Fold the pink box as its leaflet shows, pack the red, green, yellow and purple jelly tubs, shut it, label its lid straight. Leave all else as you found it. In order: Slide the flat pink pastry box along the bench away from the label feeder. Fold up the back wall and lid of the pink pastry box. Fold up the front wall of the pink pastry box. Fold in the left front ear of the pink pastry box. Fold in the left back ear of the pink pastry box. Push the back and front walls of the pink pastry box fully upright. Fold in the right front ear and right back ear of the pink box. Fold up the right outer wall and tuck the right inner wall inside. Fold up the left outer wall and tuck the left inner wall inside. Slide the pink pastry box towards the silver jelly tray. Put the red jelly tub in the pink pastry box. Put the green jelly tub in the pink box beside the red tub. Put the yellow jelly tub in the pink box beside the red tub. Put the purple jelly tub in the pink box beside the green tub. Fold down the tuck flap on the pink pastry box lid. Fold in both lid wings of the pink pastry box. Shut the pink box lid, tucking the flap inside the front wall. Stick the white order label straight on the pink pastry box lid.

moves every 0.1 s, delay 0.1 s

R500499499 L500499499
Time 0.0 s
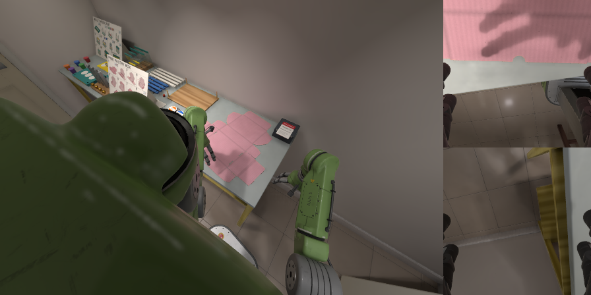C556 R575668307500600500432500573126t518426647i518574647m482574647r482426647e552621236 L473668358500600500569500427126t518574647i518426647m482426647r482574647e474626284 E547556

B500502501
B498509503
B496518506
B494527508
B493536511
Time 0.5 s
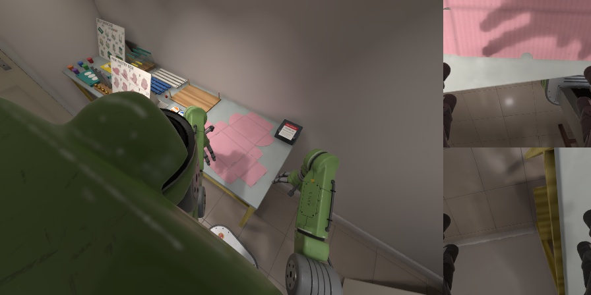C556 R575668308499600500431499573126t518426647i518574647m482574647r482426647e551621236 L472668359499600500569501427126t518574647i518426647m482426647r482574647e473626284 E547556

B491543513
B490549516
B489553517
B488557518
B487559519
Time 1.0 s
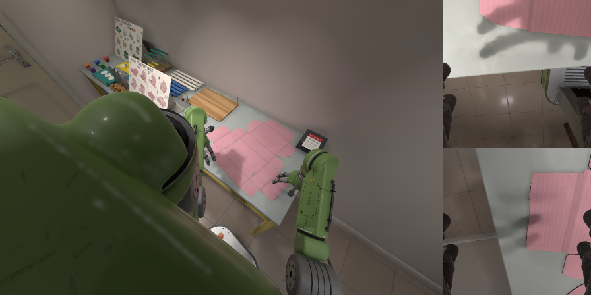C556 R575668307500600500431500573126t518426647i518574647m482574647r482426647e554621233 L473668358500600500569500427126t518574647i518426647m482426647r482574647e476626282 E547556

B487561519
B487560519
B488558518
B489555518
B490551516
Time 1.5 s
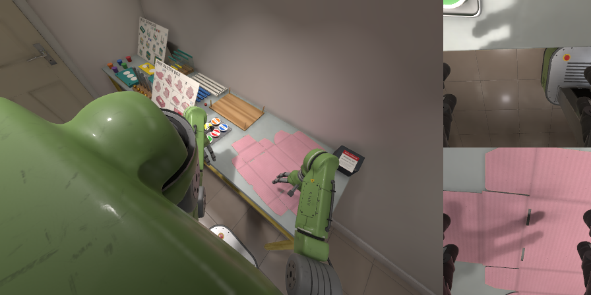C556 R576668307500600500432500573126t518426647i518574647m482574647r482426647e555620233 L474668358500600500569500427126t518574647i518426647m482426647r482574647e477626282 E547556

B491544514
B492537512
B494530510
B495522507
B497512504
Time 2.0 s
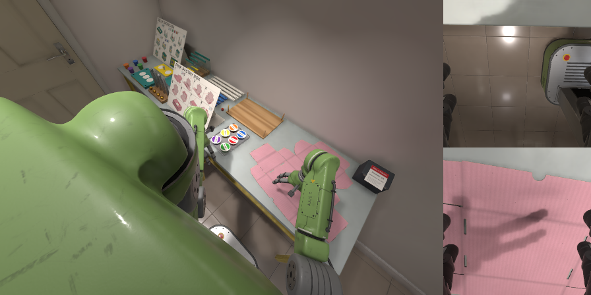C556 R576668307500600500432500573126t518426647i518574647m482574647r482426647e554621234 L474668358500600500569500427126t518574647i518426647m482426647r482574647e476626282 E547556

R501500498
hold
hold
hold
hold
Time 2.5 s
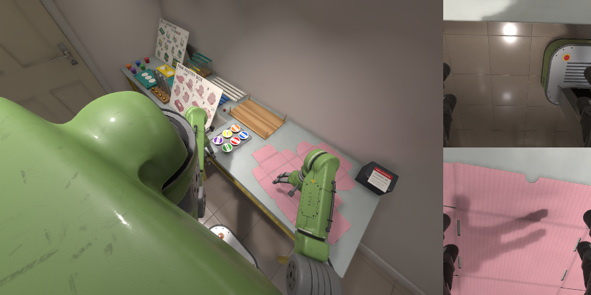C556 R575668307500600500432500573126t518426647i518574647m482574647r482426647e551621236 L473668359500600500569500427126t518574647i518426647m482426647r482574647e473626284 E547556

hold
hold
hold
hold
hold
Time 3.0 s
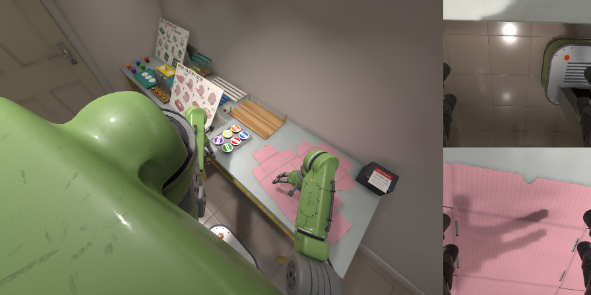C556 R576668307500600500431500573126t518426647i518574647m482574647r482426647e552621235 L473668358500600500569500427126t518574647i518426647m482426647r482574647e474626284 E547556

E486502
E459505
E425510
E394514
E375517
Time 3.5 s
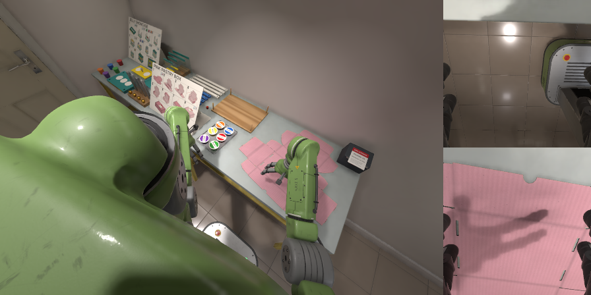C557 R560668321500600500419500559126t518426647i518574647m482574647r482426647e550620246 L450668352500600500581500441126t518574647i518426647m482426647r482574647e465625279 E536557

E373517
E388515
E419511
hold
hold
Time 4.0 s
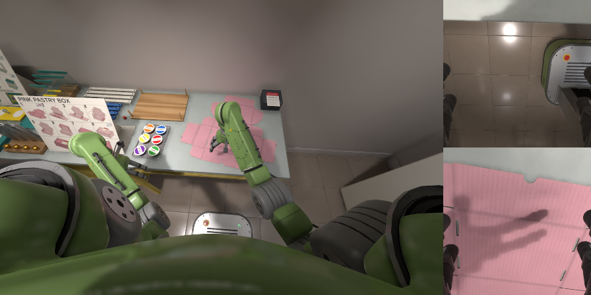C562 R502666341500600500400500504126t518426647i518574647m482574647r482426647e535619273 L393666307500600500600500496126t518574647i518426647m482426647r482574647e445624254 E502562

hold
hold
hold
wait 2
R520498502499487500500t500505500i500495500m500495500r500505500 L511499526500523500500t500495500i500505500m500505500r500495500
R540497505499475501500t500510500i500490500m500490500r500510500 L521498553500545500500t500489500i500511500m500511500r500489500
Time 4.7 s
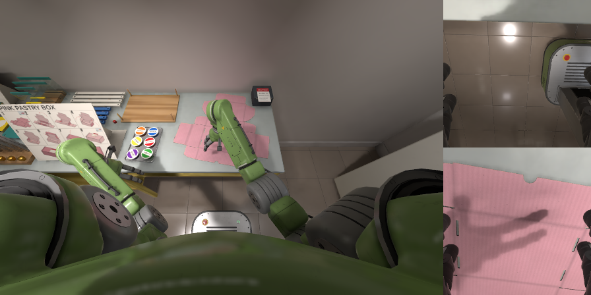C562 R498666342500600500400500500126t518426647i518574647m482574647r482426647e533619275 L390666302500600500600500500126t518574647i518426647m482426647r482574647e445624252 E500562

R551498508499470501500t500512500i500488500m500489500r500511500 L530497564500555500500t500488500i500512500m500512500r500488500
R552499510498469501500t500510500i500489500m500489500r500511500 L535497562501556500500t500490500i500511500m500511500r500489500
R552500510498468501500t500507500i500496500m500496500r500504500 L539498558501556500500t500494500i500504500m500504500r500496500
R553501511499469501500i500497500m500496500r500504500 L542498553501556500500t500500501
R554504513499469501500t500502501i500488501m500489501r500511501 L545498548501556499500t500496501i500514501m500514501r500486501
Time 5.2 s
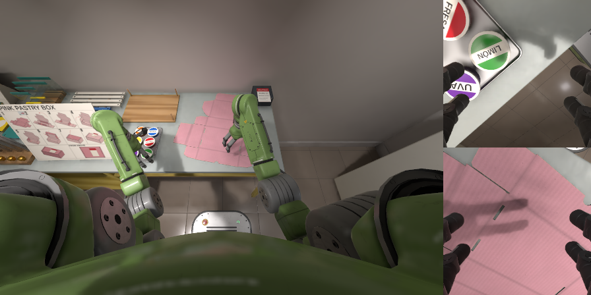C562 R522666346498600497413497450103t518441647i518560647m482560647r482440647e541615274 L405666332500600499560500420103t518559647i518440647m482440647r482560647e439624267 E500562

R553507516499469501500t500496500i500499500m500499500r500501500 L546499543501556499500t500503500i500502500m500502500r500499500
R552511519499469501500t500499500i500500499m500499500r500500499 L547499537501556499500t500499499r500499500
R549517521499469501500t500500499i500505499m500504499r500496499 L546499532501555500500t500500499r500505499
R542524524500469501500 L544500526501555500500
R532528524500471502500 L541501522501555499500
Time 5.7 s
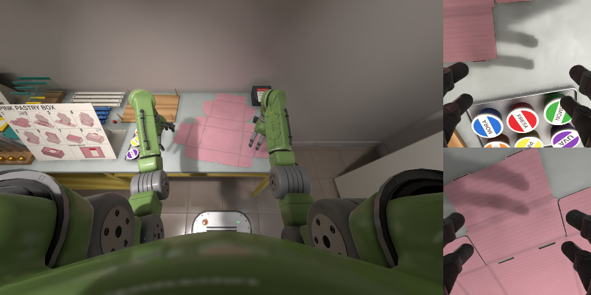C562 R549671355498600493454493412100t518441647i518557647m482557647r482443647e549612282 L429666355500600499462499407100t518559647i518443647m482443647r482557647e443624282 E500562

R518519515500482501500 L536501517500555499500
R506506504501493500500 L532501514500555499500
L526502511501555499500
R498498498 L521503509501556499500
L515504510500555500500
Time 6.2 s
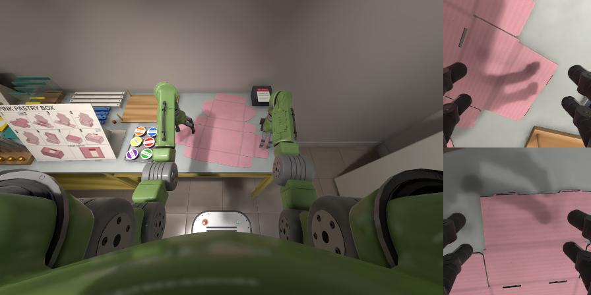C562 R558679361498600492481492402100t518442647i518558647m482558647r482442647e552612289 L448667364500600500401500484099t518558647i518442647m482442647r482558647e449625289 E500562

L511504512498555500500
L505506514497555499500
R500500500 L501507516497556499500
L496509520498556498500
L492512523498555498500
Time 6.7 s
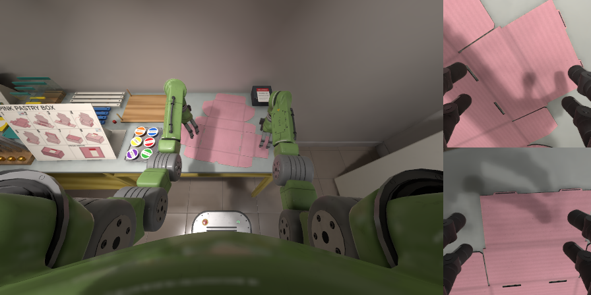C562 R558679362498600492480492402100t518442647i518558647m482558647r482442647e552612289 L453671371499600495435503576099t518558647i518442647m482442647r482558647e451623298 E500562

L488517526498555497500
L487519526498552497500
L490513516500533498500
hold
L499500499501502500500
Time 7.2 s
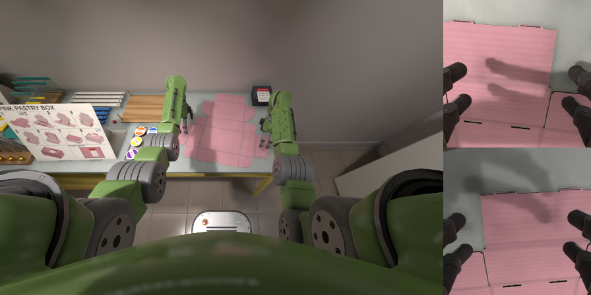C562 R558679361498600492480492402100t518442647i518558647m482558647r482442647e552612289 L448679383499600491518509598100t518558647i518442647m482442647r482558647e449614311 E500562

hold
hold
hold
L500499499
R497506499 L498505498
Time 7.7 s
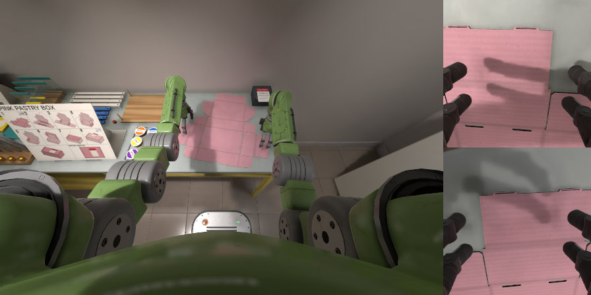C562 R558679362498600492480492402100t518442647i518558647m482558647r482442647e552612289 L448679384498600492520508598100t518558647i518442647m482442647r482558647e449614311 E500562

R493517499 L493517497501499500500
R492521498500499499500e497504503 L492522496
R495516498 L495517496
R498508498501500500500 L498508498
R500504498
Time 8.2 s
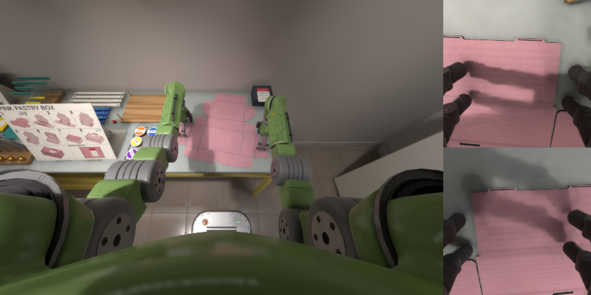C562 R556686361499600492481492402100t518442647i518558647m482558647r482443647e551613290 L445686383499600493519508598100t518558647i518442647m482442647r482558647e448616310 E500562

Rr500499500 Lr500501500
hold
hold
B496500500
B484501500
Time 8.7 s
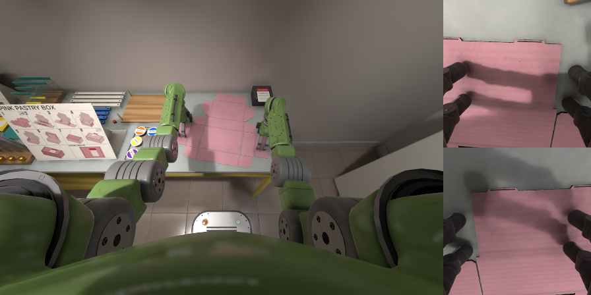C562 R556687362498600494481494402100t518442647i518558647m482558647r482443646e551614290 L445687384499600494519506598100t518558647i518442647m482442647r482558646e448616311 E500562

Rr500498501 Lr500501501 B470503500
B463504500
Rt500504501r500505502 Lr500495502 B467503500
Rr500508502 Lt500497501r500493502 B481501500
Lt500498500r500495501
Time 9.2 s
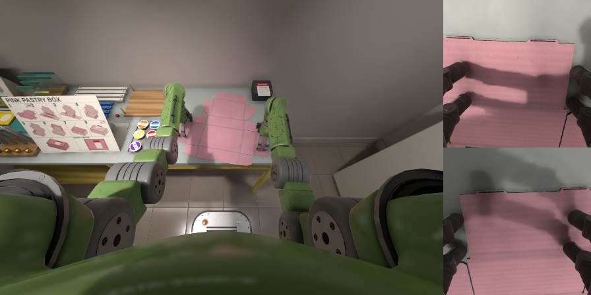C562 R556686362499600494481494402101t518441646i518558647m482558647r482438646e551615289 L445687383499600494519506598101t518559647i518442647m482442647r482561646e448617310 E500562

R501505508t500499500r500501500 Lt500499500r500498500
Rt500503501i500493501m500493501r500504501
Rt500499500i500500499m500501500r500497500 Lt500501500r500502499
Ri500501500m500501500r500492500 Lr500507500
Rr500489499 Lr500510500
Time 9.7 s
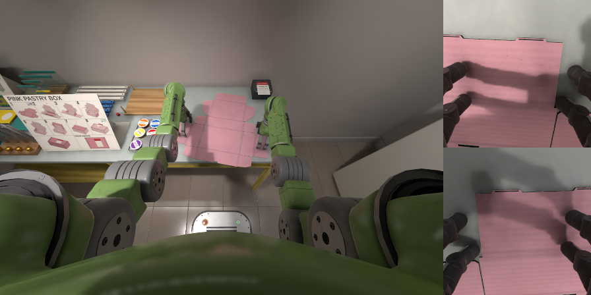C562 R555686362498600494481494402095t518444647i518555647m482555647r482450647e551614288 L445687384499600494519506598099t518557647i518442647m482442647r482551647e448616310 E500562

Rr500490498 Lr500508500
Rr500492499 Lr500506499
Rr500492499
Lr500505499
R500500494500498500500 L500500493500499500500r500505499
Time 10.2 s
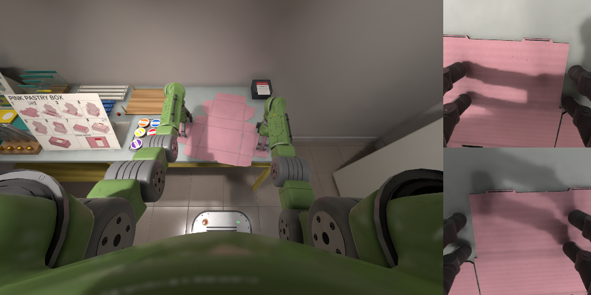C562 R555687362499600494481494402100t518443647i518558647m482558647r482441646e551614290 L445687384499600494519506598100t518558647i518442647m482442647r482558647e448616311 E500562

R500501481499493500500r500498500 L499500477500497500500
R499502468499490500500r500503501 L497500462499495500500
R498502461498488500500t500502500r500505501 L496500454499494500500r500498501
R498502463498489500500r500507501 L497501454499493500500t500498500r500497501
R499502474r500504501 L497501456498493500500t500498500r500496501
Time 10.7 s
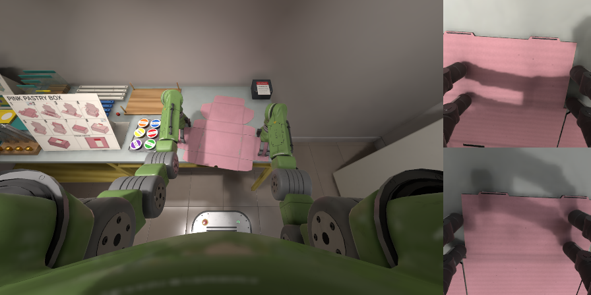C562 R555687351500600494494494400103t518440647i518558647m482558647r482436646e550616278 L444687371500600494513506599101t518559647i518442647m482442647r482562646e447627297 E500562

R500499487t500506501i500492501m500492501r500510502 L497501458498494501500t500498500
R500490499t500507501i500490501m500490501r500511502 L497502458498494501500r500496501
R500479510 L498502461498495500500t500498500
R499467521501500500500t500505500i500493500m500493500r500508501 L498502471498497500500r500495501
R497462527503500500500t500505500i500493500m500493500r500508501 L498500483r500494501
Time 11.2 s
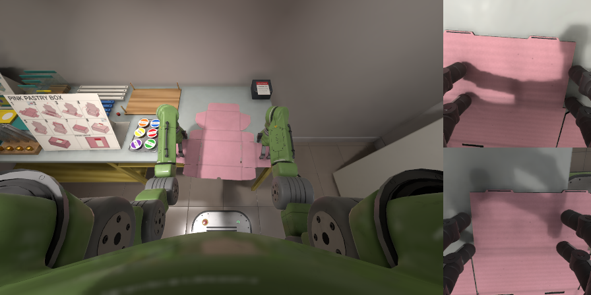C562 R555683347500600493499493400087t518447647i518550648m482550648r482447648e550615275 L443687350500600494502506600100t518558646i518442647m482442647r482561646e447637278 E500562

R494462532503500500500t500497499i500500499m500500499r500500499 L499494494
R491465535503500500500t500501499i500496499m500496499r500503498 L499491497499500501500r500494501
R489467536504500500500t500506499i500496499m500497499r500507498 L498493493502500502500t500501500r500498500
R486469536504500500500t500513500r500510500 L498499485504500503500r500501500
R484470536504500500500t500511500i500495500m500495500r500505500 L500503483505501504500r500503499
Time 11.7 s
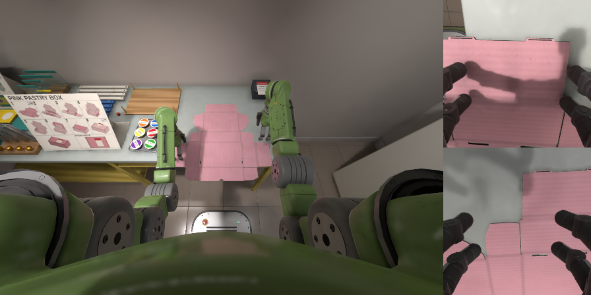C562 R552664365500600498499498400078t518451646i518544647m482544647r482453647e549606288 L442684345499600495501505600098t518557646i518442647m482442647r482555647e448638273 E500562

R483471537505500500500t500503500i500495500m500495500r500505500 L501505486504500504500
R482473537505500500500t500503500i500493500m500494500r500506500 L501503492502500502500
R481475538504500500500t500516497i500475495m500475495r500526495 Lr500501500
R479476539504500500500t500502500i500497500m500497500r500503500
R483479533504500500500i500505500m500504500r500496500
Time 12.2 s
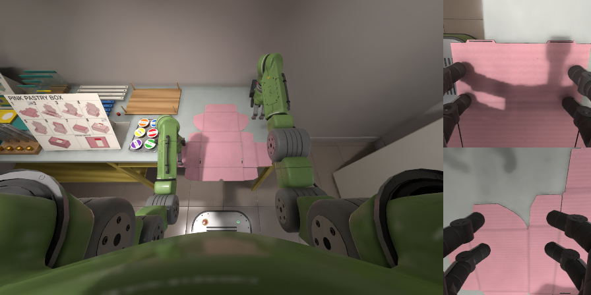C562 R542649386501600505499505400054t518464646i518533646m482534646r482466646e545595306 L442686341494600500501500600099t518558646i518442647m482442647r482558646e449641265 E500562

R490488517
R498496503502500501500i500507501m500507501
R501499498
hold
hold
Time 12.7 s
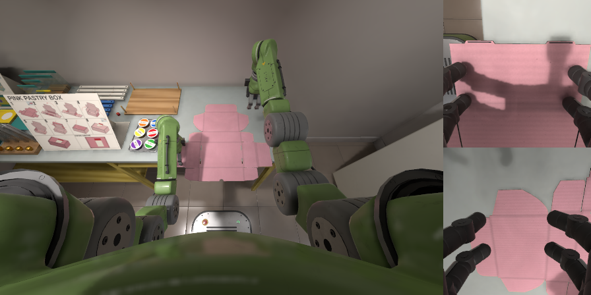C562 R538644395500600508499508400060t518462647i518538647m482538647r482463646e543590312 L442686340494600500501500600099t518558646i518442647m482442647r482558646e449641265 E500562

hold
R499502501 L499508500500499500500
R499504502 L498514499501499500500
R499505503499499499500 L499512496507499501500
R498505504 L499510494514499502500
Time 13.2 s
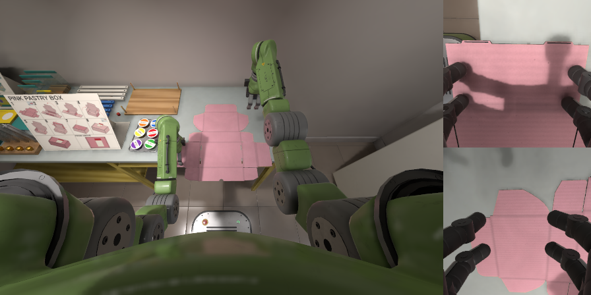C562 R537645396500600508499508400060t518462647i518538647m482538647r482462646e543590314 L442687342495600501501499600099t518558646i518442647m482439645r482557646e448641266 E500562

R497505505 L499509493518499502500m500504502
R497505505499500500500 L499509493520499502500
R497505505e499501507 L499509493521499502500m500505503r500502500e502504466
R498505505499500500500 L499510494521500502500m500506503r500503500
R498505505 L499510494522500502500
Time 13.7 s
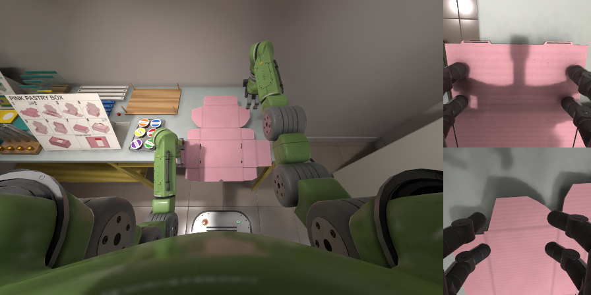C562 R536647399500600506499506400060t518462647i518538647m482538647r482462646e542589318 L442684341494596527500473596099t518558646i518442647m482439645r482557646e449643250 E500562

R498506506499499500500 L499510495521499502500m500506504
R498515507 L499511499514499502500m500506504r500502501
R499522508499500499500 Lm500505504
R499525503498500499500 Lr500499501
R499523496498500500500
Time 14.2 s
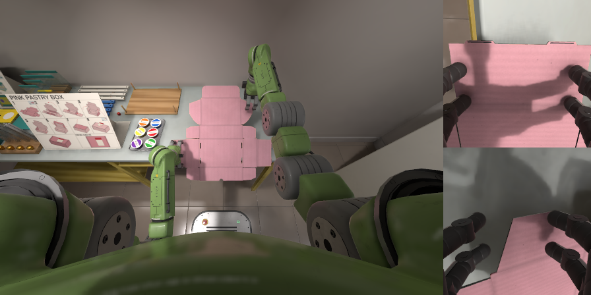C562 R536653402501600505500505400060t518462647i518538647m482538647r482462646e542588323 L442682340494587549501451587100t518558646i518442647m482443646r482560646e450643235 E500562

R499519486 Lm500504504
R500512481499500500500 Lr500499501
R499504483 L499515506496499502500
R499498489498500500500 L499517508489498501500
R498496493 L499518510485498501500m500503502r500498501
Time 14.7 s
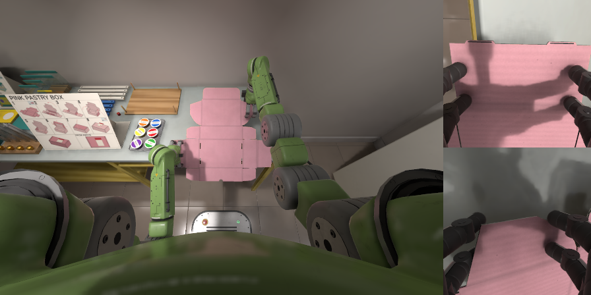C562 R536660394501600503500503400060t518462647i518538647m482538647r482460646e542596317 L442682340494589545502455589100t518558646i518442647m482443647r482560647e450643237 E500562

R498497494r500505501 L499519509484497501500
R497496493r500506501 L499519507484497501500r500498500
R498495492r500508501 L499520504483497501500m500505502r500498500
R498494491498499500500r500509500 L500520502483498501500m500506502
R498493488r500509500 L500519501484498501500m500507502
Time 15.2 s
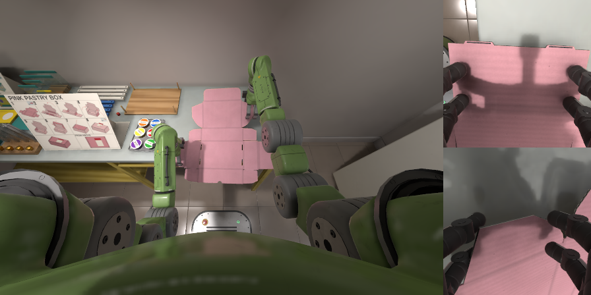C562 R536657390501600502500502400060t518462647i518538647m482538647r482458647e542597312 L441685342495599515502485599100t518558646i518442647m482440647r482559646e448642258 E500562

R498485476r500509500 L500519498491497501500r500497501
R498477463 L500518496497497501500m500509502r500496501
R498475453r500509499 Lm500511502r500498502
R497480450 Lm500512502
R497487450501499500500 Lm500512502
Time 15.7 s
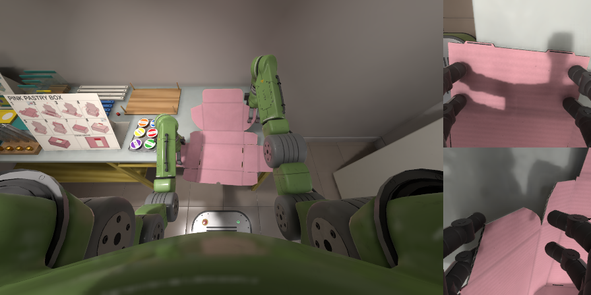C562 R537648375500600501500501400060t518462647i518538647m482538647r482463647e543599299 L441686343496600500502500600100t518558646i518442647m482438646r482559645e448640268 E500562

R498493450502499500500 Lm500512503
R499498449503500500500r500503500e504518448 Lr500495503e501503493
R499502449503500500500e504525449 Lm500513503r500494503e501502493
R499507449502499500500r500502500e504527451 Le501501493
R499513450501499500500r500502500 L500517495m500514503r500494502
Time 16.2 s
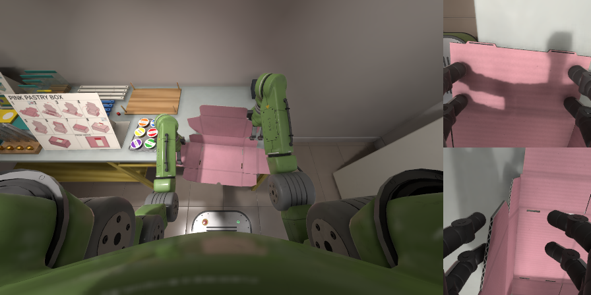C562 R537645349500600508500508400060t518462647i518538647m482538647r482465647e545607272 L441686343496600500502500600100t518558646i518442647m482439646r482560646e448640268 E500562

R499520453500500500500r500501500 Lm500514503r500493502
R499524457500500499500 Lm500515503
R499528462r500500499 Lr500492502
R499529467499500500500r500499500 Lr500491502
R499520480 Lm500516504
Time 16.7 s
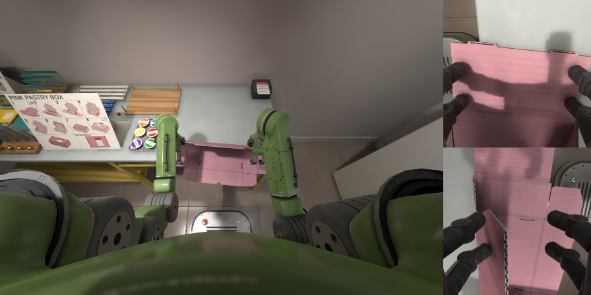C562 R537654324500599512501512401060t518462647i518538647m482538647r482464646e548618247 L441686343496600501502500600100t518558646i518442647m482440646r482561646e448639268 E500562

Lr500490502
hold
Lm500517503r500489502
Lr500489502
Rr500500501 Lm500518503r500489502
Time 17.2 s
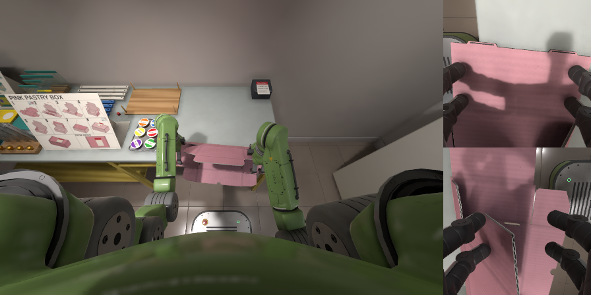C562 R536659319500599511500511401060t518462647i518538647m482538647r482463646e549621241 L441686343496600500502500600100t518558646i518442647m482440646r482560646e448639269 E500562

R499502502 Lr500488502
R498502503 Lm500519503
R498502503 Lr500487502
Rr500500499 Lr500486502
Lm500520503
hold
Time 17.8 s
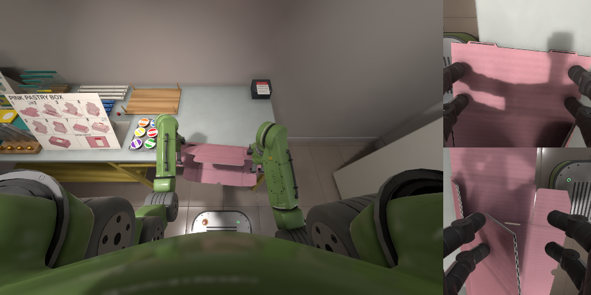C562 R536660319500599511500511401060t518462647i518538647m482538647r482462647e549621241 L441686343496600500502500600100t518558646i518442647m482440646r482560646e448639269 E500562

Lm500521503r500485502e501509491
R499500502r500501500
R498489501500505500500 Lm500522503r500484502
R496475501500510500500 Lr500484502
R498470516499509500500r500502500 Lr500483502
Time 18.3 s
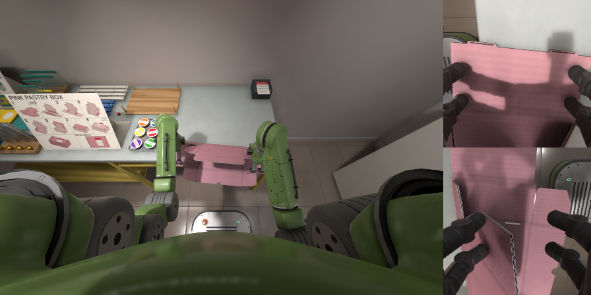C562 R536658319500599511497511401060t518462647i518538647m482538647r482461646e549620241 L441686343496600500502500600100t518558646i518442647m482440646r482560646e448640269 E500562

R501473537497504500500 Lm500523502
R504480552497501500500e491485556 Lm500523502
R505486556497500500500e493488557 Lm500524502r500482502
R505492558497500500500
R505495558497500500500
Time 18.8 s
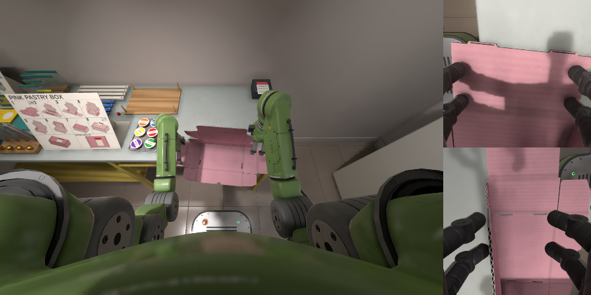C562 R537645337501600507489507401060t518462647i518538647m482538647r482462646e546612263 L441686343496600500502500600100t518558646i518442647m482440646r482560646e448640269 E500562

R505498557498499500500e498485554 Lm500525503r500481503
R505498555r500500501e499485548 L500516496t500502500i500498500m500524503r500483503
R503489545502500500500e500487539 L502506496500503502500t500503500i500497499m500523503r500484503
R501477532503501500500e500484526 L504493496500508502500i500497499r500485503e502503496
R495478512503506500500e498486508 L504486485500508502500i500498500m500519503e502504488
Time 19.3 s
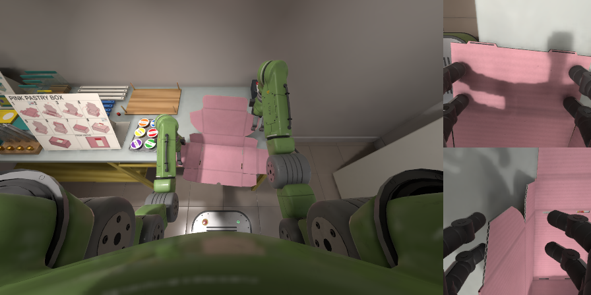C562 R540643364500600502489502401060t518462647i518538647m482538647r482462647e545604290 L442686342496600500504500600103t518559646i518441647m482443647r482557647e448640267 E500562

R487487491502513500500r500500499e496494492 L503482469t500497500i500503500m500507499r500494500e502505474
R482494477501517501500e494501484 L506484455507500500500t500491500i500509500m500498498r500499498
R480498475500518501500 L511487448515500498500t500486500i500513500m500500497r500497498
R481502478500519501500 L519492449518500496500t500486500i500513500m500501498
R480505482499519501500 L526498455519501496500t500488500i500513500r500496499
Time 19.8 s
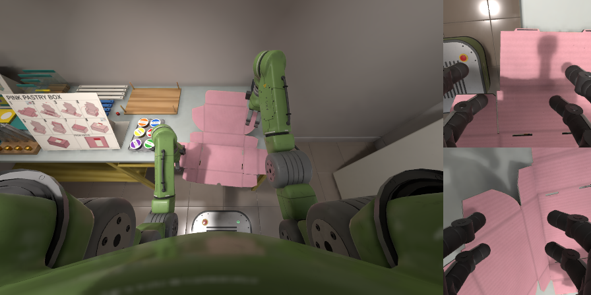C562 R534635361501600504467504406060t518462647i518538647m482538647r482462646e543600286 L445678325496599511511490599090t518553647i518447646m482460647r482544647e450643246 E500562

R480510484499518501500 L533507463519501496500t500491500i500512500m500501500r500495499e483479416
R480512485499518501500 L536512469520500497500t500494500i500505500r500496500e464470426
R481513486499518501500 L536515474519500497500t500499500i500502500m500502500r500498500
R483514487499517501500 L535517478518501496500t500492499i500513499m500513498r500487498
R484516489499516501500e497507490 L535519482518501496500t500497500i500504500m500504500r500496500
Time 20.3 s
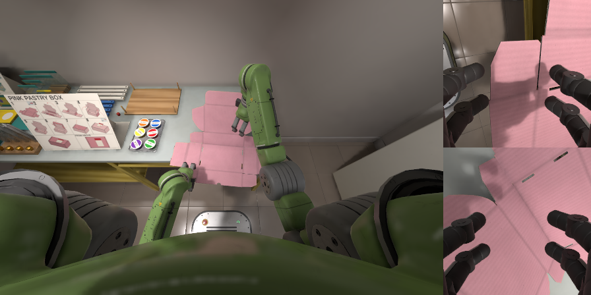C562 R523641352501600503437503422060t518462647i518538647m482538647r482462646e540606281 L462682308501590544510456589063t518539647i518460646m482462647r482539647e435633208 E500562

R486517491499515501500e497506491 L535520485517501496500t500499500i500501500m500497500r500501500e454492516
R487518492500515501500e497509493 L532518489515502496500m500493501e451499555
R487520493500517500500e497513494 L521511492511500498500e473500539
R487523493499518501500e496515496 L510503497t500501500e492500517
R487524494499518501500 L502500498e500500503
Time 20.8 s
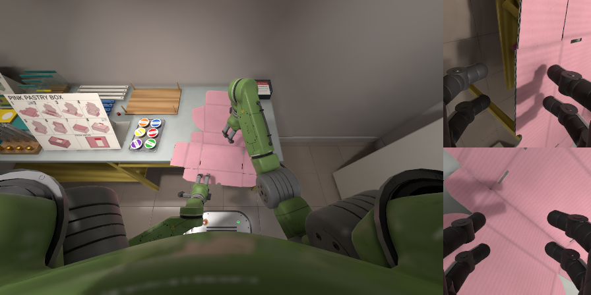C562 R516650348501600502417502444060t518462647i518538647m482538647r482462646e539612277 L478690302507575566508434574058t518537646i518463646m482463647r482537646e407630224 E500562

R488524494500518501500
R489524495500519501500
R490525497500519500500
R490525498500518500500
R490526498500518501500
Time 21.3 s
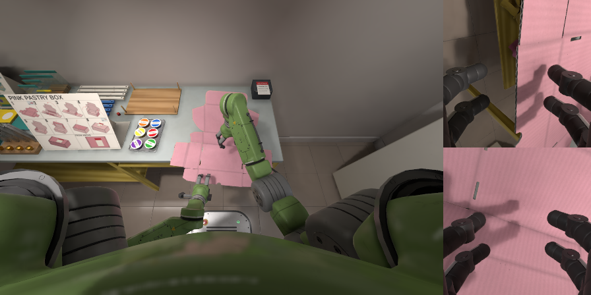C562 R509663346501600501403501476060t518462647i518538647m482538647r482462646e537621276 L478690302507574567507433574059t518537646i518463646m482463647r482537646e407630225 E500562

R491526498500519501500
R492526499500518501500
R492526500500514501500
R493526501500509500500
R494523505500504500500
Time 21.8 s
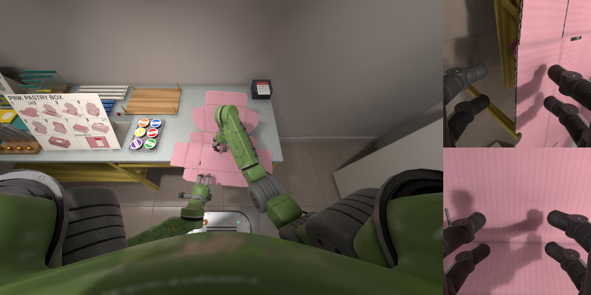C562 R504678345500600500400500507060t518462647i518538647m482538647r482462646e535628276 L478690302507574567507433574059t518537646i518463646m482463647r482537646e407630225 E500562

R495519511500500500500
R494511520500494501500
R493504524501490501500
R495500516
R501499503
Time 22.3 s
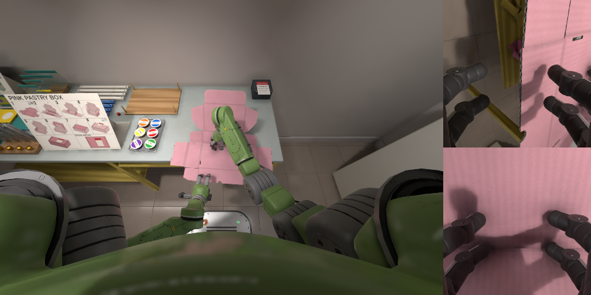C562 R500686353500600499400500503060t518462647i518538647m482538647r482462646e532628284 L478690302507574567507433574059t518537646i518463646m482463647r482537646e407630225 E500562

R512498490
R522497482
R527497479
R525498480
R516505486
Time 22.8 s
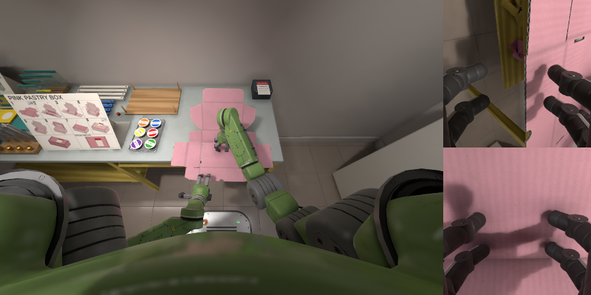C562 R507685349500600500400500501060t518462647i518538647m482538647r482462646e536630278 L478690302507574567507433574059t518537646i518463646m482463647r482537646e407630225 E500562

R507511493
hold
hold
R501507499r500500501
hold
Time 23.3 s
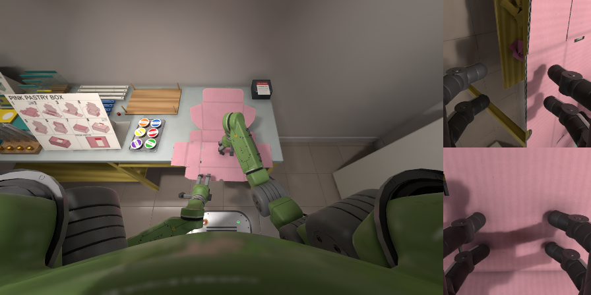C562 R511686346499600501400499501060t518462646i518538646m482538647r482462646e539632274 L478690302507574567507433574059t518537646i518463646m482463647r482537646e407630225 E500562

hold
R501508498r500501501
R502513497
R503518496m500501500
R503519496t500501500
Ri500500501
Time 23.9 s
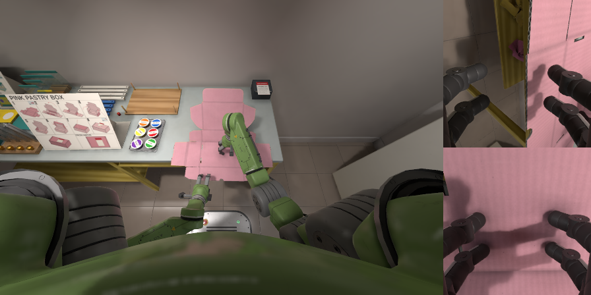C562 R511687347500600502400500501061t518462646i518538646m482538646r482462646e539632275 L478690302507574567507433574059t518537646i518463646m482463647r482537646e407630226 E500562

hold
Ri500500502
Rr500501502
Rt500500501
L501500503
L501500504
Ri500500502m500500501
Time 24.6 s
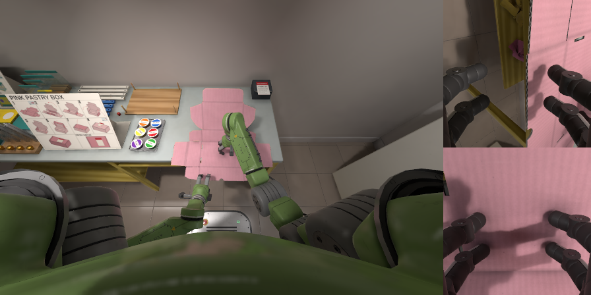C562 R511687347500600502400500501060t518462646i518538646m482538646r482462646e538632275 L478690303507574567508433574059t518537646i518463646m482463647r482537646e407630226 E500562

hold
L501501502
Ri500500503
L503499509500499501500
R503520496t500501501 L506497521499497501500
Rm500501500 L508496530499495500500
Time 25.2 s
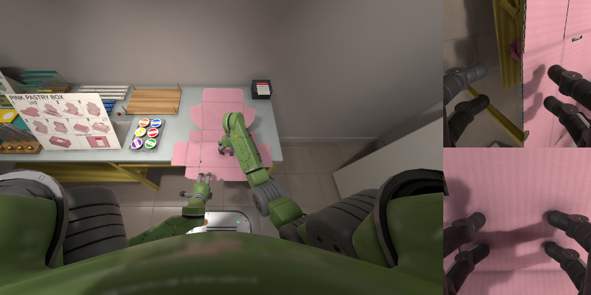C562 R511686347499600502400499501060t518462647i518538647m482537647r482461647e539632275 L479690305506574567507433574059t518537646i518463646m482463647r482537646e409631226 E500562

L509495534500495500500
Rt500501500 L507490528498496500500
L504481516494498500500
L501478508491499500500
L501481509489500500500
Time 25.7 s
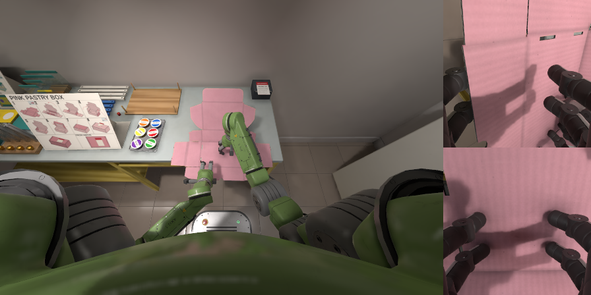C562 R511686347499600501400499501060t518462647i518538647m482538647r482462647e538632275 L482684317502578563502437578060t518537646i518462646m482462647r482538646e424637225 E500562

Ri500500501 L501484511488500501500
L501485512488500501500
L502487514487500501500i500503500
L502488517486500500500m500504499
Ri500500502m500499500 L502490519485500500500i500505500e531507536
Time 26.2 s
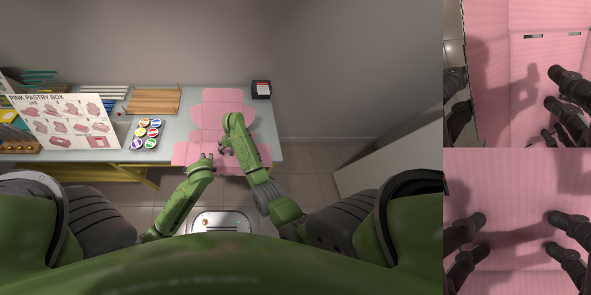C562 R511686347500600501400500501060t518462647i518538646m482539647r482462647e538632275 L482677321501589545503455589063t518538646i518458647m482459647r482538646e437640232 E500562

L501491520485500500500i500506500m500506499e529505540
Rr500501501 L502493525485500501500i500507499m500507499e527501546
L502495533485500501500i500508499e526497553
L502499537488499501500i500508499m500508499
L501504535i500508499
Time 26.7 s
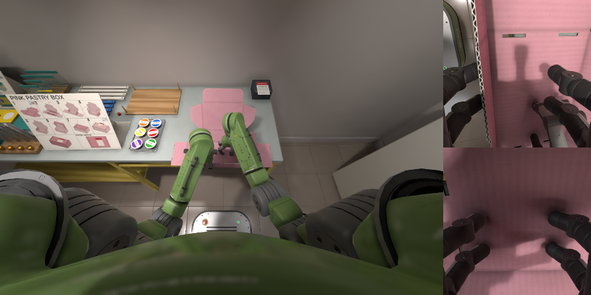C562 R511687347499600502400499501060t518462647i518538646m482538647r482462647e538632275 L482674333501598520504479598062t518538646i518459647m482459646r482538646e452642253 E500562

Rt500500499 L501508528i500509499
L501510520m500508499
L501507512m500507500
Rm500499499 L501503504500500500500
Rt500500501 L500498493
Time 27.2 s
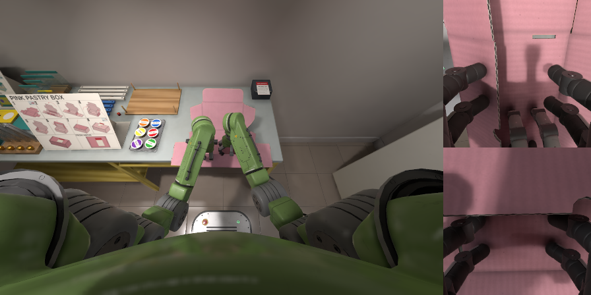C562 R511687347499600502400499501060t518462646i518538646m482538647r482462646e538632275 L482676342500599517503483598059t518538646i518462646m482463646r482538646e456641265 E500562

Rm500499500 L500494479i500506500
L495495468501500500500m500503500
Rm500501501r500501502 L485501464503500500500i500501500m500500501
L477508469503500500500i500499500m500498500
L474512481502499500500i500498500m500496500
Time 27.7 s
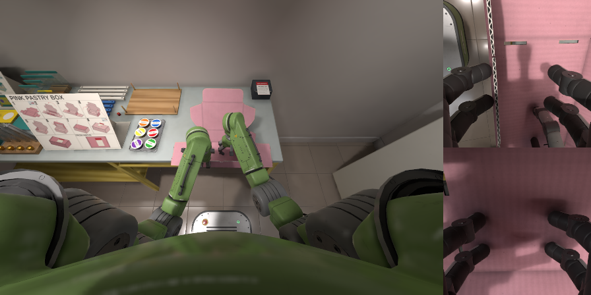C562 R511687347499600501400499501060t518462646i518538646m482537647r482462646e538632275 L478674329501598521503479598054t518538646i518467646m482467647r482538646e452642253 E500562

L474513490502499500500i500496500m500496500
Rm500501500 L474512493502500500500i500496500m500496500
L472511495
L470509500501500501500i500498500
L469507504
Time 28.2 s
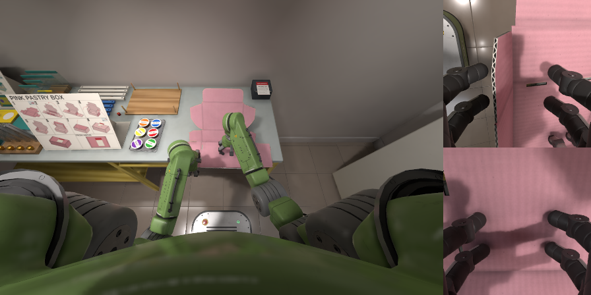C562 R511687347499600501400499501060t518462647i518538646m482538647r482462646e538632275 L464679323501597524503476597058t518538646i518463646m482462646r482538646e447642238 E500562

L469505505
Rt500499501 L476504504
Rr500501502 L488502503
Rm500501500 L497501502
Rt500499500
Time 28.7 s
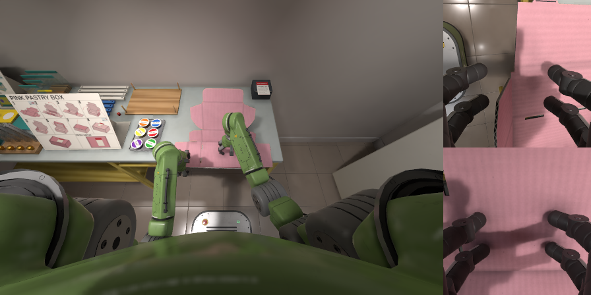C562 R511687347500600501400500501060t518462647i518538646m482538647r482462647e538632275 L452681324501597525503475597059t518538646i518463646m482462646r482538646e449642236 E500562

hold
hold
L501501502
hold
Ri500501502 L501502502
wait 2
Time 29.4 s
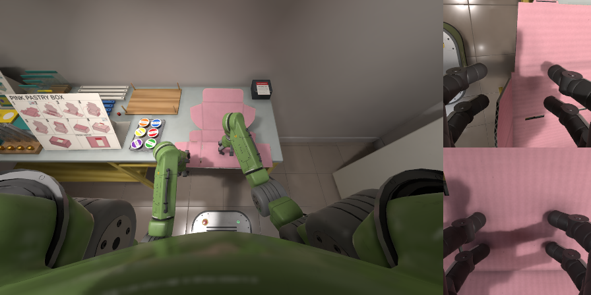C562 R511687347499600502400499501060t518462647i518538646m482538647r482462647e538632275 L452681324500597525503475597059t518538646i518463646m482462646r482538646e449642236 E500562

hold
L500500518
L499500533499500500500
L502501537497500500500
L507502534496500500500
Rr500501501 L515502529494500500500m500502500
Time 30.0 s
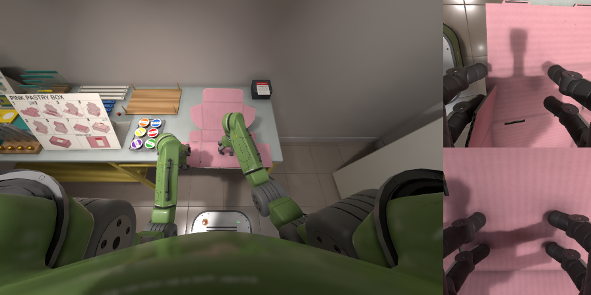C562 R511687347499600502400499501060t518462647i518538646m482538647r482462647e538632275 L452681334501597523503477597059t518538646i518463646m482460646r482538646e450643247 E500562

L522501524492500500500
L529502517491500500500m500503500
L534504510490500501500m500503500
Rm500499500 L537506501490500501500
L539507494491500500500
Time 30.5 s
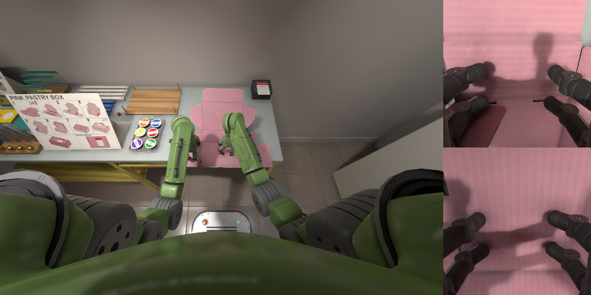C562 R511687347499600501400499501060t518462647i518538646m482538647r482462646e538632275 L464682344500600508503492600059t518538646i518463646m482462646r482538646e453640266 E500562

L535507487
L528506483
Rr500502502 L515504488m500499500
L502501498
L488500506
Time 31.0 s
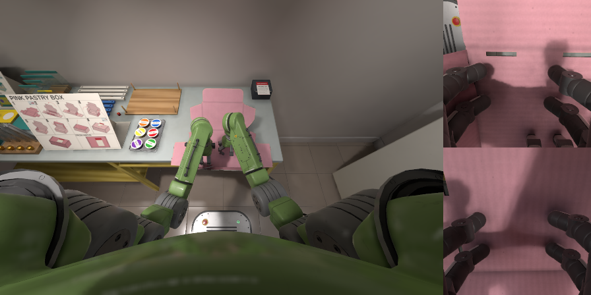C562 R511687347499600501400499501060t518462646i518538646m482538647r482462646e538632275 L479685337500600501503499600059t518538646i518463646m482464646r482538646e456640266 E500562

L478499510499500500500m500498500
Ri500501502 L474498512
L473497512m500498500
L470497514499500500500m500498500
L467497516497500500500e494499515
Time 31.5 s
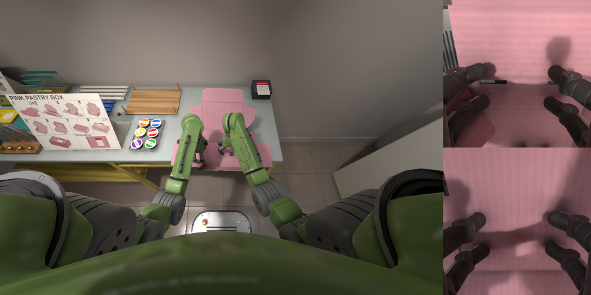C562 R511687347499600501400499501060t518462647i518538646m482538647r482462646e538632275 L469684341500600500503500600059t518538646i518463646m482463646r482538646e454639268 E500562

L465497517497500501500e493498518
L464498517497500501500m500500501e492496518
L465497516497500501500m500501500e491493519
L468498519496500501500m500501500e491491523
Re501504496 L478499534492500501500e493482546
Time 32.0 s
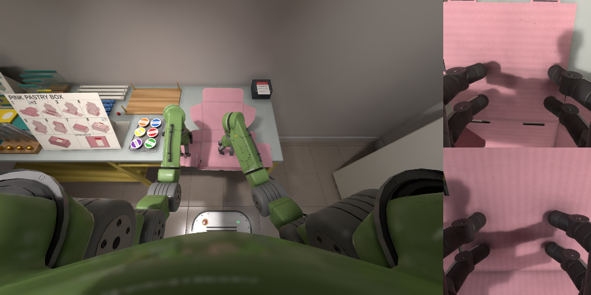C562 R511686347499600502400499501060t518462647i518538646m482538647r482462646e538632275 L450681349500600495503505600059t518538646i518463646m482461647r482538646e450636278 E500562

L493500547489500501500
L513500540492500501500
L528502520
Ri500502502 L524502491
Rm500501500 L511501471
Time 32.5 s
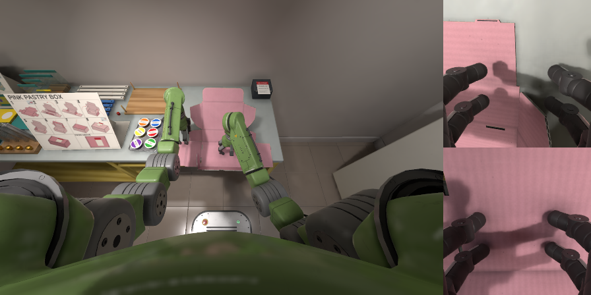C562 R511686346499600501400499501060t518462647i518538646m482538647r482462646e539631274 L450681364499598482503518598059t518538646i518463646m482462647r482538646e450625299 E500562

L504501464
L505502467
L513502472502500499500
Rt499498500 L521502478505500499500e505508467
L528503484507500500500
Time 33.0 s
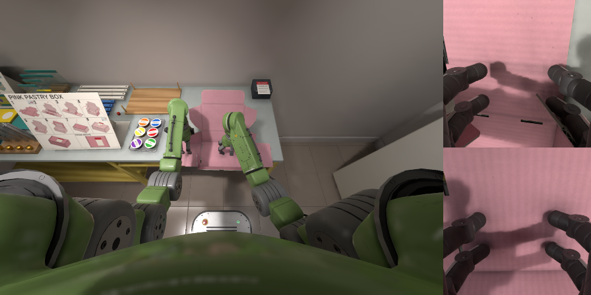C562 R511686347499600501400499501060t518462647i518538646m482538647r482462646e539631275 L455681348500599485503515599059t518538646i518463646m482462647r482540646e452633283 E500562

L533504491508500500500r500498500
L538507499508500500500
Rt500499501 L540508507509501500500
L537509513508501499500
Rt501500501 L530507517507500499500r500499501
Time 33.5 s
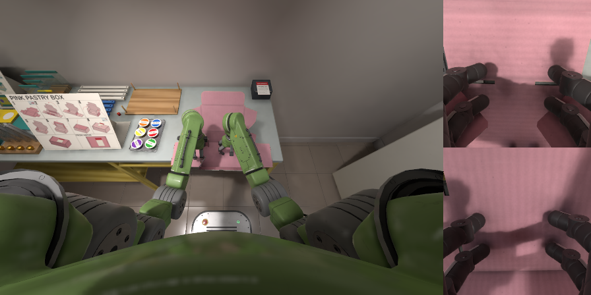C562 R511687347499600502400499502061t518461646i518538646m482538647r482462646e539631275 L472684345499600500503500600059t518538646i518463646m482462647r482538646e455638272 E500562

L517505513
hold
Rr500501502 Lr500502500
hold
Rt501500500 L500501502r500503500
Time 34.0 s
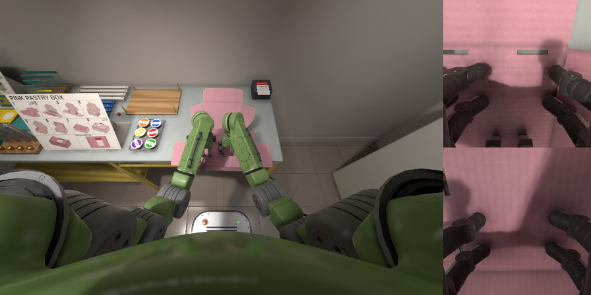C562 R511687347500600501400500501061t518462647i518538646m482538647r482462647e538631275 L480686349500600507503493600059t518538646i518463646m482462647r482536647e458638274 E500562

hold
Ri500501503 L499502500
L498502495r500504500
L495501490498500500500
Rr500500501 L493497486495500500500
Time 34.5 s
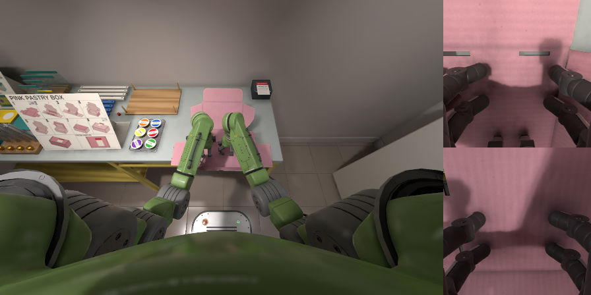C562 R511687347499600501400499501061t519462647i518538647m482538647r482462647e538631275 L480686348500600507503493600059t518538646i518463646m482462647r482538647e457638272 E500562

Ri500501502 L493486488493500501500i500499501
L495469495
R502515496t500498500i500503502m500502500r500498502 L495458500
R502507496i500504502 L493454503r500501500
R502495496t499494499i500509501m500505500r500493501 L492464502499493500500r500499500
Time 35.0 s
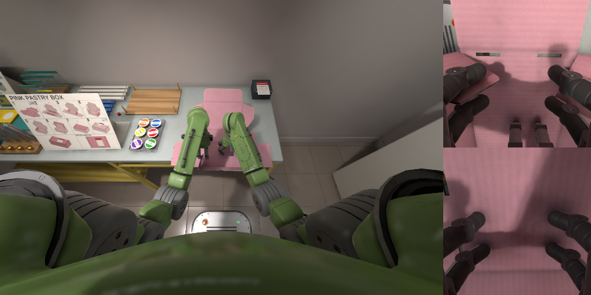C562 R511686346499600501400499501061t519461647i518538647m482539647r482462647e538631275 L477674343500600501503499600060t518538646i518462647m482462647r482539647e457635272 E500562

R501480496t499490500i500515500m500510500r500484500 L494480501499481500500
R503466497500492499500t500486500i500518499m500515500r500480499 L496493498500473500500
R508461495500478500500t500483500i500516498m500518500r500482499 L496497497500470500500
R516465495500468500500t500483500i500515499m500519500r500483499 L496498498500470500500
R524471498500465500500t500481500i500515499m500519500r500484499 L497498499500470500500
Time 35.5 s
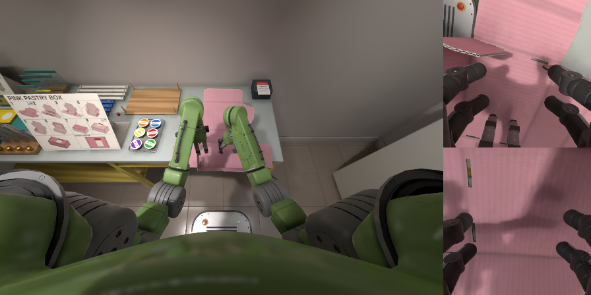C562 R513675344500600500401500487095t518446647i518557648m482553647r482444647e539627272 L473664342500600500469500595060t518538646i518462647m482462647r482538647e456627271 E500562

R531479501500465499500t500489501i500514500m500515500r500486500 L498499500500470500500
R535487504500465499500t500493501r500492500 L497499500500469500500
R538493505499465499500t500496500i500503500r500497500 L497498499500470500500
R538497506499465500500t500498499 L496498499500470500500
R538501506500465500500t500499499 L496499499500470500500
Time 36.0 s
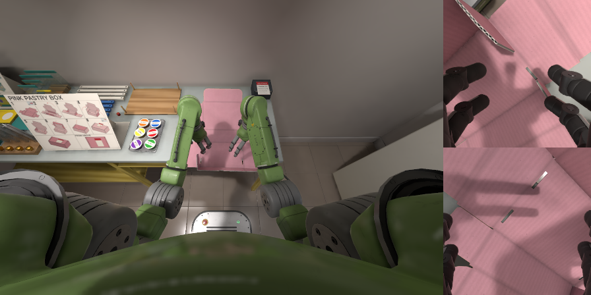C562 R529664345500600500428500430126t518427648i518575647m482574647r482426647e543620271 L472663342500600500423500564060t518538646i518462647m482462647r482538647e455624271 E500562

R538504506501465499500 L497498499500470500500
R538506506501465499500 L497498499500470500500
R538507507500465499500 L497498499500470500500
R529506506500472499500 L498510499500477500500
R514502503e503500503 L500531499500488500500e499501494
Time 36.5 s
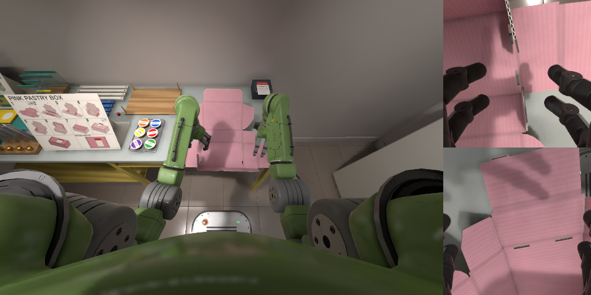C562 R549667349500600500485499401126t518426647i518574647m482574647r482426647e549617273 L470662342500600500401500513060t518538646i518462647m482462647r482538647e454620270 E500562

R502500500501497500500e501500500 L502547499
L502551499
L502544499501501500500
R500499499 L501526500
L499517498
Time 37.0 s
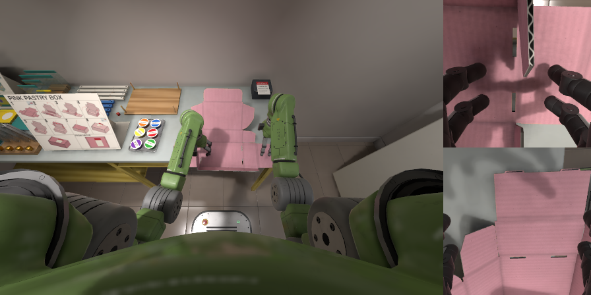C562 R553667350500600500497500400126t518426647i518574647m482574647r482426647e550616273 L470683342500600499400500502060t518538646i518462647m482462647r482538647e454626268 E500562

L497517495
L497518493
L497518493
Li500501501
Lt500501501i500502501
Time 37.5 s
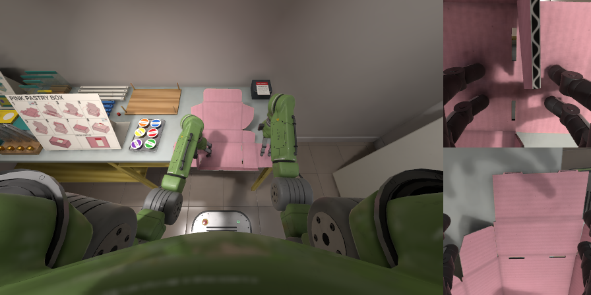C562 R553667350500600501497501400126t518426647i518574647m482574647r482426647e549617275 L470687344501600502400501503061t518538646i518461646m482462646r482538646e453628268 E500562

hold
hold
hold
R499499500 Li500503502
Lm500500501r500500502
R498499500
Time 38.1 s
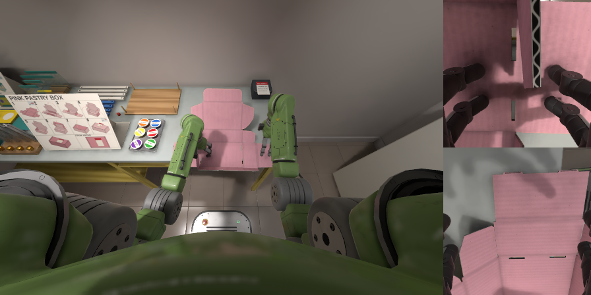C562 R553667350500600500497500400126t518426647i518574647m482574647r482426647e549616274 L470687344500600501400500503061t518537646i518461646m482462646r482538646e453627268 E500562

Lt500502501i500503502
R499500501
hold
Rt500495498i500505498m500504498r500495498 Li500504502
Rt500486492i500515492m500514492r500486492
Rt500478485i500523486m500523486r500477486
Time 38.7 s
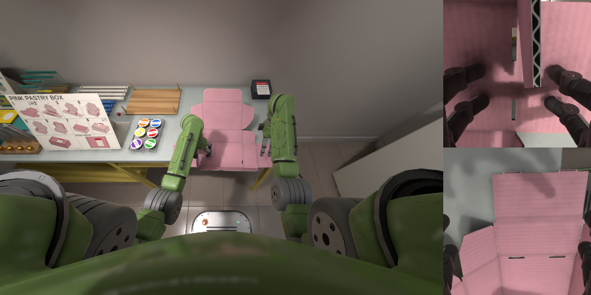C562 R553667350500600500497500400126t518424646i518576646m482576646r482424646e549616274 L470687344501600502400501503060t518538647i518461646m482462647r482538647e453627268 E500562

Rt500478483i500524484m500524484r500476484
Rt500485487m500517487
Ri500509493r500491493
Lm500499500
Li500504501
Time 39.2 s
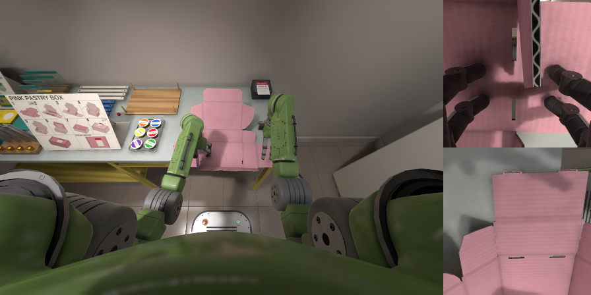C562 R553667350500600500497500400126t518399627i518602629m482600630r482398629e549616274 L470686344501600501400501503060t518538647i518461647m482462647r482538647e453627268 E500562

R499501501499500500500
R499505503495499500500
R500510506491499500500
R500513508489500500500 Lt500503500
R500514508489500500500 Li500505501
R500513508489500500500 Lr500499501
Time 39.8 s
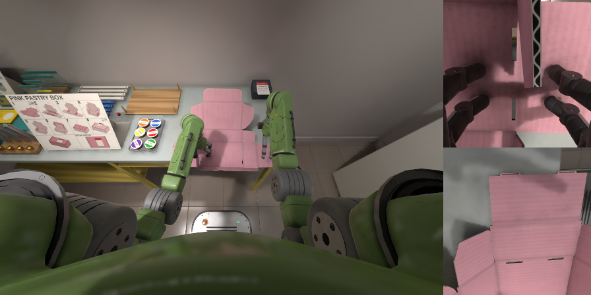C562 R553671351499599489497489401126t518399627i518602629m482600630r482398629e549614282 L470686344501600502400501503060t518538647i518461646m482462647r482538647e453627268 E500562

R498513507489500500500
R486514504493500500500 Lm500498499
R475514499497500500500 Lt500501501
R474507492499500499500
R480498488 Li500505502m500500501
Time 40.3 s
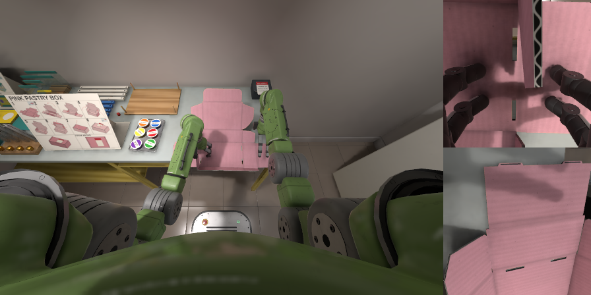C562 R548678353499597474497474403126t518399627i518602629m482600630r482398629e548612293 L470687343501600501400501503061t518539646i518462646m482461646r482539646e453627267 E500562

R485493488 Lm500501501
R489492490
R490493490500500501500 Lm500501500
R491494488502500500500r500502501
R491497487504502499500
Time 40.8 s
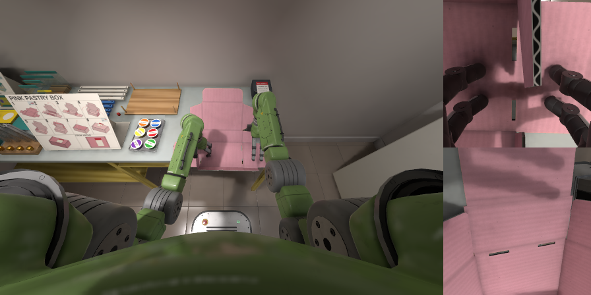C562 R541675347499597475497475403126t518399627i518602629m482600630r482396627e545613287 L470686344501600501400501503061t518538647i518461647m482461647r482538646e453627268 E500562

R492500485505503499500
R493503479505504499500 Lt500501500m500501500
R494504473504504499500 Li500506501
R496504471502501500500
R500505474502497500500
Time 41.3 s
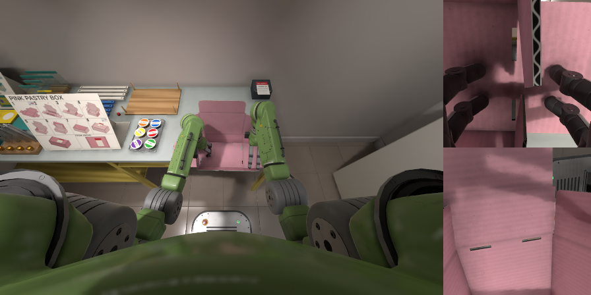C562 R538675337500599484491484402126t518399627i518602629m482600630r482399629e545618271 L470687344501600501400501503061t518538647i518461647m482462647r482538646e453627268 E500562

R501510484508497500500 Lr500498502
R500515494514498499500r500499499
R499518499517499499500 Lt500500501
R498517502517500500500r500498499
R498511506511500500500
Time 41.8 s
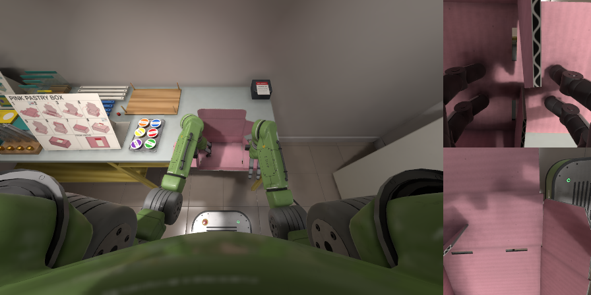C562 R538680331501600504494504400126t518399627i518602629m482600630r482399629e547625253 L470686344501600502400501503061t518538647i518461647m482462647r482538647e453627268 E500562

R499504511r500499499
R499498515497500500500 Lt500500499
R499495515492499500500r500502502 Li500507501r500498501
R500495515491498499500m500503498
R500495514492498499500r500501501
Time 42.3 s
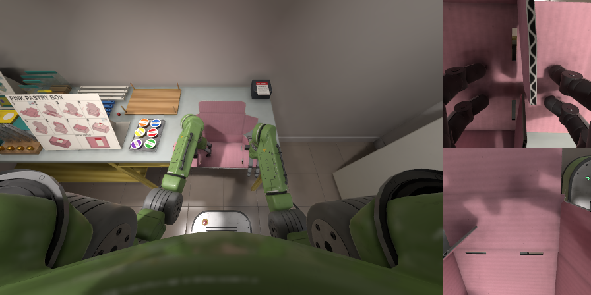C562 R538681336500600509493509401126t518399627i518602629m482600630r482397628e547626254 L470686344500600502400500503061t518538647i518461647m482462647r482538647e453628268 E500562

R500497509495499500500m500503498r500503502 Lr500498501
hold
R499500501 Lr500498501
Rm500498501
hold
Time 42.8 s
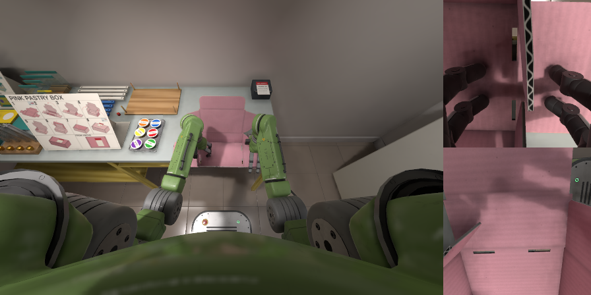C562 R539680339500600502495502400126t518399627i518602629m482604627r482399629e546624262 L470687344501600502400501503061t518538646i518461646m482462647r482538646e453628268 E500562

Rm500498501r500499499
Rt500503503i500496503m500496503r500503502 Lt500500501
Rt500512510i500487509m500488509r500511509
Rt500521516i500478514m500479514r500521514
Rt500524516i500476515m500475516r500525516
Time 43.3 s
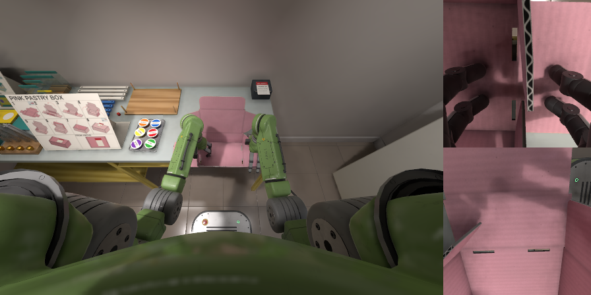C562 R539679339500600502495502400126t518402630i518598632m482600630r482401631e546624262 L470687344501600502400501503061t518538646i518461647m482462647r482538646e453627268 E500562

Rm500477514
Li500508501
Rm500489505r500509504
Rm500491504r500507503 Lt500499500r500497501
Ri500499500m500492503r500507502
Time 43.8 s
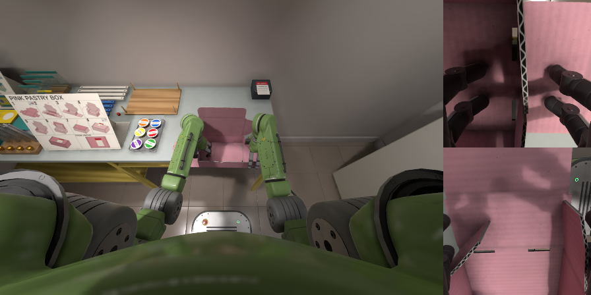C562 R539679339500600502495502400126t518426646i518575646m482577645r482423646e546624262 L470687344501600501400501503061t518538647i518462647m482462647r482538646e453627268 E500562

Rm500493503r500506502
hold
hold
Rr500502501
hold
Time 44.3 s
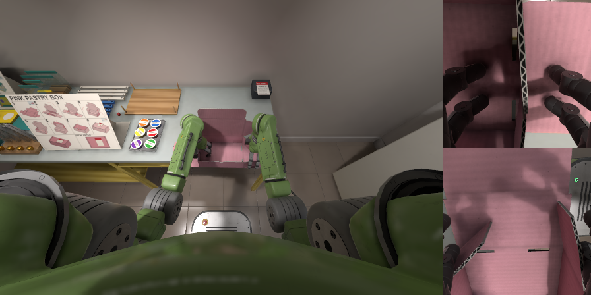C562 R539679339500600502495502400126t518427646i518574647m482573647r482428647e546624262 L470687344501600502400501503061t518538647i518461647m482462647r482538646e453627268 E500562

R499503502m500497501r500501501
R501510505499499499500r500501501
R504519509498498499500
R503521508r500501500
R501519505m500498501
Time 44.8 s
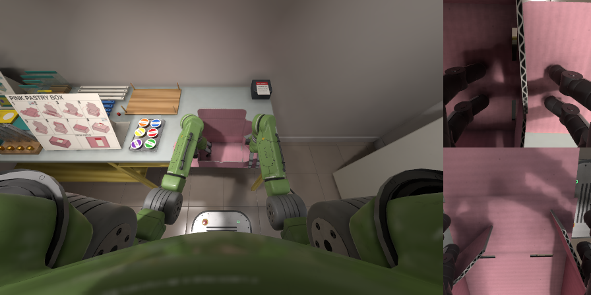C562 R540683340500600500497500400126t518427646i518574647m482573647r482427647e546625264 L470687344501600502400501503061t518538647i518461647m482462647r482538646e453627268 E500562

R499512501500500500500r500499500 Li500509501
R498506500r500499500 L497517494t500497500i500507500m500502500r500496501
Rm500499501 L498507497t500495500m500505500r500494500
L500496500i500506500r500495500
Rm500499501r500499500 L501493502t500495500m500505500r500495500
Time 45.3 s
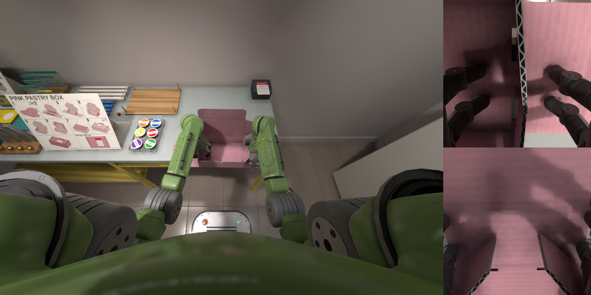C562 R540687341500600500497500400126t518426646i518574646m482573647r482427647e546626265 L470686343500600501400500503058t518536647i518462647m482463647r482537647e453627268 E500562

Rt500499501 L501494502t500495500i500505500m500505500r500495500
Rr500498499 Lt500495500i500505500m500505500r500495500
Rt500499500m500498500 Lt500495500i500505500m500505500r500495500
Ri500498501m500499500 Lt500495500i500505500m500505500r500495500
Lt500495500i500505500m500505500r500495500
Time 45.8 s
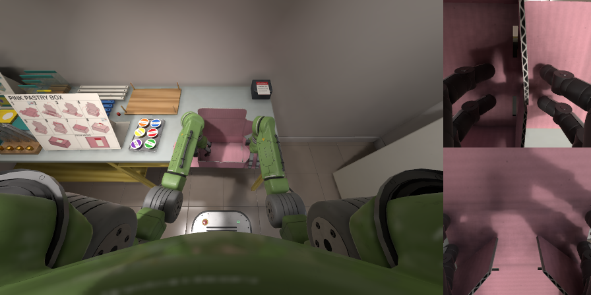C562 R540687341500600500497500400126t518426647i518575646m482573647r482426647e547626264 L470684343500600500400500503042t518529647i518471647m482470647r482530647e454626268 E500562

Lt500495500i500505500m500506500r500495500
Lt500495500i500505500m500505500r500495500
Lt500495500i500505500m500505500r500495500
Lt500495500i500505500m500506500r500495500
Lt500495500i500505500m500505500r500495500
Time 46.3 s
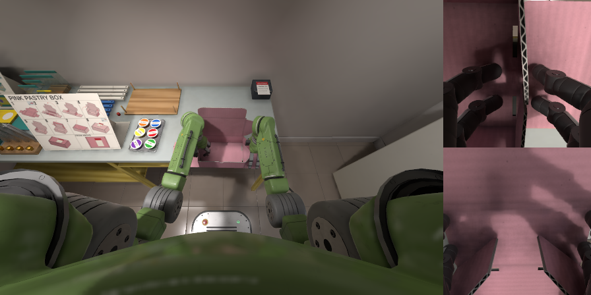C562 R540687341500600500497500400126t518426647i518575646m482574647r482426646e547626264 L470685343500600500400500503027t518521647i518478647m482478647r482523647e454626268 E500562

Ri500497502 Lt500495500i500505500m500506500r500495500
Lt500495500i500505500m500506500r500495500
Lt500495500i500505500m500506500r500495500
Ri500497501 Lt500495500i500505500m500506500r500495500
L501500499t500495500i500505500m500506500r500495500
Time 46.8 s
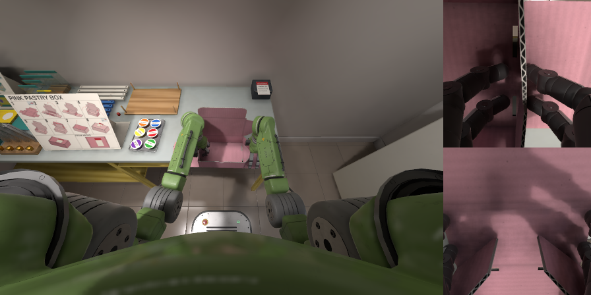C562 R540687341500600500497500400126t518426647i518575647m482574647r482426646e547626264 L470685343500600500400500503013t518513647i518485647m482486647r482516647e454626268 E500562

L506500499t500495500i500505500m500506500r500495500
L512500499t500495500i500505500m500506500r500495500
Ri500497501 L511503499t500495500i500505500m500505500r500495500
R499503498t500502500i500495500 L505507498t500499500i500503500r500497500
R501495498t500508500i500491500m500501500 L501510498t500496498i500505497m500505497r500494497
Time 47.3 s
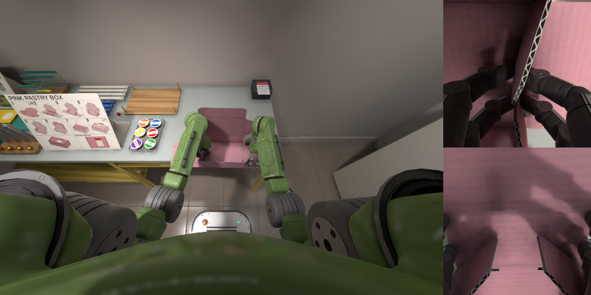C562 R540687341500600500497500400126t518426647i518575647m482574647r482426646e547626264 L474685343500600500400500503001t518507647i518490647m482493647r482510647e455626269 E500562

R502487498t500512500i500488500 L500510498t500493496i500510495m500510495r500489495
R502487499t500511500i500489500 L500509498t500490495i500513493m500513493r500486493
Rt500509499i500489499m500499500r500501500 Lr500487494
Rt500506500i500489500
Rt500505500i500489500 Lm500513494
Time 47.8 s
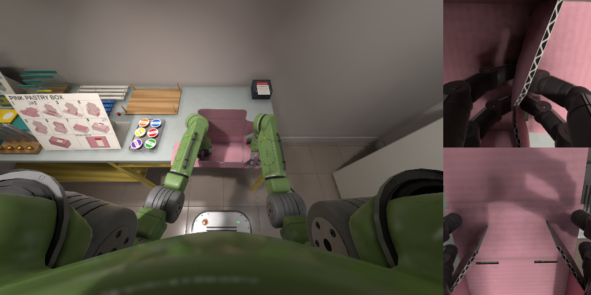C562 R541683341500600500497500400105t518439647i518560647m482575647r482426646e547625264 L475687343500600500400500503000t518506646i518492646m482494646r482509646e455627269 E500562

Rt500504500i500488500
Ri500488500
Rt500503500i500488500
R501499500t500503500i500495500
Rt500504500i500496500
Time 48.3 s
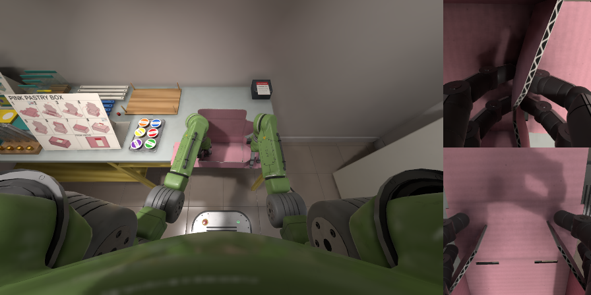C562 R541683341500600500497500400081t518446646i518542647m482574646r482426646e547625264 L474687343500600500400500503000t518506646i518492646m482495646r482509646e455627269 E500562

R501500500t500504500i500498500
Rt500504500
Rt500503500
Rt500503500
Rt500503500
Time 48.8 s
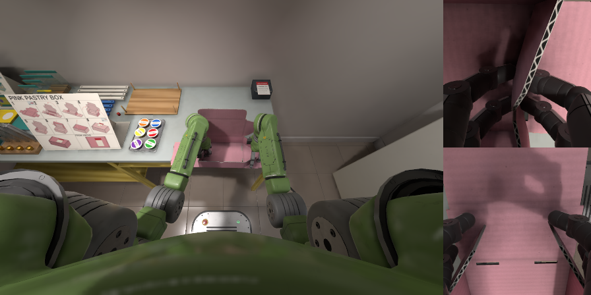C562 R542683341500600500497500400071t518452646i518539647m482574646r482426646e547625264 L474687343500600500400500503000t518506646i518492646m482495646r482509646e455627269 E500562

hold
R500500499t500502500 Lt500490496i500514494m500514493r500486494
R503498493 L500511497t500487494i500518491m500518490r500482491
R505497486500499500500t500501500 L500514496m500519490r500481491
R504498481500493500500t500498500 L500515496
R500500481499486500500t500494501i500493499m500492503r500509503
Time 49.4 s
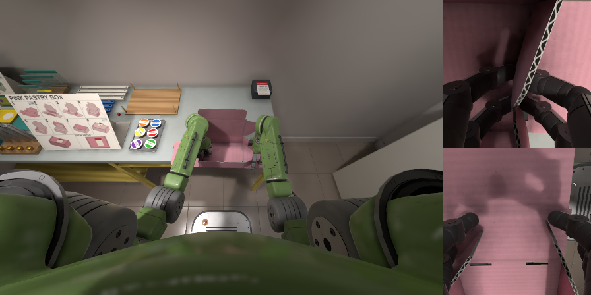C562 R543682337500600500499500400068t518455646i518538647m482574646r482426646e547625262 L474687344500600501400500503000t518506646i518492646m482495646r482509646e455627269 E500562

R493500487499482500500t500500501i500485498m500484505r500517505
R487501494500481500500t500508500i500478496m500475506r500526506
R486501500500484500500i500483496m500479504r500522504
R490500502500489500500t500508499m500485501r500516501
R500499500501500500500t500505499i500497499m500491499r500510499
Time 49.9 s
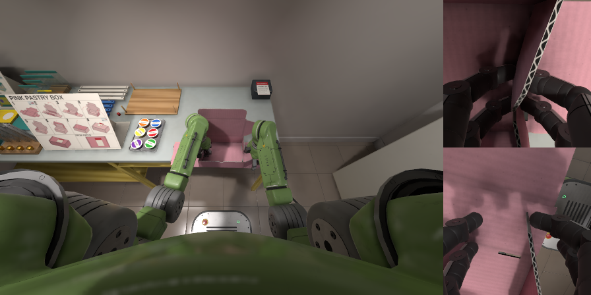C562 R538682332500600500528500404043t518460647i518518643m482550652r482450652e547624256 L474687344500600501400500503000t518506646i518492646m482495646r482509646e455627269 E500562

R510499495503510500500t500506499i500494499m500493498r500507498
R516500492503515500500t500511498i500500501m500489496r500511496
R518499492504516500500t500512498m500489496r500511496
R517499492504515501500t500511498m500487495r500512496e501500482
R516500492503515501500t500492502i500521504m500500498r500499499e501499483
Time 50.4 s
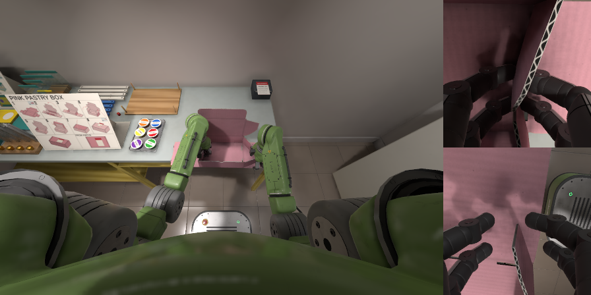C562 R545681329501600506509506401028t518473645i518516643m482535648r482466648e548625250 L474687344500600501400500503000t518506646i518492646m482495646r482509646e455627269 E500562

R510500495503513500500t500488502i500522503m500505499r500495499
R503501498503510500500t500488502r500493500
R500501500502508501500
R499502500502507501500i500503500
R499502500502507501500
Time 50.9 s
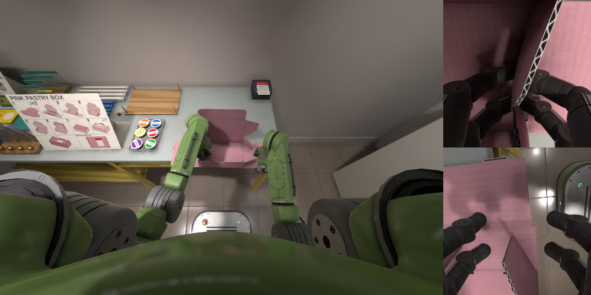C562 R548682327500599511488511401059t518462646i518537646m482537647r482462646e548626244 L474687344500600501400500503000t518506646i518492646m482495646r482509646e455627270 E500562

R499502500502507501500
R500501500501505500500
hold
hold
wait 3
R499501503
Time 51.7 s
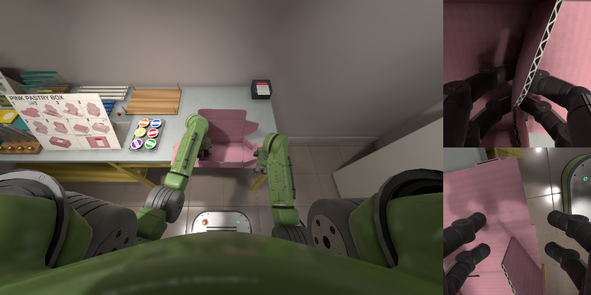C562 R548682326501599513480513403060t518462647i518538646m482538647r482462646e548627242 L474687344500600501400500503000t518506646i518492646m482495646r482509646e455627269 E500562

hold
hold
hold
R501501508500504501500
R502501515500508501500
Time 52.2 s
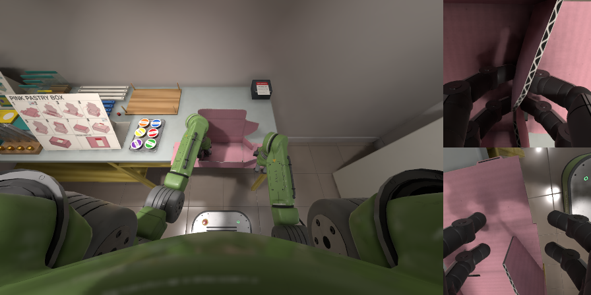C562 R548682327501599513480513403060t518462647i518538646m482538647r482462646e548627242 L474687344500600501400500503000t518506646i518492646m482495646r482509646e455627269 E500562

R501501520500509501500
R498501522500509501500
R490500523498508501500
R481499522496505501500
R475498518496499500500
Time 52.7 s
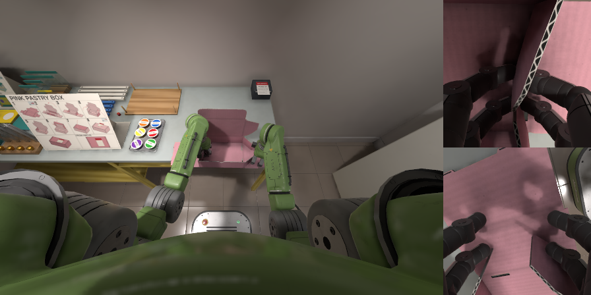C562 R545682337501599511465511407060t518462647i518538646m482538647r482462646e548628253 L474687344500600501400500503000t518506646i518492646m482495646r482509646e455627269 E500562

R472498513496493500500
R474497508495490500500
R477497504495489500500
R479497501495489500500
R478497501496488500500
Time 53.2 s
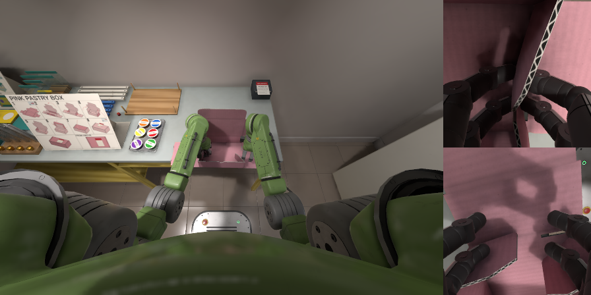C562 R532681342501600503478503402060t518462647i518538646m482537647r482462646e545626264 L474687344500600501400500503000t518506646i518492646m482495646r482509646e455627269 E500562

R474496501497487500500
R473495501499487500500
R483496501500492500500
R498498501500497500500m500502500
R520498501
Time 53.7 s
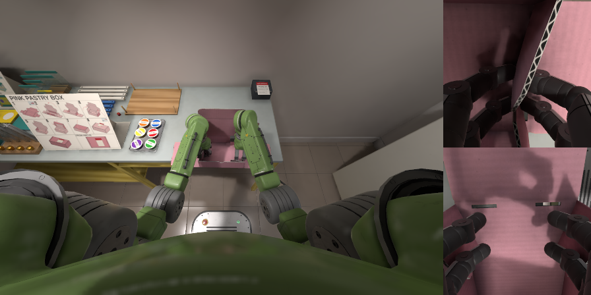C562 R522679342501600500497500400060t518462647i518538646m482537647r482462647e543623269 L474687344500600501400500503000t518506646i518492646m482495646r482509646e455627269 E500562

R538496500
R546494499
R544495498500501500500 L500513496
R536496492503506496500m500499500 L501507498
R527496486507511492500m500499500 L501502500
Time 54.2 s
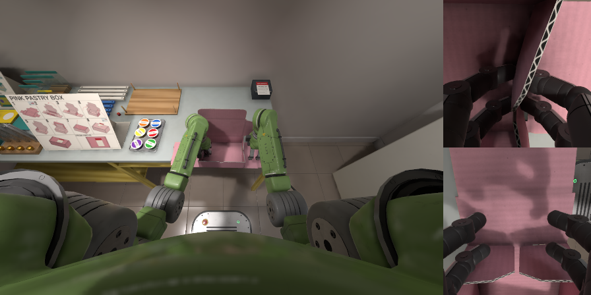C562 R541676341500600501496501400060t518462647i518538646m482539647r482462647e546623265 L474687343500600500400500503000t518506646i518492646m482495646r482509646e455627269 E500562

R522497481509513490500 L501500500
R520497480509513491500 L501501500i500518491
R520499479510513491500e503503465 L500504498
R520502479510513491500e503502464 L500507497
R519506481511513492500 L500511496
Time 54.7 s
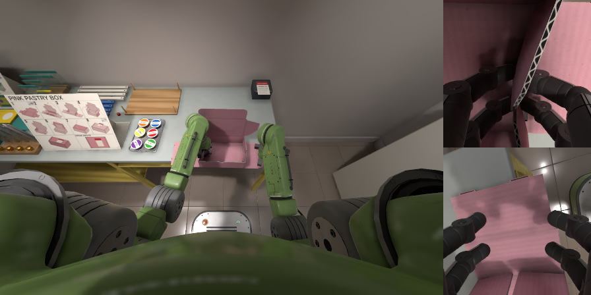C562 R554675331518597515474520405060t518462647i518538646m482538647r482462647e548625247 L475687343500600500400500503000t518506646i518492646m482495646r482509646e455627269 E500562

R517508482511513493500 L500514495
R515512484511513493500
R514515486512512493500
R511518489513512494500
R507520490513512495500
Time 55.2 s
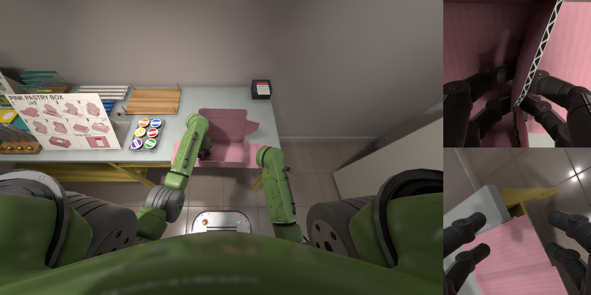C562 R563680323535589529457543420060t518462647i518538646m482538647r482462647e550627230 L475687344500600501400500503000t518506646i518492646m482495646r482509646e455627269 E500562

R504521492514512495500
R502521494513510495500
R500514497508506497500
hold
hold
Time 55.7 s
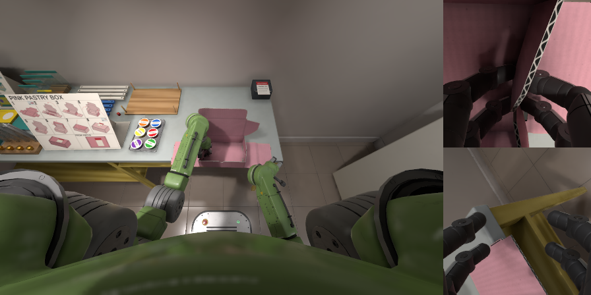C562 R565688320547579539450561438060t518462647i518538646m482538647r482462647e555630222 L475687344500600501400500503000t518506646i518492646m482495646r482509646e455627270 E500562

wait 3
R500500500
hold
R500500500
hold
hold
R502498516
R504495529
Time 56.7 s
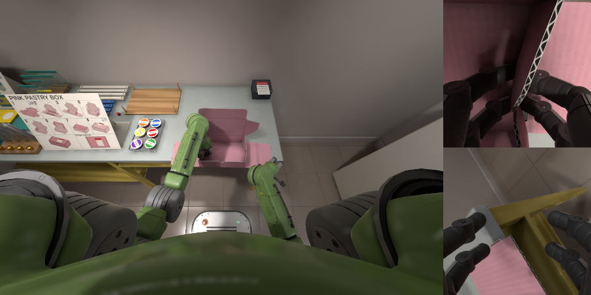C562 R565688320547579539450560438060t518462647i518538646m482538647r482462647e555630222 L475687344500600501400500503000t518506646i518492646m482495646r482509646e455627270 E500562

R503486524499500502500
R502475510498500504500
R501464503497499507500
R498457502497499511500
R492456503497498515500
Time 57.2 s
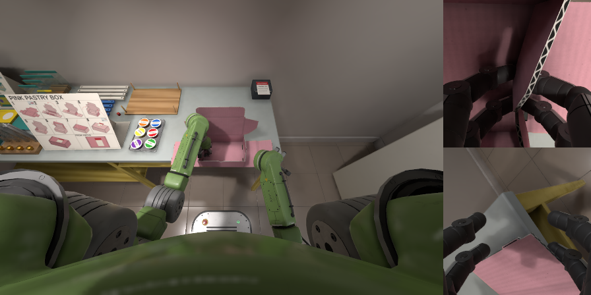C562 R566676328540584537446554436060t518462647i518538646m482540647r482462647e551630229 L475686344500600501400500503000t518506646i518493645m482495645r482509646e455627270 E500562

R487460504496498516500m500497500
R486470505494499513500
R487480505494499510500m500497500
R488485505494499509500 L500517495
R488486505493500509500
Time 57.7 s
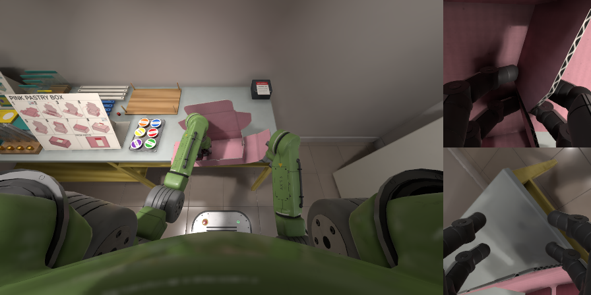C562 R560661329519593530438536430060t518462647i518538646m482538647r482462646e548625236 L474686344500600501400500503000t518507646i518494643m482498644r482511646e455627270 E500562

R487488505493501510500
R486492505493500510500
R486493505492500509500
R486493505491501509500
R484495506489502510500
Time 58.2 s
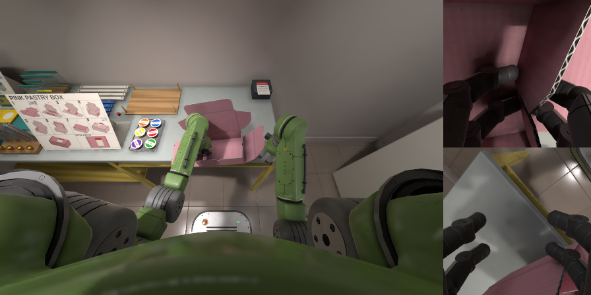C562 R553656330503598518434516426060t518462647i518538646m482539647r482462646e548621246 L474686344500600501400500503000t518507646i518494643m482498644r482512647e455627270 E500562

R482496508487504511500
R487497511489509509500m500497499
R493499513493513506500
R496501514495514505500m500496499
R496501513496515504500m500496500
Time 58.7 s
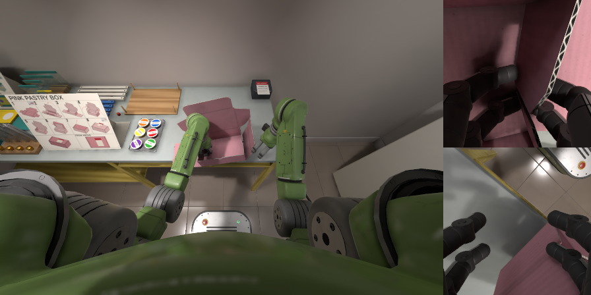C562 R546655333490599502424493435060t518462647i518538646m482539646r482462647e548615258 L475686344500600502400500502000t518507646i518494644m482498644r482511646e455627269 E500562

R495500510497517501500
R495500504497519499500
R494500501497519498500m500501500
R494500500498518497500e498500501
R494500500498518497500m500502500e498499501
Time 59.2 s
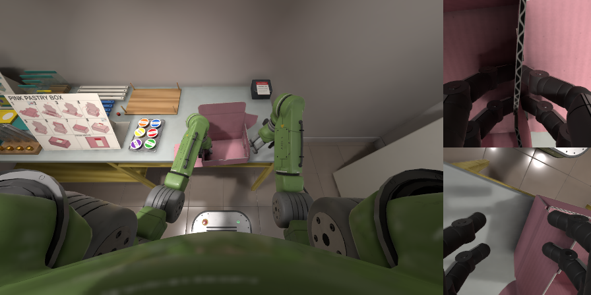C562 R544655336489599500408490462060t518462647i518538646m482535646r482462647e548616263 L475687344500600501400500503000t518506645i518493645m482497645r482510646e455627269 E500562

R494500501498518497500m500502501e498498501
R494500501499518497500m500503501e498500501
R491501500499518497500e498501500
R482507499499516496500m500502500e496502499
R473512498499512494500m500502500e493503498
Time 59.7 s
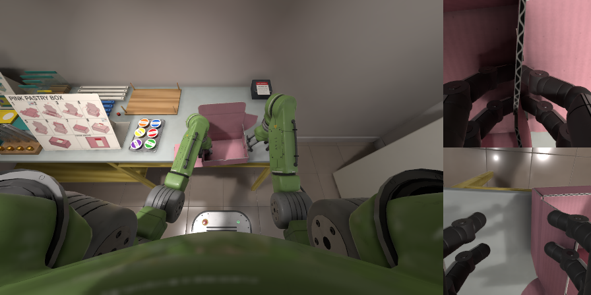C562 R541655336495600500400495495060t518462647i518538646m482537647r482462646e547616263 L475687344500600501400500503000t518506645i518493645m482497645r482510646e455627269 E500562

R473514498500507495500e494507500
R477514500m500500499
R481515501m500499500
R484515501i500504501
R490511500i500505501
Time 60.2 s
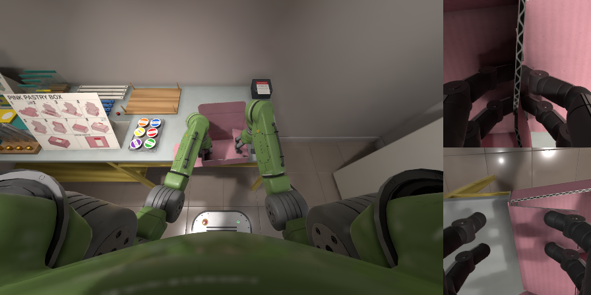C562 R529662336500600500400500503056t518462647i518534646m482537646r482462647e544619263 L475686344500600501400500503000t518506645i518493645m482497645r482510646e455626269 E500562

Ri500506501m500501500
Rm500501500
Ri500506501
R499501503500499500500t500503500i500499501m500497500r500503500 L497513494t501485492i500522489m500521488r500475487
R497507515500493500500t500505500i500496500m500495500r500505500 L500507498498494500500t501476485i500534478m500532477r500464476
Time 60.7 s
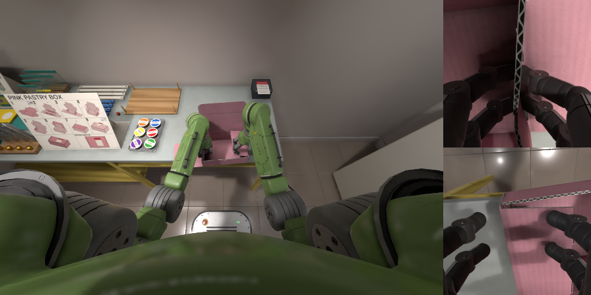C562 R528663336500600500400500503059t518462647i518537647m482538647r482462647e544620264 L475686344500600501400500503000t518506645i518493645m482497645r482510646e455626269 E500562

R495515526500488500500i500495500 L502500503499488500500t501472481i500539472m500537471r500458470
R496521521500491500500t500505500i500495500m500495500r500505500 L503499504499491500500
R498523508t500505500i500495500m500495500r500505500 Lt501471481m500537472
R502523499t500505500i500495500m500495500r500505500 Li500538473
R505521497t500505500i500495500m500495500r500505500
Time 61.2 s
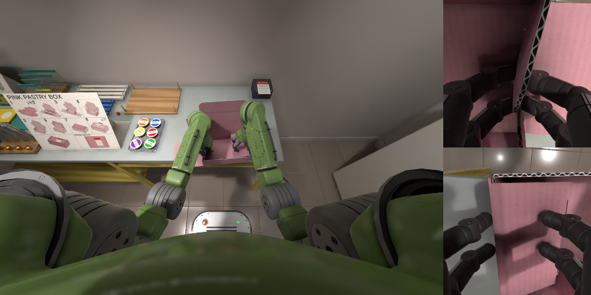C562 R527672343500600499400499491045t518470647i518531647m482530646r482469647e543623270 L477685344500600499400499492000t518506646i518494644m482497644r482509646e456625270 E500562

R507520498t500505500i500495500m500496500r500505500
R507518500t500505500i500501500m500501500r500505500
R505515500t500505500i500502500r500505500
R504512500t500505500i500502500r500505500
R502507499t500505500r500505500
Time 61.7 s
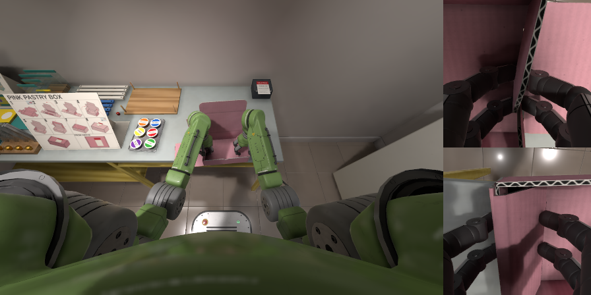C562 R529681343499600499400499491037t518477647i518530647m482530646r482476647e544627269 L476686344500600499400500492000t518506646i518494644m482497644r482509646e456625270 E500562

R501503499500500501500t500505500r500505500
R502501499498500506500t500505500r500505500
R503500499496500513500t500499500r500505500
R504501499495501516500t500501499r500501499
R504501500495501517500t500513495i500480494m500480495r500517493
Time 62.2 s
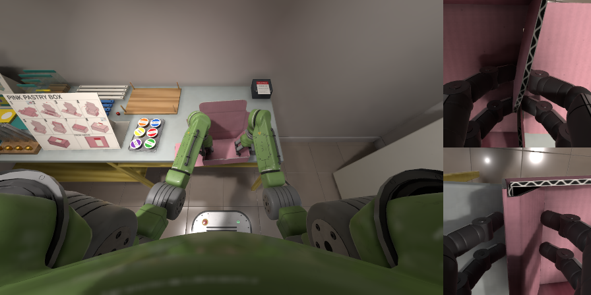C562 R530683343487599495401486492034t518481647i518531647m482531646r482481647e546627269 L476686344500600500400500492000t518506646i518494644m482497644r482509646e456625270 E500562

R503500500495501517500t500525488i500463485m500464486r500533482
R503500500495501517500t500531483i500455477m500455478r500542474
R502500500495501517500i500463481m500463481r500537477
R502500500495501516500t500525486m500463481
R501503499497501511500t500522487i500468483m500469483
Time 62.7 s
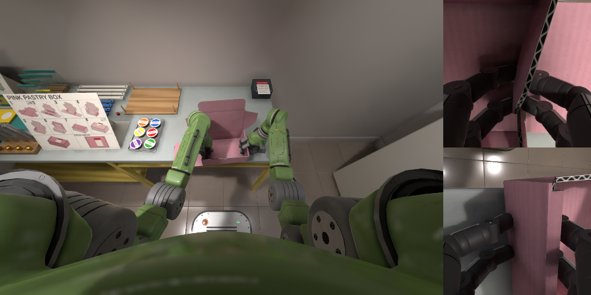C562 R531683343458590487410457496006t518493642i518514643m482514642r482491642e550627274 L476685345499600500400499492000t518506646i518494644m482498644r482510646e456625270 E500562

R499505499t500521489i500468483m500470484r500535479
R499506498499500502500i500468482m500469483
R499508497
R498511497i500467480m500467481r500532480 Lt501470480m500536473
R498513496498500502500 L501501499500500499500
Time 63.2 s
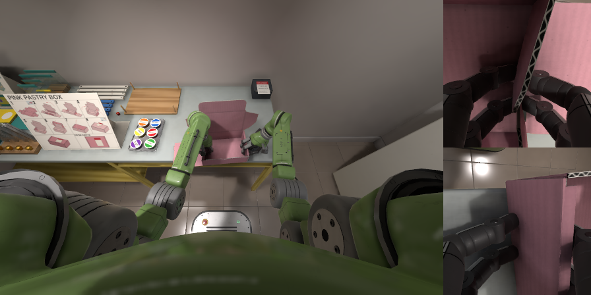C562 R532685344452587487413452497004t518496642i518516644m482516644r482494642e552628276 L476685345499600500400499492000t518506646i518494644m482498644r482510646e456625271 E500562

R498513496t500520487i500465479m500466480r500532479
hold
hold
R498514496
R498516496
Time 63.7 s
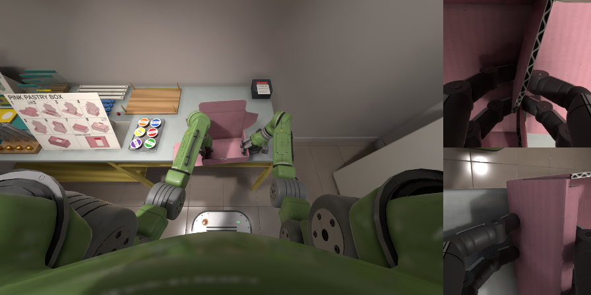C562 R533685345452587487413451497004t518497641i518516644m482517643r482495641e552628277 L476685345500600500400500492000t518506646i518494644m482498644r482510646e456625271 E500562

R498518495
R499519495
Rt500518489r500530481
hold
hold
R497512496t500509495i500480491m500480492r500516492 L501508500t501474483i500534478m500532479r500463475
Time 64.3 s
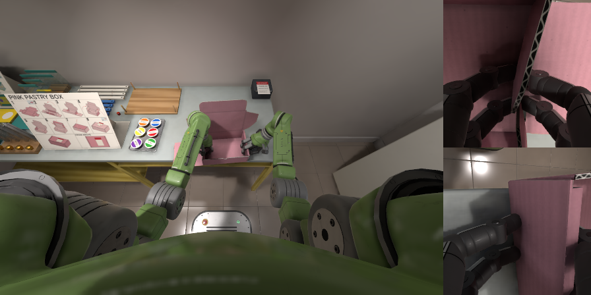C562 R533686345452587488413451497003t518498640i518517644m482518643r482496640e553628277 L476685346500600501400500491000t518506646i518494644m482497644r482510646e456625272 E500562

R496506497497500500500t500500499i500499500m500499500r500501500 L501512500499502500500t501476485i500530481m500528482r500466479
R496500498498501500500t500499500i500501500m500501500r500499500 L501510500t501478487i500528484m500526485r500468482
R495494499499501500500t500499500i500501500m500501500r500499500 Lt501480489i500526485m500525484r500470483
R495491500501500494500t500499500i500502500m500502500r500498500 Lt501482490i500525486m500524486r500472485
R494488500503499488500t500500499i500503500m500503500r500499500 Li500524487m500523487r500473486
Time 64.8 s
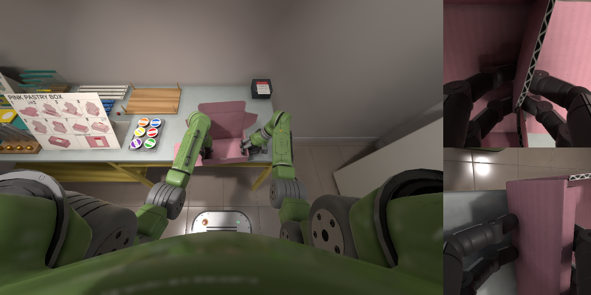C562 R532684344453587487412452498009t518494642i518519645m482520644r482493641e551628276 L476686345499600500400499493000t518506646i518493645m482497644r482510646e456626272 E500562

R494482500504499484500t500486502i500510501m500510502r500486503 Lt501483491m500522487
R495474500504499483500t500477503i500513501m500514502r500477504 Li500523488r500474486
R496470500505499483500t500474503i500510501m500511502r500474504 Lm500522488r500474487
R496470500505499483500t500486502i500505501m500506501r500485502 L500509500t500487494i500517492m500517492r500480491
R496471500505499482500t500497501i500500501m500500501r500496501 L499506500t500496498i500506497m500506497r500493497
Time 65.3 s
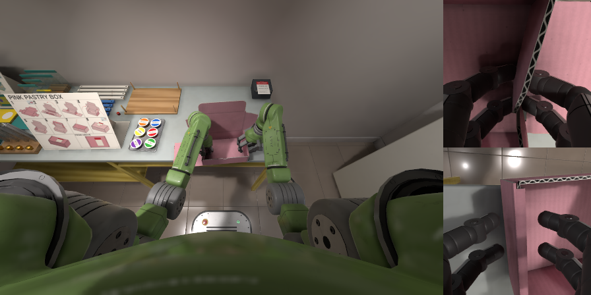C562 R531674344478597494403477494042t518472645i518530646m482532646r482474645e547625272 L476686346499600500400499493000t518506646i518493645m482497645r482510646e456626272 E500562

R493474501504500484500t500503501m500498501 L497503501t500501500i500499500m500500499r500501500
R477484503502500490500 L496500501500500499500t500501500m500499500r500501500
R460498505m500498500e486493509 L495496501t500502500i500499500m500499500r500502500
R458516506 L492490500t500502500i500498500m500498500r500502500
R466531506 L490483499500501500500t500506500i500494500m500492500r500505500
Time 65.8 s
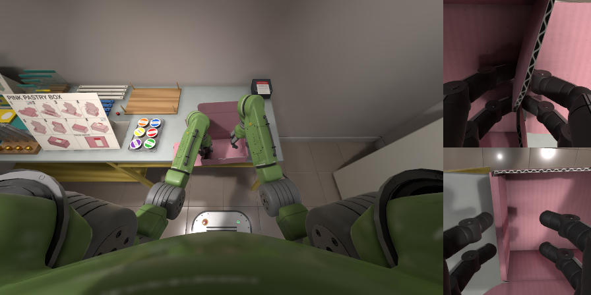C562 R522664344500600499400500493045t518469647i518530647m482531647r482469646e541620272 L475686345500600500400500493001t518508646i518491645m482495645r482512646e455625270 E500562

R479543505 L492475497501505502500t500512500i500488501m500485501r500511500
R489546504 L496467496503509504500t501517500i500483501m500481501r500516500
R496536502501500501500 L496464495504511505500t501519500i500480501m500479501r500518500
R500523500 L493466492503512505500t500518500i500480500m500480501r500519500
R503518496 L486473487503512506500t500512500i500487500r500512500
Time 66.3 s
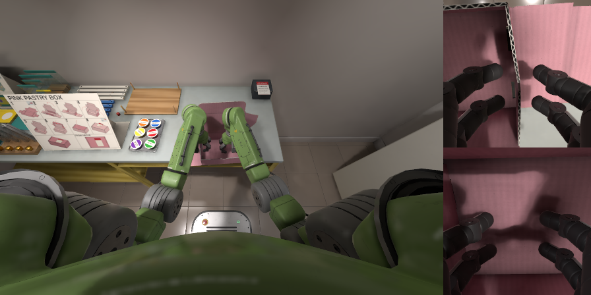C562 R511684347500600499400500492045t518470647i518530647m482531646r482469646e538627276 L471672344496600504400495504035t518526646i518475646m482477646r482527646e455622268 E500562

R504518493 L479481483503512507500r500506500
R504518493r500500501 L475494480503512508500m500496500
Ri500500501 L472505480504513510500
Rm500499501 L472511481504513512500
Rt500502500i500497500m500496500r500503500 L473511481504513512500
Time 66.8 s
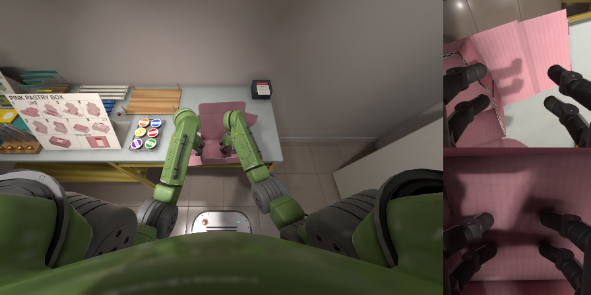C562 R512687349499600501400500493045t518470646i518530646m482531646r482470646e538628276 L460665337485598514405482526059t518537646i518462646m482463647r482538646e452624257 E500562

Rt500505499i500492499m500491499r500509499 L474513481503513512500
Rt500509498i500486497m500486497r500514497 L475515482503513513500
L476518483503512514500
Rr500509498 L478520485503512514500
Rt500504501i500499501m500499501r500499501 L481524487502512513500
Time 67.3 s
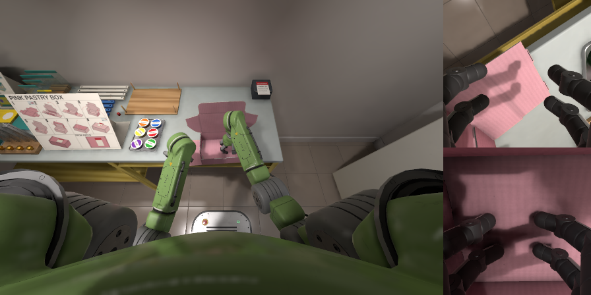C562 R512687349500600501400500492033t518473644i518521644m482522644r482480644e538628276 L445672327468591526420459545059t518538646i518462646m482462647r482538646e447630238 E500562

Rt500501502i500504502m500504502r500495502 L484528489502512513500
Rt500500502i500507502m500506502r500493502 L489532494501511514500
Rt500499502i500508503m500507503r500492502 L495533499501510514500
Ri500509503m500508503 L499521501501507509500
Rt501498502r500493502 L500508501
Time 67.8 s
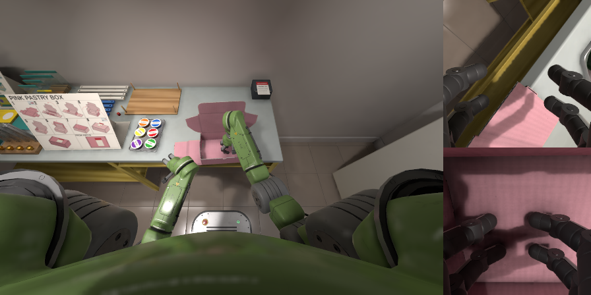C562 R512687349501600501400501492030t518473644i518519644m482520644r482479644e538628277 L437686323453580536444441558059t518538646i518462646m482462647r482538646e443633228 E500562

Rm500509503
Ri500509503r500494502
Ri500509502m500509502r500494502
hold
L500500500
L500500499
hold
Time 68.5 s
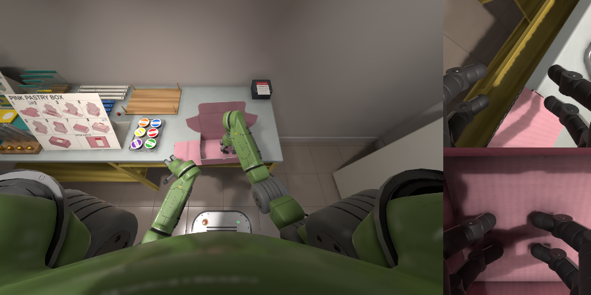C562 R512687349501600501400501492034t518472645i518522644m482522644r482477645e538628276 L437688322451579538447439559059t518538646i518462646m482462647r482538646e442633227 E500562

Rt500498501
hold
hold
Rt500498502r500494502 L497498518
L494495532500501500500
L495486526498501499500
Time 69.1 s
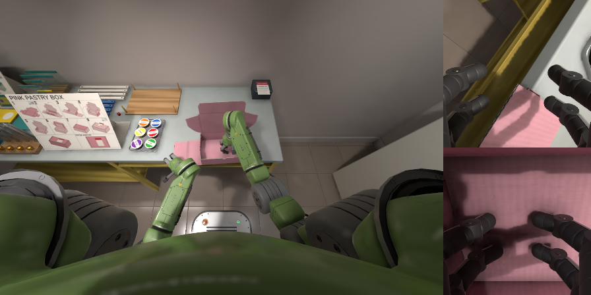C562 R512687349501600501400501492035t518472645i518522644m482523645r482477645e538628276 L436688327452579538447439559059t518538646i518462646m482462647r482538646e443634229 E500562

L497476511497500496500
L499464503498501492500
L502457502498502488500m500503500
L508456504497502486500m500504500
L513459505496502485500
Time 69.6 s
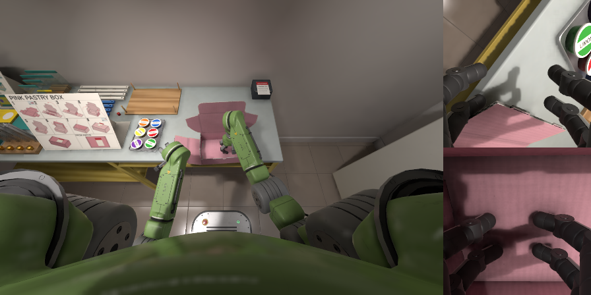C562 R512687349501600501400501492035t518472645i518523644m482523645r482476645e538628276 L436672331464586536441449563059t518538646i518462646m482459647r482538646e447632234 E500562

R502517494 L513469505495501487500m500505500
L512480505494500489500m500506500
L511485505494500490500
L511487504494500491500m500506500
L512490504493500491500m500506499
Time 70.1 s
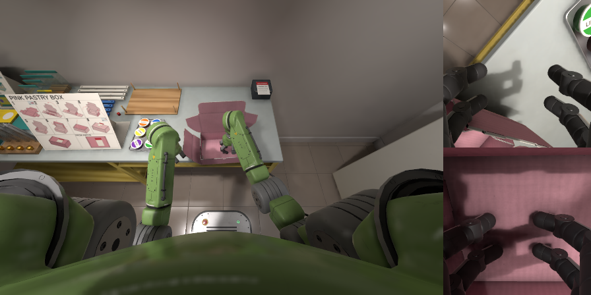C562 R512687349501600501400501492035t518472645i518523644m482523645r482476645e538628276 L443659333483594528434468568059t518538646i518462646m482461647r482538646e449627243 E500562

L513492504493500490500
L513493504493500490500
L513494504492501490500m500501500
L512496504492500490500m500499500
L510498504492499490500m500497501
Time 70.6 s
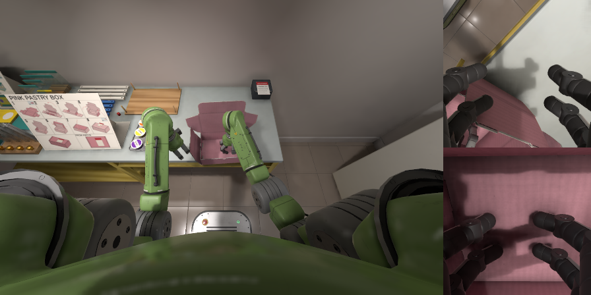C562 R512687349501600501400501492035t518472645i518523644m482523645r482476645e538628276 L450655334500599516431489572059t518538646i518462646m482467646r482538646e450621252 E500562

L510500504492498490500
L509500505492497491500m500496501
L507501508494493494500m500496500
L504501511495489497500m500496500
L503500513495487498500
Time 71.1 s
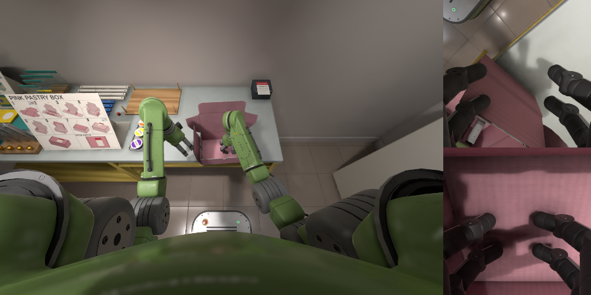C562 R512687349501600501400501492035t518472645i518523644m482523645r482476645e538628276 L454655336514599504425508566059t518538646i518462646m482463647r482538646e449615260 E500562

L503500513496486499500
L504500509497484501500
L504500504497483502500e502499503
L504500502498482503500e502502501
Re503506495 L505500502498482504500e502504502
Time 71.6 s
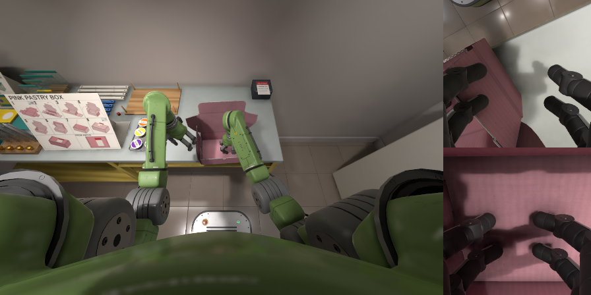C562 R512686349501600501400501492036t518472645i518523644m482523645r482476645e538628276 L456654340513599501410512542059t518538646i518462646m482462647r482538646e449611266 E500562

L506500502498482504500
L506500502498482503500
L506500501498482503500
L508501501498482504500
L517507500499484505500
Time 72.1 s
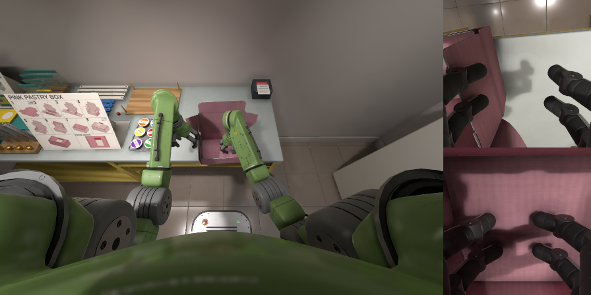C562 R512686349501600501400501492036t518472645i518523644m482523645r482476645e538628276 L459654340506600501401506509059t518538646i518462646m482462647r482538646e450611266 E500562

L526512500499488506500
L527515500499493504500
L523515502
L518516502m500500501
L514516502
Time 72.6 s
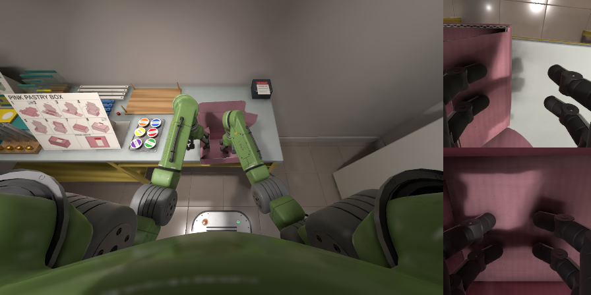C562 R512686349501600501400501492036t518472645i518523644m482523645r482476645e538628276 L470660340500600500400500493059t518538646i518463646m482463646r482538646e454611267 E500562

L509511501
Lm500497500
L501502501
Lm500496500
Li500499500m500496500
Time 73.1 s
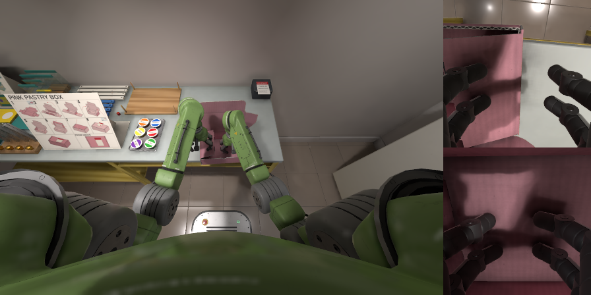C562 R512686349501600501400501492036t518472645i518523644m482523645r482476645e538628276 L473663341500600500400500494059t518538646i518463646m482464647r482538646e454613267 E500562

L502502501t500497500i500502500m500502500r500497500
L507508501t500495500i500505500m500505500r500495500
L512516502
L510522502t500495500i500504500m500505500r500495500
L505524501t500495500i500504500m500504500r500495500
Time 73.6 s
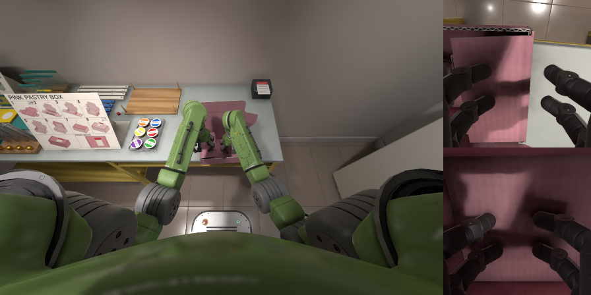C562 R512686349501600501400501492036t518472645i518523644m482524645r482476645e538628276 L476668341500600500400500494050t518533646i518468646m482470646r482534646e455614268 E500562

L500524501i500504500m500504500r500495500
L496522501t500495500i500504500m500504500r500495500
L493520500t500495500i500504500m500500501r500495500
L493519500i500504500m500498501r500495500
L494516500t500496500i500499500r500495500
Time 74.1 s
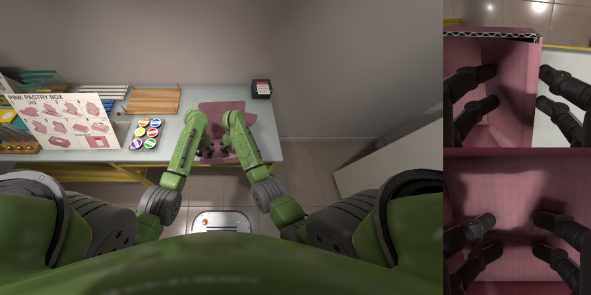C562 R512686349501600501400501492036t518472645i518523644m482524645r482477645e538628276 L475679341500600500400500494037t518526646i518472646m482473646r482527647e455619267 E500562

L496513500t500496500r500495500
L498507500t500496500r500495500
L499503500500500499500t500496500r500495500
L498501501499500493500t500496500i500500501r500495500
L497501501498499487500t500496500r500495500
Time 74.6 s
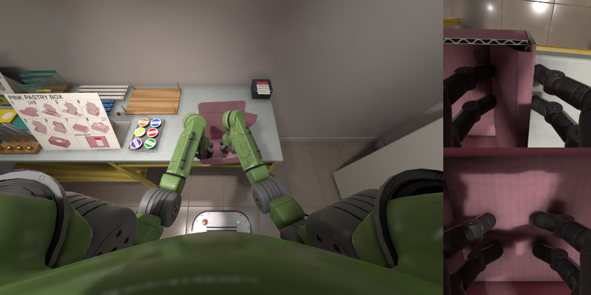C562 R512686348501600501400501492036t518472645i518523644m482524645r482477645e538628276 L474683341502600500400502494033t518520646i518470646m482470647r482520647e454621266 E500562

L496501501497499484500t500496500r500495500
L495501501497499483500t500496500r500495500
L496501501498499482500t500496500i500501499m500501499r500495500
L496501501498499482500t500496500r500501500
L497501501497499483500t500495498i500510497m500510497r500492497
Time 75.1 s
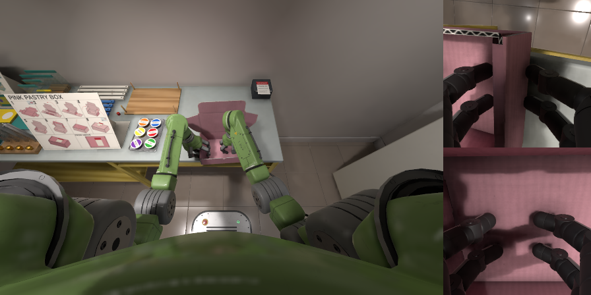C562 R512686348501600501400501492036t518472645i518523644m482524645r482477645e538628276 L473683340532595496406532491030t518515647i518469647m482468647r482514647e451621267 E500562

L497502501497499484500t500484492i500529491m500529491r500475488
L498504501498500490500t500474485i500543481m500544481r500462476
L500507501499500496500t500472483i500541479m500542479r500460472
L500509500500500498500i500541479
L500512499t500476486r500462475
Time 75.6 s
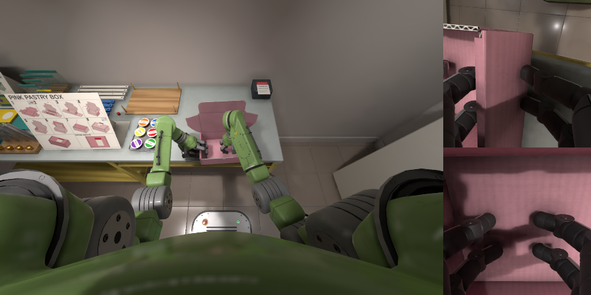C562 R512686349501600501400501492036t518472645i518523644m482524645r482476645e538628277 L472684341549587493413548489018t518509644i518475645m482473645r482511644e448622269 E500562

L500515499499500499500t500477486i500542478m500543478
L500517499r500463475
L501517499
hold
hold
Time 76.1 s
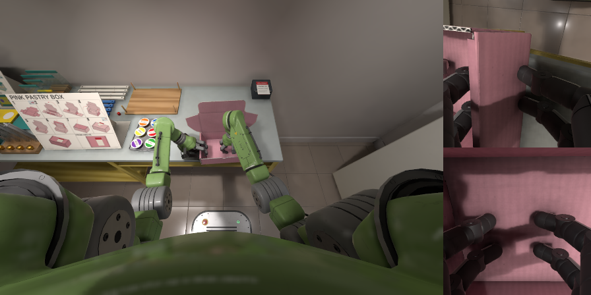C562 R512686350501600501400501492036t518472645i518524644m482525645r482476645e538628278 L471684342551586495414550489018t518507643i518472645m482471645r482509643e447622270 E500562

L503514499499501507500t500484491i500537484m500538485r500470483
L505512499500501515500t500489495i500530490m500530490r500477489
L506510500501501519500t500492497i500525493m500525493r500481492
L506509500501501520500t500493497i500520495m500520495r500485493
L506507500502501519500t500494497i500517496m500517496r500487494
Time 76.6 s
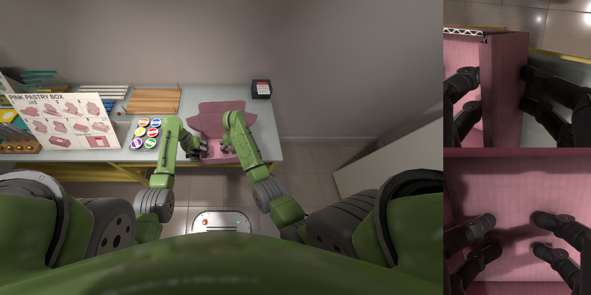C562 R512686349501600501400501492036t518472645i518524644m482525645r482476645e538628277 L472684341533594496406533491019t519509644i518474645m482473645r482509645e450622268 E500562

L507506500502501519500t500495498i500514497m500514497r500488495
L506505501502501520500t500495498i500512498m500512498r500488495
L506503501502501519500i500509499m500509499r500488495
L504504501501500512500t500494498i500507499m500506500
Li500506500m500505500r500487494
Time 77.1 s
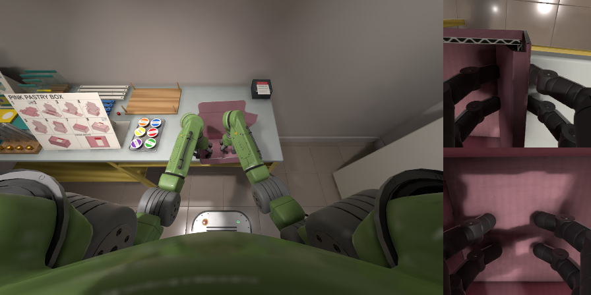C562 R512686349501600501400501492036t518472645i518524644m482525645r482476645e538628277 L473683341502600500400502494020t519513646i518477644m482477644r482514647e454621267 E500562

Li500505500m500504500
hold
L502504501t499489495i500509498m500508498r500482491
Lt499480490i500524491m500523492r500470482
Lt500471483i500538482m500536483r500458470
Lt500471483m500536483r500458470
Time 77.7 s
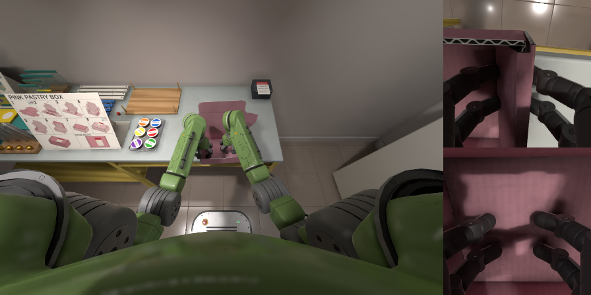C562 R512686349501600501400501492036t518472645i518524644m482524645r482475645e538628276 L473684341501600499400501493019t518513645i518477644m482477644r482513646e454621267 E500562

L502503501500501500500
L502501501500500494500i500529486m500528487
L503498502499499487500t500478487i500526485m500525487r500466475
L502497502498499483500
L501496502498499482500t500479487i500528483m500527484r500467476
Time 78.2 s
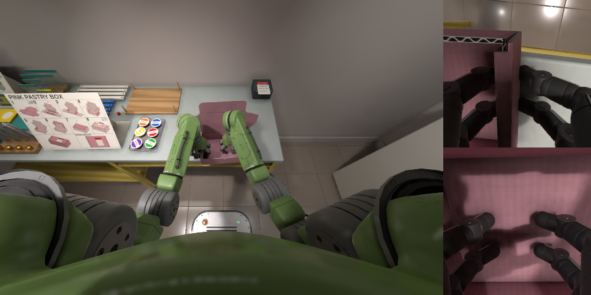C562 R512686348501600501400501492038t518471646i518525645m482525645r482473645e538628276 L473684340513599497401512493003t519506643i518487642m482487642r482506643e453621267 E500562

L500494503498499482500
L500493503498499482500i500530481m500528483r500468477
L500493503498499482500
L500494503497500482500t500481488i500532478m500531481r500468478
L500497502498500487500
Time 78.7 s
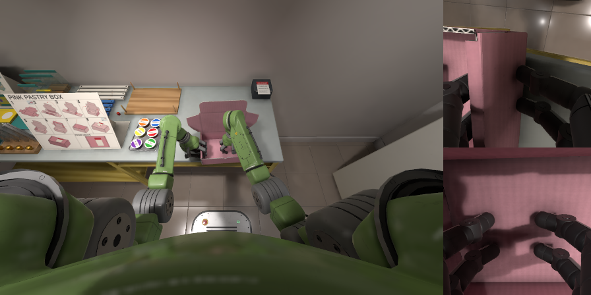C562 R512686348500600501400500492038t518471646i518525644m482525645r482473645e538628276 L472683340542591495409541490004t519505642i518485645m482484643r482506642e450621267 E500562

L501502502t500483489i500534476m500533479r500469480
L502505501
L502507501498501497500
L501510500t500484491i500535475m500535478r500470483
L501513500498501497500
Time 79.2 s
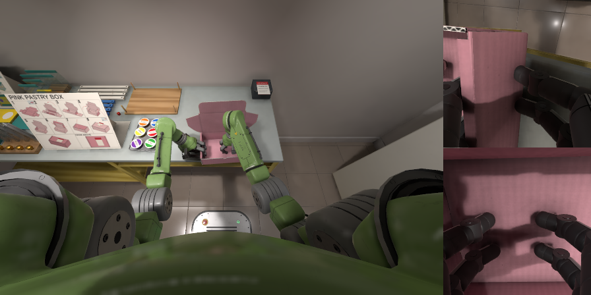C562 R512686349501600501400501493038t518471646i518526645m482526645r482474645e538628277 L472685341549587495413548489003t519503641i518484645m482483644r482505641e448622269 E500562

L502513500t500484490i500533480m500532482r500469481
L502513500
hold
hold
L502514499
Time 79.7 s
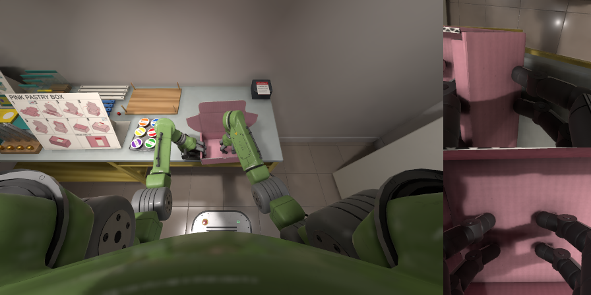C562 R512686349501600501400501492039t518472646i518526645m482527645r482473646e538628277 L471685341549587496413549490003t519501640i518482645m482482644r482504640e448622269 E500562

L502516499
L502517499
L502519498
hold
hold
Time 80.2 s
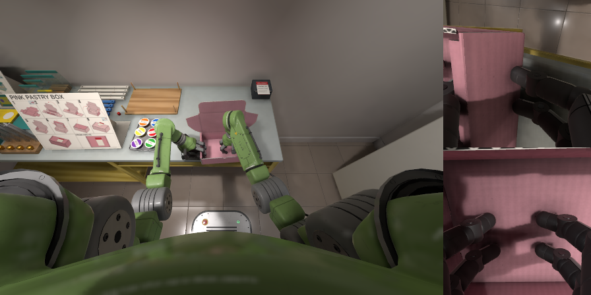C562 R512686350500600501400501492039t518472646i518526645m482527645r482474646e538628278 L471686342549587496413549490003t519500639i518481645m482481643r482503639e447623270 E500562

L503511500496501499500t500489494i500532483m500531485r500475486
L504504501497501500500t500494497i500524489m500523491r500482492
L505497502498501500500t500498499i500518492m500517494r500487495
L505492503498501501500t500499500i500513494m500513496r500490497
L505492503t500499500i500509496m500508498r500491498
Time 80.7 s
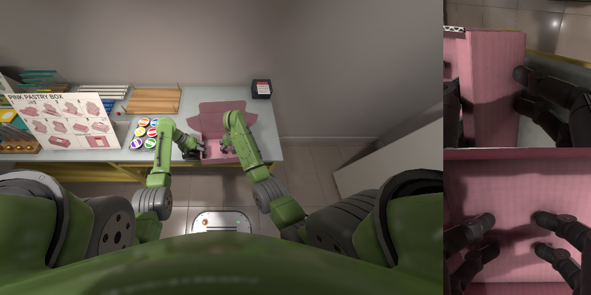C562 R512686348501600501400501492039t518471646i518526645m482526645r482473645e538628276 L472685341547588494412547489005t519503641i518482645m482482644r482505641e448622268 E500562

Lt500498499i500505497m500504498r500491497
Lt500497498i500502498m500501499r500491496
Lt500497498i500500499m500499500r500491496
Lt500494497i500504499m500503499r500487494
Lt500485491i500518493m500517493r500474484
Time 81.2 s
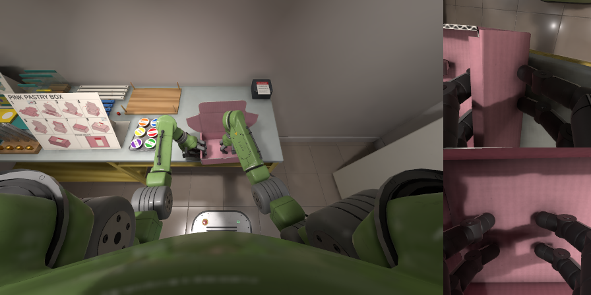C562 R512686348501600501400501492039t518471646i518526645m482526645r482473645e538628276 L472683341547588493412546489009t519507643i518482644m482482644r482508644e448621269 E500562

Lt500477485i500530484m500530484r500464473
Li500530484r500464472
L503499502r500464472
L503501501500500498500r500464472
L502503501
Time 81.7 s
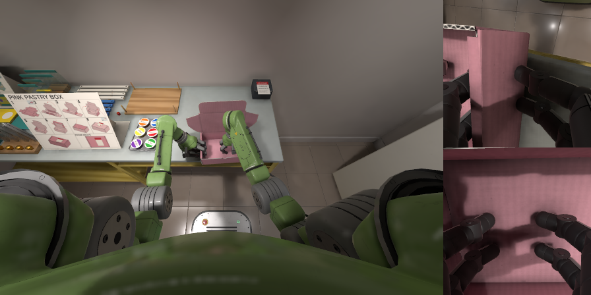C562 R512686348501600501400501492039t518471646i518526645m482526645r482473645e538628276 L472684341547588493412546489004t519504641i518483644m482484644r482506643e448621269 E500562

L502506500500500498500r500464472
L502508500500500497500
L502510500t500482488m500530484
L502512499499500498500
Lt500484490i500532483m500532483r500466474
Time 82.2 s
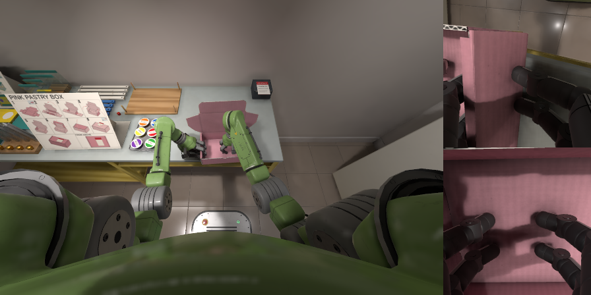C562 R512686349501600501400501492039t518471646i518526645m482526645r482473645e538628277 L471685341550587494413549489003t519501640i518482644m482482644r482504641e448622270 E500562

Lt500486492i500535481m500534482r500470480
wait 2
L505508500500502509500t500489493i500531483m500531484r500473483
R502515496 L507505500500502519500t500490494i500529485m500528486r500475485
R502504498 L508503501501502523500t500491496i500527487m500526488r500477487
R501491500 L508501501502502524500t500491496i500524489m500523490r500477487
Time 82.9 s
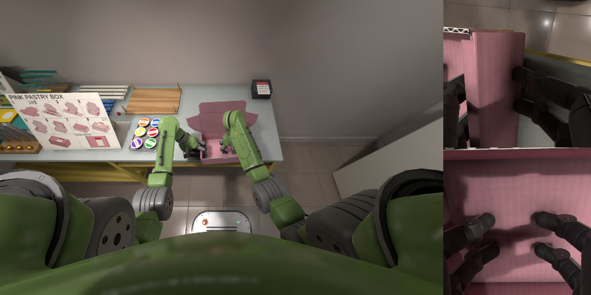C562 R512686349501600501400501492039t518471646i518526645m482526645r482473646e538628277 L472684341538592494408538490003t519502640i518483643m482483643r482504642e450621269 E500562

R500477503 L508500501502502524500i500522490r500478487
R499466504500501501500t500504499i500497500m500497500r500504499 L507499502502502523500i500521491m500520491
R499461497500502500500t500508499i500491499m500491499r500510498 L502500510502502515500i500519492m500518492
R499456492500503500500t500504499i500496500m500495499r500505499 L496501519502503506500i500518493
R501454496500503500500t500498501i500502501m500502501r500497501 L493501525501504501500
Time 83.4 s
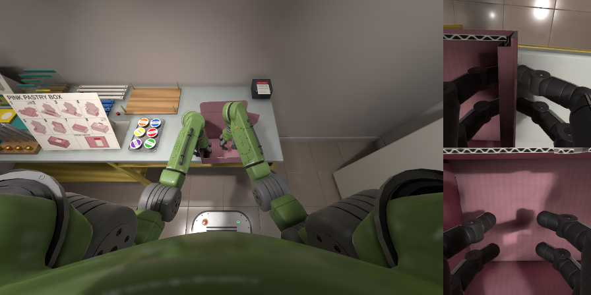C562 R511673348500600500400500494036t518474646i518526646m482526646r482475646e537623276 L472683342501600495400501495003t519504642i518485642m482485643r482505643e455619270 E500562

R506457507499503500500m500505501 L492501525501504501500
R512469524499503500500r500495501 L495501517
R515482534 L498501506i500517494m500517493r500479486
R511492523500502500500 L500501500502500500500
R505496507
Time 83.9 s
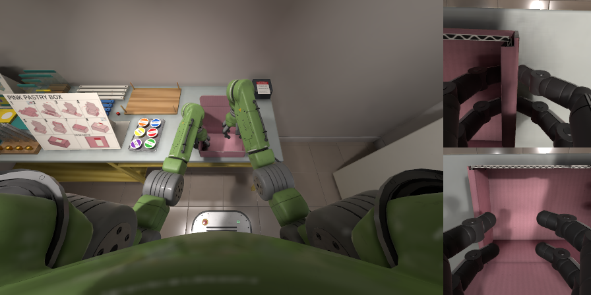C562 R516655355500600499400500499040t518472647i518527647m482527647r482472647e537613284 L470683351500600495400500500004t519504642i518485642m482485643r482504643e456618279 E500562

L500501498
hold
hold
hold
R499501499
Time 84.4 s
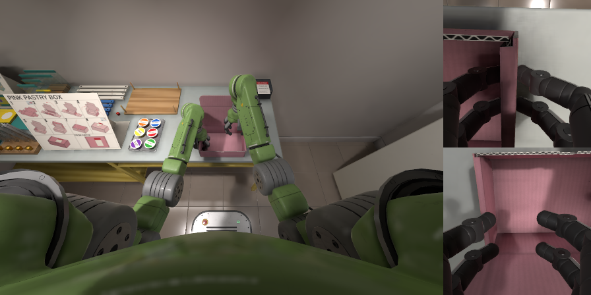C562 R517654357499600500400499500040t518472647i518528647m482528647r482472647e537613286 L470683351501600496400501500004t519504642i518485642m482484643r482504643e455618278 E500562

hold
hold
hold
Lt500488493i500516495m500517493r500478486 B501504500
B502515500
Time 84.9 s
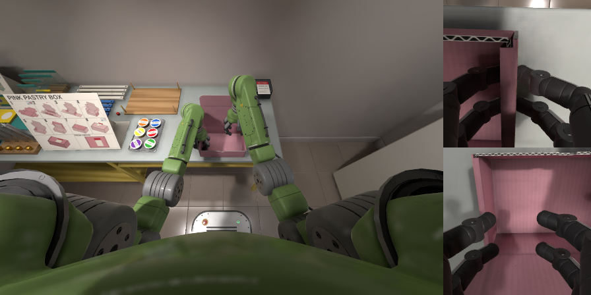C562 R516654357499600500400499500040t518472647i518528647m482528647r482472647e537613285 L470683351501600496400501500004t519504642i518485642m482484643r482504643e455618278 E500562

R499500499 B505529499
B507542498
B509549498
B508550498
B507543499
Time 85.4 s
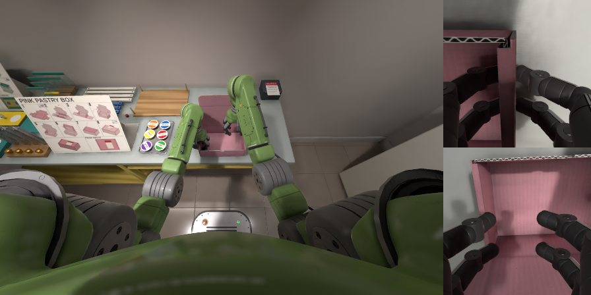C562 R516654357500600500400500500040t518472647i518528647m482528647r482472647e539613285 L469683351501600496400501500004t519504642i518484643m482484643r482504643e458618277 E500562

B505531499
B503515499
hold
Lr500478485
hold
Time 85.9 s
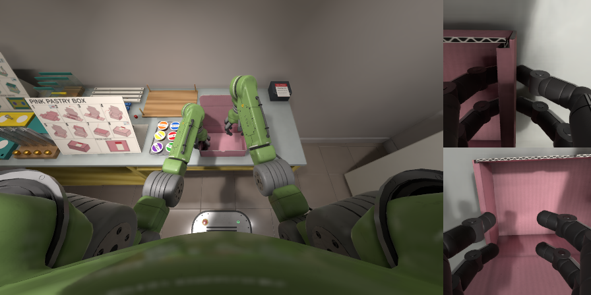C562 R518654356500600500400500500040t518472647i518528647m482528647r482472647e538613285 L471683351501600496400501500004t519504642i518484643m482484643r482504643e456618278 E500562

hold
hold
hold
hold
hold
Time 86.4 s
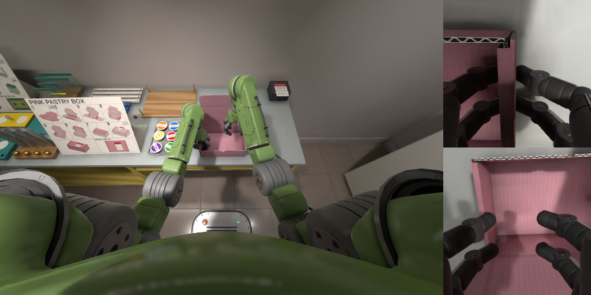C562 R517654357500600500400500500040t518472647i518528647m482528647r482472647e538613285 L470683351501600496400501500004t519504642i518484643m482484643r482504643e456618278 E500562

hold
R508497498501492500500t500502500i500499500m500499500r500501500 L501498499500500500500t500492495i500511496m500511496r500485490
R515495497503484500500t500506499i500493499m500494499r500507499 L500496499t500498499i500503499m500503499r500496498
R519494496504481500500t500502500i500498500m500498500r500502500 L500495499t500501500i500499500m500499500r500501500
R520494495503481499500 L500491499t500501500i500499500m500499500r500501500
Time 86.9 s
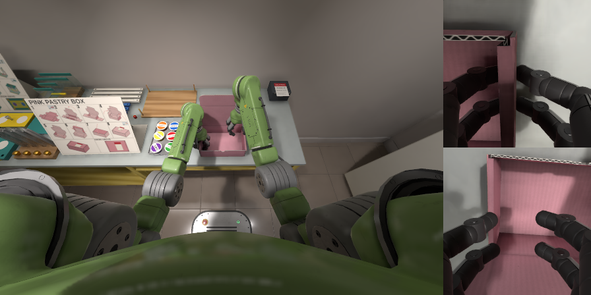C562 R521653356499600502401500485034t518475647i518525646m482525646r482475646e539613283 L470683351501600495400501500005t519505642i518483643m482484643r482505644e456618278 E500562

R519494495503481499500i500502500 L501476499505500501500t500502500i500498500m500498500r500501500
R519494496503481499500m500501500 L501460498509500501500t500502500i500498500m500498500r500502500
R518494496503481498500 L500451498510499501500t500511502i500492501m500492501r500511501
R519494496504481498500 L496453499509499500500t500519503i500485502m500483502r500521502
R519494496504481498500 L479470504505501500500t500525504i500480503m500479503r500526503
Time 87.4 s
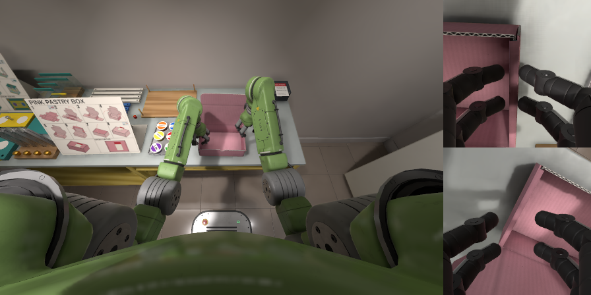C562 R531650355499600508413503451036t518474647i518526646m482526646r482474647e543612278 L470665351500600508400500499018t519512643i518478644m482478644r482511644e455615272 E500562

R519494496503481498500 L461489510501503500500t500523502i500480502m500479502r500524501
R518495497503481497500 L451500514500503500500t500516501i500487501m500488501r500516501
R517495497503481497500 L450503516500503500500i500494500m500495500r500509500
R518494496503481497500 L451506516500503501500i500500501m500501500
R519493495503481497500 L452508517500503501500i500503500m500503500
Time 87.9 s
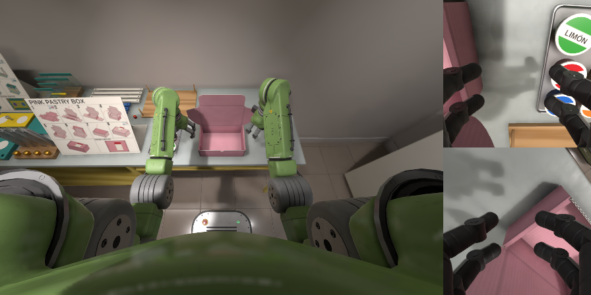C562 R541647353499599514435510424036t518474647i518526646m482526646r482474647e546611272 L449661358501599510400501504066t519539646i518457646m482457647r482539647e450613274 E500562

R520494495503481496500e505502493 L454511519501503501500e492500512
R519495496503481496500 L459512520501502501500
R518495496503481496500 L475509513
R518494497504481496500 L491503505
R519494496504482496500
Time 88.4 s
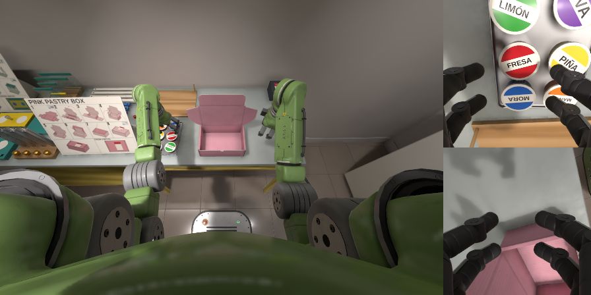C562 R551644351500598520467519408036t518474647i518526646m482526646r482474647e549611268 L430666366501600510400500508064t519540646i518460646m482459647r482539647e443612284 E500562

R520494495503482496500
R520494495503481495500
R517495496503482495500
R510497498502489497500
R504498499
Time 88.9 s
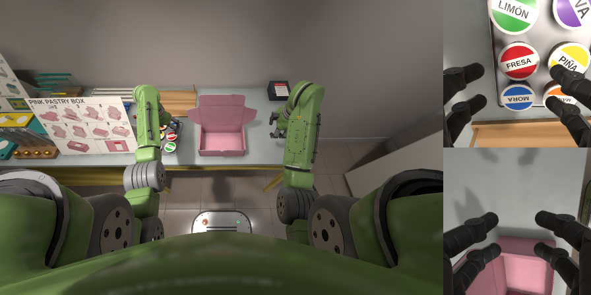C562 R560641350500597525500525403036t518474647i518526646m482526646r482474647e550610264 L429666367500599511400500507064t519540646i518460646m482459647r482539647e443612285 E500562

R501499499
hold
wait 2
L500499498
R501498499 L500498497
hold
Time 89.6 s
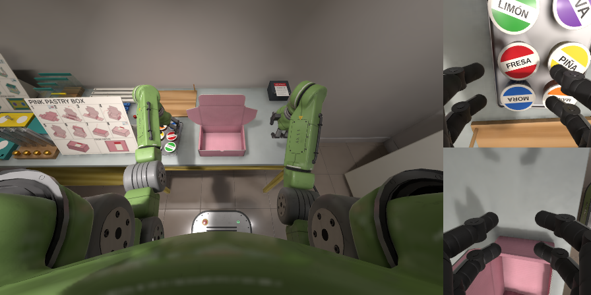C562 R561641350500597526501526403036t518474647i518526646m482526646r482474647e551610263 L430666366500599511400500507064t519540646i518460646m482459647r482539647e443612284 E500562

R500499498
hold
hold
L501520501500497500500
L501539502500494499500
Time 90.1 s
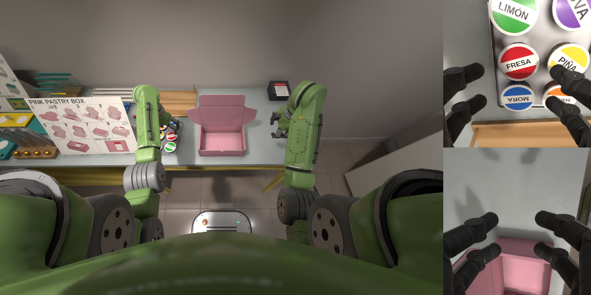C562 R561641350500597526501526403036t518474647i518526646m482526646r482474647e551610263 L430666366500599511400500507064t519540646i518460646m482459647r482539647e443612284 E500562

L501539501500495499500
L500527500
L500517499
L500508499t499497500i500503500m500503500r500497500
L500503499t499495500i500505500m500505500r500495500
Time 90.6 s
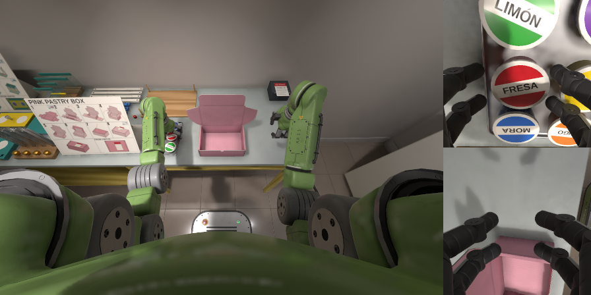C562 R561641350500597526501526403036t518474647i518526646m482526646r482474647e551610263 L430682367501600510400501501064t519540646i518460646m482459647r482539647e443618284 E500562

L500502499i500505500m500505500r500495500
Re500511508 Lt500495500i500505500m500505500r500495500e500507501
Re501512507 Lt500495500i500505500m500505500r500495500e500505501
Li500505500m500505500r500495500
Lt500495500i500505500m500505500r500495500
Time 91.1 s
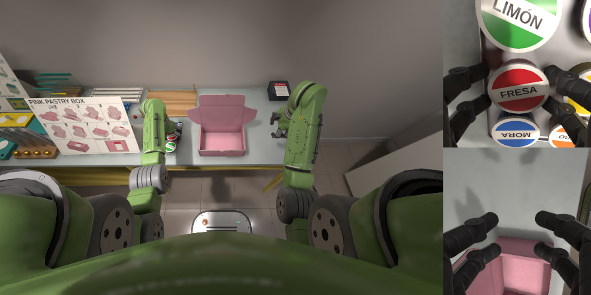C562 R561640350500597526501526403036t518474647i518526646m482526646r482474647e551612264 L430683367501599510400501501051t518533646i518466647m482466647r482534647e443619284 E500562

Lt500495500i500505500m500505500r500495500
Lt500499500i500505500m500501500r500499500
Lt500499500i500502500m500503500r500498500
Lt500496499i500507498m500508498r500493498
Lt500491498i500511497m500513497r500487497
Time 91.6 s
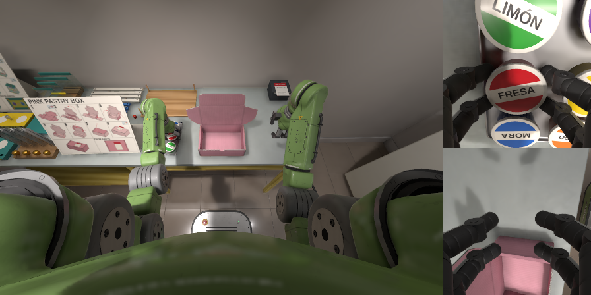C562 R561640350500597526501526403036t518474647i518526646m482526646r482474647e551612265 L430683367501599510400501501044t518530647i518470647m482468647r482530647e443619284 E500562

Lt500490497i500513496m500514496r500486496
Li500512497m500511497r500488497
L501496499i500512497e500493501
L503480499t500492498m500511498r500490498e501489501
L507463499
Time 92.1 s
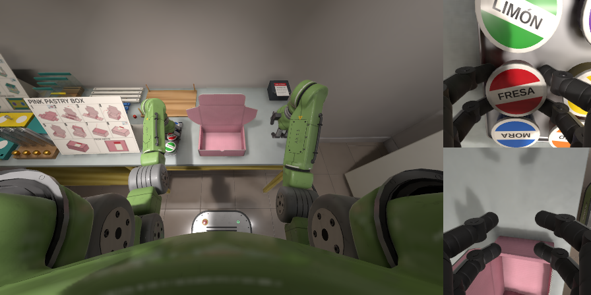C562 R561641350500597526501526403036t518474647i518526646m482526646r482474647e551612264 L430683367501599510400501501040t518528646i518472646m482472646r482526646e443619284 E500562

L516459499
L525462497
L531469489
L534476481
L539483482
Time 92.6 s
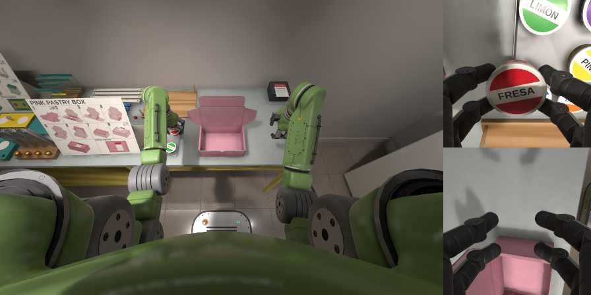C562 R561642350500597526501526403036t518474647i518526646m482526646r482474647e551613264 L439666365500599511400500501040t518528646i518472646m482472646r482526646e446613282 E500562

R500499499 L544489488
L547494494
L547497497
L547498500
L547500501
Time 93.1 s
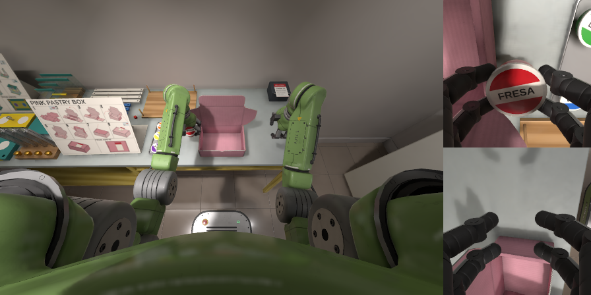C562 R561642350500597526501526403036t518474647i518526646m482526646r482474647e551613265 L462660360500599511400500501040t518527646i518472646m482472646r482526646e453611278 E500562

L549501501
L550502500
L551505500
L550509501
L547515504
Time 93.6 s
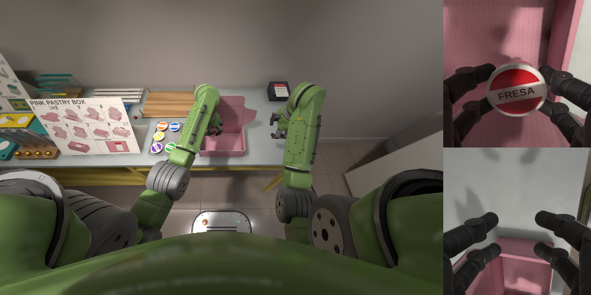C562 R561642350500597526501526403036t518474647i518526646m482526646r482474647e551613264 L488662361500599510400500501040t518527646i518472646m482472646r482526646e462609282 E500562

L542522507
L531532511
L520538512
L509535508
L501525503
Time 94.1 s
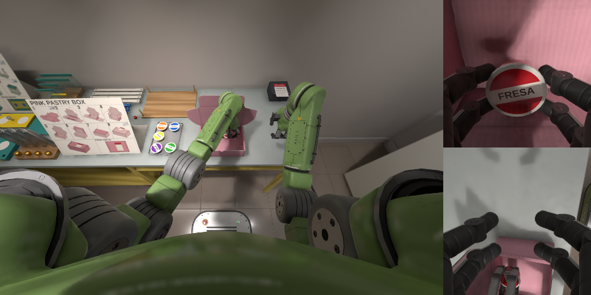C562 R561642350500597526501526403036t518474647i518526646m482526646r482474647e550613264 L508676365500600510400500501040t518527646i518472646m482472646r482526646e472610291 E500562

L498515499
L498508498t500494499i500509498m500508498r500493498
L499505499t500498500i500503500m500503500r500498500
L499504500t500501500i500499500m500499500r500501500
Lt500501500r500501500
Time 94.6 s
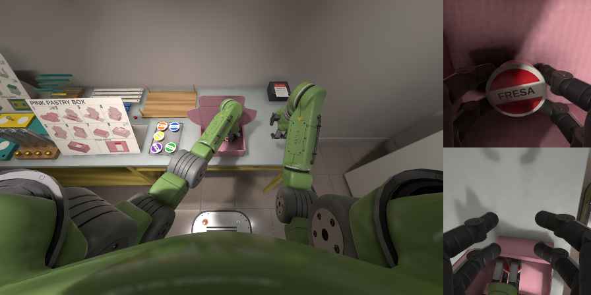C562 R561642350500597526501526403036t518474647i518526646m482526646r482474647e551613264 L509684366501599510400500501040t518528646i518472646m482472646r482527646e473612292 E500562

Lt500502500i500498500m500498500r500502500
Lt500502500i500498500m500498500r500502500
Lt500506500i500494500m500494500r500507500
Lt500508500i500491500m500492500r500510500
Li500493500
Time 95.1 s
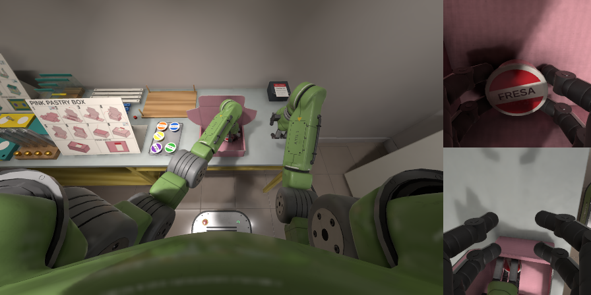C562 R561642350500597526501526403036t518474647i518526646m482526646r482474647e550613264 L509685366501599510400500501047t518532646i518468646m482468646r482531646e473612292 E500562

hold
L498499499
Lt500501500
hold
hold
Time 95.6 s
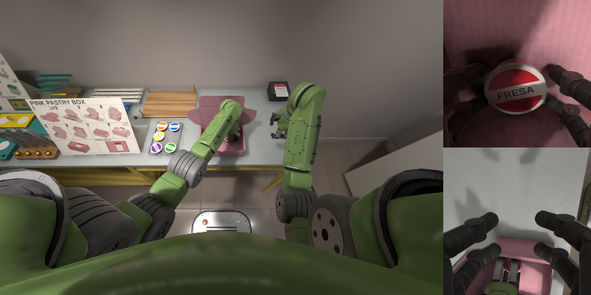C562 R561642350500597526501526403036t518474647i518526646m482526646r482474647e551613264 L508685366501599510400500501061t518539646i518462646m482462646r482539646e473612292 E500562

L499498499t500501500i500498500m500498500r500501500
L499493498
L498480494
L497466489
L493460487
L488460487
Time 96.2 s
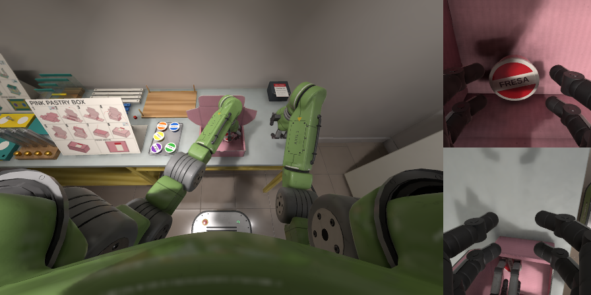C562 R561642350500597526501526403036t518474647i518526646m482526646r482474647e550613264 L508675364501599511400501501063t518539646i518460646m482460646r482540646e471611289 E500562

L479466490
L470473493499499501500e487497492
L464484493499492500500
L460493492499485500500
L458498491499482500500
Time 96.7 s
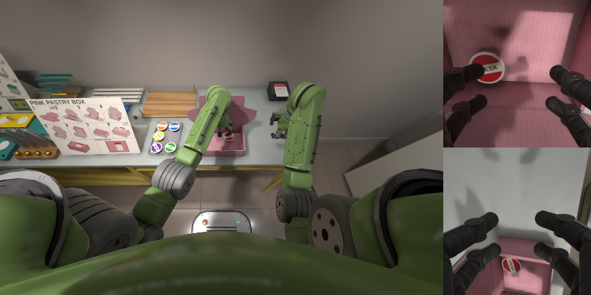C562 R561642350500597526501526403036t518474647i518526646m482526646r482474647e551613264 L494661359500599511400501494063t518539646i518460646m482460646r482540646e465609283 E500562

L459498491499481500500
L460499491499481500500
L460500491499482501500
L459501491499482501500
L460501492499481501500
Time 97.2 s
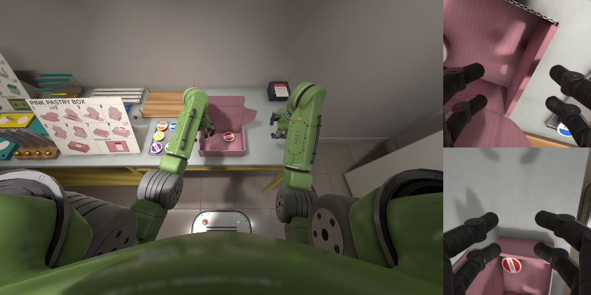C562 R561642350500597526501526403036t518474647i518526646m482526646r482474647e551613265 L472661355497600509408501461063t518539646i518460646m482460646r482540646e457609276 E500562

L460501492500481501500
L460501492500481501500
L460502492500482501500
L460504492500482501500
L460505493501481501500
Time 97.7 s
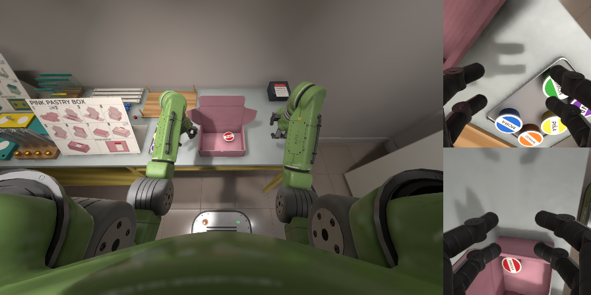C562 R561642350500597526501526403036t518474647i518526646m482526646r482474647e551613265 L451662351494600507427500432063t518539646i518460646m482460646r482540646e451609271 E500562

L461506494501482501500
L461509495500485501500
L464511496500488501500
L477507498
L492503498500498500500
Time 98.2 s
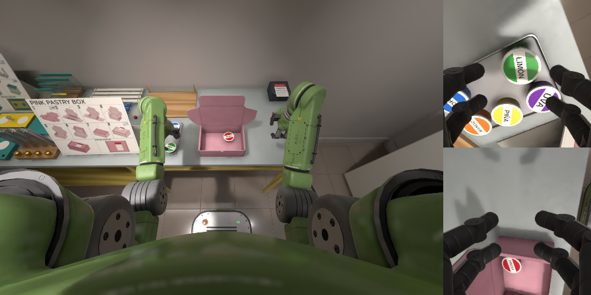C562 R561642350500597526501526403036t518474647i518526646m482526646r482474647e551613265 L431667349491599505448500414063t518539646i518460646m482460646r482540646e447610269 E500562

L500499499
hold
hold
Le500511500
Le500511500
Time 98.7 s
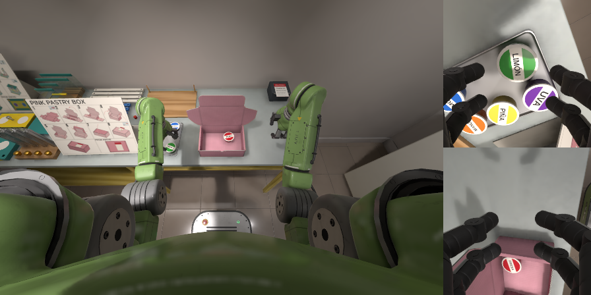C562 R561642350500597526501526403036t518474647i518526646m482526646r482474647e551613265 L430667349492600505449500414063t518539646i518460646m482460646r482540646e446610269 E500562

hold
L499510500
L498528501
L497537500
L498533500
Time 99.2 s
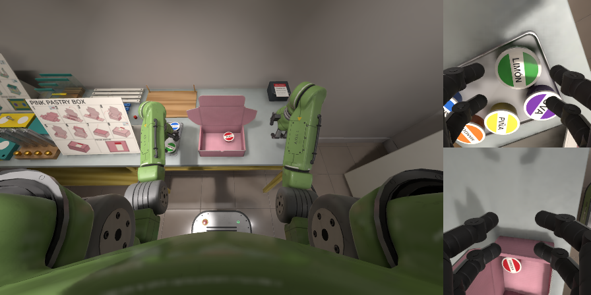C562 R561642350500597526501526403036t518474647i518526646m482526646r482474647e551613265 L430675349492600505449500414063t518539646i518460646m482460646r482540646e446615270 E500562

L499522499
L500512499501500501500
L501506498t500495500i500505500m500505500r500495500
L501503498
L500501499m500505500
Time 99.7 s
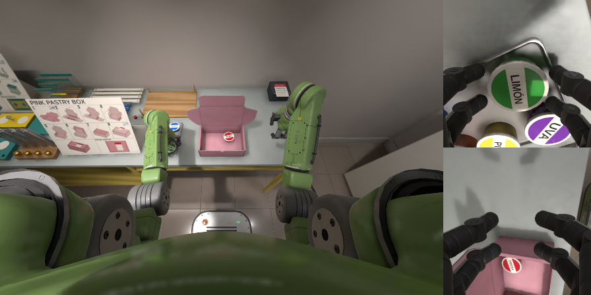C562 R561642350500597526501526403036t518474647i518526646m482526646r482474647e551613264 L430684349491599505449500414060t518537646i518462646m482462646r482538646e446619270 E500562

Lt500495500i500505500m500505500r500495500
Li500505500m500505500r500495500
L500500499t500496500m500505500
Lt500496500i500504500m500505500r500496500
Lt500501500i500504500m500500501r500496500
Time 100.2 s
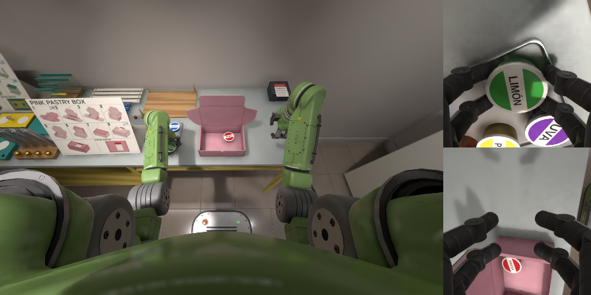C562 R561642350500597526501526403036t518474647i518526646m482526646r482474647e551613264 L429684350491599506449500414048t518531646i518467646m482468647r482532646e446619270 E500562

Lt500501500r500496500
Lt500498500i500503500m500504499r500497500
Lt500493499i500508499m500510498r500492499
Lt500490498i500513497m500515496r500487497
Lt500491498i500514497
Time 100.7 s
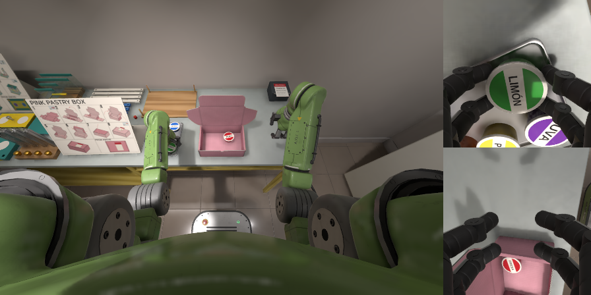C562 R561642350500597526501526403036t518474647i518526646m482526646r482474647e551613265 L429684349491599506449500414044t518530646i518469646m482471646r482528646e446619270 E500562

hold
Lm500510498
Li500511498
hold
L501499500
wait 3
L503480499
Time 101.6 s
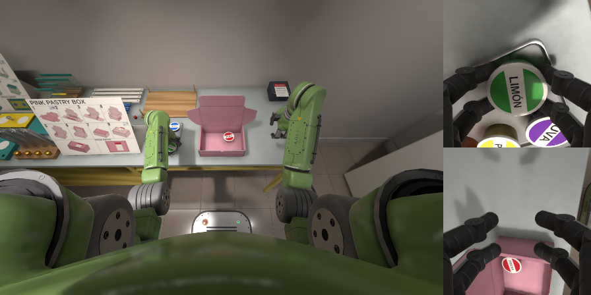C562 R561642350500597526501526403036t518474647i518526646m482526646r482474647e551613264 L430684350491599505449500414041t518528646i518472646m482473646r482527646e446619270 E500562

L507462499
L516456499
L523462499500501500500e505488501
L524470500500508499500e505493503
L521480502499515499500
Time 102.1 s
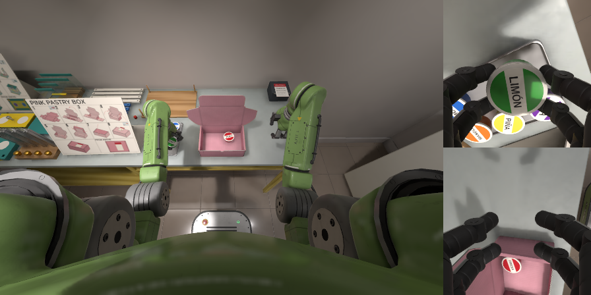C562 R561642350500597526501526403036t518474647i518526646m482526646r482474647e551613265 L436669350491599506448500414041t518528646i518472646m482473646r482527646e448613269 E500562

L520487504499519499500
L520491505499520499500
L521493505499519500500
L522494505500519500500
L522495505500519499500
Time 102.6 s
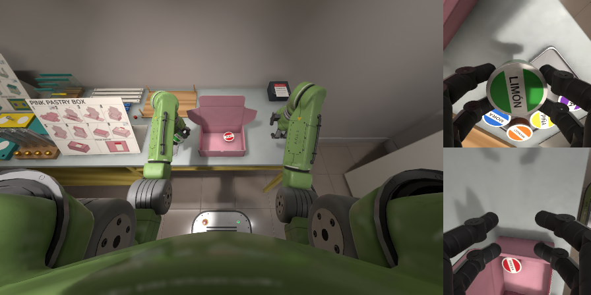C562 R561642350500597526501526403036t518474647i518526646m482526646r482474647e551613264 L447662352494600507424500435041t518528646i518472646m482473646r482527646e450612271 E500562

L522496506500519499500
L522497506501519500500
L522498506501520500500
L522498507501520500500
L522499507501519500500
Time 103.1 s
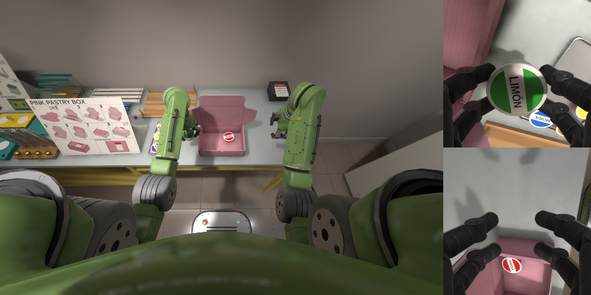C562 R561642350500597526501526403036t518474647i518526646m482526646r482474647e551613264 L459660356497600509406500467041t518528646i518472646m482473646r482527646e452612274 E500562

L523499506501519500500
L522499506501518500500
L522499506500513499500
L523500506500507499500
L530504505
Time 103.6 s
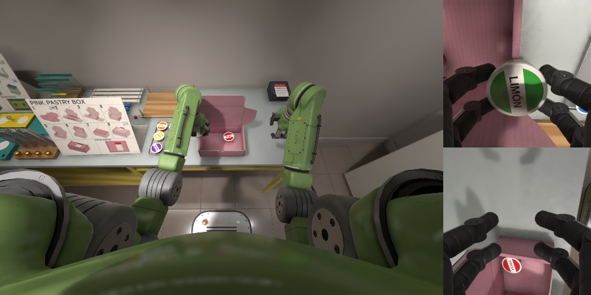C562 R561642350500597526501526403036t518474647i518526646m482526646r482474647e551613264 L471660360500599510400500498041t518528646i518472646m482473646r482527646e456612279 E500562

L536509504
L534518506
L527527509
L517535511
L508537512501500500500
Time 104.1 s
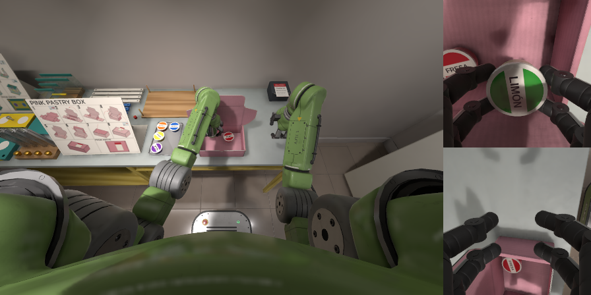C562 R561642350500597526501526403036t518474647i518526646m482526646r482474647e550613264 L487668364500599510400500500041t518528646i518472646m482473646r482527646e462613284 E500562

L503532507
L500523502
L498515499
L498508498t500494499i500508498m500506499r500493499
L499505499t500498500i500503500m500502500r500498500
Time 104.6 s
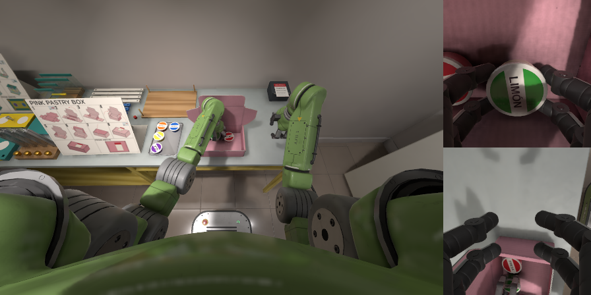C562 R561642350500597526501526403036t518474647i518526646m482526646r482474647e551613264 L490683367500599511400500500041t518528646i518472646m482473646r482527646e464617287 E500562

L500504499t500501500i500499500m500499500r500501500
Lt500501500i500499500m500499500r500501500
L499500499t500502500i500498500m500498500r500502500
Lt500502500i500498500m500498500r500502500
Lt500506500i500494500m500494500r500507500
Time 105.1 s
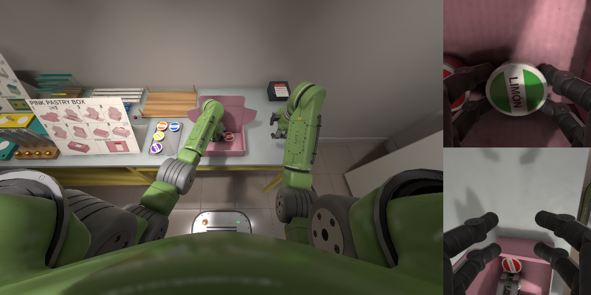C562 R561642350500597526501526403036t518474647i518526646m482526646r482474647e551613264 L490685367500599511400500500044t519530646i518470646m482470646r482529646e464617287 E500562

Lt500509500i500490500m500490500r500510500
Lt500507500i500489500m500492500
Li500494500r500505500
hold
Li500501500
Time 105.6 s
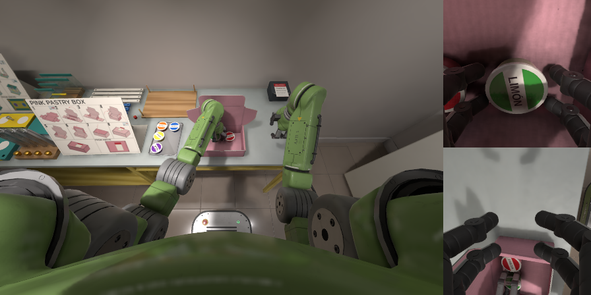C562 R561642350500597526501526403036t518474647i518526646m482526646r482474647e551613264 L490685367500599511400500500063t519539646i518460646m482461646r482538646e464617287 E500562

Lt500501500i500500501m500499500r500502500
L500498499
L500495499
L499483495
L497468490
L494460487i500500499
L489460487
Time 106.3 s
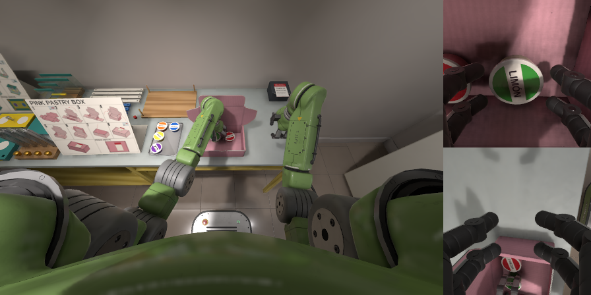C562 R561642350500597526501526403036t518474647i518526646m482526646r482474647e551613264 L489678365500599511400500500064t519540646i518460647m482461646r482540646e463616285 E500562

L481465490
L472471493
L460481495
L450491496
Re500499501 L445498497e483506495
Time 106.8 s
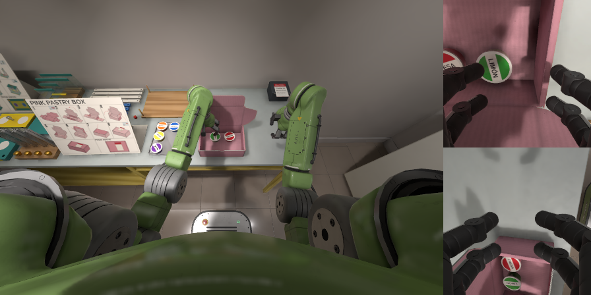C562 R561642350500597526501526403036t518474647i518526646m482526646r482474647e551613265 L477662361500599511400500500064t519540646i518460646m482461646r482540646e458612280 E500562

L444500498
L445501500
L446502502
L446504504
L446505506
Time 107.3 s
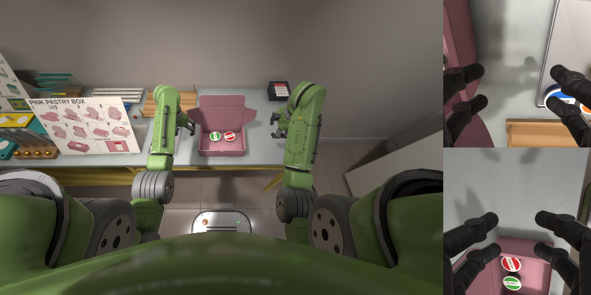C562 R561641350500597526501526403036t518474647i518526646m482526646r482474647e551612264 L448661361501599511400501500064t519540646i518460646m482461646r482540646e449614278 E500562

L447506507
L447506509
L447507510
L449508511
L466506508
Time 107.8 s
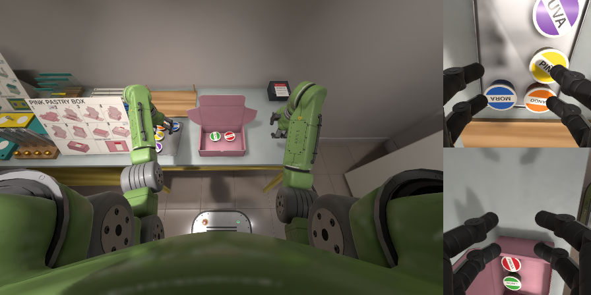C562 R561641350500597526501526403036t518474647i518526646m482526646r482474647e551612264 L420665365501599510400501500064t519540646i518460646m482461646r482540646e439613285 E500562

L487502503
L499499500
hold
L502500499
L501515500
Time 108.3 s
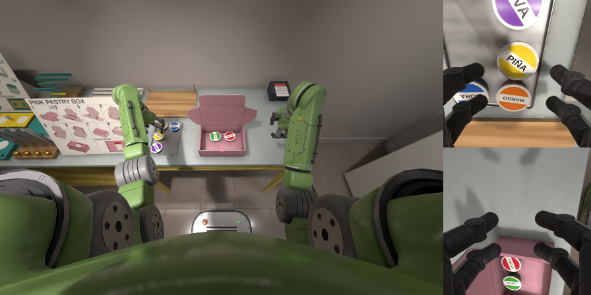C562 R561641350500597526501526403036t518474647i518526646m482526646r482474647e551612264 L411667367500599511400500500064t519540646i518460646m482461646r482540646e435613288 E500562

L501532500500500501500
L501536500
L501529499
L500518499
L501510499t500498500i500502500m500502500r500498500
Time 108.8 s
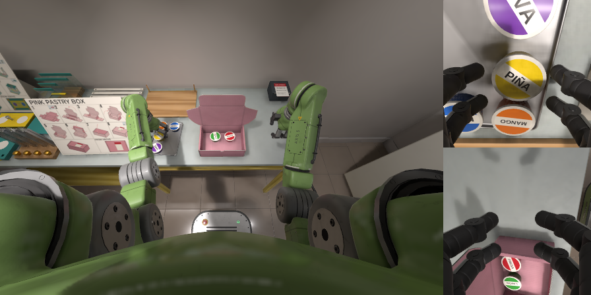C562 R561641350500597526501526403036t518474647i518526646m482526646r482474647e551612264 L411680368500599510400500500064t519540646i518460646m482461646r482540646e436618288 E500562

L501504499t500495500i500505500m500505500r500495500
L500502499
Lt500495500i500505500m500505500r500495500
Lt500495500i500505500m500505500r500495500
L501499499i500505500m500505500r500495500
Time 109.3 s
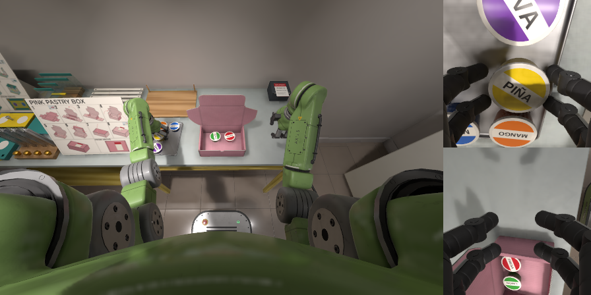C562 R561641350500597526501526403036t518474647i518526646m482526646r482474647e551612264 L411683368499599511400499500055t519535646i518464646m482465646r482536646e436619288 E500562

Lt500495500i500505500m500505500r500495500
Lt500495500i500505500m500505500r500495500
Lt500501500i500505500m500499500r500501500
Lt500499500i500502500m500503500r500498500
L500499499t500495499i500507499m500509498r500492499
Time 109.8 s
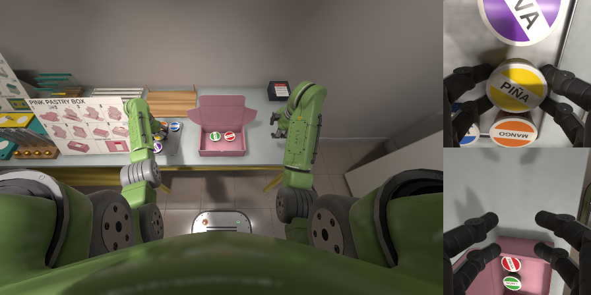C562 R561641350500597526501526403036t518474647i518526646m482526646r482474647e551612264 L411683368499599511400499500045t519530647i518469647m482468647r482531647e436619288 E500562

Lt500490498i500510498m500514497r500486497
Lt500490498i500512497m500514497r500485497
Li500512497m500513497r500487497
Li500512497r500491498
hold
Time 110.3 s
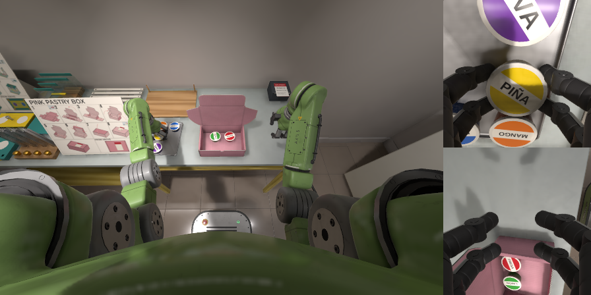C562 R561641350500597526501526403036t518474647i518526646m482526646r482474647e551612264 L411683368499599511400499500041t519528646i518471646m482472646r482527646e436619288 E500562

L501492499
L504474499
L510460499
L519458499
L529465496
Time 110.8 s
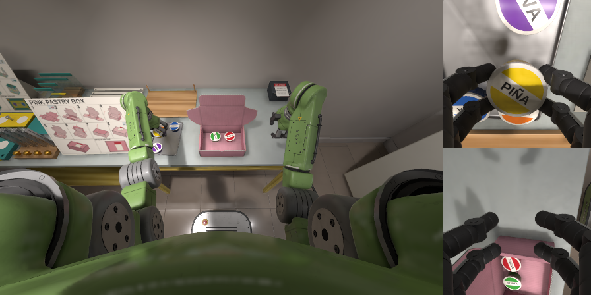C562 R561641350500597526501526403036t518474647i518526646m482526646r482474647e551612264 L414672368499599511400499500040t519528646i518472646m482472646r482527646e437616287 E500562

L541475488
L548483482
L552488480e519502479
L553490480e517502481
L553493481e516501484
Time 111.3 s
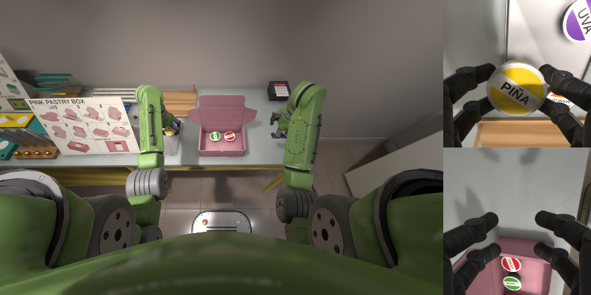C562 R561641350500597526501526403036t518474647i518526646m482526646r482474647e551612264 L437661361499599512400499500040t519528646i518472646m482472646r482527646e445614279 E500562

L554495483
L554497484
L555498484
L555499484
L555500487
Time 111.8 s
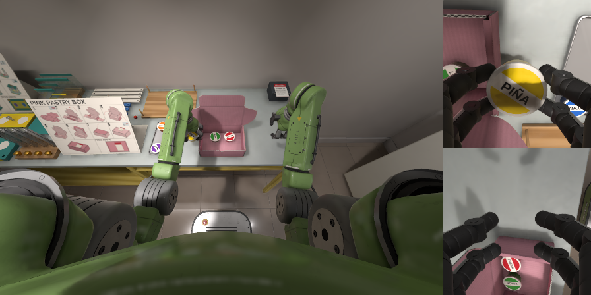C562 R561642350500597526501526403036t518474647i518526646m482526646r482474647e551613264 L465660353499599511400499500040t519528646i518472646m482472646r482527646e453614272 E500562

L553501493
L551503497
L550507499
L549511499
L546517499
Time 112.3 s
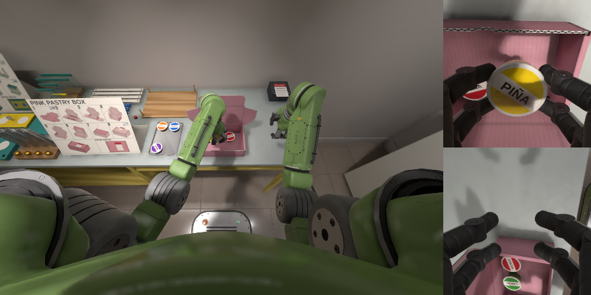C562 R561642350500597526501526403036t518474647i518526646m482526646r482474647e551613264 L493662350499599511400499500040t519528646i518472646m482472646r482527646e461613274 E500562

L540525498
L529535498
L517539499
L507533499
L501522499
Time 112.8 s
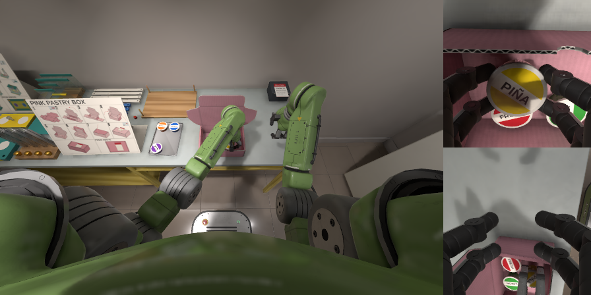C562 R561642350500597526501526403036t518474647i518526646m482526646r482474647e550613264 L509678350499599510400499500040t519528646i518472646m482472646r482527646e469616278 E500562

L498513499
L498507499t500495499i500507499m500506499r500494499
L499504499t500499500i500501500m500501500r500499500
L499503499t500501500i500499500m500499500r500501500
Lt500502500i500499500m500499500r500502500
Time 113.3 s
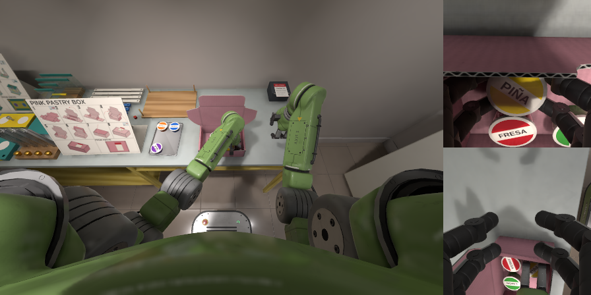C562 R561642350500597526501526403036t518474647i518526646m482526646r482474647e551613264 L509684350499599511400499500042t519529646i518471646m482471646r482528646e469618278 E500562

Lt500502500i500498500m500498500r500502500
Lt500503500i500498500m500498500r500502500
Lt500508500i500492500m500492500r500508500
Lt500508500i500492500m500492500r500509500
Lm500493500
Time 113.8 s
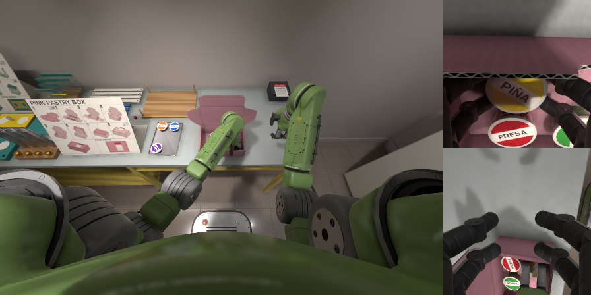C562 R561642350500597526501526403036t518474647i518526646m482526646r482474647e551613264 L509685350499599511400499500053t519535646i518466646m482466646r482533646e469618278 E500562

hold
L500498499t500502500i500498500m500497500r500503500
L500497499
L499487499
L497472499i500499500
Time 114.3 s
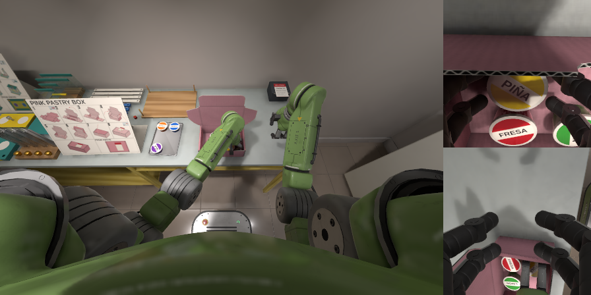C562 R561642350500597526501526403036t518474647i518526646m482526646r482474647e550613264 L509684350499599511400499500063t519540646i518461646m482460646r482540646e469618278 E500562

L494462499
L491460499
L483464499
L474470500e490494497
L465479499e486499494
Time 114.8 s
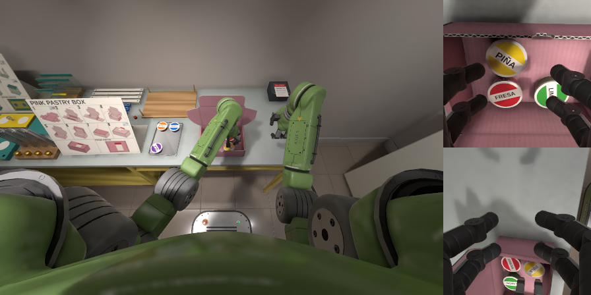C562 R561642350500597526501526403036t518474647i518526646m482526646r482474647e550613264 L504665350500599511400500500064t519540646i518460646m482460646r482540646e467613277 E500562

L455489498
L449497498
L448500498
L449500498
L449500497
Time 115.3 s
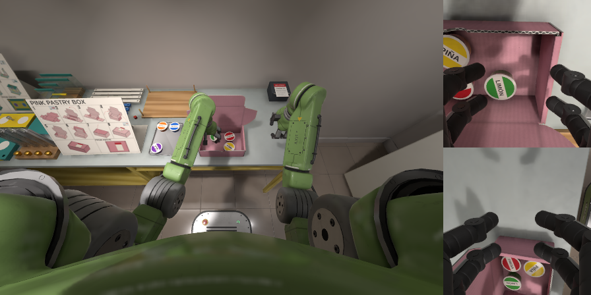C562 R561642350500597526501526403036t518474647i518526646m482526646r482474647e551613264 L480661350500599511400500500064t519540646i518460646m482460646r482540646e458614271 E500562

L448500498
L448502498
L449502498
L449502498
L449504498
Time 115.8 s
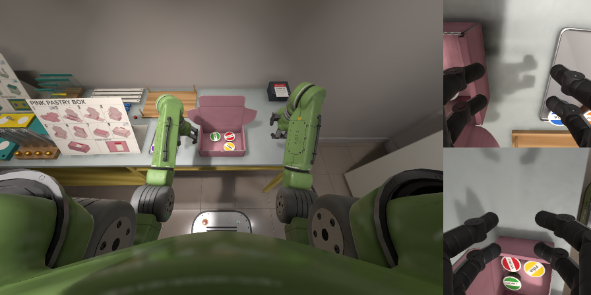C562 R561642350500597526501526403036t518474647i518526646m482526646r482474647e551613264 L452662349500599511400500500064t519540646i518460646m482460646r482540646e451615267 E500562

L449505498
L450504499
L450505499
L450507499
Re500499501 L449509499e485507510
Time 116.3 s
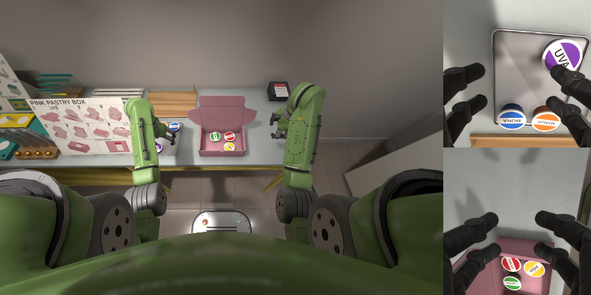C562 R561642350500597526501526403036t518474647i518526646m482526646r482474647e551613264 L425665349500599511400500500064t519540646i518460646m482460646r482540646e445617268 E500562

L461507499
L481502499
hold
hold
hold
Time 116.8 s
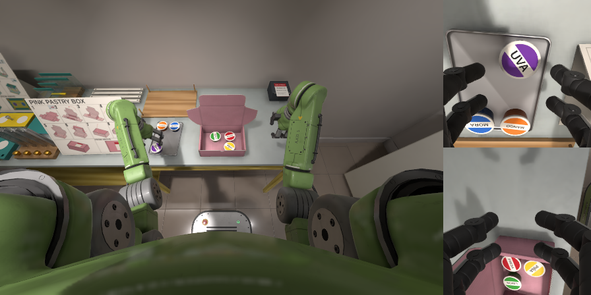C562 R561641350500597526501526403036t518474647i518526646m482526646r482474647e551612264 L412666349500599511400500500064t519540646i518460646m482460646r482540646e440618271 E500562

L501500499
hold
L500501499
hold
L501500499
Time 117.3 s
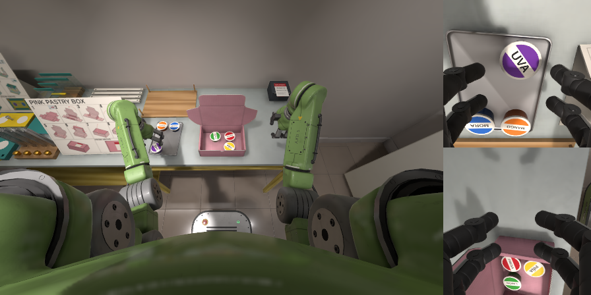C562 R561641350500597526501526403036t518474647i518526646m482526646r482474647e551612264 L412667349499599511400499500064t519540646i518460646m482460646r482540646e440618271 E500562

hold
hold
L497518500
L494536501500501499500
L495537500
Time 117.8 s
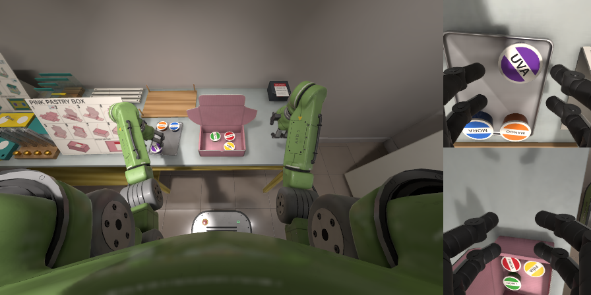C562 R561641350500597526501526403036t518474647i518526646m482526646r482474647e551612264 L411672349500599510400500500064t519540646i518460646m482460646r482540646e440619271 E500562

L498527500
L500516499
L501508499t500497500i500503500m500503500r500497500
L501504499t500495500i500505500m500505500r500495500
hold
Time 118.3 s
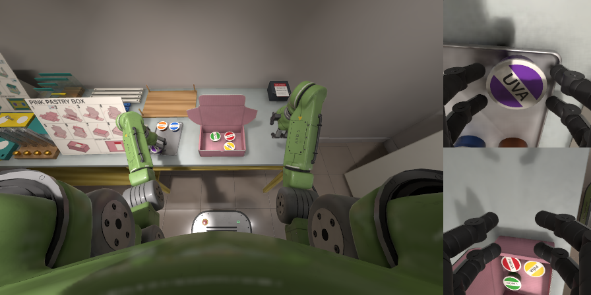C562 R561641350500597526501526403036t518474647i518526646m482526646r482474647e551612264 L411683349500599511400500501062t519539646i518461646m482461646r482539646e440624271 E500562

L500501499t500495500i500505500m500505500r500495500
Lt500495500i500505500m500505500r500495500
Lt500495500i500505500m500505500r500495500
Lt500495500i500505500m500505500r500495500
Lt500495500i500505500m500505500r500495500
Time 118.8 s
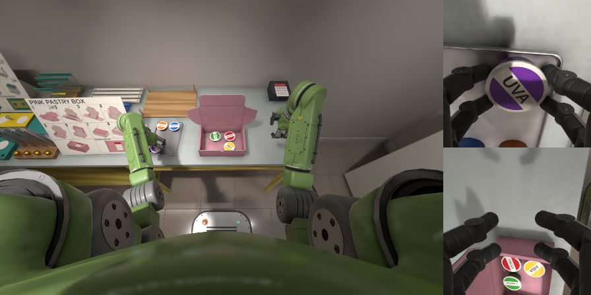C562 R561641350500597526501526403036t518474647i518526646m482526646r482474647e551612264 L411684349500599511400500501047t519532647i518468647m482468646r482532646e440624271 E500562

Lt499500500i500499500m500500501r500495500
L500498499t500498500i500503500m500503500r500498500
Lt500495499i500509498m500508498r500494499
Lt500491497i500515496m500515496r500489497
Lt500490497i500515496m500515496r500487497
Li500513497m500510497r500490497
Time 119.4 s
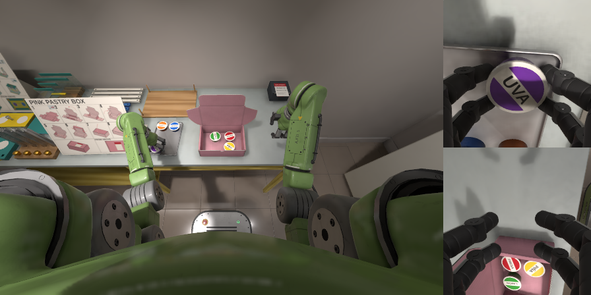C562 R561641350500597526501526403036t518474647i518526646m482526646r482474647e551612264 L411683349500599511400500501043t519530647i518470646m482472646r482528646e440624271 E500562

Lm500509498r500491498
L502488499
L505470499
L512460499
L520459499
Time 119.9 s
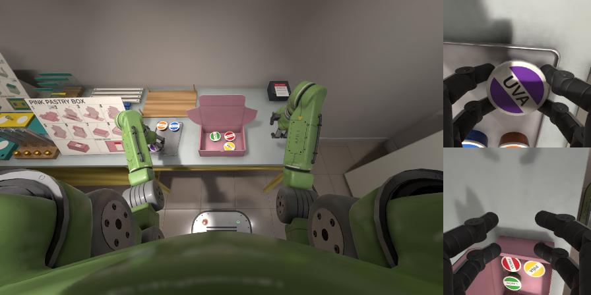C562 R561641350500597526501526403036t518474647i518526646m482526646r482474647e551612264 L412678349500599511400500501041t519529646i518471646m482474646r482526646e440622271 E500562

L532466499
L543476500
L550485500
L553488500
L554491500
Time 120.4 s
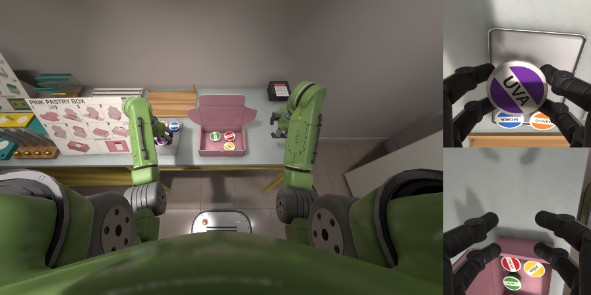C562 R561641350500597526501526403036t518474647i518526646m482526646r482474647e551612264 L429662349500599511400500501041t519529646i518471646m482474646r482526646e445616269 E500562

L554493500
L553495500
L553496501
L554498501
L554499501
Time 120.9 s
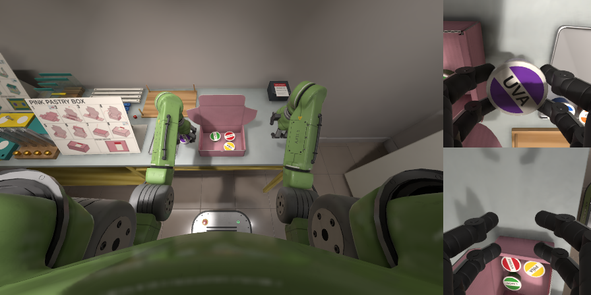C562 R561641350500597526501526403036t518474647i518526646m482526646r482474647e551612264 L458659350500599511400499501041t519529646i518471646m482474646r482526646e451614268 E500562

L550501501
L545505500
L538513499
L531523499
L522531499
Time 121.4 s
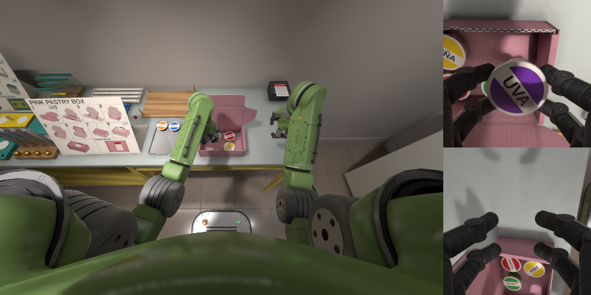C562 R561641350500597526501526403036t518474647i518526646m482526646r482474647e551612264 L483662350500599511400499501041t519529646i518471646m482474646r482526646e458613272 E500562

L513537499
L505536499
L501529499
L499520499
L499511499
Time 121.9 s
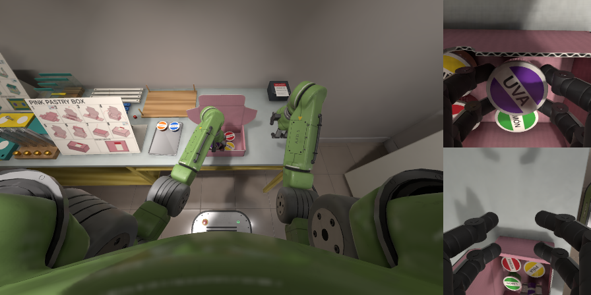C562 R561641350500597526501526403036t518474647i518526646m482526646r482474647e551612264 L490679350500599510400500501041t519529646i518471646m482474646r482526646e460618273 E500562

L499506499t500496499i500506499m500504499r500496499
L499504499t500501500i500501500m500501500r500499500
L499502499i500499500m500499500r500501500
Lt500501500i500498500m500498500r500502500
Lt500502500i500498500m500498500r500502500
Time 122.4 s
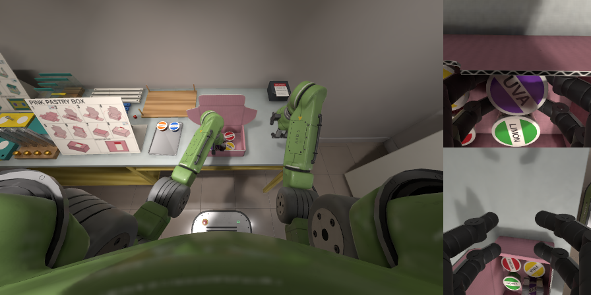C562 R561641350500597526501526403036t518474647i518526646m482526646r482474647e551612264 L490684350500599511400500501044t519530646i518470646m482473646r482527646e460620272 E500562

Lt500503500i500498500m500497500r500503500
Lt500509500i500492500m500490500r500510500
hold
Lt500505500
R499499499 Lt500500501i500498500m500498500
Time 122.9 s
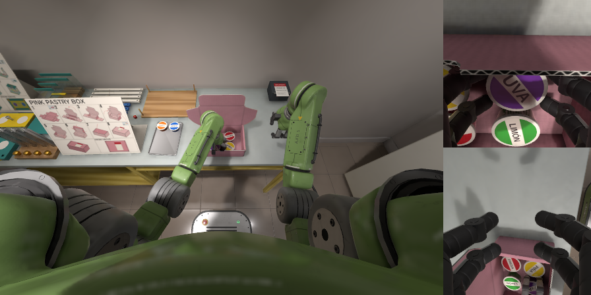C562 R561641350500597526501526403036t518474647i518526646m482526646r482474647e551612264 L490684350500599511400500501058t519538646i518464646m482464646r482535646e460620272 E500562

R491487500503500500500 L500499499t500501501i500498501m500498501r500503501
R478471503508500500500 L500496499
R469462505512500500500 L499485499
R466462507512500500500 L498472498t500499500i500501500m500501500r500499500
R464464509510500500500 L496467498499500500500t500493500i500507500m500507500r500493500
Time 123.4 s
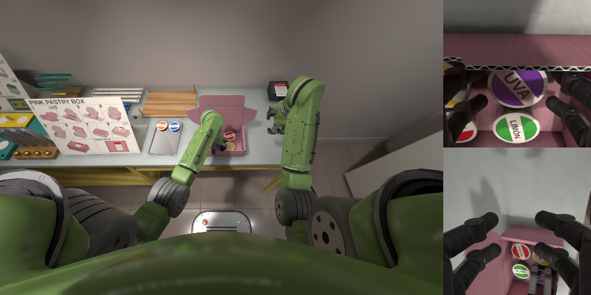C562 R553631352500594535501535406036t518474647i518526646m482526646r482474647e549611263 L490681350500599511400500501064t519540647i518460647m482460647r482540647e460619272 E500562

R463467512507500501500e496496506 L494469499497499500500t500488500i500512500m500512500r500488500e500492506
R461471516504500501500 L489473499496499500500t500488500i500512500m500512500r500488500
R459475520 L482477500496500500500t500487500i500513500m500512500r500488500
R458481523 L476483499496500500500t500488500i500513500m500512500r500488500
R457486524 L472490499496499500500t500494498i500508498m500507498r500493498
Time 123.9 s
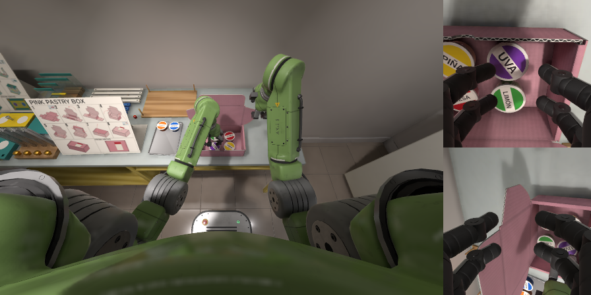C562 R533615360500589545500545411036t518474647i518526646m482526646r482474647e544605271 L485666350500600507400500500038t519526647i518472647m482473647r482528647e459614274 E500562

R457492525 L470497499496499500500t500498500i500502500m500501500r500499500
R458499527t500502500i500499500m500499500r500501500 L470502499496500501500t500498500i500502500m500503500r500497500
R470511520502500500500t500506500i500495500m500496500r500505500 L479510499t500490497i500513496m500513496r500487496
R488523509504500500500 L491520499499500500500t500499500i500501500m500501500r500500501
R500524500506499501500t500506500m500496500r500505500 L499526498t500501500i500500501m500500501r500500501
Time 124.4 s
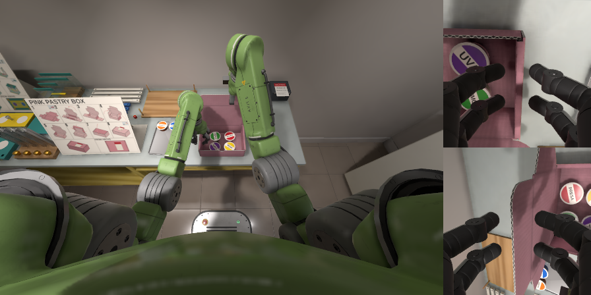C562 R512613373500589545500545411033t518476647i518525646m482525646r482475647e534600285 L471665350500600500400500500019t519517646i518482646m482482646r482519646e456613274 E500562

R502514497506499501500t500506500i500495500m500496500r500505500 L502526498t500503502i500497502m500497502r500503502
R502506498506500501500t500506500m500496500r500505500 L502518499t500497501i500503501m500503501r500496501
R501505499506500500500t500506499i500496500m500496500r500505500 Li500505500m500505500r500495500
R500505499506500500500t500506499i500495500m500496500r500505500 L499501500t500495500i500506500m500505500r500495500
R499505498505500500500t500506500m500496500r500505500 Lt500494500i500506500m500505500r500494500
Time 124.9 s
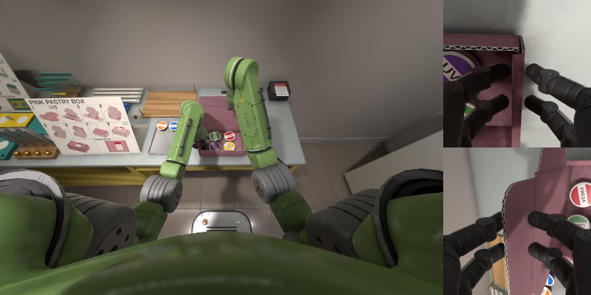C562 R512620374500584554500554416017t518485647i518518646m482519646r482483647e535610280 L471676350500600500400500500013t519515647i518485647m482485647r482515647e455617274 E500562

R500503498504500500500i500495500m500496500r500505500 Li500503500m500505500r500494500
Rt500504500i500495500m500496500r500505500 Lt499495500i500500499m500501500r500494500
Rt500506500i500495500m500496500r500505500 Lt499497499i500505498m500504499r500497499
R500500499t500501500i500495500m500496500r500505500 Lt500488494i500519491m500518492r500484492
Ri500500499m500496500r500505500 Lt500480489i500532483m500530483r500472483
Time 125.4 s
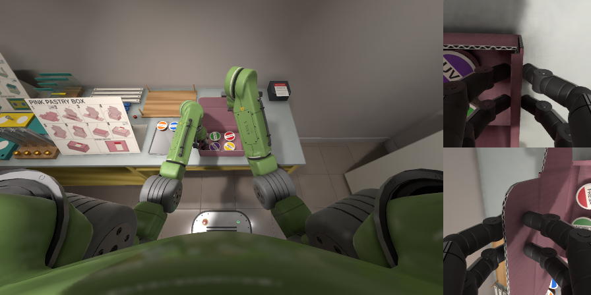C562 R512622374500581559500559419005t518492647i518513647m482513646r482490647e536613277 L470676350500600500400500500007t518510648i518487647m482487647r482510648e455617274 E500562

Rt500504498i500496498m500498499r500502499 Lt500476485i500537477m500536477r500467478
Rt500515493i500484492m500486493r500515492 Li500536478m500535478
Rt500523488i500472485m500474485r500527483 Lt500477486
Rt500525485i500466479m500467480r500532479 Lm500534479r500468480
Rt500523486i500466479r500529480
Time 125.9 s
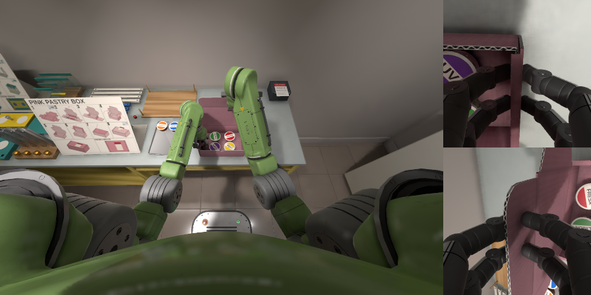C562 R512622374500581559501559419000t518495646i518511646m482511646r482495645e536613277 L470676350500600500400500500003t518509646i518490646m482489646r482509646e455617274 E500562

Rr500528482
hold
Ri500467480
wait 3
R501497500
hold
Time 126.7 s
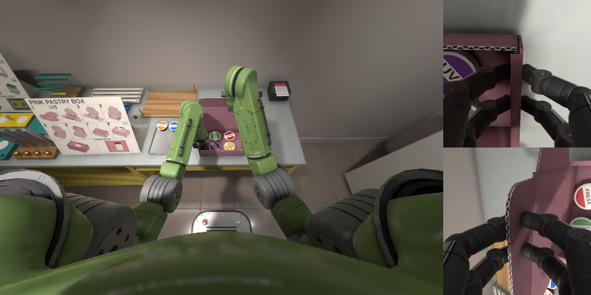C562 R512622374500581558501558419000t518496646i518510646m482510645r482496645e536612277 L471676350501600500400501499003t518508646i518489646m482490646r482509646e455617274 E500562

R500498499
hold
hold
R501499497505500500500 L501501498
R501500494510500500500 L501504498
R501501491514500500500 L500505498
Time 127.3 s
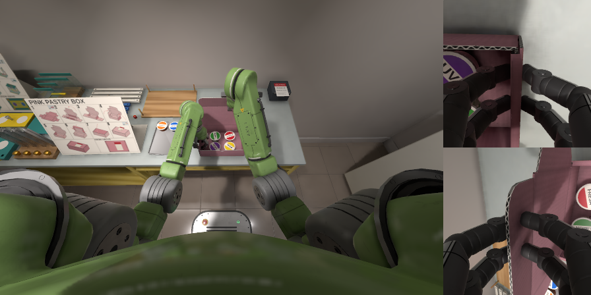C562 R512622373500579561501561421000t518496646i518510646m482510645r482496645e536613276 L471676350501600500400501499003t518508646i518490646m482490646r482509646e455617274 E500562

R501500491515500501500
R501500492515500501500 Lt500477487i499535479
R501500493515500500500
R501500492515500500500
R501500492515500500500
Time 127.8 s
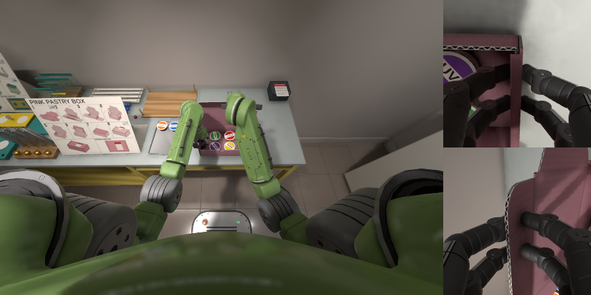C562 R512623370499562578501578438000t518496646i518510646m482510645r482495645e541623263 L471676350501600501400501500003t518508646i518489646m482490646r482509646e455617274 E500562

R501501492515500500500
R501501492515500500500
R501501491515500501500
R500501491516500501500
R501503491518500500500
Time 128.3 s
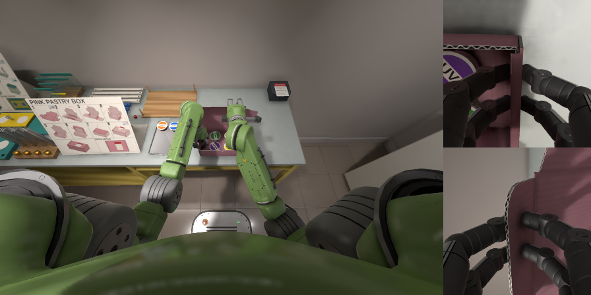C562 R512624366499542591500591458000t518496646i518510646m482510646r482495645e546630250 L471676350501600501400501500003t519508646i518489646m482490646r482508646e455617275 E500562

R501506489519500500500
R500509490515500500500
R499512494
R500515506
R500518517
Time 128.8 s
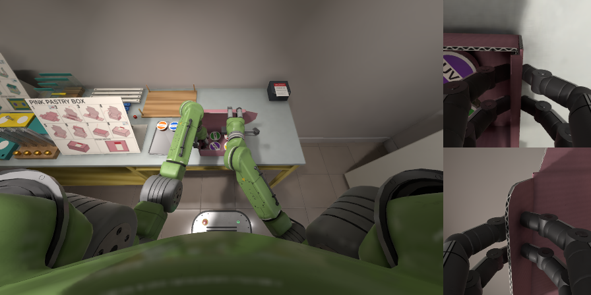C562 R512628363500522598500598478000t518496646i518509645m482509645r482495645e553635240 L471676350501600501400501500003t518508646i518490646m482490646r482509646e455617275 E500562

R500522526
R500525531
R500528534t501521488m500469480
R500530534i500467479m500468479r500525484
R500532533
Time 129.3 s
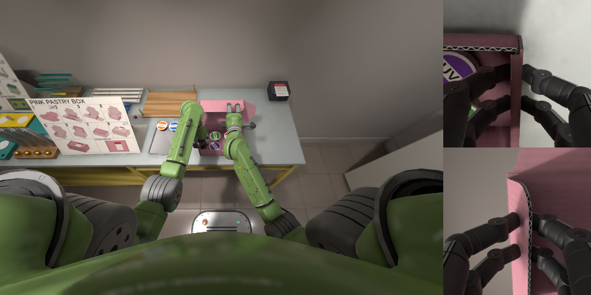C562 R512636378500519598500598481000t518497645i518510646m482510646r482497644e548637248 L471676351501600501400501500003t518508646i518490646m482490646r482509646e455617275 E500562

R500535531
R500533524498500500500
R500528514500500500500t500519489i500466477m500467477r500526485
R500520505
R499514499498500500500
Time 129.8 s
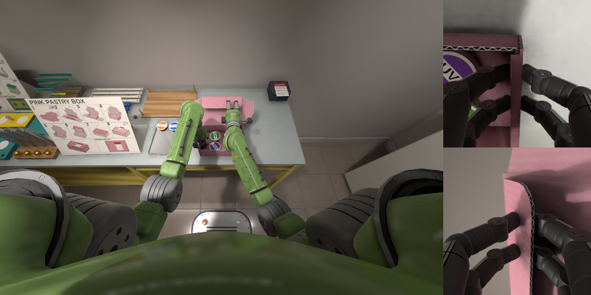C562 R512647392499515599500599485000t518497645i518510647m482510646r482496644e543639259 L471676350501600500400501500003t518508646i518489646m482490646r482508646e455617275 E500562

hold
hold
R500499488492500500500
R501490480488500500500 Lt501477487i499534479m499534478r499468480
R500485476486500500500
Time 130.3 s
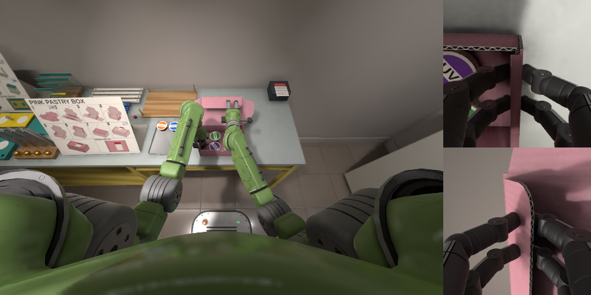C562 R512645390499519598500598481000t518497645i518510647m482510646r482496644e543638259 L471676350501600500400501500003t518508646i518489646m482490646r482508646e455617274 E500562

R500484476484500500500 Li499535479m499534478r499469480
R500479473482500500500t500519490i500465476m500466476r500525486 Li499535479m499534478r499469480
R500475470480500500500t500514492i500473483m500473483r500519490 Li499534479m499534478r499469480
R500479473482499500500t500505498i500490496m500490496r500506498 Li499534479m499534478r499469480
R500485480487499500500t500499500i500501500m500501500r500499500 Li499534479m499534478r499469480
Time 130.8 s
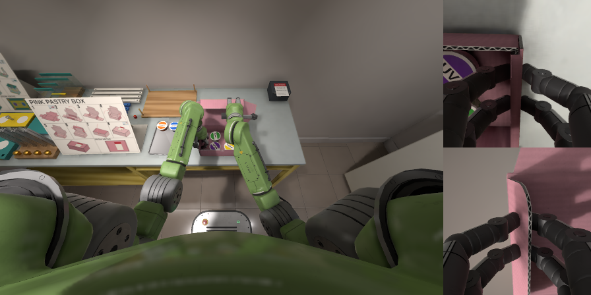C562 R512632377500545589500589455000t518497645i518510647m482510646r482497644e544632256 L471676350501600500400501500003t519508646i518489646m482490646r482509646e455617275 E500562

R500492488491500500500t500499500i500501500m500501500r500498500 Li499534479m499534478r499468480
R500496494495500500500t500498500i500501500m500502500r500498500 Lt500483491i499527486m499527485r499475486
R500498497497500500500t500498500i500501500r500497500 L500503497t500494497i500510496m500510496r500491496
R500498495497500500500t500493500i500505499m500505499r500493500 L500502497t500501500i500499500m500499500r500501500
R500494489493500500500t500485500i500510499m500510499r500487501 L499501497t500501500
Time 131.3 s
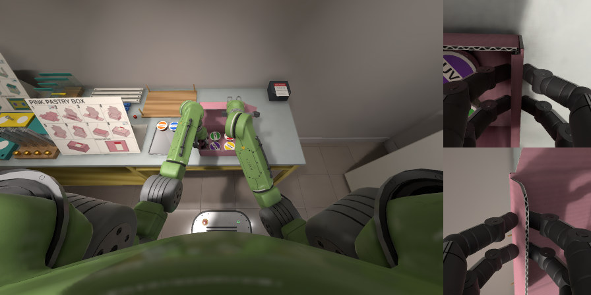C562 R512629372500555583500583445003t518494645i518513647m482513647r482494644e543628257 L471676350501600500400501500004t519510646i518489646m482489646r482510646e455617274 E500562

R500491482490500500500t500481501i500515499m500516500r500481502 Lt500501500i500498500m500498500r500501500
R500490479488500500500t500480501i500518500m500518500r500479502 L500499498t500502500i500498500m500498500r500502500
R501489480488500501500t500481501i500519500m500519500r500479501 L500496498t500506500i500495500m500495500r500506500
R505488488487501505500i500512500m500512500 L500485499t500511500i500489500m500488500r500512500
R510489497486502509500i500507500 L500473500t500516500i500485500m500485500r500516500
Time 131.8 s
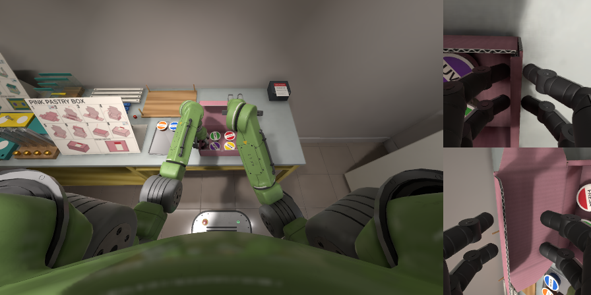C562 R512625363498570572499572430051t518467646i518534647m482534646r482468646e542624259 L471675349500600500400500500014t519514646i518484647m482484647r482514646e455617274 E500562

R514490504486503511500r500496500 L500467500t500518500i500483500m500482500r500519500
R515491507486504511500 L498468500500501500500t500517500i500484500m500484500r500517500
R513493510486504511500 L487470503499507497500r500512500
R512495512485503510500 L475470507499514494500
R510498514485503510500 L472469511499517492500m500498500
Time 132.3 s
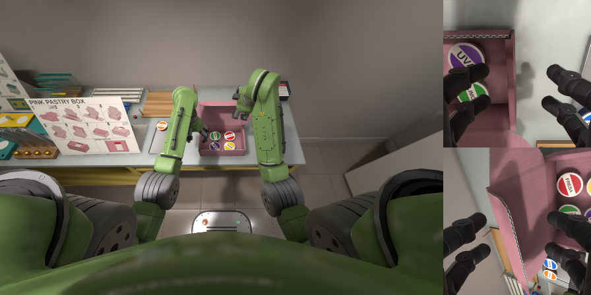C562 R519621366487584552482549415059t518463647i518538647m482538646r482462646e541615272 L467659351503600500400503507058t519537646i518464647m482463647r482536646e454610275 E500562

R509499515486504510500 L475467513500518492500
R508501516486505510500 L480464515500518492500
R508502515485505509500 L485463516501517492500
R507503515485504509500 L490461517502517491500
R507503516485504509500 L494461517502517491500
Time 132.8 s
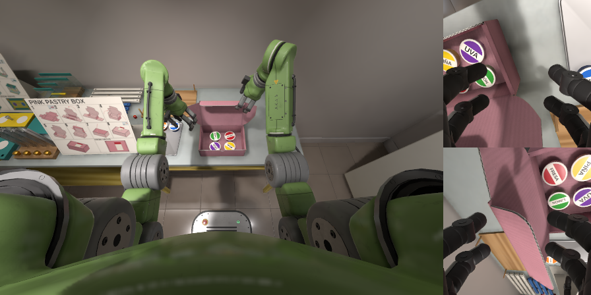C562 R523622374474592528469520407059t518463647i518538647m482538646r482462646e545604288 L456641359518598497409518538060t519538646i518462647m482462647r482538646e449600284 E500562

R506504516485505508500 L497462520503517491500
R505504516485505508500 L502465523503517491500
R504505516485504508500 L509472527504517492500
R505505516485504508500 L516480530505517491500
R504506515485504507500 L522491531505516491500
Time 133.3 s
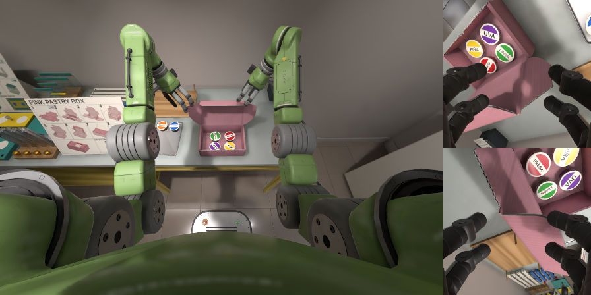C562 R525625382461592504461487409059t518463647i518538647m482538646r482462646e549593305 L458623371533594494430529566060t519538646i518462647m482462647r482538646e445584299 E500562

R504505514486504506500 L526501530506516491500
R503502508491503504500 L529510528507516490500
L528514523507514491500
Re500500501 L518510512505508494500e504513516
Le501509507
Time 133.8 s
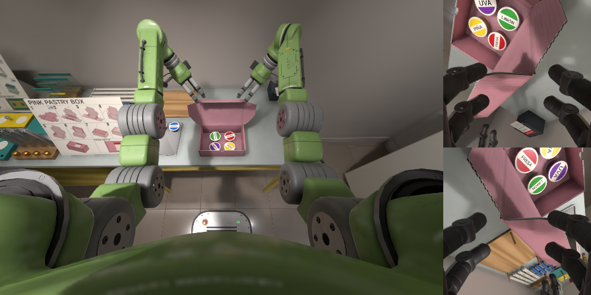C562 R526627386454588490459469414060t518463647i518538647m482538646r482462646e552585316 L472626385546588490457531585060t519538646i518462647m482462647r482538646e446584314 E500562

hold
hold
L500501499500500500500
hold
R500500499
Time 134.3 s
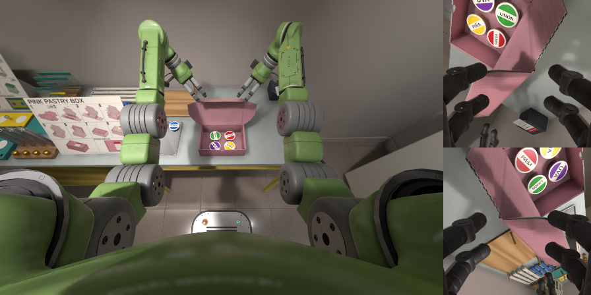C562 R526626387454588491459469414060t518463647i518538647m482538646r482462646e552584316 L472625386547588491458531585060t519538646i518462647m482462647r482538646e446585316 E500562

R500501499
hold
hold
hold
R499504497498494498500 L501504498498506502500
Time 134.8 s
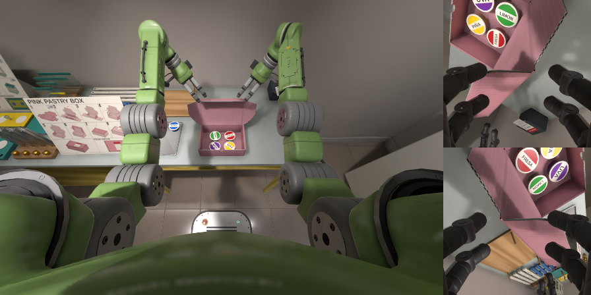C562 R526626387454588491459469414060t518463647i518538647m482538646r482462646e552584316 L472625386547588491458531585060t519538646i518462647m482462647r482538646e446585316 E500562

R499508496497488497500 L501509497497512503500
R500510496496486496500 L502512497496515504500
R500511496496486497500 L502512497496515503500
R500511496495486497500 L502511496495514503500
R500511495496487497500 L501511495496513503500
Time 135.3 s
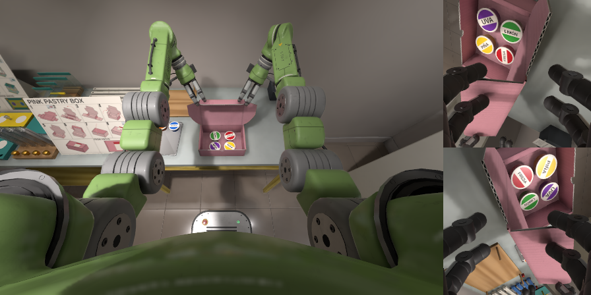C562 R526631385461589475476465410060t518463647i518538647m482538646r482462646e550576322 L473631385539589476476535590060t519538646i518462647m482462647r482538646e449580322 E500562

R502514491499495495500e494505502 L499514492499505505500
R504517488503503492500m500499500e496528485 L497517488503496508500
R505515487505510491500 L496515487505490508500
R504510489506514492500 L496510488506486508500
R503508491506516494500 L496509490505484507500
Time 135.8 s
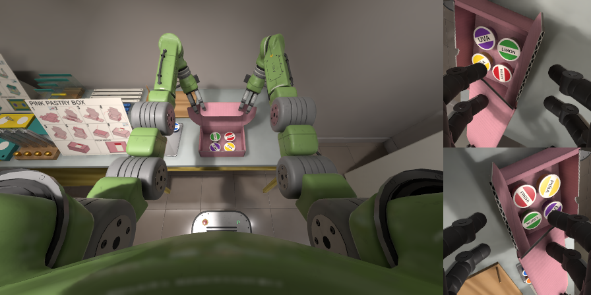C562 R528641382472593477471469409060t518463647i518538647m482539646r482462646e547583320 L471641382529593477471531591060t519538646i518462647m482461647r482538646e451587320 E500562

R503508493505516494500 L497508493505484506500m500501500
R504507495504516494500m500498501 L497507496504484506500
R504505497504515494500 L496505497504484506500
R504504498504515494500 L496504498504485506500m500502500
R503504497503516495500 L496503497504485505500
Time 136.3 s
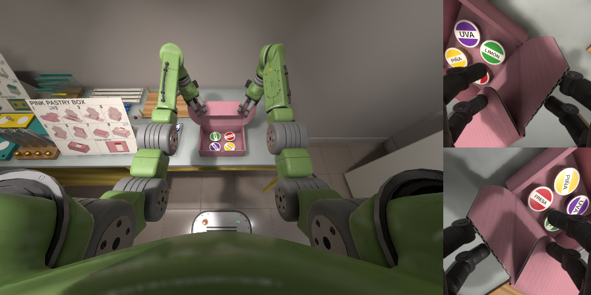C562 R530644380478597493444481420060t518462647i518538647m482539647r482462646e546597309 L469644380522597493443519580060t519538646i518462647m482461647r482538646e452598309 E500562

R501502495504517496500 L499502495504483504500
R499500493505518496500 L501500493505482504500m500503500
R498499492505518496500m500497499 L503498492505482504500t499499500
R497498492505518497500t501500500 L504498493505482503500m500503500
R497498493506518498500m500497499 L503498493506482502500
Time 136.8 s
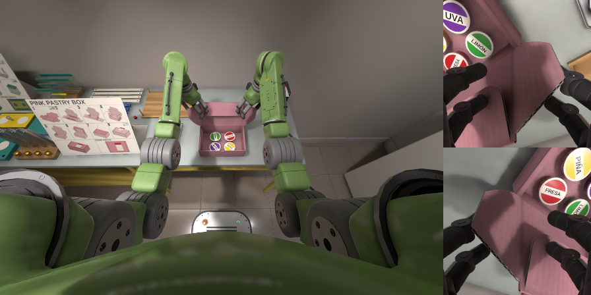C562 R530645378485599507420492440061t518461647i518538647m482539647r482462646e545606301 L469645378515599507420508559061t518539646i518462647m482461647r482538646e454605301 E500562

R496498493506518498500 L504498493506482502500t500498500
R494497493506517499500t500502500 L506497493506483501500m500503499e505504483
R491496493506517500500 L509496493506483500500
R489496492506517500500 L511496492506483500500t501497500
R488496492506516501500t500503500 L512496492506484499500
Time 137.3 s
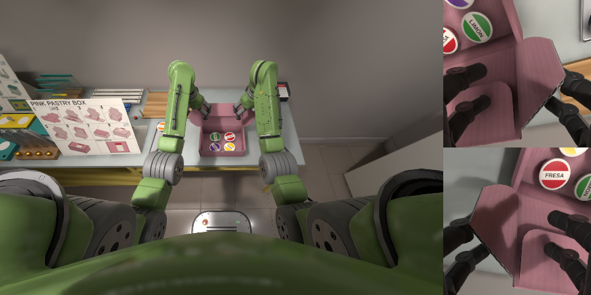C562 R527645376492597521405499468062t519460647i518538647m482536646r482462646e542614293 L472645375508597521405501531061t518539647i518462647m482464646r482538646e456610291 E500562

R487496493507515503500m500501500 L514496493507485497500m500499501
R484496493507515504500 L516495494507485496500t500497500
R480496494503516506500t500503500m500502501 L519496495503484494500m500498501
R479497495499514507500t500504499 L521497496499486492500t500496500
R486497496497504507500 L514498496497496493500m500496501
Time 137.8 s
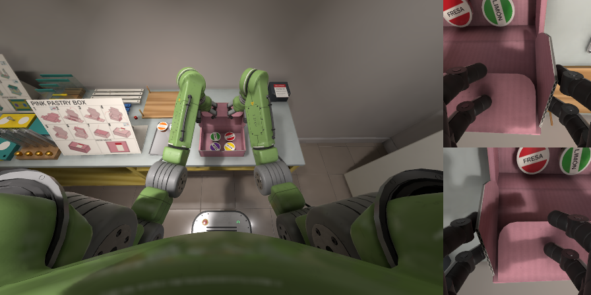C562 R519642373493594532400494496062t519461647i518538647m482537646r482461646e539620287 L480642373507594532400507503061t518539647i518462647m482465646r482539646e458613284 E500562

R496498495497493507500t500504499m500502500 L505498495498508494500
R501498494498486507500r500506500 L500498494498514493500r500495500
R501498493499485507500i500495500m500495499r500506500 L499499493499515493500m500500499r500493500
R501499494499485507500t500506499i500489498m500488498r500513499 L499499493499515493500r500491500
R501499495499486507500t500508499i500485497m500484497r500520498 L499500494499514493500r500489500
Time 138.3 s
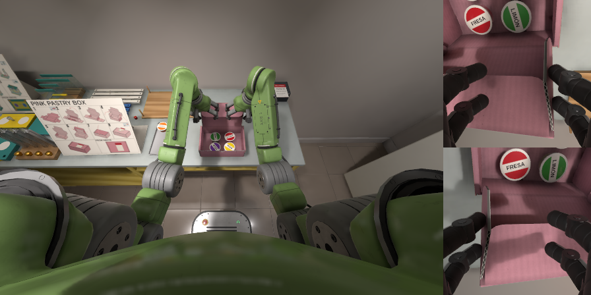C562 R517641371477594527403482482057t519463646i518536647m482536646r482454646e541620287 L482641371522594527403518518059t519537647i518462647m482462647r482545646e456613284 E500562

R500500497500490505500t500505499i500491498m500490498r500516499 L500501497500510495500t500498499r500486500
R499501498500495502500t500500501i500499500m500499500r500512499 Lt500500499r500484500
Rt500497501i500506502m500505502r500509500 Lt500502500r500482500
Rt500496501i500507502m500507502r500508500 Lr500481499
R497500497499498501500t500498500i500504501m500504501r500506500 L503501497499502499500t500504500i500497499m500497500r500482499
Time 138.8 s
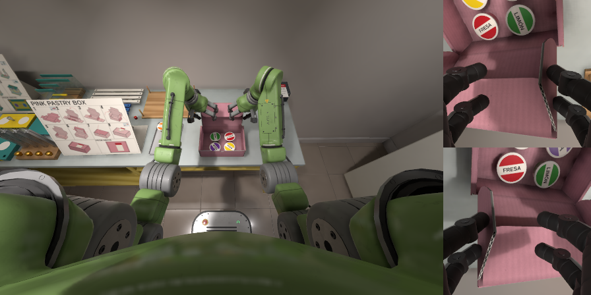C562 R518641370471592524406478473048t519465646i518529646m482528645r482454646e544620287 L481641370529592525406522527058t519537646i518462647m482462646r482546647e454613284 E500562

R496500492497497506500t500501499i500498499m500499499r500503500 L504500492497503495500i500497500r500482499
R495500487495496510500t500501500i500497499r500501501 L504500486495504490500t500504500i500496500m500496500
R496500481494496513500t500501500i500499499m500499499r500501501 L504500481494504487500t500504500i500496500m500496500r500482499
R497499478494496514500t500502500r500503501 L504501478494504486500t500504500
R498499476494497514500t500503500i500502500m500502500r500505501 L504502476494504485500t500505500i500496500m500496500r500482500
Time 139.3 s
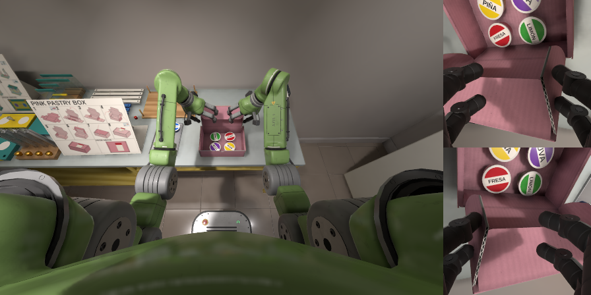C562 R517641364458589518411464472055t519458647i518529645m482528645r482444645e546621285 L482640364541589519411536527068t519542646i518458647m482458646r482548646e452612281 E500562

R498501476494498514500t500500499i500509500m500509500r500503501 L504503476494503486500t500503500
R497504476495499511500t500495499i500517501m500518501r500499501 L505506476494502488500t500505500i500495500m500495500r500482500
R496507477496500508500i500516501m500517501r500501502 L506509476495500491500r500481500
R496511477496502506500t499499500i500512501m500512501r500504503 L507513477496499494500
R497516478496504504500t499503501m500506501r500508504 L506517478496497496500
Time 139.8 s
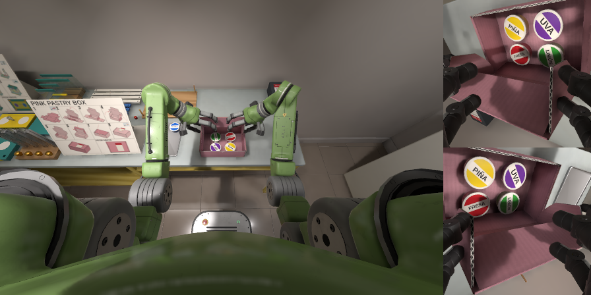C562 R516642352444582512418447476082t519446646i518545646m482544646r482434644e549626277 L482642352556582512418553523079t519548646i518453647m482453646r482551646e449614272 E500562

R497525479493506503500t499507501r500512504 L506526479493495496500r500480500
R496531480490508503500t500512501i500493500m500493500 L506533479490493497500r500480500
R494529485491506499500t500516501i500488500m500487500r500515503 L507531485491494501500r500480501
R494523492493503494500 L508525492493497505500
R494520496494502492500t500506500m500491500r500517503 L507520496494499508500
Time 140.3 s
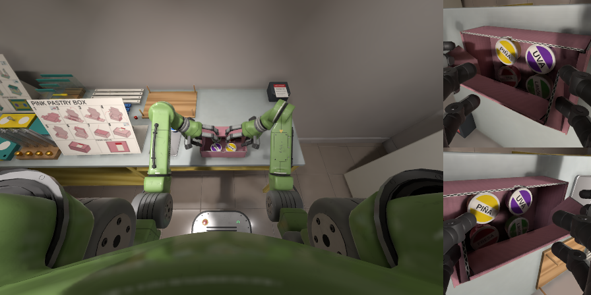C562 R515655344446583509416446493069t518455647i518540647m482542647r482431645e549632268 L484655344554584509416554506081t519549646i518452646m482452646r482549646e449619263 E500562

R495519496495501491500 L506520496495500509500
R497519496496499487500 L506518497497502512500
R500517496497498484500t500493500i500512500m500512500r500524501 L503516497497503515500
R508511497497499487500m500513500r500527501 L493509498497501512500
R516506496496501490500t500494500m500512500r500527500 L484503497496499509500r500484499
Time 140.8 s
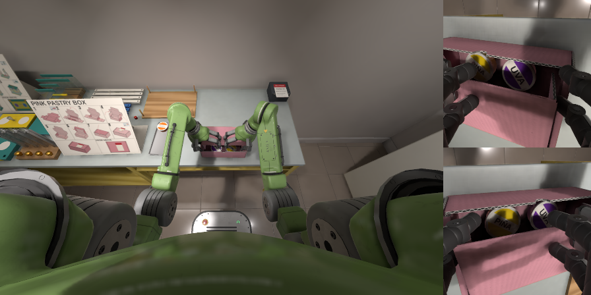C562 R515664342465594503406465498070t518455647i518541647m482544646r482438646e546631268 L484665342534594503406534501081t519549646i518452646m482450646r482546648e452619265 E500562

R512501497497501487500m500507500r500523499 L487500497497500512500m500503501r500488499
R504498497499500483500r500517499 L495498497499501516500m500505501r500495499
R499495498500499481500m500498500 L500496497500501519500m500506501r500507500
R498495498500499480500m500495501r500509500 L500496497500500519500m500507501r500514500
R497498498500499482500m500494501r500506500 L501499497500500517500m500507501r500514500
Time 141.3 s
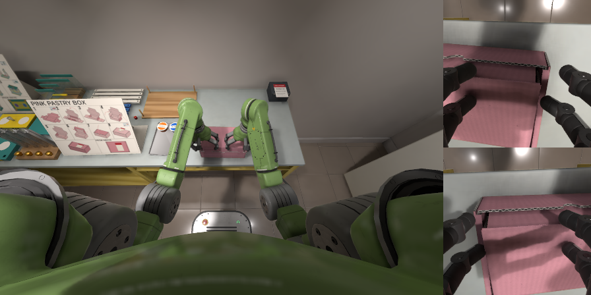C562 R519664341490600500400490500082t518451647i518549647m482556646r482459646e543627270 L480664341509600500400509500081t519549646i518452646m482449646r482536647e454617268 E500562

R497503497500500486500m500494501r500502500 L501504497500500514500r500510500
R499507497500500491500m500494500r500491501 L501507497500500509500m500504500
R500510497m500494500r500489501 L501510497m500503500
R501512498500500498500r500489501 L501512498500500502500
R501512498m500496500 L500511498m500501500e501508500
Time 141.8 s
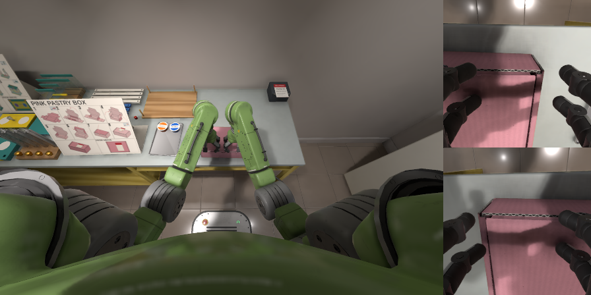C562 R519667340508600500400508500082t518451647i518549647m482549646r482456647e539625270 L480667340492600500400492499081t519549646i518452646m482454647r482548647e458616269 E500562

L500508499e500507500
Rm500499501 Le500503501
Rm500502500 L499502499m500499500
R500504499i500500501
Lm500498501
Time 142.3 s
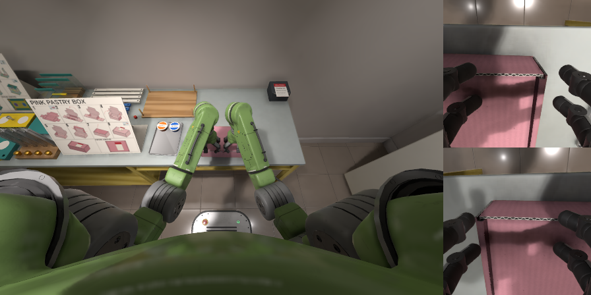C562 R519668341508600500400508500081t518451647i518548646m482547647r482452647e540625271 L480668341491600501400491499081t519549646i518452646m482454646r482548647e458617269 E500562

Lm500498501
R501501499 L500499499m500497501
R501486499i500501502 L500485499
R503471501501498499500t500503500i500496501m500497500r500502500 L499471500499502500500t500497500i500503500m500502500r500498499
R513466513506489498500t500509500i500490500m500491500r500508500 L493472506497513499500t500491500i500509500m500510499r500492499
R524472527511480496500t500512500i500489499m500488500r500512500e505485501 L485484512495524499500t500488500i500512500m500511499r500489499e500494509
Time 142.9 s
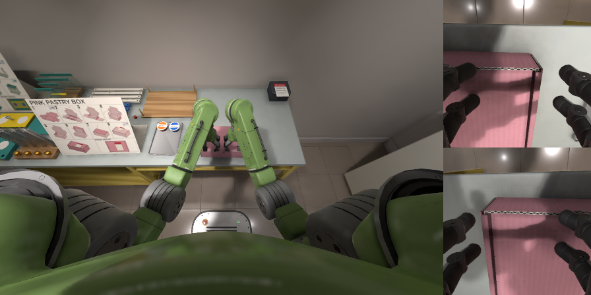C562 R520662340508600500400508499081t518452647i518548647m482548646r482452647e539622270 L479662340491600500400491500080t519548646i518452646m482452647r482548647e458614269 E500562

R530480536513476495500i500489500m500488500r500512500 L481491516495529498500t500489500i500512500m500512500r500488500e498497520
R531486540514475494500t500510500i500488500m500488500r500512500 L481493518494531497500t500489500i500512500m500512500r500488500e498493520
R532492542514475492500t500511500i500488500m500488500r500512500e504506503 L481494517494531497500t500489500i500512500m500512500r500488500e497490520
R531494543514476491500t500502500i500498500m500498500r500502500e507505504 L481491517495530497500t500489500i500512500m500512500r500488500e496487519
R530498542514476489500t500509498i500486497m500486497r500514497e507507505 L481492516496530497500t500488500i500512500m500512500r500489500e495486519
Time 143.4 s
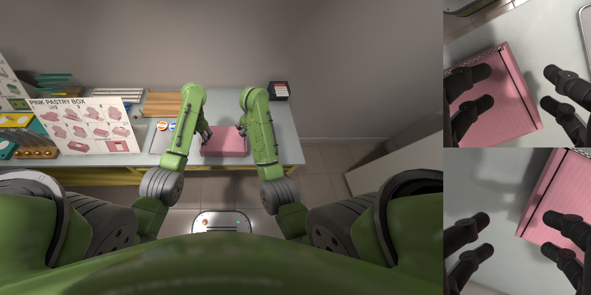C562 R535652360512596526410522462048t518468647i518531647m482532647r482468647e542620273 L470657348494600494413498550047t519531646i518469647m482469647r482532646e457610279 E500562

R530499542514476488500t500503500i500497500m500498500r500503500e507510505 L481492515496531496500t500488500i500512500m500512500r500489500e495485519
R530501543514477486500t500506499i500491498m500492498r500509498e504505503 L481492515496531495500t500490500i500510500m500510500r500489500e494486520
R530503544514478485500t500517495i500477492m500477492r500523492 L481492516496531495500t500493497i500512496m500512496r500489496e494488521
R529505544514479484500t500502500i500497500m500497500r500504500e504505504 L481492517497530495500t500499500i500502500m500501500r500499500e494487521
R529507543514480483500t500497501i500506502m500506502r500494502 L481493516497530495500t500500501i500501500m500501500r500500501e493486521
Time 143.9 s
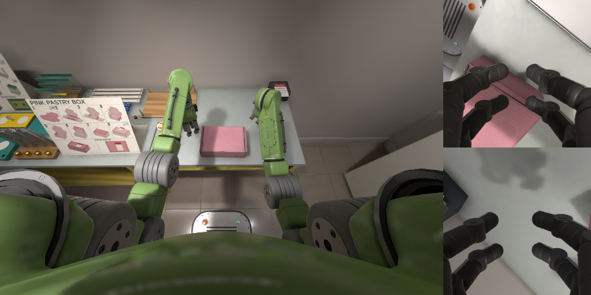C562 R551652384516583553441551438026t518477645i518519644m482520644r482480644e546622277 L460653357497599488454510588014t519515646i518485646m482485646r482516646e454602289 E500562

R529507544514480482500t500491503m500514505e504504505 L481492516497530494500t500490497i500514495m500514495r500486496e493486522
R529509543513481481500i500509502 L483493514497529494500t500500501i500500501m500500501r500500501
R529508544513483480500 L489494509499518496500t500496499i500505499m500505499r500495499
R527509541513485480500 L496498502500507499500t500505502i500492503m500492503r500506503
R517505524509491487500 Lt500502501m500495502
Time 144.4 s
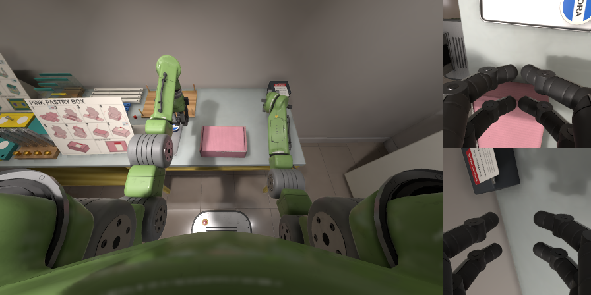C562 R566656408518563576485578439034t518475646i518525646m482525647r482475646e551623284 L452649365500598482502518598005t519512646i518491645m482491645r482511645e450596299 E500562

R506501507
hold
hold
hold
hold
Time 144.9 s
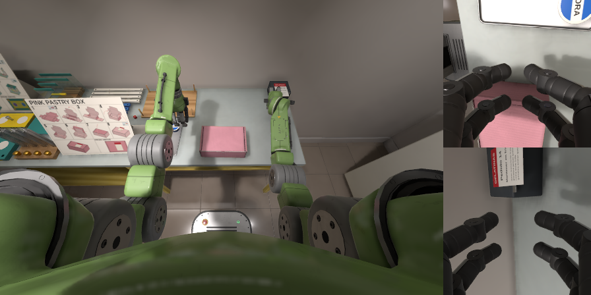C562 R570657415518555581499583444035t518475646i518525646m482525647r482475646e552624286 L452649365499599483503517598012t519514647i518486646m482486647r482514647e450596299 E500562

R500500500 L500500500
R500500500 L500500499
hold
R499499499
hold
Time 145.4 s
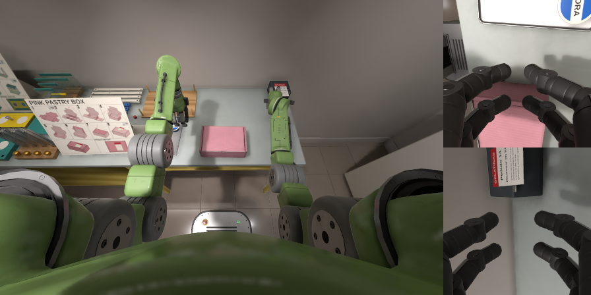C562 R570657415518555582499583444035t518475646i518525646m482525647r482475646e552624286 L452649365499599483503517598012t519514647i518486646m482486647r482514647e450596299 E500562

L500500499
B500496500
B500485500
B500470500
B500459500
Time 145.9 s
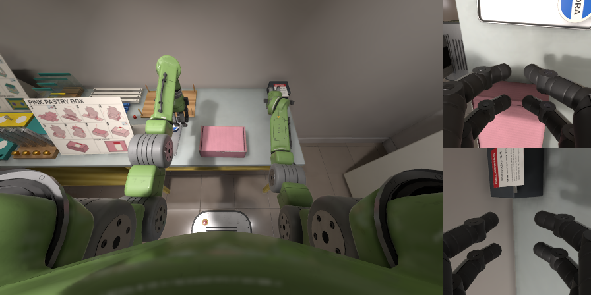C562 R571657415518555581500583444035t518475646i518525646m482525647r482475646e554624287 L452650365500599483503517598012t519514647i518486646m482486647r482514647e453596299 E500562

B500454500
B500457499
B500466499
B500482500
hold
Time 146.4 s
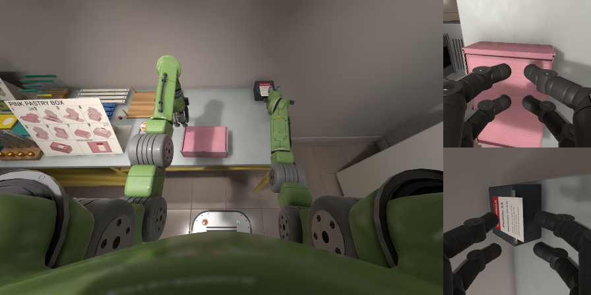C562 R569658415517555581498583444035t518475646i518525646m482525647r482475646e548624287 L450649365499598483502517598012t519514647i518486646m482486647r482514647e447596299 E500562

hold
hold
hold
hold
hold
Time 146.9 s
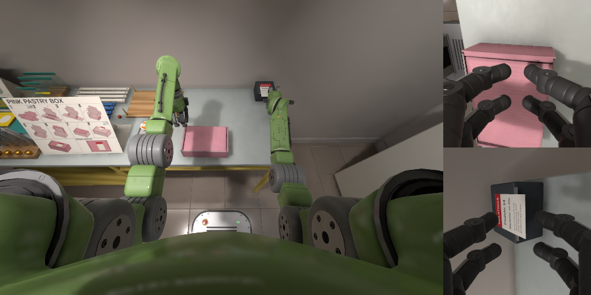C562 R571657415518555581500583444035t518475646i518525646m482525647r482475646e554624287 L452650365500599483503517598012t519514647i518486646m482486647r482514647e453596299 E500562

hold
hold
hold
hold
R497511509502500500500t500503500i500497500m500496500r500503500
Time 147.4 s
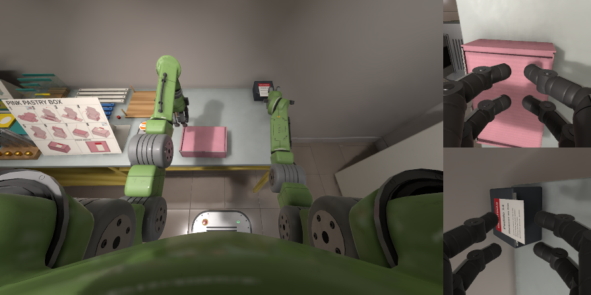C562 R570657415518555581499583444035t518475646i518525646m482525647r482475646e552624287 L452649365499599483503517598012t519514647i518486646m482486647r482514647e450596299 E500562

R496524518504499500500t500505500i500495500m500495500r500504500
R494530523505499500500m500495500r500504500
R494528523505499500500t500504500i500495500m500495500r500504500
R495519522t500504500i500495500m500496500r500504500
R497508520t500501500i500499500m500499500r500502500
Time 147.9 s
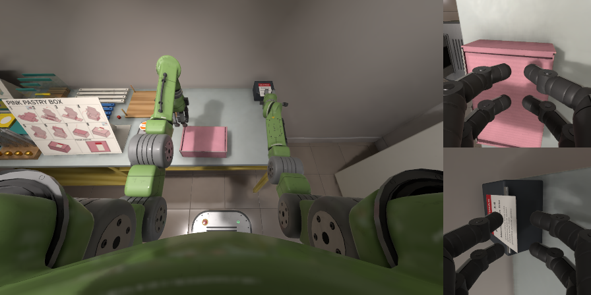C562 R568668424517550585500586449025t518480646i518520646m482520647r482479646e551623295 L452649365499599483503517598012t519514647i518486646m482486647r482514647e450596299 E500562

R499501516t500503499i500495499m500494498r500505499
R500500512t500501500i500499500m500499500r500501500
R500499507t500502499i500497499m500497499r500503499
Rt500504499i500495498m500495498r500505498
Rt500500501i500501501m500501501r500500501
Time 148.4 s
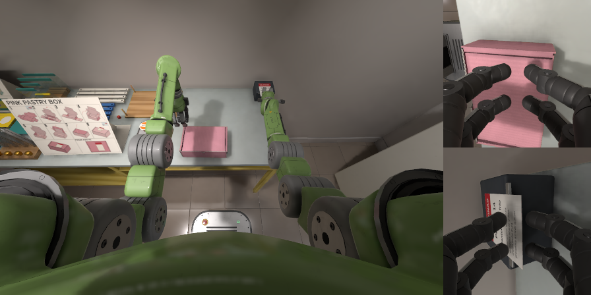C562 R568671433517549585500587450018t518483646i518516646m482516646r482483646e552617305 L452649365499599483503517598012t519514647i518486646m482486647r482514647e450596298 E500562

Rt500501500i500497500m500497500r500502500
Rt500499501i500501501m500501501r500498501
Rt500504501i500496501m500496501r500504501
hold
Rt500505500i500496500m500496500
Rt500506500i500494500m500494500r500505500
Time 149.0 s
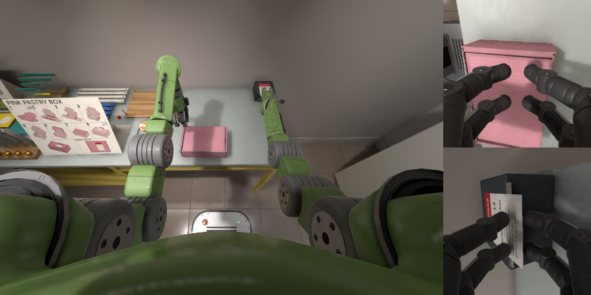C562 R567671433517549585500587450010t518487647i518513647m482512647r482486647e552617305 L452649365499599483503517598012t519514647i518486646m482486647r482514647e450596299 E500562

Rt500506500i500494500m500494500r500506500
Rt500505500i500495500m500495500r500506500
Rt500502499i500497499m500498499r500503499
Rt500504498i500492496m500494497r500508496
hold
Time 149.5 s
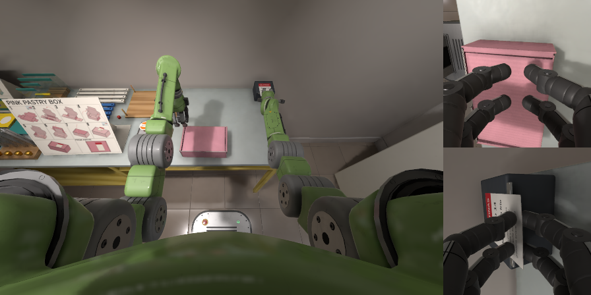C562 R567671433517549585500587450000t518493647i518509648m482507647r482490648e552617305 L452649365499599483503517598012t519514647i518486646m482486647r482514647e450596299 E500562

Rt500504498m500495497
Ri500494497m500496498
R500498497m500497498
R500493496
R500485495
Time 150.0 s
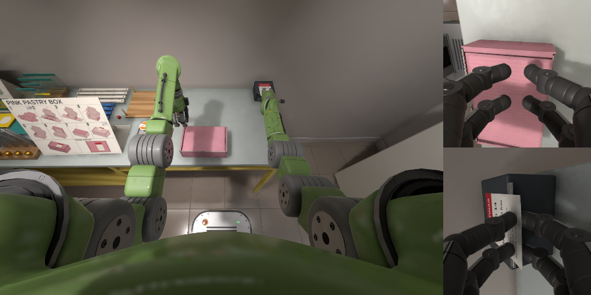C562 R568671433517549585500587450000t518493646i518507646m482505646r482490647e552617305 L452649365499599483503517598012t519514647i518486646m482486647r482514647e450596299 E500562

R500474493
R500462493
R500458494
R498462491
R491477476501500500500
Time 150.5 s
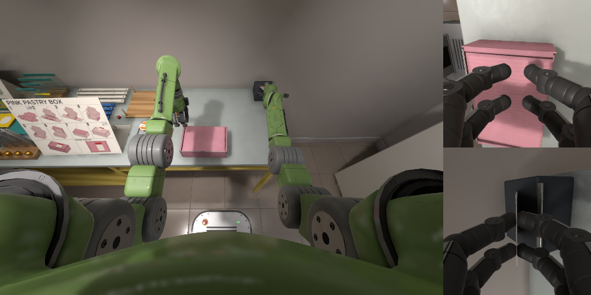C562 R568656431517549585500587450000t518493646i518506646m482506645r482492646e552618300 L452649365499599483503517598012t519514647i518486646m482486647r482514647e450596299 E500562

R483491459502500500500
R479498449502500499500
R477497447503501499500
R475498449503501500500
R474500450 L502499499
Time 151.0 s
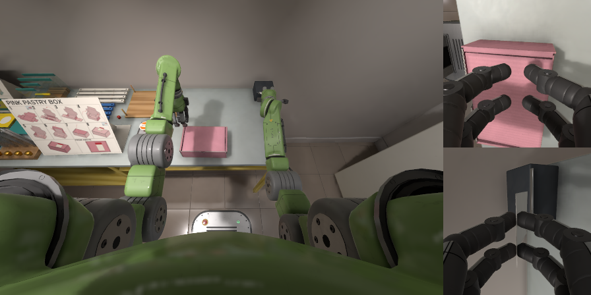C562 R559650410518547587500588452000t518493646i518506646m482506645r482492646e548627279 L452649365500598483503517598012t519514647i518486646m482486647r482514647e450596299 E500562

R473501452502500500500 L512499499
R472501453503500500500 L523500498
R470501453503501500500i500496499r500504499 L529499498
R468500454 L530499497
R466501455502500500500 L530499497
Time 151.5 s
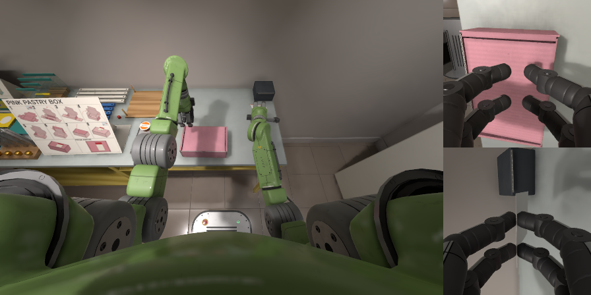C562 R544650385518543588500590456000t518493646i518506646m482506645r482492646e547633254 L460649365499598483503517598012t519514647i518486646m482486647r482514647e454596299 E500562

R464501456503500500500 L529500497
R462502458 L529499498
R461503460502500500500 L527499498
R459503461503500500500 L516499499
R457503462 L506499499
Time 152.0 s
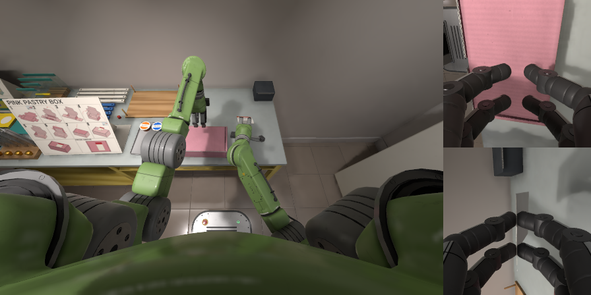C562 R525650363519540590500591459000t518493646i518507646m482506645r482493646e552633240 L475649364499598483503517598012t519514647i518486646m482486647r482514647e460594300 E500562

R455504465502501500500
R457504469502501500500
R472502480
R489501492
hold
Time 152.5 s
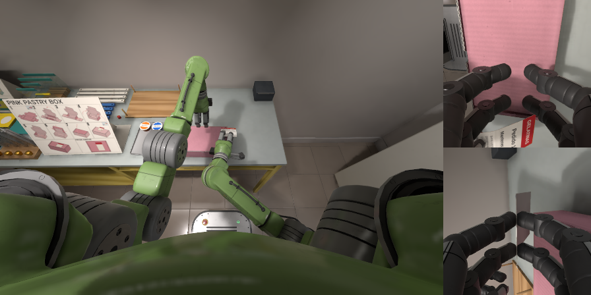C562 R506652347520537591499593463000t518493646i518507646m482506645r482493646e554634242 L477649364499599483503517598012t519514647i518486646m482486647r482514647e461594300 E500562

hold
hold
hold
hold
R500499499
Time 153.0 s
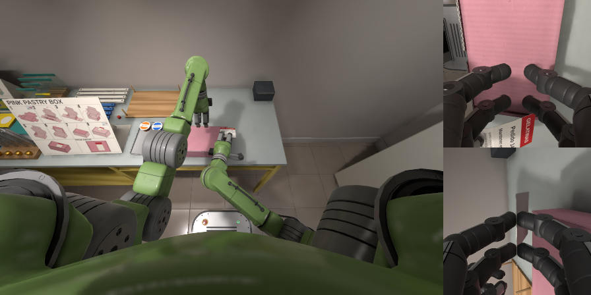C562 R505652346520537591499593462000t518493646i518507646m482506645r482493646e553634243 L477649364499599483503517598012t519514647i518486646m482486647r482514647e461594300 E500562

hold
hold
hold
B500509500
B500523500
B500538500
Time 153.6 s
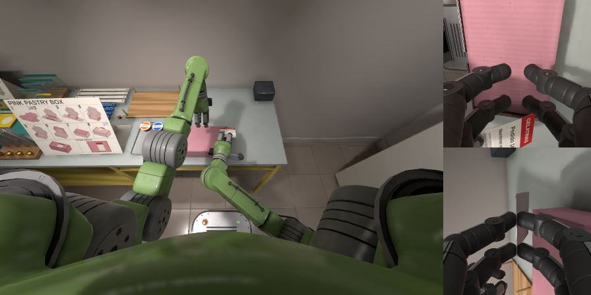C562 R504652346520537591498593462000t518493646i518507646m482506645r482493646e552634243 L476649364499599483502517598012t519514647i518486646m482486647r482514647e460594300 E500562

B500545500
B500546500
B500538500
B500524500
hold
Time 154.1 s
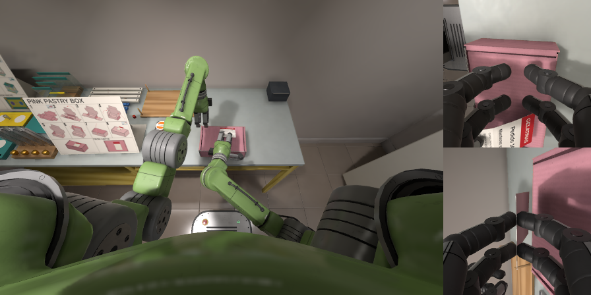C562 R507652346520537591500593462000t518493646i518507646m482506645r482493646e559634243 L478649364501599483503517598012t519514647i518486646m482486647r482514647e466594300 E500562

hold
hold
hold
hold
Rt500504498i500495498m500497499r500504498
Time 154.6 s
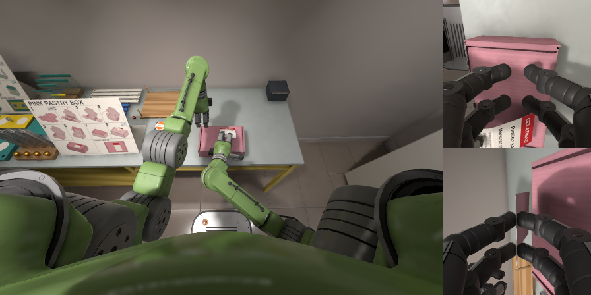C562 R504652346520537591499593462000t518493646i518507646m482506645r482493646e551634243 L476649364499599483502517598012t519514647i518486646m482486647r482514647e459594300 E500562

hold
hold
hold
hold
R502507500499498500500 L515504499499500500500
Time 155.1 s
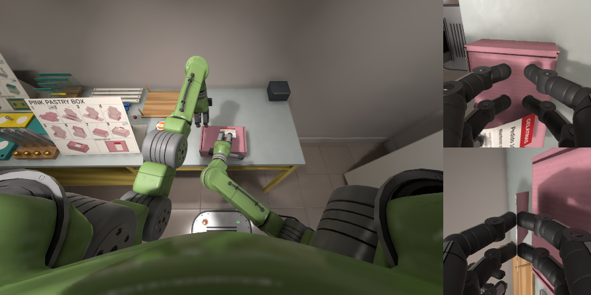C562 R505652346520537591499593462000t518494646i518506646m482506646r482493646e553634243 L477649364499599483503517598012t519514647i518486646m482486647r482514647e461594300 E500562

R501515502498497500500 L528510499497500500500
R501519502498498500500 L534513500496500500500
R501517501497499500500 L535512500497500500500
R500511500493500500500e499500500 L535511500497500500500e518503512
R500505498490500500500 L534511499497500500500e519503513
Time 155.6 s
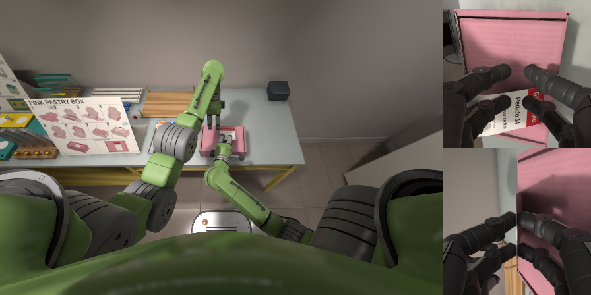C562 R506660347517541589500591458000t518494646i518506646m482506646r482493646e554635242 L492655364499597477502523597012t519514647i518486646m482486647r482514647e468593304 E500562

R499501498492500500500e496498503 L534511499497500500500e519500514
R499499499 L532513499497500500500
L520519500
L506524500
L499523499
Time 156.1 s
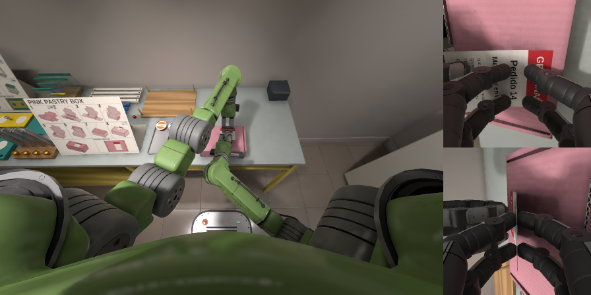C562 R505660347517549585500587450000t518494646i518506646m482506646r482493646e552633243 L506662364498596472502528596012t519514647i518486646m482486647r482514647e477593311 E500562

L498517499
L499509499
Lt500505502
L499506496t500507503r500506502
Lt500508503r500507502
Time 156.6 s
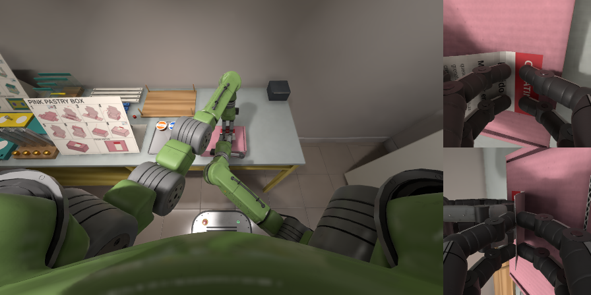C562 R506660348517549585500587450000t518494646i518507646m482506646r482493646e552633243 L506667365499596473503527596007t519509644i518486646m482486647r482510645e477596312 E500562

Rt500503498i500496498r500502499 Lt500509504r500508503
R500499499499500500500t500501500i500499500m500499500r500501500 Lt500510504
Rt500499500i500501500m500501500r500499500 Lt500511505r500509504
R500500498499500500500t500499500i500501500m500502500r500499500 Lt500511505r500510504
R500501498498500500500t500498500i500502500m500502500r500498500 Lt500512505r500510504
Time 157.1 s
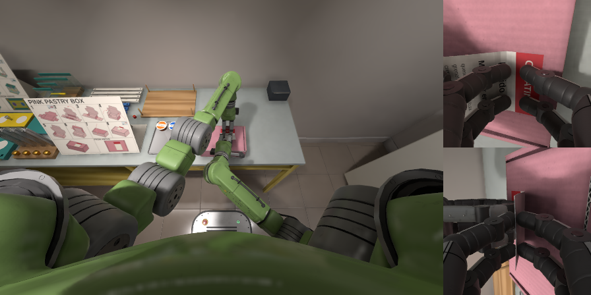C562 R506660348517550585500586449000t518492646i518508647m482507646r482492646e552633244 L506667365499596473503527596008t519510645i518486646m482486647r482510645e477596312 E500562

R500501498491498502500t500497500i500503500m500502500r500497500 Lt500513505r500511504
R501502498485496503500t500494500i500506500m500506500r500494500
R501502497482496504500t500491500i500510500m500511499r500491500 Lt499514505r500512504
R500502495481496504500t500492500m500511499r500492500 Lt499515505
R499501495480496504500m500509498 Lr500513504
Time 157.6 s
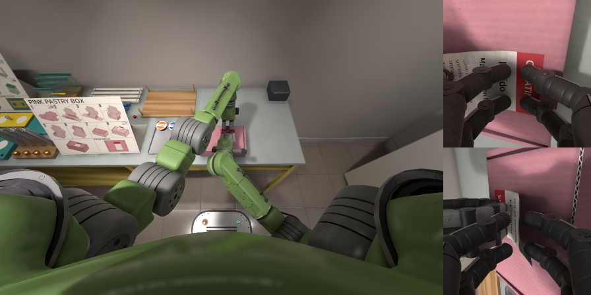C562 R506662346511568573499573432014t518485646i518515646m482516648r482486646e551631244 L506667365498596473503527596008t519510645i518486646m482486647r482511646e477596312 E500562

R498499493481495505500m500507498 Lt499517505r500514504
R499498492485496505500 Lt500517505r500514504
R500499491488496505500m500506500
R501499490492497505500m500505501 Lt500513504
R501498491496497504500m500501501
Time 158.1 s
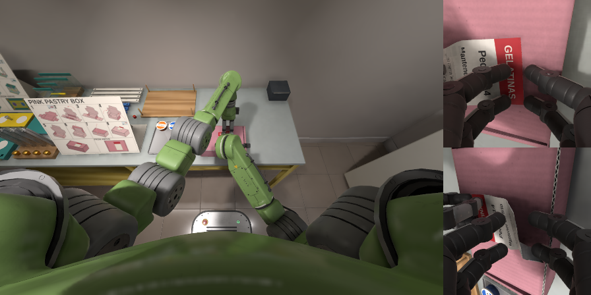C562 R506662343500585552500552415021t518481646i518519646m482523645r482482646e547628249 L507666366499597474503526596013t518515647i518486646m482486647r482516647e477596312 E500562

R500499494
Rm500498501 Lr500509503
Rm500497500 Lt501511503
Rm500496500
hold
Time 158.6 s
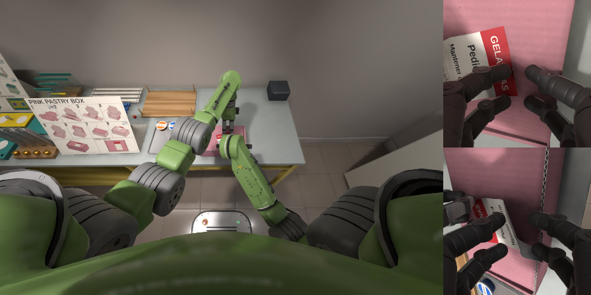C562 R506662340496586550500550414021t518481646i518519646m482522647r482482646e548628247 L507666366499597474503526597012t518515646i518486646m482486647r482515647e477596312 E500562

Rm500497500 Lt501510503r500508503
R500500501m500497500
hold
R499501501 Lr500508503
Lt501510503
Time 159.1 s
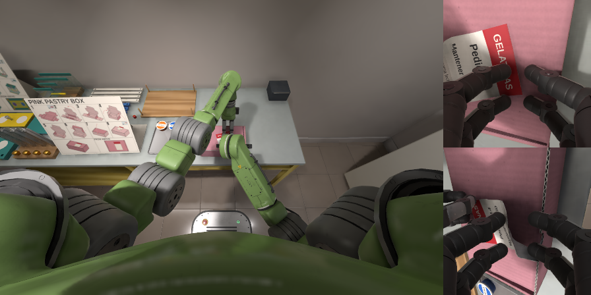C562 R506662341497586550500550414021t518481646i518519646m482518646r482482646e548628247 L507666366499597474503526597012t518514646i518486646m482486647r482515647e477596312 E500562

Lt501509503r500508503
hold
L497503496r500507503
Rm500501501 L496494496
R499498501502501499500 L493485496t501507503
R498496501507502498500 L490479498t500502501r500501500
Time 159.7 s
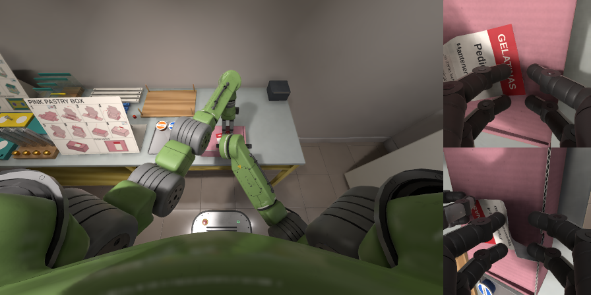C562 R505662341497586550500550414021t518481646i518519646m482518647r482482646e548628247 L506665365499596473503527596017t519519648i518486646m482486647r482519649e477596311 E500562

R497494501510502497500 L490481498t499494498r500495498
R497494501512502496500 Lt499492498r500493498
R497495503513503496500 Lt500493498r500494498
R498498505515505496500
R499498507518506496500m500500499 Lt500499499
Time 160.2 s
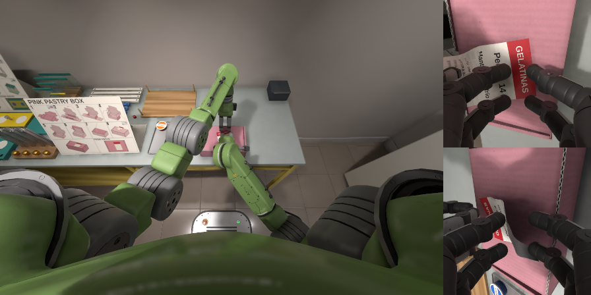C562 R505659342504576564500564424022t518481646i518519646m482519647r482482646e550629244 L503659364499596473503527596013t518515647i518486646m482486647r482515647e475593310 E500562

R499497506519505496500
R498497505518504496500
R498497505518504496500
R499498504515504497500
hold
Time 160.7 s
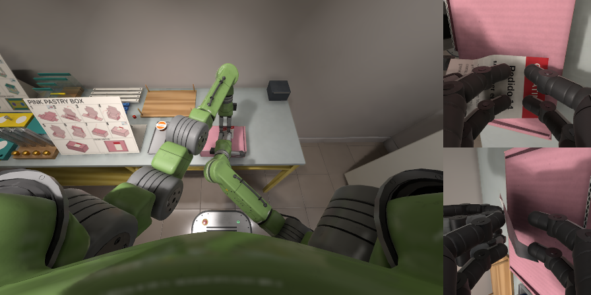C562 R505657346515551585499586448022t518481646i518519646m482519646r482482646e552633243 L503659364499596472502528596012t518514646i518486646m482486647r482514647e475593310 E500562

hold
hold
hold
hold
R499499498 L499499498
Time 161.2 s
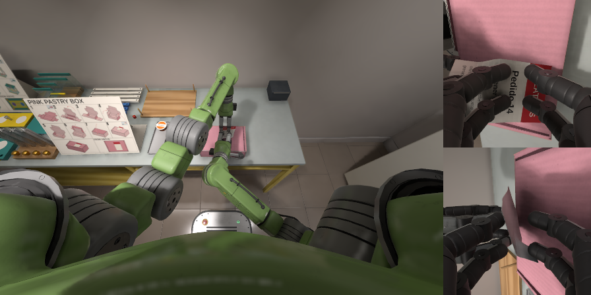C562 R505657347517545587499589454022t518481646i518519646m482519646r482482646e553634243 L503659364499596472503528596012t518514646i518486646m482486647r482514647e475593310 E500562

hold
R499499498
L499500499
hold
L499499499
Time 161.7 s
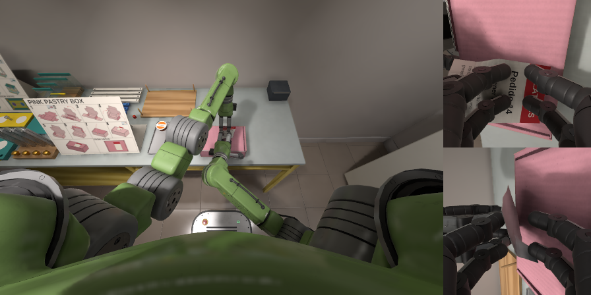C562 R504657347517545587499589454022t518481646i518519646m482519646r482482646e553634243 L503659364499596472503528596012t518514646i518486646m482486647r482514647e475593310 E500562

hold
R500503500497500500500
R499508501490501500500
R499509500489502500500
R499504500494501500500
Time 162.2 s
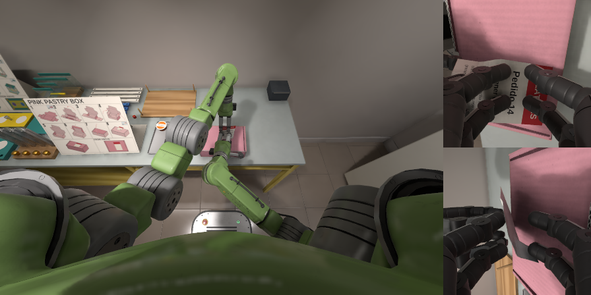C562 R504659347518551584499586448022t518481646i518519646m482519646r482482646e551633244 L503659364499596472502528596012t518514646i518486646m482486647r482514647e475593310 E500562

Rm500501500
Rm500501500
Rm500501501
Rm500500501
hold
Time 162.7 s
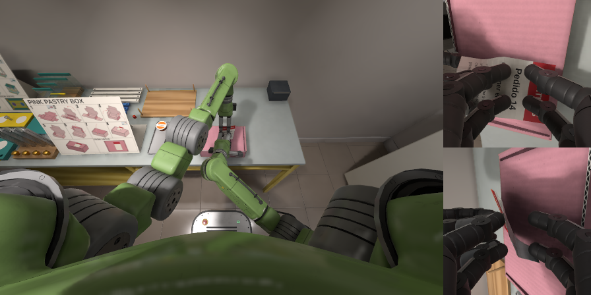C562 R504660347519555581499583444022t518481646i518519646m482520647r482482646e550633245 L503659364499596472502528596012t518514646i518486646m482486647r482514647e475593310 E500562

R501501499497498505500
R502502499493496511500
R503502498491495515500
R503502498491495515500m500499499
R503501499494497510500
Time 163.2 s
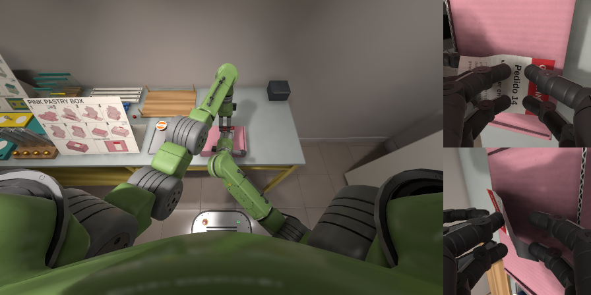C562 R505661347507564577491577437022t518481646i518519646m482520647r482482646e552632242 L503659364499596472503528596012t518514646i518486646m482486647r482514647e475593310 E500562

R501500499498499505500
hold
hold
hold
R499499500500502499500 L500502497497500500500t500499500i500501500m500502500r500498500
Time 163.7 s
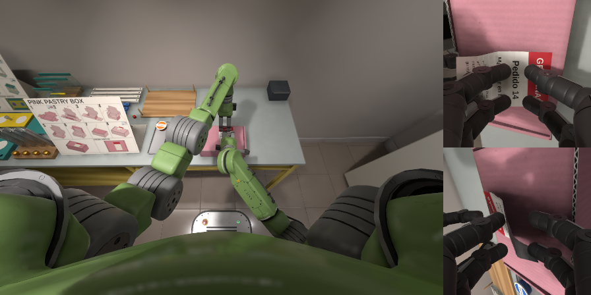C562 R505662347498568573485572433022t518481646i518519646m482519646r482482646e553632240 L503659364499596472503528596012t518514646i518486646m482486647r482514647e475593310 E500562

R500499500500503500500 L501505496494500500500t500495500i500504500m500505500r500494500
R500500500500502500500 L501506496493500500500
L500507496494500500500t500495500i500504500m500506500r500494500
L500511495t500495500i500504500m500506500r500494500
Rm500501500 L500515495499500500500t500495500i500504500
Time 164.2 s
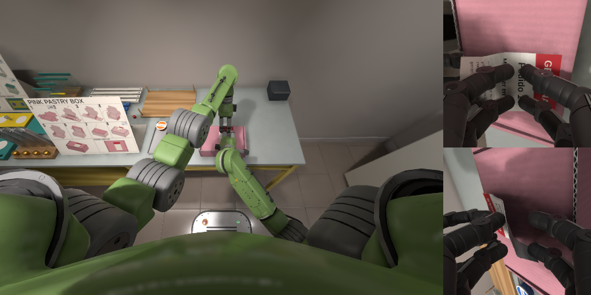C562 R505662347501568573483572433022t518481646i518519646m482519646r482482646e552632241 L503662363498593464502536593004t518509646i518490646m482491647r482509647e476590314 E500562

L499516496t500496500i500504500
L498513497t500499500i500501500m500503499r500497499
L498510496t500492496i500513494m500515493r500487494
Lt500482490i500529483m500532481r500473483
Lt500472481i500541469m500544466r500461469
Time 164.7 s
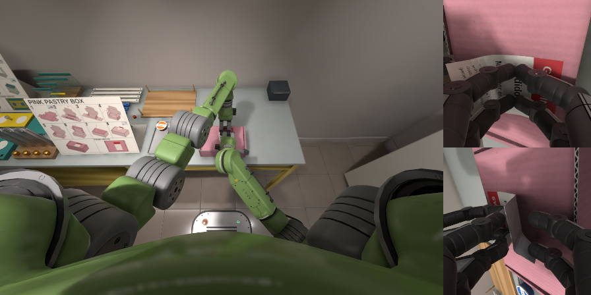C562 R505662347501568573483573433022t518481646i518519646m482519646r482482646e552632242 L503667362499593463503537593000t518504646i518492647m482492648r482504646e476593315 E500562

Lt500473481i500542468m500545465r500460468
R499499499
R499499495
R499499492
R499500491
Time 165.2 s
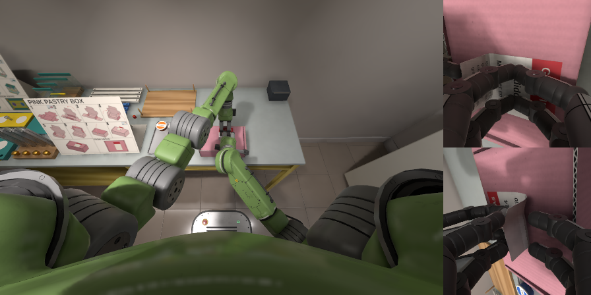C562 R505662347501568573483572433022t518481646i518519646m482519646r482482646e552632241 L503668362499593463503537593000t518501644i518493646m482494647r482502645e476593315 E500562

R499500491
hold
R500499498
hold
hold
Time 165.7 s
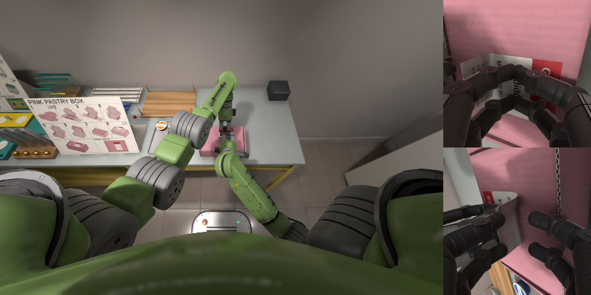C562 R505662343501568573483572433022t518481646i518519646m482519646r482482646e554632240 L503668362499593463503537593000t518501644i518493646m482494647r482502645e476593315 E500562

R514499497497495497500 L499501496507501500500t500477485i500538472m500540470r500465473e496523482
R529498496494491495500 L500497496515500500500t500490494i500523487m500524485r500481488
R536497498493489495500 L501494496518500500500t500506501i500502498m500502497r500503499
R535497503493488495500 L503492497519500500500t500512502i500494500m500493499r500511501
R529500514493488495500 L505493499519500499500
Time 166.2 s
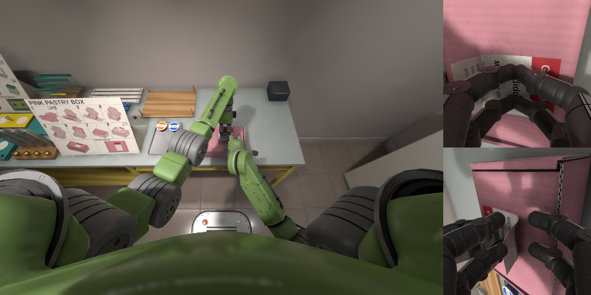C562 R515663342497573568495568427022t518481646i518519646m482519646r482482646e555630234 L503668362499598479503521598000t518504645i518493646m482493647r482504645e474605304 E500562

R521504522494488495500 L505497501517500499500
R511507517496492497500 L503502502510500500500r500504501
R504509506 L501506501504500500500
R500510500500500499500 L500507500
R500509498 L500506498i500499500
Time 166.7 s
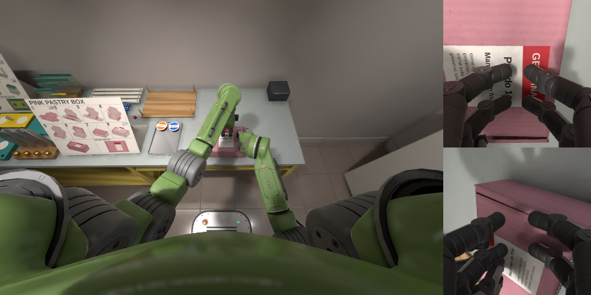C562 R525665349490579560511561421022t518481646i518519646m482519646r482482646e550630238 L506668363500600503503497600011t518514646i518487646m482487646r482513646e472614293 E500562

R499507498 L500504493
R499505499i500507502 L499505487
Ri500509503 L499505484i500499501m500499501
Ri500510504 L499505483
Ri500511504 L499505483
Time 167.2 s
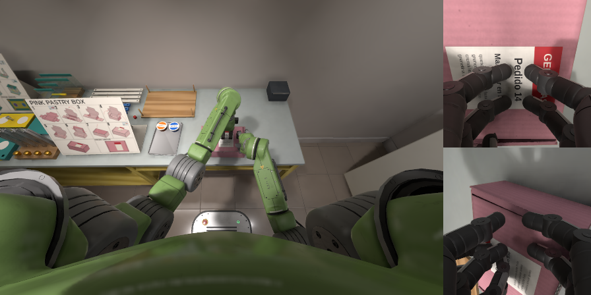C562 R525667350491579560511561422016t518481646i518513644m482518646r482482646e550630239 L506669360500600504503496600011t518514646i518487646m482487646r482514646e471616290 E500562

Ri500512504m500502501 L498504483i500498501m500498501
Ri500514504 L498504483i500497501m500497501
Ri500515505 L498504483
Ri500516505m500502501 L499504483i500496501
Ri500517505 L499504484m500496501
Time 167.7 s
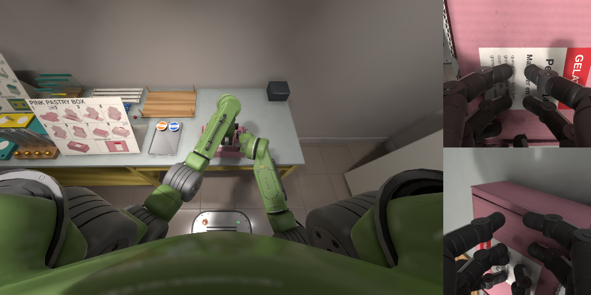C562 R525667350491579561511561422017t518481646i518514645m482519646r482482646e550630239 L505669352500600504503496600011t518514646i518487646m482487646r482514646e469619283 E500562

Ri500517505 L499504489t500500501r500500501
Ri500518505m500501501
Ri500519505 Li500497502
Ri500520505 Lm500498501r500499500
R500505499i500521505 L499503499t500499500
R500496499 L499494499
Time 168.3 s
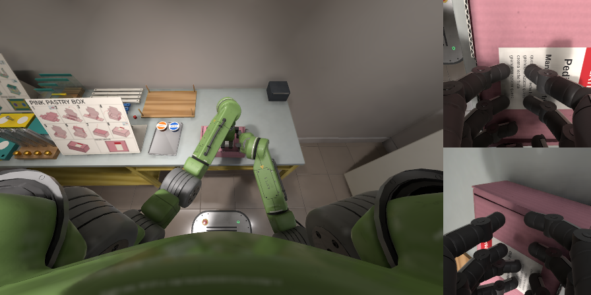C562 R525666350491579561511561422018t518481646i518515646m482519647r482482646e550630239 L505669348500600504503496600013t518514647i518485647m482485647r482515647e468620280 E500562

R502486498t500497500i500525504m500503499r500497500 L497483499t500501500i500496501m500497501r500501500
R517478493496503500500t500492500i500528501m500508499r500491500 L484471503499500500500t500508500i500492500m500493500r500507500
R534474488492506500500t500486500i500527497m500513499r500486500 L468466505t500513499i500489498m500489499r500513499
R542473486490508500500i500505497 L457470506t500517499i500485499m500485499r500517500
R542473487489508499500i500492498 L452477507499500500500
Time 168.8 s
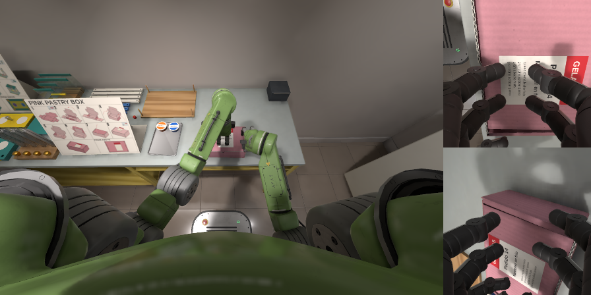C562 R532658347493582556508557418054t518474646i518544649m482526647r482475646e549628239 L498659349500600502503498600026t518521647i518479648m482479647r482519647e465615280 E500562

R542474488489508499500i500486499 L449483509
R540476489490508499500 L448487510r500504500
R526485493494506499500i500495499 L448489509499500501500
R510494496i500497500 L447490508
L447491509499500501500
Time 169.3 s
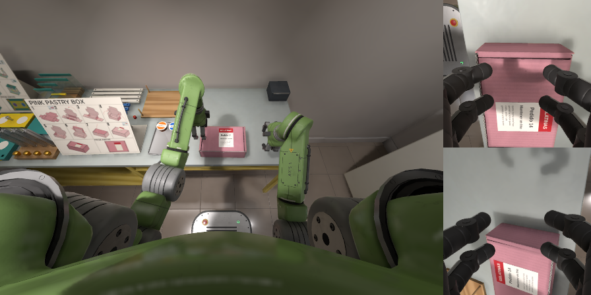C562 R552647342500590543497543410052t518467646i518535647m482533646r482467646e548621244 L472650354500600501503499600049t518533646i518467647m482467647r482533647e457611281 E500562

L451493508
L469496505
L489499501
hold
hold
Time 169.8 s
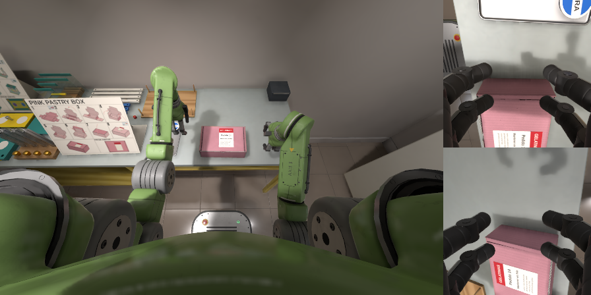C562 R552647341501591542497542409050t518467646i518533647m482533646r482467646e548621244 L453647358500600500503500600049t518533646i518467647m482467647r482533647e451609284 E500562

hold
hold
hold
hold
L500499499
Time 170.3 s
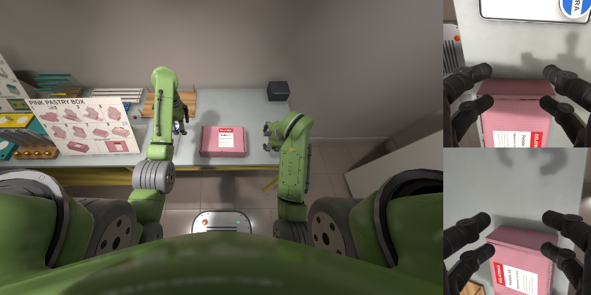C562 R552647341501591542497542409050t518467646i518533647m482533646r482467646e548621244 L453647357500600500503500600049t518533646i518467647m482467647r482533647e451609284 E500562

hold
hold
hold
hold
hold
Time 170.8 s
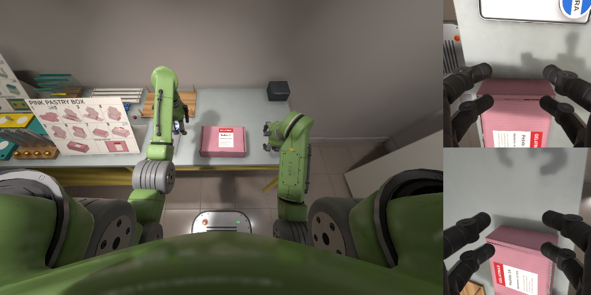C562 R552647341501591542497542409050t518467646i518533647m482533646r482467646e548621244 L453647357500600500503500600049t518533646i518467647m482467647r482533647e451609284 E500562

hold
hold
hold
hold
hold
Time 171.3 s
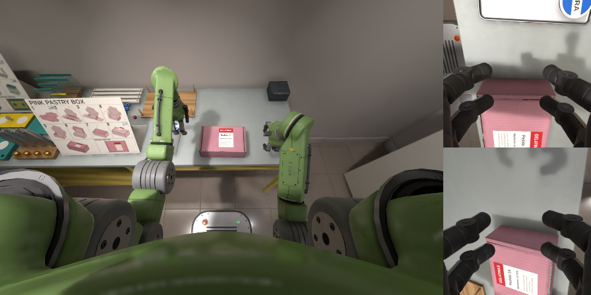C562 R552647341501591542497542409050t518467646i518533647m482533646r482467646e548621244 L453647357500600500503500600049t518533646i518467647m482467647r482533647e451609284 E500562

done
